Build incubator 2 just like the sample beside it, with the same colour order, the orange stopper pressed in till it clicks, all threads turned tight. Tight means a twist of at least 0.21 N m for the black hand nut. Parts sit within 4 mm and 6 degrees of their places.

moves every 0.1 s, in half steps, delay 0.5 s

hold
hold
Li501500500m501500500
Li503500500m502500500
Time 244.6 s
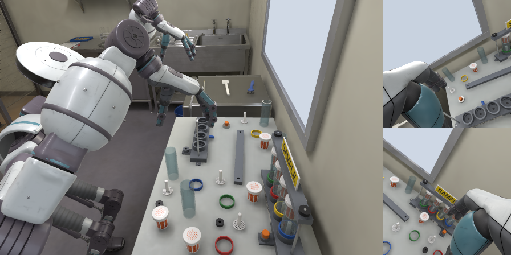C533 R494584393500600501600500500119t521486652i530630654m506630655e416590309 L481579529500600500400500499119t521514652i530370654m506370654e415585618

Li503500500m503500500
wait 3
Li501500500
Li501501501
L511508501500504500500t500497501i500506501m500504500
L528520505500510500500t500493501i500510501m500507500
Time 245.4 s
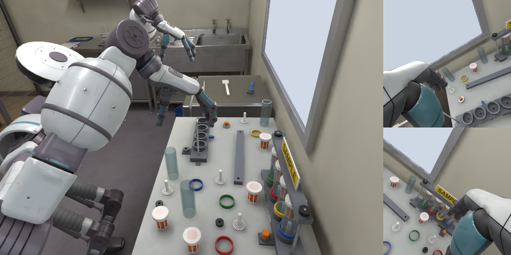C533 R494584393500600501600500500119t521486652i530630654m506630655e416590309 L481579529500600500400500499119t521514652i533371654m509370654e415585618

L550536510500518500500t500490501i500511500m500510500
L567548512498526500500t500489500m500511500
L576558514498532500500t500490500i500505499m500511500
L578564515500534498500t500490500i500507500m500511500e501540510
L576566516500536498500t500490500i500510500m500511500
L572564515500538498500t500489500i500511500m500511500
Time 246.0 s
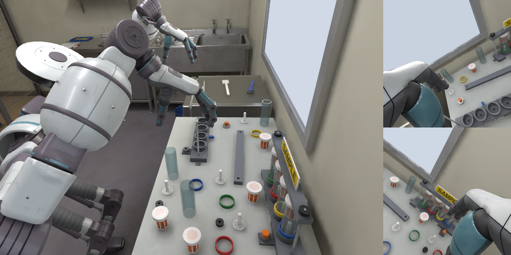C533 R494584393500600501600500500119t521486652i530630654m506630655e416590309 L485581530500600500400500504110t522509653i533380656m509375654e415587618

L569564511498538499500t500489500i500511500m500511500
L567564512498538499500t500489500i500510500m500511500
L563566513500538498500t500490500i500511500m500511500
L559566512500536498500t500491500i500505500m500505500e519528493
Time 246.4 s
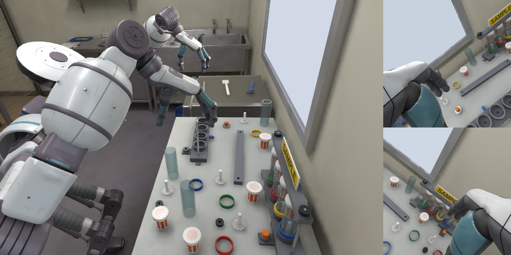C533 R494584393500600501600500500119t521486652i530630654m506630655e416590309 L503596533499600501405499531083t522494653i533391655m509391654e417597620

L556568510500536498500t500493500i500505500m500505500e520528491
L554570509500538498500t500498500i500504500m500503500e529528484
L552572509500538500500t500498500
L550574510500536500500t500494499i500504499m500503499
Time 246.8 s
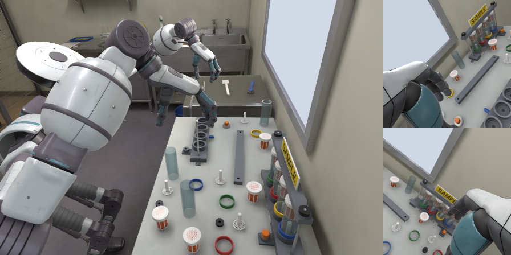C533 R494584393500600501600500500119t521486652i530630654m506630655e416590309 L516608535499600500416499554059t522482653i533403655m509403655e420603619

L548580508500536498500t500499500i500501500m500501500
L545584507500538498500t500498500i500502500m500502500
L541590506500538500500t500502500i500499500m500499500e540534469
L536596505500536500500t500501500m500499500e536534470
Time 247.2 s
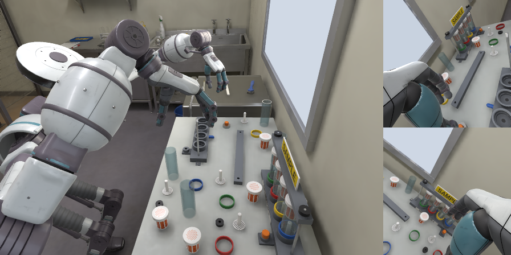C533 R494584393500600501600500500119t521486652i530630654m506630655e416590309 L530625538500600500438499578044t522475653i533410655m509410654e427611615

L528598505502534500500e534536471
L519600503502532500500e525540475
L511584501500524500500e518532481
L505566503500512500500
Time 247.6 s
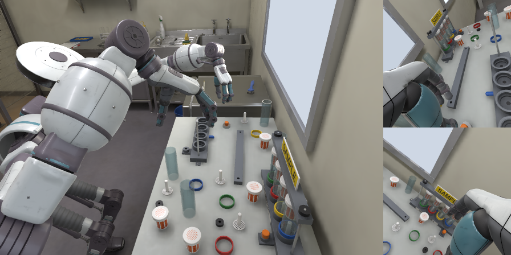C533 R494584393500600500600500500119t521486652i530630654m506630655e416590309 L538641539500600500459500591040t522472653i533412655m509412654e433618611

L500538500
hold
L500500500
L500500500
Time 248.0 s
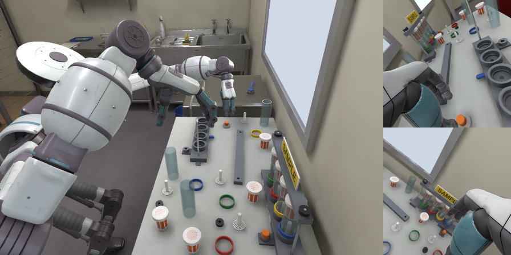C533 R494584393500600501600500500119t521486652i530630654m506630655e416590309 L544662540500600500483500599042t522473653i533411654m509411654e440626605

hold
L500502500t500497500i500503500m500503500
L500504500i500501500m500501500
L500506500t501485497i499507499m500507498
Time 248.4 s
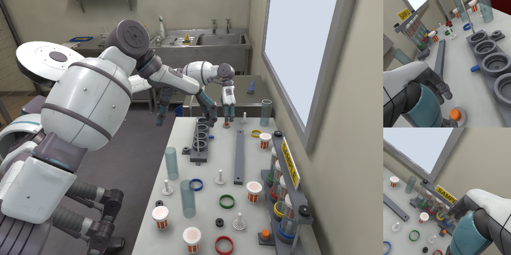C533 R494584393500600501600500500119t521486652i530630654m506630655e416590309 L544669540500600500486500599042t522473653i533411654m509411654e441630604

L500508502t500499500i500502500m500502500
L500510502t500496500i500502500m500503500
L500512500t501487497i500507498m500507498
L500510500t500499500i500501500m500501500
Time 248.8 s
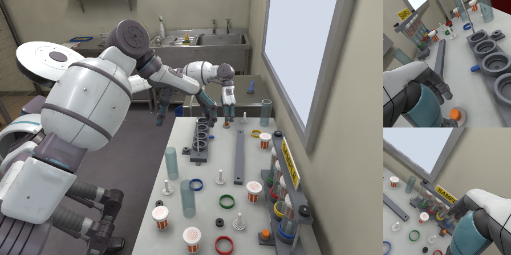C533 R494584393500600501600500500119t521486652i530630654m506630655e416590309 L544669540500600500486500599039t522472653i533413654m509412654e441630604

L500510500t499506501i500498501m500498501
L500510500
L500512500
L500512500
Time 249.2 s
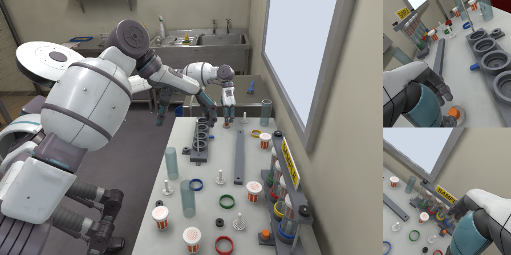C533 R494584393500600501600500500119t521486652i530630654m506630655e416590309 L544671541500600500486500599029t522465652i533416654m509416654e441631604

L500510500
L500510500
L500510500
L500510500
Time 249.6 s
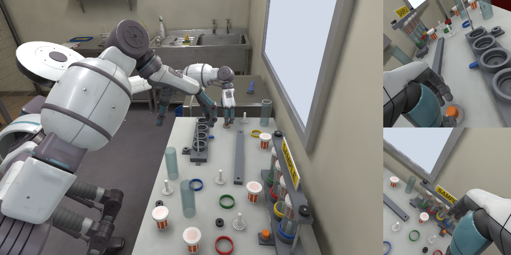C533 R494584393500600501600500500119t521486652i530630654m506630655e416590309 L544673541500600500486500599031t521467653i533416655m509416654e441632604

L500510500
L500510500
L500510500
L500510500
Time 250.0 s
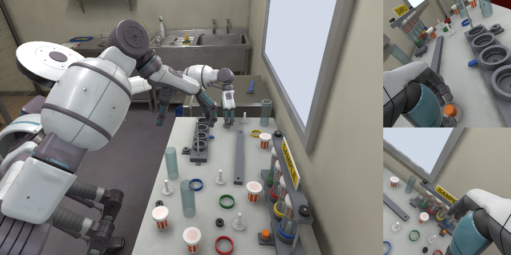C533 R494584393500600501600500500119t521486652i530630654m506630655e416590309 L544676541500600500486500599032t521468653i533416655m509416654e441633604

L500512500
L500500500
Li501500500
Lt501500501
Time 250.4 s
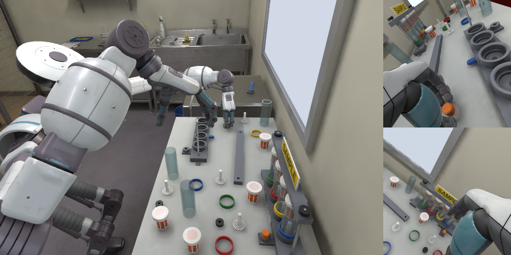C533 R494584393500600501600500500119t521486652i530630654m506630655e416590309 L544678541500600500486500599032t521468653i533416655m509416654e440634604

hold
hold
Li499501500
Lt500498499
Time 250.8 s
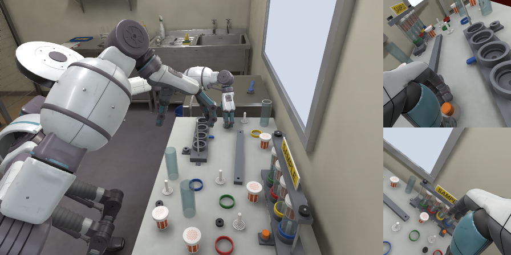C533 R494584393500600501600500500119t521486652i530630654m506630655e416590309 L544678541500600500486500599033t521469653i533415655m509415654e440635604

L500496500i500505500m500504500
L500492500i500501500
L500492500t499500500m500505500
Lt500499500i500501500m501500500
Lt501493499i499506499m500502499
L500500500t501486497i499509498m500505498
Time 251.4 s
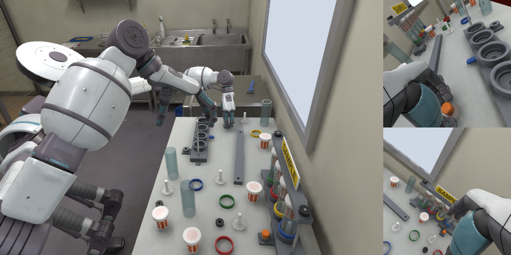C533 R494584393500600501600500500119t521486652i530630654m506630655e416590309 L544678541500600500486500599032t522468653i534416655m509416654e440635604

Lt500500501i500501500m500502500
Lt499505501m500503501
Lm500502501
Lm500504500
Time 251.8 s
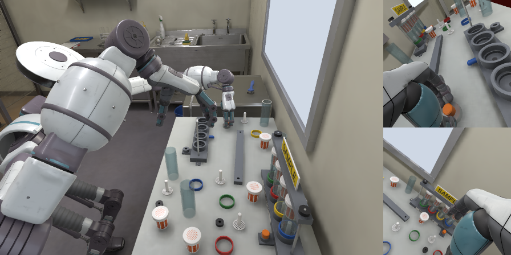C533 R494584393500600501600500500119t521486652i530630654m506630655e416590309 L544677541500600500486500599026t521466653i534419655m509419654e440634604

Lm500505500
L500498500m500504500
L500484500500502500500m500505500
L498462500m500505500
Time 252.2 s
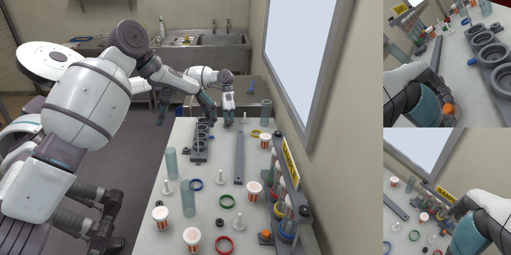C533 R494584393500600501600500500119t521486652i530630654m506630655e416590309 L544677541500600500486500599023t521465653i533421654m509423654e440634604

L483442498500504500500m500505500
L460428496502508500500m500505500e484470519
L433432490500514500500t501494499i500503499m500501499e469470531
L413446481500516500500t500499500i501500500m500501500
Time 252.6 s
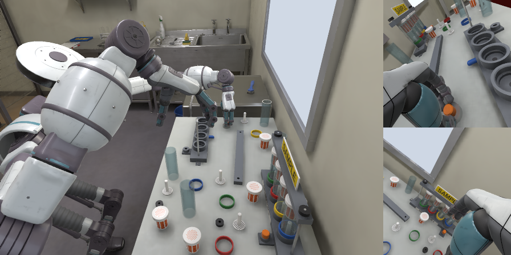C533 R494584393500600501600500500119t521486652i530630654m506630655e416590309 L544677541500600500486500599022t521466653i533420655m509428654e440634604

L402464471500516502500t500497500i500503500m500501500
L399476462499518502500t500496501i500503501
L403486451499520502500i500504500e471498522
L406492439499520502500t500495500i500505500e479496516
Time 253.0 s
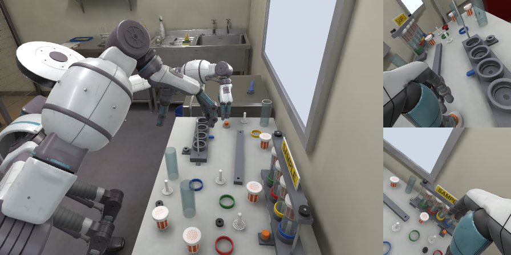C533 R494584393500600501600500500119t521486652i530630654m506630655e416590309 L538664540500600500491500600019t521466653i533420655m509434654e439630606

L414496429499520502500t500494500i500506500e491498506
L420502421499520502500t500494500i500505500
L429508415499520502500t500495500i500506500
L435512409499520502500t500494500i500506500
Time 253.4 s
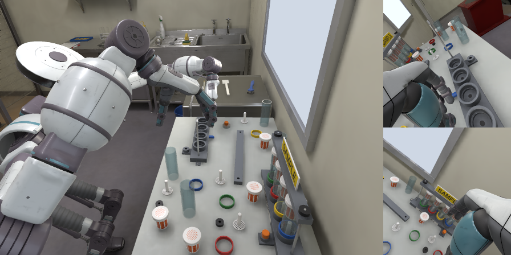C533 R494584393500600501600500500119t521486652i530630654m506630655e416590309 L517656533501600500504500600012t521461653i534424655m509435654e430628613

L446516402499518502500t500495500e540510469
L457520397499518502500t500495498i499503498m500502499e551508458
L468526401499516502500t501489496i498506498m499505498e555514451
L478532407498514500500t502483494i498508497m499508497e550520452
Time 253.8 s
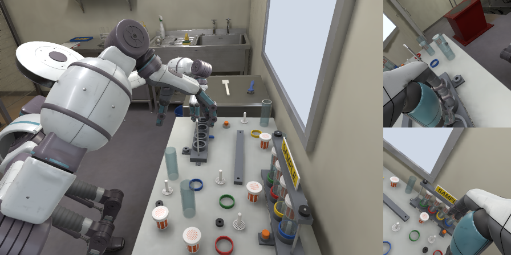C533 R494584393500600501600500500119t521486652i530630654m506630655e416590309 L499656517501600501518499598002t522455654i534430655m509435654e428627615

L486540436498508500500t501488496i499506498m499506497
L495546472t500496499i500502499m500502499
L499536496t500499500i500501500m501500500
L500516502t500499500i500501500m500500501
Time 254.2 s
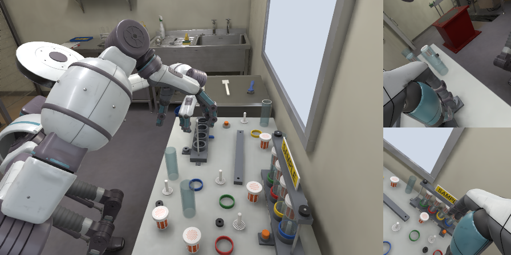C533 R494584393500600501600500500119t521486652i530630654m506630655e416590309 L488660494500600501533499595000t522449652i533436654m509436654e439630606

Lt500499499i500501500m499500500
L500500500500502500500t500499499m499500499
Lt500498499i499501499m500501499
L500498500
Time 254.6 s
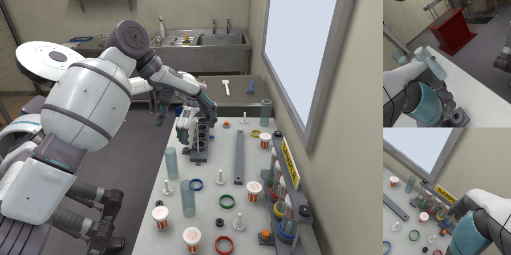C533 R494584392500600501600500500119t521486652i530630654m506630655e416589309 L487668485500600501536499593000t522448653i534436654m509437654e443634601

L501486506500498500500t500501500i500497500m501497500
L502470514500496500500t500512501i501488501m501486501
L505458536500494500500t500522501i502480501m501478502e483474521
L511456559500492500500t500522500i499484500m500480500
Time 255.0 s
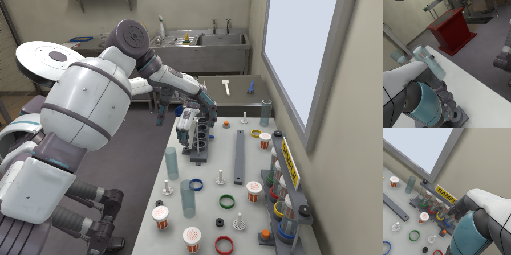C533 R494584393500600501600500500119t521486652i530630654m506630655e416589309 L486669485500600500537500593000t522449653i534436655m508436654e443635602

L520462579500490500500t500514500i499486500m499487500
L530474592500490500500
L540482593500488500500m500498500e458488536
L550488590500486502500e466488527
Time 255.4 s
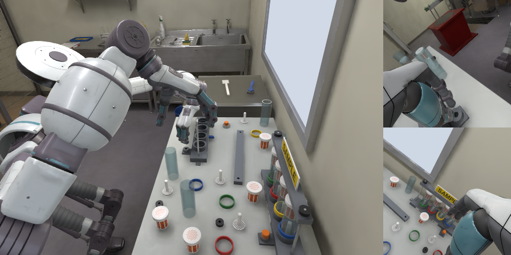C533 R494584393500600501600500500119t521486652i530630654m506630655e416590309 L487665487500600500535500594007t522455653i534429655m509428654e442634602

L559494584502486501500e478490518
L564500579502486500500e488494509
L572502572502486500500e497496503
L579504566502486500500e509496494
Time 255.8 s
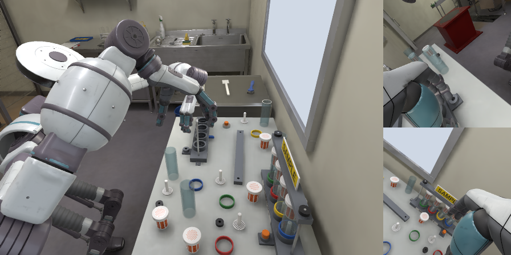C533 R494584393500600501600500500119t521486652i530630654m506630655e416590309 L492657505500600499528500596042t521473653i533412655m509411655e434630610

L585510559502488500500e521500484
L591512549501488498500e529500478
L595516540501488498500e540502469
L597520533502488500500e546502461
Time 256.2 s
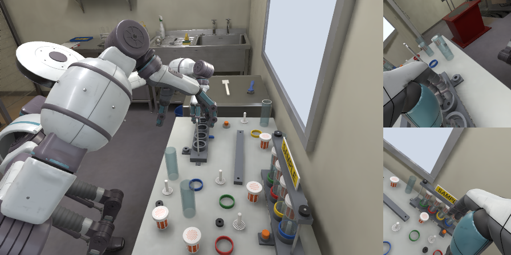C533 R494584393500600501600500500119t521486652i530630654m506630655e416590309 L504656523500600499517501598042t521474653i534411655m509411655e428628615

L593526524504488499500e545500459
L586530513503490497500
L563534504
L531540500501496498500
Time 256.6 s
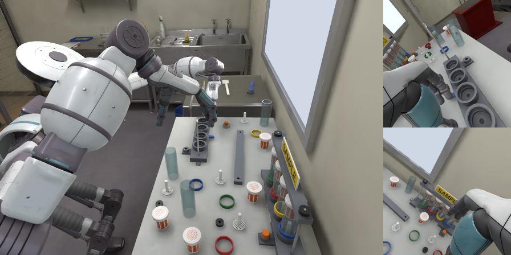C533 R494584393500600501600500500119t521486652i530630654m506630655e416590309 L523658536499600499508501600042t521474653i534411655m509411655e432628612

L508532498
L500514500
hold
hold
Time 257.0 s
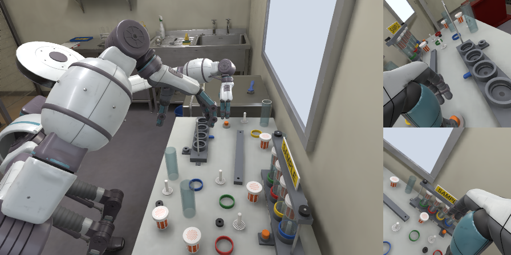C533 R494584393500600500600500500119t521486652i530630654m506630655e416590309 L543665541499600499500501600042t521474653i534411655m509411655e444630601

hold
hold
Lt500496500i500504500m500503500
L500504502t500497500i500502500m500501500
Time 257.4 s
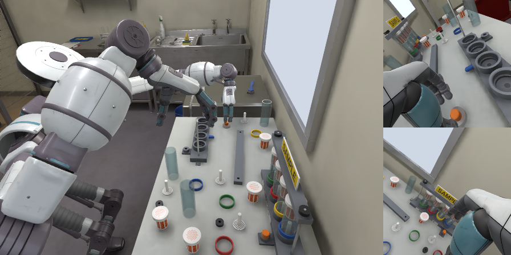C533 R494584393500600501600500500119t521486652i530630654m506630655e416590309 L544669541500600500499500600042t521474653i534411655m509411655e444631601

L500506502t500492499i500504499m500503499
L500510500t500498500i500502500m500502500
L500510500t500497499i500503499
L500512500t500502500i501500500m500499500
L500512500t500501500i500499500m500501500
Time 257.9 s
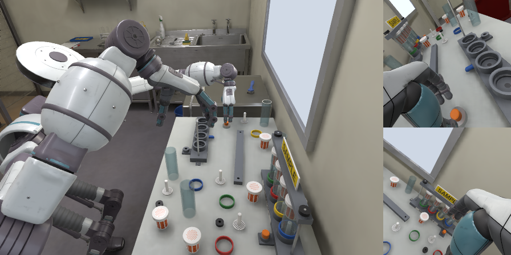C533 R494584393500600501600500500119t521486652i530630654m506630655e416590309 L544669541500600500499500600041t521473653i533412655m509411655e444631601

L500512500i500499500
L500510500
L500510500
L500510500
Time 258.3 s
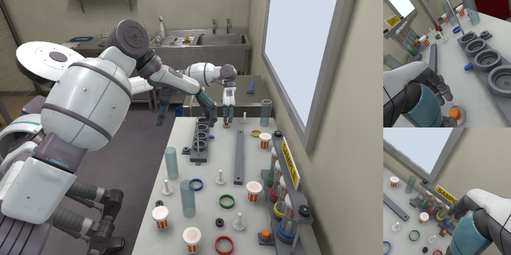C533 R494584393500600501600500500119t521486652i530630654m506630655e416590309 L544671541500600500499500600033t522468653i533415655m509414654e444632601

L500512500
L500512500
L500512500e497496503
L500510500e497496503
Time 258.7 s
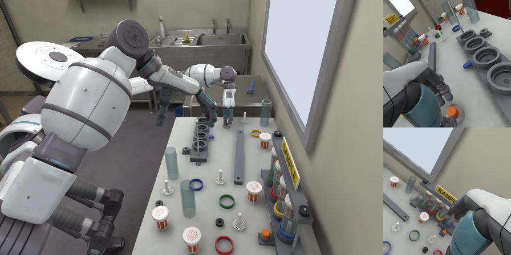C533 R494584393500600501600500500119t521486652i530630654m506630655e416590309 L544673541500600500499500600033t521469653i534415654m509415654e444633601

L498510500
L500512500
L500512500
L500512500
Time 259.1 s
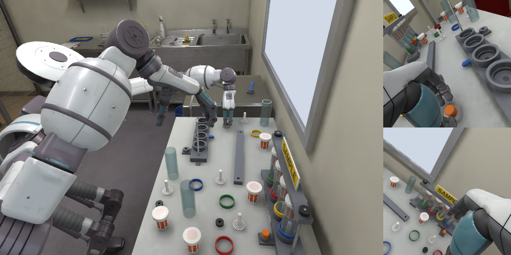C533 R494584393500600501600500500119t521486652i530630654m506630655e416590309 L544676541500600500499500600033t521469653i534415654m509415654e444635601

L500512500
L500500500
Lt500497500m500502500
Lt500493499i500502500m500503499
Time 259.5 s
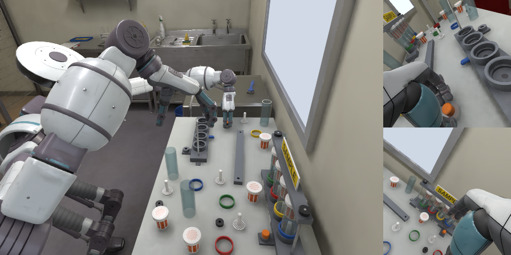C533 R494584393500600501600500500119t521486652i530630654m506630655e416590309 L544678541500600500499500600033t521469653i534415654m509415654e443635601

Lt500494499
L500500500i500502500m500503499
Lt500495499i499502499
L500500500
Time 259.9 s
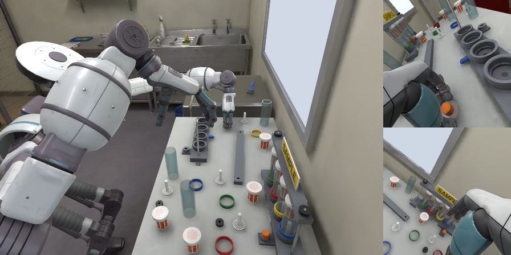C533 R494584393500600501600500500119t521486652i530630654m506630655e416590309 L544679541500600500499500600035t522470653i534415654m509415655e443635601

L500496500
L500490500i500501500
Lt500497500
Lt500497500m500502500
Lt500496499i500502500m500502499
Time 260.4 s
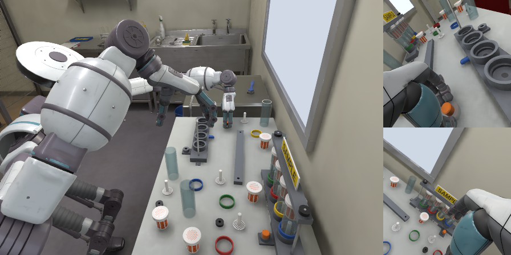C533 R494584393500600501600500500119t521486652i530630654m506630655e416590309 L544679541500600500499500600031t522467653i533416654m509416654e443635601

Lt500503501i501498501m500499501
Lt500501501i501501501m500502501
Lt500500501i500503501m500503501
Lt500497500i500505500m500505500
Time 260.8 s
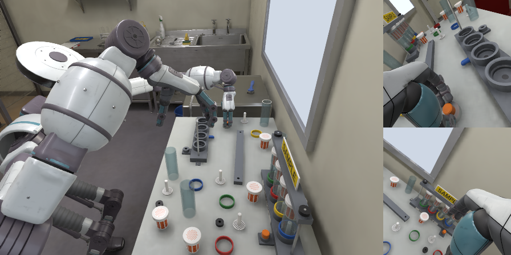C533 R494584393500600501600500500119t521486652i530630654m506630655e416590309 L544677541500600500499500600025t522463652i533417654m509418654e443635601

Lt500496500i500506500m500505500
Lt500496500i500506500m500505500
Lt500501500i500506500m500505500
Lt500496499i499502499m500502499
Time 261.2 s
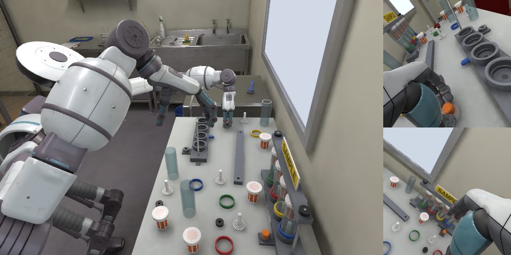C533 R494584393500600501600500500119t521486652i530630654m506630655e416590309 L544677541500600500499500600023t522463653i534418655m509420654e443635601

Lt501489497i499504498m499503498
L500500500t502481494i498506497m499505497
Li499508498m499506497
Li499510497m500508497
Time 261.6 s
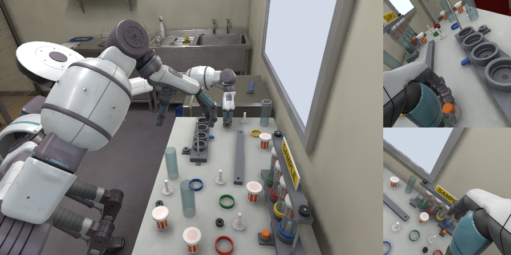C533 R494584393500600501600500500119t521486652i530630654m506630655e416590309 L544677541500600500499500600017t522461653i534423655m509425655e443635601

Lt501485496
hold
hold
L500478500
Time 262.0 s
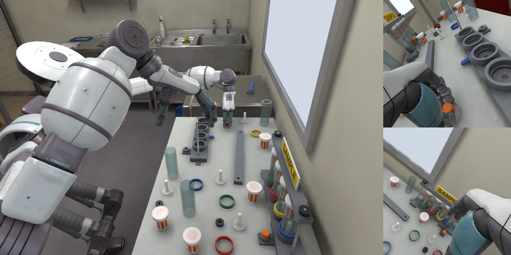C533 R494584393500600501600500500119t521486652i530630654m506630655e416590309 L544677541500600500499500600014t522459652i534423655m509425654e443635601

L496454501
L477434498500504500500
L451428494500508500500
L427436488500510500500e466476536
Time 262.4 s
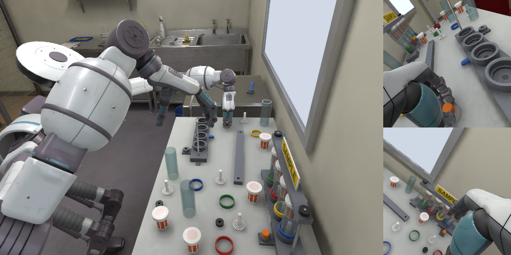C533 R494584393500600501600500500119t521486652i530630654m506630655e416590309 L544677541500600500499500600014t522459653i534424655m509425654e443635601

L408452480500512502500e453480543
L401468468499514502500e456490538
L400478457499514502500e459498533
L404488448499514502500e467500525
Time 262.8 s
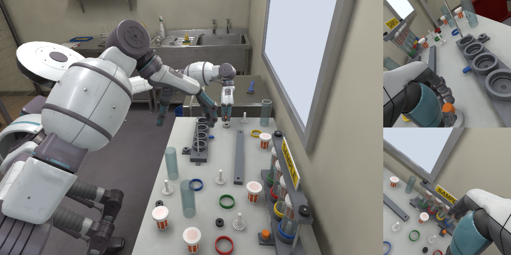C533 R494584393500600501600500500119t521486652i530630654m506630655e416590309 L540667540500600500501500600014t522459653i534424655m509425654e443632602

L407494437499516502500e477502516
L416498429499516502500e491504506
L422502421499514502500e503506497
L432508412499514502500e515508488
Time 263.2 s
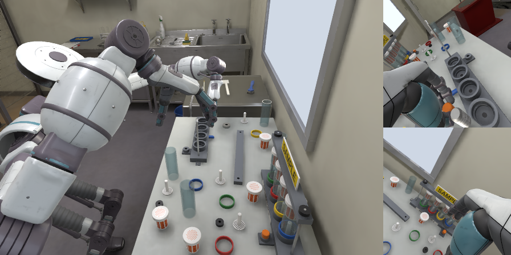C533 R494584393500600501600500500119t521486652i530630654m506630655e416590309 L521657535501600500510500599014t522459653i534424655m509426654e434628611

L441512406499514502500e528508478
L449518399499514502500e541512467
L460520399499514502500e546514461
L471528402498512500500e550516454
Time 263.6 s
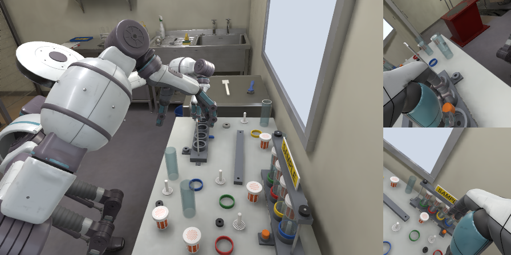C533 R494584393500600501600500500119t521486652i530630654m506630655e416590309 L502656521501600501521499598014t522459653i534424655m509426654e429628614

L480536414498508500500e544520456
L489544447e524524473
L497546480498502500500e504522493
L500530498
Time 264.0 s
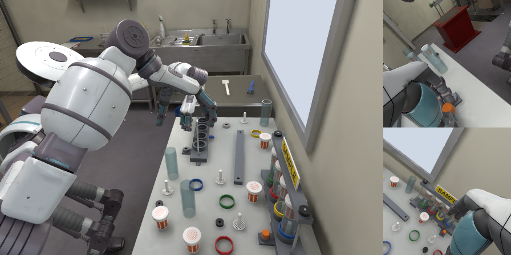C533 R494584393500600501600500500119t521486652i530630654m506630655e417590309 L490659501500600501531499595014t522459653i534424655m509426654e434630610

hold
hold
hold
hold
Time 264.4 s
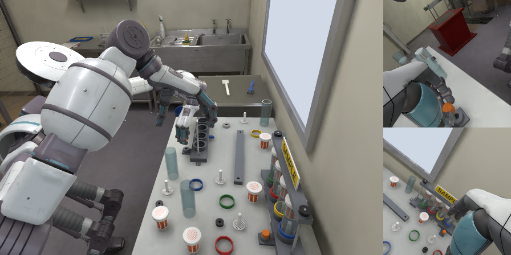C533 R494584392500600501600500500119t521486652i530630654m506630655e416590309 L486667486500600501536499593014t522459653i534424655m509426654e443633602

L504502501
hold
L504506499
L502508500
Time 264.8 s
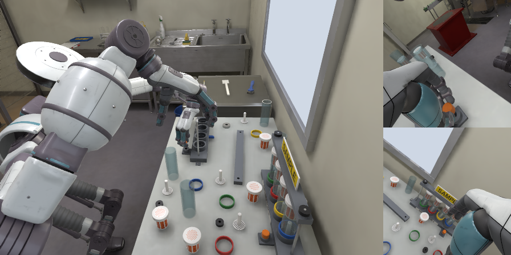C533 R494584393500600501600500500119t521486652i530630654m506630655e416590309 L486669485500600500536500593014t522459653i534424655m509426654e443635602

L500510500
L498510500
L500512500
L500512500
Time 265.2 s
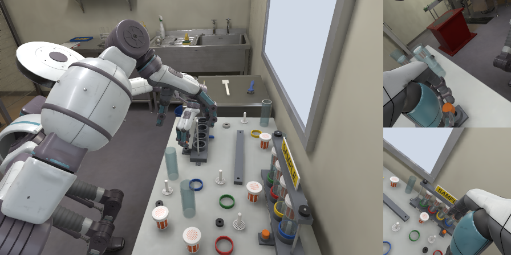C533 R494584393500600501600500500119t521486652i530630654m506630655e416590309 L487669486500600500536500593014t522459653i534424655m509426654e443635602

L500510500
L500510500
L500512500
L500512500
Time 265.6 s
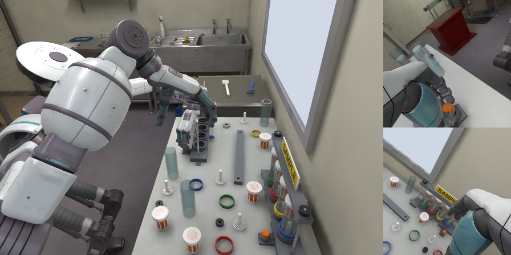C533 R494584393500600501600500500119t521486652i530630654m506630655e416590309 L487672486500600500536500593014t522459653i534424655m509426654e443636602

hold
L500500500t502484495i498509497
hold
hold
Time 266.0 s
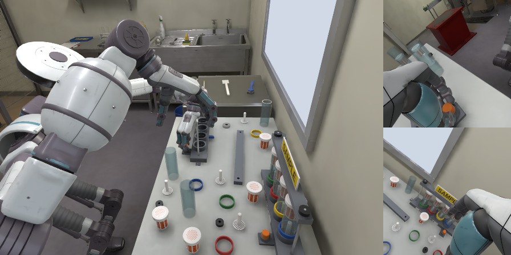C533 R494584393500600501600500500119t521486652i530630654m506630655e416590309 L487674486500600500536500593014t522459653i534424655m509426654e442637602

hold
hold
hold
L500504500t503478492i497512496m499510495
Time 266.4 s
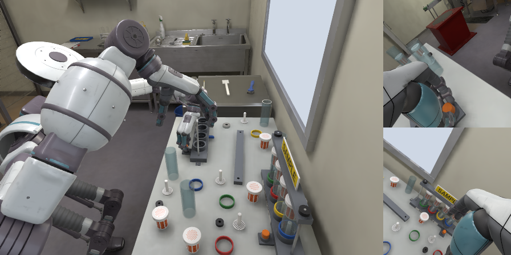C533 R494584393500600501600500500119t521486652i530630654m506630655e416590309 L487674486500600500536500593014t522459653i534424654m509426654e442638602

L500508500t503476492m499511495
L500514500
L500518500i498513496
L502520500
L502520500
L500522500
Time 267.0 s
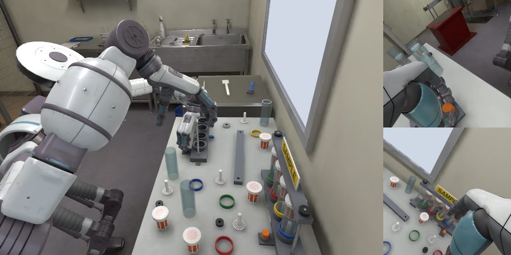C533 R494584393500600501600500500119t521486652i530630654m506630655e416590309 L487675486500600500536500593013t522459653i534424654m509426654e442638602

hold
hold
hold
L500512500t501487496i499507498m500506498
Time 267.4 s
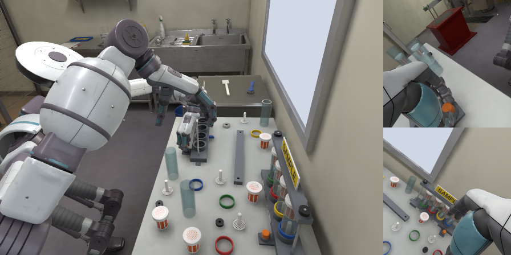C533 R494584393500600501600500500119t521486652i530630654m506630655e416590309 L487675486500600500536500593013t522459653i533425654m509426653e442639602

L500504500t500499500i500501500m500501500
L500502500t500501500i500499500m500499500
hold
Lt500500499i500499500m500499500
Lt500501500i500499500m500499500
Lt500504500i500496500m500495500
Lt500509500i499491499m500489500
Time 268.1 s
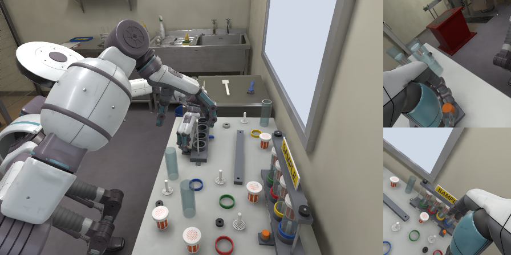C533 R494584393500600501600500500119t521486652i530630654m506630655e416590309 L487675485500600500536500593015t522461653i534424655m509426654e442639602

L500498500t500507500i500492500m500488501
L500492500i500496500m500493501
L500476500m500499501
L503458505500498500500
L511444528500490500500
L522442554500484500500e473466532
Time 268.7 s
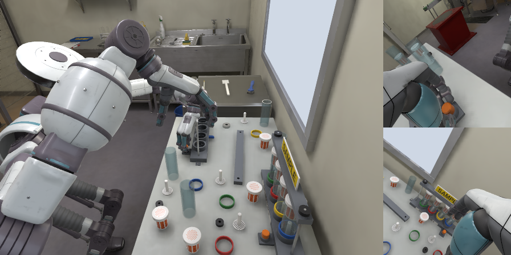C533 R494584393500600501600500500119t521486652i530630654m506630655e416590309 L487675486500600500536500593025t521465653i534419654m509420653e442639602

L534448576500478500500e462466539
L545460586500476500500e459476540
L554470589500474500500e463482532
L560478588500472500500e464484530
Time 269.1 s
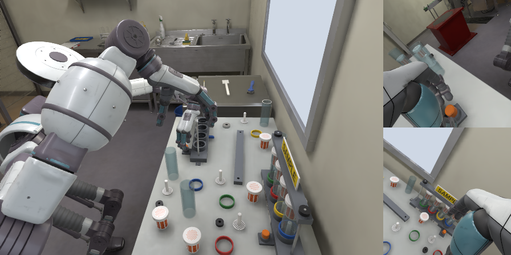C533 R494584393500600501600500500119t521486652i530630654m506630655e416590309 L487670486500600500536500593035t521470653i534415654m509414655e443637602

L567482584500470500500
L570486581502470500500
L576486578502470500500
L579488573502470500500e497488503
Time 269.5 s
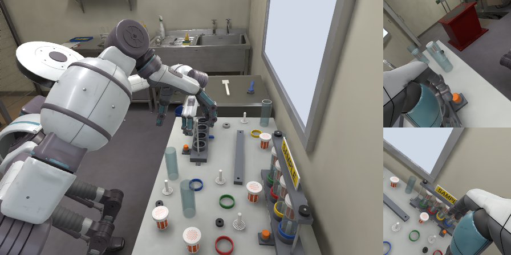C533 R494584393500600501600500500119t521486652i530630654m506630655e416590309 L494659501500600500521500598035t521470653i534415654m509414655e435631609

L583492567502468500500e502486500
L588494562501468498500e511490493
L591498557501470498500e519494487
L596498554501470498500e526492481
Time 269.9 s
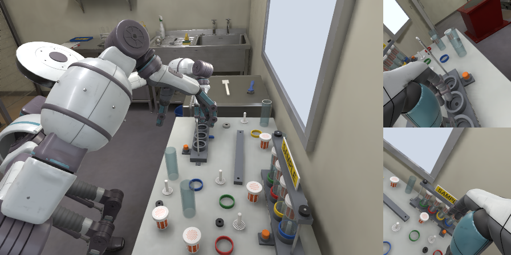C533 R494584393500600501600500500119t521486652i530630654m506630655e416590309 L508655519500600500500500600035t521470653i534415654m509414655e429628614

L599500549501470498500e531492476
L600502543501472498500e541494467
L602504536501472498500e546490461
L604506529501474498500
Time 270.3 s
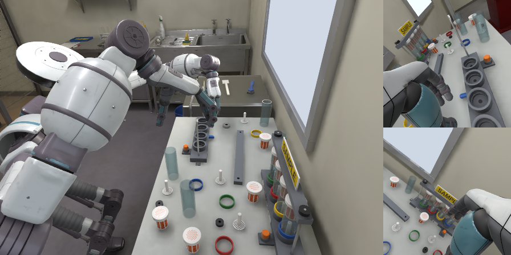C533 R494584393500600501600500500119t521486652i530630654m506630655e416590309 L528653536499600499474500596035t521470653i534415654m509414655e431626613

L602510521503476497500
L592518514503480497500
L561528505503488497500
L529536499503494497500
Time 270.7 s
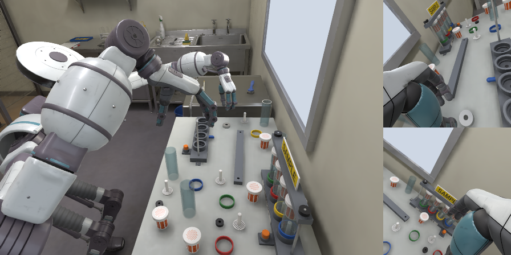C533 R494584393500600500600500500119t521486652i530630654m506630655e416590309 L546653546499600499456500590035t521470653i534415654m509414655e437625608

L508526498
L502510500
hold
L500500498500500498500
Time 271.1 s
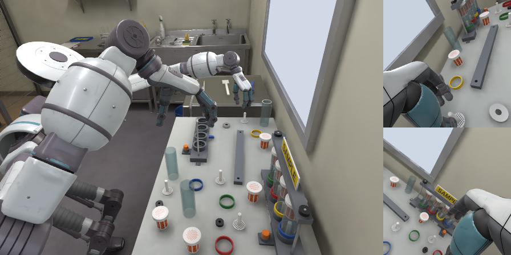C533 R494584393500600500600500500119t521486652i530630654m506630655e417590309 L567655551498600499441500581035t521470653i534415654m509414655e449624597

hold
hold
L500514498t500499500i500501500m500502500
L499528496i500499500m500501500e499508502
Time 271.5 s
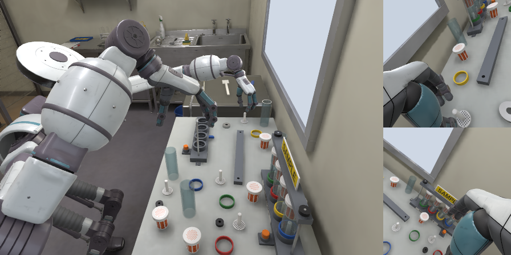C533 R494584393500600501600500500119t521486652i530630654m506630655e417590309 L571660552499600500438500579035t521470653i534415654m509414655e450626595

L499536496t501493499i500503500m500503499e495508505
L498534499t500500501i500501500m501502500
L498532499t500500501i500501500m500501500
L500524500t500492498i499504499m500505498
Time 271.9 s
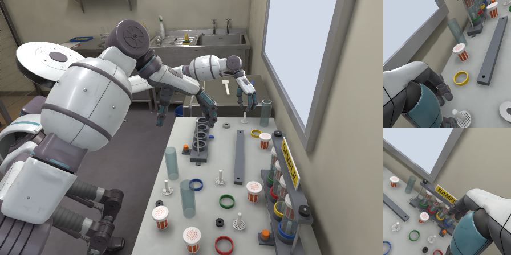C533 R494584393500600501600500500119t521486652i530630654m506630655e416590309 L571660551500600500439500579035t521470653i534415654m509414655e450626595

L500514500t500499500i500501500m500501500
Lt500496499i500501500m500502500
Lt500504501m500498501
hold
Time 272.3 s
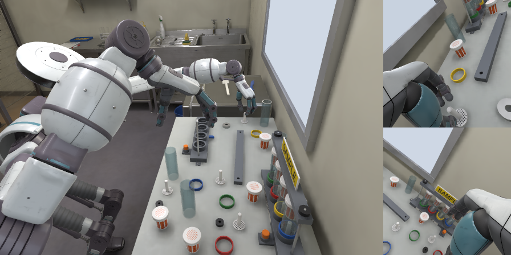C533 R494584393500600501600500500119t521486652i530630654m506630655e417590309 L571667551500600500438500579029t522466653i534417654m509417654e449628596

Lt500501501m500501501
Lt500496500i500504500m500504500
Lt500495500m500505500
Lt500495500i500504500m500505500
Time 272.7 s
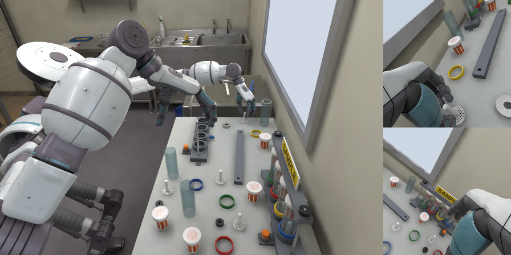C533 R494584393500600501600500500119t521486652i530630654m506630655e417590310 L571670551500600500439500579025t522464653i533418654m509419654e449630596

Lt500496500i500504500m500505500
Lt500496500i500504500m500505500
Lt500496500i500504500m500505500
Lt500496500i500504500m500505500
Lt500496500i500504500m500505500
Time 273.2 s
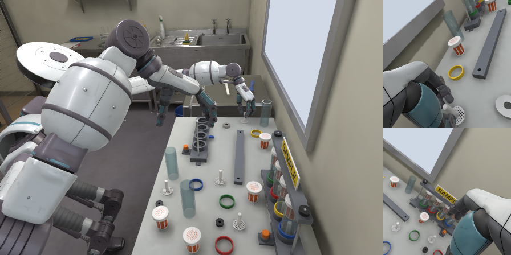C533 R494584393500600501600500500119t521486652i530630654m506630655e417590310 L571670551500600500439500579019t522462653i533422654m509422654e449630596

Lt499496500i500504500m500505500
Lt499500500i500504500m500505500
Lt500498499i500501500m500501499
Lt501493498i500501499m500502498
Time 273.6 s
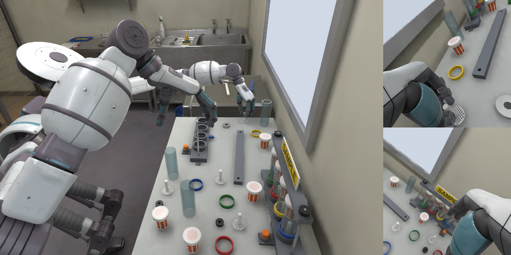C533 R494584393500600501600500500119t521486652i530630654m506630655e417590310 L571670551500600500439500579008t522456653i533427654m509429655e449630596

Lt501487496i499503498m500503497
L500498500i499504498m500505497
L500480500i499506498
L494458500500496500500t500492498m499504499
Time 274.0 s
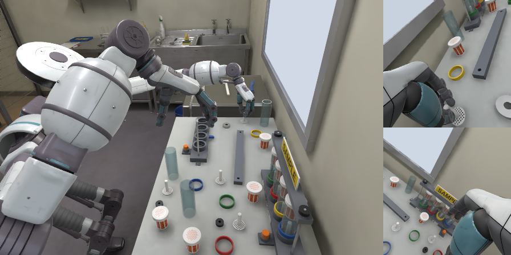C533 R494584393500600501600500500119t521486652i530630654m506630655e417590310 L571670551500600500439500579004t521456654i534430655m509433655e449630596

L470446495500486500500t500494498i499505498m499503499
L440446491500474500500i499504499
L423456491500466500500t501493498e429476570
L419464490498464500500t501492498i499505499e430476563
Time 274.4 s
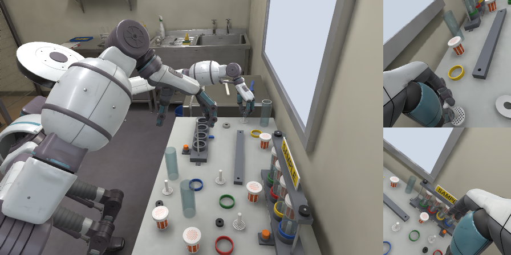C533 R494584393500600501600500500119t521486652i530630654m506630655e417590310 L571670551500600500439500579001t522452653i534429654m509434654e449630596

L420474487498464500500t501491497i498506498m500503499e430478557
L422480487499462502500t501491497i498507498e440482546
L425484488499462502500t501490497
L425482488498464500500m500503499
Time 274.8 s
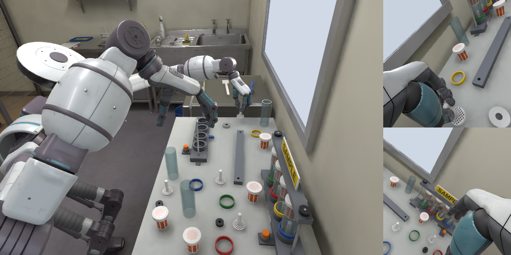C533 R494584393500600501600500500119t521486652i530630654m506630655e417590309 L560658549500600501426500567000t522452653i534429654m508434654e439624607

L423484489498464500500
L421486489500462502500
L418488488500462502500
L416492486500464502500e462484520
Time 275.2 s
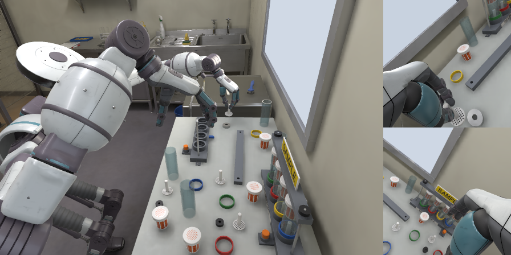C533 R494584393500600501600500500119t521486652i530630654m506630655e416590309 L545653547500600500411500546000t522452653i533429655m509435654e428621615

L414500487500466502500
L418510488499470504500
L449528493499480504500
L483540496
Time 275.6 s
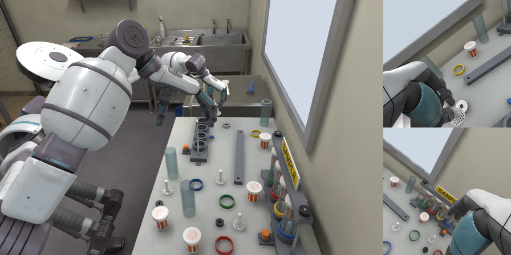C533 R494584393500600501600500500119t521486652i530630654m506630655e416590309 L526650544501600500401501516000t522452653i533429655m509435654e415619623

L500530498
L502512500t501494498m500501499
hold
hold
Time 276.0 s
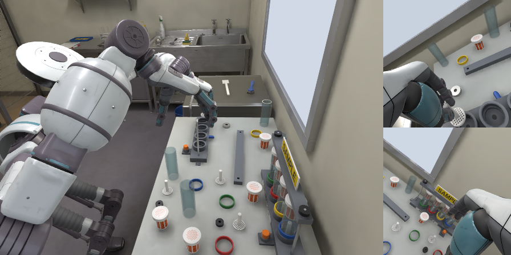C533 R494584393500600501600500500119t521486652i530630654m506630655e416590309 L511651542501600499400501496000t522452653i533429655m509435654e409618626

Li499506498m500501500
hold
L500502500
L498506500
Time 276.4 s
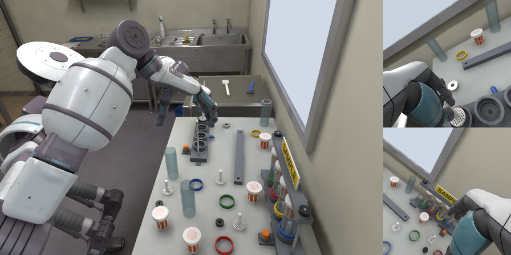C533 R494584393500600501600500500119t521486652i530630654m506630655e417590309 L510656542500600500400500494000t522452653i533429655m509435654e408620627

L498510500
L500510500
L500510500
L500510500
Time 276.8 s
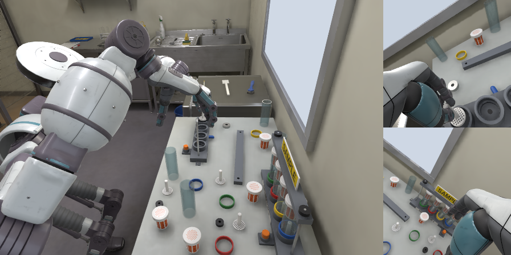C533 R494584393500600501600500500119t521486652i530630654m506630655e416590309 L510656542500600500400500494000t522453653i534430655m509434654e408620627

L500512500
L500512500
L500510500
L500510500
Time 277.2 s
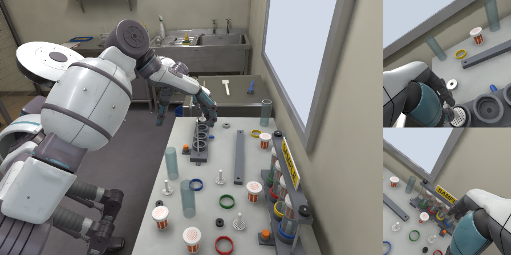C533 R494584393500600501600500500119t521486652i530630654m506630655e416590309 L510657542500600500400500494000t522453653i534430655m509434654e408620627

L500510500
L500512500
L500512500
L500510500
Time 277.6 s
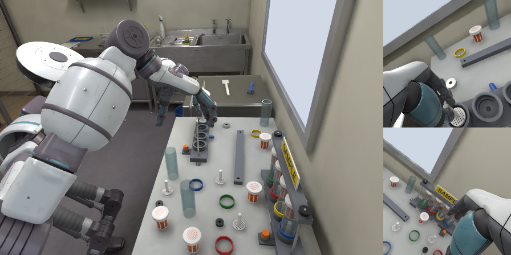C533 R494584393500600501600500500119t521486652i530630654m506630655e416590309 L510660542500600500400500494000t522453653i534430655m509434654e407621627

L500510500
hold
L500500500t502492498i499506498
hold
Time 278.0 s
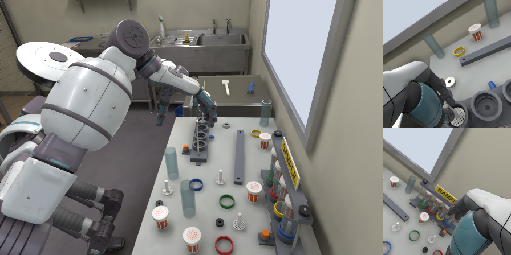C533 R494584393500600501600500500119t521486652i530630654m506630655e416590309 L510662542500600500400500494000t522453653i534430655m509434654e407622627

L502500500
hold
hold
hold
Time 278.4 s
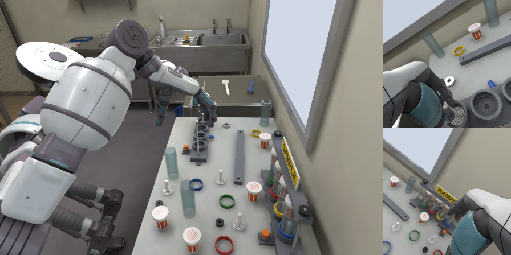C533 R494584393500600501600500500119t521486652i530630654m506630655e417590309 L509663542500600500400500494000t521453653i534430655m509435654e407622627

Lt502493498
hold
Ri502500500m501500500
Ri503500500m502500500 Lm501500500
Ri503500500m503500500
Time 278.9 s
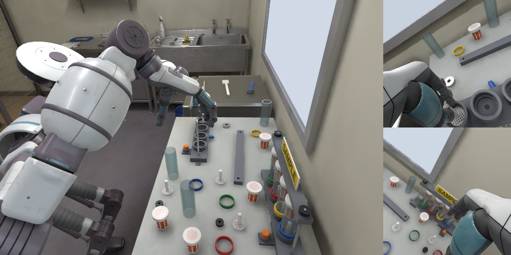C533 R494584393500600501600500500119t521486652i530629654m506630655e416590309 L510663542500600500400500494000t522453653i534430655m509435654e407622627

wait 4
R510514514t500501500i500496501m500498500 Lt502495498i499504498
R522528531t500505501i500492501m500495500 Lt501498499i500501499
R537546548t500508501i500490501m500492500 Lt500501500i499500500
R546558558t500510501i500490500m500490500 Li499500500m500499500
R549570562t500510501i501490500m500489500 Lt500501500i500499500m500498500
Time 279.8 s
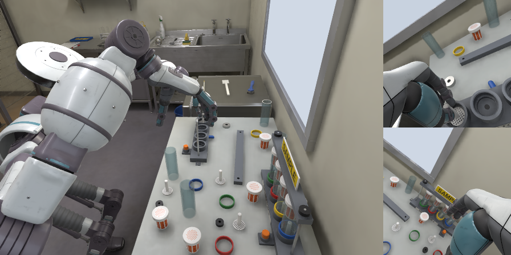C533 R494584393500600501600500500119t521486652i533629654m509630655e417590309 L510663542500600500400500494000t522453653i534430655m510434654e407622627

R549576564t500510500i501490500m500489500e544512526 Lt500501500m500497500
R547580562500500498500t500511500i500490500m500489500 L500498500t500503500i500497500m500495500
R544582561t500511500i500489500m500489500 L500494500t500507500i500493500m500489501
R542586557t500510500i500489500m500489500 L500478500t499509500i500490499m500484500
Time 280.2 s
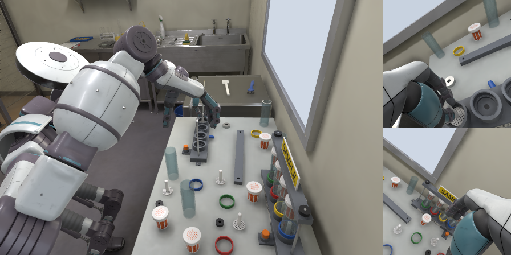C533 R498589399500600501600500500112t522491653i533621655m509625654e421590312 L510663542500600500400500494002t523454653i534429655m510434654e407622627

R541590554t500510500i500489500m500489500 L502456501t499509500i499488499m499482500
R537592548502498500500t500509500i500490500m500489500e532530521 L511432501i499494500m500492500
R532596543t500510500i500489500m500489500 L522418505500502500500i499500501m500500501e520474491
R528600536t500509500i500494500m500489500 L540416512500504500500
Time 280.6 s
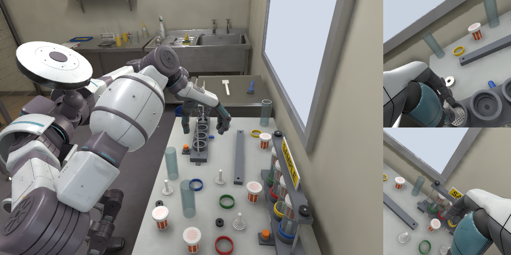C533 R509605412499600500600501500085t522504653i534608655m509611654e431593318 L510663542500600500400500494006t522455653i535427655m509432654e407622627

R525602533t500510500i500494500m500495500 L559416520500506500500i500503500
R518606522t500508500m500495500 L568428530500506500500m500501500
R512598515t500506499i499494499m500496499 L573432541502506500500
R504580507t500500499i500499500m500499500 L567434553501506498500
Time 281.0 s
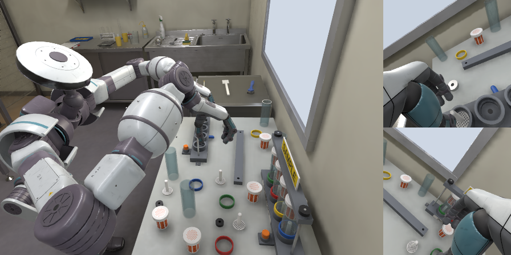C533 R518625424499600500600501500059t522517653i534594655m509597655e441599324 L511654542500600500400500494031t521465653i534414654m509414654e409620626

R500556502t500500499m501500500 L559436561500506498500
R500530498t500500501 L548440574500506498500e509478494
R498510500t500501501i500501500 L537446581501506498500e501476498
L523450589501506498500
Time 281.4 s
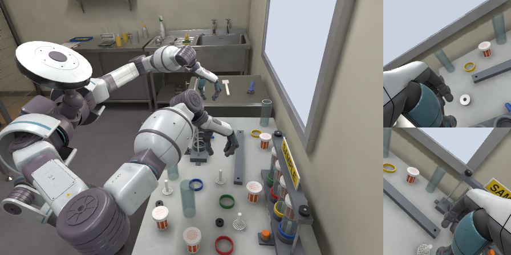C533 R523649431499600500600501501037t522529654i534585655m509587655e446610328 L524635547499600500400499499028t521466653i533418655m509417655e418614622

L510454595500506498500
R500500500 L495462594
L487468586502504500500
L482478568
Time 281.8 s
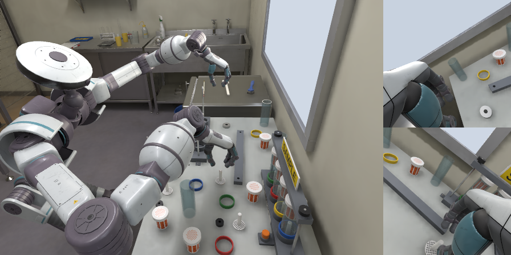C533 R524660432499600500600501501035t522530653i534584655m509586654e446614328 L535623559499600499400499503028t521466653i533418655m509417655e420611620

Re500500498 L481486548e474494513
L488492526
L496496509500500500500
hold
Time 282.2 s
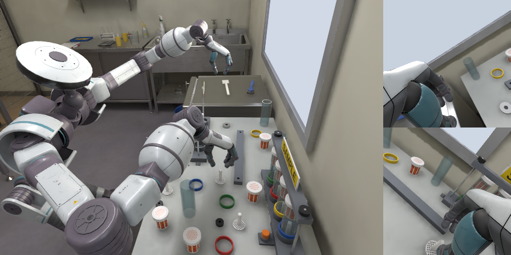C533 R524660432500600500600500501035t522530654i534585655m510586654e446614328 L537613579500600499400500507028t521466653i533418655m509417655e417609622

hold
hold
hold
R501514498
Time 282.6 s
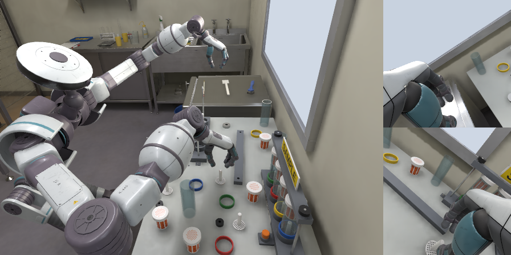C533 R523660432500600500600500501035t522530654i534585655m510586654e446614328 L534610591500600500400500509028t521466653i533418655m509417655e412608624

R503530495
R502538493
R501536496
R500532498
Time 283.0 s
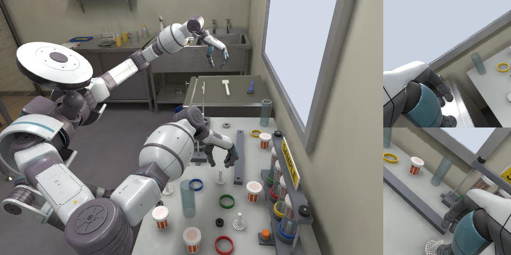C533 R524660432500600500600500501035t522530654i534585655m510586654e446614328 L534610591500600500400500509028t521466653i533418655m509417655e412608624

R500526498e498506499 L500500500
R500514498
R500504500
hold
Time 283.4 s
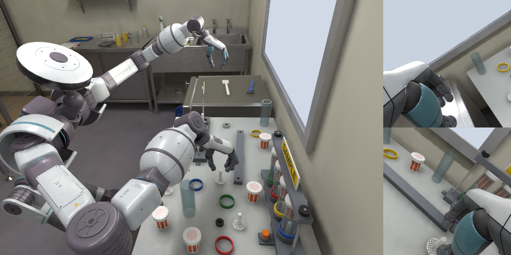C533 R524666431500600500600500501035t522530654i534585655m510586654e446617327 L534610590500600500400500509028t521466653i533418655m509417655e412608624

hold
R500500500t500503500i500497500m499498500
Rt500506500i500494500m499495500
Ri500494500
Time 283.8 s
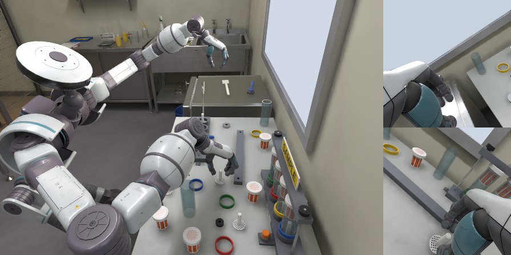C533 R524670430500600500600500501035t522530654i534585655m510586654e445618327 L534610590500600500400500509028t521466653i533418655m509417655e412608624

Rt500505500i500494500m500495500
Rt500505500i500494500m500495500
Rt499505500i500494500m500495500
Rt499505500i500494500m500495500
Rt500505500i500494500m500495500
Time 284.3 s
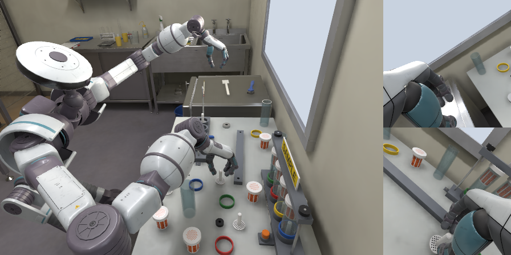C533 R524670431500600500600500501027t522534654i534581655m509583654e445619327 L534610590500600500400500509028t521466653i533418655m509417655e412608624

Rt500506500i500494500m500495500
Rt500506500i500493500m500495500
Rt500506499i500495499m500495500
Rt500502499i500497499m500499500
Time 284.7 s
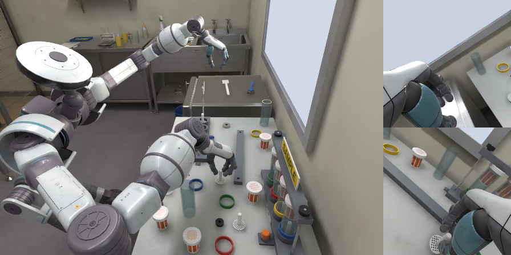C533 R524670431500600500600500501013t521541654i534573655m509576654e445619327 L534610590500600500400500509028t521466653i533418655m509417655e412608624

Rt501506497i499497498m500498498
Rt501511496i499496498m500496497
R500496500t501513496i498495498m500495497
R500478500
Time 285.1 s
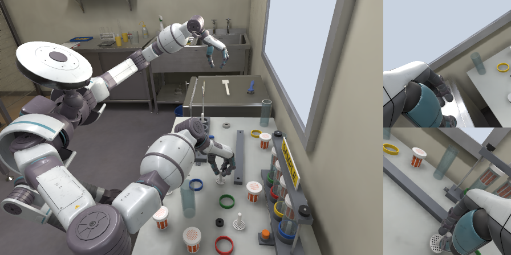C533 R524670431500600500600500501003t521545654i534567656m509571655e445619327 L534610590500600500400500509028t521466653i533418655m509417655e412608624

R503458505m499494498
R514450531500502498500t501510497
R527452563
R529460588500504500500e563472575
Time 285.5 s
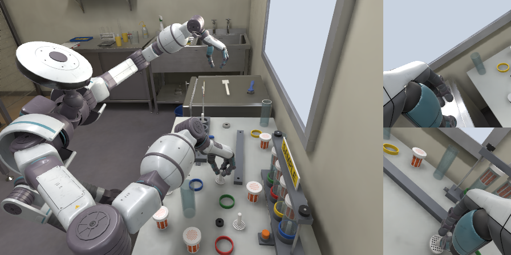C533 R524670431500600500600500501000t522547653i534565654m509571654e445619327 L534610590500600500400500509028t521466653i533418655m509417655e412608624

R521464600500506500500
R504468604500506500500
R488468604500506500500
R470474599500506498500
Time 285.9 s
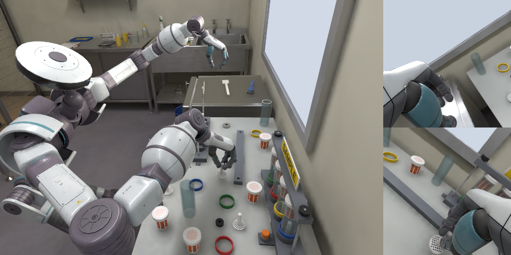C533 R526662435501600500600499500000t521548653i533565654m508571654e448616329 L534609590500600500400500509028t521466653i533418655m509417655e412608624

R452480593500506498500
R435484583
R421488572500504500500
R415500555500506500500e518484545
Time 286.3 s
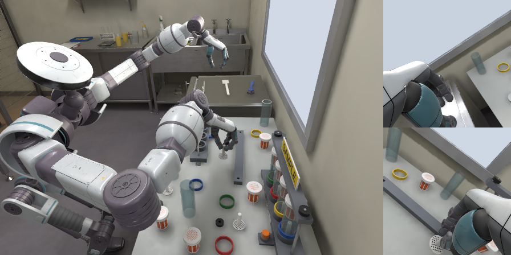C533 R529654456500600500600500496000t521548653i533565654m508571654e461610347 L534610591500600500400500509028t521466653i533418655m509417655e413608624

R420512541
R450528523499502502500
R482538509
R498530499
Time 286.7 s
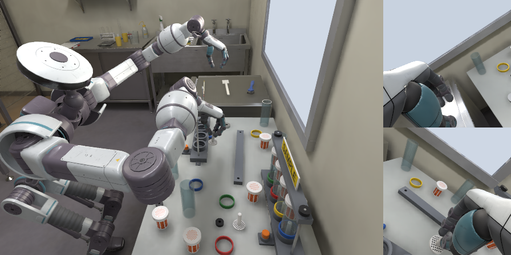C533 R518650476501600500600499492000t521548653i533565654m508571654e469606363 L534610591500600500400500509028t521466653i533418655m509417655e413608624

R501512498
hold
hold
Rt500510497m500494497
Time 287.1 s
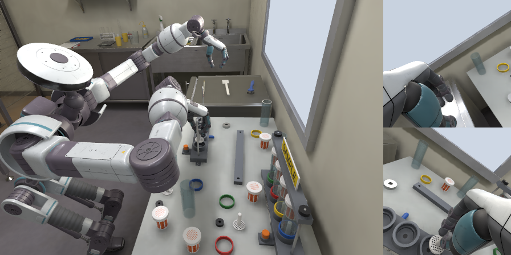C533 R504653483501600500599499489000t521548653i533565654m508571654e472605371 L534609591500600500400500509028t521466653i533418655m509417655e413609624

R500500502
R501502504
R501506504
R500508502
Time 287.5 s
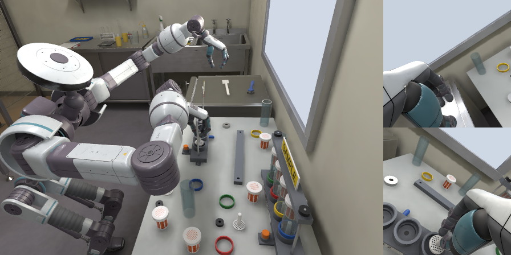C533 R504656483500600500599500489000t521548653i533565654m508571654e473607371 L534610590500600500400500509028t521466653i533418655m509417655e413609624

R500510500
R500510500
R500510500
R500510500
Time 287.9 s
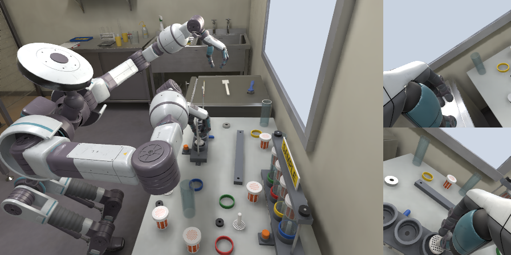C533 R504656484500600500599500489000t521548653i533565654m508571654e473607371 L534610590500600500400500509028t521466653i533418655m509417655e413609624

R500510500
R500510500
R500512500
R500512500
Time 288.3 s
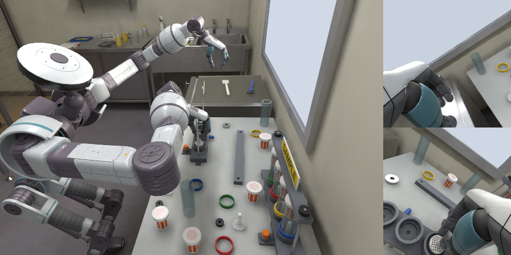C533 R504659484500600500599500489000t521548653i533565654m508571654e473608372 L534610590500600500400500509028t521466653i533418655m509417655e413609624

R500510500
R500510500
R500510500
R500510500i500496499m500493497
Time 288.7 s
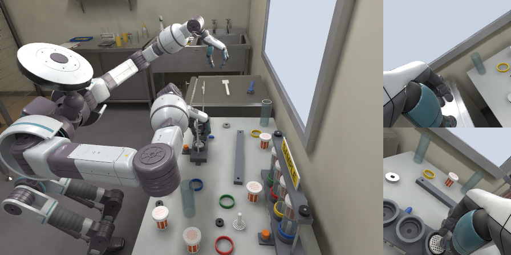C533 R504661484500600500599500489000t521548653i533565654m508571654e473609372 L534610590500600500400500509028t521466653i533418655m509417655e413609624

R500506500
R500500500
hold
R502500500
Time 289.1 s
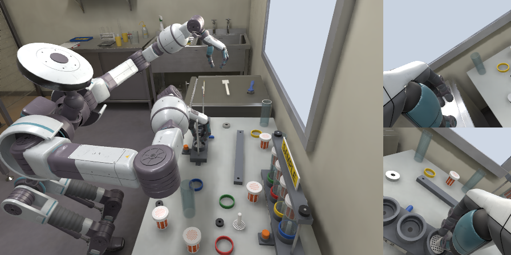C533 R504663484500600500599500489000t521548653i533565654m508571654e473611371 L534610590500600500400500509028t521466653i533418655m509417655e413609624

hold
hold
hold
Rt500506498i499499499m500495498
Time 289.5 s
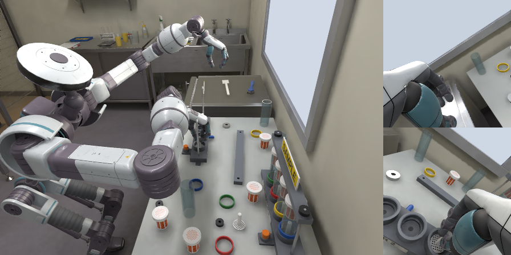C533 R504664484500600500599500489000t521548653i534564654m509571654e473611372 L534610590500600500400500509028t521466653i533418655m509417655e413609624

Rt500501500i500499500m500499500
Rt500499500i500501500m500501500
hold
Rt500499500i500501500m500501500
Ri500502500m500501500
R500498500t500496500i500505500m500504500
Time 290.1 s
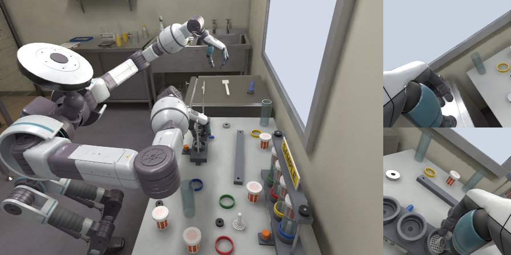C533 R504664484500600500599500489000t521548653i534564654m509571654e473611372 L534610590500600500400500509028t521466653i533418655m509417655e413609624

R500494500t500492500i500513501m500509500
R500478500t500490500i500517500m500513500
R500458500t500489500i499519499m500516499
R500434500t500489500i499515499m500512500
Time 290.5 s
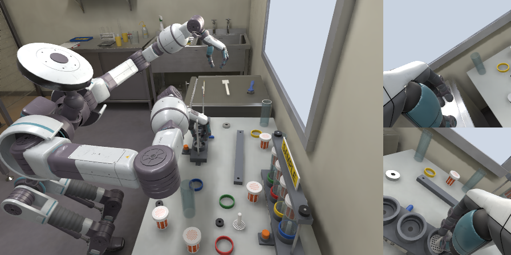C533 R504664484500600500599500489002t521546653i534565654m509572654e473611372 L534610590500600500400500509028t521466653i533418655m509417655e413609624

R499422496t500488500m500509500
R496428470t500488500i500507501m500507501
R493446440t500488500i500508501m500508500
R492468413t500488500i500510500m500510500
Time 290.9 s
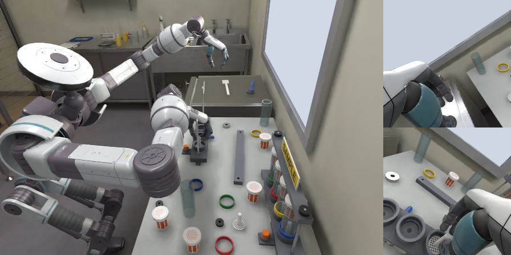C533 R504660484500600500599500489024t521537653i534580655m509583654e473610371 L534610590500600500400500509028t521466653i533418655m509417655e413609624

R491488401500502500500t500489500i500510500m500511500
R490500397t500492500i500508500
R489506400m500503500
R489512402m500499500
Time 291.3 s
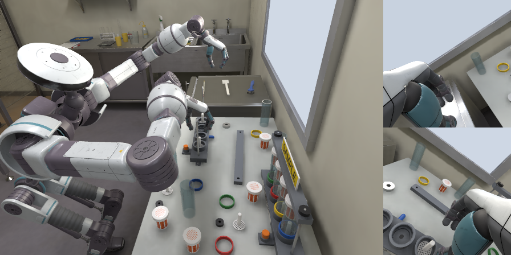C533 R504645480500600500599500489051t521523653i533593654m509596655e471603369 L534610591500600500400500509028t521466653i533418655m509417655e413609624

R489518402e433514408
R491528401
R490536405
R492556420
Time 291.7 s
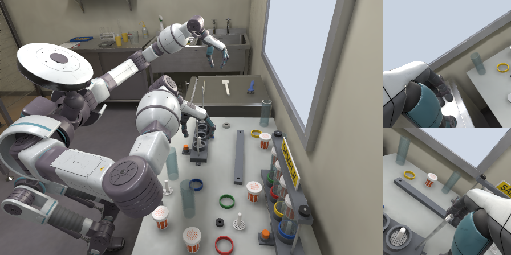C533 R501643458501600500599499489075t521511653i533605655m509608655e462603350 L534610590500600500400500509028t521466653i533418655m509417655e413609624

R495570439
R497582466500502502500
R499584490
R500572500
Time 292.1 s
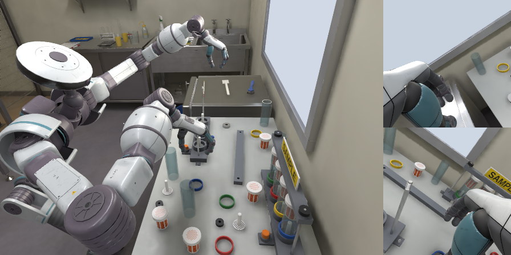C533 R499648437501600500599499489076t521510653i533606655m509606655e448607331 L534610590500600500400500509028t521466653i533418655m509417655e412608624

R500552500e500518498
R500528500
hold
hold
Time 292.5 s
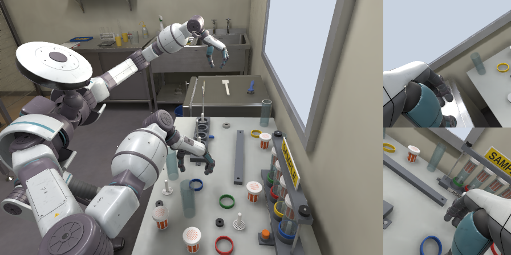C533 R498663426500600500599500488076t521510653i533606655m509606655e437616319 L534610590500600500400500509028t521466653i533418655m509417655e412608624

hold
hold
R500504500
R500506502
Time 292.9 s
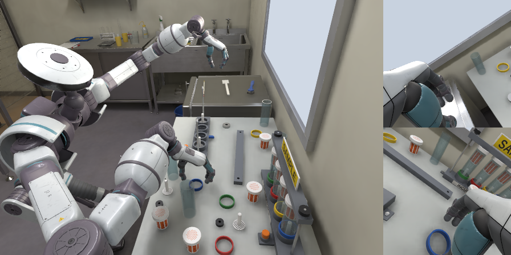C533 R498673426500600500599500488076t521510653i533606655m509606655e437621319 L534609590500600500400500509028t521466653i533418655m509417655e413609624

R499508502
R498510500
R500510500
R500510500
R500510500
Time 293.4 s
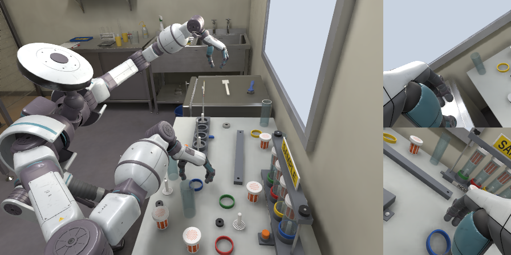C533 R498673426500600500599500488076t521510653i533606655m509606655e437621319 L534610590500600500400500509028t521466653i533418655m509417655e413609624

R500512500
R500512500
R500512500
R500510500
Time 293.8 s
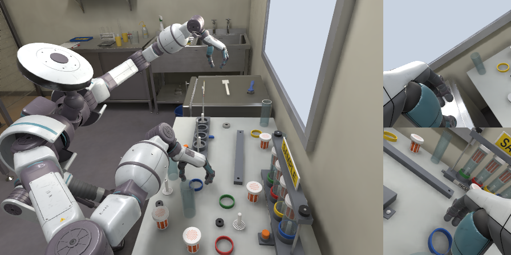C533 R498675426500600500599500488076t521510653i533606655m509606655e437622319 L534610590500600500400500509028t521466653i533418655m509417655e413609624

R500510500
R500510500
R500512500
R500510500
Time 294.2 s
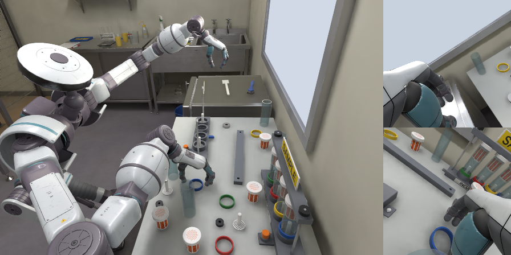C533 R498677426500600500599500488076t521510653i533606655m509606655e437623319 L534610590500600500400500509028t521466653i533418655m509417655e413609624

R500510500
R500510500
R500500500
hold
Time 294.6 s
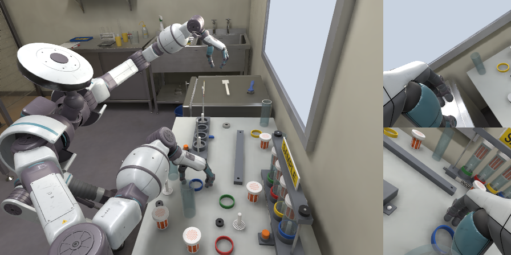C533 R498680426500600500599500488076t521510653i533606655m509606655e437624319 L534610590500600500400500509028t521466653i533418655m509417655e413609624

hold
hold
hold
hold
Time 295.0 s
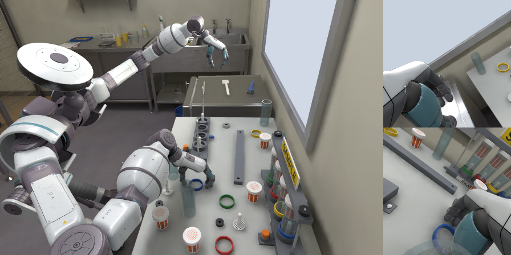C533 R498681426500600500599500488076t521510653i533606655m509606654e437625319 L534610590500600500400500509028t521466653i533418655m509417655e413609624

Rt500502500i500499500m501499500
Rt500505500i500495500m500495500
hold
Rt500505500i500495500m500495500
Rt500504500i500495500m500495500
Rt500504500i500495500m500495500
Rt500504500i500495500m500495500
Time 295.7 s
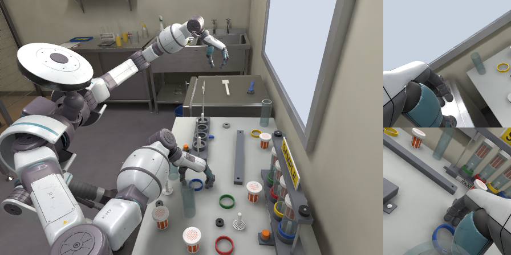C533 R498681426500600500599500488076t521510653i533606655m509606654e437625319 L534610590500600500400500509028t521466653i533418655m509417655e413609624

Rt500504500i500495500m500495500
Rt500504500i500495500m500495500
Rt500504500i500495500m500495500
Rt500502500i500499500m500499500
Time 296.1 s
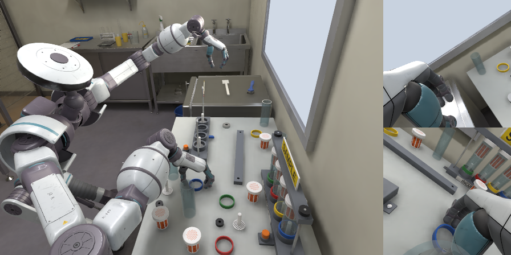C533 R498681426500600500599500488064t521516653i533600655m509600654e437625319 L534610590500600500400500509028t521466653i533418655m509417655e413609624

Rt500507499i500498499m500498499
Rt501513498i500495499m500496498
Rt501515498i500494499m500494498
R500498500t501515498i499492499m500492498
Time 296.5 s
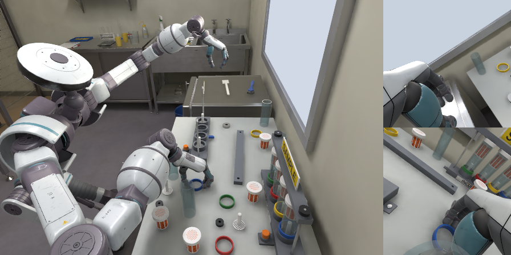C533 R498681426500600500599500488054t521519653i533593655m509594655e437625319 L534610590500600500400500509028t521466653i533418655m509417655e413609624

R500482500
R500460500
R500436502
R499418504500502500500
R500404508e514454515
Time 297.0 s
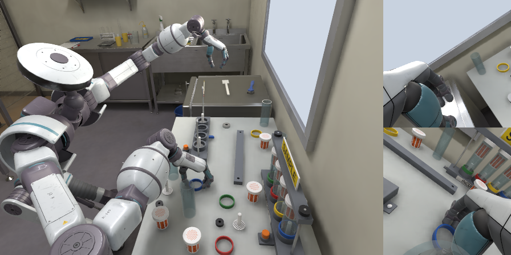C533 R498681426500600500599500488052t522521653i534593654m509594654e437625319 L534610590500600500400500509028t521466653i533418655m509417655e413609624

R502398514498504500500e519444516
R504398522
R504400530500504500500
R504406540500504500500
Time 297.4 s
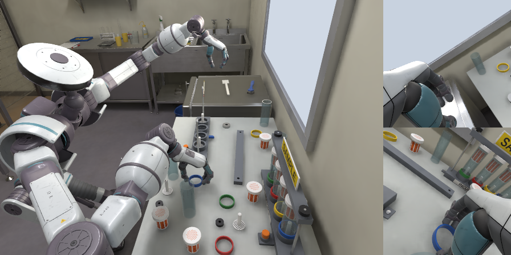C533 R498673426500600500599500488052t522521653i534593654m509593654e437622319 L534610590500600500400500509028t521466653i533418655m509417655e413609624

R507408550498504500500
R508416562498504500500e547440564
R508424570e541424570
R508436580500504500500e535416574
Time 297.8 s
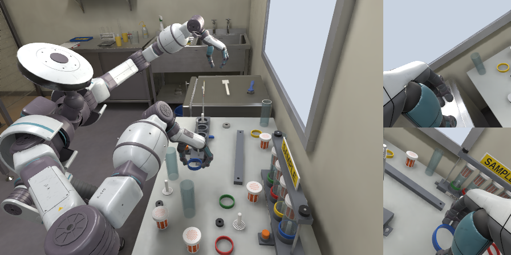C533 R498651429500600500599500485052t522521653i534592654m509593654e441611323 L534609590500600500400500509028t521466653i533418655m509417655e413609624

R508446589500504500500e540430585
R508464595500504500500e547456593
R511476600500504498500e548470597
R512494602500504498500e542472601
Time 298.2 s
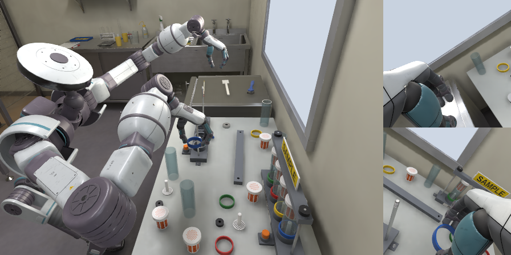C533 R499632440500600500598500482052t522521653i534592654m509593654e450600334 L534610590500600500400500509028t521466653i533418655m509417655e413609624

R512508602500504500500e526452594
R507534585e520468577
R505558561501504498500e522504554
R504586530e523536527
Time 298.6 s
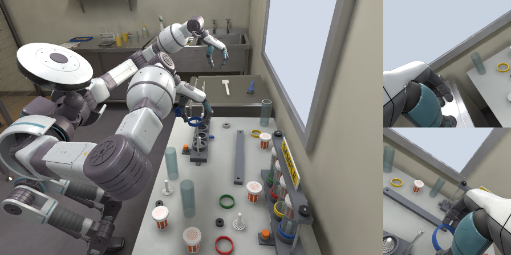C533 R501620459500600500598500479052t522521653i534592654m509593654e459585352 L534609590500600500400500509028t521466653i533418655m509417655e413609624

R504600509502502500500e521550509
R502606500502502500500e516550500
R500606498502504500500e516554498
R498600500e515552500
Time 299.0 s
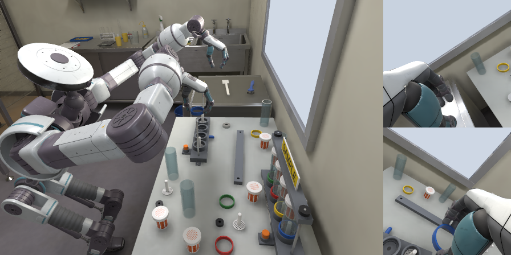C533 R503622480500600499597500477052t522521653i534592654m509593654e466578372 L534610591500600500400500509028t521466653i533418655m509417655e413609624

R498592500500502500500
R498578500500502500500
R500558500
R500532498
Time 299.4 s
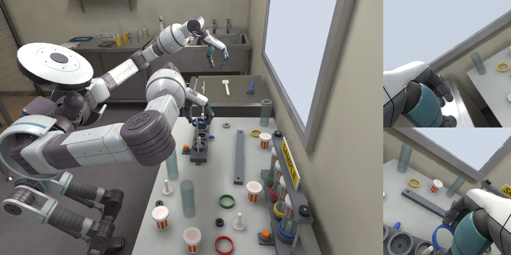C533 R504642484500600500597500474052t522521653i534592654m509593654e470587376 L534610590500600500400500509028t521466653i533418655m509417655e413609624

R500512498
hold
hold
hold
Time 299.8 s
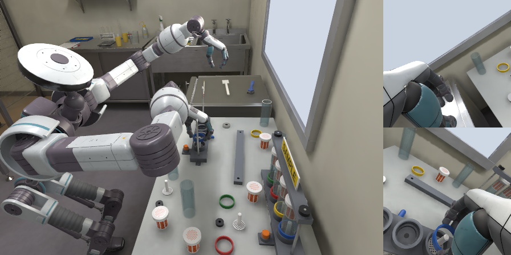C533 R504662484500600500596500472052t522521653i534592654m509593654e473597377 L534610591500600500400500509028t521466653i533418655m509417655e413609624

hold
R502500500
R502502500
R500506500
R500508500
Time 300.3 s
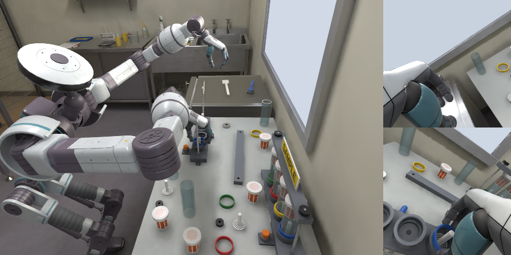C533 R504667484500600500596500472052t522521653i534592654m509593654e474600377 L534610590500600500400500509028t521466653i533418655m509417655e413609624

R500508500
R500508500
R498508500
hold
R500500500
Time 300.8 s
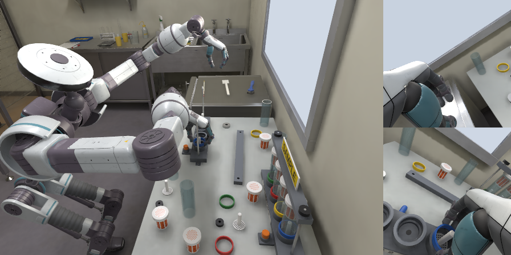C533 R504667484500600500596500472052t522521653i534592654m509593654e474600377 L534610590500600500400500509028t521466653i533418655m509417655e413609624

hold
hold
hold
hold
hold
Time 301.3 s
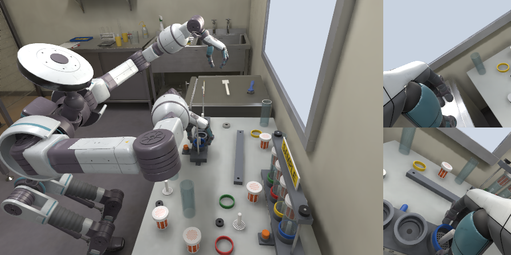C533 R504668484500600500596500472052t522521653i534593654m509593654e474601377 L534610590500600500400500509028t521466653i533418655m509417655e413609624

Rt500511498i500494499m500495499
Rt500504500i500498500m500498500
Rt500499500i500501500m500501500
hold
Ri500501500m500501500
Rt500499500i500501500m500501500
R500498500t500497500i500503500m500503500
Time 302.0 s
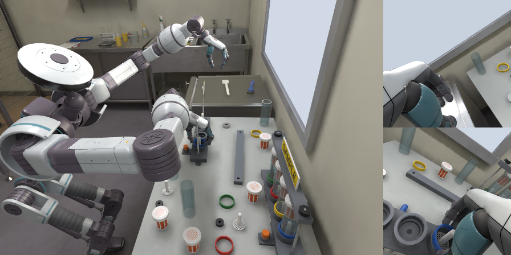C533 R504668484500600500596500472052t521521653i534593654m509593654e474601377 L534610590500600500400500509028t521466653i533418655m509417655e413609624

R500494500t500493500i500508500m500507500
R500476500t500495500
R500452500
R500426500
R500410500
R500402498t500501500
R495404489
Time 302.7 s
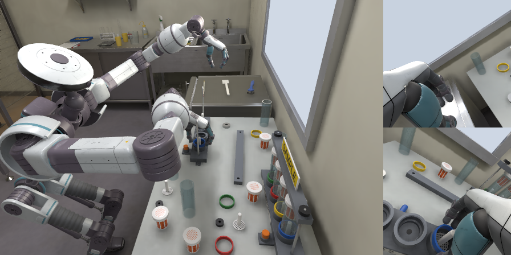C533 R504667484500600500596500472065t521515653i534599655m509600654e474600377 L534610590500600500400500509028t521466653i533418655m509417655e413609624

R490436451
R484474413
R484496390500498500500e454502394
R490502387
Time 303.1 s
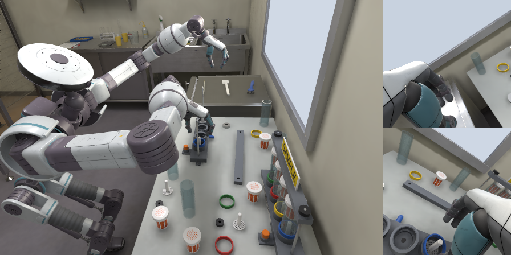C533 R504651484500600500596500472068t521513653i534602655m509602654e472593376 L534610590500600500400500509028t521466653i533418655m509417655e413609624

R495506392
R502510394
R508510395
R514512393e433522408
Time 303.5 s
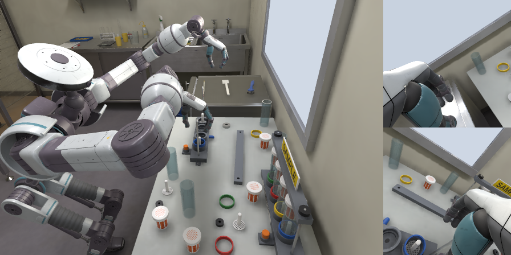C533 R502639471501600500596499472068t521514653i534602655m509602654e467587367 L534610591500600500400500509028t521466653i533418655m509417655e413609624

R520512394
R523512395
R529514397498498500500
R534516398e434528436
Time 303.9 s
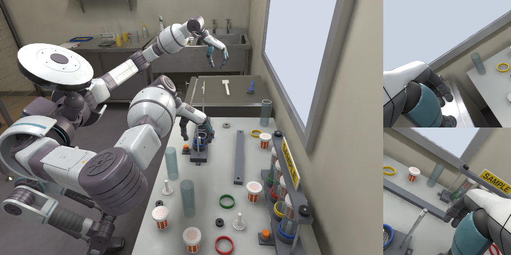C533 R501641447501600500596499473067t521514653i534602655m509602654e455591344 L534610591500600500400500509028t521466653i533418655m509417655e413609624

R541518401e439524446
R546518404e445524454
R548520407500500500500e453528462
R553522408e459524469
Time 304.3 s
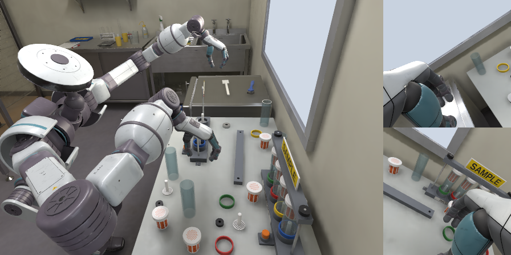C533 R505643424500600500596500473067t521514653i534602655m509602654e441597325 L534610590500600500400500509028t521466653i533418655m509417655e413610624

R560522410e467520475
R563524416e477518483
R564532426e487518491
R559538440
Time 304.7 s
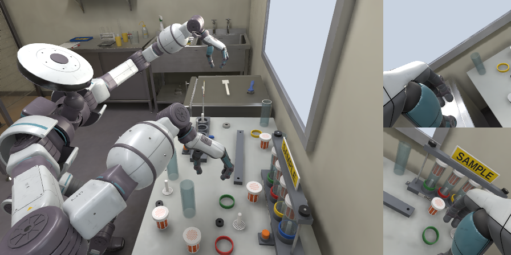C533 R514647403500600500597500474067t521514653i534602655m509602654e428603314 L534610590500600500400500509028t521466653i533418655m509417655e413609624

R538544463500500498500
R517544485
R503526497
R500508500
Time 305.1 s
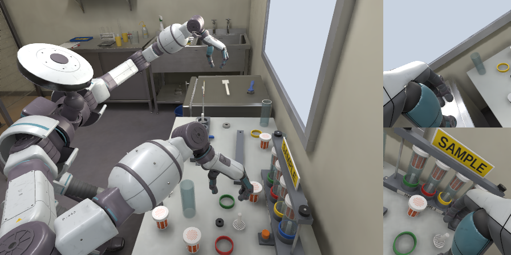C533 R529654382499600500597501475067t521514653i534602655m509602654e421608308 L534610590500600500400500509028t521466653i533418655m509417655e413609624

hold
hold
R500500502
hold
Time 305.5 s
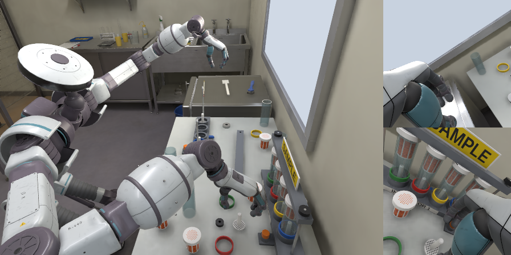C533 R534662377500600500597500475067t521514653i534602655m509602654e421611308 L534610590500600500400500509028t521466653i533418655m509417655e413609624

hold
R500500502
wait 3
R500512498t500504500i500496500m500497500
R497524497t500507500i500493500m500493500
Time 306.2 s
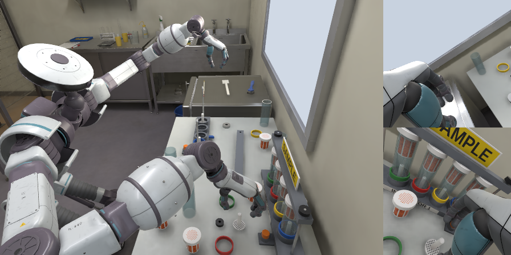C533 R534662377500600500597500475067t521514653i534602655m509602654e421612308 L534610590500600500400500509028t521466653i533418655m509417655e413609624

R497532497t500510500i500490500m500490500
R500532498t500511500i500489500m500489500
R500530500t500510500i500489500m500489500
R500522500502498500500t500509500i500495500m500494500
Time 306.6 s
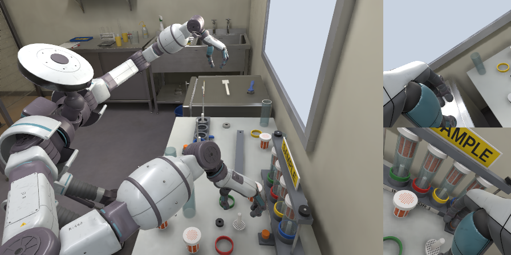C533 R534662377500600500597500475067t521514653i534602655m509602654e421612308 L534610590500600500400500509028t521466653i533418655m509417655e413609624

R498512500t500502500i500495500m500495500
R498504500500500500500t500503500i500496500m500496500
R500500500t500499500i500499500m500499500
Rt500506499i499498499m500498499
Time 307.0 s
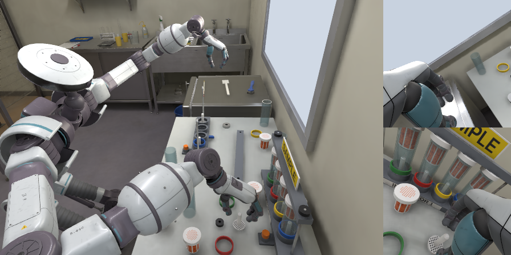C533 R534669377500600500597500474041t521527653i534588655m509588654e421614307 L534610590500600500400500509028t521466653i533418655m509417655e413609624

Rt500502500i500499500m500499500
Rt500503500
Rt500506499i500496500m500497500
R500500498t500501500i500499500m500499500
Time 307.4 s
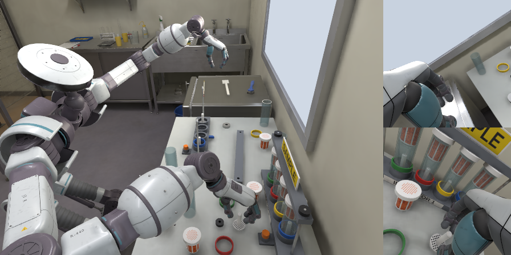C533 R534671377500600500597500475032t521531653i534583655m509583654e420615307 L534610590500600500400500509028t521466653i533418655m509417655e413609624

Rt500499500i500501500m500501500
hold
hold
hold
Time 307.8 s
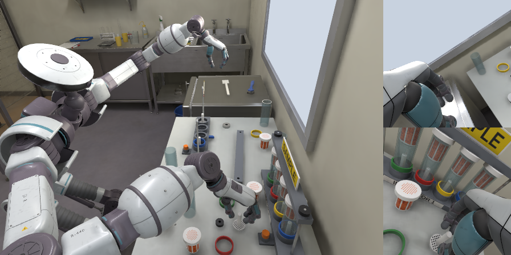C533 R534671377500600500597500475028t522534653i534582655m509582654e420615307 L534610590500600500400500509028t521466653i533418655m509417655e413609624

Rt500502500i500497500m500497500
Rt500504500i500495500m500495500
hold
Rt500503500i500495500m500495500
Rt500503500i500495500m500495500
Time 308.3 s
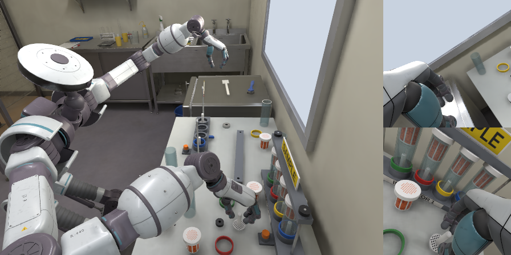C533 R534671376500600500597500475028t521534653i534582654m509582654e420615307 L534610590500600500400500509028t521466653i533418655m509417655e413609624

Rt500503500i500495500m500495500
Rt500503500i500495500m500495500
Rt500503500i500495500m500495500
Rt500503500i500495500m500495500
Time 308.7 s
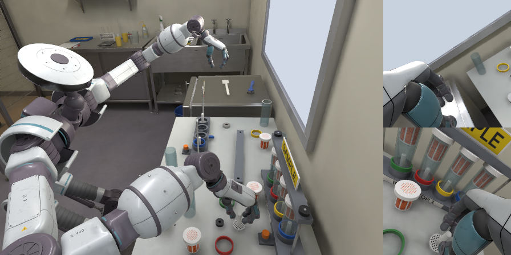C533 R534671376500600500597500475019t522538653i534578655m509578654e420615307 L534610590500600500400500509028t521466653i533418655m509417655e413609624

Rt500503500i500494500m500495500
Rt500504500i500495500m500495500
Rt500502499i499499499m500499499
Rt500506498i499498498m500499498
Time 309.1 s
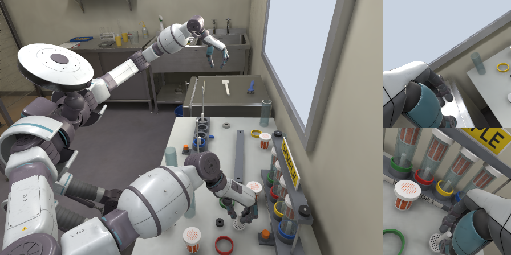C533 R534671376500600500597500475010t522541653i534572655m509571654e420615307 L534610590500600500400500509028t521466653i533418655m509417655e413609624

Rt501511496i498496497m499497497
R500488500i499495498
R500468500m500495498e500480502
R503444512e508476506
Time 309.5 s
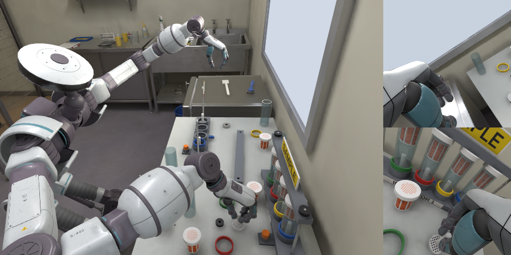C533 R534671376500600500597500475003t522543653i534567655m509567655e420615307 L534610590500600500400500509028t521466653i533418655m509417655e413609624

R508426531t501508498e522474515
R512428557e540470527
R516438578e556468539
R516452595e564470550
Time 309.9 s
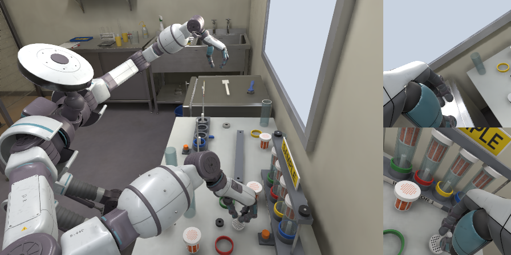C533 R534668376500600500597500475001t522546652i534567654m509567654e420613307 L534610590500600500400500509028t521466653i533418655m509417655e413609624

R512464602e568474555
R506472606498502500500e567472559
R503476609e566472564
R499482610e561480563
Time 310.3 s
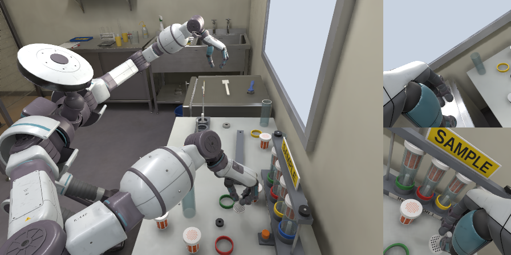C533 R536655385500600501597500475001t522545652i534567654m509567654e424609310 L534609590500600500400500509028t521466653i533418655m509417655e413609624

R495486609e558480566
R490490608e554480567
R487492609e553482571
R480496608502502500500e549484570
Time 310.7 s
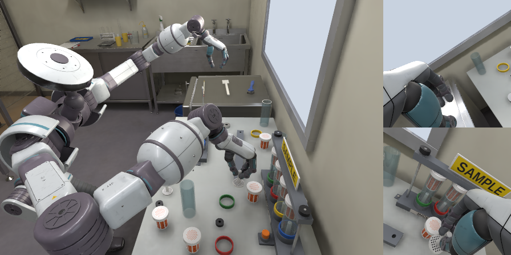C533 R538647407500600500597500474001t522545652i534567654m509567654e439603322 L534610590500600500400500509028t521466653i533418655m509417655e413609624

R476496607
R473498606
R469502605
R465506604
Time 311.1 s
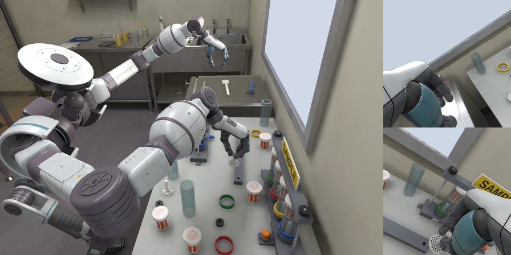C533 R536644431500600500597500474001t522545652i534567654m509567654e451598336 L534610590500600500400500509028t521466653i533418655m509417655e413609624

R460506603
R458506602
R453508599500502502500e529484588
R448512596e526490586
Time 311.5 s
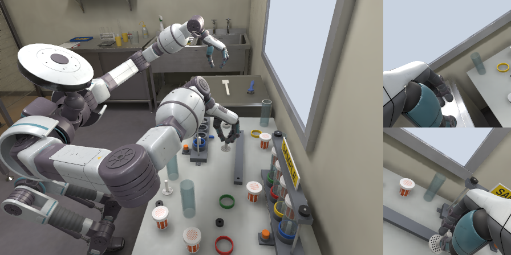C533 R531644454500600500596500473001t522545652i534567654m509567654e462595352 L534610590500600500400500509028t521466653i533418655m509417655e413609624

R444514595500500500500e523496583
R442520587
R442526579
R457534557
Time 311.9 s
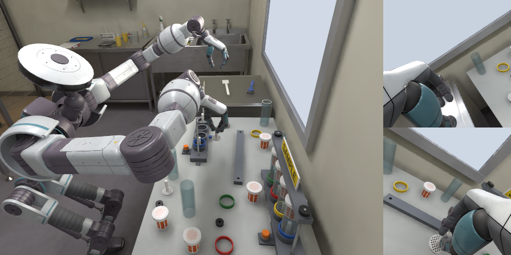C533 R523645477500600500596500473001t522545652i534567654m509567654e469594369 L534610590500600500400500509028t521466653i533418655m509417655e413609624

R478544528
R495538505
R500518498
hold
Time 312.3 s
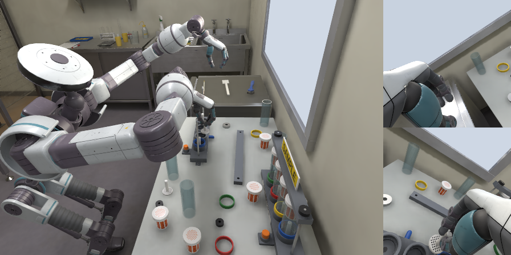C533 R510649496500600500596500472001t522545652i534567654m509567654e474592387 L534610590500600500400500509028t521466653i533418655m509417655e413609624

hold
hold
R502502501
R502502501
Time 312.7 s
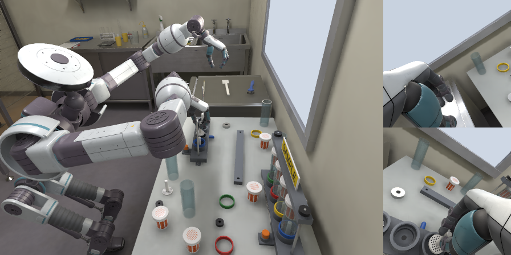C533 R506657502500600500596500472001t522545652i534567654m509567654e477596395 L534610590500600500400500509028t521466653i533418655m509417655e413609624

R500504502
R500506502
R500510502
R500510500
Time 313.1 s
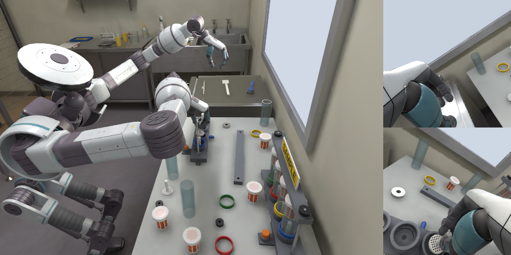C533 R506657502500600500596500472001t522545652i534567654m509567654e477596395 L534610591500600500400500509028t521466653i533418655m509417655e413609624

R500510500
R500510500
R500510500
R500510500
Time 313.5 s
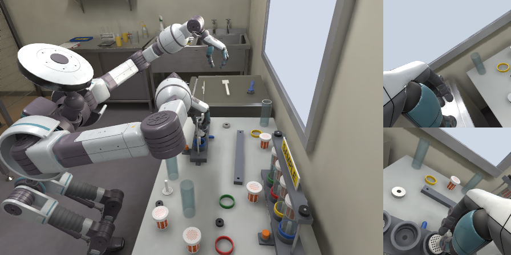C533 R506658502500600500596500472001t522545652i534567654m509567654e477596395 L534610590500600500400500509028t521466653i533418655m509417655e413609624

R500512500
R500512500
R500510500
R500510500
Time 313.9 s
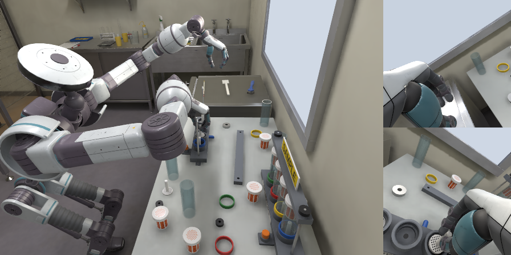C533 R506660503500600500596500472001t522545652i534567654m509567654e477598395 L534610590500600500400500509028t521466653i533418655m509417655e413609624

R500512500
R500512500
R500508500
R500500500
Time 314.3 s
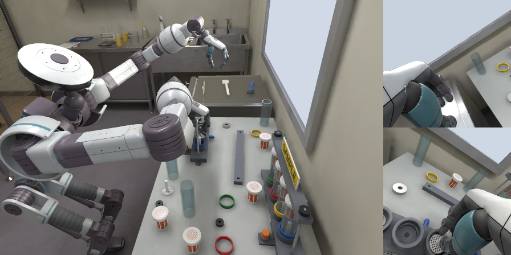C533 R506662503500600500596500472001t522545652i534567654m509567654e477599395 L534610590500600500400500509028t521466653i533418655m509417655e413609624

hold
hold
hold
hold
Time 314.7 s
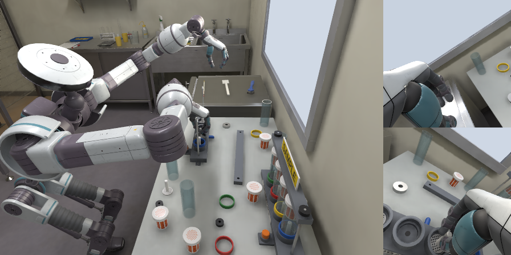C533 R506665503500600500596500472001t522545652i534567654m509566654e478600395 L534610590500600500400500509028t521466653i533418655m509417655e413609624

hold
Ri499496499
Rt500504499i500498499m500498499
Rt500499500i500500499m500501500
Ri500501500
Rt500499500m500501500
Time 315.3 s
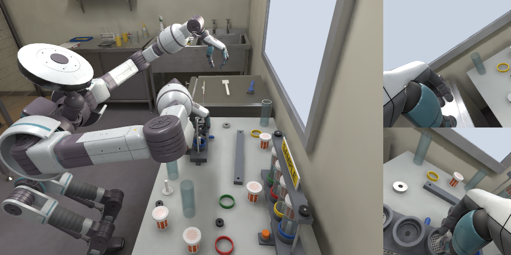C533 R506664503500600500596500472001t522545652i534567654m509567654e478600395 L534610590500600500400500509028t521466653i533418655m509417655e413609624

Rt500499500i500501500m500501500
R500498500t500498500i500502500m500503500
R500494500t500494500i500508500m500508500
R500476500t500491500i501514500m500515500
R504458501t500488500i499514500m500514500
R532452504500492500500t500488501i499512501m500512501
R567458510500484500500t500488501i499510501m500510501
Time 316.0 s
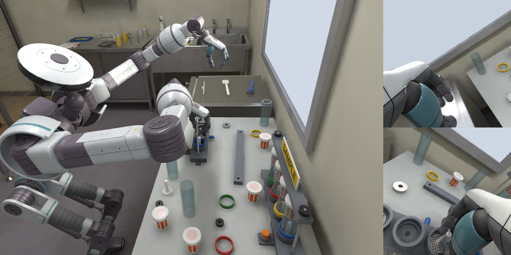C533 R506664503500600500596500472005t522543653i534569654m509568654e478600395 L534610590500600500400500509028t521466653i533418655m509417655e413609624

R593474515500476500500t500488500i500510500m500510500
R606490518500472500500t500488500i500511500m500511500
R612500519502468500500t500488500i500511500m500511500
R612502519501466498500t500489500i500511500m500511500
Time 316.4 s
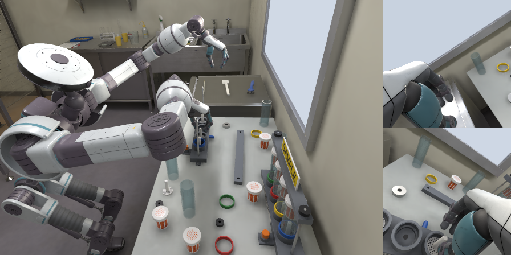C533 R507658503500600500596500473030t522532653i534583654m509583654e477598395 L534610590500600500400500509028t521466653i533418655m509417655e413609624

R612506517501464498500t500492500i500508500m500508500
R610510517503464497500t500497500
R612518517503464497500
R612522517503464497500t500501500
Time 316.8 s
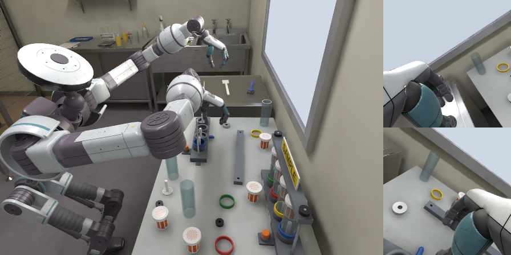C533 R527653506499600499600501491058t522518653i534596655m509596654e477597395 L534610590500600500400500509028t521466653i533418655m509417655e413609624

R608530518503466497500
R603538517503468497500
R590554514501472498500
R571566511501476498500
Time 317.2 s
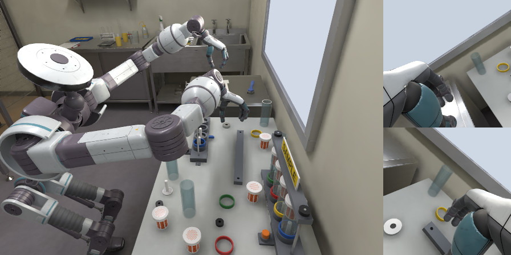C533 R551655510499600499598501518076t521509653i534606655m509606654e478602399 L534610590500600500400500509028t521466653i533418655m509417655e413609624

R541566508503484495500
R517556502503492495500
R502532500
hold
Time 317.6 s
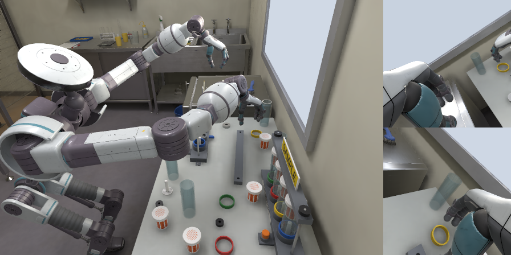C533 R573662513498600499591502542076t521510653i534606655m509606654e480611410 L534610590500600500400500509028t521466653i533418655m509417655e413609624

hold
R500502502
Rt500501500i500499500m500498500
R506504499t500500499i500501500m499500500
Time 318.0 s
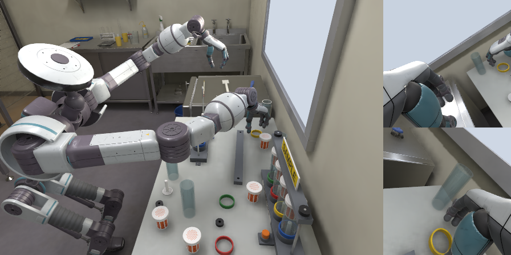C533 R581674514499600500586501551076t521510653i534606655m509606654e480620418 L534610590500600500400500509028t521466653i533418655m509417655e413609624

R509504496t500504500i500499500m500498500
R507506496t500502500i500498500m500498500
R502508500t500502500i500500499m500499500
R500512500t500506500i500498500m500497500
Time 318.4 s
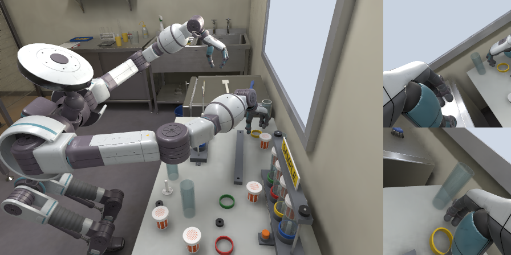C533 R581675515500600500586500551076t521510653i534606655m509606654e480621417 L534610590500600500400500509028t521466653i533418655m509417655e413609624

R500512500t500501500m500499500
R500510500t500503500i500497500m500498500
R500510500t500498500m500500501
R500510500i500499500m500500501
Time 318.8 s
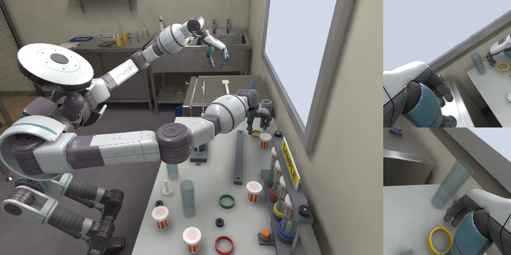C533 R582676514500600500586500551071t522512653i534604655m509604654e480622418 L534610590500600500400500509028t521466653i533418655m509417655e413609624

R500510500m500501500
R500510500m500500499
R500510500
R500510500
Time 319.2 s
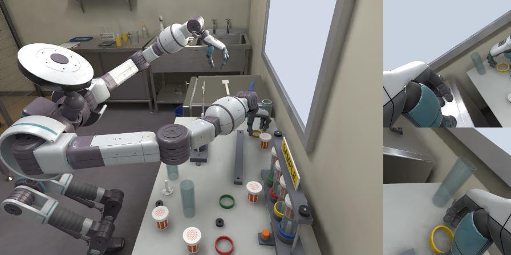C533 R582679514500600500586500551066t522515653i534602654m509602655e480623418 L534610590500600500400500509028t521466653i533418655m509417655e413609624

R500510500
R500500500
hold
hold
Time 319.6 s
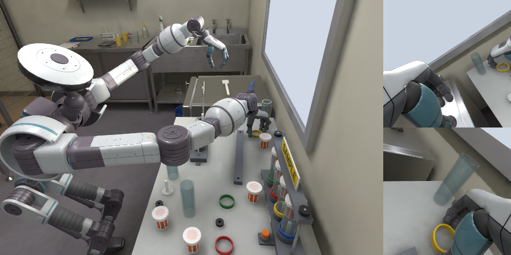C533 R582681514500600500586500551068t522514653i534602655m509602654e480624418 L534610590500600500400500509028t521466653i533418655m509417655e413609624

hold
hold
hold
Rt500501500
Rt500504500i500496500m500496500
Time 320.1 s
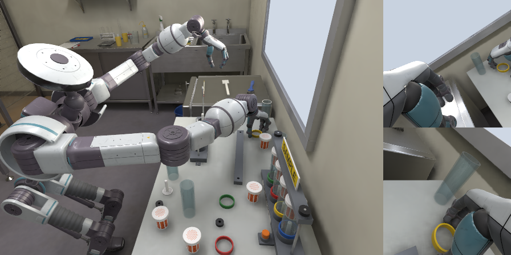C533 R582681514500600500586500551068t522514653i534602655m509602654e480624418 L534610590500600500400500509028t521466653i533418655m509417655e413609624

Rt500505500i500495500m500495500
Rt500505500i500495500
Rt500505500i500495500m500495500
Ri500495500m500495500
Rt500504500i500495500m500495500
Rt500499500i500500499m500495500
Rt500504500i500498500m500499500
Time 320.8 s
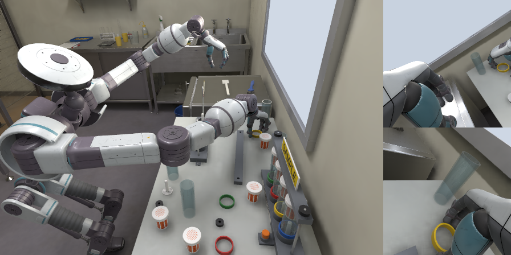C533 R582681514500600500586500551061t522517653i534598655m509598654e480624418 L534610590500600500400500509028t521466653i533418655m509417655e413609624

Rt500510499i500496499m500498499
Rt501516498i499493499m500496498
R500488500m500495498
R500470500t501515498i499492499m500493499
R494444500500502500500
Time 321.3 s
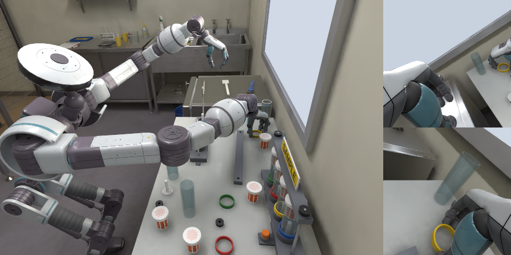C533 R582681514500600500586500551055t522518653i534594654m509593655e480624418 L534610590500600500400500509028t521466653i533418655m509417655e413609624

R483426496500506500500
R461422493500510500500
R439428489498512500500
R422440487499514502500
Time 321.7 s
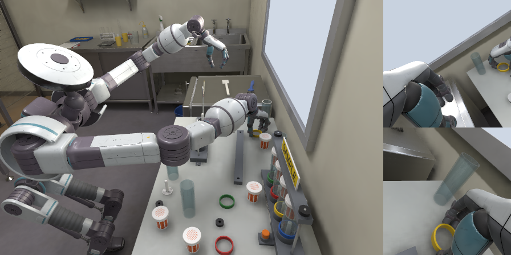C533 R582680514500600500586500551052t522521653i534593654m509593654e480624418 L534610590500600500400500509028t521466653i533418655m509417655e413609624

R412452485500514502500
R405464485500516502500
R401472484499516502500
R399480485499516502500
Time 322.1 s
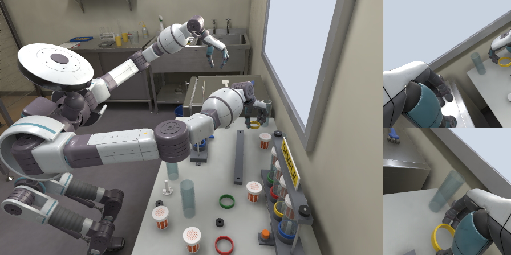C533 R576664513501600500589499546052t521520653i534593654m509593654e480616413 L534610591500600500400500509028t521466653i533418655m509417655e413609624

R397486485499516502500
R397490483499516502500
R399494483499516504500
R399496485499514504500
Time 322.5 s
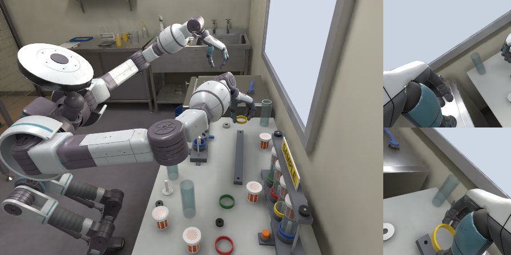C533 R557654510501600501594499535052t521520653i534593654m509593654e479606399 L534610590500600500400500509028t521466653i533418655m509417655e413609624

R397500485499514502500
R397502485497514503500
R397504485497514503500
R423528489499512502500
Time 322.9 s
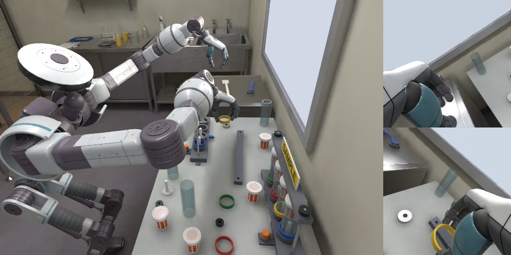C533 R535651507502600501597498524052t521520653i534593654m509593654e477601389 L534610590500600500400500509028t521466653i533418655m509417655e413609624

R466564494499510502500e506522507
R496578499499508504500e509532510
R502564501
R500540502499500502500
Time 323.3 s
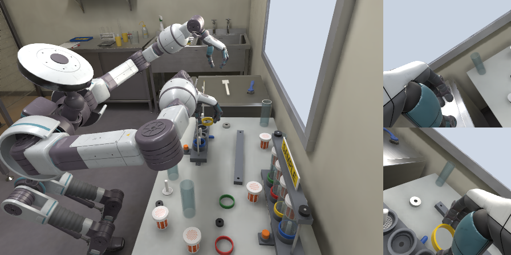C533 R513651503501600501599499513052t521520653i534593654m509593654e475597384 L534610590500600500400500509028t521466653i533418655m509417655e413609624

hold
hold
hold
hold
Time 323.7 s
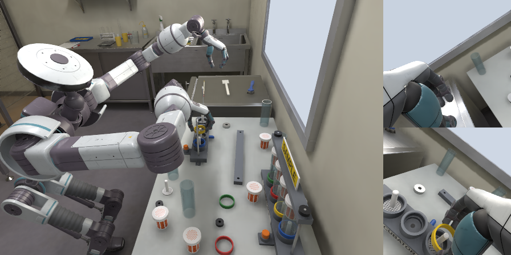C533 R506663502500600501600500506052t521520653i534593654m509593654e476600385 L534610590500600500400500509028t521466653i533418655m509417655e413609624

R502502500
R504502499t502515498
R506502499
R504504499
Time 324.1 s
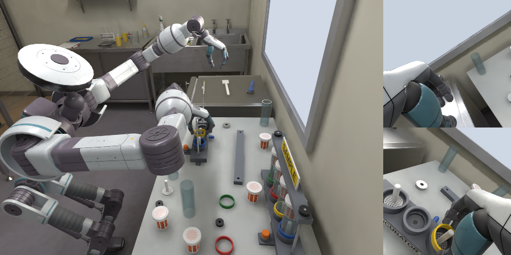C533 R506666502500600500600500507052t521520653i534593654m509593654e476603385 L534609590500600500400500509028t521466653i533418655m509417655e413610624

R500508500
R500510500
R500508500
R500508500
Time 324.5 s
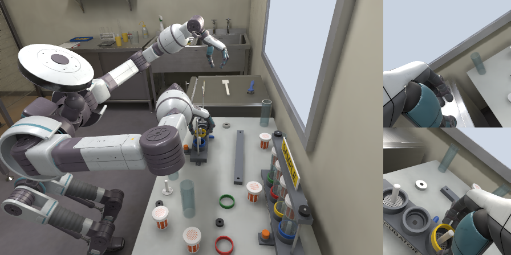C533 R506667502500600500600500507052t522520653i534593654m509593654e476603385 L534610590500600500400500509028t521466653i533418655m509417655e413610624

hold
R500500500
hold
hold
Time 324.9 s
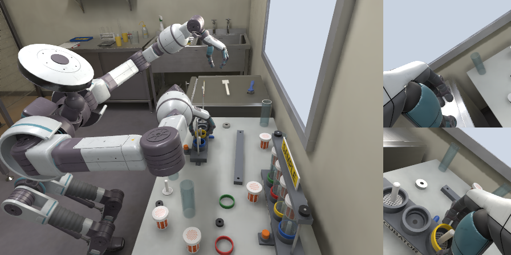C533 R506668502500600500600500507052t522520653i534593654m509593654e476604385 L534610590500600500400500509028t521466653i533418655m509417655e413610624

hold
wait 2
Rt502512498i499493499 L500484500
Rt501505500i500497500m500498500 L500464500
Rt499500500i500501500m500501500 L500442500
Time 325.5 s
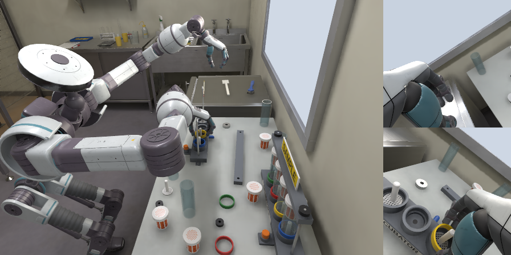C533 R506668502500600500600500507052t522520653i534593654m509593654e476604385 L534610590500600500400500509028t521466653i533418655m509417655e413610624

Rt499500500 L500430500
Rt499500500i500501500m500501500 L500426500
Rt500499500i500501500m500501500 L500428500e524462479
R500498500t500498500i500502500m500502500 L502440500e514468484
R500494500t500494500i500506500m500508500 L500454500
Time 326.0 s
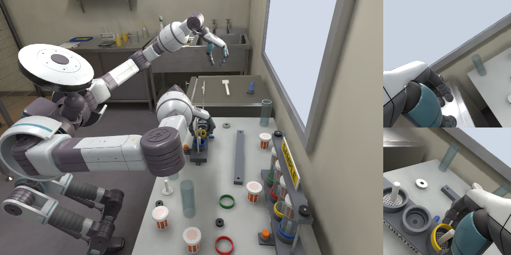C533 R507668502500600500600500507053t522520653i534593655m509593655e476604385 L534605590500600500400500509028t521466653i533418655m509417655e414608623

R500474500t500492500i500509500m500510500 L500474500
R503466495500502500500t500493500i500509500m500509500
R525458475500506498500
R545462451500510500500
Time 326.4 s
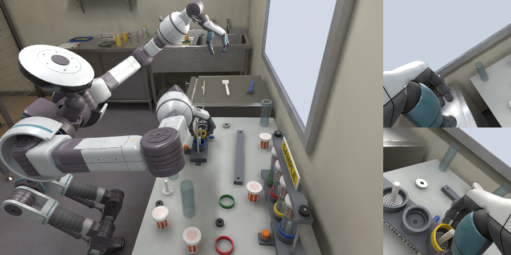C533 R506669502499600500600501507057t522518653i534595655m509595655e477605385 L534589590500600499400500509028t521466653i533418655m509417655e420602619

R557468432500512500500
R558474419500514500500
R554480414500516500500
R549482411500518500500
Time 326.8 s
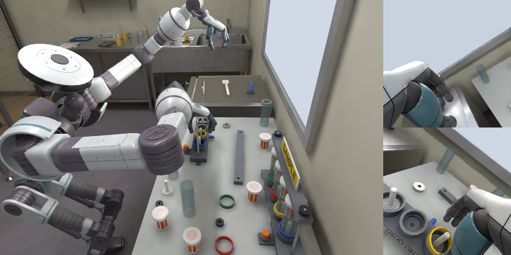C533 R508662500500600500600500505075t521510653i534605655m509606655e475601383 L534585591500600500400500509028t521466653i533418655m509417655e422599617

R545486408500518500500
R540488405500518500500
R533490403498520500500e473494443
R529490402498520499500e469490444
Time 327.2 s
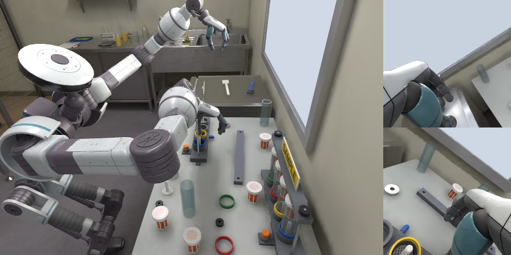C533 R519656486500600500600500496076t521510653i534606655m509606655e473599375 L534585590500600500400500509028t521466653i533418655m509417655e422599617

R522492401500520498500
R515496399500520500500
R511498398498520500500
R505498398498520500500
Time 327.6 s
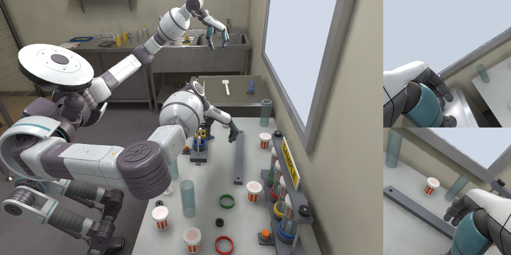C533 R528653466500600501598500482076t521510653i534606655m509606655e468600361 L534585591500600500400500509028t521466653i533418655m509417655e421599617

R498502397500520500500
R492506397500518500500e451504438
R486510398498518500500
R481516402498518500500
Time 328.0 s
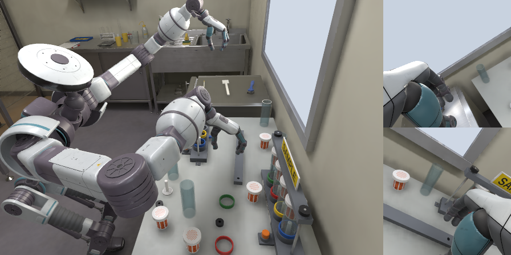C533 R533652444500600501595500467076t521510653i534606655m509606655e460599348 L534585591500600500400500509028t521466653i533418655m509417655e421599617

R477530409498516500500
R476548422498516500500
R484568453500516500500
R494580483500512502500e499526494
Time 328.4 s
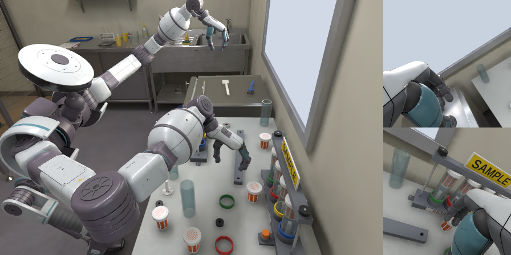C533 R532653421500600501589500454076t521510653i534606655m509606655e451601335 L534585590500600500400500509028t521466653i533418655m509417655e422599617

R500572500
R500554502498504500500
R500530502
R500508500
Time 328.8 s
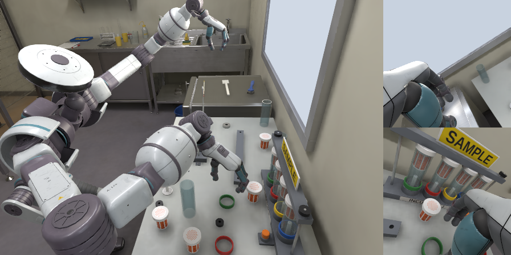C533 R527663402501600500582500442076t521510653i534606655m509606655e440607322 L534584590500600500400500509028t521466653i533418655m509417655e422599617

hold
hold
Rt500503500i500498500m500498500
R500504502i500499500m500499500
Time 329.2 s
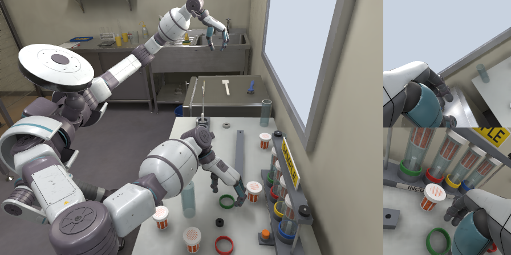C533 R527675402500600500580500439076t521510653i534606655m509606655e441611323 L534585591500600500400500509028t521466653i533418655m509417655e422599617

R501506504t500506500i500497500m500498500
R500508502t500501500i500498500
R500510500t500502500
R500510500t500507499i499496500m500496499
R500510500t499500500i500499500m500499500
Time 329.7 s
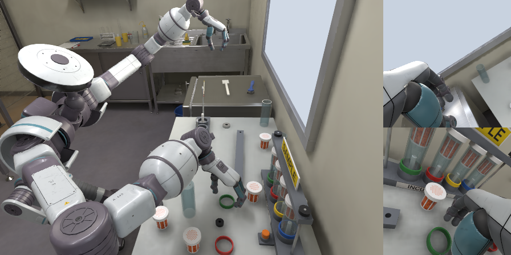C533 R527675402500600500580500439075t521510653i534606655m509606655e441611323 L534585590500600500400500509028t521466653i533418655m509417655e422599617

R500510500t500498500m500499500
R500512500
R500510500
R500510500
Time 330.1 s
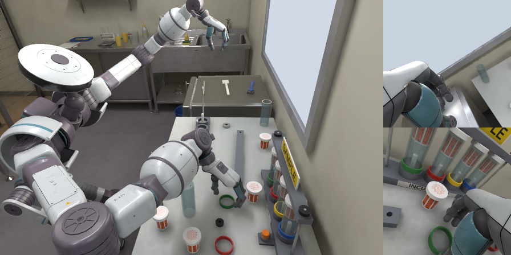C533 R527677402500600500580500439069t522514653i534603655m509604655e442612323 L534585591500600500400500509028t521466653i533418655m509417655e422599617

R500510500
R500512500
R500510500
R500510500
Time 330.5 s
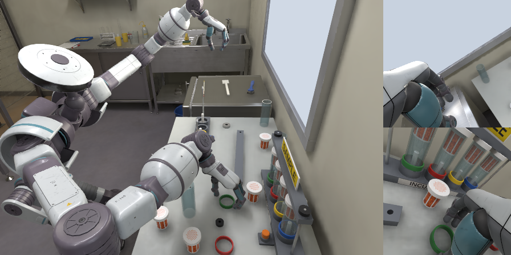C533 R527679402500600500580500439067t521514653i534602654m509603654e442613323 L534585591500600500400500509028t521466653i533418655m509417655e422599617

R500500500
hold
hold
hold
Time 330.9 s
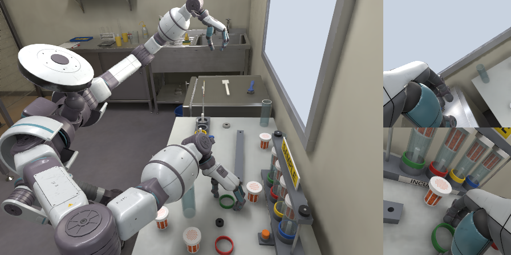C533 R527681402500600500580500439068t521514653i534602654m509603654e442614323 L534585590500600500400500509028t521466653i533418655m509417655e422599617

hold
hold
Rt500504500i500496500m500497500
Rt500505500i500495500m500495500
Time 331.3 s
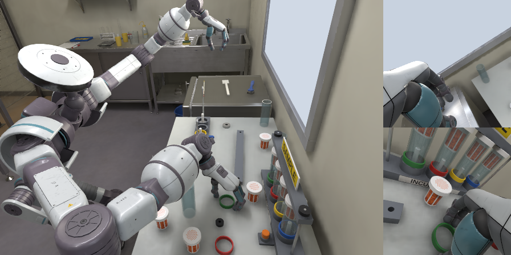C533 R527681402500600500580500439068t521514653i534602654m509602654e442614323 L534585591500600500400500509028t521466653i533418655m509417655e422599617

Rt500505500i500495500
Rt500505500i500495500m500495500
Rt500504500i500495500m500495500
Rt500504500i500495500m500495500
Rt500499500i499500500m500495500
Rt499500500i499500500m500500501
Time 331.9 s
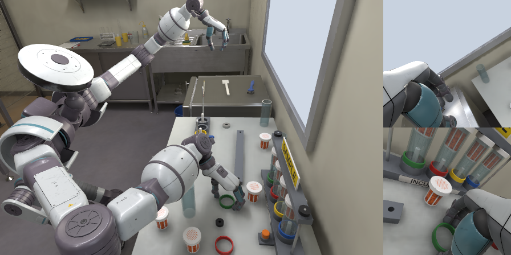C533 R527681403500600500580500439061t521517653i534598655m509599654e442614323 L534585591500600500400500509028t521466653i533418655m509417655e422599617

Rt500506500i500497500m500499500
Rt501512499i500494500m500497499
Rt501516498i500493499m500494498
hold
R500490500t501515498i499491498m500492498
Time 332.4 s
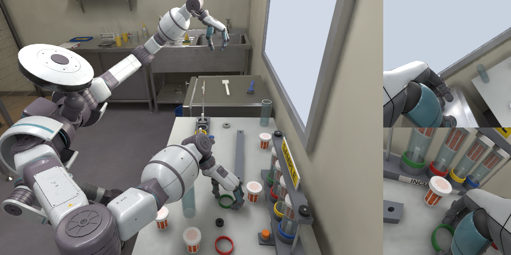C533 R527681402500600500580500439054t521519653i534594655m509593655e442614323 L534585591500600500400500509028t521466653i533418655m509417655e422599617

R500468500t501515498
R500442500500498500500
R501420504500496500500i499492499
R509420527500494500500
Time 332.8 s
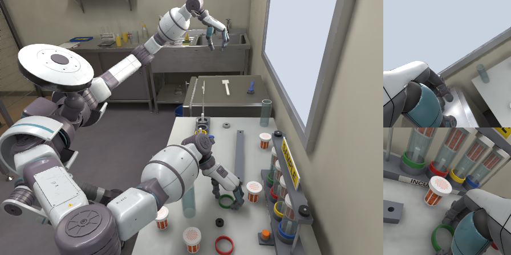C533 R527681402500600500580500439052t521521653i534593655m509593654e442614323 L534585591500600500400500509028t521466653i533418655m509417655e422599617

R518442563500494500500e541464545
R526462594500494500500
R527474607500494500500
R521480606500494500500
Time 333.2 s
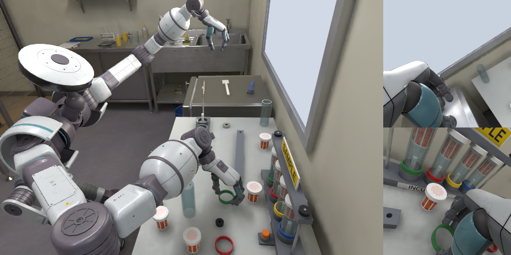C533 R527672402500600500580500440051t521521653i534592654m509592654e441612323 L534585590500600500400500509028t521466653i533418655m509417655e422599617

R515482606500494500500
R511482607500492500500
R507484608500492500500e548484581
R505488608500492498500e544484584
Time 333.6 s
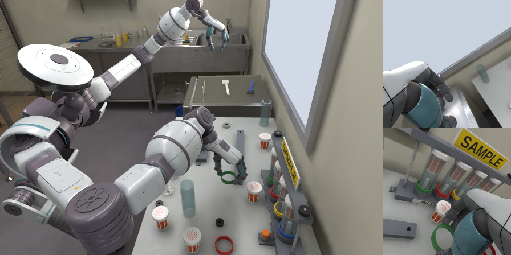C533 R531660417500600500583500444051t521521653i534592655m509592654e448605331 L534585591500600500400500509028t521466653i533418655m509417655e421599617

R501488609500492498500e540486583
R497488608502492500500e536488584
R492486607502492500500
R489490608500492500500
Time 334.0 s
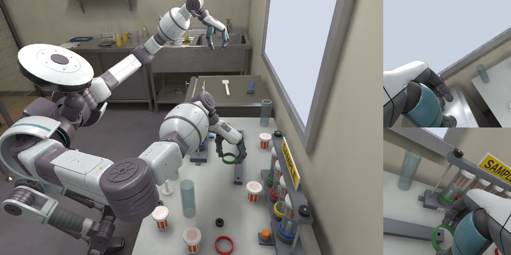C533 R534656440499600500586500448051t521521653i534592655m509592654e461602348 L534585590500600500400500509028t521466653i533418655m509417655e422599617

R485492609500492500500
R482492608501492498500
R480492606501492498500
R475492605500492500500
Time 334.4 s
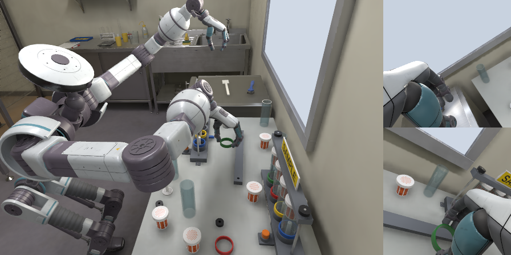C533 R534654464500600500588500453051t521521653i534592655m509592654e470599366 L534585591500600500400500509028t521466653i533418655m509417655e422599617

R471492604500492500500
R467494604502492500500t502516498
R465494604502492500500
R462496601500492500500
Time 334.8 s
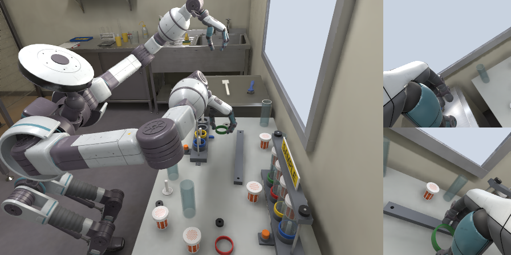C533 R530651491500600500591500459051t521521653i534592655m509592654e476597390 L534585591500600500400500509028t521466653i533418655m509417655e422599617

R455498600500492500500
R453500599501494498500
R448504596501494498500
R457528573500494500500
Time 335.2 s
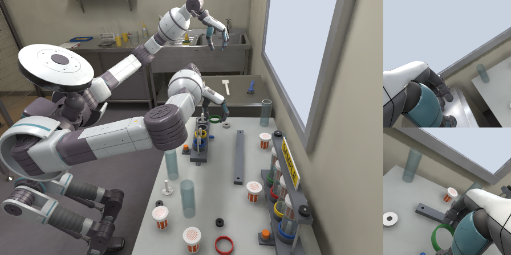C533 R524650511500600500593500464051t522521653i534592655m509592654e478596405 L534585591500600500400500509028t521466653i533418655m509417655e422599617

R476562537500494500500
R494578510
R500570500
R500544500
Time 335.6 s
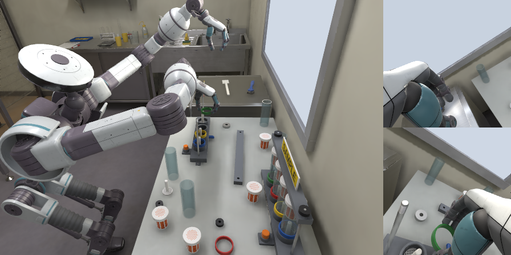C533 R515650532500600500595500469051t522521653i534593655m509592654e477595424 L534585591500600500400500509028t521466653i533418655m509417655e422599617

R498518500
hold
hold
hold
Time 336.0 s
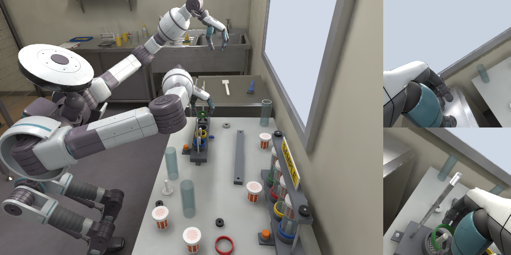C533 R510662540500600499596500472051t522521653i534593655m509592654e477600433 L534585591500600500400500509028t521466653i533418655m509417655e422599617

R504500499
R504502499
R504502499
R502506501
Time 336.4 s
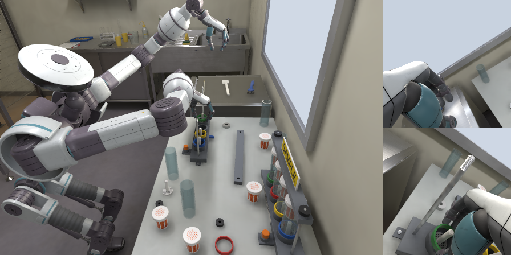C533 R510666540500600500596500472051t522521653i534593655m509592654e477603433 L534585591500600500400500509028t521466653i533418655m509417655e422599617

R502508501
R500508500
R500506500
R500508500
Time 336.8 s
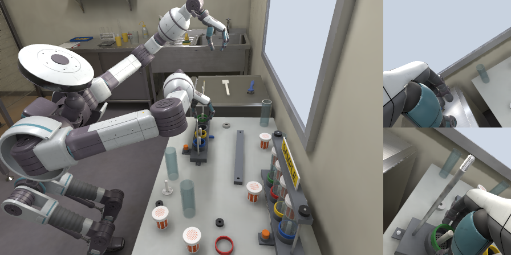C533 R511667540500600500596500472051t522521653i534593655m509592654e477603433 L534585590500600500400500509028t521466653i533418655m509417655e422599617

R500506500
R500500500
R500500500
hold
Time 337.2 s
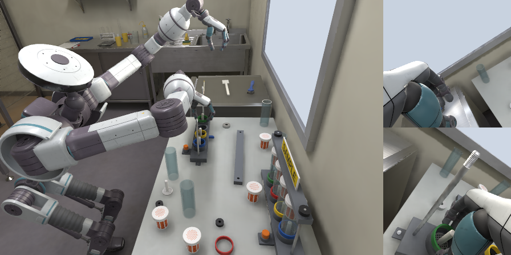C533 R511668540500600500596500472051t522521653i534593655m509592654e477604433 L534585591500600500400500509028t521466653i533418655m509417655e422599617

hold
hold
hold
Rt501512498i499493499m500495499
Rt500504500i500498500m500498500
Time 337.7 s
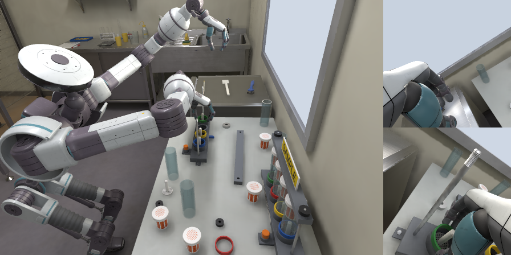C533 R511668540500600500596500472052t522520653i534593655m509592655e477604433 L534585590500600500400500509028t521466653i533418655m509417655e422599617

Rt500499500i500501500m500501500
hold
Ri500501500m500501500
Rt500499500i500501500m500501500
R500498500t500497500i500503500m500503500
R500494500t500493500i500507500m500508500
R500476498t500494500i500507500m500508500
R495458495500504500500t500497500m500505500
R476448477500514500500
R454448456500522500500t500501500
R442452436500528500500e492438467
R437460423499534502500e488428462
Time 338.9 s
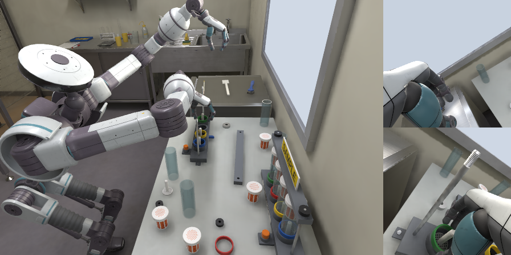C533 R511668540500600500596500472061t522516654i534597655m509597655e477604433 L534585590500600500400500509028t521466653i533418655m509417655e422599617

R435464417499536502500e482418461
R439470416499538502500e471400466
R446472417497538503500e461390469
R450476416497540503500e468420465
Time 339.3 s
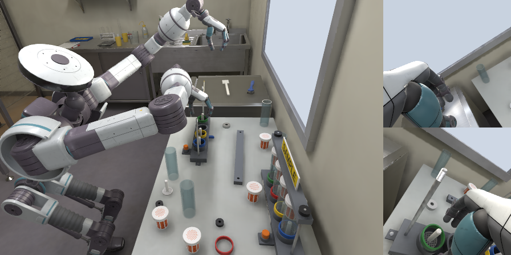C533 R506658535501600500593500463069t522513653i534602655m509602655e477599430 L534585591500600500400500509028t521466653i533418655m509417655e422599617

R454476417497540503500e483458457
R460478415499538502500e490478453
R462482415499538502500e491482449
R464484416497538503500
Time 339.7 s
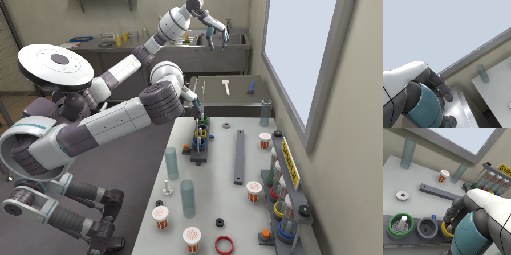C533 R492650518501600502580500441068t522513653i534602655m509602655e473580421 L534585590500600500400500509028t521466653i533418655m509417655e421599617

R467482418497538503500
R468484417497540503500
R472486414499540502500e480478439
R476486413499538502500e462450440
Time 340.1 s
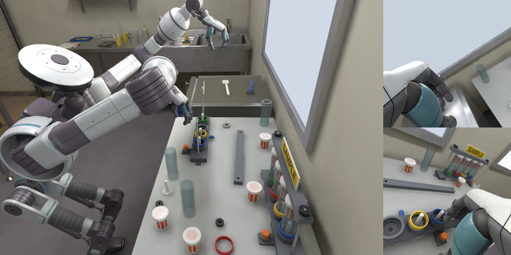C533 R482645501501600501560500420068t522513653i534602655m509602655e468568412 L534585591500600500400500509028t521466653i533418655m509417655e422599617

R478484413499538502500e458450441
R480484412499538502500e466472432
R483488411499538502500e473490426
R487490408499538502500e472498424
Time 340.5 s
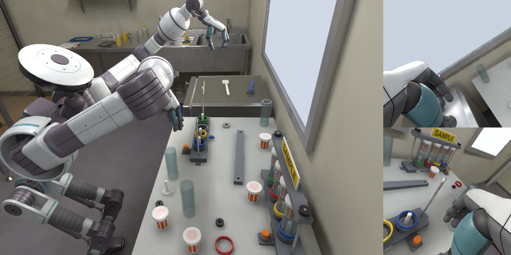C533 R475641483501600501535500406068t522513653i534602655m509602655e466565399 L534585591500600500400500509028t521466653i533418655m509417655e422599617

R491490407499540502500e468498422
R492490405499540502500e472516416
R494490404498538500500e473526410
R497494402498538500500e465522410
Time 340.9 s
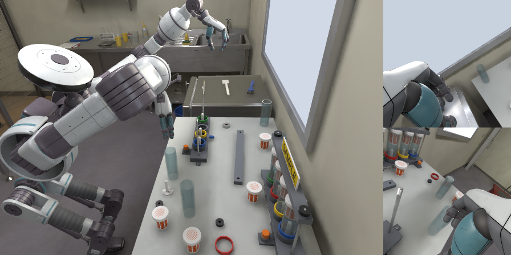C533 R470638464501600501508501400068t522513653i534602655m509602655e458557385 L534584591500600500400500509028t521466653i533418655m509417655e422599617

R505498398499538502500e457520412
R508508401499538502500e458524418
R507544432498538500500e480530445
R504580468498536500500e507536478
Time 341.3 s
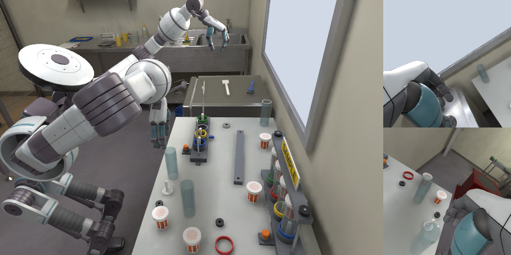C533 R467635442501600501476501403068t522513653i534602655m509602655e450559361 L534585591500600500400500509028t521466653i533418655m509417655e422599617

R502598493498532500500e523542494
R502594501500528500500e524542498
R500578500500518500500e521536501
R500556498500508500500e515524500
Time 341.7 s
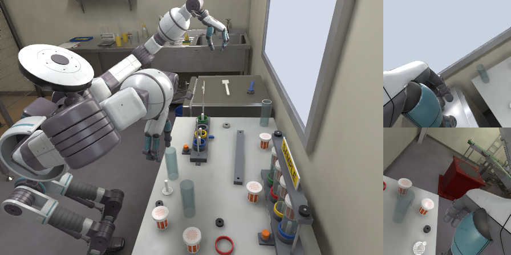C533 R468635423500600501453501412068t522513653i534602655m509602655e443563347 L534585590500600500400500509028t521466653i533418655m509417655e422599617

R498530499
hold
hold
hold
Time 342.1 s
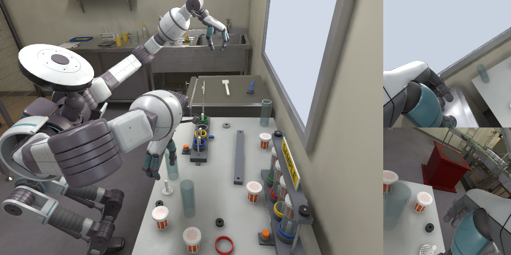C533 R468654419500600500433500426068t522513653i534602655m509602655e446571344 L534585591500600500400500509028t521466653i533418655m509417655e422599617

R501512506t500502500i500498500m500498500
R502524510t500505500i500495500m500495500
R504530509t500508500i500491500m500491500
R504530507t499510500i500490500m500490500
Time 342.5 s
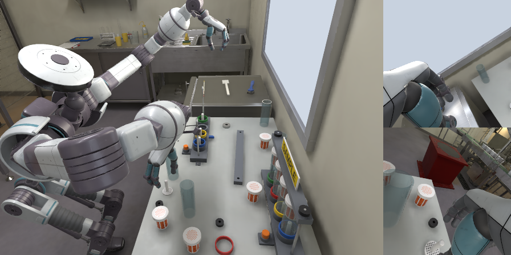C533 R468662419500600500430500429068t522513653i534602655m509602655e448575344 L534585590500600500400500509028t521466653i533418655m509417655e422599617

R501528504t499511500i500489500m500489500
R499522502t500510500i500489500m500489500
R498512500t500509500i500494500m500495500
Rt500504500i500496500m500496500
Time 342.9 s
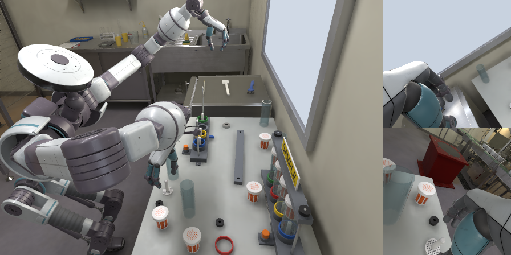C533 R468665420500600500430500428065t522515654i534600655m509600655e450576345 L534585590500600500400500509028t521466653i533418655m509417655e422599617

Rt500500499m500499500
Rt500503499i499496499m500496499
Rt500502500i500498500m500498500
Rt500504500i500495500m500495500
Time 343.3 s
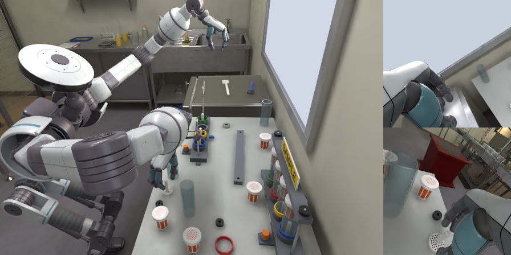C533 R469671421500600500430500428039t521527654i534587655m509587655e452579346 L534585590500600500400500509028t521466653i533418655m509417655e422599617

Rt500504500m500495500
Rt500504500i500495500m500495500
Rt500504500i500495500m500495500
Rt500504500i500495500m500495500
Rt500504500i500494500m500495500
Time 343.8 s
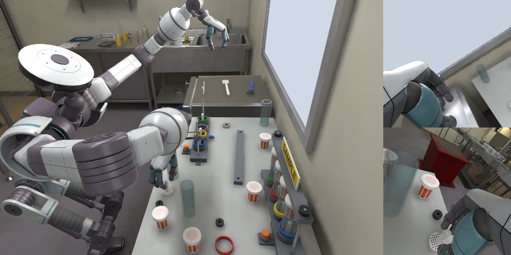C533 R469671421500600500430500428028t522533653i533581654m509581654e452580346 L534585590500600500400500509028t521466653i533418655m509417655e422599617

Rt500504500i500494500m500495500
Rt500504500i500494500m500495500
Rt499504500i500494500m500495500
Rt499500500i499498500m500499500
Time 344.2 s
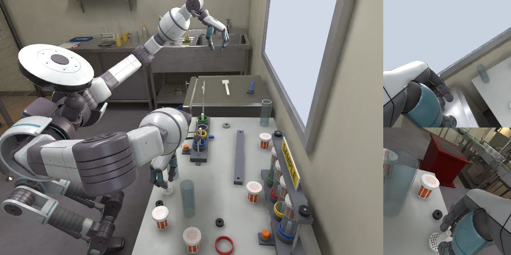C533 R469671421500600500430500428018t522537653i534576655m509576655e452580346 L534585590500600500400500509028t521466653i533418655m509417655e422599617

Rt500504499i499497499m500499499
R500496500t501507498i499497498m500499498
R500476500t502508498m500498499
R500452500500498500500i499496498m499498499e485472498
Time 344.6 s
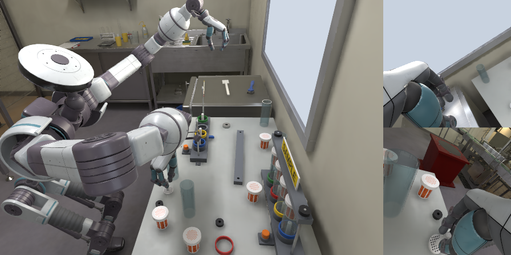C533 R469671421500600500430500428007t522542653i534569655m509569655e452580346 L534585590500600500400500509028t521466653i533418655m509417655e422599617

R500426500500492500500t502507498i499494498m499496499e479460499
R500408500500486500500e475454500
R500396500500480500500t502508498e472450503
R501394506498476500500t502509498i498493498e475450508
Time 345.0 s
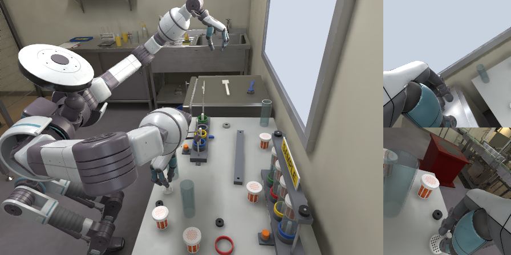C533 R469671421500600500430500428003t521543653i534567655m509567654e452580346 L534585590500600500400500509028t521466653i533418655m509417655e422599617

R509400527498476500500t502510497m500498499e490454525
R521412550498474500500i498492497e505452550
R531434575499472502500t502510497i498491497m500497499e517450576
R536456594500472500500e526456594
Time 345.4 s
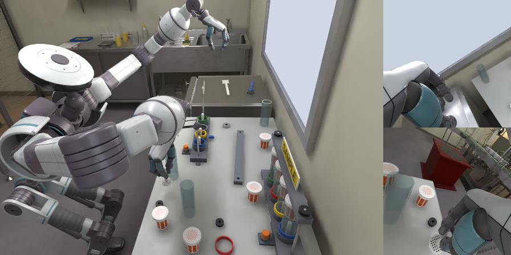C533 R469656421500600500434500425001t521545653i534567655m508565653e448572346 L534585590500600500400500509028t521466653i533418655m509417655e422599617

R540474601500472500500e532466601
R541486603500470500500e535478603
R541496605500470498500e536490602
R541504605501470498500e535500598
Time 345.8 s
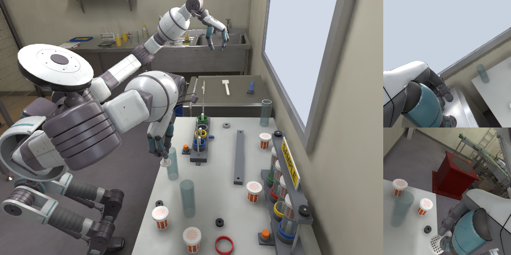C533 R471634426500600500449500414000t521546652i534567655m508565653e445561351 L534584590500600500400500509028t521466653i533418655m509417655e422599617

R541510605502468500500e533506595
R541514605502468500500e531512595
R541518605501470498500e528518594
R539522606501470498500e526522593
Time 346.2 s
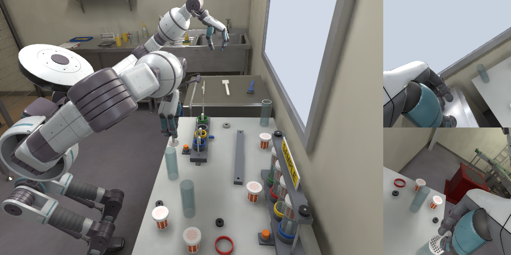C533 R479627447499600500469499405000t521546652i535567655m509564653e452554372 L534585591500600500400500509028t521466653i533418655m509417655e422599617

R539526604501470498500e520522588
R541528603503472497500e518526588
R540534601503472497500e516530587
R540538599501472498500e523552583
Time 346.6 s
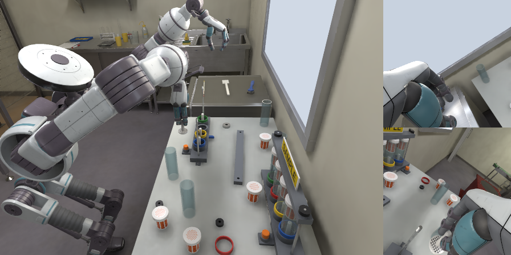C533 R488628469499600499491499400000t521546652i535567655m509564653e459555394 L534585590500600500400500509028t521466653i533418655m509417655e422599617

R539544597501474498500e533580574
R538554593503476497500e529580571
R533564580503478497500e518566562
R523570564501480498500e518572547
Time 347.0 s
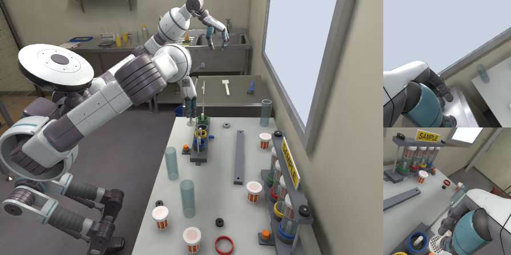C533 R498634494499600499515500401000t521546652i535567655m509564653e464562419 L534585591500600500400500509028t521466653i533418655m509417655e422599617

R513566536501488498500e519566526
R505558513e514546507
R502534500
Rt501506498i498494498
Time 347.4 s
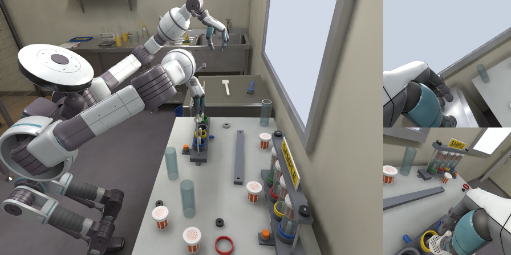C533 R505642512499600499531500405000t521546652i535567655m509564653e469574431 L534585591500600500400500509028t521466653i533418655m509417655e421599617

Rt501507498
Rt501506498
hold
R502502501
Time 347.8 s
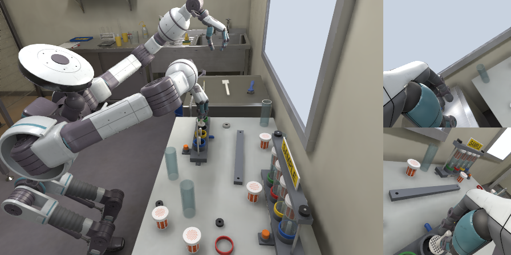C533 R508655521499600499540500408000t521546652i535567655m509564653e472586438 L534585591500600500400500509028t521466653i533418655m509417655e422599617

R505502503
R502504501
R500508500
R500512500
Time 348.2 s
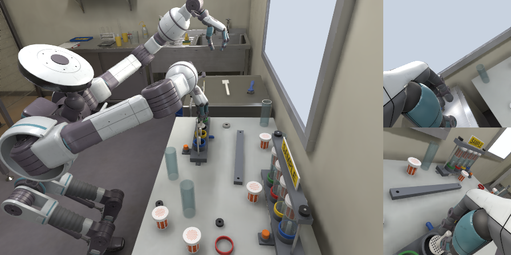C533 R508657521500600500540500408000t520546652i535567655m508564653e472587438 L534585590500600500400500509028t521466653i533418655m509417655e422599617

R500512500
R500510500
R500510500
R500510500
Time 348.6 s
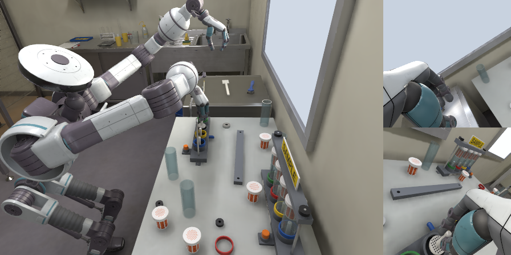C533 R509657521500600500540500408000t520546652i535567655m508564653e472588438 L534585590500600500400500509028t521466653i533418655m509417655e422599617

R500512500
R500510500
R500510500
R500510500
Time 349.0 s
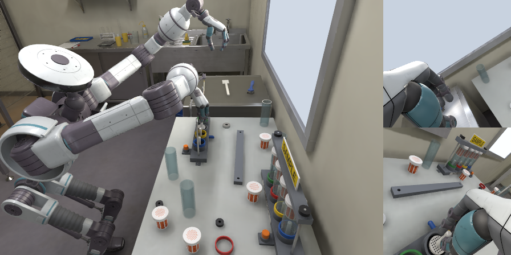C533 R509660521500600500540500408000t520546652i535567655m508564653e473589438 L534585590500600500400500509028t521466653i533418655m509417655e422599617

R500510500
R500510500
R500510500
hold
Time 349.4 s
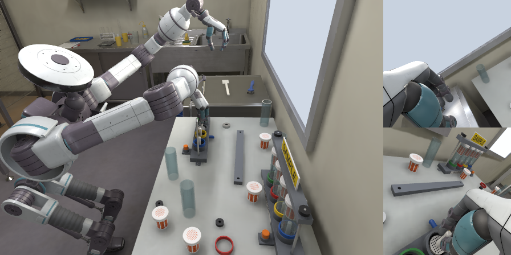C533 R509662521500600500540500408000t520546652i535567655m508564653e473590438 L534585590500600500400500509028t521466653i533418655m509417655e422599617

R500500500t502509498
Ri498494498
hold
hold
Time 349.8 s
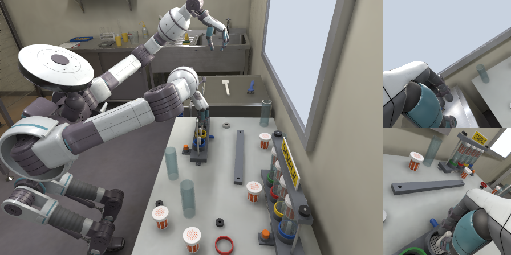C533 R509664521500600500540500408000t520545652i535566655m508564653e473591438 L534585590500600500400500509028t521466653i533418655m509417655e422599617

hold
hold
Rt502506498i499497498m500501500
Rt501490501i501511501m501516502
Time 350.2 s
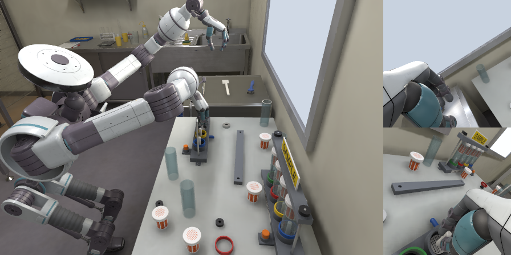C533 R509664521500600500540500408000t520546653i534566655m508564653e473591439 L534585590500600500400500509028t521466653i533418655m509417655e422599617

Rt501471501i503530501m501534502
Rt501465501i501531501m501538502
Rt500474500i498521499m500525500
Ri497514498m499512499
R500498500
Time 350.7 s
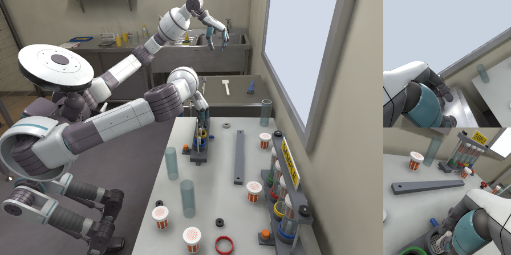C533 R509664521500600500540500408000t520546653i534568655m508565653e473591438 L534585591500600500400500509028t521466653i533418655m509417655e422599617

R500492500m500502499
R500476500
R501458498
R511446477500496500500
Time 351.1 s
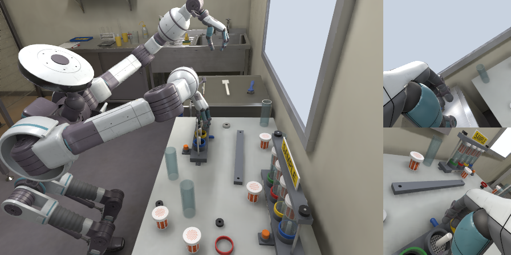C533 R509664521500600500540500408069t521512654i535599656m509604655e473591438 L534585590500600500400500509028t521466653i533418655m509417655e422599617

R523446451500494500500
R534458425500492500500e502466427
R538474408500492500500e493448417
R536488400500490500500e490450405
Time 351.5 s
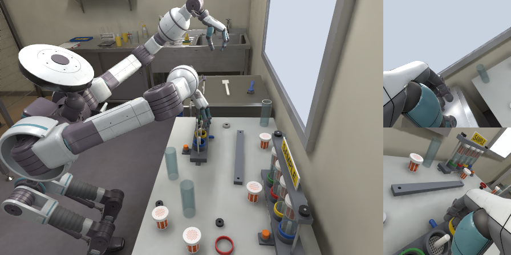C533 R509659521500600500540500408076t521510654i533606655m509606654e473589438 L534585591500600500400500509028t521466653i533418655m509417655e422599617

R534492398500490500500e494470403
R531496397500490500500
R529500396500488500500
R527500396500488500500
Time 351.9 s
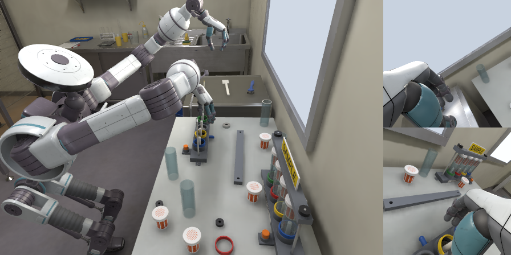C533 R514651509500600500544500410076t521510654i533606655m509606654e473583428 L534585591500600500400500509028t521466653i533418655m509417655e422599617

R523500395500488500500
R519502396500488500500
R518506394498488500500e475500401
R516508393498488500500e469498403
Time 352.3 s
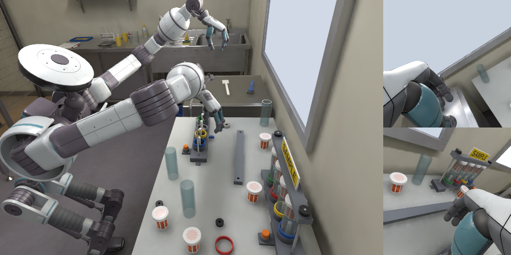C533 R522650484500600500552500415076t521510654i533606655m509606654e471576402 L534585591500600500400500509028t521466653i533418655m509417655e422599617

R512508394500488500500
R510508394500488500500e465522397
R508510393500488500500e463534396
R506512393500486500500e453524398
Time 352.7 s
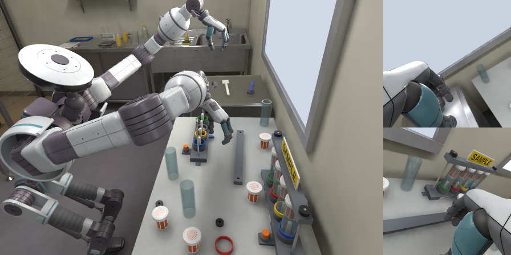C533 R526650464500600500559500419076t521510654i533606655m509606654e468576385 L534585590500600500400500509028t521466653i533418655m509417655e422599617

R504512394500486500500
R499510393500488500500
R496514394500488500500
R496516394500488500500
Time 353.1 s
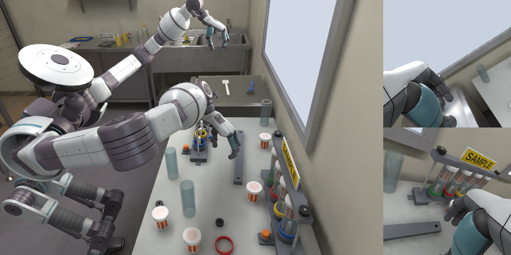C533 R529652441500600500567500425076t521510654i533606655m509606654e461578363 L534585591500600500400500509028t521466653i533418655m509417655e422599617

R494516394500488500500e432526418
R490516395500488500500
R488518396500488500500
R485520394500490500500
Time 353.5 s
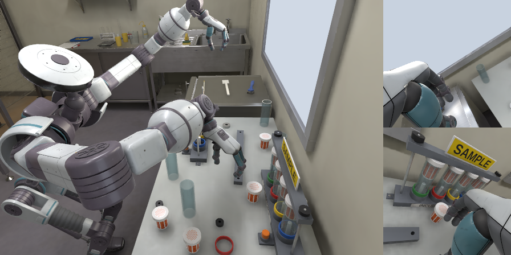C533 R529654418500600500574500432076t521510654i533606655m509606654e451583342 L534585591500600500400500509028t521466653i533418655m509417655e422599617

R481522395500490500500
R478524398502490500500
R477528401502490500500
R475536409500492500500
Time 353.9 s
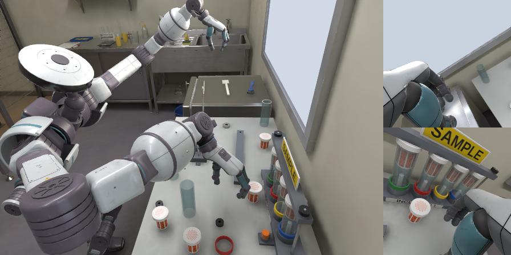C533 R527658395500600500580500440076t521510654i533606655m509606654e436590323 L534585590500600500400500509028t521466653i533418655m509417655e422599617

R476542423500492498500e435552463
R486546452e459542477
R495544479500498500500
R499528496
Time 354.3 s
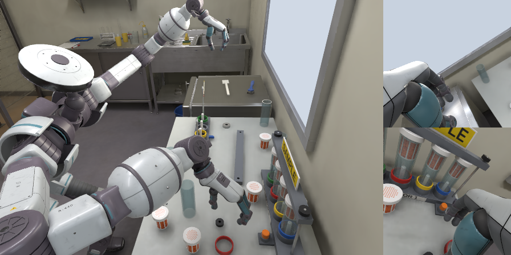C533 R523663372500600500584500446076t521510654i533606655m509606654e419599309 L534585590500600500400500509028t521466653i533418655m509417655e422599617

hold
hold
hold
Rt500501500i500498500m500498500
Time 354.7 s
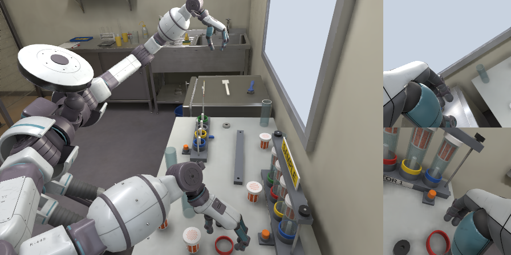C533 R519673358500600500587500451076t521510654i533606655m509606654e405609300 L534584590500600500400500509028t521466653i533418655m509417655e422599617

R500504500t500504500i500496500m500496500
R498506500t500503500i500498500m500498500
R498508500t500500499
R500510500t500501500i500499500m500499500
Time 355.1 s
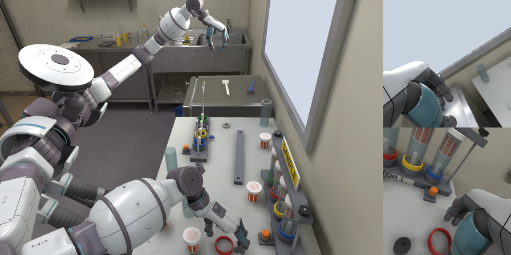C533 R519675358500600500587500451076t521510654i533606655m509606654e404610300 L534585591500600500400500509028t521466653i533418655m509417655e422599617

R500512500t500503500i500497500m500498500
R500510500t500501500i500499500m500499500
R500510500t500503500i500499500m500498500
R500510500t500499500i500501500m500499500
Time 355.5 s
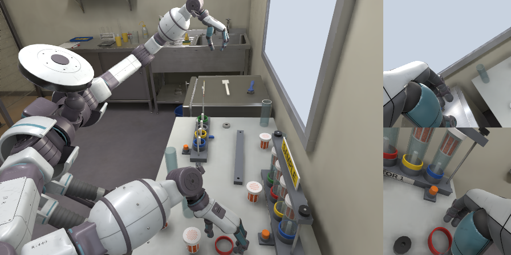C533 R519676358500600500587500451071t521512653i533603655m509604654e404610300 L534585591500600500400500509028t521466653i533418655m509417655e422599617

R500510500
R500510500t500499500m500501500
R500512500
R500512500
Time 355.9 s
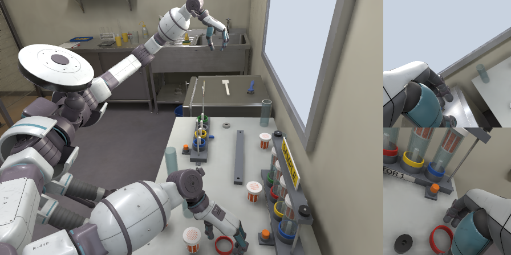C533 R519678358500600500587500451068t521514653i533601655m509603654e405611300 L534585590500600500400500509028t521466653i533418655m509417655e422599617

R500510500
R500500500
hold
hold
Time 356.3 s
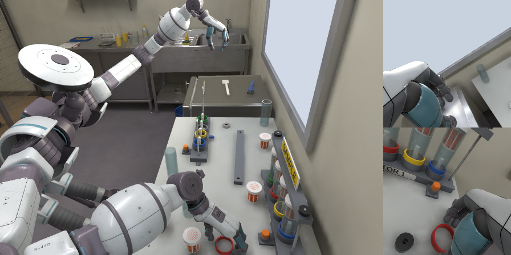C533 R519680358500600500587500451068t521514653i533602655m509602654e405612300 L534585590500600500400500509028t521466653i533418655m509417655e422599617

hold
hold
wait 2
Rt500504500i500496500m500496500
Rt500505500i500495500m500495500
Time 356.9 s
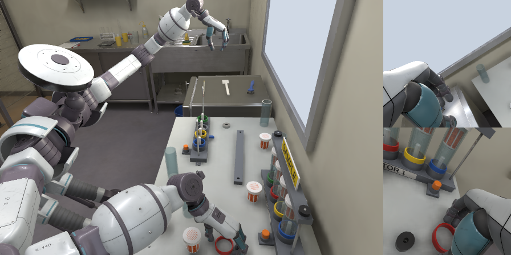C533 R519681358500600500587500451068t521514653i533602655m509603654e405612300 L534585591500600500400500509028t521466653i533418655m509417655e422599617

Rt500505500i500495500m500495500
Rt500504500i500495500m500495500
Rt500504500i500495500m500495500
Rt500504500i500495500m500495500
Rt500499500i500495500m500495500
Rt500501500i500499500m500499500
Rt500507499i500498499m500498499
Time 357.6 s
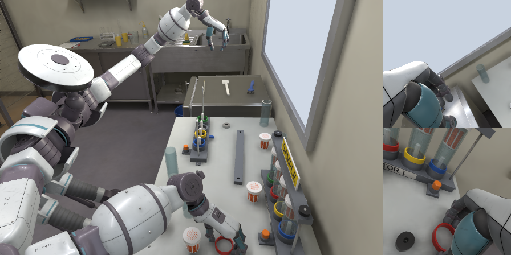C533 R519681358500600500587500451058t521518653i533596655m509597654e405612300 L534585591500600500400500509028t521466653i533418655m509417655e422599617

Rt501514498i500496499m500497499
Rt501516498i499494499m500495499
hold
R500486500t501515498i499492499m500492498
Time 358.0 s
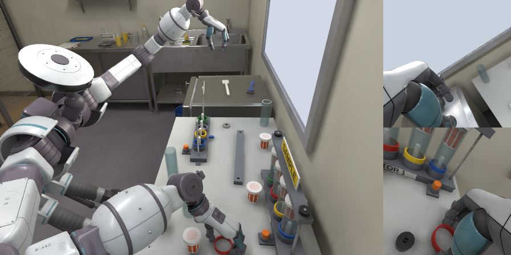C533 R519681358500600500587500451054t521517653i534592655m509592655e405612300 L534585590500600500400500509028t521466653i533418655m509417655e422599617

R500464500t501514498
R508450523
R518450555500498500500
R526456584e567466535
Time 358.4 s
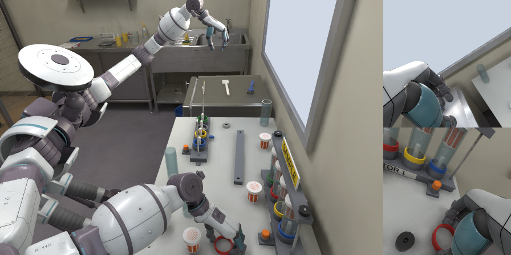C533 R519681358500600500587500451052t521521653i534593654m509593654e405612300 L534585590500600500400500509028t521466653i533418655m509417655e422599617

R527464598498496500500e574464541
R523470606e575466545
R520474609500496500500e577470550
R515478608500496500500e574470553
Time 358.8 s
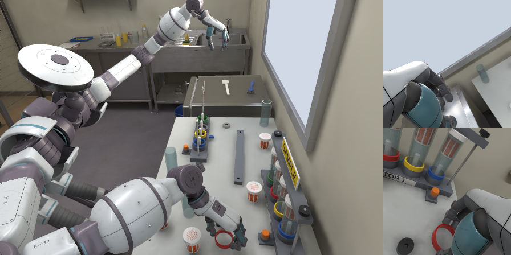C533 R520673361500600500587500451051t521521653i534593654m509593654e406611300 L534584590500600500400500509028t521466653i533418655m509417655e422599617

R513478608500496500500e573470560
R512480611500496500500e569472561
R510480611500494500500e568476565
R505482610e564478566
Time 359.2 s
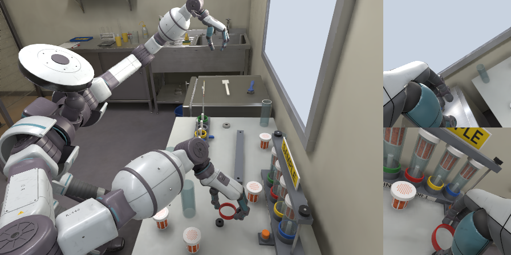C533 R525666383500600500588500453051t521521653i534593654m509593654e421603309 L534585591500600500400500509028t521466653i533418655m509417655e422599617

R503482609502496500500e562478571
R500484612502494500500e558478574
R498484612500494500500e557480576
R495486611500496500500e553480579
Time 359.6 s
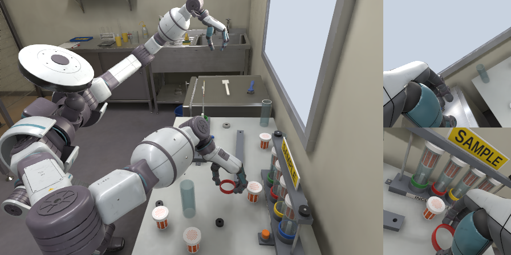C533 R528661407500600500590500456051t521521653i534593654m509593654e437597322 L534585590500600500400500509028t521466653i533418655m509417655e422599617

R493486611500496500500e549482580
R489486610500494500500e547484585
R487488609500494500500e543486586
R485488609502494500500e536482586
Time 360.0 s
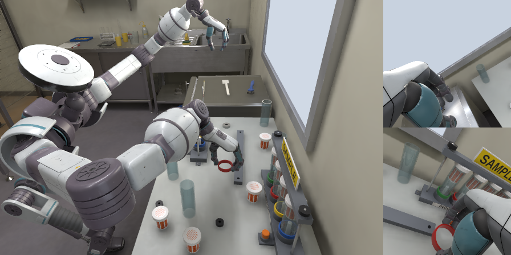C533 R528657431500600500591500459051t521521653i534593654m509593654e450592337 L534585590500600500400500509028t521466653i533418655m509417655e422599617

R483488610502496500500e535488588
R478488609500496500500e532488591
R476492609500496500500e528490594
R474492608502494500500e523492591
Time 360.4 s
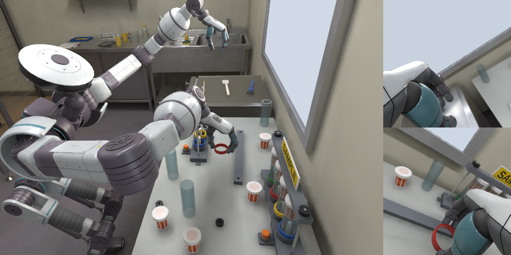C533 R527654455500600500593500462051t521521653i534593654m509593654e461588355 L534585591500600500400500509028t521466653i533418655m509417655e422599617

R472492606e519492590
R467492605500496500500
R463494606500496500500
R459498606500496500500
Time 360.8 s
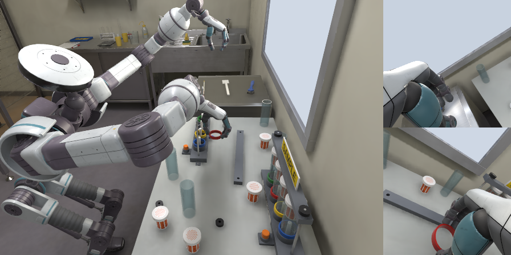C533 R523652479500600500594500465051t521521653i534593654m509593654e469585374 L534585590500600500400500509028t521466653i533418655m509417655e422599617

R456504602500496500500
R466528577502496500500
R482562542502496500500
R493576512
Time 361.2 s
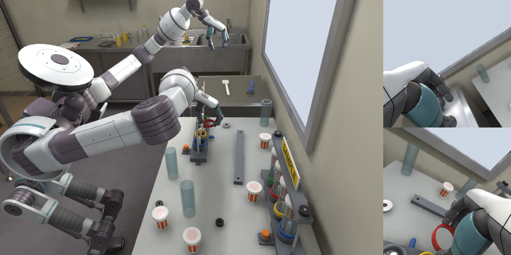C533 R516650502500600500595500468051t521521653i534593654m509593654e473583395 L534585590500600500400500509028t521466653i533418655m509417655e422599617

R500568500
R500542498
hold
R498502500
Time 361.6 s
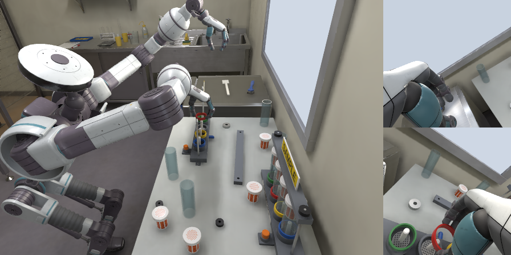C533 R508654521500600500596500471051t521521653i534593654m509593654e475584414 L534585591500600500400500509028t521466653i533418655m509417655e422599617

hold
R502500500
R504500499
R506500499
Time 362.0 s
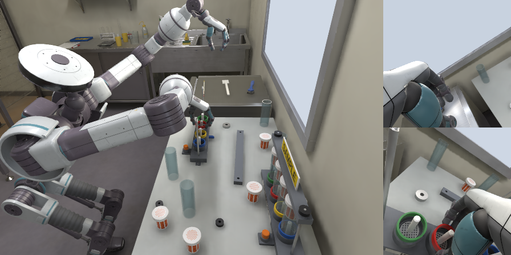C533 R508666522500600500596500472051t521521653i534593654m509593654e477591416 L534585590500600500400500509028t521466653i533418655m509417655e422599617

R505502497
R503506497
R502508500
R500508502
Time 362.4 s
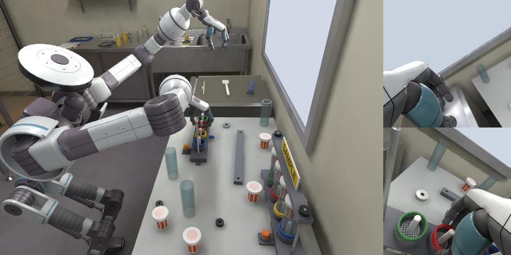C533 R508666522500600500596500472051t521521653i534593654m509593654e477591416 L534585590500600500400500509028t521466653i533418655m509417655e422599617

R500508500
R500508500
R500506500
R500500500
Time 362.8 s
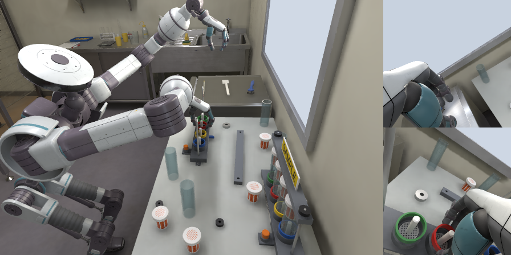C533 R509667521500600500596500472051t521521653i534593654m509593654e477592416 L534585590500600500400500509028t521466653i533418655m509417655e422599617

hold
hold
hold
hold
hold
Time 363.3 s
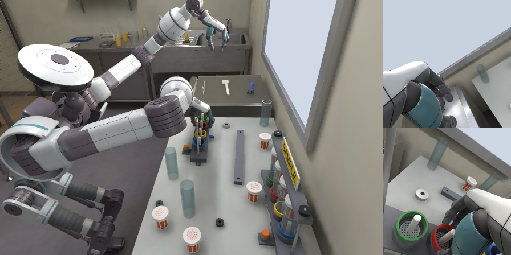C533 R509668521500600501596500472051t521521653i534592654m509593654e477593416 L534584590500600500400500509028t521466653i533418655m509417655e422599617

Rt501509499i499495499m500496499 Lt500503500i500497500m500497500
Rt500502500i500499500m500499500 Lt500507500i500493500m500494500
Rt500499500i500501500m500501500 Lt500510500i500490500m500491500
Lt500511500i500489500m500489500
Rt500499500i500501500m500501500
Ri500501500m500501500
R500498500t500496500i500504500m500504500
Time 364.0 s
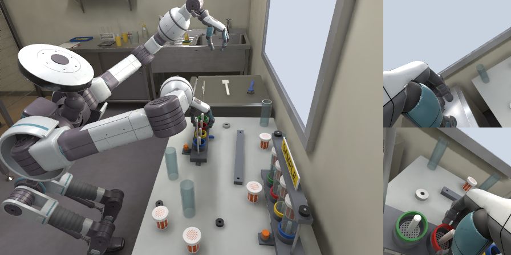C533 R509668521500600500596500472052t521520653i534593654m509593654e477593416 L534585590500600500400500509034t521469653i533415655m509415655e422599617

R500492500t500493500i500508500m500508500
R500474500t500495500
R503454495t500498500
R513436478498498500500
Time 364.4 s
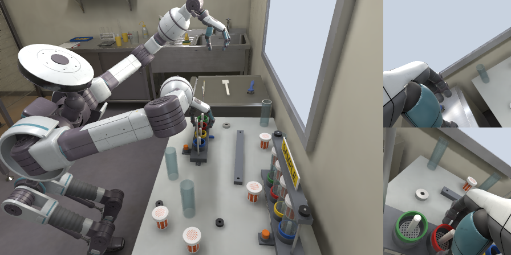C533 R509668521500600500596500472056t521518653i534594655m509594654e477593416 L534585590500600500400500509055t521479653i534404655m509404655e422599617

R524428459498496500500t500501500 L499500496
R538428439500494500500 L503508479
R544438423500494500500 L507516455
R546446412500494500500 L511524431500502500500
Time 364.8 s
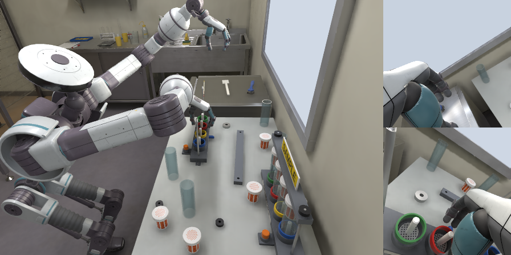C533 R509664521500600501596500472068t521513653i534601655m509602654e477591416 L534585591500600500400500509056t521480653i534404655m509404655e422599617

R545452408500492500500 L513532414
R542456405500492500500 L513538404500502500500e520508489
R539458403500492500500 L513540400e521506486
R537462402500492500500 L513542398500502500500e530504480
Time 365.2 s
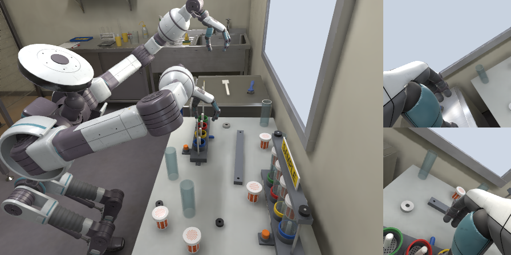C533 R515650511500600500597500475068t521514653i534602654m509602654e475584406 L534586588500600500400500509056t521480653i534404655m509404655e422599617

R534466400500494500500 L513544398500504500500e535508477
R534466398500494500500 L513544400e533510477
R531466397500492500500 L514546401498502500500e535508475
R527470396500492500500 L512550402498502500500
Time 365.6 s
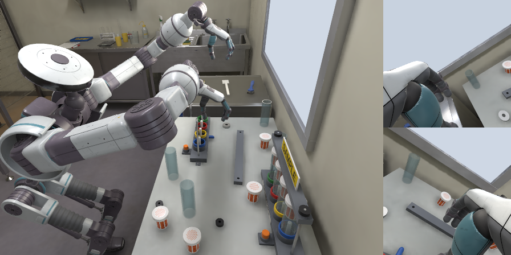C533 R524639491500600500598500480068t521514653i534602654m509602654e471581387 L537593569500600500401500510056t521480653i534404655m509404655e426601615

R525470397500492500500 L512548402498504500500
R523474395500492500500e455508421 L512552402
R520474394500492500500e454508425 L514554403500504500500e541510467
R518472392500492500500e453512428 L513556406e538510463
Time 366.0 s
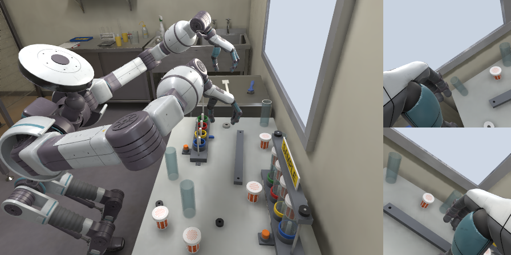C533 R532632469500600500599500486068t521514653i534602654m509602654e464581367 L540602547500600501401500512056t521480653i534404655m509404655e432603611

R515474391500492500500e452514432 L511556406e538516461
R511476392500492500500e451516436 L512560408500502500500e539520457
R510478392500492500500e451516438 L512562410500504500500e540520461
R507476391500492500500e450516443 L513566412e539526457
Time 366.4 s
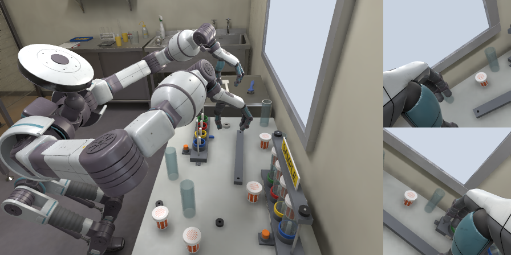C533 R537626446500600500600500492068t521514653i534602654m509602654e456582349 L543613526500600500401500514056t521480653i534404655m509404655e441606604

R503478390500494500500e449518447 L511570415498502499500e534524456
R501478390500494500500e450518449 L510576419498504499500
R497478391500494500500e449514453 L510578425
R493480390500494500500 L510586433500502500500
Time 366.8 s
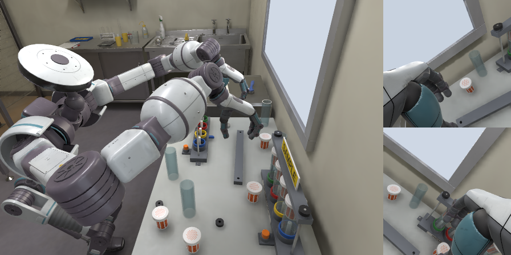C533 R540620423500600500600500499068t521514653i534602654m509602654e445586334 L546626505500600501401500516056t521480653i534404655m509404655e450609595

R491482391500494500500 L507592440500502500500
R490484395500494502500 L505596455
R486484405499494502500 L503592470e507542488
R486486423498496500500 L501576487e501534496
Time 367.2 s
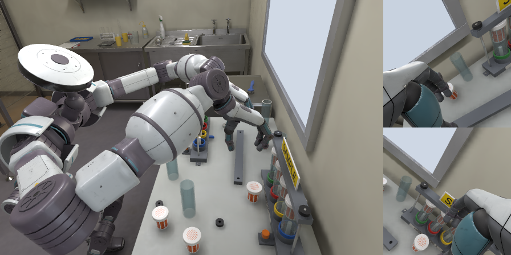C533 R540615399501600500600499504068t521514653i534602654m509602654e434589322 L549642487500600500402500518056t521480653i534404655m509404655e458614586

R488490443 L501556496e498526500
R493494471500498500500 L500528500
L500512500500502500500
hold
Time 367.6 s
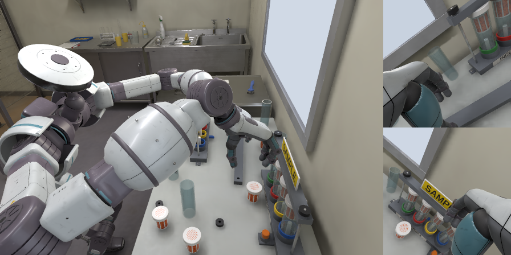C533 R538612375500600501600500509068t521514653i534602654m509602654e423594313 L550661476500600501402500519056t521480653i534404655m509404655e463623578

hold
R500500500 Lt500497500i500502500m500502500
L500502502t500498500i500501500m500501500
L502506501t500495500i500502500m500502500
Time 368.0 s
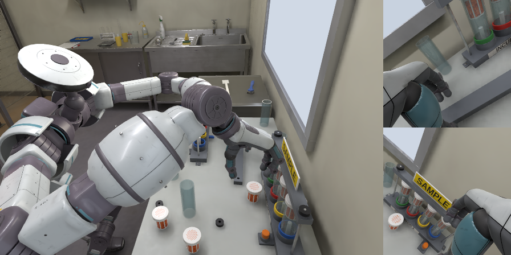C533 R536610365500600500599500511068t521514653i534602654m509602654e417596309 L550672475500600500402500519056t521480653i534404655m509404655e463629578

L504510499t500499500m500502500
L502510500t500499500m500501500
L500510500t500495499i500503499m500503499
L500510500t500501500i500501500m500501500
L500512500t500496500i500502500m500503500
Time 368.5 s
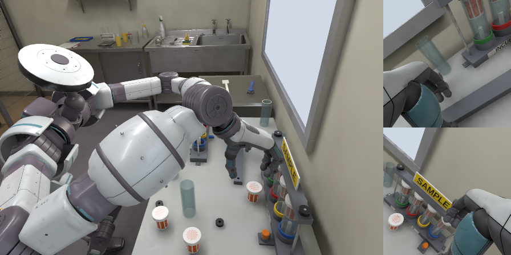C533 R536610365500600500599500511068t521514653i534602654m509602654e418596309 L550672475500600500402500520053t521478653i534405655m509405655e463629578

L500512500t500502500m500500501
L500512500i500501500
L500510500t500503500m500499500
L500510500
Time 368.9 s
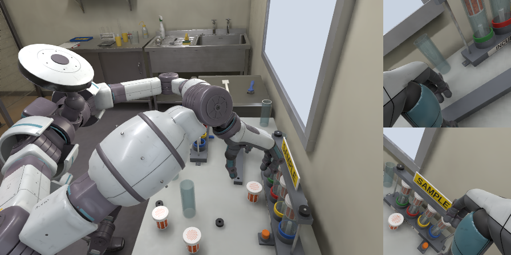C533 R536610365500600500599500511068t521514653i534602654m509602654e418596309 L551674475500600500402500520048t521475653i533407654m509407654e463630578

L500510500
L500510500
L500510500
L500510500
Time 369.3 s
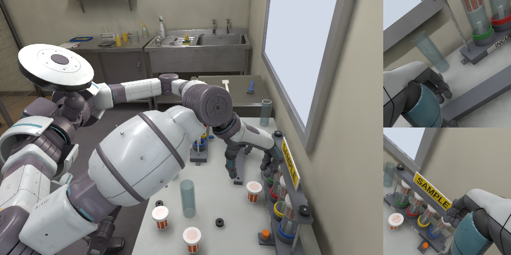C533 R536610365500600500599500511068t521514653i534602654m509602654e418596309 L551676475500600500402500520046t521475653i533408654m509408655e463631578

L500510500
L500512500
L500512500
L500500500
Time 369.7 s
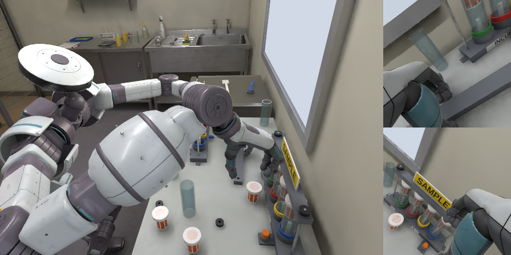C533 R536610365500600500599500511068t521514653i534602654m509602654e418596309 L551679475500600500402500520048t521476653i533408654m509408655e463633578

hold
hold
hold
hold
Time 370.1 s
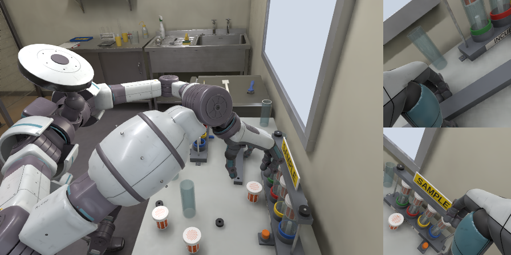C533 R536610365500600500599500511068t521514653i534602654m509602654e418596309 L551681475500600500402500520048t521476653i533408654m509408654e463634578

hold
Lt500499500m500501500
L500500500t500496500i500504500m500505500
Lt500495500
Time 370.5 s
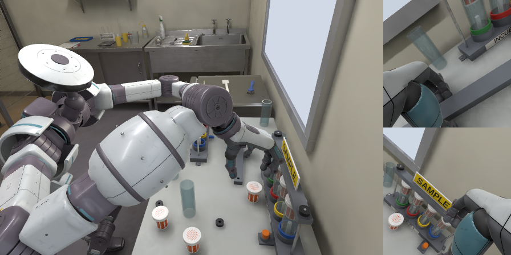C533 R536610365500600500599500511068t521514653i534602654m509602654e418596309 L551681475500600500402500520048t521476653i533408654m509408655e463634577

L500498500i500504500m500505500
Lt500497500i500504500m500505500
Lt500497500i500504500m500505500
Li500504500m500500499
Lt500497500i500504500m500499499
Lt500498500i500501500m500503500
Lt501484497i499507498m499510498
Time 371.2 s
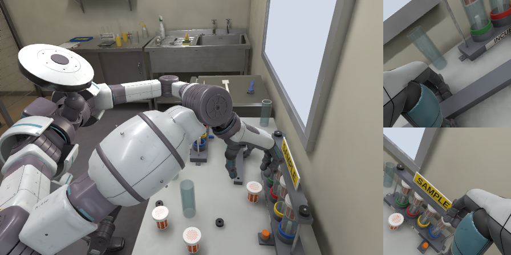C533 R536610365500600500599500511068t521514653i534602654m509602654e418596309 L551680475500600500402500520039t521472653i533412654m509413655e463634577

Lt503471491i498514496m499516495
Lt504465488i498517495m499517493
hold
L500488500t504465488i498519495m499519493
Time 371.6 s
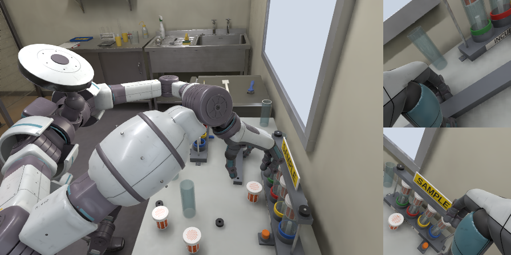C533 R536610365500600500599500511068t521514653i534602654m509602654e418596309 L551680475500600500402500520034t521470653i534416655m509414654e463634577

L500470500
L511452495500496500500
L524444488500492500500
L532466481500488500500
L534502481500488500500e518494466
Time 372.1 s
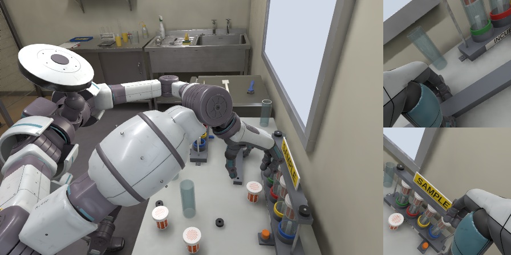C533 R536610365500600500599500511068t521514653i534602654m509602654e418596309 L551680475500600500402500520030t522467653i533417654m509417654e463634578

L524530488e511504479
L511532495
L500520502
L496506501
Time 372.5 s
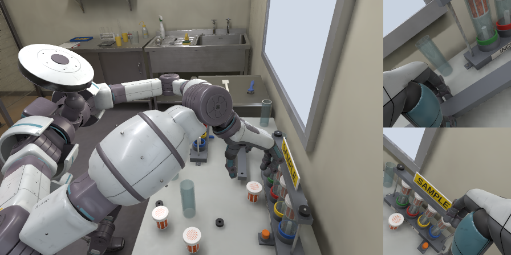C533 R536610366500600500599500511068t521514653i534602654m509602654e418596309 L554671473500600500401500516030t522468653i533417655m509418654e465630575

L498498500
hold
hold
L500502500
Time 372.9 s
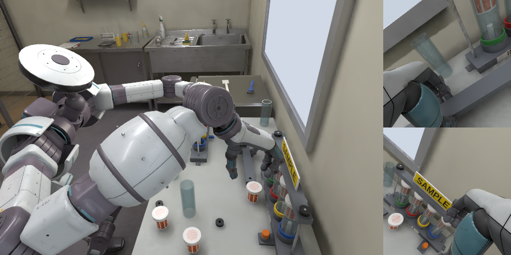C533 R536610365500600500599500511068t521514653i534602654m509602654e418596309 L559677471499600500401499512030t522468653i533417655m509418655e467631570

L500506500
L500508500
L500508500
L498508500
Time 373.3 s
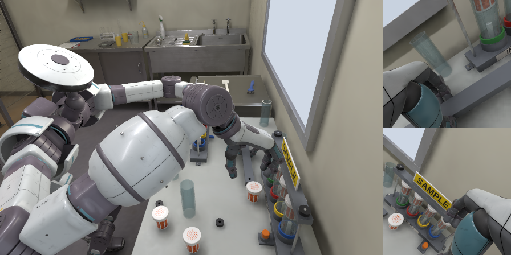C533 R536610365500600500599500511068t521514653i534602654m509602654e418596309 L558677471500600500401500512030t522468653i533417655m509418655e467632570

L498508500
L500496500
hold
L500498500
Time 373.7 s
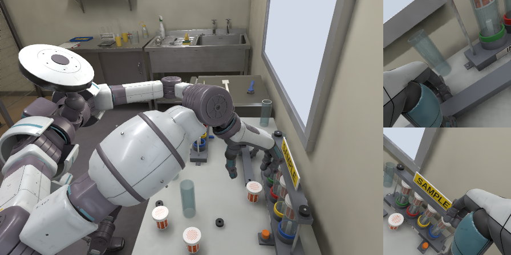C533 R536610365500600500599500511068t521514653i534602654m509602654e418596309 L559680471500600500401500512030t522468653i533417655m509418655e467633570

Lt503465487i498518494
hold
hold
Lt502467489i498517495m499517493
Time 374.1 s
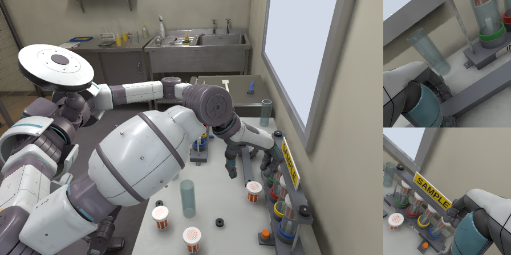C533 R536610365500600500599500511068t521514653i534602654m509602654e418596309 L558680471500600500401500512030t522468653i533417655m509418655e467634570

L500500500t501483496i499508498m500508497
L500500500500498500500t501500500i500499500m500501500
Lt500501500m500499500
L500500500500500500500i500499500
Lm500499500
Lt500501500i500499500m500499500
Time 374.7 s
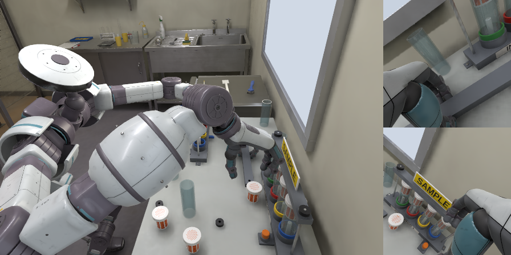C533 R536610365500600500599500511068t521514653i534602654m509602654e418596309 L558680471500600500401500512030t522468653i533418655m509418654e467634570

Lt500504500i500495500m500495500
Lt500508500i500491500m500491500
L500498500t500510500i500490500m500490500
L500494500t500510500i500490500m500490500
L500476500t500509500i500491500m500490500
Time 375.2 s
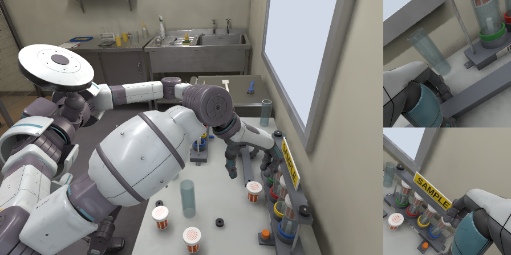C533 R536610365500600500599500511068t521514653i534602654m509602654e418596309 L558680471500600500401500511034t521470653i533415655m509416655e467634570

L496458499
L480438493
L462428487e498462509
L441428480e497460511
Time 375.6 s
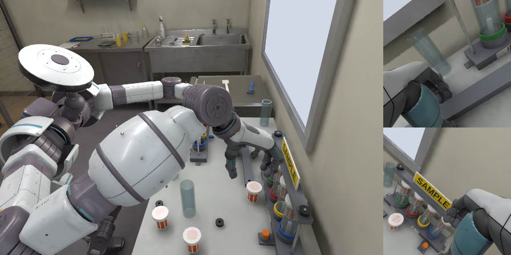C533 R536610365500600500599500511068t521514653i534602654m509602654e418596309 L558680471500600500401500511053t521479653i533406655m509406655e467634570

L426434476e496466509
L414444472e496472509
L410450471500502502500e499472502
L410458469e500476500
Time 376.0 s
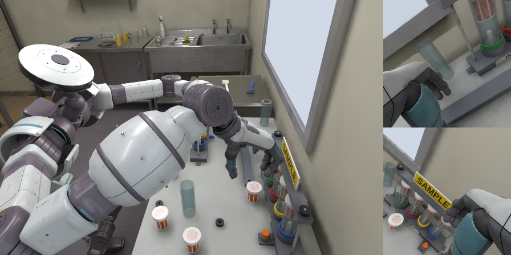C533 R536610365500600500599500511068t521514653i534602654m509602654e418596309 L556670470500600500401500511068t521486653i533398655m509398655e467630570

L410456469e502474493
L405462469e504474491
L403462469e505476488
L403466469e508476482
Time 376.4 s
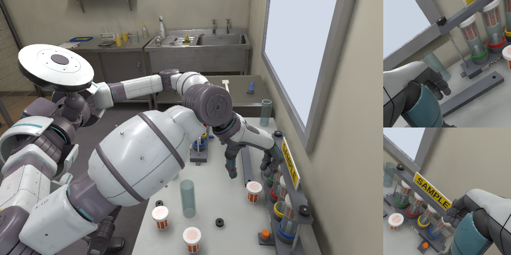C533 R536610365500600500599500511068t521514653i534602654m509602654e418596309 L539656465501600500401501511068t521486653i533398655m509397655e466623572

L403468467e509474479
L402470465e511468470
L403472467
L403474467e512466466
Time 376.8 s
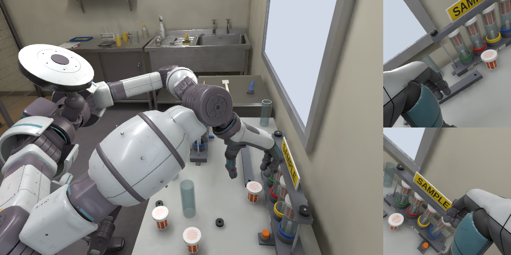C533 R536610365500600500599500511068t521514653i534602654m509602654e418596309 L519647458501600500401501512068t521486653i533398655m509397655e466618572

L401478468e505434464
Re500500500 L405484467e498410469
L414492470e495418466
L444512481e500462477
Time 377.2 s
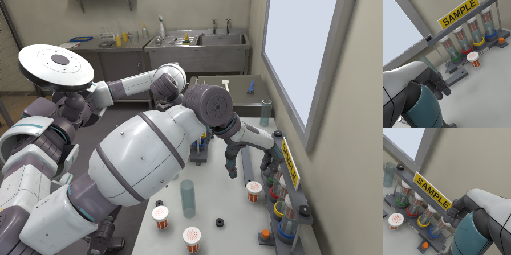C533 R536610365500600500599500511068t521514653i534602654m509602654e418596309 L498640451501600499401501512068t521486653i533398655m509397655e468612569

L473532492e505504488
L496526499e503510497
hold
hold
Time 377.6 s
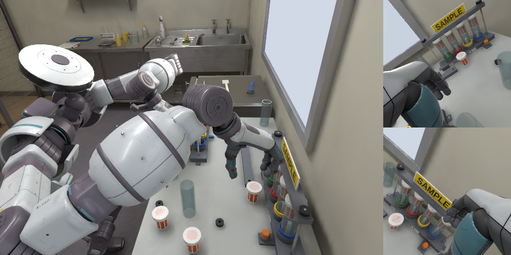C533 R536610365500600500599500511068t521514653i534602654m509602654e418596309 L478636444501600499401501512068t521486653i533398655m509397655e469599562

L498500499
hold
hold
hold
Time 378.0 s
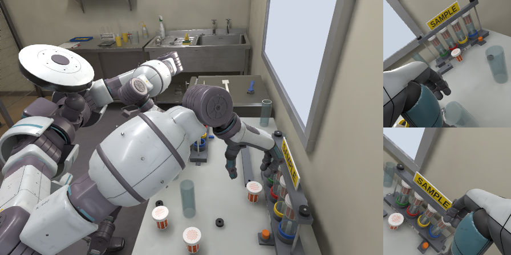C533 R536610366500600500599500511068t521514653i534602654m509602654e418596309 L473640443501600500401501512068t521486653i533398655m509397655e469595559

hold
L500500500
hold
hold
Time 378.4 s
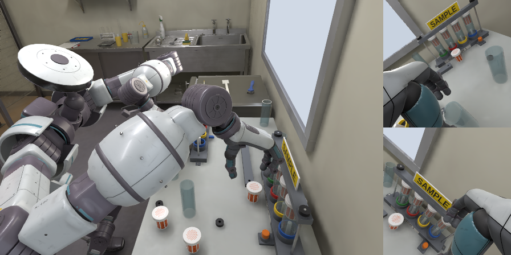C533 R536610365500600500599500511068t521514653i534602654m509602654e417596309 L472640442500600500401500512068t521486653i533398655m509397655e469595559

L502512500t500496500i500502500m500502500
L502524500t500497500i500501500m500501500
L504532499t500491499i500503499m500504499
L504532499t500499500i500501500m500502500
L502532500t500497500i500502500m500502500
L500530500t500502500m500501500
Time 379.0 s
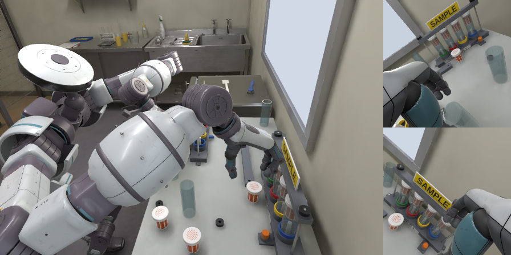C533 R536610365500600500599500511068t521514653i534602654m509602654e418596309 L473640442500600500401500512068t521486653i533398655m509397655e469595559

L498526500
L500520500t500502500
L500512500
hold
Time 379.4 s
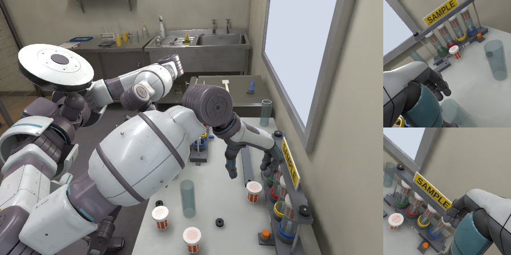C533 R536610365500600500599500511068t521514653i534602654m509602654e418596309 L473647442500600500401500512059t521480653i533401655m509401655e470599559

hold
hold
hold
hold
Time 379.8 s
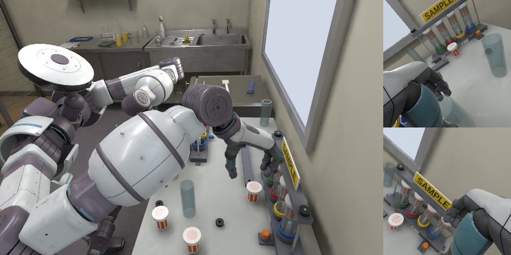C533 R536610365500600500599500511068t521514653i534602654m509602654e418596309 L473652442500600500401500512060t521482653i533402655m509401654e471603559

L500498502
hold
L498500500
hold
L500500500
Lt500498500i500502500m500502500
Lt500495500i500505500m500505500
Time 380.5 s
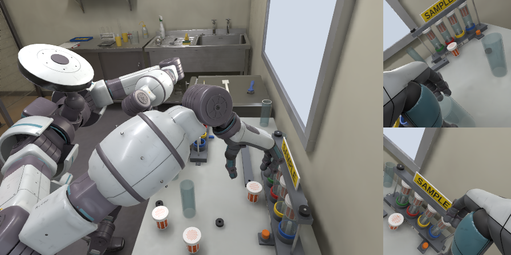C533 R536610365500600500599500511068t521514653i534602654m509602654e418596309 L473652442500600500401500512060t521482653i533402655m509401654e471603559

hold
Lt500496500i500505500m500505500
Lt500496500i500505500m500505500
Li500505500m500505500
Lt500497500i500505500m500505500
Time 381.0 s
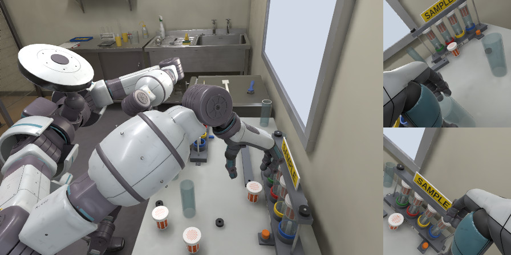C533 R536610365500600500599500511068t521514653i534602654m509602654e418596309 L473652442500600500401500512058t521481653i533403655m509402654e471603559

Lt500501500i501500500m500505500
Lt500493499i500503499m500502499
Lt502478496i499510498m500508497
Lt503465491i498516496m500514495
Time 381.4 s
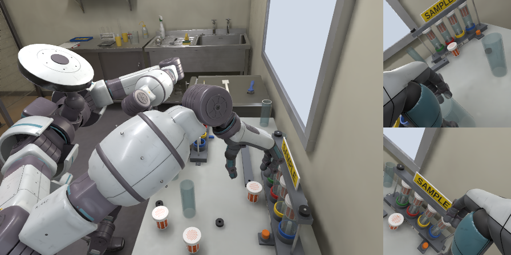C533 R536610365500600500599500511068t521514653i534602654m509602654e418596309 L473652442500600500401500512047t521476653i533409655m509409654e471603559

Lt503464489i498518495m499516494
L500496500t503463489i498520495m499518494
L500480500t503464489e497482503
Re500500500 L499462502e493470504
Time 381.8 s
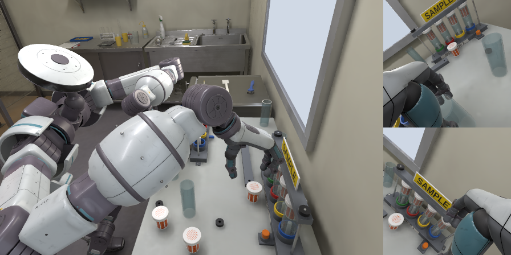C533 R536610365500600500599500511068t521514653i534602654m509602654e418596309 L473652442500600500401500512044t521476653i534411654m509412654e471603559

L494444518
L490436540
L491434562
L493440578e455476575
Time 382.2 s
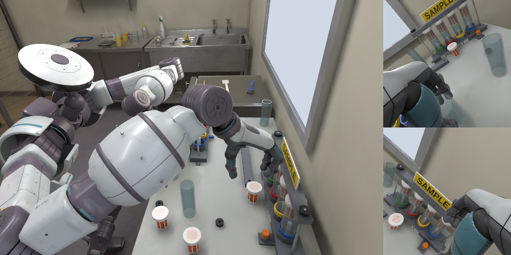C533 R536610365500600500599500511068t521514653i534602654m509602654e418596309 L473652442500600500401500512041t522473653i534412654m508412654e471603559

L503446586e448484588
L514452587e444494589
L532456583
L545464579
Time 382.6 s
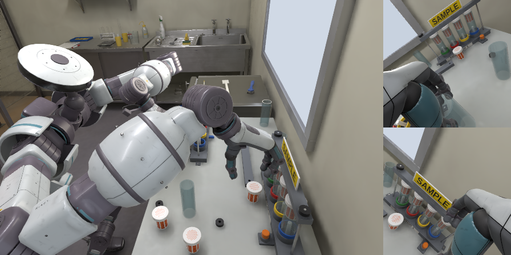C533 R536610365500600500599500511068t521514653i534602654m509602654e417596309 L472640448501600500401501512040t522473653i534412654m508412654e468597563

L563470570
L576478561e466514544
L586492546502498500500e480514528
L589506533e493520514
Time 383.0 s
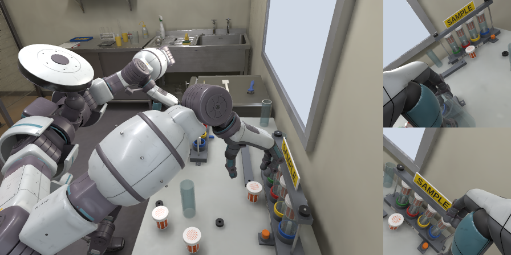C533 R536610366500600500599500511068t521514653i534602654m509602654e418596309 L473628467500600499401501512040t522473653i534412654m508412654e457594582

L581528517e505528503
L564544506e507528502
L533552502
L508546500
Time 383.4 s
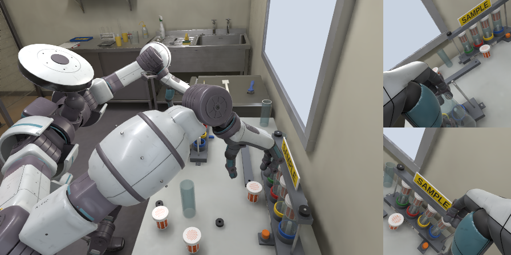C533 R536610366500600500599500511068t521514653i534602654m509602654e418596309 L487622481500600500401500512040t522473653i534412654m508412654e448597595

L498526499
L498508499
hold
hold
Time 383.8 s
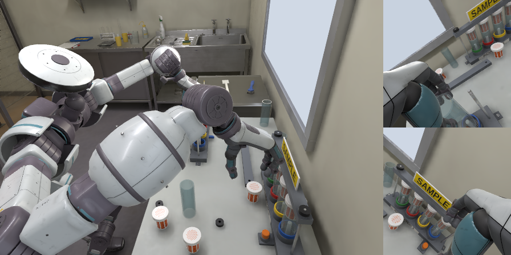C533 R536610365500600500599500511068t521514653i534602654m509602654e418596309 L503629485499600500401499511040t522473653i534412654m508412654e448602596

hold
L501500498
hold
L501504498
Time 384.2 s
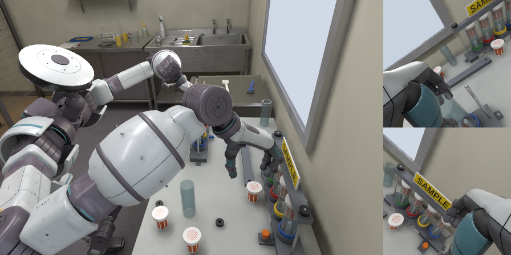C533 R536610366500600500599500511068t521514653i534602654m509602654e418596309 L503634485500600500401500511040t522473653i534412654m508412654e448606597

L500506500
L500508500
L500508500
L500508500t502464489
L500508500
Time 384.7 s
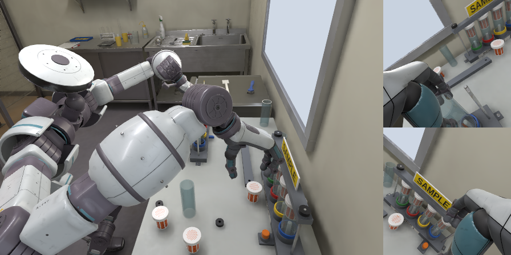C533 R536610365500600500599500511068t521514653i534602654m509602654e418596309 L503634485500600500401500511040t522473653i534412654m508412654e448606597

L500508500
L500508500
L500508500
L500508500
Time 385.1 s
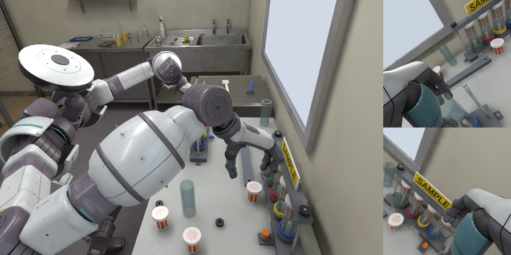C533 R536610365500600500599500511068t521514653i534602654m509602654e418596309 L503636485500600500401500511040t522473653i534412654m508412654e448607597

L500508500
L500508500
L500508500
L498510500
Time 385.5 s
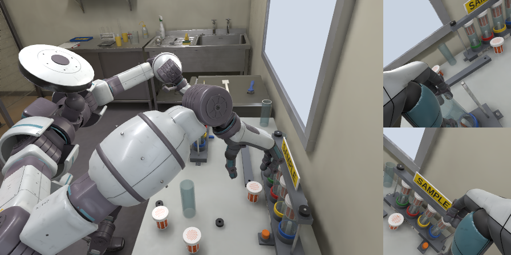C533 R536610365500600500599500511068t521514653i534602654m509602654e418596309 L503638485500600500401500511040t521473653i534412654m508412654e448608597

L498510500
L500510500
L500510500
L500510500e497500505
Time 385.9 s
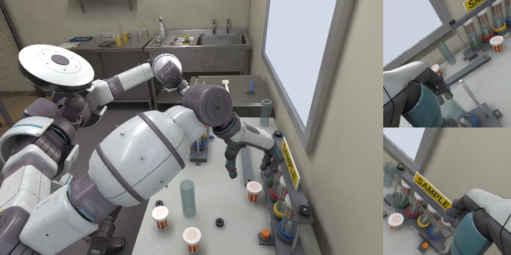C533 R536610365500600500599500511068t521514653i534602654m509602654e418596309 L503640485500600500401500511040t521473653i534412654m508412654e448609597

L500510500e497500505
L500508500e499502502
hold
L500500500
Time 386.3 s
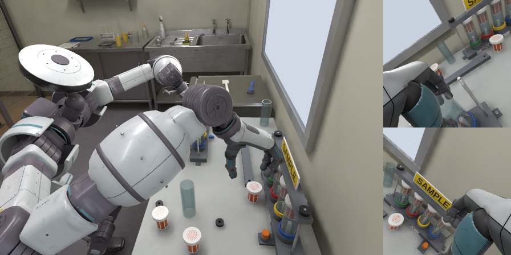C533 R536610365500600500599500511068t521514653i534602654m509602654e418596309 L503642485500600500401500511040t521473653i534412654m508412654e448610598

hold
hold
hold
hold
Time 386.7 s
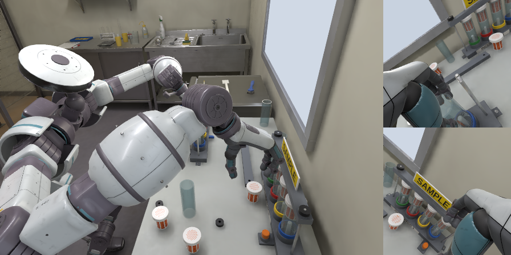C533 R536610365500600500599500511068t521514653i534602654m509602654e418596309 L503644485500600500401500511040t521473653i534412654m508412654e448610598

hold
R500500484 Lt502472493i498515497m500513496
R501500463 Lt500490498i499505499m500505499
R500500442 Lt500501500i500499500m500499500
R501500430
R502500425 Li500499500
R500500428 Lt500500499m500499500
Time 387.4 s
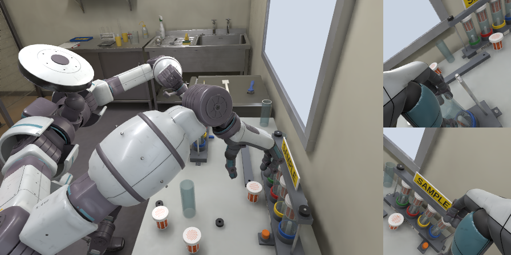C533 R536610365500600500599500511068t521514653i534602654m509602654e418596309 L503644485500600500401500511040t521473653i534412654m508412654e448610598

R499500440 Lt500502500i500497500m500497500
R501500456 Lt500506500i500493500m500493500
R500500477 L500498500t500509500i499490500m500490500
R500500492 L500492500t500509500i499490500m501490500
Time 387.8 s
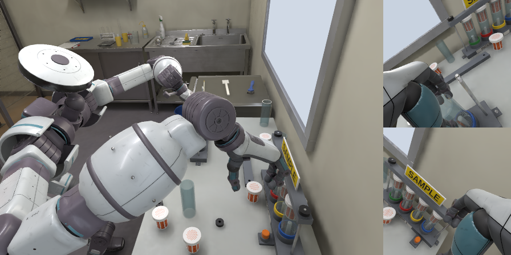C533 R536610350500600500599500511068t521514653i534602654m509602654e414599306 L503644485500600500401500511045t521476653i534410655m508410654e448610598

Re498492500 L500474500i500494500m501494500
L500454498i500498500
L498436484
L495430464
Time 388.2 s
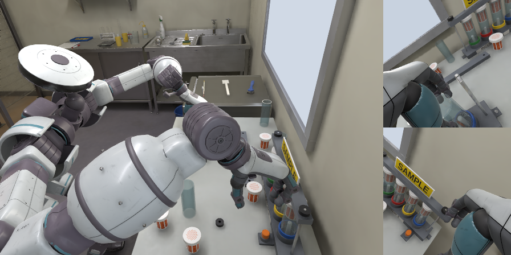C533 R536610341500600500599500511068t521514653i534602654m509602654e412600305 L503644485500600500401500511054t521479653i534405655m508405654e448610598

Re500500500 L490448430e540458440
L487474402e554464420
L486494390e559474407
L486504388e554478406
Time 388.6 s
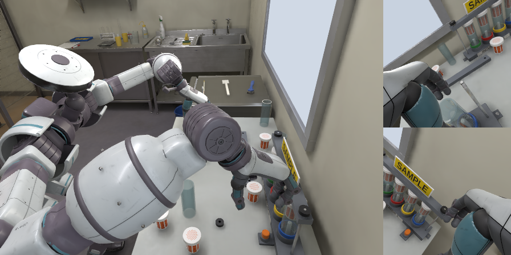C533 R536610340500600500599500511068t521514653i534602654m509602654e411600305 L503637484500600500401500511068t521486653i534398655m509398654e448608597

L484512390e550486405
L484512390498502500500e543484402
L484518390
L484516390
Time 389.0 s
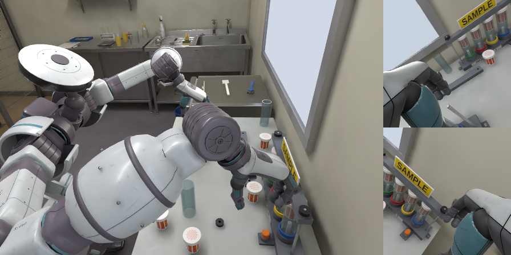C533 R536610340500600500599500511068t521514653i534602654m509602654e411599305 L501627468500600500401500511068t521487653i534398655m509398654e456600585

L485522392
L485522392e525496397
L485522392e519494398
L485522392e515498397
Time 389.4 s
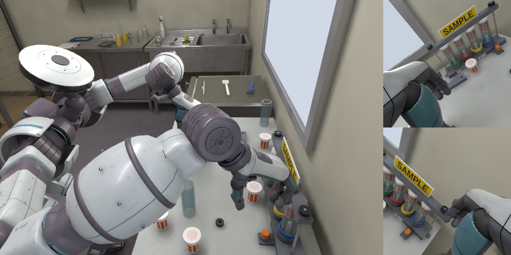C533 R536609340500600500599500511068t521514653i534602654m509602654e411599305 L498630441499600500401499512068t521487653i534398655m509398654e469595558

L486524396e512506400
L486524406e505504408
L489520426
L493514448
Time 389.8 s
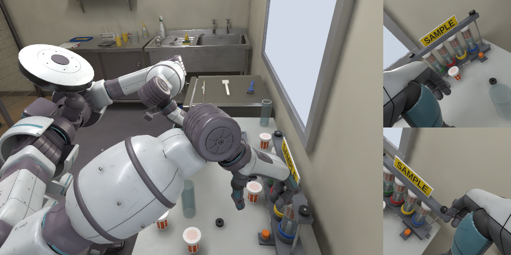C533 R536610340500600500599500511068t521514653i534602654m509602654e411599304 L495634420499600500401499512068t521487653i534398655m509398654e474595541

L497506474
hold
hold
hold
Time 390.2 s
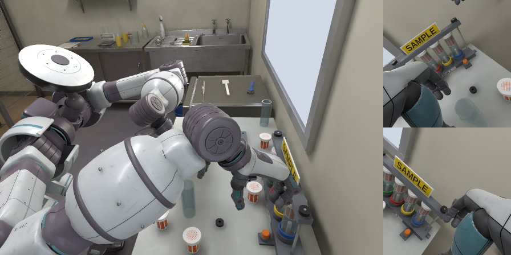C533 R536610340500600500599500511068t521514653i534602654m509602654e411600304 L492639399499600500401499512068t521487653i534398655m509398654e477595519

L500512500t500497500i500502500m500502500
L500524500i500501500m500501500
L500530500t501490500i500504500m500504500
L500530502t500499500i500501500m500501500
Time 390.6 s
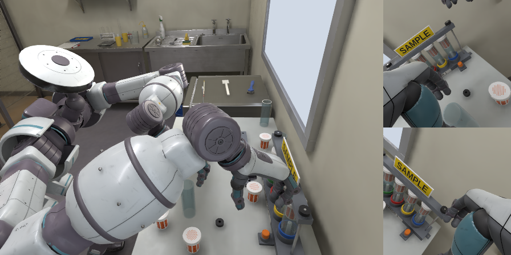C533 R536610340500600500599500511068t521514653i534602654m509602654e411600305 L491640394500600500401500512068t521487653i534398655m509398654e477596512

L498530500500502500500t500496500i500502500m500503500
L498530500t500502500m500501500e502512500
L500526500e500504502
L500520500e500504502
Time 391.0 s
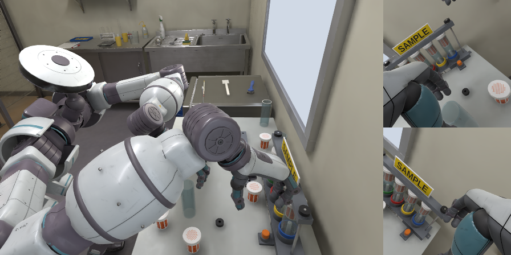C533 R536610340500600500599500511068t521514653i534602654m509602654e411600305 L491644394500600500401500512065t521484653i534399655m509399655e477598512

L500510500e501508498
Le500502500
hold
hold
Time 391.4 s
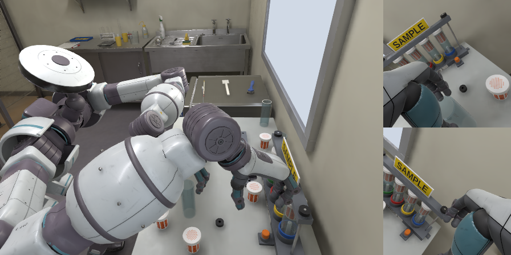C533 R536610340500600500599500511068t521514653i534602654m509602654e411600305 L491650394500600500401500513059t521481653i534401655m509402655e478601512

Lt500498500i500502500m500502500
Lt500495500i500505500m500505500
Li500505500m500505500
Lt500496500i500505500m500505500
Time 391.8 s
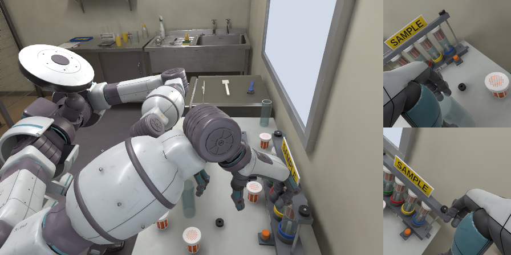C533 R536610340500600500599500511068t521514653i534602654m509602654e411600304 L491652394500600500401500513060t521482653i534401655m509402655e478603512

Lt500496500i500506500m500505500
Li500506500m500505500
Lt500497500i500506500m500505500
Lt500501500i500501500m500505500
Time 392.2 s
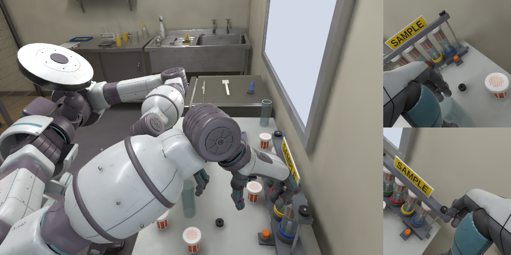C533 R536610340500600500599500511068t521514653i534602654m509602654e410599304 L491652394500600500401500513054t521479653i534405655m509405655e478602512

Lt501487498i499506498m500505498
Lt502472494i499513497m499510496
L500498500t503461489i498518495m499515494
L499480502m499516494
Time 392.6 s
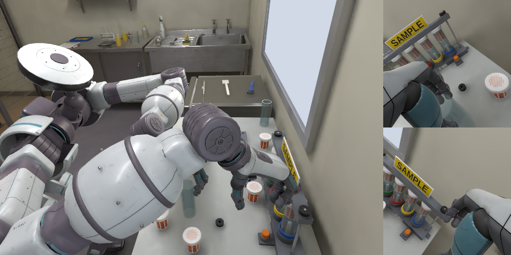C533 R536610340500600500599500511068t521514653i534602654m509602654e411599304 L491652394500600500401500513045t522476653i534411655m509411655e478602512

L496460509t503463489i498520495m499518494
L485452537
L474454569m500518494e495472559
L471452590e493472578
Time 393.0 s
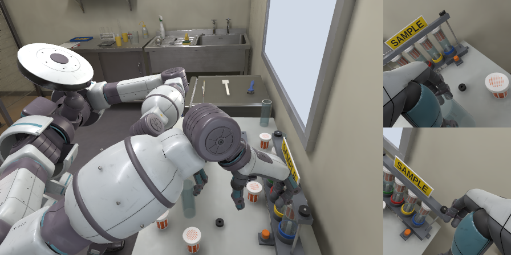C533 R536610340500600500599500511068t521514653i534602654m509602654e411599304 L491652394500600500401500513041t522474653i534412654m509412654e478602512

L475450595e487468586
L480450598e474442593
L486446597e468438599
L488446598502498501500e467456597
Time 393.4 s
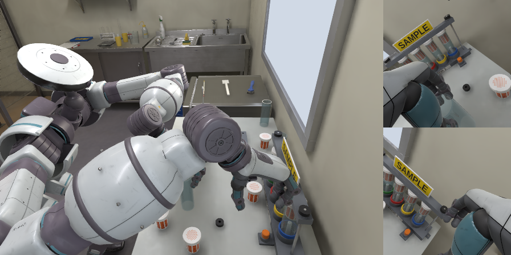C533 R536610340500600500599500511068t521514653i534602654m509602654e411599304 L489645399500600500401500513040t522474653i534413654m508413654e478599516

L494446599e469476595
L501448599e467486595
L504446598e463490596
L506448597e458492595
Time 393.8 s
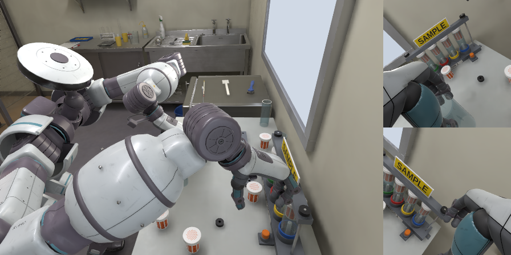C533 R536610340500600500599500511068t521514653i534602654m509602654e410598304 L484634419501600499401501513040t522474653i535413654m509413654e474590535

L511448598e455496590
L517446597e452496587
L522446595
L526448594
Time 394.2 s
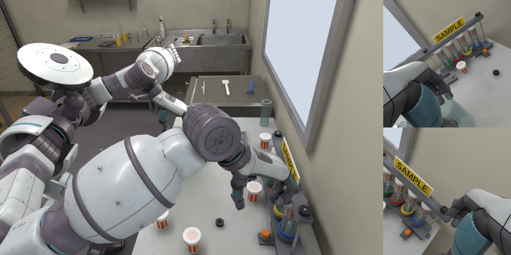C533 R536610340500600500599500511068t521514653i534602654m509602654e410599304 L483623440500600500401500512040t522474653i535413654m509413654e467584556

L530452593
L536452592e452504564
L540452591500498500500
L544452590
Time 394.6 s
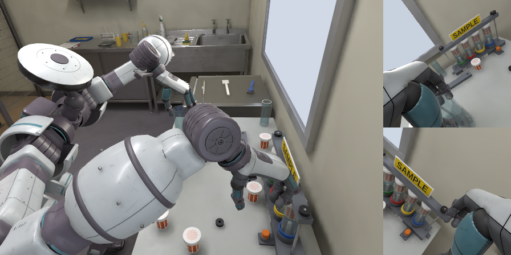C533 R536610340500600500599500511068t521514653i534602654m509602654e411599304 L485611462500600500401500512040t522474653i535413654m509413654e457583575

L549458587
L554472581e470510535
L551496570e473514532
L531544542
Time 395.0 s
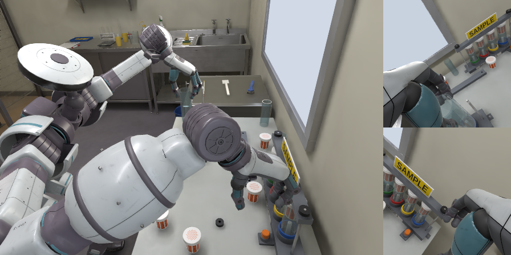C533 R536610340500600500599500511068t521514653i534602654m509602654e410599304 L492601482500600500401500512040t522474653i535413654m509413654e447585591

L510588514
L500610500e488548526
L500610498e489550523
L498606499e495560520
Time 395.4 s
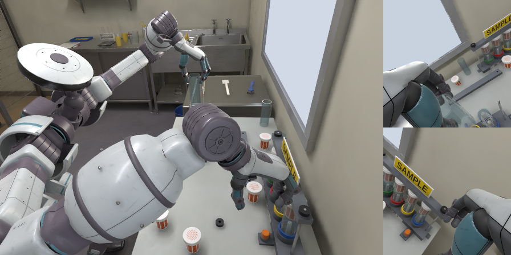C533 R536610340500600500599500511068t521514653i534602654m509602654e410599304 L503593500499600500401499511040t522474653i535413654m509413654e440588600

L498600500
L500582500
L500560500
L500532498
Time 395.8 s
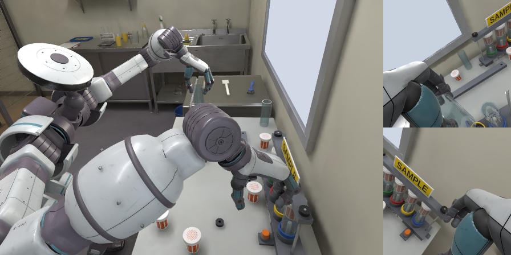C533 R536610340500600500599500511068t521514653i534602654m509602654e410599304 L505612504499600500401499511040t522474653i535413654m509413654e436596606

hold
hold
hold
L500500500t504462488i497519495m499517494
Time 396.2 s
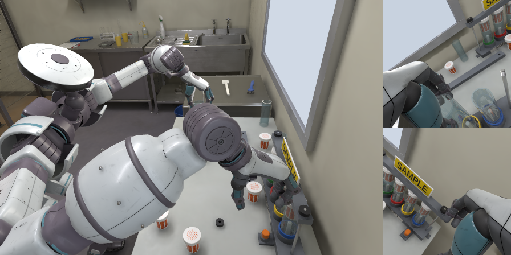C533 R536610340500600500599500511068t521514653i534602654m509602654e411599304 L505633504500600500401500511040t522474653i535413654m509413654e435609610

L498500500
L498502500
L498504500
L500506500
L500508500
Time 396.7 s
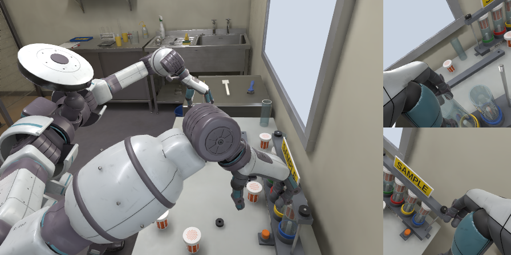C533 R536610340500600500599500511068t521514653i534602654m509602654e411599304 L505634504500600500401500511040t522474653i535413654m509413654e435610610

L500508500
L500508500
L500506500
L500506500
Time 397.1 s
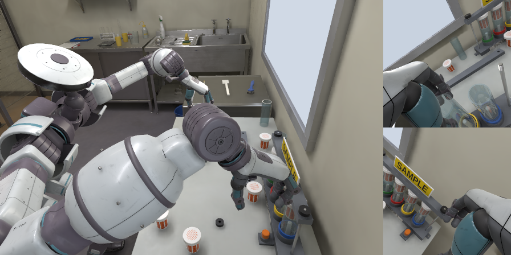C533 R536610340500600500599500511068t521514653i534602654m509602654e411599304 L505635504500600500401500511040t522473653i534413655m509413654e435610610

L500508500
L500508500
L500508500
L498508500
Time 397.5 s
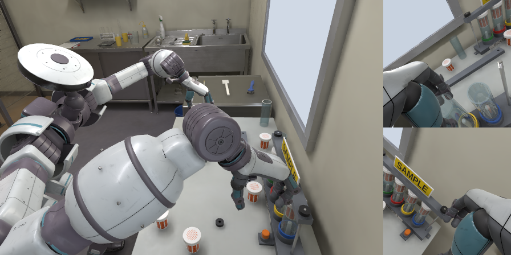C533 R536610340500600500599500511068t521514653i534602654m509602654e411599304 L505637504500600500401500511040t522473653i534413655m509413654e435611610

L498510500
L500510500
L500510500
L500510500
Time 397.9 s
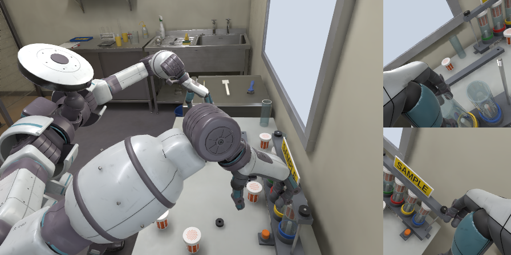C533 R536610340500600500599500511068t521514653i534602654m509602654e411599304 L505638504500600500401500511040t522473653i534413655m509413654e435612610

L500510500
L500508500
L500508500e498496500
L500510500
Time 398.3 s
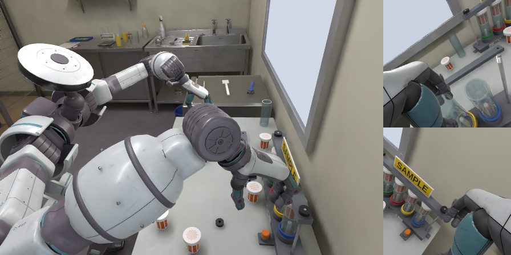C533 R536610340500600500599500511068t521514653i534602654m509602654e411599304 L505640504500600500401500511040t522473653i534413655m509413654e434613611

L500508500
L500506500
hold
L500500500
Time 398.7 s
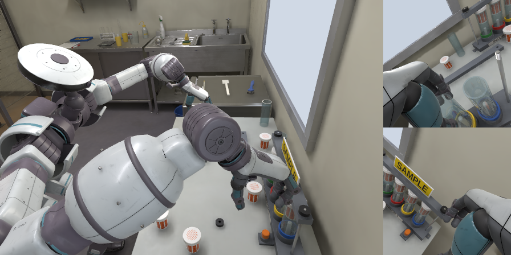C533 R536610340500600500599500511068t521514653i534602654m509602654e411599304 L505643504500600500401500511040t522473653i534413655m509413654e434613611

hold
hold
hold
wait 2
Lt502470492i497516496m500514496
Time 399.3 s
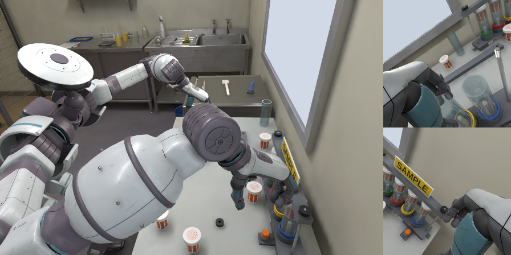C533 R536610340500600500599500511068t521514653i534602654m509602654e411599304 L505644504500600500401500511040t522473653i534413655m509413654e434614611

Lt501488498i499506499m500505499
Lt500501500i501500500m499500500
Li501500500m500499500
Li500499500
L500500500500498500500t500500499m500499500
Lt500502500i499497500m500498500
L500500500500500500500t500505500i499494500m500494500
Lt500508500i499490499m500490499
L500494500t500509500i500490500m500489500
L500474500i500493500
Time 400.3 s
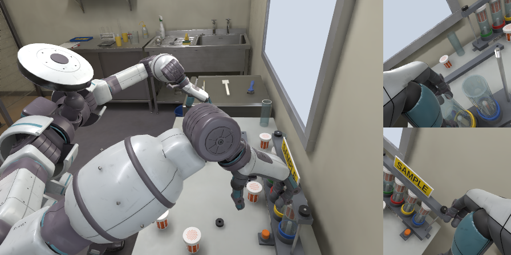C533 R536610340500600500599500511068t521514653i534602654m509602654e411599304 L505644504500600500401500511045t522476653i535411655m509411655e434614611

L502454501
L514436505500494500500t500501500
L532432510500488500500
L562448523500480500500e521472478
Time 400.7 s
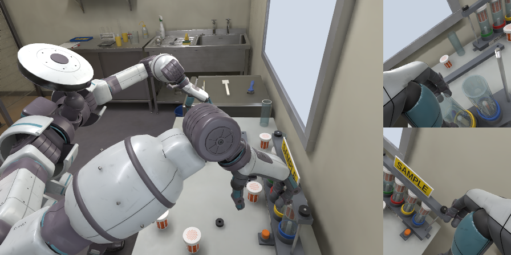C533 R536610340500600500599500511068t521514653i534602654m509602654e411599304 L505644504500600500401500511059t522482653i533403654m509403654e434614611

L589474535500472500500e525480475
L603492540502466500500e530488472
L603502540502464500500e535494466
L601510538502462500500e536496464
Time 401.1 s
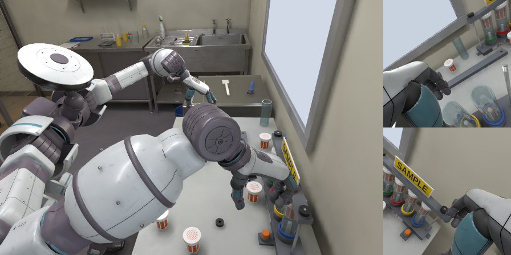C533 R536610340500600500599500511068t521514653i534602654m509602654e411599304 L507633505500600500400500508069t522487653i534398655m509398655e435610610

L601512538501462498500e536494462
L601514538501462498500
L598514537501462498500
L596518537503462497500
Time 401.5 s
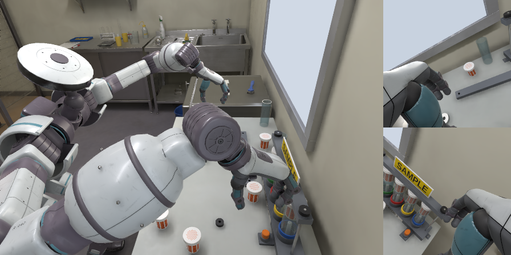C533 R536610340500600500599500511068t521514653i534602654m509602654e410599304 L526627512499600500401499486069t521487653i534398655m509397655e441606604

L596520537503462497500e543498443
L598522537501460498500e542498440
L601520538501462496500e545498433
L603522538503464497500e544496423
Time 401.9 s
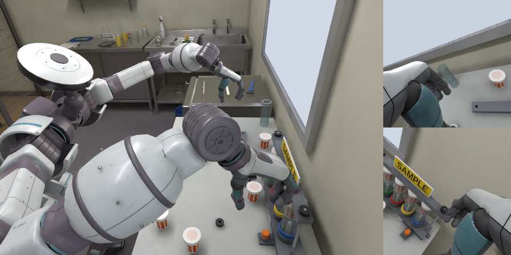C533 R536610340500600500599500511068t521514653i534602654m509602654e410599304 L550630521498600499410498456069t522487653i534398655m509397655e451605593

L601522538503464497500
L596524535503468497500
L591526534503472495500
L575520526503478495500
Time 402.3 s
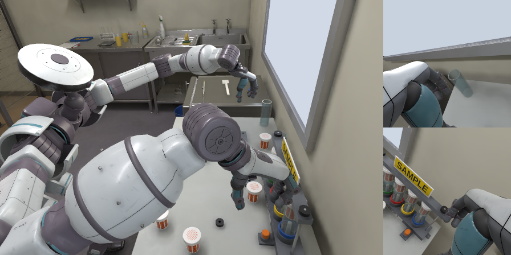C533 R536610340500600500599500511068t521514653i534602654m509602654e411599304 L568633529498600499424498435069t522487653i534398655m509397655e458605583

L552516518503486497500
L525508510
L507504504503498495500
hold
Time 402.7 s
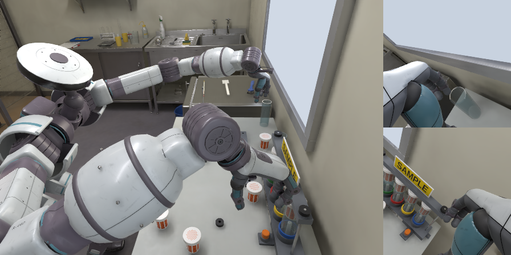C533 R536610340500600500599500511068t521514653i534602654m509602654e410599304 L589638537498600499443498418069t522487653i534398655m509397655e469604564

hold
hold
L501500498
L500508498t500496500i500503500m500504500
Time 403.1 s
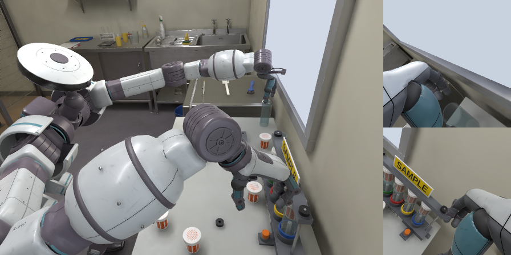C533 R536610340500600500599500511068t521514653i534602654m509602654e410599304 L598640540499600499450499413069t522487653i534398655m509397655e475605547

L497522497t500495500i500502500m500502500
L496536499t501485499i500507500m500507499
L498540499t500498500i500502500m500502500e501516512
L500538498t500493499i500505499m500505499e502512508
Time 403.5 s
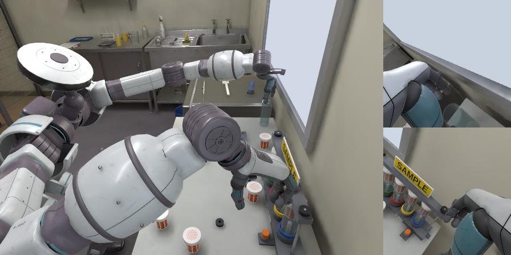C533 R536610340500600500599500511068t521514653i534602654m509602654e410599304 L598641541500600500451500413069t522487653i534398655m509397655e474605548

L500532498t499506500i500499500m500499500
L500522498
hold
hold
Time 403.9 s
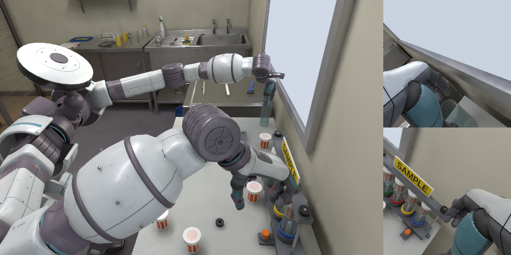C533 R536610340500600500599500511068t521514653i534602654m509602654e410599304 L598646540500600500451500413055t522477653i534402655m509402654e474608550

hold
hold
Lt500496500i500504500m500503500
Lt500495500i500505500m500504500
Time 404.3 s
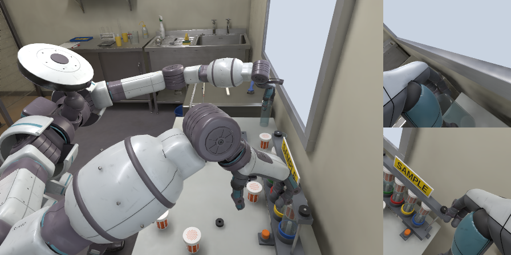C533 R536610340500600500599500511068t521514653i534602654m509602654e411599304 L598652540500600500451500413058t521481653i534402655m509403654e474611552

Lt500495500i500505500m500504500
Lt500496501i500505500m501504501
Lt500497501i500505500m501504501
Lt500497500i500505500m500505500
Lt500495500i500506500m500506500
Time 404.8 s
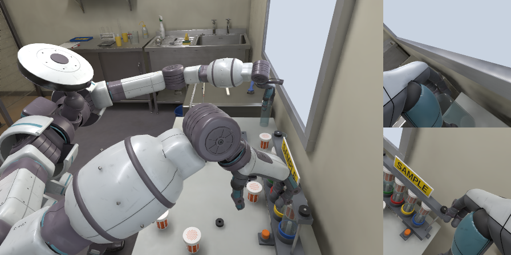C533 R536610340500600500599500511068t521514653i534602654m509602654e411599304 L598652540500600500451500413056t521481653i534404655m509404654e474611552

Lt500494499i500503499m500504499
Lt502479496i499509498m500509497
Lt503466490i498515496m499515494
L498490500t504462488i498517495m499517493
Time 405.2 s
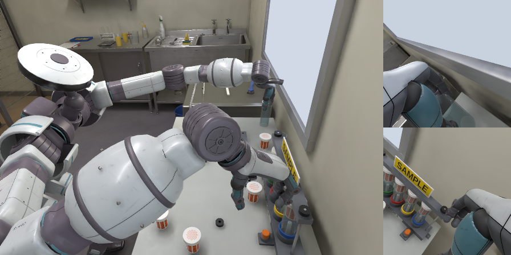C533 R536610340500600500599500511068t521514653i534602654m509602654e411599304 L598652540500600500451500413046t521476654i534410655m509409655e474611552

L496468501t504462488i498519495m499519493
L477456500500504500500
L442458500500512500500
L415464505500520502500e453488615
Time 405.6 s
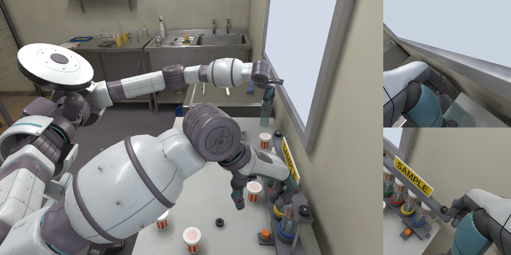C533 R536610340500600500599500511068t521514653i534602654m509602654e411599304 L598652540500600500451500413042t521474653i534412654m509411655e474611552

L401462507499524502500e442490620
L396460504499526502500e438488611
L393464503499528502500e436494603
L395462500499530502500e433492594
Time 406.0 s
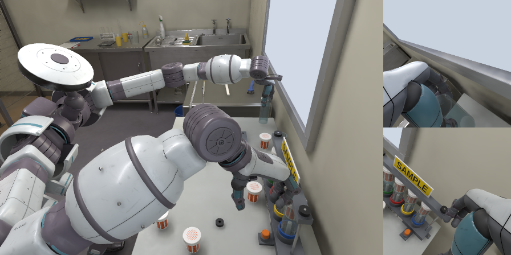C533 R536610340500600500599500511068t521514653i534602654m509602654e411599304 L594646539500600500449500414040t521473653i534413654m509411654e473608554

L393466503499532504500
L393462503499532502500
L391472503497532505500e432502573
L393472503499532504500e431496567
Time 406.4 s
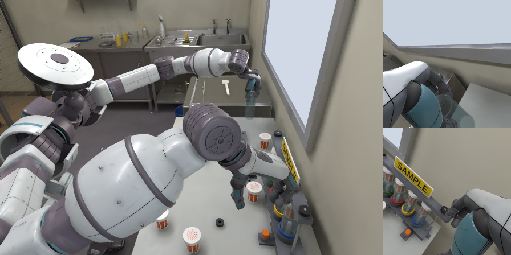C533 R536609341500600500599500511068t521514653i534602654m509602654e411599304 L573638540501600501434502425040t521473653i534413654m509411654e461607579

L393472503499530502500e428496564
L391474501499528502500
L389480504499528504500
L393498503499526504500
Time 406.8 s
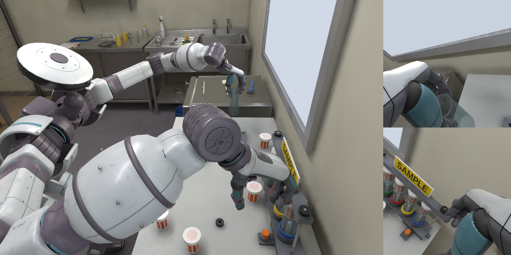C533 R536610340500600500599500511068t521514653i534602654m509602654e410599304 L550630541502600501418502442040t521473653i534413654m509411654e447606598

L406520503499524502500e429514547
L432536501499518502500
L465546501
L492542500
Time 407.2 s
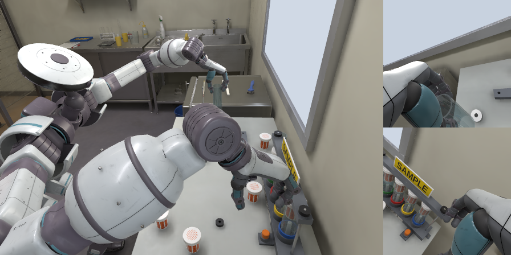C533 R536610340500600500599500511068t521514653i534602654m509602654e411599304 L524624541501600501407502464040t521473653i534413654m509411654e427606615

L502524500499502502500
L500506500499502502500
hold
hold
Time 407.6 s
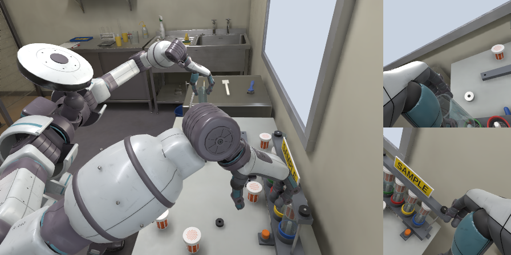C533 R536610340500600500599500511068t521514653i534602654m509602654e411599304 L510629541501600501403502476040t521473653i534413654m509411654e417609622

hold
L502500500
L501500498
L499500494
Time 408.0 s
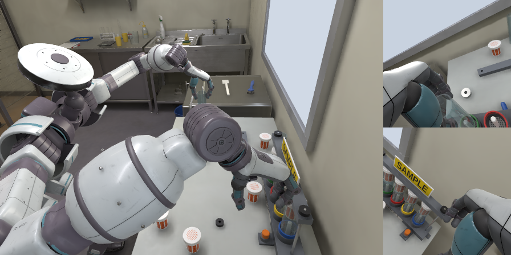C533 R536610340500600500599500511068t521514653i534602654m509602654e411599304 L509634541500600500403500477040t521473653i534413654m509411654e415612623

L499504496
L500506498
L500508500
L500508500
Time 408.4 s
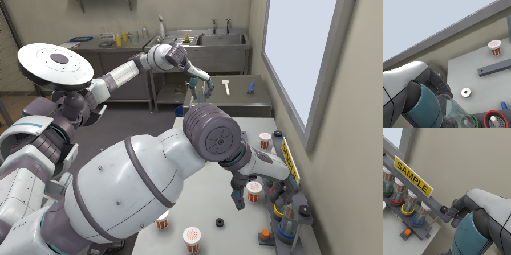C533 R536610340500600500599500511068t521514653i534602654m509602654e411599304 L509634541500600500403500476040t521473653i534413654m509411654e415611623

L500508500
L500508500
L500508500
L500506500
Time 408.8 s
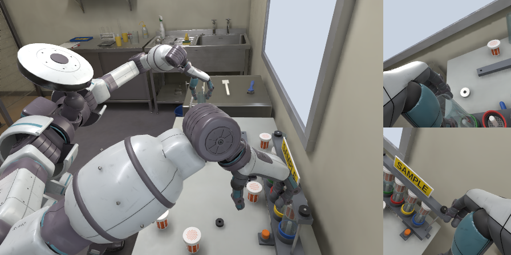C533 R536610340500600500599500511068t521514653i534602654m509602654e411599304 L509635541500600500403500476040t521473653i534413654m509411654e415612623

L500506500
L500506500i497520495m499518494
L500508500
L500510500
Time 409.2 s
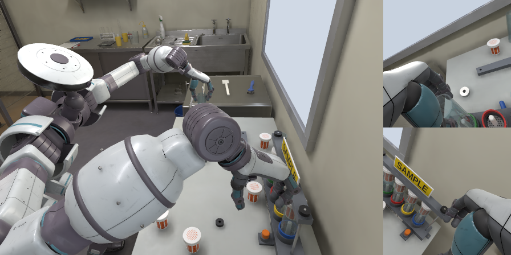C533 R536610340500600500599500511068t521514653i534602654m509602654e411599304 L509637541500600500403500476040t521473653i534413654m509411654e415612623

L500510500
L500510500
L500510500
L500510500
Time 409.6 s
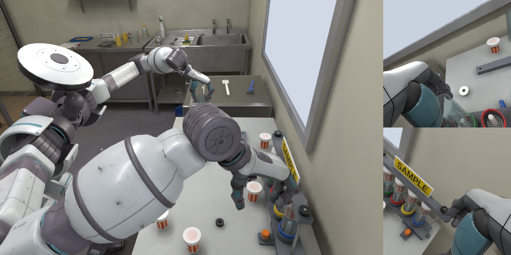C533 R536610340500600500599500511068t521514653i534602654m509602654e411599304 L509638541500600500403500476040t521473653i534413654m509411654e415613623

L500508500
L500508498e498494500
L498510499
L498508500
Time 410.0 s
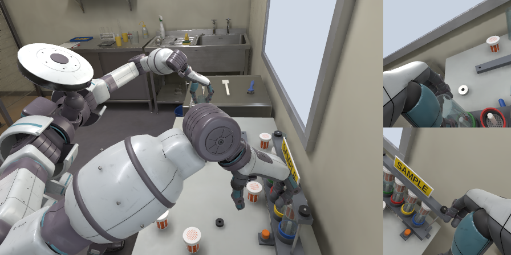C533 R536610340500600500599500511068t521514653i534602654m509602654e411599304 L509641541500600500403500476040t521473653i534413655m508411654e414614624

L500506500
hold
hold
L500500500
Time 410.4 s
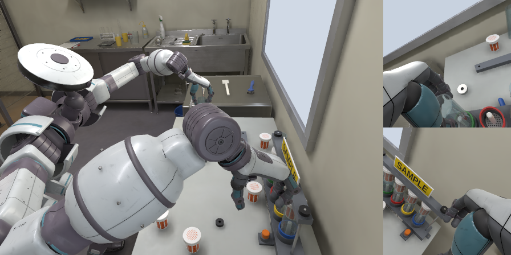C533 R536610340500600500599500511068t521514653i534602654m509602654e411599304 L509643541500600500403500476040t521473653i534413655m508411654e414614624

hold
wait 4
Lt502481496i498510498m500509498
Lt501500500i500501500m500501500
Lt500501500i500499500m500499500
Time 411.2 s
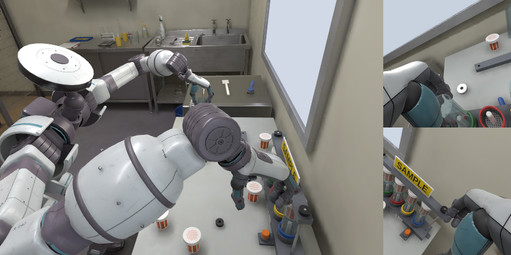C533 R536610340500600500599500511068t521514653i534602654m509602654e411599304 L509644541500600500403500476040t521473653i534413655m508411654e414614624

hold
Lt500499500i500499500m500499500
Lt500500499i500499500m500499500
Lt500504500i500495500m500495500
Lt500508500i500491500m500491500
L500498500t500510500i500489499m500489499
L500492500t500508500i500492500m500492500
L500474500m500497500
L501456498
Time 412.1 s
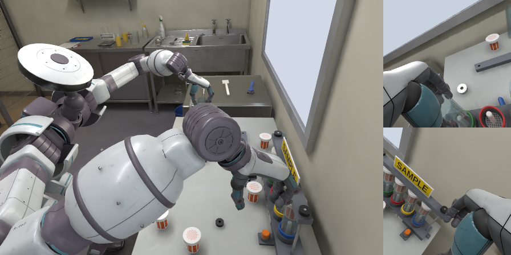C533 R536610340500600500599500511068t521514653i534602654m509602654e411599304 L509644541500600500403500476045t521475653i534410655m508409655e414614624

L512438489500496500500
L527430475500492500500
L549448450502488500500e576464452
L569472431502486500500
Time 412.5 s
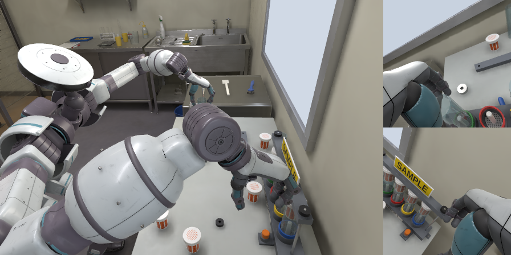C533 R536610340500600500599500511068t521514653i534602654m509602654e411599304 L509643541500600500403500476066t521485653i534399654m509398654e414614624

L579492422502484500500
L581500421500482500500
L579506422500480500500e589482413
L577508422502480500500e580480411
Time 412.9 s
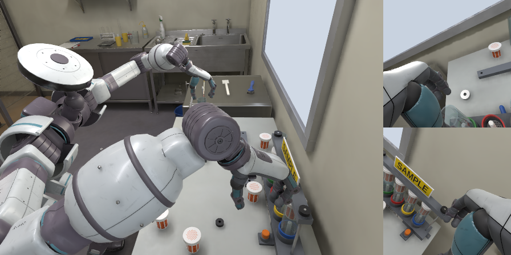C533 R536609341500600500599500511068t521514653i534602654m509602654e411599304 L512631538500600499404500474069t521487653i534398655m509397655e420610620

L579510422501480498500
L579514420501480498500
L579518422501480498500
L579516422501480498500e560492396
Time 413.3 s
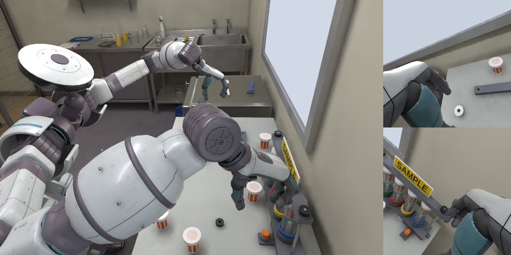C533 R536610340500600500599500511068t521514653i534602654m509602654e411599304 L528627523499600500407499462069t521487653i534398655m509397655e440605605

L579516422501478498500e553490392
Re500500500 L579516422501478498500
L579518422501480496500
L580524424501482498500e537502377
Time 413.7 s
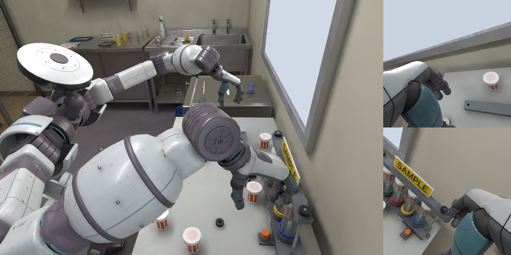C533 R536610340500600500599500511068t521514653i534602654m509602654e410599304 L545629506499600500414499449069t521487653i534398655m509397655e457602584

L580518424499482496500e531496370
L576520425501482496500e524500360
L570522428501484496500
L568518433501486496500
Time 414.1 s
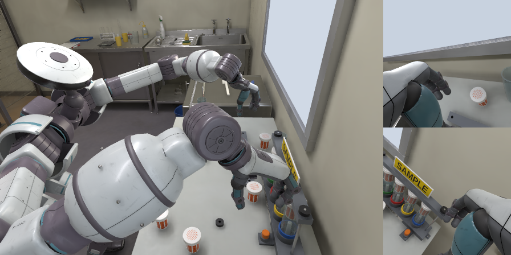C533 R536609340500600500599500511068t521514653i534602654m509602654e410598304 L562632489499600500423499436069t521487653i534398655m509397655e470600559

L556518446501490496500
L543514460501494496500
L526510479501496496500
hold
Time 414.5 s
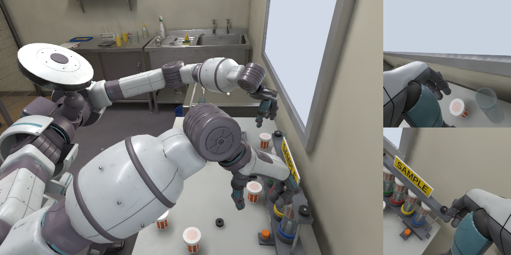C533 R536610340500600500599500511068t521514653i534602654m509602654e411599304 L578636473498600500433499426069t521487653i534398655m509397655e477601530

hold
hold
hold
hold
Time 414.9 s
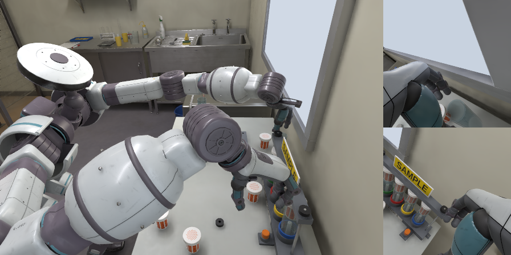C533 R536610340500600500599500511068t521514653i534602654m509602654e410599304 L590640461498600499439498421069t521487653i534398655m509397655e477602500

hold
L500500498
hold
hold
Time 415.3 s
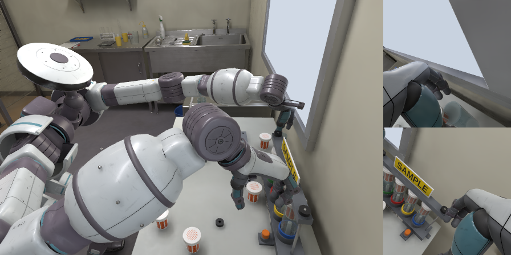C533 R536610341500600500599500511068t521514653i534602654m509602654e410599304 L591640460500600500440500420069t521487653i534398655m509397655e477602497

L500516500t500497500i500501500m501501500
L500532502t500496500i500504500m501504500
L502542501t501492500i499503500
L502540501t500499500i500501500m500501500
L500536500t500498500i500502500m500502500
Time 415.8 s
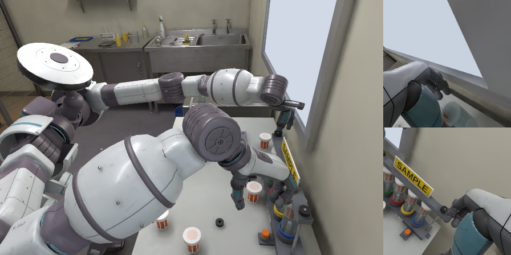C533 R536610340500600500599500511068t521514653i534602654m509602654e410599304 L591640460500600500440500420069t521487653i534398655m509397655e477602497

L500528500t500501500i500501500m500501500
hold
L500506500
hold
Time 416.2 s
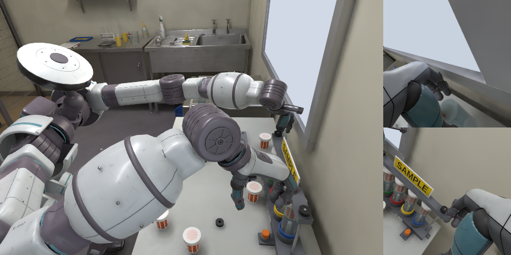C533 R536610340500600500599500511068t521514653i534602654m509602654e410599304 L592646460500600500440500420062t521483653i534401655m509400655e477606499

hold
hold
hold
L499498502
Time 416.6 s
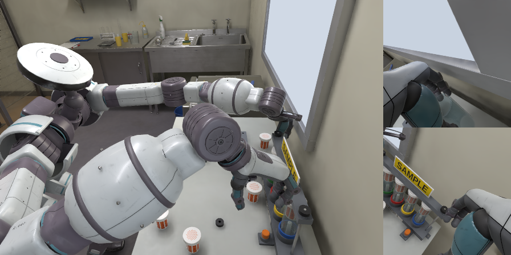C533 R536610340500600500599500511068t521514653i534602654m509602654e410599304 L592652460500600500440500420060t521482653i534402655m509402655e478609500

hold
L500500502
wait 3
Lt500497500i500504500m500504500
Lt500495500i500505500m500505500
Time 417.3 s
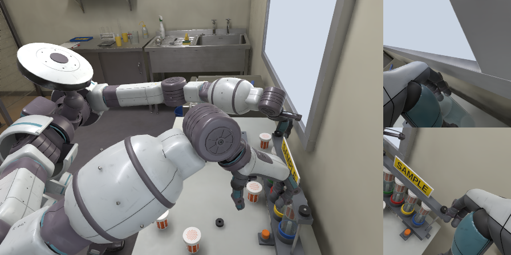C533 R536610340500600500599500511068t521514653i534602654m509602654e410599304 L591652460500600500440500420060t521482653i534402655m509402655e478609501

Li500505500m500505500
Lt500496500i500506500m500505500
Lt500496500i500506500m500505500
Li500506500m500505500
Lt500496500i500506500m500501500
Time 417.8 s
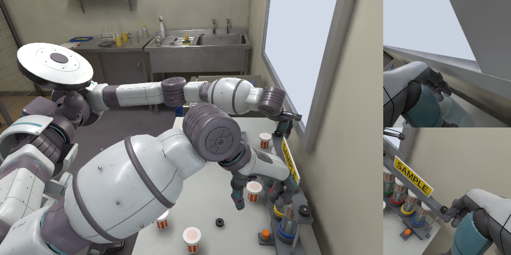C533 R536610340500600500599500511068t521514653i534602654m509602654e410599304 L592652460500600500440500420057t522481653i534403655m509404655e478609501

Lt500494499i500504499m500503499
Lt501480496i499509498m499509497
Lt503467491i498515496m499516495
L500488500t504463489i498518495m499518494
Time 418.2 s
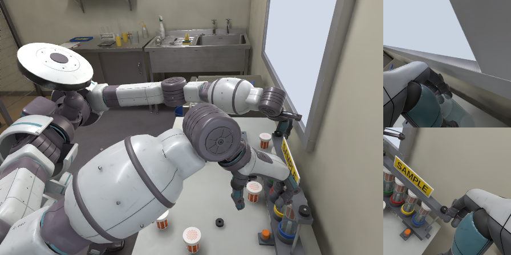C533 R536610340500600500599500511068t521514653i534602654m509602654e410599304 L592652460500600500440500420045t522476653i534411655m509410655e478609501

L500468500t504463489i498520495m499519494
L488448509500502500500e500468525
L467438523500508500500e506464579
L447438543500512500500e505468623
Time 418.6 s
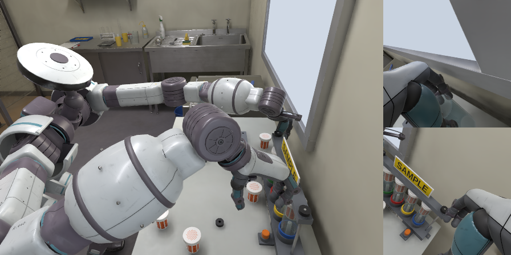C533 R536610340500600500599500511068t521514653i534602654m509602654e410599304 L592652460500600500440500420041t521473653i534413655m509411654e478609501

L432444557500516500500e497476643
L421454564499518502500e490484645
L417462563499518504500e479488637
L416468561499518504500e473486627
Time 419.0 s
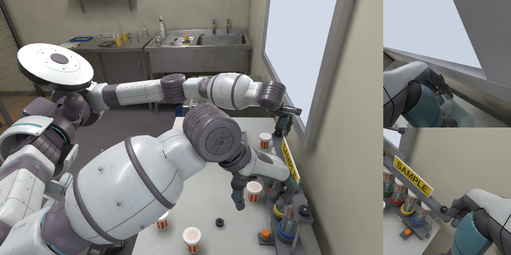C533 R536610340500600500599500511068t521514653i534602654m509602654e411599304 L590645461500600500439500421040t521473653i534414655m508412654e478606502

L416468561499520502500
L415472565499520504500
L416476567499520504500
L415480565501522504500e453500607
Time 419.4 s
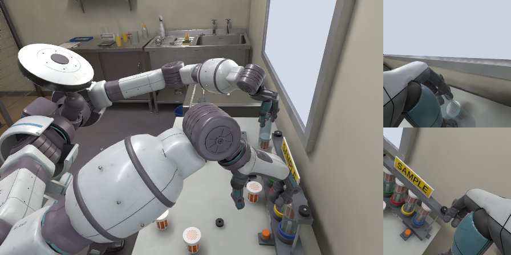C533 R536610341500600500599500511068t521514653i534602654m509602654e411599304 L575634473501600500429501429040t521474653i534414655m508413654e477600532

L413482564501522504500e447498600
L413484564499520504500e443500599
L414486566499520502500
L414488566500520502500
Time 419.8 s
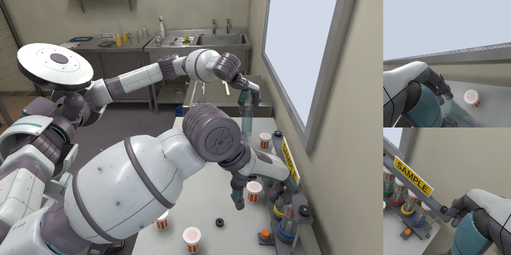C533 R536610340500600500599500511068t521514653i534602654m509602654e410599304 L557627486501600500420501440040t521474653i534414655m508413654e470599558

L414492566501520504500
L414498566499520504500e425512587
L414504566499518502500e420514584
L419516562500516502500e422520576
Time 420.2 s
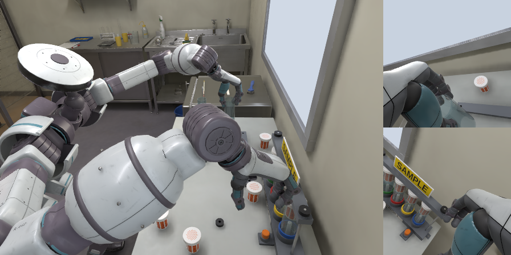C533 R536610340500600500599500511068t521514653i534602654m509602654e411599304 L539624499501600500411501454040t521474653i534414655m508413654e459599580

L431534553500514502500e429526568
L452548537499510504500
L477552516
L497540503
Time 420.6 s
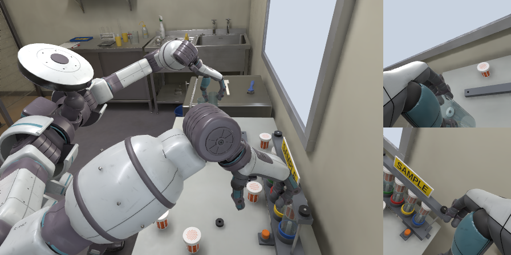C533 R536610340500600500599500511068t521514653i534602654m509602654e411599304 L520623513501600500405501467040t521474653i534414655m508413654e445602600

L501520498
hold
L498498500
hold
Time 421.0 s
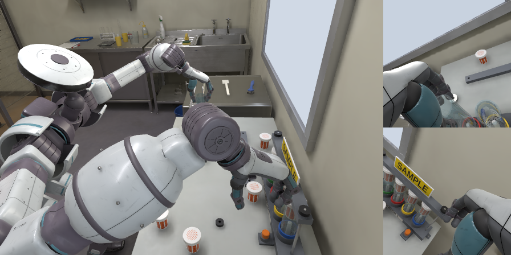C533 R536609340500600500599500511068t521514653i534602654m509602654e411599304 L507630523500600500403500476040t521474653i534414655m508413654e429607614

hold
hold
hold
L500500500
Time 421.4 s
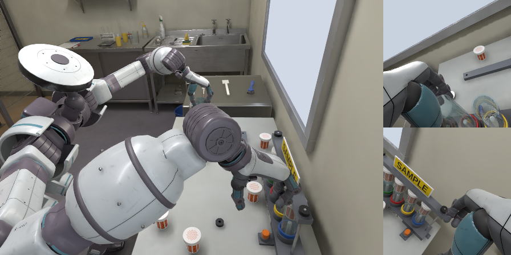C533 R536610340500600500599500511068t521514653i534602654m509602654e411599304 L507634522500600500403500476040t521474653i534414655m508413654e429610615

L500504500
L500508500
L500510500
L500510500t505462488i497520494m500517494
L500508498
L500508498
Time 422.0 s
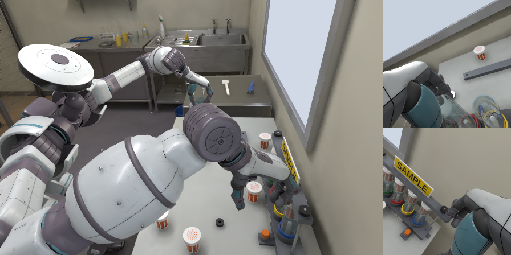C533 R536610340500600500599500511068t521514653i534602654m509602654e411599304 L507634522500600500403500476040t521474653i534414655m508413654e428610615

L500508500
L500508500
L500508500
L500508500
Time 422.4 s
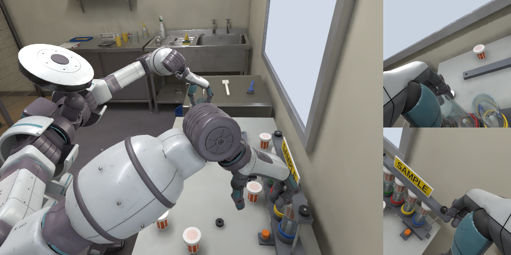C533 R536610340500600500599500511068t521514653i534602654m509602654e411599304 L507636522500600500403500476040t521474653i534414655m509413654e428611615

L500508500
L500510500
L500510500
L500510500
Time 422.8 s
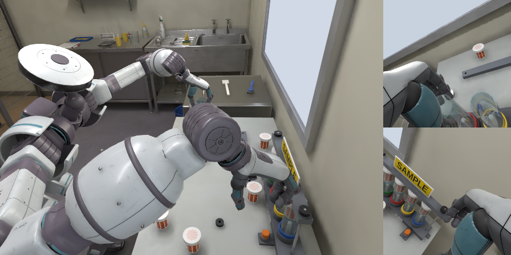C533 R536610340500600500599500511068t521514653i534602654m509602654e411599304 L507638522499600500403500476040t522474653i534414655m509413654e428611615

L500510500
L500510500
L500508500e497500503
L500508500e497498503
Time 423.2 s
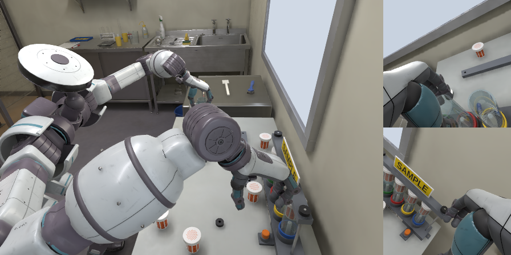C533 R536610340500600500599500511068t521514653i534602654m509602654e411599304 L507640522500600500403500476040t522474653i534414655m509413654e428612615

Le497496503
hold
L500500500
hold
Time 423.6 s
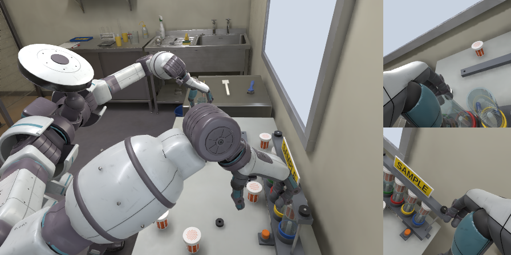C533 R536610340500600500599500511068t521514653i534602654m509602654e411599304 L507642522500600500403500476040t522474653i534414655m509413654e428613615

hold
hold
Lt502480496i498510498m500509498
Lt500499500i500501500m500501500
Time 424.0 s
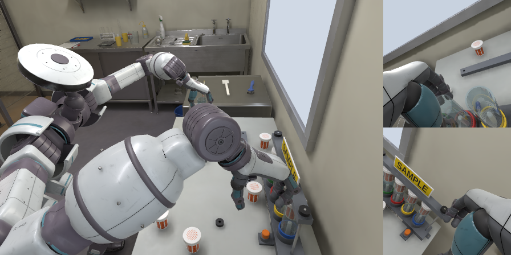C533 R536610340500600500599500511068t521514653i534602654m509602654e411599304 L507643522500600500403500476040t522474653i534414655m509413654e427613616

Lt500501500i500499500m500499500
hold
Lt500500499i500499500m500499500
Li500499500
Lt500504500i500495500m500495500
Lt500507500i499491499m500491499
L500498500t500509500i499489499m500488499
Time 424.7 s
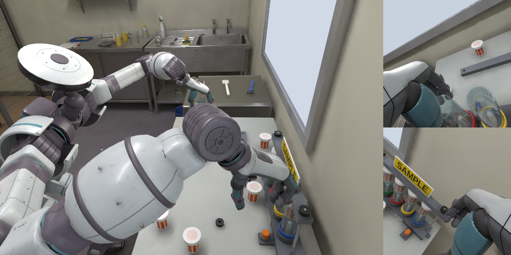C533 R536610340500600500599500511068t521514653i534602654m509602654e411599304 L507644522500600500403500476045t522476653i534411655m509410655e427613616

L500492500t500508500i500490500m500490500
L500476500t500508500i500491500m500492500
L501458498
L509438496500498500500t500503500m500498500
L522430490500496500500
L552446476500494500500e547468459
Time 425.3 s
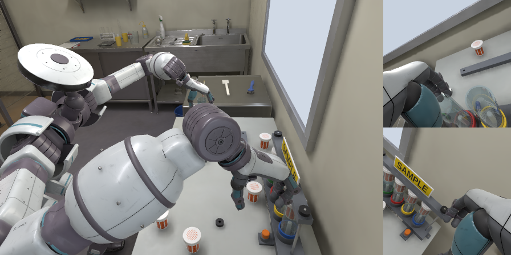C533 R536610340500600500599500511068t521514653i534602654m509602654e411599304 L507643522500600500403500476063t521484653i533401654m509400654e427613616

L581470463502490500500e566474442
L596494455502488500500e572484434
L596506455500486498500e568494433
L594514457500486498500e563496432
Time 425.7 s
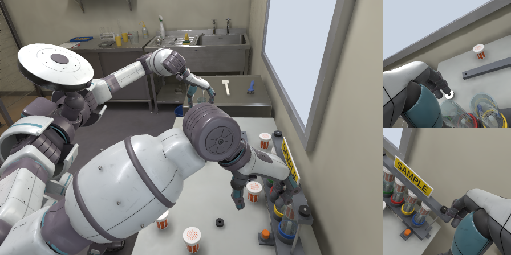C533 R536610340500600500599500511068t521514653i534602654m509602654e411599304 L508635522500600500403500475075t521490653i534394654m509394654e429610614

L594518457501486498500
L594524457501486498500
L592528458501484498500
L592534458501484496500e549504425
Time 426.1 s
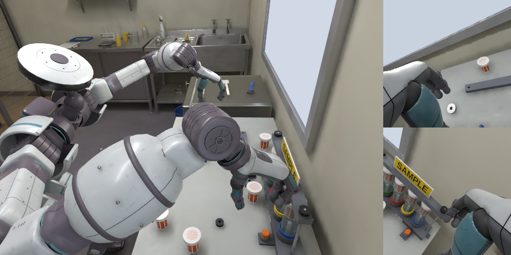C533 R536610340500600500599500511068t521514653i534602654m509602654e411599304 L523627515499600500405499469076t521490653i534394654m509394654e442605603

L592536458501486496500e545504425
L589538459499486496500e547512418
L587546459500486498500e543514417
L587552461501486498500
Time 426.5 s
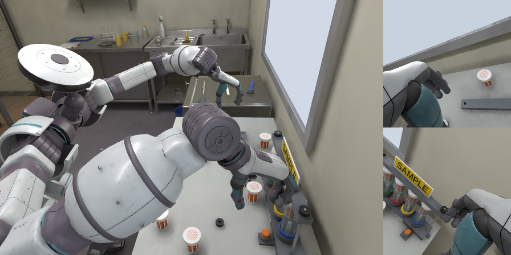C533 R536610340500600500599500511068t521514653i534602654m509602654e411599304 L543630506499600500409499459076t521490653i534394654m509394654e456604587

L582554465501486496500
L568564468501488496500
L552568476501490496500
L530564486
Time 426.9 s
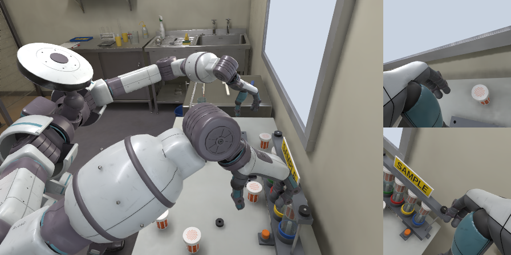C533 R536610340500600500599500511068t521514653i534602654m509602654e411599304 L563638497499600500414499449076t521490653i534394654m509394654e466606570

L512552497e503522495
L502532501
hold
hold
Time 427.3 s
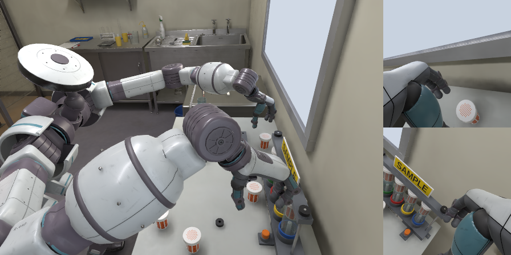C533 R536610340500600500599500511068t521514653i534602654m509602654e411599304 L580649489499600500420499441076t521490653i534394654m509394654e474610551

hold
L500512500t500497500i500502500m500502500
L500522500t500498500i500501500m500501500
L500528500t500490500i500505500m500504500
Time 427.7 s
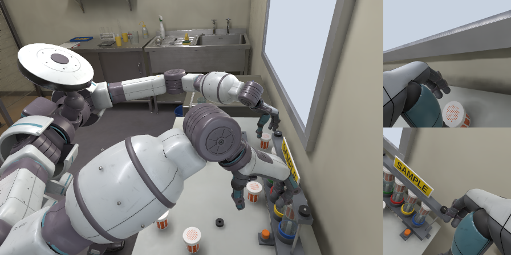C533 R536610340500600500599500511068t521514653i534602654m509602654e411599304 L584660488500600500421500439076t521490653i534394654m509394654e476615547

L500526500t500498500i500502500m500501500
L500524500t500498500m500501500
L500518500i500501500m500502500
L500510500500498500500
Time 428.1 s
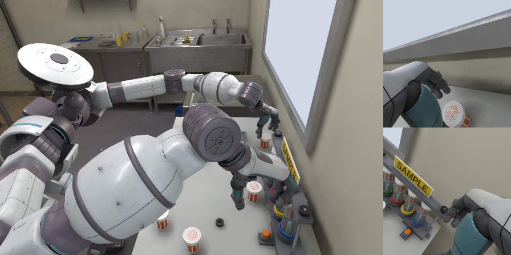C533 R536610340500600500599500511068t521514653i534602654m509602654e411599304 L584661487500600500421500439075t521490653i534394654m509394654e476616547

hold
hold
Lt500499500i500502500m500502500
Lt500495500i500505500m500505500
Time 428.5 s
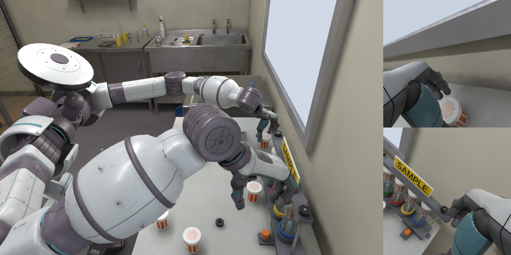C533 R536610340500600500599500511068t521514653i534602654m509602654e411599304 L584666487500600500421500439067t521485653i533398654m509397654e476619548

Li500505500m500505500
Lt500496500i500505500m500505500
Lt500496500i500505500m500505500
Li500505500m500505500
Lt500501500i500504500m500500499
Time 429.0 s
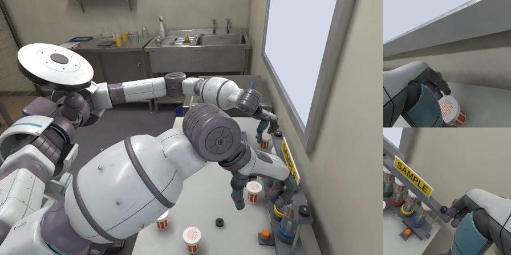C533 R536610340500600500599500511068t521514653i534602654m509602654e411599304 L584668487500600500421500438064t521484653i533399654m509400654e476620548

Lt500495499i500502500m500503499
Lt501479497i499508499m500509498
Lt503466492i499514497m499516496
L500496500t503463491i498517497m499518495
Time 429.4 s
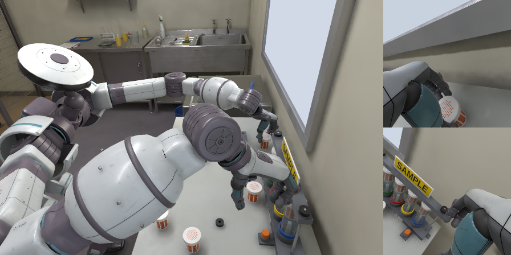C533 R536610340500600500599500511068t521514653i534602654m509602654e411599304 L584668487500600500421500438053t522480653i533407654m509406655e476620548

L500478500t503463490i498519496m499520494
L499454502500502500500e497472505
L484430510500504500500e491460523
L467416523500508500500e485458545
L450414538500510500500e474460569
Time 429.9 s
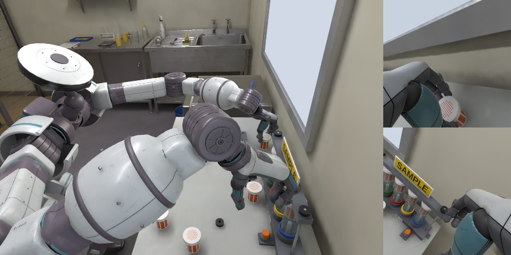C533 R536610340500600500599500511068t521514653i534602654m509602654e411599304 L584668487500600500421500438049t522477653i534408654m509407654e476620548

L438422547499512502500
L429432553499512502500
L424440557499512502500
L420442560500514502500e452478589
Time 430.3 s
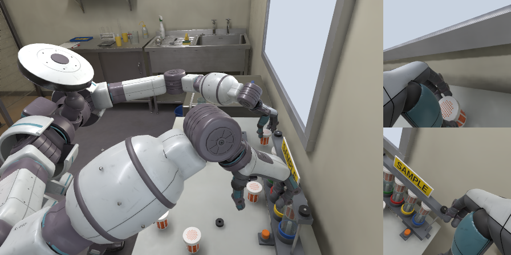C533 R536610340500600500599500511068t521514653i534602654m509602654e411599304 L583659488500600500420500439048t522477653i534408655m508408654e475615549

L418446560500514502500e446478588
L416450561500514502500e443484585
L416452561499514502500e440488581
L415458563499514504500e439496577
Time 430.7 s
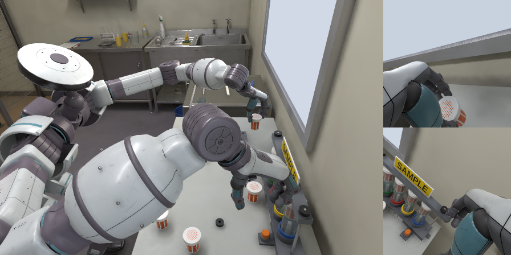C533 R536610340500600500599500511068t521514653i534602654m509602654e411599304 L570642497501600500416501446048t522477653i534408655m508408654e468608566

L415458563499514504500e435492577
L415462563500514502500e430496574
L413460564500514502500e429496568
L411466564501514504500e424500567
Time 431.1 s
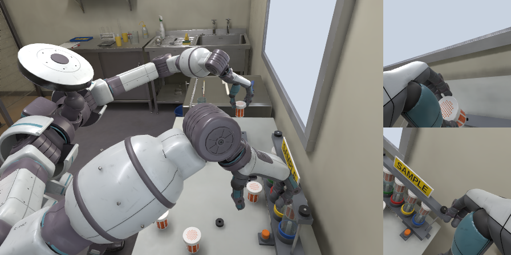C533 R536610340500600500599500511068t521514653i534602654m509602654e411599304 L553630510502600500411502455048t522477653i534408655m508408654e457604585

L413468564499512502500e421504564
L415478563499510502500e418506560
L424490557499510502500e423510553
L451514535e447512534
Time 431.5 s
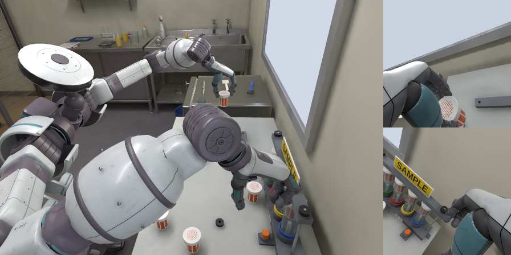C533 R536610340500600500599500511068t521514653i534602654m509602654e411599304 L535622523501600500406501465048t522477653i534409655m508408654e442603602

L481536515
L499532502501500504500
hold
hold
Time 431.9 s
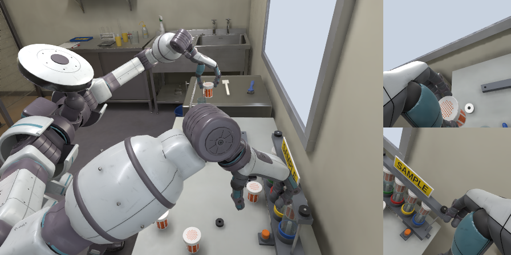C533 R536610340500600500599500511068t521514653i534602654m509602654e411599304 L516615537501600500404501473048t522477653i534409655m508408654e425604616

L498498500
hold
hold
L504502499
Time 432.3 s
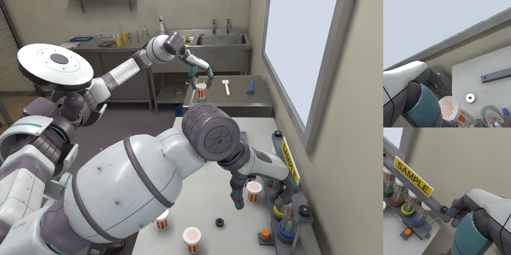C533 R536610340500600500599500511068t521514653i534602654m509602654e411599304 L509620541500600500403500476048t522477653i534409655m508408654e418607621

L506500499
L506502499
L504506499
L502510500
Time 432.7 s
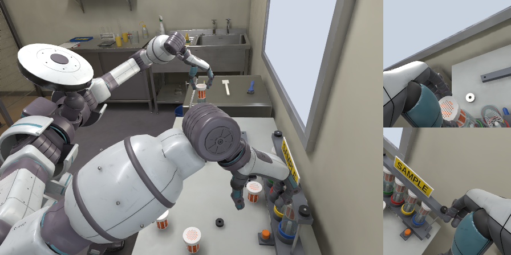C533 R536610340500600500599500511068t521514653i534602654m509602654e411599304 L509620541500600500403500476048t522477653i534409655m508408654e418607621

L500512500
L500512500
L500500500t502463490
hold
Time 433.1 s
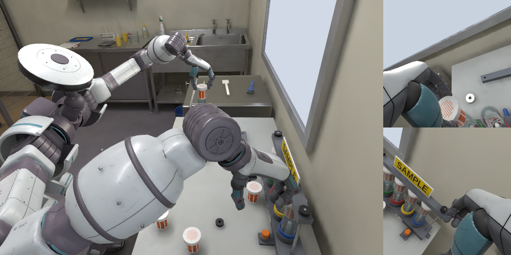C533 R536610340500600500599500511068t521514653i534602654m509602654e411599304 L510620541500600500403500476048t522477653i534409655m508408654e418607621

hold
L500500500
hold
hold
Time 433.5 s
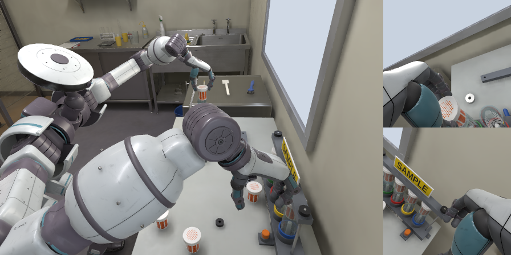C533 R536610340500600500599500511068t521514653i534602654m509602654e411599304 L510622541500600500403500476048t522477653i534409654m508408654e418607621

L500494500
L500488500
hold
hold
L500498500
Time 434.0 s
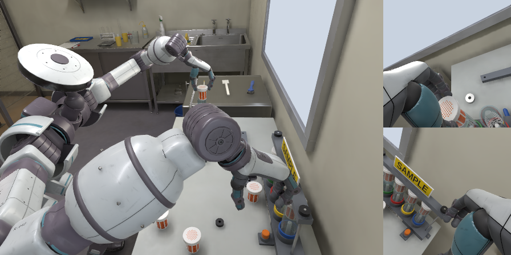C533 R536610340500600500599500511068t521514653i534602654m509602654e411599304 L511622541500600500403500476048t521477653i534409654m508408654e418607621

hold
hold
L496500499
L492500500
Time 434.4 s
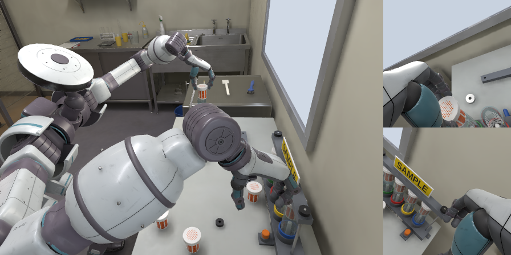C533 R536610340500600500599500511068t521514653i534602654m509602654e411599304 L510620541500600500403500476048t521477653i534409654m508408654e419607621

L492504500
L496508501
L500510500
L502510500
L500510500
L500510500
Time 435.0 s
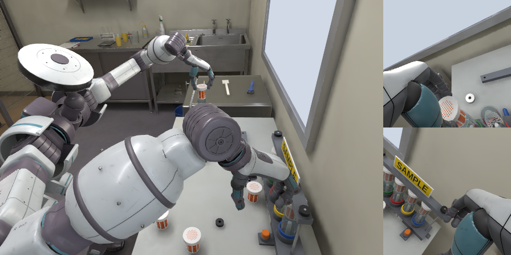C533 R536610340500600500599500511068t521514653i534602654m509602654e411599304 L510620541500600500403500476048t521477653i534409654m508408654e418607621

L500510500
L500510500
L500510500
L500510500
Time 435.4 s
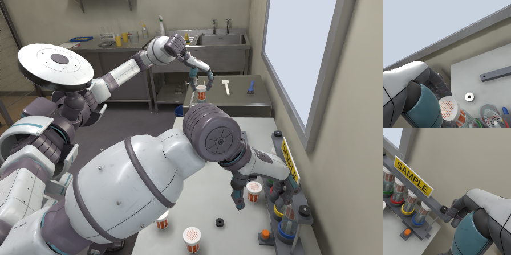C533 R536610340500600500599500511068t521514653i534602654m509602654e411599304 L509622541500600500403500476048t521477653i534409654m508408654e418608621

L498510500
L498512500
L500512500
L502510500
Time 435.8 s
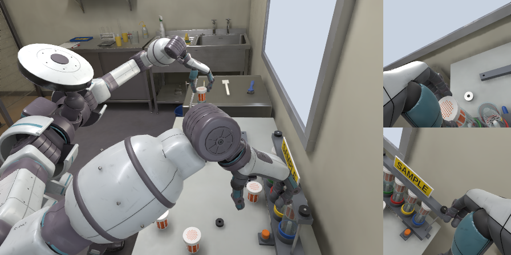C533 R536610340500600500599500511068t521514653i534602654m509602654e411599304 L509625541500600500403500476048t521477653i534409654m508408654e417609621

L500510500
L500510500
L500510500
L500510500
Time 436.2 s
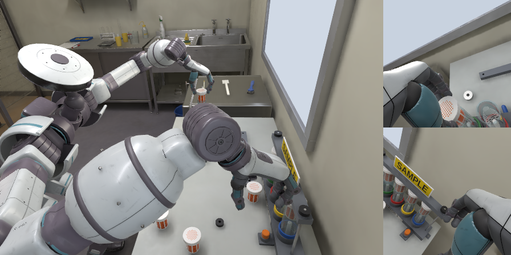C533 R536610340500600500599500511068t521514653i534602654m509602654e411599304 L509627541500600500403500476048t521477653i534409654m508408654e417610622

L500512500
L500512500
L500510500
L500510500
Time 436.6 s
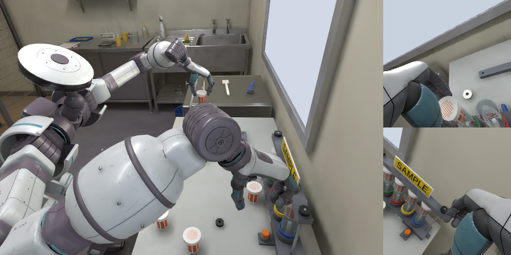C533 R536610340500600500599500511068t521514653i534602654m509602654e411599304 L509629541500600500403500476048t521477653i534409654m508408654e416611622

L500510500e495498503
L500510500
L500510500
L500512500
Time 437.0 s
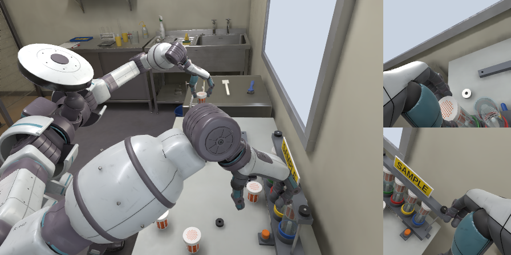C533 R536610340500600500599500511068t521514653i534602654m509602654e411599304 L509632541500600500403500476048t521477653i534409654m508408654e416612623

L500510500
L500510500
hold
L500500500
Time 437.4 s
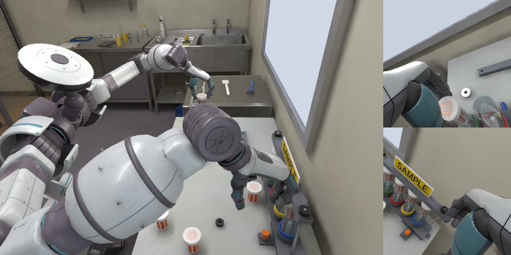C533 R536610340500600500599500511068t521514653i534602654m509602654e411599304 L509634541500600500403500476048t521477653i534409654m508408654e415612623

L500500500
hold
hold
hold
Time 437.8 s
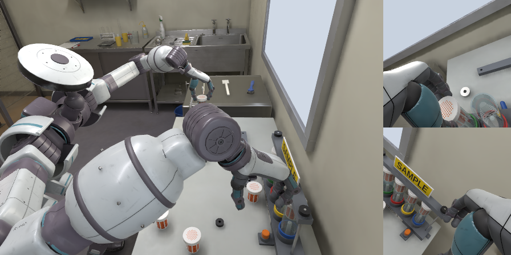C533 R536610340500600500599500511068t521514653i534602654m509602654e411599304 L510636541500600500403500476048t521477653i534409654m508408654e415613623

hold
R483508506t500498500i500502500m500502500 Lt502471493i498514497m501514496
R467518515t500496500i500504500m500504500 Lt501490499i499505499m500505499
R447530520t500497500m500503500 Lt500501500i500499500m499500500
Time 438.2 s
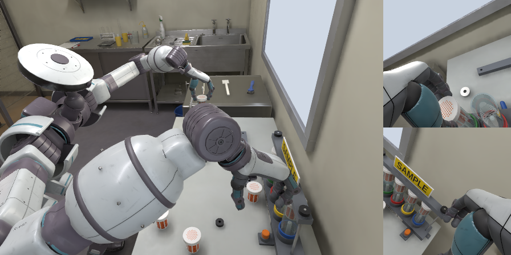C533 R536610340500600500599500511068t521514653i534602654m509602654e411599304 L509636541500600500403500476048t521477653i534409654m508408654e415613623

R434538525 Lm499500500
R427548529500498502500 Li500499500m500499500
R424556532 Lt500500499i500499500
R424560532500498502500 Lt500502500i500497500m500497500
R427562531 Lt500507500i500493500m500493500
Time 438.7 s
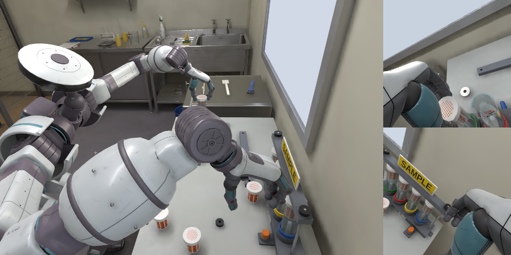C533 R531612342500600500599500511073t521511653i534605655m509605654e408601303 L509636541500600500403500476050t521478653i533408654m509407654e415613623

R431568530502498501500 L500498500t500508500i500492500m501491500
R435574527 L500492500t500505500i500495500m501495500
R442580523502498501500 L500476500t501501500m501499500
R451584519 L500460506500502500500
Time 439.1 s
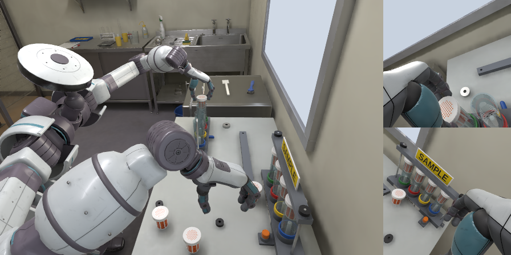C533 R515623349500600499599500512074t521511653i534606654m509605654e396607297 L509636541500600500403500476054t521480653i534406655m508406654e415613623

R465586515 L501454535500512500500t500499500m500501500
R476582510500498502500 L501460568500524500500t500499500
R487566507 L501464586500534498500
R495548505 L500466587500536498500e434502531
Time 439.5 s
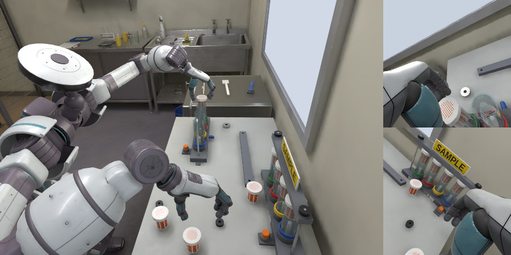C533 R500638355501600500599499513074t521511653i534606654m509605654e383614293 L509635541500600500403500476068t521487653i534399655m509398654e415613623

R500526500 L500466582500536500500
L501466576500538500500
L501468576498538500500
R500500500 L500468581498536500500
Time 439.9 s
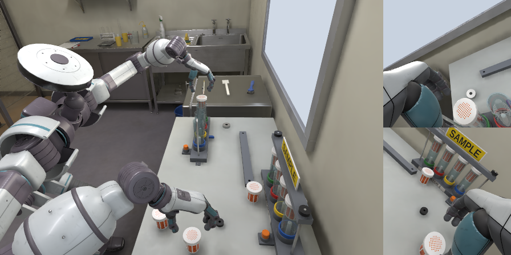C533 R493657358500600500599500514075t521511653i534606654m509605654e373619292 L509625553500600500400500492067t521486653i534399655m509398654e407612627

L500468582500534500500
L500468581500534500500
L500474566500526500500e494496500
L500480549500518500500e498492499
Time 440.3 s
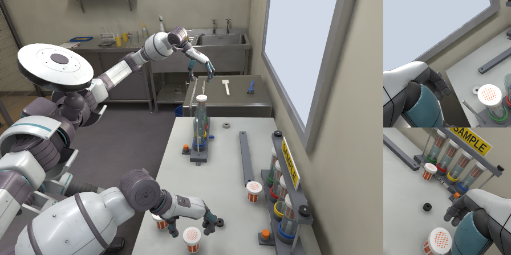C533 R493661358500600500599500514075t521511653i534606654m509605654e372620292 L509619568500600500402500517067t521486653i534399655m509399654e398613630

R500500500 L501488527502510500500
hold
L500500500
hold
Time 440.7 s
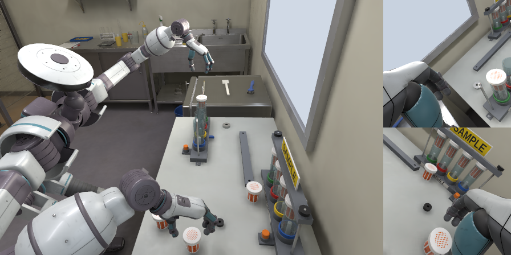C533 R493661358500600500599500514075t521511653i534606654m509605654e372620292 L509612585500600499409500542067t521486653i534399655m509399654e395613631

R500502500t500502500i500498500m500498500
R500510500i500499500m500500501
R502520500t501506500i500497500m500498500
R502528500t500501500i500498500
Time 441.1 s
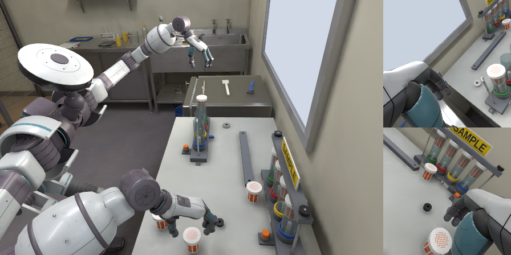C533 R493661358500600500599500514075t521511653i534606654m509605654e372620292 L509610590500600500412500548067t521486653i534399655m509399654e394612631

R502528500t500501500i500499500
R500524500t500506500i500496500m500496500
R500518500t500501500i500498500m500499500
Rt500502500i500498500m500499500
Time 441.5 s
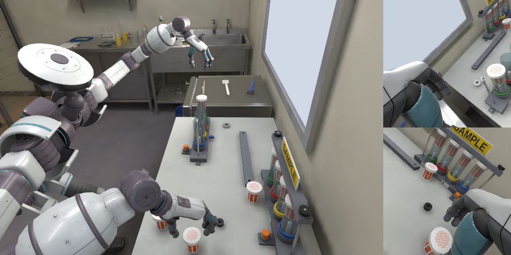C533 R493662358500600500599500514072t521512653i534605654m509605655e372620292 L509610590500600500412500548067t521486653i534399655m509399654e394612631

Rt500497500
Rt500498500
hold
Rt500502500i500498500m500498500
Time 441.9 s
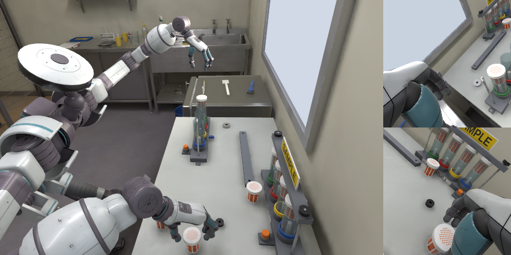C533 R494668358500600500599501514064t522517653i534601655m509602654e372620292 L509610590500600500412500547067t521486653i534399655m509399654e394612631

Rt500505500i500495500m500495500
Ri500495500
Rt500504500i500495500m500495500
Rt500504500i500495500m500495500
Ri500495500m500495500
Rt500499500i499500500m500495500
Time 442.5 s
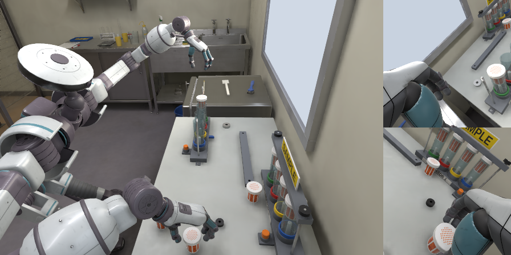C533 R494668358500600500599500514064t521516653i534600655m509601654e372620292 L509610590500600500412500547067t521486653i534399655m509399654e394612631

Rt500501500i500499500m500499500
Rt501515498i499493499m500495499
Rt502530494i499486498m499489497
R500498500t503538490i498481496m499483495
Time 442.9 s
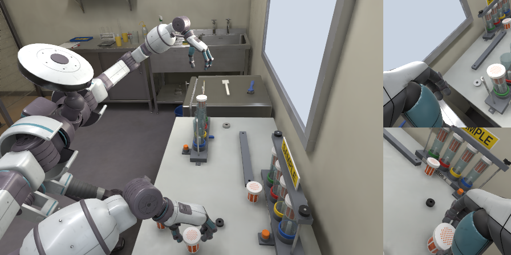C533 R494668358500600500599500514053t521521653i534594655m509594654e372620292 L509610590500600500412500547067t521486653i534399655m509399654e394612631

R500480500m499483494
R500456502t503537490i498479495m500481494
R501430512500500498500
R501414527
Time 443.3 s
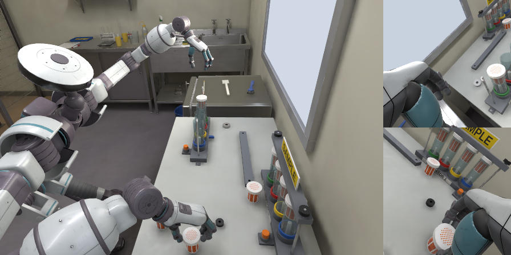C533 R494668358500600500599500514050t522522653i534593655m509593655e372620292 L509610590500600500412500547067t521486653i534399655m509399654e394612631

R504410547500502500500
R506414564
R507420575
R506428581
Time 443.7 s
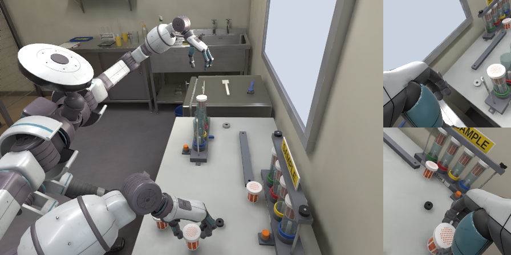C533 R494662358500600500599500514048t521524653i534592655m509592654e372620292 L509610590500600500412500547067t521486653i534399655m509399654e394612631

R508434587500502500500
R507438591
R507442593e571420535
R508444595498502500500e574422539
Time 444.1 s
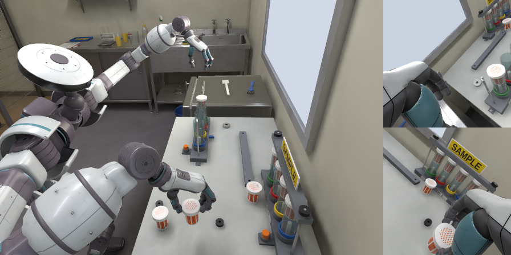C533 R495643369501600500599499513048t521523653i534592654m509591654e381617293 L509610590500600500412500547067t521486653i534399655m509399654e394612631

R506440606e589430549
R507448608500502500500
R509458601
R509460601
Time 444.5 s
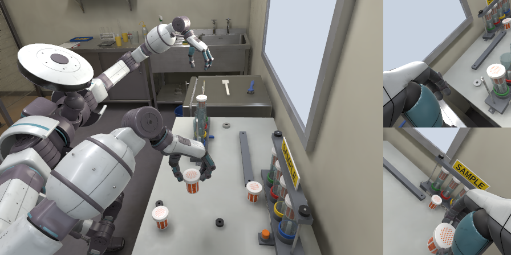C533 R496629388501600500599499512048t521523653i534592654m509591654e399611298 L509610590500600500412500547067t521486653i534399655m509399654e394612631

R507460601500502500500e577448567
R508462603e570444571
R508466605e567448576
R509472607e566454582
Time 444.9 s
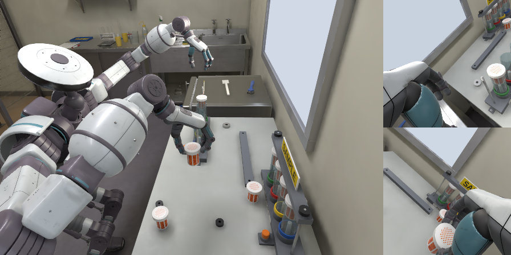C533 R498618410500600500599500510048t521523653i534592654m509591654e416597308 L509610590500600500412500547067t521486653i534399655m509399654e394612631

R509476607501502498500e563458585
R508480605t504538489e558460588
R509484607e554464591
R507492610500502500500e551466594
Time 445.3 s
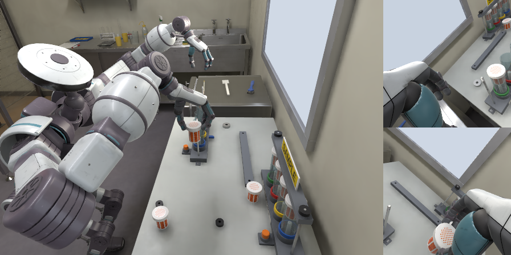C533 R500610432500600500600500509048t521523653i534592654m509591654e433586322 L509610590500600500412500547067t521486653i534399655m509399654e394612631

R507506608e547474593
R508520603e543486588
R507544583e538504569
R504564557e530516546
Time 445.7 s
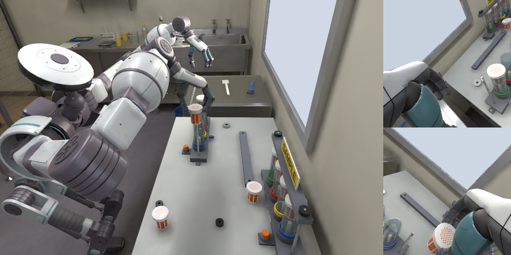C533 R502605455500600500600500508048t521523653i534592654m509592654e447576341 L509610590500600500412500547067t521486653i534399655m509399654e394612631

R503566528
R500552508
R500528498
R500510498
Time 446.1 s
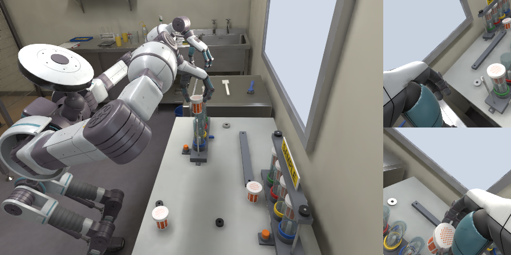C533 R503607478500600500600500507048t521523653i534592654m509592654e457571361 L509610590500600500412500547067t521486653i534399655m509399654e394612631

hold
hold
hold
R500500498
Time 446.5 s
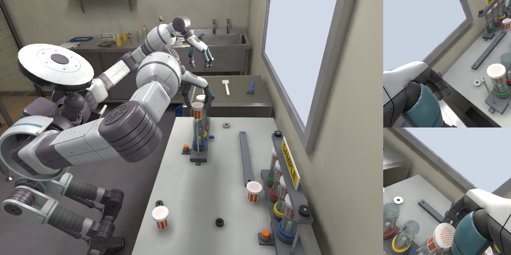C533 R504620484500600500600500507048t521523653i534592654m509592654e462575367 L509610590500600500412500547067t521486653i534399655m509399654e394612631

R498500499
R498504499
R500508500500502500500
R500510500
R500510500
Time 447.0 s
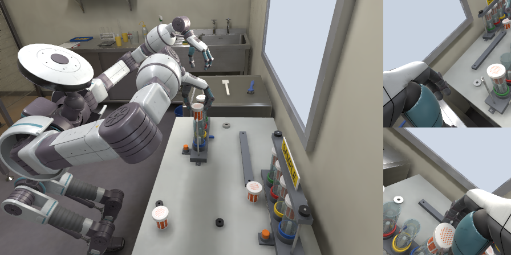C533 R504620484500600500600500507048t521523653i534592654m509592654e462575367 L509610590500600500412500547067t521486653i534399655m509399654e394612631

R500510500
R500510500
R500510500
R500512500
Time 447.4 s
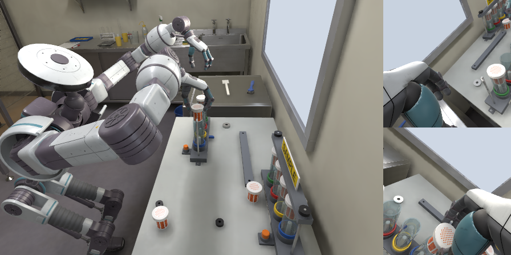C533 R504621483500600500600500506048t521523653i534592654m509592654e462576367 L509610590500600500412500547067t521486653i534399655m509399654e394612631

R500512500
R500512500
R500510500
R500510500
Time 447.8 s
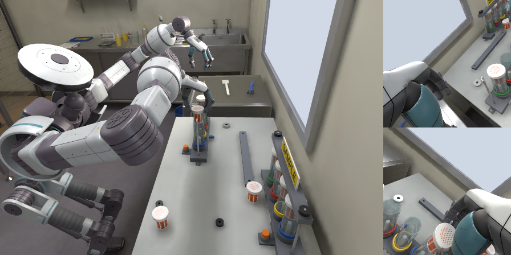C533 R504624483500600500600500506048t521523653i534592654m509592654e463577367 L509610590500600500412500547067t521486653i534399655m509399654e394612631

R500510500t505538489i497479495
R500510500
R500510500
R500510500
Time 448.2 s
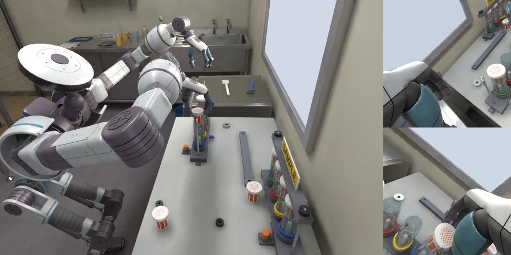C533 R504626483500600500600500506048t521523653i534592654m509592654e463578367 L509610590500600500412500547067t521486653i534399655m509399654e394612631

R500510500
R500510500
R500510500
R500510498
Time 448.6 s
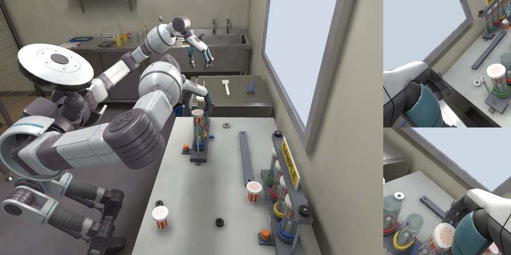C533 R504629483500600500600500506048t522523653i534592654m509591654e464580367 L509610590500600500412500547067t521486653i534399655m509399654e394612631

R500512498
R500512500
R500510500
R500510500
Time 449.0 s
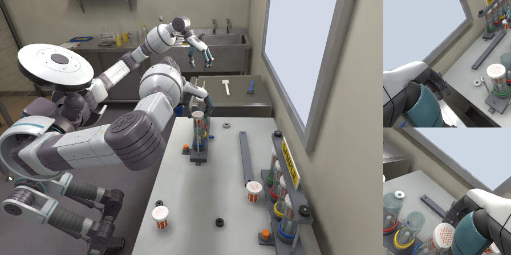C533 R504631483500600500600500506048t523523653i534592654m509591654e464581367 L509610590500600500412500547067t521486653i534399655m509399654e394612631

R500510500
R500510500
R500510500
R500510500
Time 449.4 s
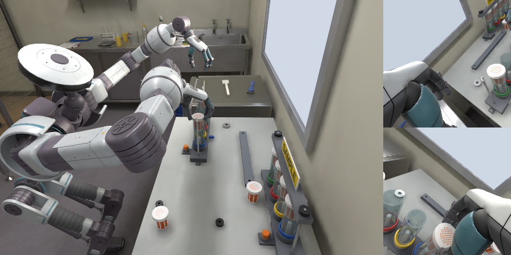C533 R504633483500600500600500506048t523523653i534592654m509591654e465582366 L509610590500600500412500547067t521486653i534399655m509399654e394612631

R500506500
R500500500t502538489
hold
hold
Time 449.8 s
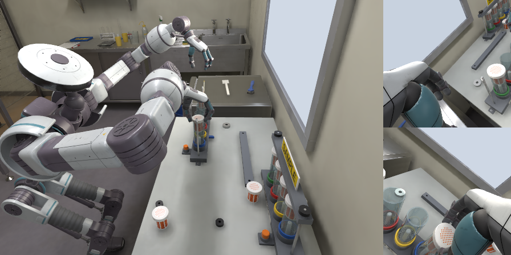C533 R504636483500600500600500506048t523523653i534592654m509591654e465583366 L509610590500600500412500547067t521486653i534399655m509399654e394612631

hold
hold
hold
Rt502527494i498485497m500487496
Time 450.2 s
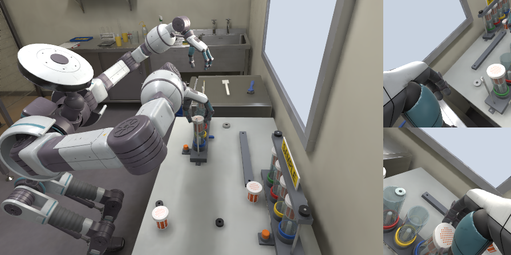C533 R504636483500600500600500506048t522523653i534592654m509591654e465584366 L509610590500600500412500547067t521486653i534399655m509399654e394612631

R500500500500498500500t500508499i499496499m500496499
Rt500499500i500501500m500501500
hold
Ri500501500m500501500
Rt500500499
Rt500497500i500503500m500503500
Rt500493500i500507500m500507500
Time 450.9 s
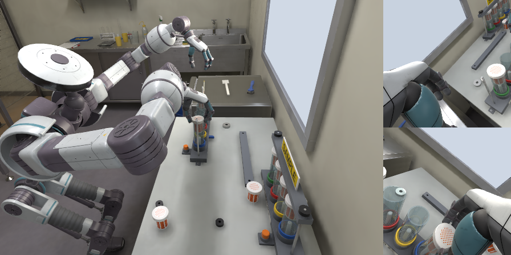C533 R504636483500600500600500507050t522522653i534593654m509592654e465584366 L509610590500600500412500547067t521486653i534399655m509399654e394612631

R500498500t500491500i500511500m500511500
R500494500t500491500i500510500m500511500
R500476500t500495500i500505500m500506500
R501458496i500501500
R505450472500498500500
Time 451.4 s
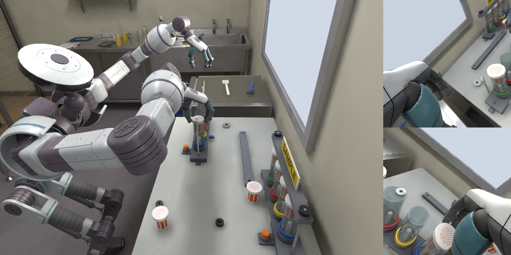C533 R504636483500600500600500507056t522519653i534596655m509595654e465584366 L509610590500600500412500547067t521486653i534399655m509399654e394612631

R508452442500494500500
R509468415500492500500
R507484399500490500500e451516405
R503498392500490500500e443524397
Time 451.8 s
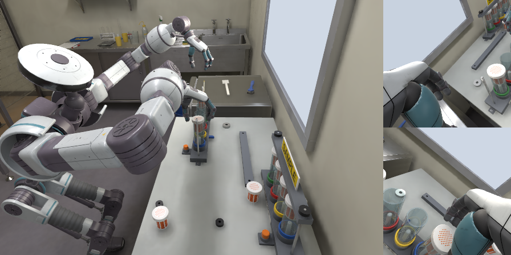C533 R504633483500600500600500507076t522510653i534606655m509606655e465583366 L509610590500600500412500547067t521486653i534399655m509399654e394612631

R497504393500490502500e440530402
R490508395500488502500e433536401
R484514397500488500500e429538407
R480518396500488500500e423542410
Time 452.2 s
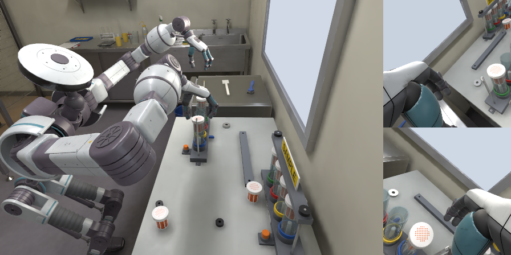C533 R505625470500600500599500512076t522510653i534606655m509606655e459582356 L509610590500600500412500547067t521486653i534399655m509399654e394612632

R474520397500488502500e419544416
R468520401500488502500e414542423
R465524404499488502500e409540426
R461526405498488500500e402542430
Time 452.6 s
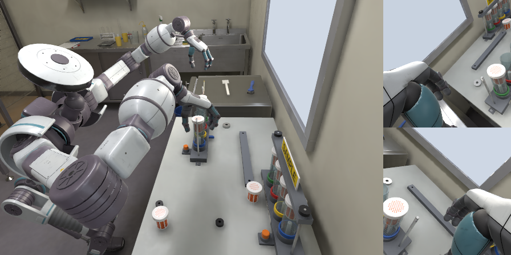C533 R504626446501600500598499520076t522510653i534606655m509606655e446588334 L509610590500600500412500547067t521486653i534399655m509399654e394612631

R456528408500488500500e397544438
R450530412500488502500e392542443
R447534414500488502500
R444538417500488502500
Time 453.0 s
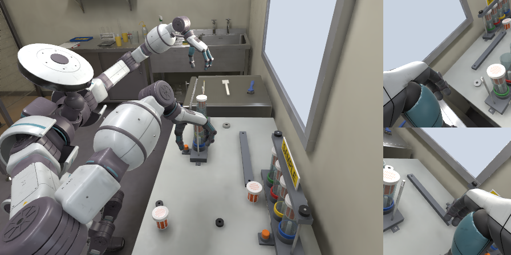C533 R498630424501600501596499529076t522510653i534606655m509606655e428597315 L509610590500600500412500547067t521486653i534399655m509399654e394612631

R443540422500488502500
R440544427499488502500
R437550431499490502500
R442556443500492502500
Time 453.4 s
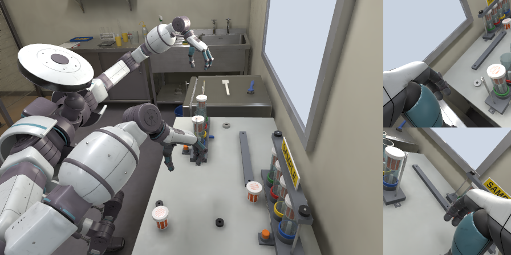C533 R488637404501600500592499538076t522510653i534606655m509606655e406607301 L509610590500600500412500547067t521486653i534399655m509399654e394612631

R450562457500492502500
R469558477
R490548492500498500500
R500528500
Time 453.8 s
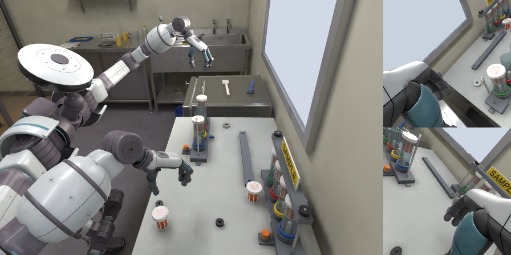C533 R475646388501600500589500546076t522510653i534606655m509606655e380616293 L509610590500600500412500547067t521486653i534399655m509399654e394612631

R502510500
R500500500
hold
R500502500t500503500i500498500m500498500
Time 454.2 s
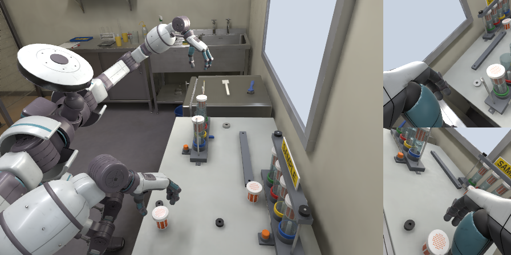C533 R466658380500600500586500550076t522510653i534606655m509606655e360621291 L509609590500600500412500547067t521486653i534399655m509399654e394612631

R502510501t500505500i500495500m500495500
R502520501t500510500
R502526501t499501500i500499500m500499500
R502526500t500503500i500498500m500498500
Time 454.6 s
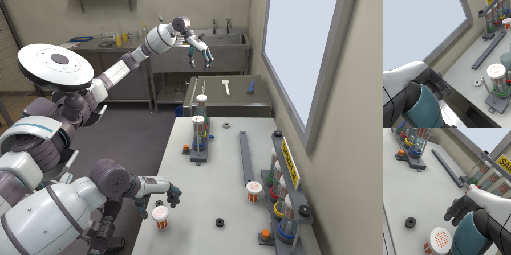C533 R466661380500600500586500551076t522510653i534606655m509606655e359621291 L509610590500600500412500547067t521486653i534399655m509399654e394612631

R500522500t500498500i500499500m500499500
R500518500t500499500
R500510500
hold
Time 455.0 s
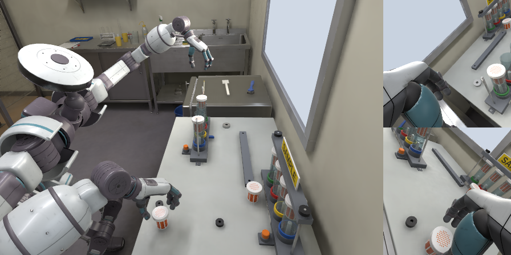C533 R467664380500600500586500551065t522517653i534602655m509602655e359621291 L509610590500600500412500547067t521486653i534399655m509399654e394612631

hold
Rt500503500i500496500m500496500
Rt500505500i500495500m500495500
Ri500495500m500495500
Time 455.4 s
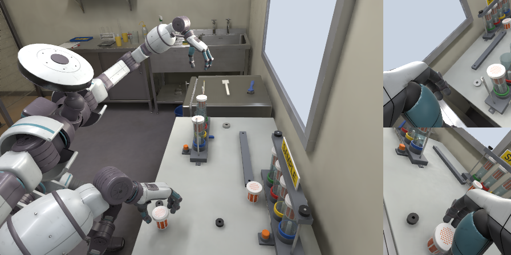C533 R467668380500600500586500551066t522515653i534601655m509601655e359621291 L509610590500600500412500547067t521486653i534399655m509399654e394612631

Rt500504500i500495500m500495500
Rt500504500i500495500m500495500
Rt500504500i500495500m500495500
Rt500499500i499500500m500495500
Rt500506499i499497499m500497499
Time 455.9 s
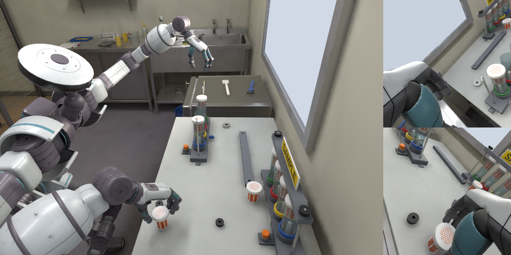C533 R467668380500600500586500551059t522518653i534597655m509597655e359621291 L509610590500600500412500547067t521486653i534399655m509399654e394612631

Rt501521496i499490498m500492497
Rt503535492i499483497m500486495
R500488500t503538490i499482496m499484494
R500468500t503538490i498480496m499482494
R502442508
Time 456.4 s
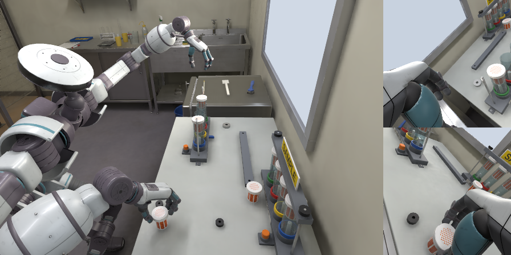C533 R467668380500600500586500551052t522520653i534593655m509592655e359621291 L509610590500600500412500547067t521486653i534399655m509399654e394612631

R507420519500502500500
R511412536498504500500t504538490
R518412553499506502500
R524418568500506502500
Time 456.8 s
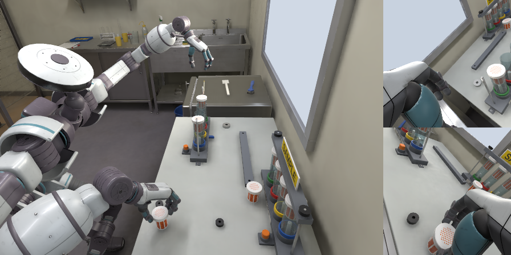C533 R467667380500600500586500551048t521523653i534592654m509591654e359621291 L509610590500600500412500547067t521486653i534399655m509399654e394612631

R526426578500506500500
R525432582500506500500
R526436586500506500500e608436534
R529440590500506498500e604426542
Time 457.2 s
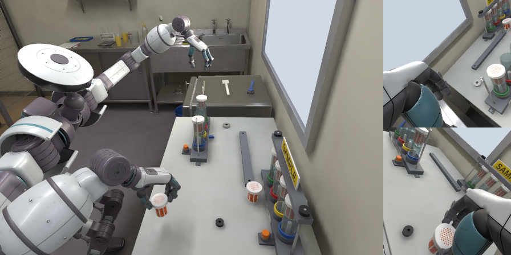C533 R468652384501600500587500549048t521523653i534591655m509591654e366619291 L509610590500600500412500547067t521486653i534399655m509399654e394612631

R530440593500506498500e608428553
R529448596500506500500e608440559
R531450595500506500500e603444564
R531456595500506498500e597444572
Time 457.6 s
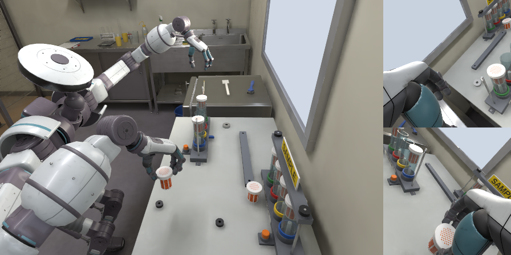C533 R473635400500600500589500545048t521523653i534591655m509591654e391613295 L509610590500600500412500547067t521486653i534399655m509399654e394612631

R531458597500506498500e590442578
R532460599502508500500t505538490e583444582
R532462601502508500500e578446587
R532466601500506498500e575454590
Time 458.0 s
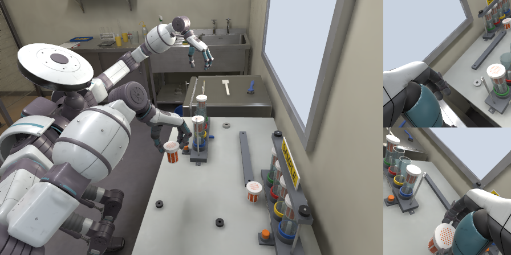C533 R480623420500600500591500541048t521523653i534591655m509591654e414598306 L509610590500600500412500547067t521486653i534399655m509399654e394612631

R532470601500506498500e581476599
R530474602501506498500e577488600
R533478603501506498500e563476601
R533482603500506498500e551466603
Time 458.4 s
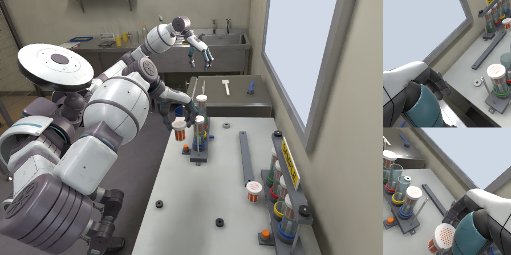C533 R486613441499600500593501536048t521523653i534591655m509591654e434586323 L509610590500600500412500547067t521486653i534399655m509399654e394612631

R533488605500506498500e545470602
R533500605501506498500e542482601
R533512603501504498500e537488598
R529532590501504498500
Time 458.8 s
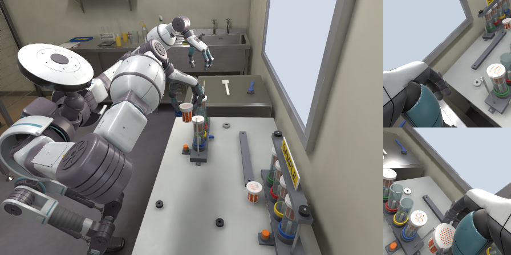C533 R494606466499600500595500531048t521523653i534591655m509591654e454577350 L509610590500600500412500547067t521486653i534399655m509399654e394612631

R522556569502504500500
R515568542502504500500
R508562516
R500544502
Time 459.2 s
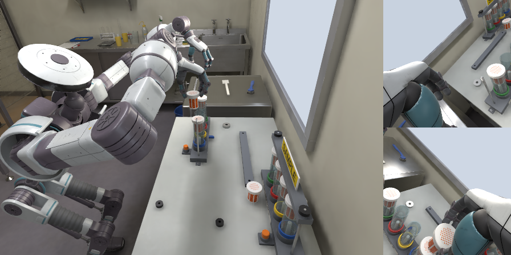C533 R502605489500600500596500526048t521523653i534591655m509591654e463572372 L509610590500600500412500547067t521486653i534399655m509399654e394612631

hold
hold
R500500500
hold
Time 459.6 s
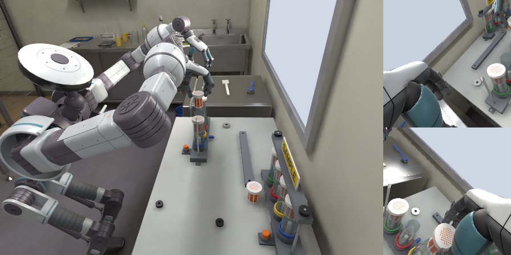C533 R506615502499600500597501524048t521523653i534591655m509591654e467576382 L509610590500600500412500547067t521486653i534399655m509399654e394612631

hold
hold
hold
R500500502
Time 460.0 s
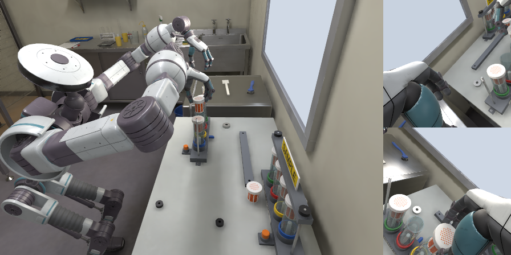C533 R506620502500600500597500523048t521523653i534591655m509591654e469578381 L509610590500600500412500547067t521486653i534399655m509399654e394612631

R500504502
R500508502
R500510500
R500510500
R500510500
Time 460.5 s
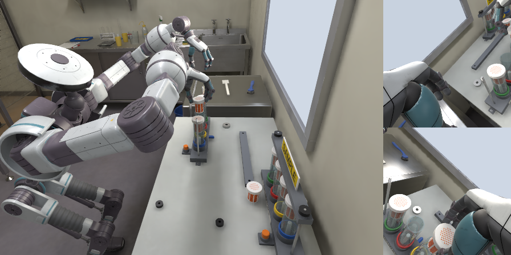C533 R506620502500600500597500524048t521523653i534591655m509591654e469578381 L509610590500600500412500547067t521486653i534399655m509399654e394612631

R500510500
R500510500t505538489m500483495
R500510500
R500510500
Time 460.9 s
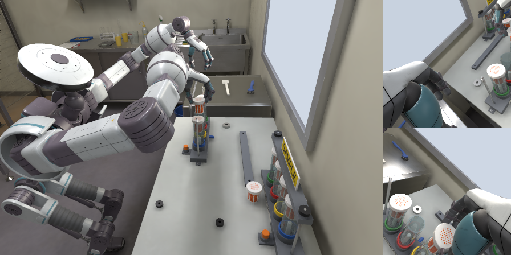C533 R506622503500600500597500524048t521523653i534591655m509591654e469579381 L509610590500600500412500547067t521486653i534399655m509399654e394612631

R500510500
R500512498
R500512498
R502510500
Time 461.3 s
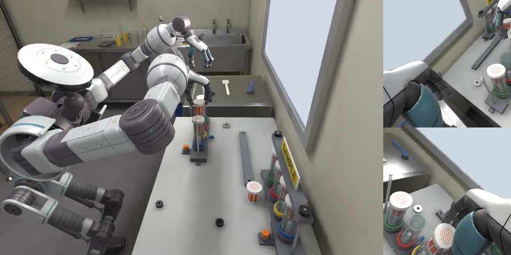C533 R506624503500600500597500524048t521523653i534591655m509591654e469580381 L509610590500600500412500547067t521486653i534399655m509399654e394612631

R502510500
R500512500
R500512500
R500510500
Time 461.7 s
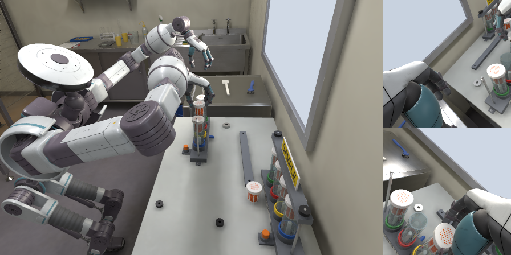C533 R506627503500600500597500524048t522523653i534592655m509591654e470582381 L509610590500600500412500547067t521486653i534399655m509399654e394612631

R500510500
R500510500
R500510500e499496502
R500510500
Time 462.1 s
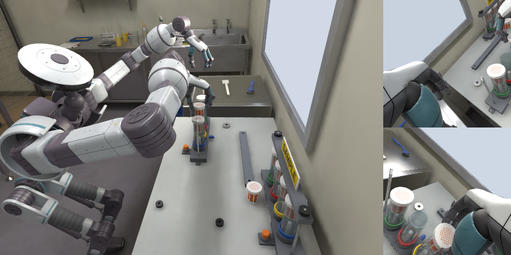C533 R506629503500600500597500524048t522523653i534592655m509591654e470583381 L509610590500600500412500547067t521486653i534399655m509399654e394612631

R498510500
R500510498
R500510498
R500510500
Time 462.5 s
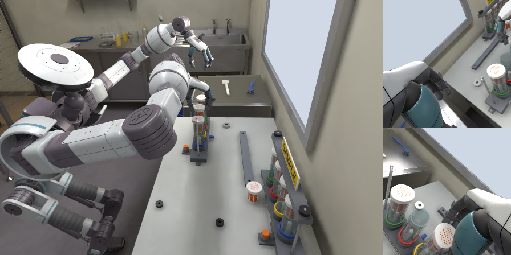C533 R506632503500600500597500523048t522523653i534592655m509591654e471584381 L509610590500600500412500547067t521486653i534399655m509399654e394612631

R500510500
R500510500
R500510500
R500506500
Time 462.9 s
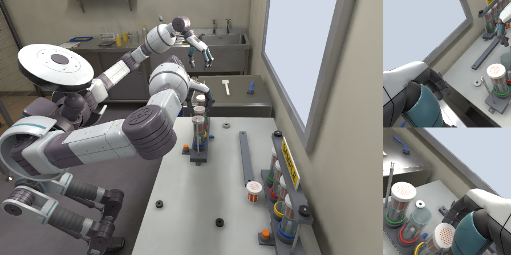C533 R506634502500600500597500524048t522523653i534592655m509591654e470584381 L509610590500600500412500547067t521486653i534399655m509399654e394612631

R500500500
hold
hold
R500500500
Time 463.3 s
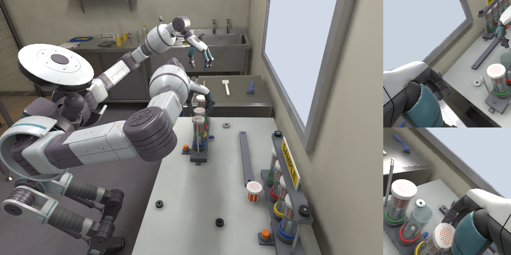C533 R506636502500600500597500524048t522523653i534592655m509591654e471585380 L509610590500600500412500547067t521486653i534399655m509399654e394612631

hold
hold
Rt503525495i498486497m499488497
Rt501506499i500497499m500497499
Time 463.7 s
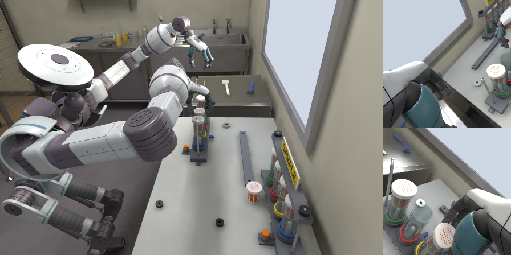C533 R506636502500600500597500524048t522523653i534592655m509591654e471586380 L509610590500600500412500547067t521486653i534399655m509399654e394612631

Rt500499500i500501500m500501500
hold
Ri500501500m500501500
Rt500500499i500501500m500501500
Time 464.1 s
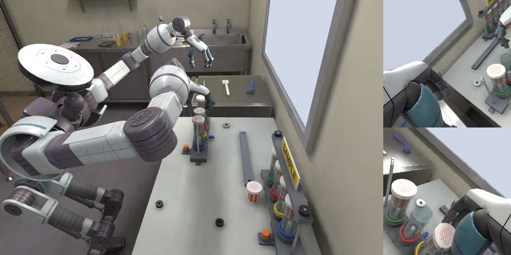C533 R506636502500600500597500524048t522523653i534592655m509591654e471586380 L509610590500600500412500547067t521486653i534399655m509399654e394612631

Rt500497500i500504500m500504500
Rt500493500i499507500m500508500
R500498500t500491500i499509500m500510500
R500494500t500492500i500509500m500510500
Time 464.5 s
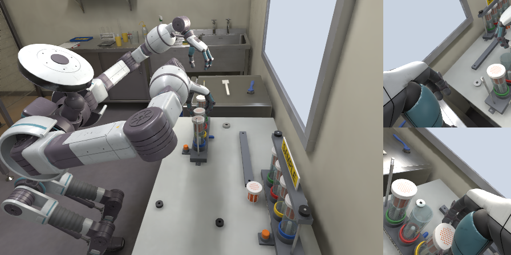C533 R506636502500600500597500524053t522520653i534594655m509593655e471586380 L509610590500600500412500547067t521486653i534399655m509399654e394612631

R500476500i500505500m500505500
R503456495500502500500
R513448472500512500500
R527452444500522500500
R539468420500532500500
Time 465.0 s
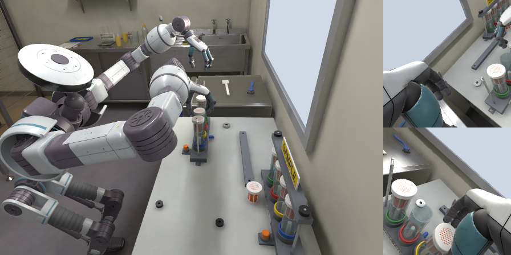C533 R506636502500600500597500524069t522513653i533602655m509602655e471586380 L509610590500600500412500547067t521486653i534399655m509399654e394612631

R546486406500536500500
R548502405498538500500
R547508410498538500500e484498461
R544512414498538499500e485498467
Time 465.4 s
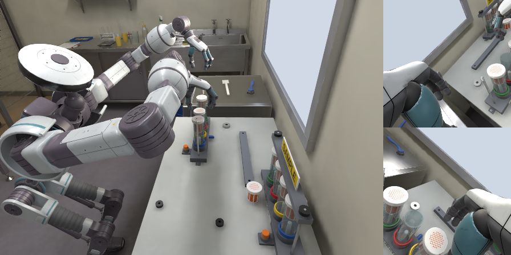C533 R508627498500600500598500518075t522510653i534606655m509606655e469582379 L509610590500600500412500547067t521486653i534399655m509399654e394612631

R540514415498538499500e487498472
R539516418498540500500
R539518420500540500500
R539522420498538499500
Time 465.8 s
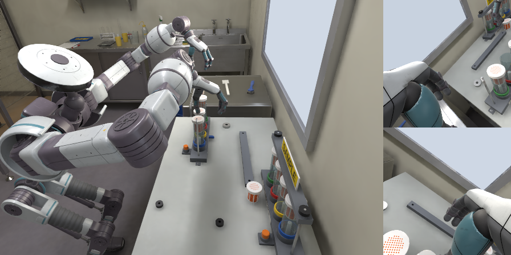C533 R518625479500600501600500491075t522510653i534606655m509606655e465581370 L509610590500600500412500547067t521486653i534399655m509399654e394612631

R540522422498538499500
R540524422498538500500
R538526422498538500500
R540528422498540500500
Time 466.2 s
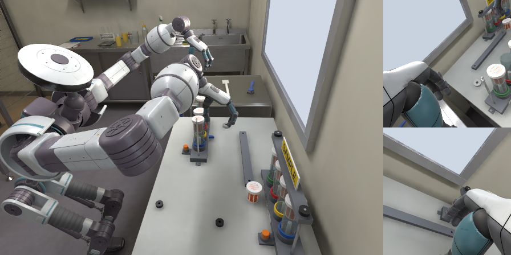C533 R526628460500600501593501462075t522510653i534606655m509606655e463581363 L509610590500600500412500547067t521486653i534399655m509399654e394612631

R539530420498540499500
R539536420498538499500e497510488
R541538419500538500500e495490497
R541544417500538500500e498494499
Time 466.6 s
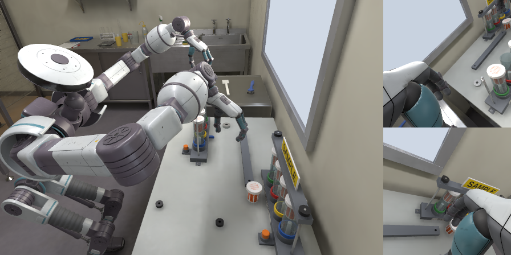C533 R535633443500600501578501438075t522510653i534606655m509606655e461584358 L509610590500600500412500547067t521486653i534399655m509399654e394612631

R541550417498536499500e503514497
R537560427498534499500
R530568441500530498500
R518566464500518500500
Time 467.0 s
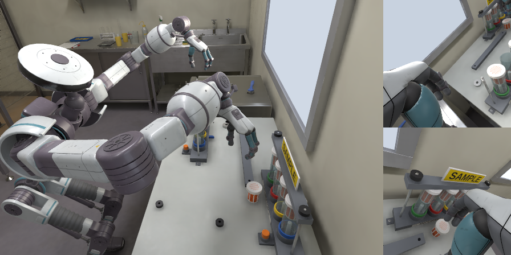C533 R543640426500600500557500418075t522510653i534606655m509606655e461587355 L509610590500600500412500547067t521486653i534399655m509399654e394612631

R507552486498508500500
R500528498
R499508502500500498500
hold
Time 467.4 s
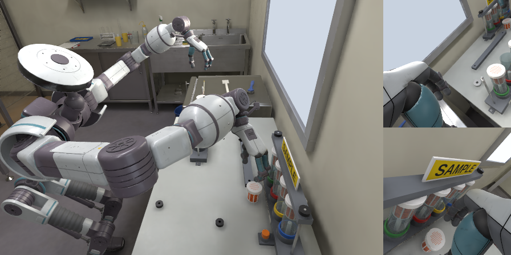C533 R552651409500600500533500406075t522510653i534606655m509606655e461590354 L509610590500600500412500547067t521486653i534399655m509399654e394613631

hold
R500512500t500504500i500499500m500498500
R498524500t500505500i500496500m500496500
R498530500t500509500m500496499
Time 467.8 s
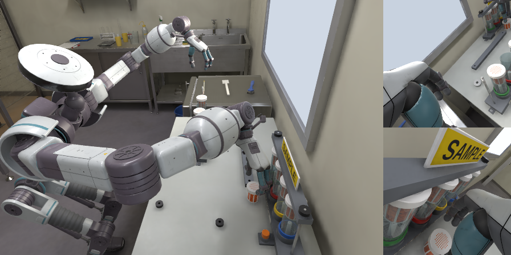C533 R553661406500600500527500404075t522510653i534606655m509606655e463595354 L509610590500600500412500547067t521486653i534399655m509399654e394612631

R500526500t500501500i500499500m500499500
R500522500t499500500i500499500m500499500
R498518500i500499500
R498512500
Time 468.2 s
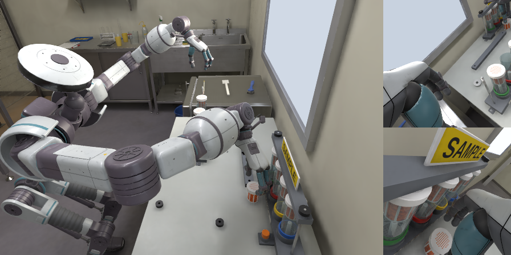C533 R553662406500600500527500404073t522512653i534605655m509605655e463596354 L509610590500600500412500547067t521486653i534399655m509399654e394612631

R500504500
hold
hold
Rt500502500i500498500m500498500
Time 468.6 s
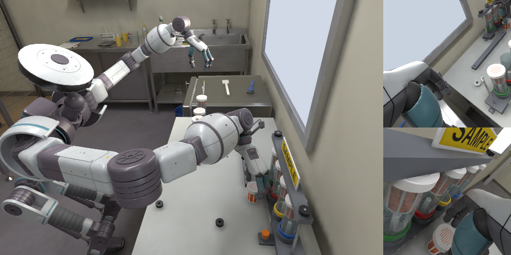C533 R553667406500600500527500404067t521515653i534602655m509602654e463599354 L509610590500600500412500547067t521486653i534399655m509399654e394612631

Rt500505500i500495500m500495500
Ri500495500m500495500
Rt500504500i500495500m500495500
Rt500504500i500495500m500495500
Ri500495500m500495500
Rt500504500i500495500m500495500
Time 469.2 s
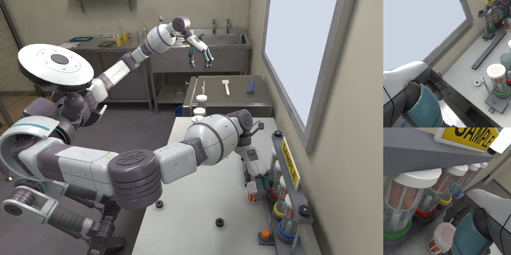C533 R553668406500600500527500404066t521515653i534601655m509601654e464599354 L509610590500600500412500547067t521486653i534399655m509399654e394612631

Rt501506499i500497499m500497499
Rt502521496i499491498m500492497
Rt503534492i498485497m499486495
R500496500t503537490i498482496m499484495
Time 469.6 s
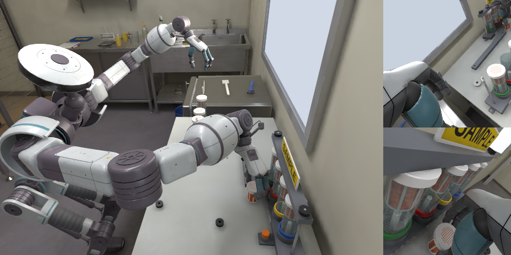C533 R553668406500600500527500404054t521520653i534595655m509595655e464599354 L509610590500600500412500547067t521486653i534399655m509399654e394612631

R500478500t503537490i498480496m499482495
R499454502m500481495
R492432517500494500500
R486418533500488500500
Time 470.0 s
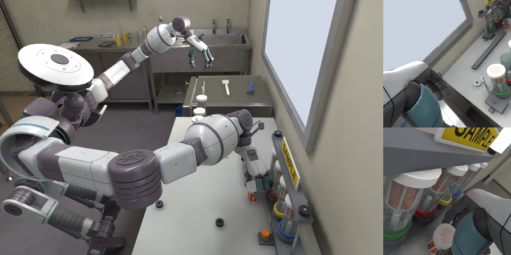C533 R553668406500600500527500404050t522522653i534592654m509592654e464599354 L509610590500600500412500547067t521486653i534399655m509399654e394612631

R478416553500482500500e496450517
R472422569498480500500
R469430582500478500500
R468438587500478502500
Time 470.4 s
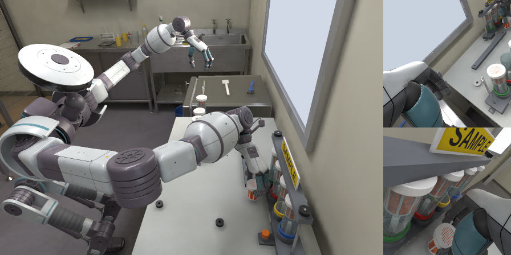C533 R552662406500600500527500404048t522523653i534592655m508591654e463595354 L509610590500600500412500547067t521486653i534399655m509399654e394612631

R467444587500478502500
R465450589500476500500
R464452592500476500500
R464454594500476502500
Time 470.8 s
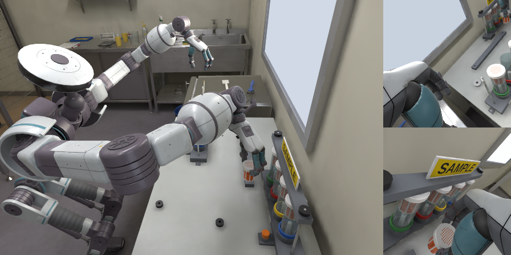C533 R548647416501600500538500408048t522523653i534592655m509591654e462588356 L509610590500600500412500547067t521486653i534399655m509399654e394612631

R462456594500474502500e505468544
R462460594500474500500e503468545
R463460596502474500500e505470550
R463466598502474501500
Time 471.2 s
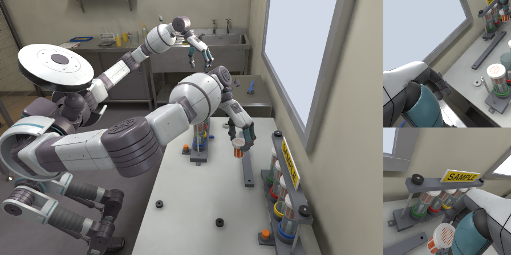C533 R541634436500600500554500416048t522523653i534592655m509591654e463581363 L509610590500600500412500547067t521486653i534399655m509399654e395612631

R463466598500474500500
R463468596500474500500
R461470599502476501500
R461474599502476501500
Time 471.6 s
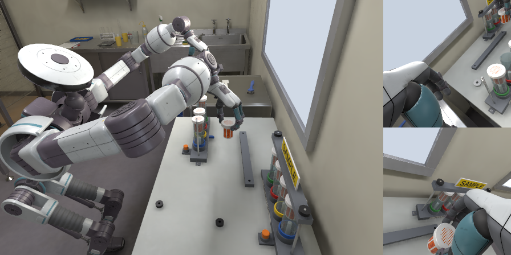C533 R533624456500600499569499427048t522523653i534592655m509591654e464574373 L509610590500600500412500547067t521486653i534399655m509399654e394612631

R462478601500476500500
R460480601500478500500
R460486601502480500500
R462492601502480500500
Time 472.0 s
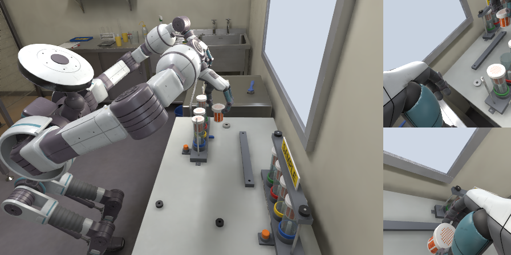C533 R525617478500600499582499442048t522523653i534592655m509591654e465569385 L509610590500600500412500547067t521486653i534399655m509399654e395612631

R464512592502480500500
R468528578500484500500t502538489e503506553
R483542546500490500500e506512530
R496544516
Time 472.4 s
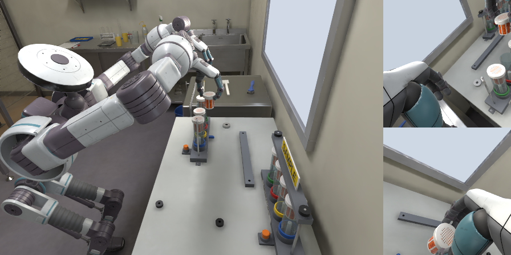C533 R517612499500600499590500457048t522523653i534592655m509591654e467566400 L509610590500600500412500547067t521486653i534399655m509399654e395612631

R501532498
hold
hold
R498498500
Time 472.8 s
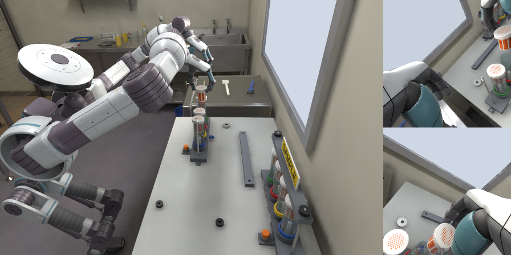C533 R509614519500600499595500470048t522523653i534592655m509591654e467566414 L509610590500600500412500547067t521486653i534399655m509399654e394612631

hold
hold
hold
hold
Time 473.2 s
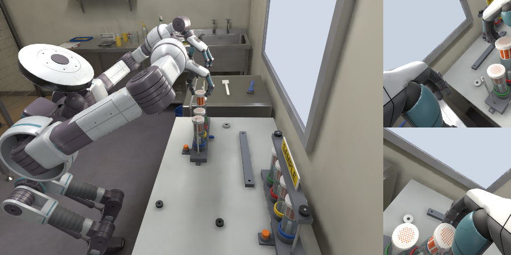C533 R508621521500600500596500472048t521523653i534592655m509592655e468569415 L509610590500600500412500547067t521486653i534399655m509399654e395612631

R500502500
R500506500
R500510500
R500512500
R500510500
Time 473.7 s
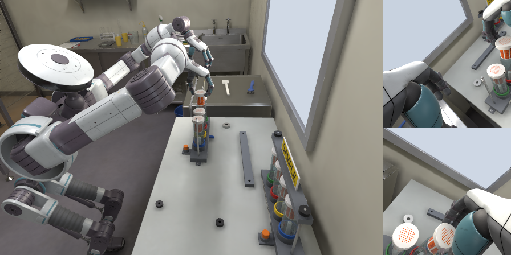C533 R508620521500600500596500472048t521523653i534592655m509592655e468569415 L509610590500600500412500547067t521486653i534399655m509399654e394612631

R498510500
R498510500
R500510500
R500510500
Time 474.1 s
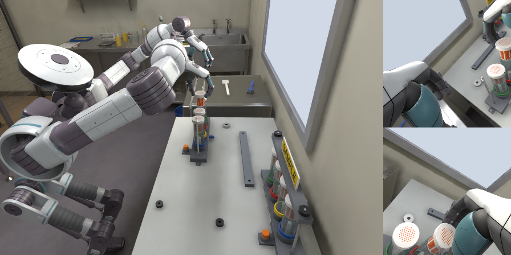C533 R508622521500600500596500472048t521523653i534592655m509592655e469570415 L509610590500600500412500547067t521486653i534399655m509399654e394612631

R500510500
R500510500
R500512500
R500512500
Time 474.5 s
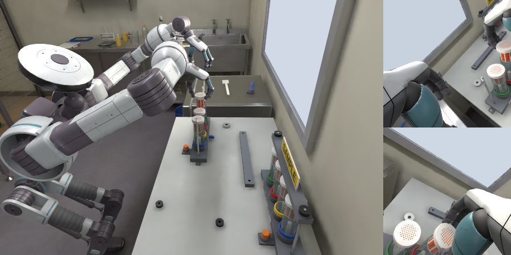C533 R508624521500600500596500472048t521523653i534592655m509592655e469571415 L509610590500600500412500547067t521486653i534399655m509399654e394612631

R500510500
R500510498
R500510498
R500510500
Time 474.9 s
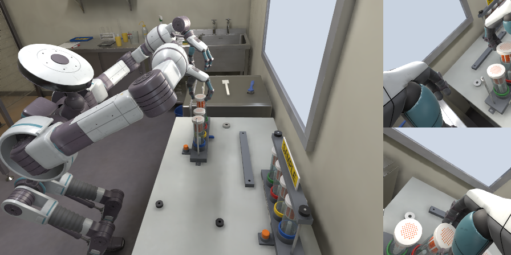C533 R508627521500600500596500472048t521523653i534592655m509592655e470572415 L509610590500600500412500547067t521486653i534399655m509399654e394612631

R500510500
R500512500
R500510500
R500510500
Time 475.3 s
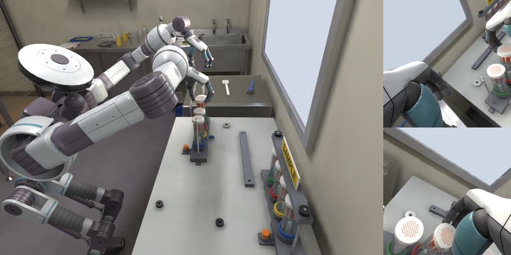C533 R508629521500600500596500472048t521523653i534592655m509592655e470573415 L509610590500600500412500547067t521486653i534399655m509399654e394612631

R500510500
R500510500
R500510500
R500512500t504537490m500482494
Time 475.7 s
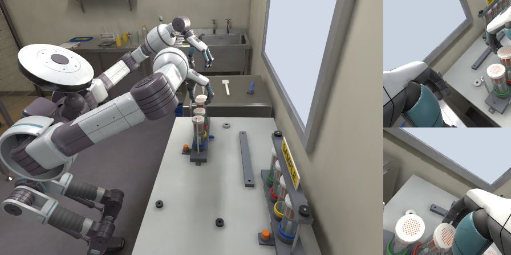C533 R508632521500600500596500472048t521523653i534592655m509592655e471574414 L509610590500600500412500547067t521486653i534399655m509399654e394612631

R500512500
R500510500
R500510500
R500508500
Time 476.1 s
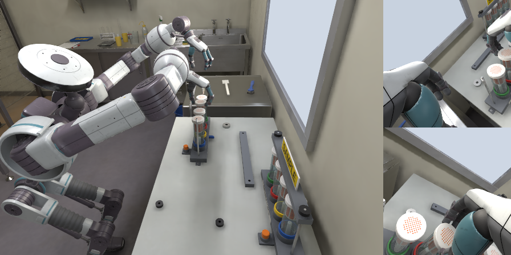C533 R508634521500600500596500472048t521523653i534592655m509592655e471575414 L509610590500600500412500547067t521486653i534399655m509399654e394612631

R500500500
hold
hold
hold
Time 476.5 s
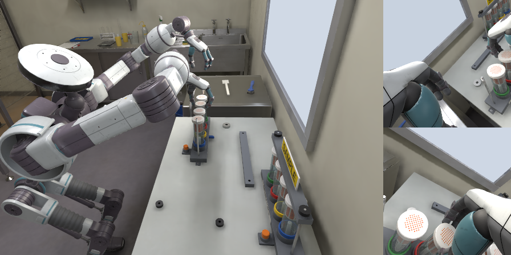C533 R508637521500600500596500472048t521523653i534592655m509592655e472576414 L509610590500600500412500547067t521486653i534399655m509399654e394612631

hold
hold
Rt503529493i498486497m499486495
Rt501510499i499495500m500495499
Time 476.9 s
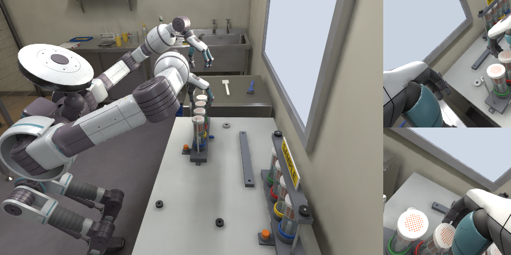C533 R508636521500600500596500472048t521523653i534592655m509592655e472577415 L509610590500600500412500547067t521486653i534399655m509399654e394612631

Rt500499500i500501500m500501500
hold
Ri500501500m500501500
Rt500500499
Rt500498500i500503500m500503500
Rt500494500i500507500m500507500
R500498500t500491500i500509499m500509499
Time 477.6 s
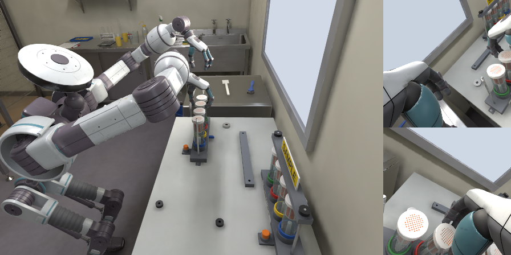C533 R508636521500600500596500472050t521522653i534593655m509592655e472576415 L509610590500600500412500547067t521486653i534399655m509399654e394612631

R500492500t500495500i500505500m500505500
R500476500t500499500i500501500
R503458497
R520450480502498500500
R541454459
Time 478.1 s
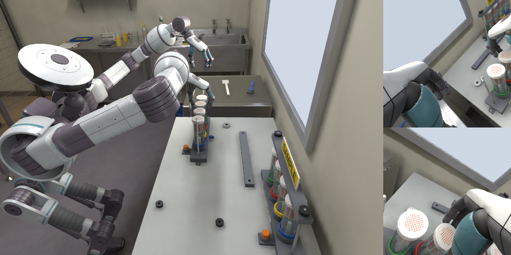C533 R508637521500600500596500472061t521517653i534599655m509598655e472577415 L509610590500600500412500547067t521486653i534399655m509399654e394612631

R560480437500496502500
R570506426500494502500
R573528423500494500500
R572534426500494498500
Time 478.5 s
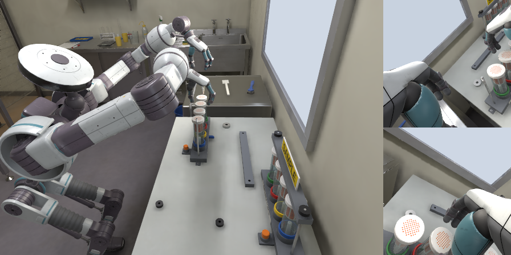C533 R509630521500600500596500472067t521514653i534601655m509602655e471574414 L509610590500600500412500547067t521486653i534399655m509399654e394612631

R569542431500494500500
R569544431502494500500
R567552431502494500500
R566556434500494498500
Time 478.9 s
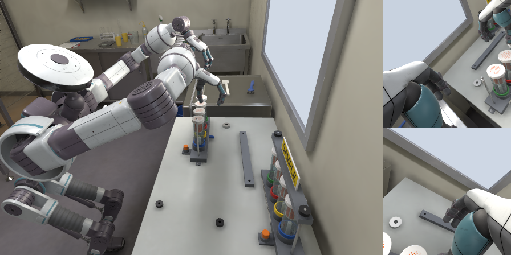C533 R522627507499600500597501475067t521514653i534601655m509602655e471575403 L509610590500600500412500547067t521486653i534399655m509399654e394612631

R562562437500494498500
R559566440502494500500
R555572442502494500500e500542461
R551578448e500540469
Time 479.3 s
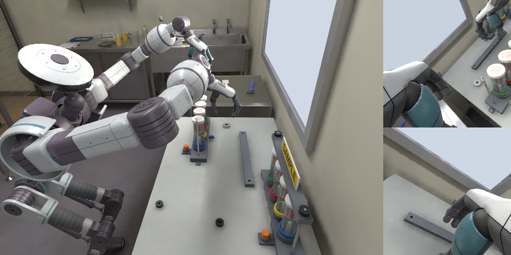C533 R537637492499600500598501480067t521514653i534601655m509602655e472582389 L509610590500600500412500547067t521486653i534399655m509399654e394612631

R539582459500496498500
R528586472500496498500
R515570486
R503554495502498500500
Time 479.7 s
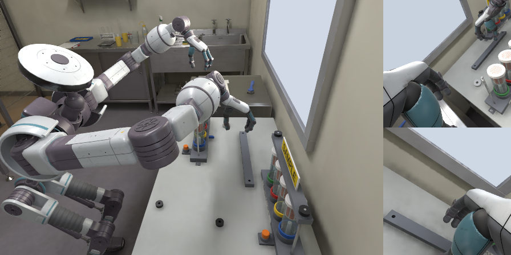C533 R550651478499600500599501485067t521514653i534601655m509602655e472592379 L509610590500600500412500547067t521486653i534399655m509399654e394612631

R500528500
R500510500
hold
hold
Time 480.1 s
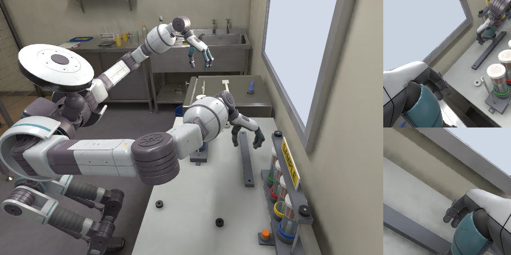C533 R558668470500600500599500487067t521514653i534601655m509602655e473601374 L509610590500600500412500547067t521486653i534399655m509399654e394613631

R500502500t500504500i500496500m500496500
R500504498t500506500i500495500m500495500
R500508498500498500500i500495500m500495500
R500508498t500504500i500495500m500494500
R500510500t500504500i500495500
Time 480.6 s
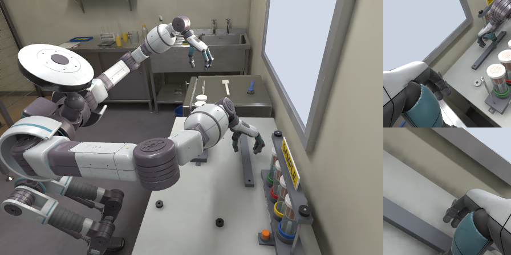C533 R558674469500600500599500488067t521514653i534601655m509602655e473605373 L509610590500600500412500547067t521486653i534399655m509399654e395613631

R500510500
R500512500m500498500
R500510500t500508499i499495499m500495499
R500510500t500501500i499500500m500500499
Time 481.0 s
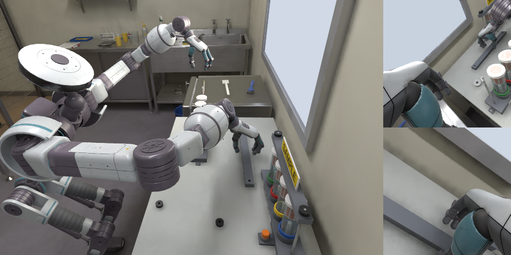C533 R558675469500600500599500489056t521520653i534596655m509596655e473606373 L509610590500600500412500547067t521486653i534399655m509399654e395613631

R500510500i500501500m500501500
R500512500
R500510500
R500510500
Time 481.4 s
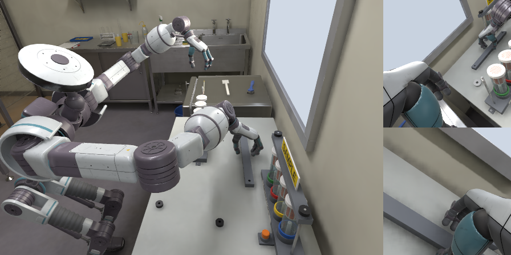C533 R558677469500600500599500489046t521524653i534591655m509591655e473607373 L509610590500600500412500547067t521486653i534399655m509399654e395613631

R500510500
R500510500
R500510500
R500500500
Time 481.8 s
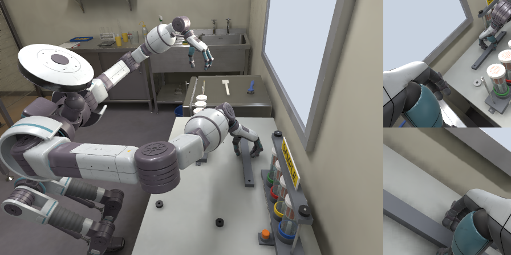C533 R558680469500600500599500489047t521524653i534592655m509592654e473608373 L509610590500600500412500547067t521486653i534399655m509399654e395613631

hold
hold
hold
hold
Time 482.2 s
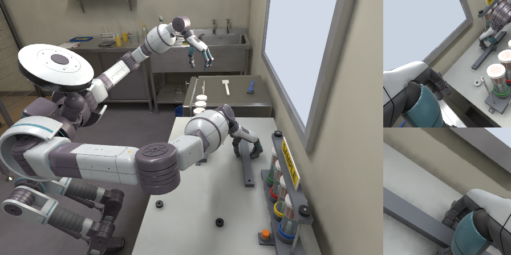C533 R558681469500600500599500489048t521524653i534592654m509592654e474609373 L509610590500600500412500547067t521486653i534399655m509399654e395613631

hold
Rt500503500i500498500m500497500
Rt500505500i500495500m500495500
R500498500m500495500
Rt500504500i500495500m500495500
Rt500503500i500495500m500495500
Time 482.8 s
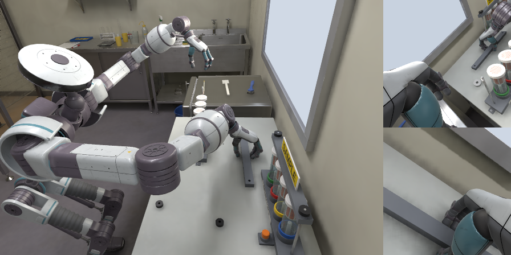C533 R558681469500600500599500489048t521524653i534592654m509592654e474609373 L509610590500600500412500547067t521486653i534399655m509399654e395613631

Rt500503500i500495500m500499500
Rt500504500i500501500m500501500
Rt500503499i500498499m500498499
Rt501516496i499491498m500490497
Rt503529491i498483496m499484494
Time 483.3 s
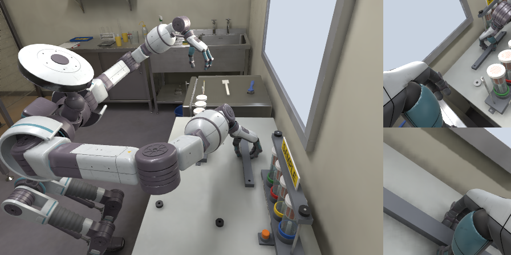C533 R558681469500600500599500489038t521529653i534587655m509587655e474609373 L509610590500600500412500547067t521486653i534399655m509399654e395613631

R500492500t504534488i498481494m499482493
R500472500
R497444503t504535488i498482495m499483494
R488414509
R478402518
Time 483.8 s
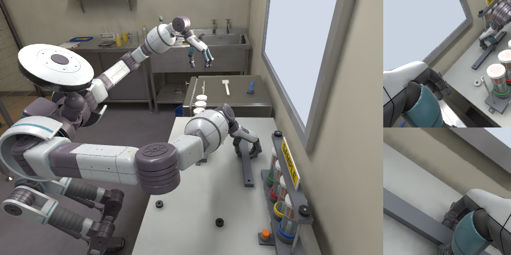C533 R558681469500600500599500489032t522532653i534584654m509584654e474609373 L509610590500600500412500547067t521486653i534399655m509399654e395613631

R466400527
R456406536498500500500
R447410544
R444414547e494446526
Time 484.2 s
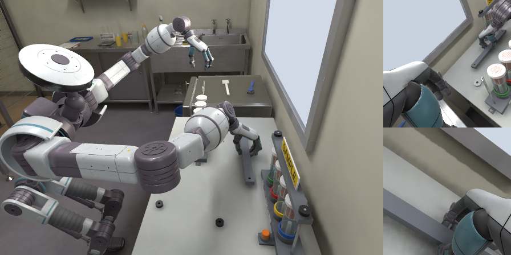C533 R558675469500600500599500489030t522533653i534583654m509583654e473606372 L509610590500600500412500547067t521486653i534399655m509399654e395613631

R439420551e493444531
R435424554
R433430554
R432430557
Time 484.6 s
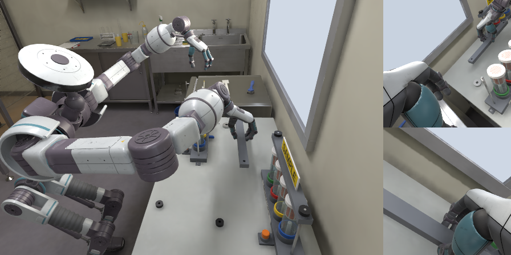C533 R551655475500600500599500489030t522533653i534583655m509583654e472596374 L509610590500600500412500547067t521486653i534399655m509399654e395613631

R430434559
R429438560
R427440560
R425448563
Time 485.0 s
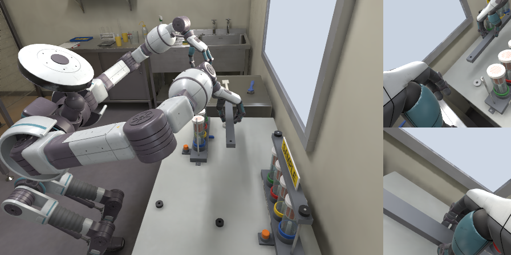C533 R538638486500600500599500489030t522533653i534583655m509583654e471585380 L509610590500600500412500547067t521486653i534399655m509399654e395613631

R427458562
R439480551
R466512527
R489532507
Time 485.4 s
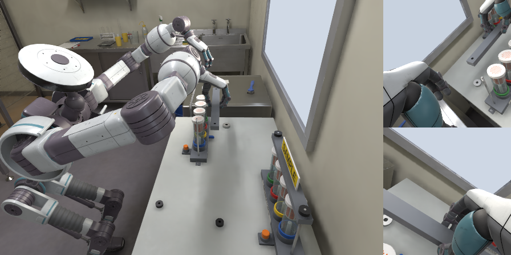C533 R524624498500600500599500489030t522533653i534583655m509583654e469576389 L509610590500600500412500547067t521486653i534399655m509399654e395613631

R501522498
hold
R500496500
hold
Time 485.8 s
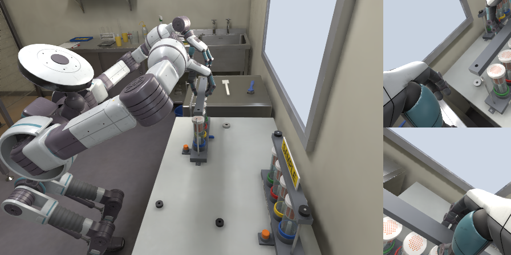C533 R508615511500600500599500489030t522533653i534583655m509583654e468569399 L509610590500600500412500547067t521486653i534399655m509399654e395613631

hold
hold
hold
R501498498502502500500
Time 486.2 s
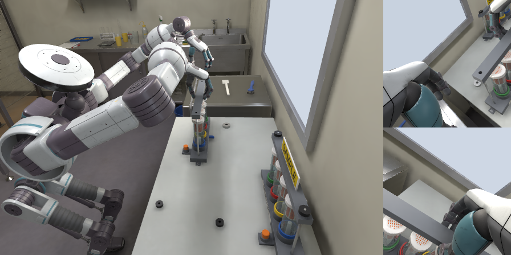C533 R507620512500600500599500489030t522533653i534583655m509583654e469571400 L509610590500600500412500548067t521486653i534399655m509399654e395613631

R501502498
R502506500500500500500
R500508500e500500500
R500508500e500500500
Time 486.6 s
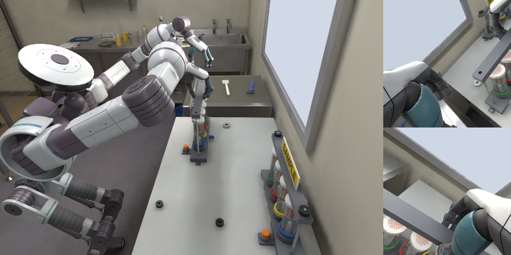C533 R507620512500600500599500489030t522533653i534583655m509583654e469571400 L509610590500600500412500547067t521486653i534399655m509399654e394613631

R500508500
R500510500
R500510500
R500508500
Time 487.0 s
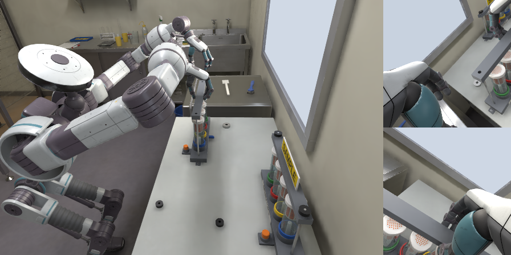C533 R507621512500600501599500488030t522533653i534583655m509583654e469571400 L509610590500600500412500547067t521486653i534399655m509399654e395613631

R498508500
R498508500
R500508498
R500508498
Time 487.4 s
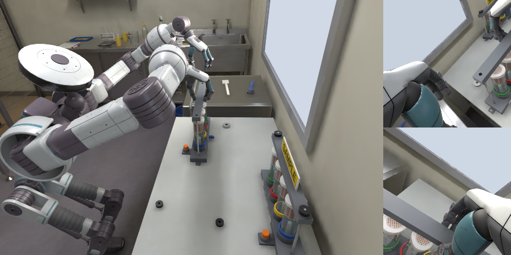C533 R508623512500600501599500489030t522533653i534583655m509583654e469572400 L509610590500600500412500547067t521486653i534399655m509399654e395613631

R500508500
R500508500
R498508500
R498508500
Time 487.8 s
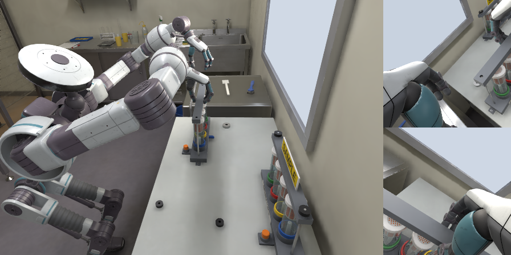C533 R507626512500600501599500489030t522533653i534583655m509583654e470573400 L509610590500600500412500547067t521486653i534399655m509399654e395613631

R500508500
R500508500
R500508500
R500508500
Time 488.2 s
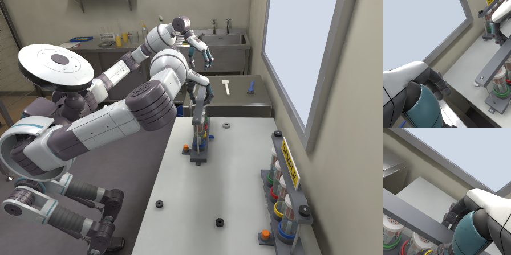C533 R508628512500600501599500489030t522533653i534583655m509583654e470574400 L509610590500600500412500547067t521486653i534399655m509399654e395613631

hold
R500498500
hold
hold
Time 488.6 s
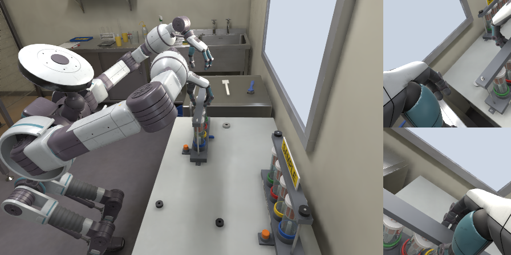C533 R508631512500600501599500489030t522533653i534583655m509583654e471575400 L509610590500600500412500547067t521486653i534399655m509399654e395613631

hold
hold
hold
R498500500t502523494i498488497m499489496 Lt500497500i500502500m500502500
Rt500506499i500497499m500497499 Lt500494500i500506500m500506500
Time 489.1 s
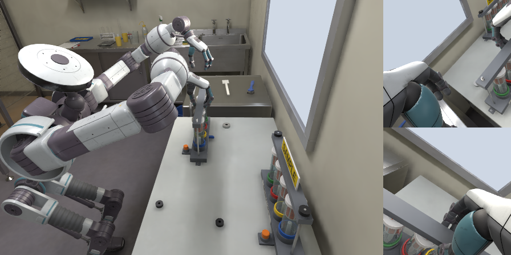C533 R508631512500600501599500489030t522532653i534582655m509582654e471576400 L509610590500600500412500547067t521486653i534399655m509399654e395613631

Rt500499500i500501500m500501500 Lt500491500i500509500m500509500
Lt500497500i500501500m500501500
Rt500500499i500501500m500501500 Lt501486498i499506499m500506498
Rt500500499 Lt499500500i500503500m500502500
Rt500497500i500503500m500503500 Lt500498500i500505500m500504500
Rt500493501i500508500m500508500 L499500496t500496500m500502500
R500498500t500493501m500508500 L495500481t501481497i499508499m500508498
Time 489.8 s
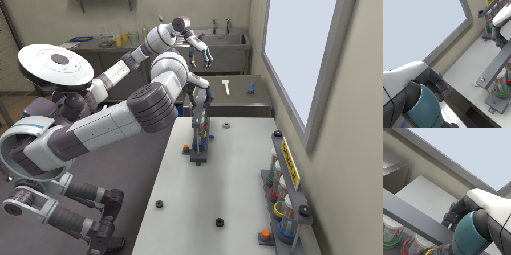C533 R507631512500600501599500489033t521530653i534584655m509584655e471576400 L509610590500600500412500547053t522479653i534406655m509406654e395613631

R500494500t500496501m500505500 L490502459t500500501i501500500m500501500
R501476496t500499500i500501500m500501500 L483504434500498500500i500498500m500499501
R503462487 L476504415
R511466454500498498500 L473504404500498500500
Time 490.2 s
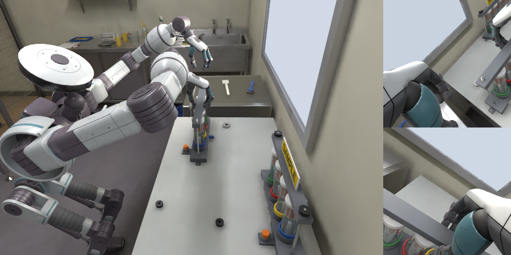C533 R507631512500600501599500489037t521528653i534586655m509586655e471576400 L509610590500600500412500547046t521475653i533409654m509408654e395613631

R518480419498496499500 L474504397498498500500e513490493
R525486397500496500500 L475506393498496500500
R526486390500496502500 L473508393
R526486390500494502500 L472510398500498500500
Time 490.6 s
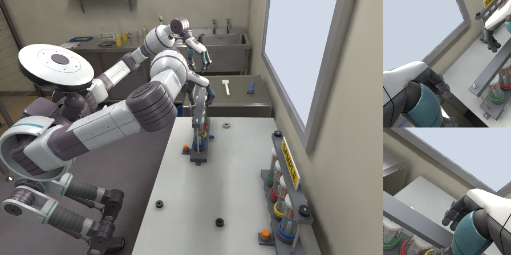C533 R508628511500600501599500489049t521523654i534593655m509593655e470575399 L506611580500600500411500546041t522472653i534410654m509410654e395613631

R525486395500494500500e468512399 L472510400500498502500
R525486395500494500500e463510404 L472510398499496502500
R526484392500494500500 L474512397
R526486390500494500500 L474512397498498500500e547482475
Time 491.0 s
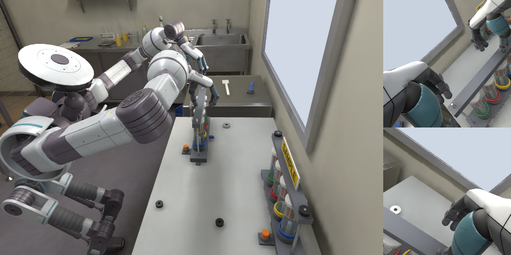C533 R512623494501600500600499491049t521523653i534592655m509592655e468574385 L501612557500600500410500544043t522474654i533409654m509410654e398611630

R526486392500494500500 L474514397500496500500
R526484392498494500500 L472512398500496500500
R526484392498494500500e452518426 L474514397
R524486393500494500500e451520430 L474516399498496500500
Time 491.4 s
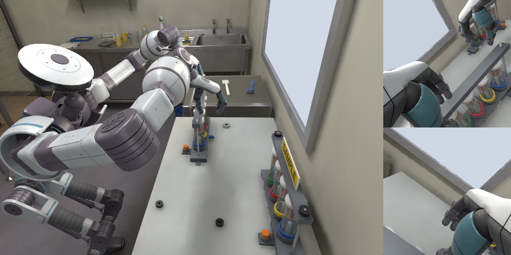C533 R518620468500600500600500497049t521523653i534592655m509592655e459578358 L494614532500600500409500542043t522474654i533409654m509410654e408609626

R524486393500494500500e450522432 L472518398
R526486392500494500500e451524438 L472518398500496500500
R526486392500494500500e453522446 L474520399e572472436
R526486392500496500500e455520452 L474520399500496500500e573472432
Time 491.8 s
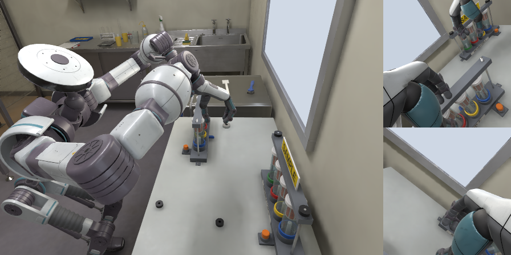C533 R523617447500600500600500501049t521523653i534592655m509592655e452582344 L489617513500600500408500540043t522474654i533409654m509410654e418606621

R524486393500496500500e458520455 L472520400e569474422
R523486397500496500500e461520462 L472524400500496500500e572476418
R523486405500496500500e467516469 L474526399498496500500e568480410
R519488423500496500500e474512478 L474528399498496500500e567482406
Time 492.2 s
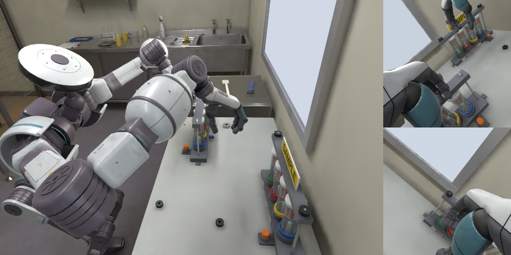C533 R528614423500600500600500506049t521523653i534592655m509592655e441587329 L483620491500600500407500537043t522474654i533409654m509410654e433602610

R512492443 L475528403500496500500e561482400
R507496471 L473530404e557486399
L473534404500498500500e551488394
R500500502 L475536403498496500500e546492391
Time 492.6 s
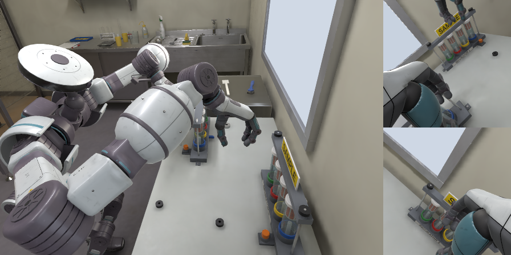C533 R533611401500600500600500509049t521523653i534592655m509592655e432591320 L478625468500600500406500534043t522474654i533409654m509410654e449596594

L476540405498496500500e541498394
L476544407
L475550409500498500500
L476556413500496500500
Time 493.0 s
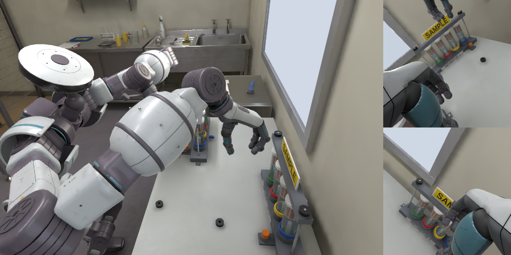C533 R536610390500600501599500511049t521523653i534592655m509592655e428593316 L472632447500600500405500531044t522474654i533409654m509410654e462592572

Re500500500 L479562417e522518399
Re500500500 L481570426500498498500e516524411
L484578436498496499500e513534420
L486586454e512548441
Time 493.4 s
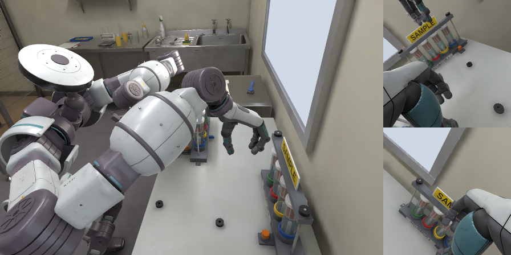C533 R536610390500600500599500510049t521523653i534592655m509592655e428593316 L467641426500600500404500529044t522474654i533409654m509410654e472592549

L492584469e508546457
L495574487
L499552496
L498530500500498500500
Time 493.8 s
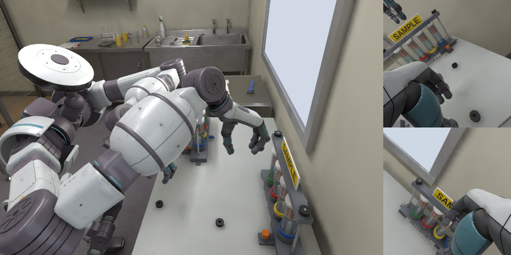C533 R535610390500600500599500510049t521523653i534592655m509592655e428593316 L462657407500600501403499526044t522474654i533409654m509410654e477598523

hold
hold
hold
L502500501t500498499i500501500m500501500
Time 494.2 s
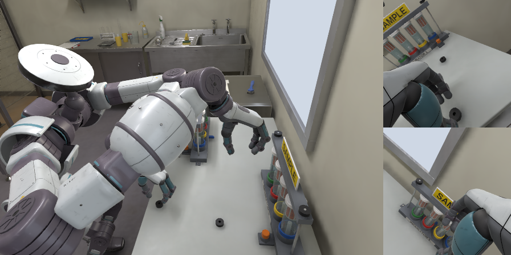C533 R536610390500600500599500510049t521523653i534592655m509592655e428593316 L461672403500600500403500526044t522474654i533409654m509410654e479605517

L504504501i501500500m500499500
L504506501t500493499i500501500m500502500
L502508501t500499500m500501500
L500510500t500501500i500499500m500500501
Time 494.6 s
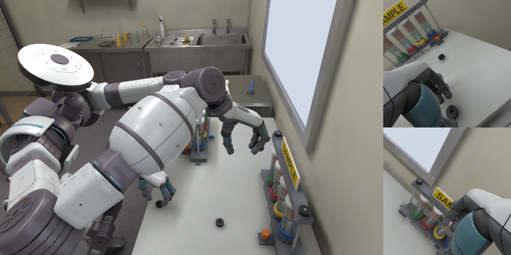C533 R535610390500600500599500510049t521523653i534592655m509592655e428593316 L461674403500600500403500525044t522474654i533409654m509410654e479608516

L500512500t500495499i500504500m500503499
L500512500t500501500i500501500m500501500
L500512500i500499500
L500512500i500501501m500500501
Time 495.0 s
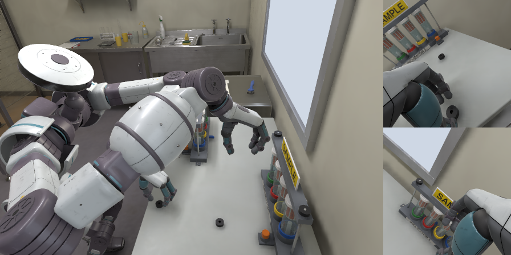C533 R536610390500600500599500510049t521523653i534592655m509592655e428593316 L462675403500600500403500525039t522469653i534410654m509411654e479608516

L500512500i500502500e500498498
L500510500i500502500e500498500
L500510500
L500512500
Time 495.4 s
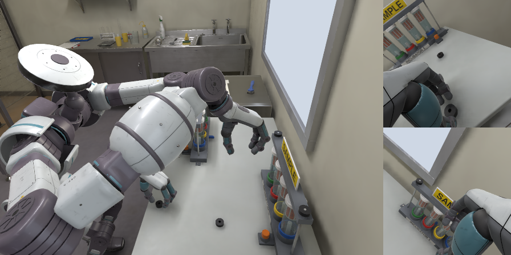C533 R536610390500600500599500510049t521523653i534592655m509592655e428593316 L462678403500600500403500525036t522468652i533412654m509412654e479610516

L500512500
L500500500
hold
hold
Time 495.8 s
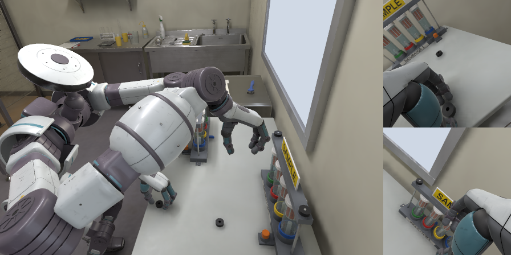C533 R535610390500600500599500510049t521523653i534592655m509592655e428593316 L462680403500600500403500525038t521471653i533413655m509413655e479610516

hold
hold
hold
Lt500498501i500503500m500504500
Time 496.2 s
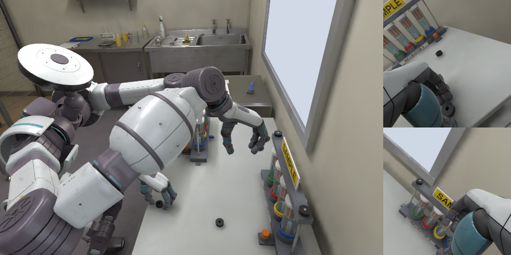C533 R535610390500600500599500510049t521523653i534592655m509592655e428593316 L462680403500600500403500525038t521471653i533413655m509413655e479611516

Lt500497501i500505500m500506500
Lt500496500
Lt500494500i500505500m500506500
Lt500494500i500505500m500506500
Li500505500m500506500
Lt500500499i500505500m500501500
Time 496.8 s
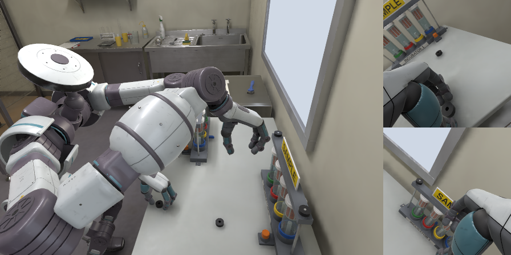C533 R536610390500600500599500510049t521523653i534592655m509592655e428593316 L462680403500600500403500525035t521470653i533414655m509415655e479611516

Lt500500499i500505500
Lt500494499i500501500m500503499
Lt501488498i500502499m500505498
Lt501483496i499504498m500508497
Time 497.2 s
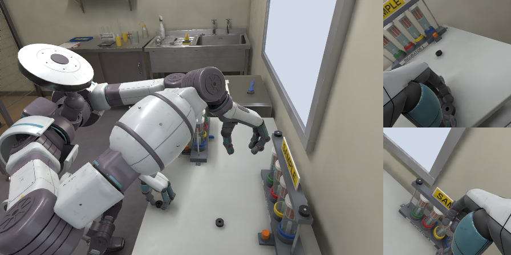C533 R535610390500600500599500510049t521523653i534592655m509592655e428593316 L462680403500600500403500525023t522465654i534421655m509422655e479611516

Lt501486496
L500490500t501487497
L500470500t501487497
L500444500i499505498
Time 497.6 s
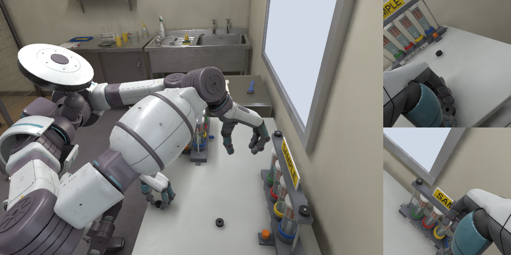C533 R536610390500600500599500510049t521523653i534592655m509592655e428593316 L462680403500600500403500525022t521466653i534423655m509423655e479611516

L500418500500496500500e494452501
L503406512500492500500e492442510
L510404531500492500500e490442532
L518412553500492500500t501485496i499506499m499508497e489452554
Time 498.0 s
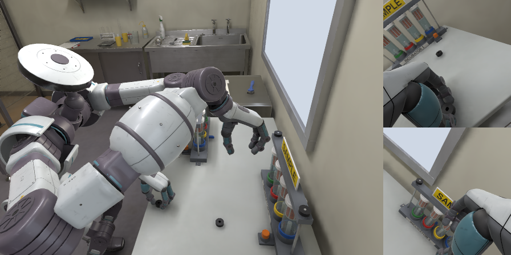C533 R536610390500600500599500510049t521523653i534592655m509592655e428593316 L462679403500600500403500525020t522464653i534423654m509423655e479611516

L525420572500490500500e486458574
L526434586502488500500e485468586
L529440590502488500500i499506498e482476591
L530446592502488500500e478480592
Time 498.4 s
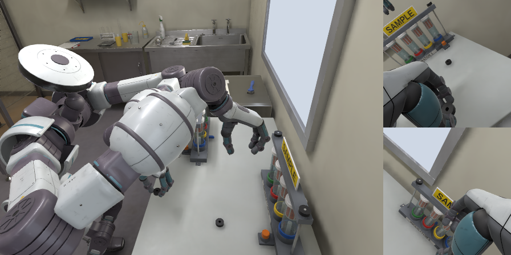C533 R535610390500600500599500510049t521523653i534592655m509592655e428593316 L462662405500600500402500521020t522464653i534423654m509423655e478602518

L530450593500488502500e471478596
L531454595500488502500
L531456597502488500500
L533458597502488500500
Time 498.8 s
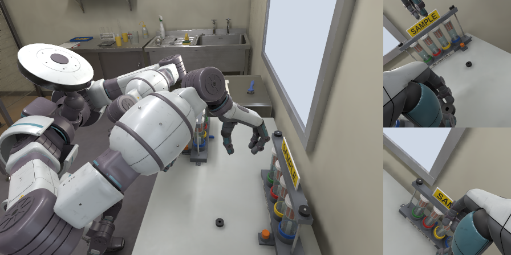C533 R535610391500600500599500510049t521523653i534592655m509592655e428593316 L467645421500600500401501514020t522463653i534423655m509423655e475593533

L531462597502488500500e457492590
L531462597502488500500e453492590
L532462599500488500500e449498583
L532466601500486502500e449504581
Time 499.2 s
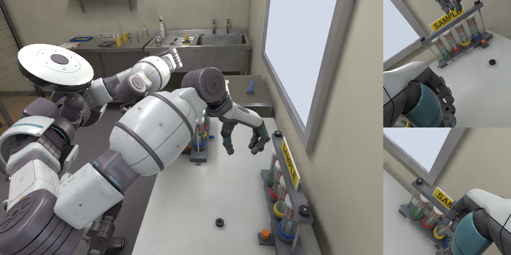C533 R535610390500600500599500510049t521523653i534592655m509592655e428593316 L473634442500600499400500505020t521463653i534423654m509423655e469589554

L534468601502486501500e448506579
L534468599502488500500e448508571
L532470599502488500500e446510570
L532472601502486500500e443506566
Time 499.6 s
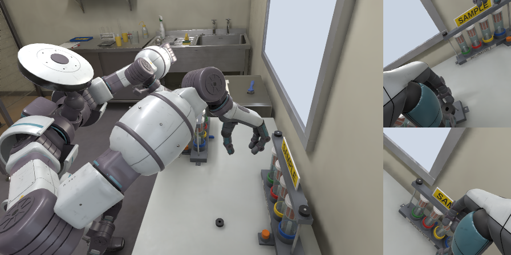C533 R536610390500600500599500510049t521523653i534592655m509592655e428593316 L480626463501600499400501496020t521463653i534423654m509423655e460588574

L532474601500486500500
L532474601500488500500
L533476603502488500500
L533478603502488500500e446512547
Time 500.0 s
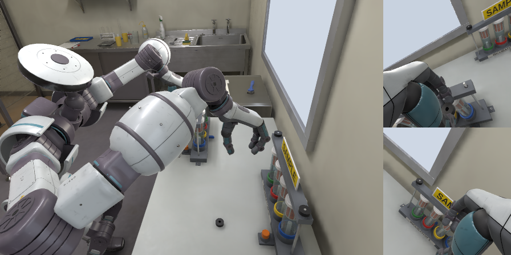C533 R536610390500600500599500510049t521523653i534592655m509592655e428593316 L487619485500600500401500486020t521463653i534423654m509423655e448590591

L533480603502488500500e445510545
L533480603501488498500e447514543
L533484603501490498500e450516538
L533488603502490500500e457518532
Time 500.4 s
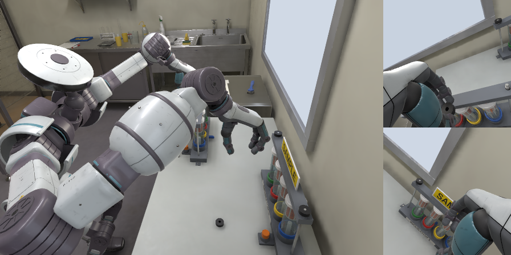C533 R535610390500600500599500510049t521523653i534592655m509592655e428593316 L494613507500600499403499477020t521463653i534423654m509423655e436593605

L535492605500490500500e456516530
L534504601500490500500
L528518592501492498500
L522534569501494498500
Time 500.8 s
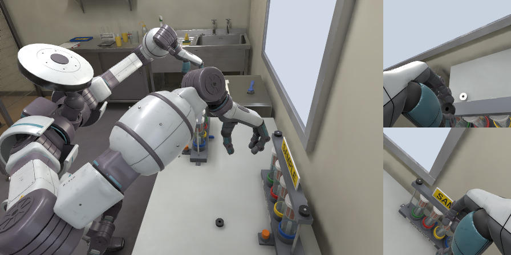C533 R535610390500600500599500510049t521523653i534592655m509592655e428593316 L501609530500600500405500469020t521463653i534423654m509423655e424596615

L511544534
L502540508
L500520498
hold
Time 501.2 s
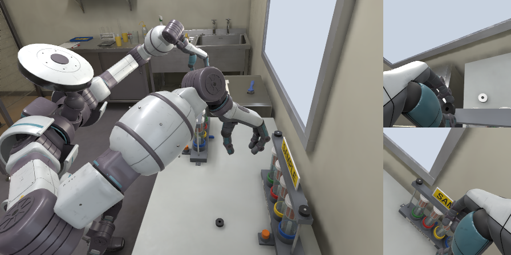C533 R535610390500600500599500510049t521523653i534592655m509592655e428593316 L508608552499600499408499462020t521463653i534423654m509423655e415600621

L500500498500498500500
L500500500
hold
L500502500
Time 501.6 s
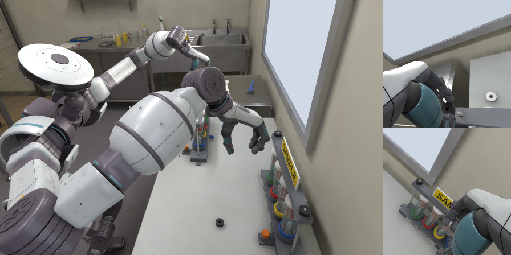C533 R536610391500600500599500510049t521523653i534592655m509592655e428593316 L510616559500600500408500460020t521463653i534423654m509423655e410605625

L501504498
L503508495
L503510495
L503510495
L503510495
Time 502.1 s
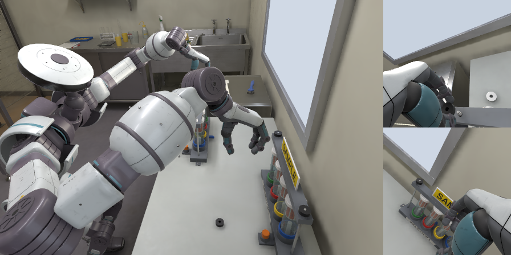C533 R536610390500600500599500510049t521523653i534592655m509592655e428593316 L510617559500600500409500460020t521463653i534423654m509423655e410605625

L503510495
L503510497
L503510497
L501510498
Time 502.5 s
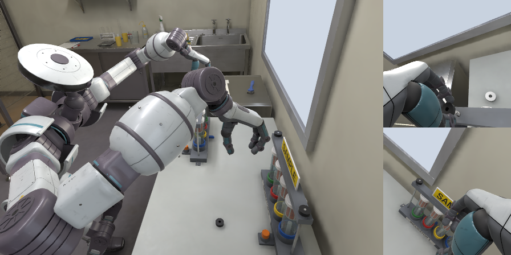C533 R536610390500600500599500510049t521523653i534592655m509592655e428593316 L510618558500600500409500460020t521463653i534423654m509423655e411606625

L500510498
L500512500e493500504
L500512502e493500504
L500510502e495502503
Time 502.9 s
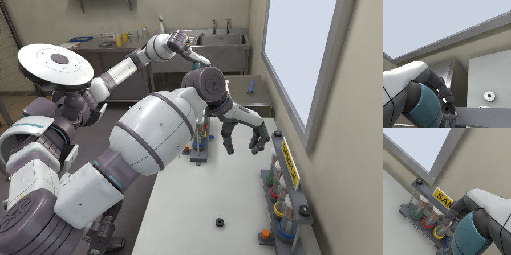C533 R536610390500600500599500510049t521523653i534592655m509592655e428593316 L511620557500600500409500459020t521463653i534423654m509423655e411606624

L500510500
L500510500
L500510500
L500508500
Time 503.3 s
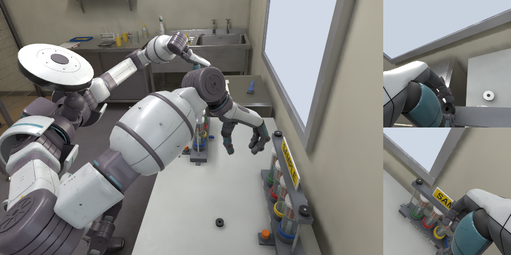C533 R536610390500600500599500510049t521523653i534592655m509592655e428593316 L511623557500600500409500460020t521463653i534423654m509423655e410607625

L500508500
L500512500
L500500500
hold
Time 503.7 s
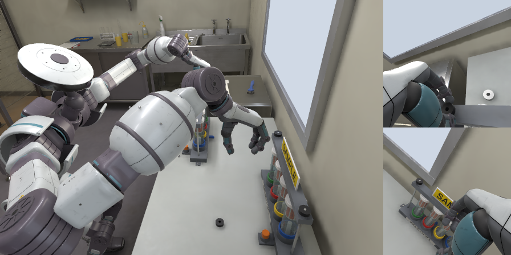C533 R536610390500600500599500510049t521523653i534592655m509592655e428593316 L511625557500600500409500460020t521463653i534423654m509423655e410607625

hold
hold
hold
hold
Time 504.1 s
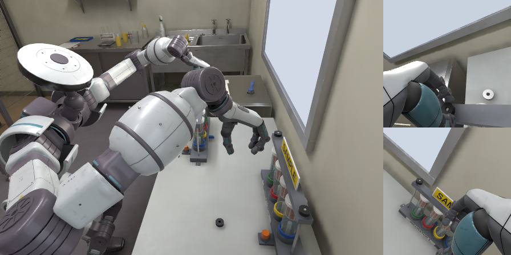C533 R535610390500600500599500510049t521523653i534592655m509592655e428593316 L511626557501600500409501459020t521463653i534423654m509423655e410608625

Lt502487497
Lt501494499i499503499m500504499
Lt499500500i500499500m500500501
L500502500t500501500m500499500
Li500499500
Li500499500m500499499
Lt500501500i500498500m500498500
Lt500505500i500494500m500494500
Lt500509500i500492500m500491500
Lt500506499m500493499
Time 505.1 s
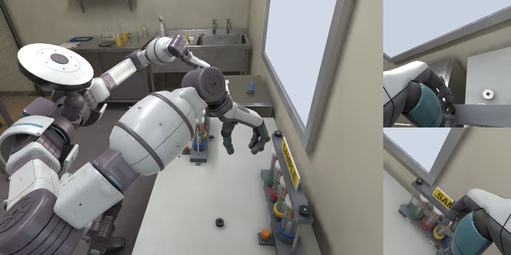C533 R535610390500600500599500510049t521523653i534592655m509592655e428593316 L511626557500600500409500460023t521465653i534422654m509421655e410608625

Lt500502500m500497500
Lt500499500
hold
L510498514
L525496533
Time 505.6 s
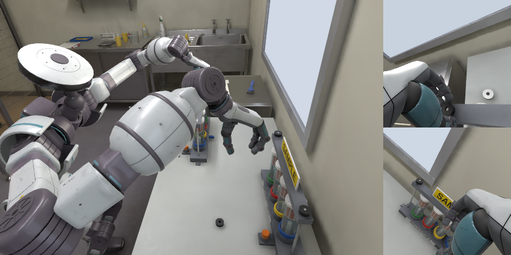C533 R536610390500600500599500510049t521523653i534592655m509592655e428593316 L511626557500600500409500460034t521470653i534416654m509415655e410608625

L528498538
L526500530
L525502516t501491499
L528502503t503490499
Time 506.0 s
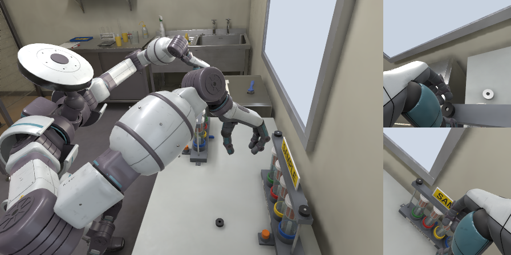C533 R536610390500600500599500510049t521523653i534592655m509592655e428593316 L511626557500600500409500460039t521472653i534413654m509412655e410608625

L528500489t504490499
L525500477t506492499
L515500469t508495500
L504502466t508501501e518492489
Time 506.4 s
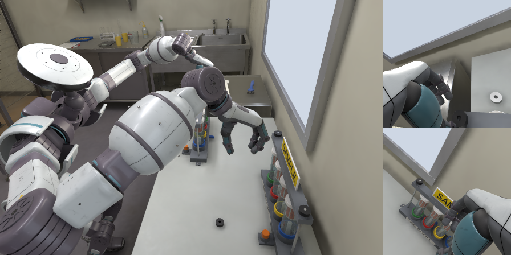C533 R535609391500600500599500510049t521523653i534592655m509592655e428593316 L516625564500600500409500460045t519478654i534413654m509412655e409609625

L492502469t507505502e509490494
L483502475t504509502
L476502488t501511502
L471502499t498512502
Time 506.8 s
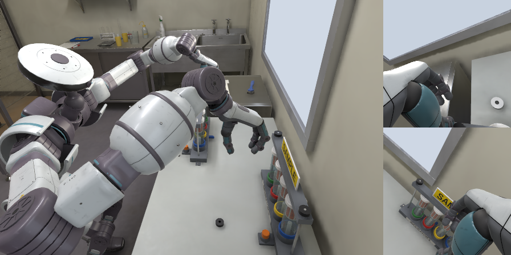C533 R536610391500600500599500510049t521523653i534592655m509592655e428593316 L522625563500600500408500460031t518464651i534413654m509412655e413608624

L472502511t494513502
L475502523t491512501
L486502533t489510501
L495504536t488503500
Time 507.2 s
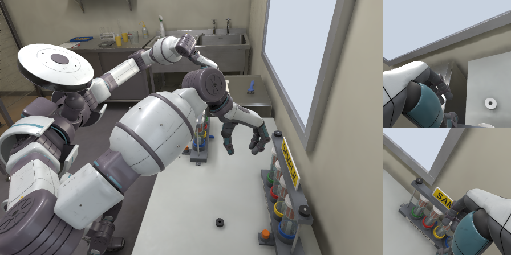C533 R536610390500600500599500510049t521523653i534592655m509592655e428593316 L520625557500600500409500460029t528462652i534413654m509412655e416607622

L508504533t488495499
L520502522t491491498
L526500506t495489498
L525500494t501492499
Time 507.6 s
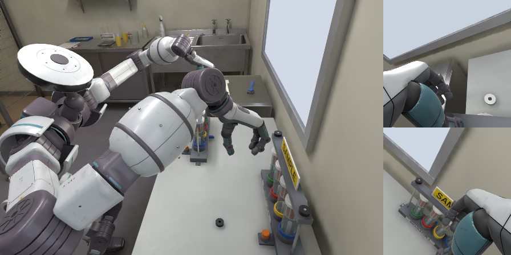C533 R535610390500600500599500510049t521523653i534592655m509592655e428593316 L516625558500600500409500459046t531479654i534413654m509412655e412608624

L521500484t505493500
L516500475t508494500
L509500469t509497501e518490489
L499502465t511502502
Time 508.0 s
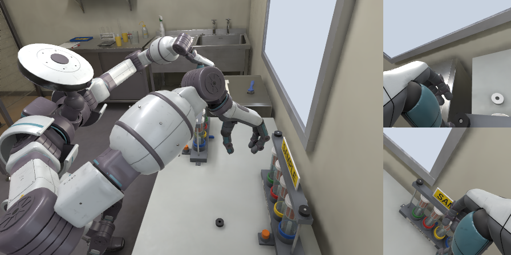C533 R536610391500600500599500510049t521523653i534592655m509592655e428593316 L518625565500600500409500459044t516477653i534413654m509412655e410609625

L486500469t510507502
L476504479t507511503
L470504495t503513503
L469502510t498513502
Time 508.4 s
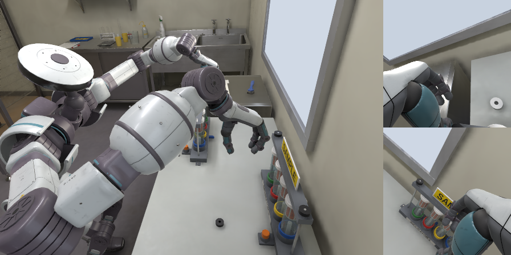C533 R535609391500600500599500510049t521523653i534592655m509592655e428593316 L522625562500600500408500460032t514465651i534413654m509412655e414608623

L474502521t494512501
L483502529
L494502534
L505502534t489496499
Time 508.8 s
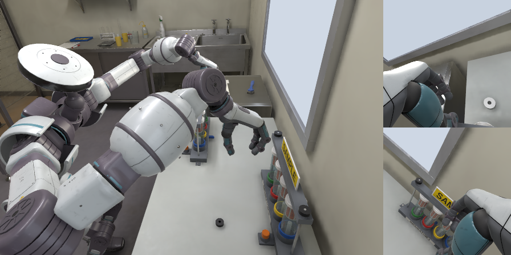C533 R536610390500600500599500510049t521523653i534592655m509592655e428593316 L520625556500600500408500460031t528464653i534413654m509412655e416607622

L515502527t489491499
L524502514t492487498
L527502499t497487499
L526500487t502488499e518488489
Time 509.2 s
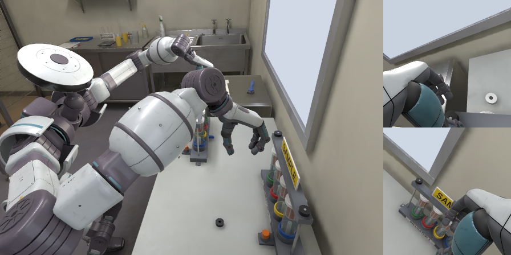C533 R535610390500600500599500510049t521523653i534592655m509592655e428593316 L515625560500600500409500459049t529482654i534413654m509412655e411608624

L519500477t504493500e522490488
L511500470t507495500e522494488
L500504469t508501501
L489502472t508505501
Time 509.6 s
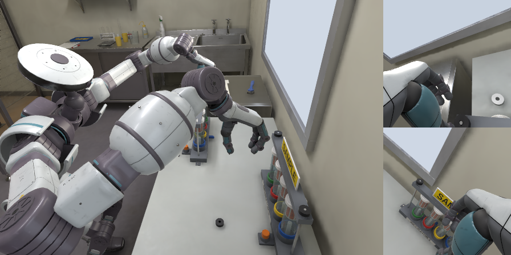C533 R535610391500600500599500510049t521523653i534592655m509592655e428593316 L518626565500600500409500460043t515476653i534413654m509412655e410609625

L478502479t506509502
L472502489t504513502
L470502504t500516503
L471502516t495516503
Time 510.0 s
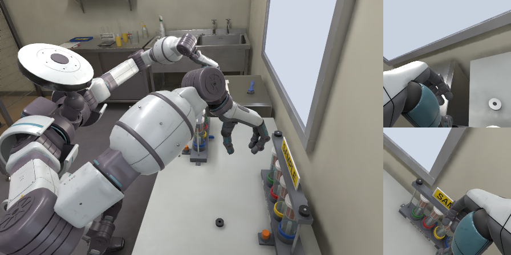C533 R536610391500600500599500510049t521523653i534592655m509592655e428593316 L522625560500600500408500460029t516462651i534413654m509412655e415607623

L478502520t491515502
Lt489512501
Lt488504500
Lt490497499
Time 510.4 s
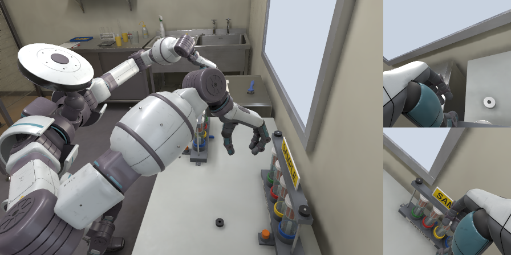C533 R536610390500600500599500510049t521523653i534592655m509592655e428593316 L519625556500600500409500460029t530462652i534413654m509412655e415607622

Lt491493499
Lt494491499
L499500502t497489499
Lt500488499
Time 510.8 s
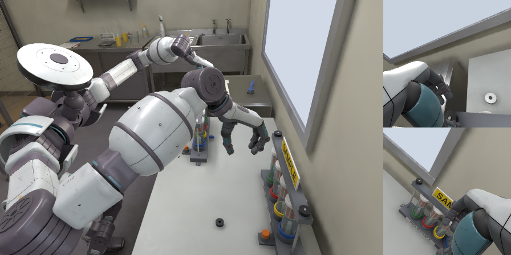C533 R535610390500600500599500510049t521523653i534592655m509592655e428593316 L515626559500600500409500459049t525482654i534413654m509412655e412608624

Lt501487499
Lt502486498
L501500504t503485498
L502500514t504484498
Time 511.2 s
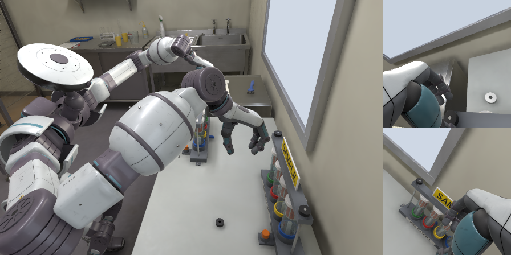C533 R535610390500600500599500510049t521523653i534592655m509592655e428593316 L515626559500600500409500459048t517481654i534413654m509412655e412608624

L504500524t504483498
L511500528t504482497
L519500524t505482497
L526500512t507484497
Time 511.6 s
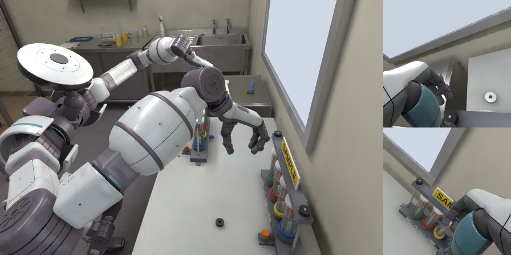C533 R535609390500600500599500510049t521523653i534592655m509592655e428593316 L515626559500600500409500460045t517478654i534413654m509412655e411608624

L528502497
L526502487t505498500
L522500482t501506502e523490486
L528500472t499510502
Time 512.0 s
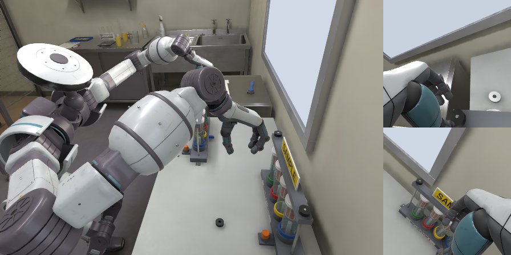C533 R535609391500600500599500510049t521523653i534592655m509592655e428593316 L515626563500600500408500460038t517471653i534413654m509412655e409609625

L528498464t497510502
L506500457t498507501
L475500459
L452500475
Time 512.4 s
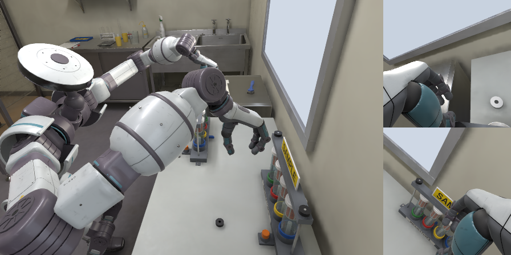C533 R536610390500600500599500510049t521523653i534592655m509592655e428593316 L521626563500600500408500460026t524459651i534413654m509412655e413609624

L443498496
L447500518e455500524
L458502531
L477502524
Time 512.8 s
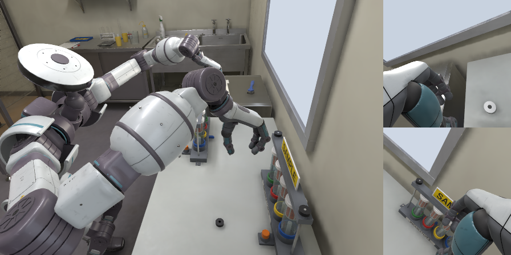C533 R536610390500600500599500510049t521523653i534592655m509592655e428593316 L524626555500600500409500460037t522470653i534413654m509412655e419607620

hold
hold
hold
R490514494t500502500i500498500m500498500
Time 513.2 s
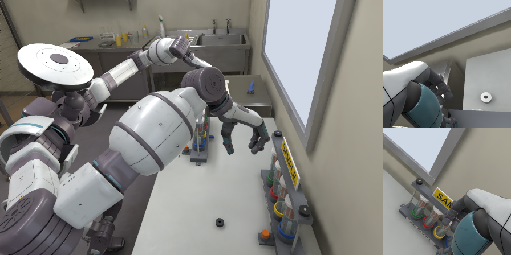C533 R535610390500600500599500510049t521523653i534592655m509592655e428593316 L513626555501600500409501459038t522471653i534413654m509412655e414607623

R481532488t500504499m500498499
R473552482t500502500m500498500
R467564477500498500500
R465578476
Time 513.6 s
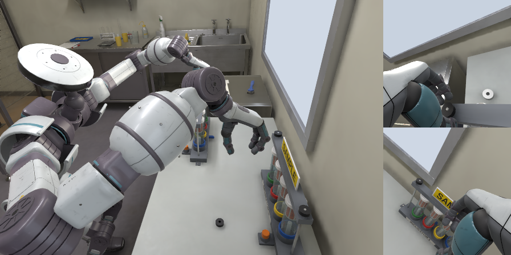C533 R536610390500600500599500510049t521523653i534592655m509592655e428593316 L511626557500600500409500460038t522471653i534413654m509412655e410608625

R465586476e452532467
R465590478500498502500
R468588479
R473594482
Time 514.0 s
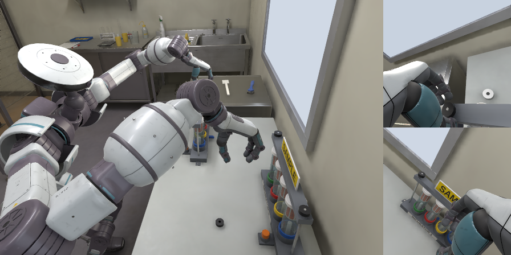C533 R531618388500600500599500510044t521526653i534591655m509590654e424596312 L511626557500600500409500460038t522471653i534413654m509412655e410608625

R477596483500498500500
R482596486 L500500500
R485594491502498500500e474522486
R488590495
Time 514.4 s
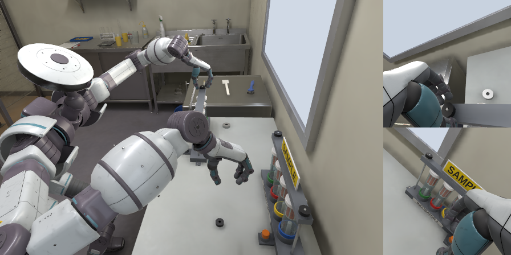C533 R524636383500600500599500512044t521526653i534591655m509590655e414604305 L511626557500600500409500460038t522471653i534413654m509412655e410608625

R493580498
R498566499
R500550498
R500526500
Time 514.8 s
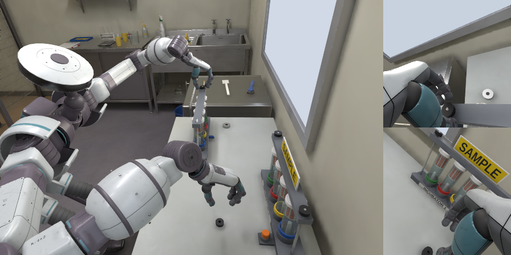C533 R519657379500600499599500513044t521526653i534590655m509590655e407612301 L511626557500600500409500460038t522471653i534413654m509412655e410608625

hold
hold
hold
Rt500501500i500497500m500498500
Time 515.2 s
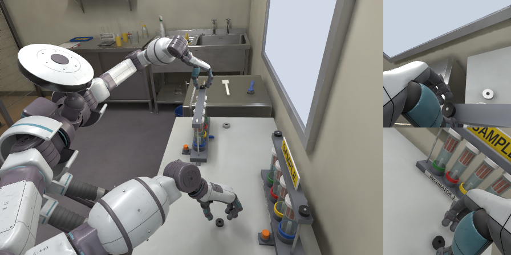C533 R518673379500600500599500513044t521526653i534590655m509590655e405617300 L511626557500600500409500460038t522471653i534413654m509412655e410608625

R500504498t500502500i500498500
R500506498t501510498i499494499m500495498
R500508500t500502500i500499500m500499500
R500508500t500505499i500496499m500497499
R500510500t499497501i500501500m500501501
R500510500
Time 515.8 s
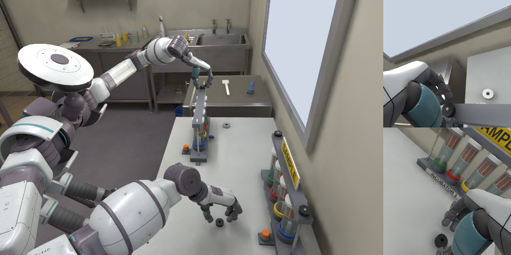C533 R518675379500600500599500513044t521526653i534590655m509590655e404618300 L511626557500600500409500460038t522471653i534413654m509412655e410608625

R500510500
R500510500t500499500
R500510500
R500510500
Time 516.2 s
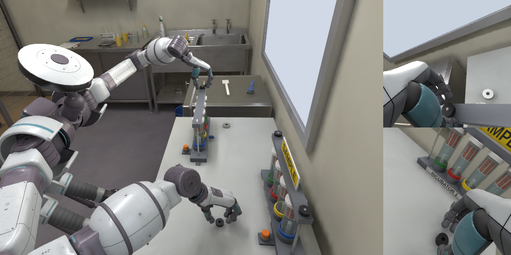C533 R518677379500600500599500513035t522531653i534586654m509587654e404618299 L511626557500600500409500460038t522471653i534413654m509412655e410608625

R500510500
R500510500
R500510500
R500500500
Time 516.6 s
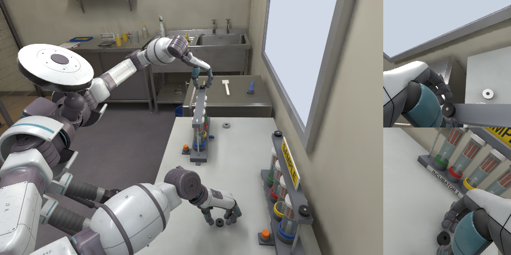C533 R518679379500600500599500513038t521529653i533587654m509587655e404619299 L511626557500600500409500460038t522471653i534413654m509412655e410608625

hold
hold
hold
hold
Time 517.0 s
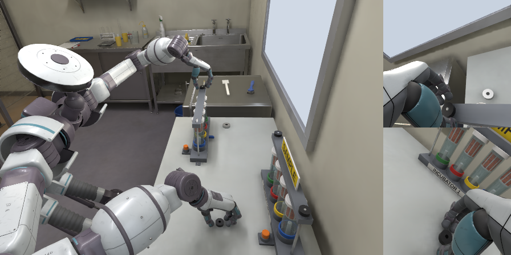C533 R518681379500600500599500513038t521529653i533587654m509587655e404619300 L511626557500600500409500460038t522471653i534413654m509412655e410608625

hold
Ri500501500m500499500
Rt500503500i500497500m500496500
Rt500505500i500496500m500495500
R500500500500498500500m500495500
Rt500504500i500496500m500495500
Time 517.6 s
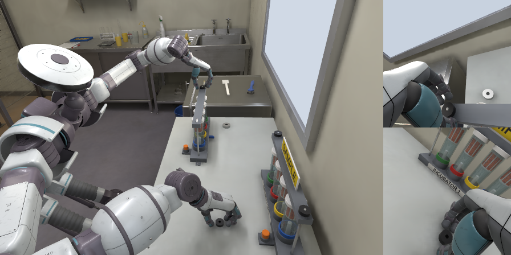C533 R518681379500600500599500513038t521529653i533587654m509587655e405619300 L511626557500600500409500460038t522471653i534413654m509412655e410608625

R500500500500500500500t500504500i500496500m500495500
Ri500496500m500495500
Rt500504500i500496500m500494500
Rt500499500i500496500m500500499
Rt500501500i500501500m500498499
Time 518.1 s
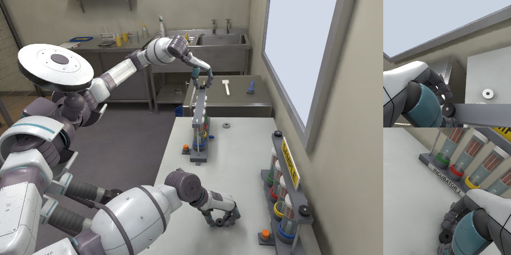C533 R518681379500600500599500514029t521533653i533583654m509582655e404619299 L511626557500600500409500460038t522471653i534413654m509412655e410608625

Rt500507498i500499499m500496498
Rt501513497i499497499m500494498
Rt501511497
R500488500i499496499
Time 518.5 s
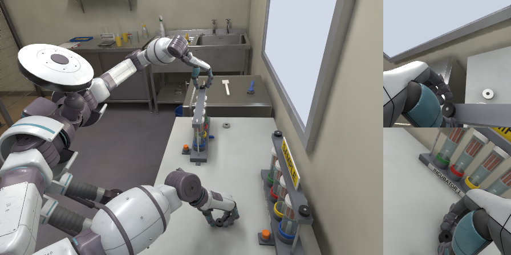C533 R518681379500600500599500514023t522535654i534579655m509577655e404619299 L511626557500600500409500460038t522471653i534413654m509412655e410608625

R500466500
R500440506i500495499m499494498
R496422517t500510498
R494414534
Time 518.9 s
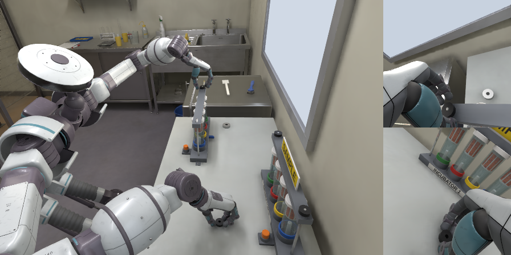C533 R518681379500600500599500514021t522536653i533579654m509577654e404619299 L511626557500600500409500460038t522471653i534413654m509412655e410608625

R492412550t500511497i499495498e531466515
R489414563t500512497i499494498m500494498
R487420571t500513496
R486430576m500493497
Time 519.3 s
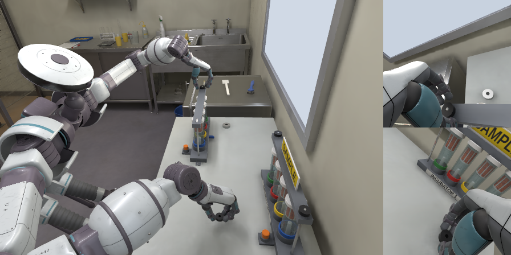C533 R517672380500600500599500514021t522536653i534579654m509577654e404618299 L511626557500600500409500460038t522471653i534413654m509412655e410608625

R487430580e552460532
R486434584t500513497
R483436587
R484440589498498500500
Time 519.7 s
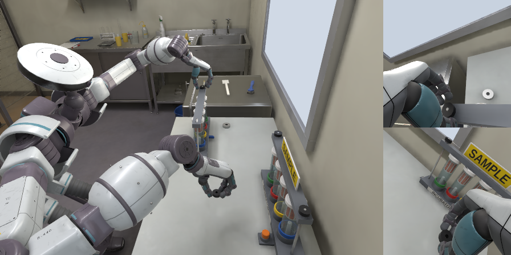C533 R515653391501600500599499514021t522537653i534578654m509577655e410612302 L511626557500600500409500460038t522471653i534413654m509412655e410607625

R484444589e556450550
R484448591
R483448593
R483452595
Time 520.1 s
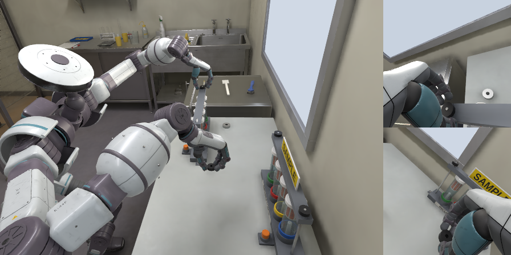C533 R512638409500600500599500514020t522537653i534578654m509576654e421604309 L511626557500600500409500460038t522471653i534413654m509412655e410608625

R485452595e552452567
R483456595e547448571
R482456598e546452573
R484466597e544458575
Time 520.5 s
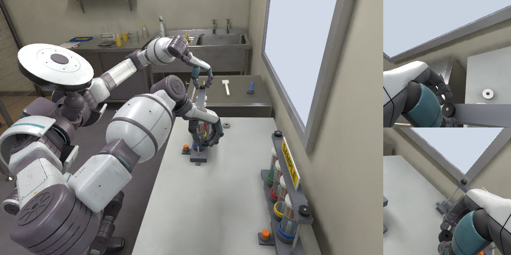C533 R509626428500600499599500515020t522537653i534578654m509576654e433594320 L511626557500600500409500460038t522471653i534413654m509412655e410608625

R485476593e540462576
R488500567
R495526530502498500500
R499532502
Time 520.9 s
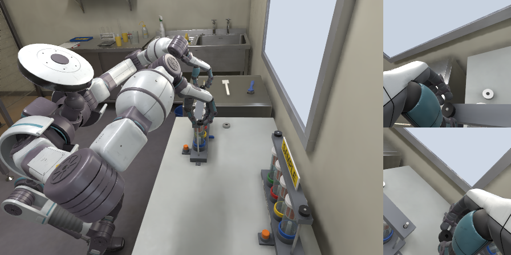C533 R505616449500600499599500515020t522537653i534578654m509576654e445584334 L511626557500600500409500460038t522471653i534413654m509412655e410608625

R500518494
hold
hold
hold
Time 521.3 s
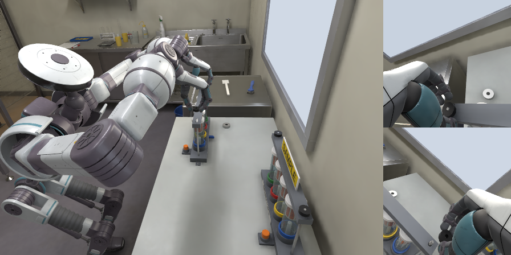C533 R502613466500600499599500515020t522537653i534578654m509576654e453576350 L511626557500600500409500460038t522471653i534413654m509412655e410608625

hold
hold
R500504502
R499508504
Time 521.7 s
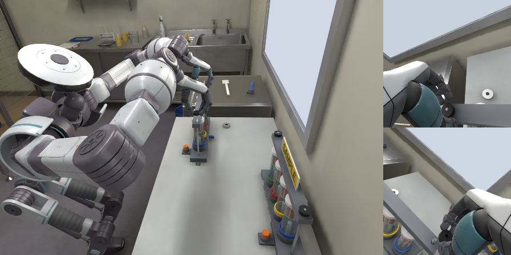C533 R502617466500600500599500515020t522537653i534578654m509576654e454579349 L511626557500600500409500460038t522471653i534413654m509412655e410608625

R500510506
R499508504
R499508504
R499510504
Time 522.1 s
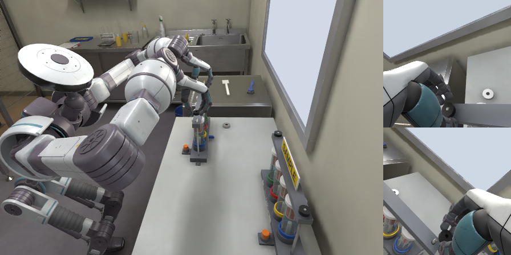C533 R502617466500600500599500515020t522537653i534578654m509576654e454579349 L511626557500600500409500460038t522471653i534413654m509412655e410608625

R499510504
R499510504
R499510502
R500512500
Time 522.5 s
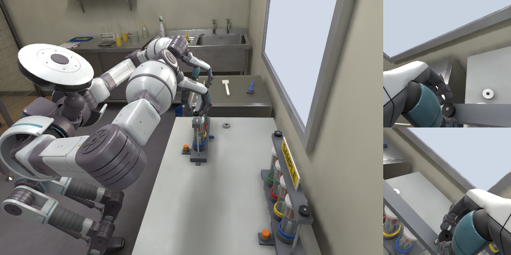C533 R502619467500600500599500515020t522537653i534578654m509576654e455580350 L511626557500600500409500460038t522471653i534413654m509412655e410608625

R502512500
R502512500
R502510500
R500510500m499494498
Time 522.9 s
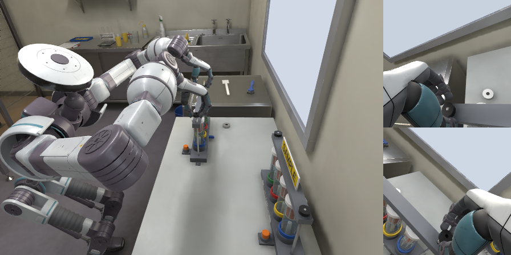C533 R502621468500600500599500516020t522537653i534578654m509576654e456580350 L511626557500600500409500460038t522471653i534413654m509412655e410608625

R500510500
R500510500
R500510500
R500510500
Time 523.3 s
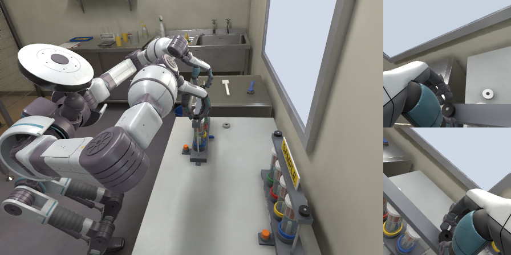C533 R502624468500600500599500516020t522537653i534578654m509576654e456582350 L511626557500600500409500460038t522471653i534413654m509412655e410608625

R500508500e498496500
R500512500
R500500500
hold
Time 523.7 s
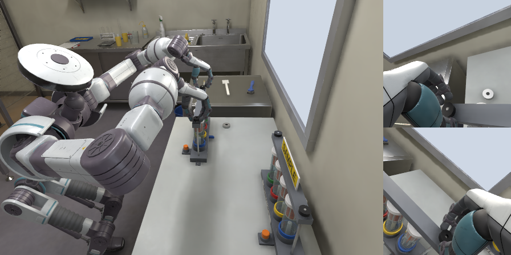C533 R502625468500600500599500515020t521537653i534578654m509577655e456583350 L511626557500600500409500460038t522471653i534413654m509412655e410608625

hold
hold
hold
hold
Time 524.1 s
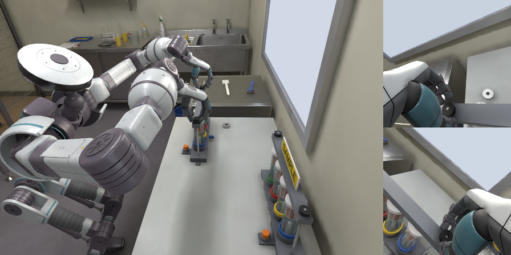C533 R502626468500600500599500515020t521537653i534578654m508576655e456582350 L511626557500600500409500460038t522471653i534413654m509412655e410608625

Rt500508498i499496499m500496499
Rt500502500i500499500m500499500
Rt500499500i500501500m500501500
hold
Rt500499500i500501500m500501500
Ri500501500m500501500
Rt500496500i500504500m500504500
Rt500493500i500508500m500511500
Rt500494500i500506500m500508500
Rt500497500
hold
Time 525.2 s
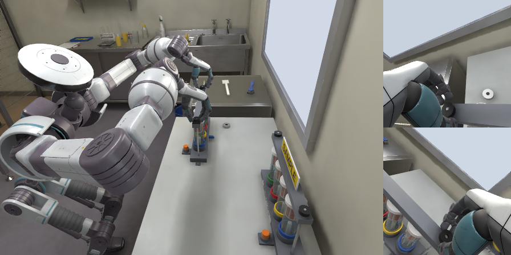C533 R502626468500600500599500516024t521535653i534580654m509578655e456582350 L511626557500600500409500460038t522471653i534413654m509412655e410608625

hold
R505500505
R523498519
R538498529
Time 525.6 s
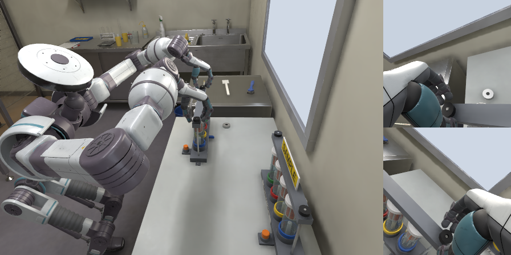C533 R502626468500600500599500516038t521528653i534587654m509587655e456582350 L511626557500600500409500460038t522471653i534413654m509412655e410608625

R538498527
R533500516t501508499
R531502500t500512499
R528502487t498513498
R522502474t495511498
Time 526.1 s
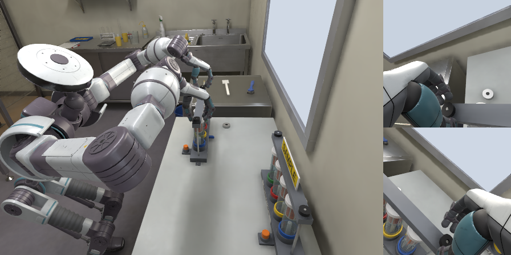C533 R505626470500600500599500516043t520524654i534587654m509587655e457582352 L511626557500600500409500460038t522471653i534413654m509412655e410608625

R514502467500500500500t491507498
R502502467t490501500
R490502469t492496501
R482502478t495493502
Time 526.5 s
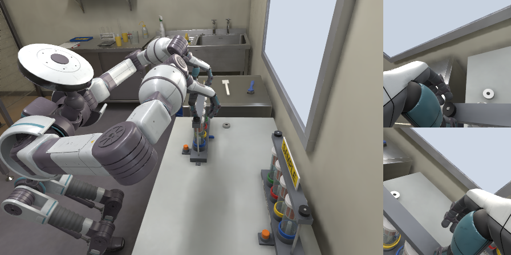C533 R511625474500600500599500515041t527526654i534587654m509587655e460583357 L511626557500600500409500459038t522471653i534413654m509412655e410608625

R475502490t498490502
R474500503t501491501
R476500512t503490501
R481500523t506491502
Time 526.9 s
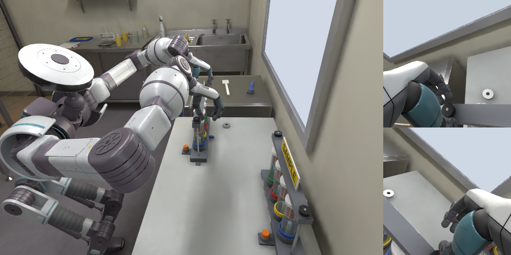C533 R513625467500600500599500515028t519539651i534587654m509587655e458584351 L511626557500600500409500460038t522471653i534413654m509412655e410608625

R488500532t509493502
R499500535t512498501
R512502532t513504500
R522502523t511510500
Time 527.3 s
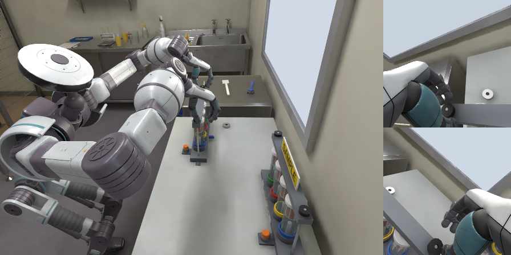C533 R509626466500600500599500515034t513533652i534587654m509587655e457585349 L511626557500600500409500460038t522471653i534413654m509412655e410608625

R529502507t506512499
R527500493t502512499
R522500482t498510499
R516500473t495508499
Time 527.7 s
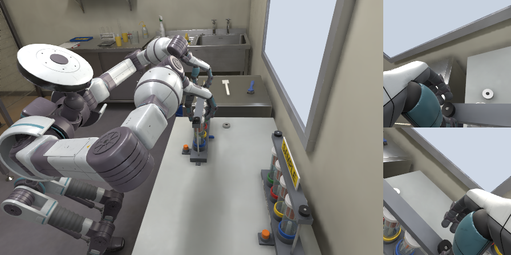C533 R507625471500600500599500516050t519517654i534587654m509587655e459584353 L511626557500600500409500460038t522471653i534413654m509412655e410608625

R506500467t493504499
R496502468t490499500
R485502473t490494501e483496475
R477502483t491490502
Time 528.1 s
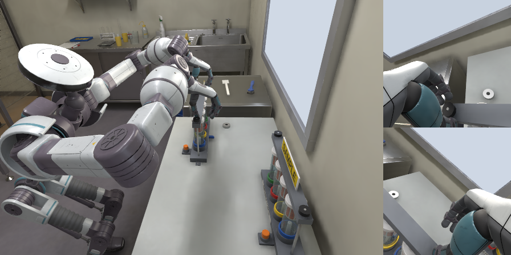C533 R512626473500600500599500515039t530528653i534587654m509587655e461584356 L511626557500600500409500459038t522471653i534413654m509412655e410608625

R472502495t495487502
R471502509t499486502
R477502522t502487502
R486502533t506490502
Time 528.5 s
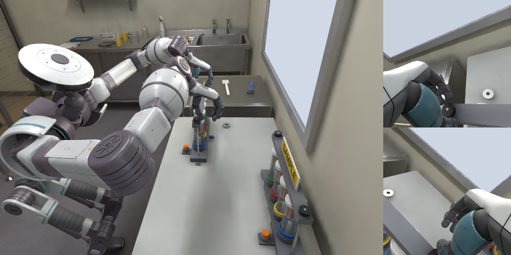C533 R513625467500600500599500515027t525540651i534587654m509587655e459585352 L511626557500600500409500460038t522471653i534413654m509412655e410608625

R496502534t510495502
R510502531t512502501
R521502524t511507500
R527502510t507511499
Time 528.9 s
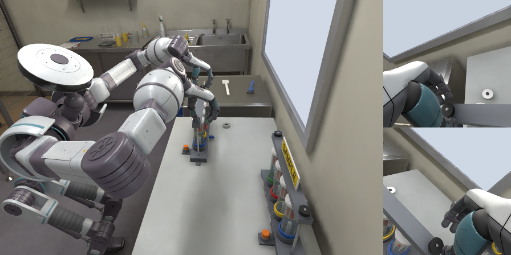C533 R508625466500600500599500515037t512530652i534587654m509587655e457584349 L511626557500600500409500460038t522471653i534413654m509412655e410608625

R528502497t503513499
R525502485t499513499
R519500477t495511499
R510500468t493507499
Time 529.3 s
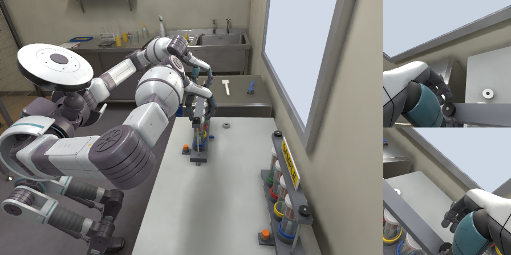C533 R508626473500600500599500516050t523517654i534587654m509587655e460583356 L511626557500600500409500459038t522471653i534413654m509412655e410608625

R499500465t491501499
R486502470t490497500
R479502481t491492501
R473502492t494489502e489490490
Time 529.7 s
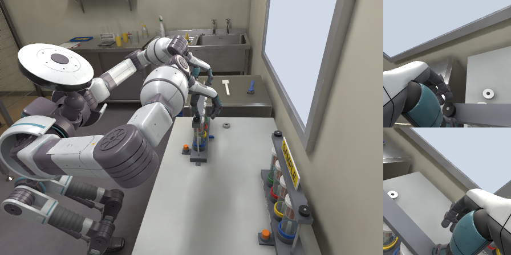C533 R513626472500600500599500515037t531530653i534587654m509587655e461584356 L511626557500600500409500459038t522471653i534413654m509412655e410608625

R472500505t498487502e494486500
R476502519t501487502e503490512
R481502523t505488502e508496516
R490502519t510491502
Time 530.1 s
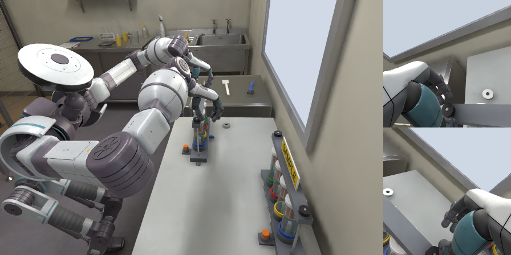C533 R512626466500600500599500515027t520540651i534587654m509587655e457586350 L511626557500600500409500460038t522471653i534413654m509412655e410608625

Rt512497502
R501502504t511502501
Rt509506500
Rt507509500
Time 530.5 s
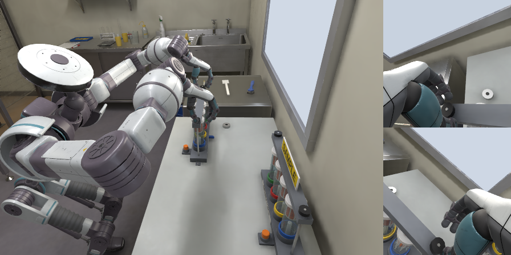C533 R508626467500600500599500515039t510528652i534587654m509587655e457584350 L511626557500600500409500460038t522471653i534413654m509412655e410608625

Rt505511499
Rt504512499
Rt502513499
Rt501514498
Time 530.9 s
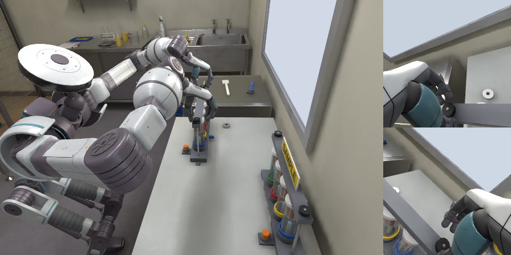C533 R507626469500600500599500516048t521519654i534587654m509587655e458583352 L511626557500600500409500460038t522471653i534413654m509412655e410608625

Rt501515498
R507502511t500516498
R510502522t500517497
R517502533t500518497
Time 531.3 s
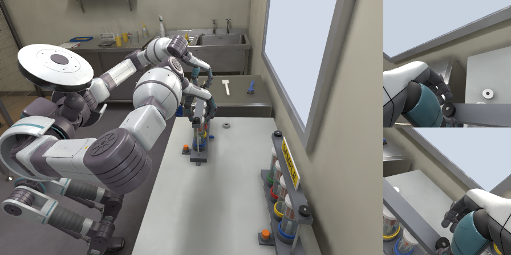C533 R506626469500600500599500516046t524521654i534587654m509587655e458583352 L511626557500600500409500460038t522471653i534413654m509412655e410608625

R524502539t499519497
R537502525t498516497
R547502507t498501500
R545500482t498491502
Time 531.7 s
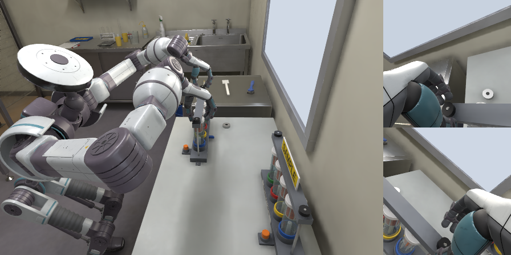C533 R506626470500600500599500516044t524522654i534587654m509587655e458583352 L511626557500600500409500460038t522471653i534413654m509412655e410608625

R533498461t498489502
R514498449t499492501
R496500445e473504449
R475500453
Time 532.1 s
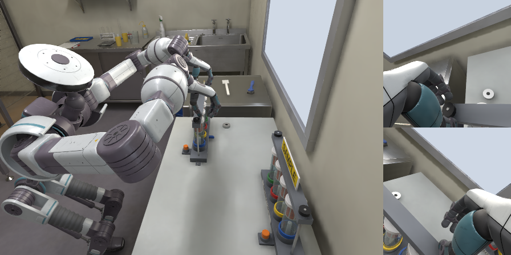C533 R512626476499600500599501515026t523541651i534587654m509587655e462583359 L511626557500600500409500459038t522471653i534413654m509412655e410608625

R458498463
R448500484
R447500503
R453502526
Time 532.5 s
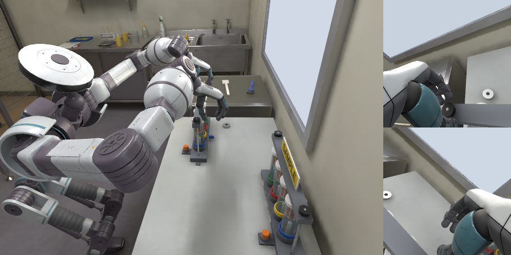C533 R517626466500600500599500515037t521530653i534587654m509587655e459586352 L511626557500600500409500460038t522471653i534413654m509412655e410608625

R465502542
R482502534
R493502514
hold
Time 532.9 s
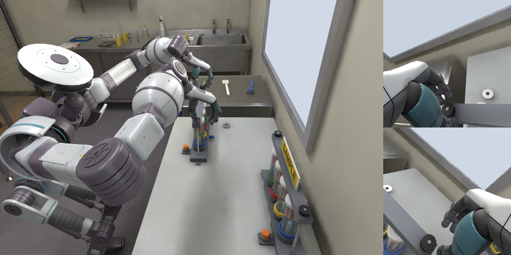C533 R509626462500600501599500515037t521529653i534587654m509587655e455586346 L511626557500600500409500460038t522471653i534413654m509412655e410608625

hold
hold
hold
Lt500497500i500502500m500504500
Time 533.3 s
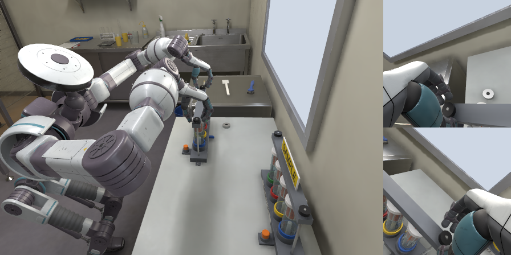C533 R502626468500600500599500515037t521529653i534587654m509587655e457584350 L511626557500600500409500460038t522471653i534413654m509412655e410608625

Lt500495500i500504500m500506500
Li500504500
L502500500t500496500i500505500m500506499
Lt500497500i500505500m500506499
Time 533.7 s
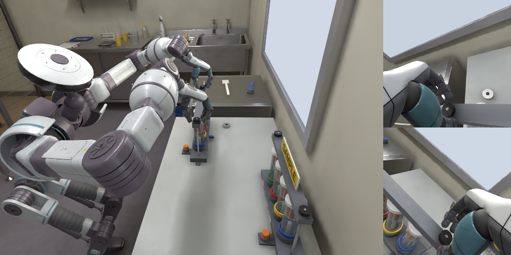C533 R502626468500600500599500515037t521529653i534587654m509587655e457584350 L511626557500600500409500460038t522471653i534413654m509412655e410608625

Lt499497500i500505500m500505500
Lt499501500i500505500m500504500
Li500505500m500499500
Lt500495499i500501499m500502499
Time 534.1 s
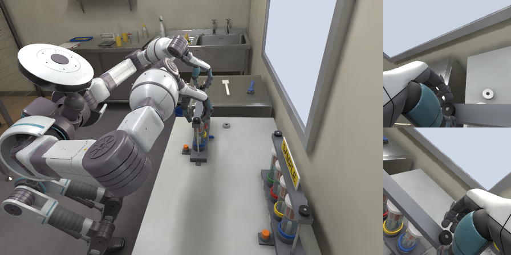C533 R502626468500600500599500515037t521529653i534587654m509587655e457584350 L511626557500600500409500460027t522466653i534417654m509419655e410608625

Lt502481495i499507497m500508496
Lt503472492i498511496m499513495
Lt503475492
Li498512496
Lt502476492
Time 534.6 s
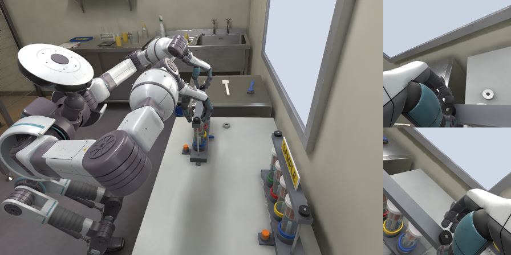C533 R502626468500600500599500515037t521529653i534587654m509587655e457584350 L511626557500600500409500460023t521466653i534423655m509422655e410608625

L500498500500506500500t502474491i498512496m500512495
L500498500500522500500t503471489i497514495m500514494
L500498500500536500500t502474491i498512496m500512495
L500498500500542500500t502473490i498513496m500513494
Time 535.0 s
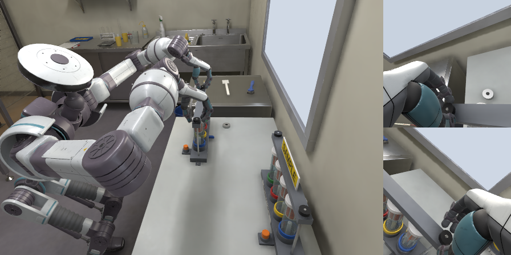C533 R502626468500600500599500515037t521529653i534587654m509587655e457584350 L511626557500600500409500460018t522462653i534423654m508424654e410608625

L500498502498544500500t502471490m499514494
L500498500498544499500t502468488i497515495m499516493
L500498500498542499500t503466486i496516494m499517492
L500498500500542500500e484504508
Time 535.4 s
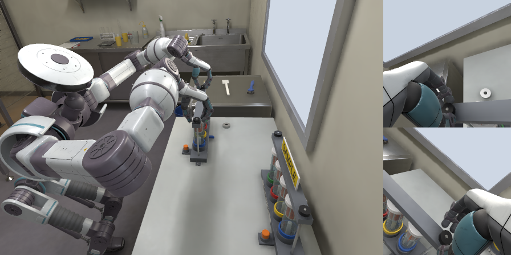C533 R502626468500600500599500515037t521529653i534587654m509587655e457584350 L511626557500600500405500470017t522462653i534424654m508424654e409609626

L502498500500542500500i497516494
L502498500498542500500t502466486
L500498500498538500500
L500498500498528500500
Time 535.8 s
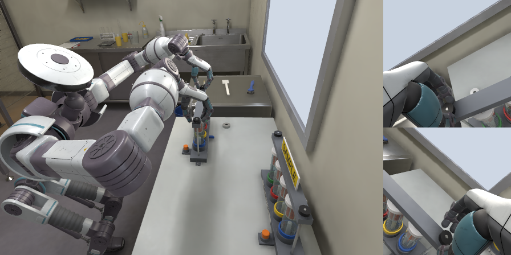C533 R502626468500600500599500515037t521529653i534587654m509587655e457584350 L511626557500600500400500502017t522462653i534424654m508425654e403611628

L502498500500518500500t501468487m500515493
L502498500500514500500i497515494
L500498498500514500500t501466486i497516494
L500498498500514500500
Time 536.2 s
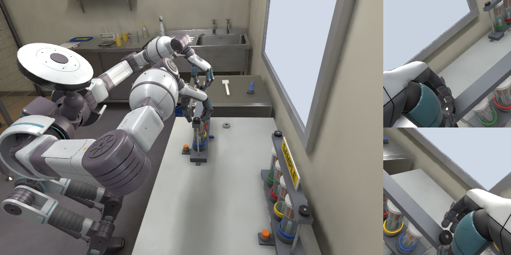C533 R502626468500600500599500515037t521529653i534587654m509587655e457584350 L511626557500600500405500532017t523462653i534424654m508425654e401612629

L500498498500518500500t500467487
L500498500500530500500t500468488i498515495e508496498
L502498500500538500500t501466486i497516494m499516492
L501496498500542500500
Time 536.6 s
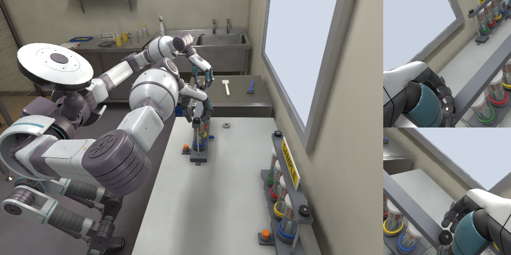C533 R502626468500600500599500515037t521529653i534587654m509587655e457584350 L511626557500600500411500546017t523462653i534424654m509425654e401613629

L500498498498542500500
L502498500498542500500
L502498500500544500500
L501496498500544500500e533496485
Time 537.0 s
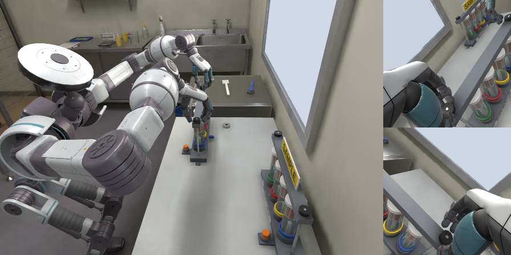C533 R502626468500600500599500515037t521529653i534587654m509587655e457584350 L511626557500600500421500561017t522462653i534424654m509425654e402613629

L501496498500542502500t499467486
L500496498502542501500
L500496498502544500500
L500496498500544500500
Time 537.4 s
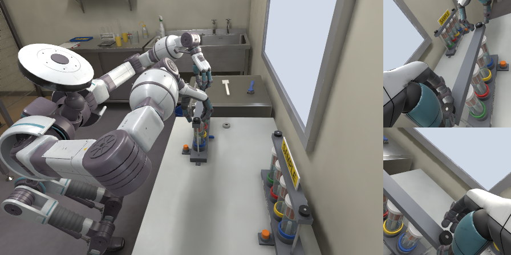C533 R502626468500600500599500515037t521529653i534587654m509587655e457584350 L511626557501600500447501585017t523461653i533423654m508425654e407615627

L501498498500542502500
L500498498500542502500e540494477
Re499494502 L500496498502544501500
L500496498502544501500
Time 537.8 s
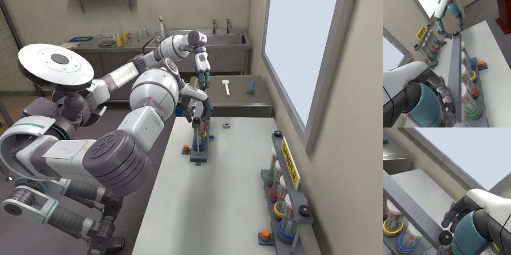C533 R502626468500600500599500515037t521529653i534587654m509587655e457584350 L511626557500600500473500596017t523461653i533423654m508425654e413614624

L500496498502544500500t497467487i498517494
L500498498500544500500
L498498499502544501500
L498496499502544501500
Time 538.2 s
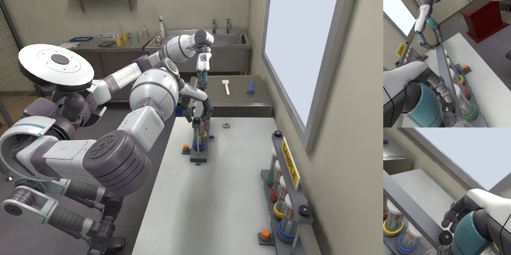C533 R502627468500600500599500515037t521529653i534587654m509587655e457584350 L511626557500600499504501600017t523461652i533423654m508425654e420615620

L498498499502544500500e536494472
L498498499502544500500t495467487m500515493e525466477
Re498496500 L497498497502542501500e510424483
L498498499502542501500t493467486e501400481
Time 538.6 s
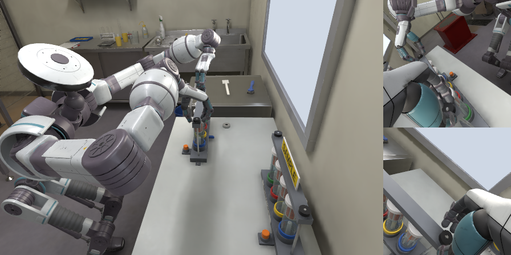C533 R502626468500600500599500515037t521529653i534587654m509587655e457583350 L512626557500600499535501594016t524461652i534423654m508425654e428614615

L498498499502544500500e500396475
L498498500502544500500e496394470
L496498501502544500500t491467486m500513494e498392461
L496500501502544500500e501398454
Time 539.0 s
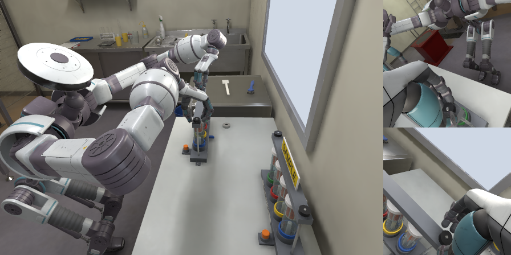C533 R502626468500600500599500515037t521529653i534587654m509587655e457583350 L512626557500600499563500578016t526461653i534423654m508426653e435611610

L496498501502542500500t489467486e500410452
L497498503502526500500
hold
Lt488467486m501512494
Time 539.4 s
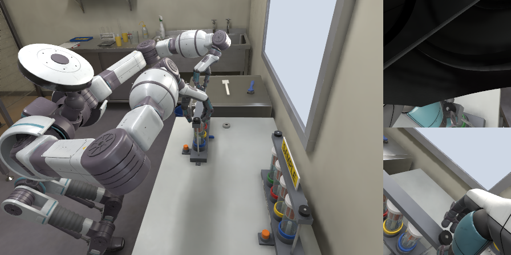C533 R502626468500600500599500515037t521529653i534587654m509587655e456583350 L512626557500600500583500556016t527461653i534423654m508427653e435590605

hold
Rt500502500i500499500m500497499 Lt487467486
Rt500505500i500496500m500494499
hold
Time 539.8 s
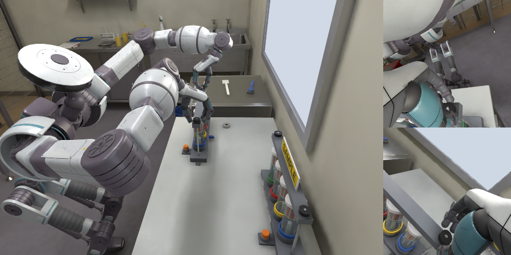C533 R502626468500600500599500515037t521529653i534587654m509587655e456583350 L512626557500600500593500537016t527461653i534423654m507427653e435573597

R498498500t500504500i500496500m500496500 Lt485467485
Rt500504500i500496500m500496500
Rt500499500i500496500
Rt500498500i500496500m501496500
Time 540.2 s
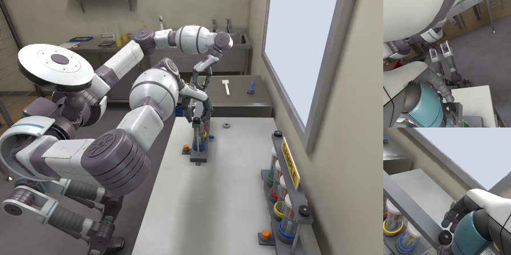C533 R502626468500600500599500515034t521531653i534586654m509584654e456583350 L512626556500600500593500537016t527461653i534423654m508427653e435573597

Ri500496500m501496500
Ri500496500m500501500
Ri500495500
Rt501509498i499497499m499496499 L497500503500504500500
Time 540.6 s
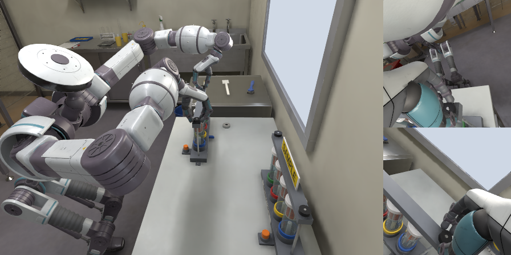C533 R502626468500600500599500515026t521534653i534581654m509579654e456583350 L512626557500600500593500537017t525462653i534423654m508427653e435573597

Rt502520495i498492497m499490497
Rt503529491i498487495m499486495
Rt502524493i498488496m500488496
Rt502524492i498488496m500488495
hold
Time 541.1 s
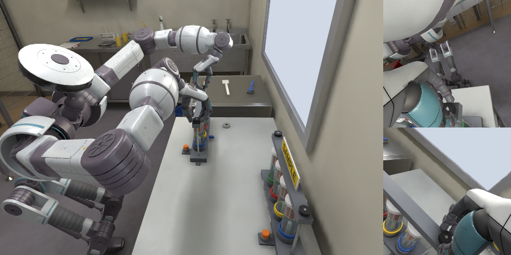C533 R502626468500600500599500515024t521533653i534577655m509578654e456583350 L512626557500600500593500537017t524462653i534423654m508426654e435573597

R500498502500504500500
R500498500500518500500
R500498500500534500500
R500498502500542500500
R500498500498542499500t504526492i498488496m499487495
R500498500498542499500m499487494
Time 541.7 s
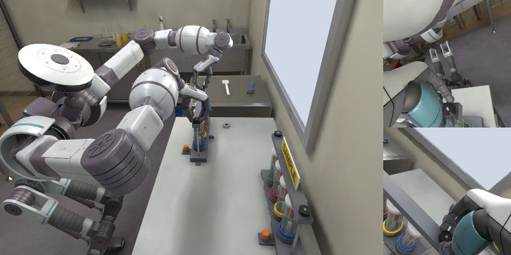C533 R502626468500600500599500515020t522536653i534576654m509576654e457583350 L512626557500600499593500537017t524462653i534423654m508426654e435573597

R500498500498542500500t508529490i497487495m499485493
R500498498500542500500t510532489i497486495m499484493
R500498498500540500500t511534488m499483492
R500498498498530500500t512534488
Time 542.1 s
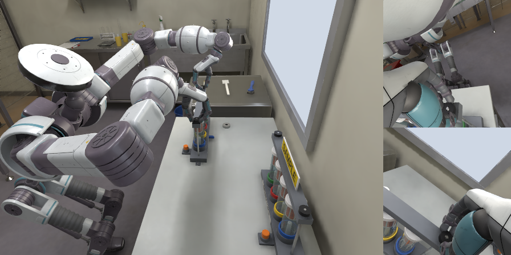C533 R502626468500600501600500494019t519536652i534575654m509576654e458580355 L512626557500600499593500537017t524462653i534423654m508426654e435573597

R500498498498520500500t513534487
R500498498498516500500
R499498496498514500500
R500498498498514500500t515533487i496486494
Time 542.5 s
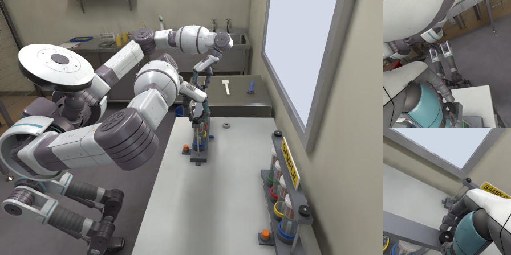C533 R502626468500600501593500464017t515537652i534573654m509576654e461576364 L512626557500600499593500537017t524462653i534423654m508426654e435573597

R500498498500514500500e500488516
R500498498500516500500e495478514
R499498496500516500500e494476516
R500498498498516500500e491470515
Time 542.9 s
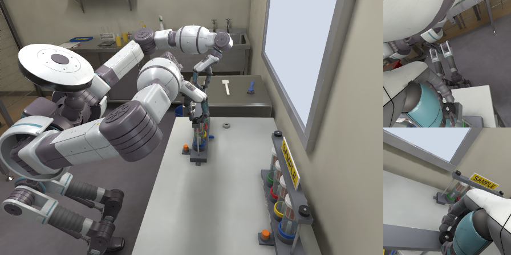C533 R502626468500600501586500449016t515538652i535573654m509576654e463574369 L512626557500600499593500537017t524462653i534423654m508426654e435573597

R500498498500516500500t515534487i496485494m499482491
R499498496500516500500e498486515
R499498496500518500500
R500498498500528500500
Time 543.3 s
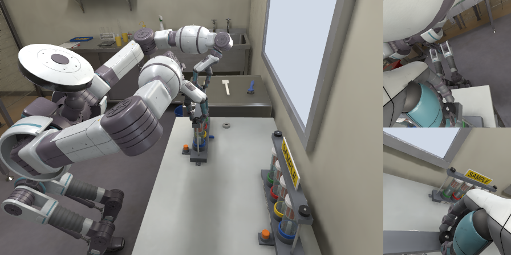C533 R502626468500600500581500441016t516538652i535573654m508576654e462572372 L512626557500600499593500537017t524462653i534423654m508426654e435573597

R500498498498534500500e498476533
R500498498498530500500e491466531
R499498496500522500500e487466522
R499498496500516500500t515534486
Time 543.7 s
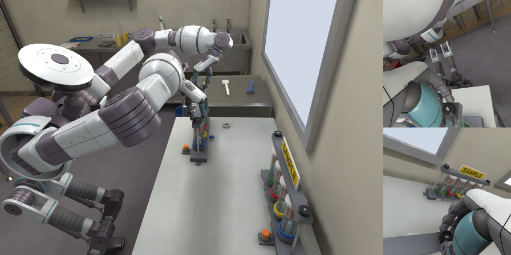C533 R502626468500600500574500433016t518538652i535573654m508575654e461568375 L512626557500600499593500537017t524462653i534423654m508426654e435573597

R499498496498516500500
R499498496500516500500
R498500500500496500500 L498500500500500500500
hold
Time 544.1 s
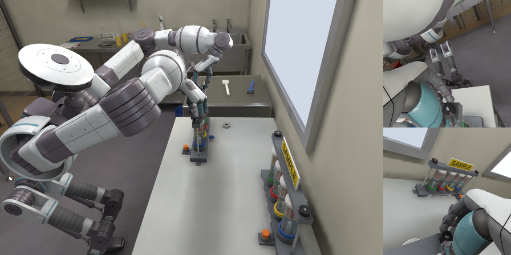C533 R502626469500600500559500419016t518538652i535573654m508575654e461564380 L512626557500600499593500537017t524462653i534423654m508426654e435573597

R500498498500498500500
hold
hold
Rt508524492i497489496m500487494 Lt492476491i498511496m500509496
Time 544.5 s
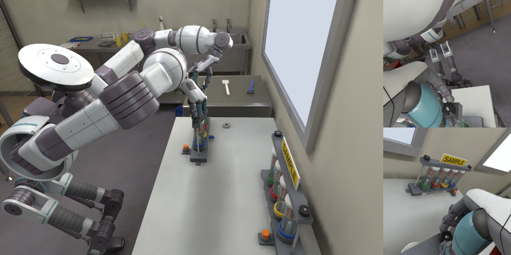C533 R502626468500600500551500414016t520537652i535573654m508575654e460561383 L512626557500600499593500537017t524462652i534423654m508426654e435573597

Rt502507498i499497499m500496498 L498500499502504500500t497493498i499503499m500503499
Rt500499500i500501500m500501500 Lt500501500i500499500m500499500
hold
Rt501500500i500501500 L500500500502502501500t499500500m500499500
Ri500501500m500501500 Lt498500500i500499500m500498500
Rt501498500i500503500m500503500 Lt498502500i500497500m500496500
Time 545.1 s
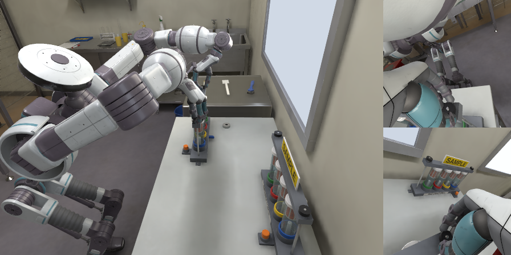C533 R502626469500600500555500416017t522538652i534574654m508575654e460561382 L512626557500600499592500538017t524462653i534423654m508426654e435573597

Rt501494500i500509500m500508500 Lt497506500i500492500m501489501
Rt501492500i500512500m500509500 L498498500t497509500i499491500m502486501
R500494500t500495500i499508500m501507500 L498494500t498505500i499495500m501491500
R499482496t500499500 L497480497500498500500m501498500e495488497
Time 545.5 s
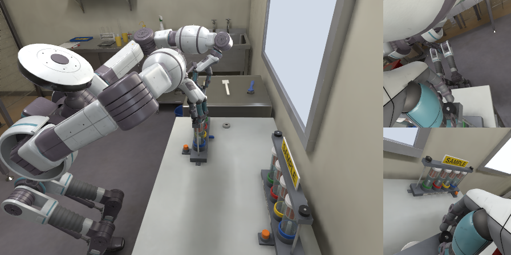C533 R502626468500600500554500416021t521535653i535576654m508577654e460561382 L512626556500600500593500537021t525464653i534421654m507425654e435573597

R497470486500496500500 L494470493500492500500t500499500e491484498
R491472457500490500500 L481474482500480500500e482502517
R487482425500482500500 L469486475500468500500e475524537
R486488405500476500500 L464492474500464500500e471542549
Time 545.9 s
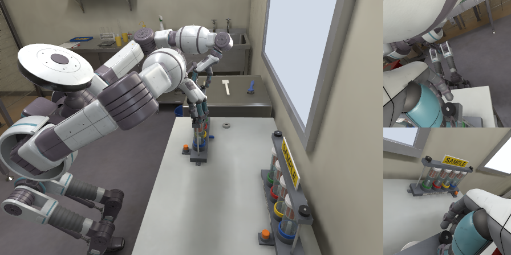C533 R502626468500600500554500416034t522530653i535584654m508584654e460561382 L511626557500600501593500537035t522470653i534414655m508415655e435573597

R484488399500472500500 L465492476498462500500e469546549
R484488397500470502500 L466494480498462500500e469548547
R484488397500468502500 L466492482498462500500e468548545
R482488397500466500500 L467492486498462500500e468550543
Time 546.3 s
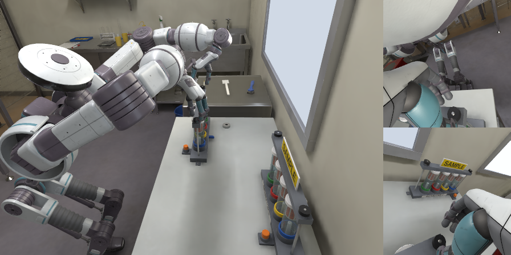C533 R502621464500600500557500418039t522528653i534588654m509587654e458560377 L510621555500600501590500544039t521472653i534412654m509413655e433572598

R482488399500466500500e428558382 L466494488498462500500e465550542
R484488399500466500500e430576388 L466494490496462501500e465552540
R484488399500464500500e428588395 L467494492496464501500e464550536
R484488397500464500500e421590402 L467494494498464500500e461548533
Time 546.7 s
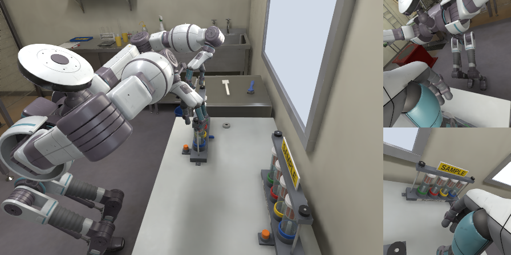C533 R498619443500600500572500431039t522528653i534588654m509587654e447563352 L502620550500600501575499566038t522471653i534412654m509413655e427580608

R484488397500466502500e416588414 L468492496498462500500e461538533
R484488397500466502500e413580425 L467492498498462500500e456528528
R484488399500466500500e405566436 L467492500498462500500e452530529
R484488399500468500500 L468492502498464500500
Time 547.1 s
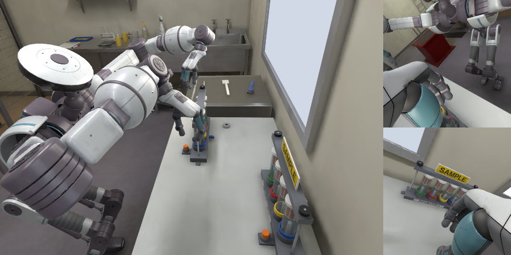C533 R495616421500600500588500452039t522528653i534588654m509587654e432575326 L495618547500600501553499585038t522471653i534412654m509413655e420591616

R484488399500470500500e413554458 L468494504498464500500
R483488403500474500500e421550467 L469494506498464500500
R485490411500476500500 L471494507498464500500e452528523
R490492430500482500500 L471492509500462500500
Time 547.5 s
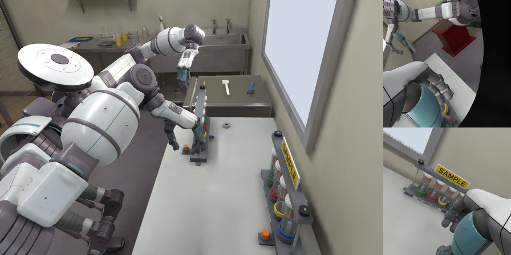C533 R491614398500600500597500477039t522528653i534588654m509587654e414594307 L488617545500600501528499596038t522471653i534412654m509413655e411599623

R493494450500488502500 L470494514500462500500
R497498474 L471492516500464500500
L471494516498464500500
R500500500 L473494517498464500500
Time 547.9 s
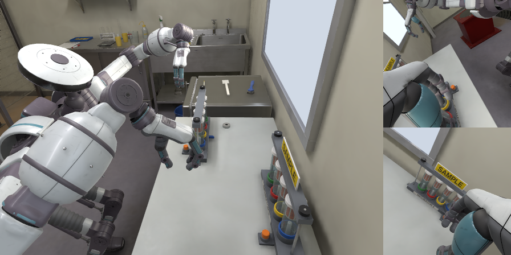C533 R488611377500600500600500500039t522528653i534588654m509587654e394606297 L481615546499600501500499600038t522471653i534412654m509413655e400603628

L472492520500464498500
L472492520500464500500
L472494522500464500500
L473494525500464500500
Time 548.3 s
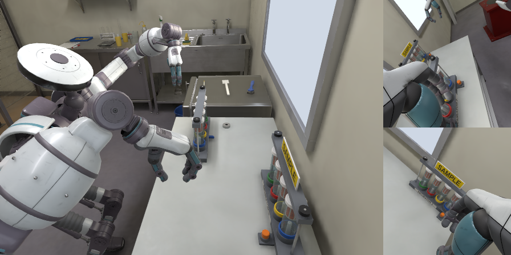C533 R486610365500600501600500510039t522528653i534588654m509587654e385609294 L475614549499600501472499596038t522471653i534412654m509413655e390607632

L474494527500462500500
L475492531500462500500
L475492533500464500500
L477494533500466500500
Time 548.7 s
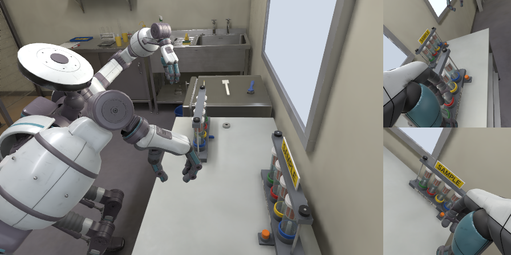C533 R486610365500600500600500510039t522528653i534588654m509587654e385609294 L469612552499600500447500585038t522471653i534412654m509413655e379610635

L479496532502470500500
L487496520502482500500
L496498507
hold
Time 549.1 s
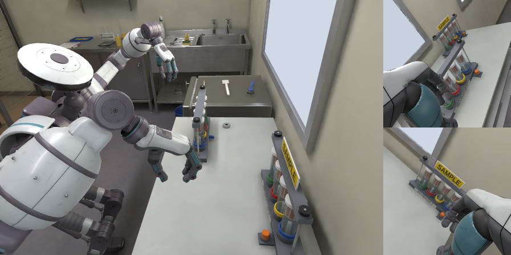C533 R486610365500600500600500509039t522528653i534588654m509587654e385609294 L463611558499600499425500566038t522471653i534412654m509413655e369614636

hold
hold
hold
hold
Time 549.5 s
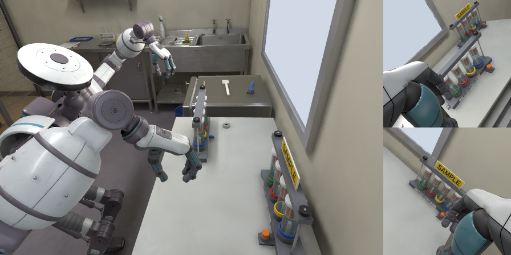C533 R486609365500600500600500509039t522528653i534588654m509587654e385609294 L459610565500600499413500549038t522471653i534412654m509413655e362617637

hold
hold
hold
hold
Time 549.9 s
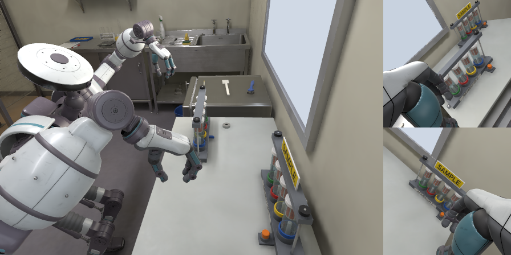C533 R486610365500600500600500509039t522528653i534588654m509587654e385609294 L459610565500600500413500549038t522471653i534412654m509413655e362617637

hold
hold
hold
hold
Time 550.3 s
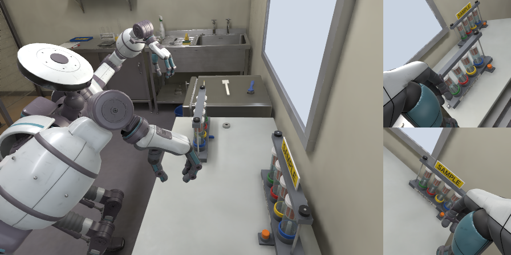C533 R486610365500600500600500509039t522528653i534588654m509587654e385609294 L459610565500600500413500549038t522471653i534412654m509413655e362617637

hold
hold
hold
hold
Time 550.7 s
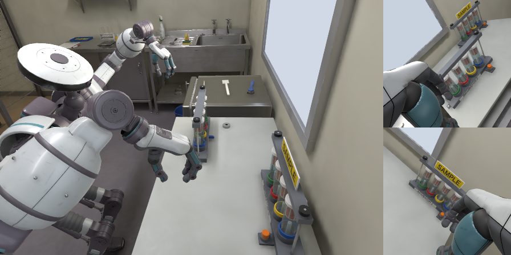C533 R486610365500600500600500509039t522528653i534588654m509587654e385609294 L459610565500600500413500549038t522471653i534412654m509413655e362617637

done
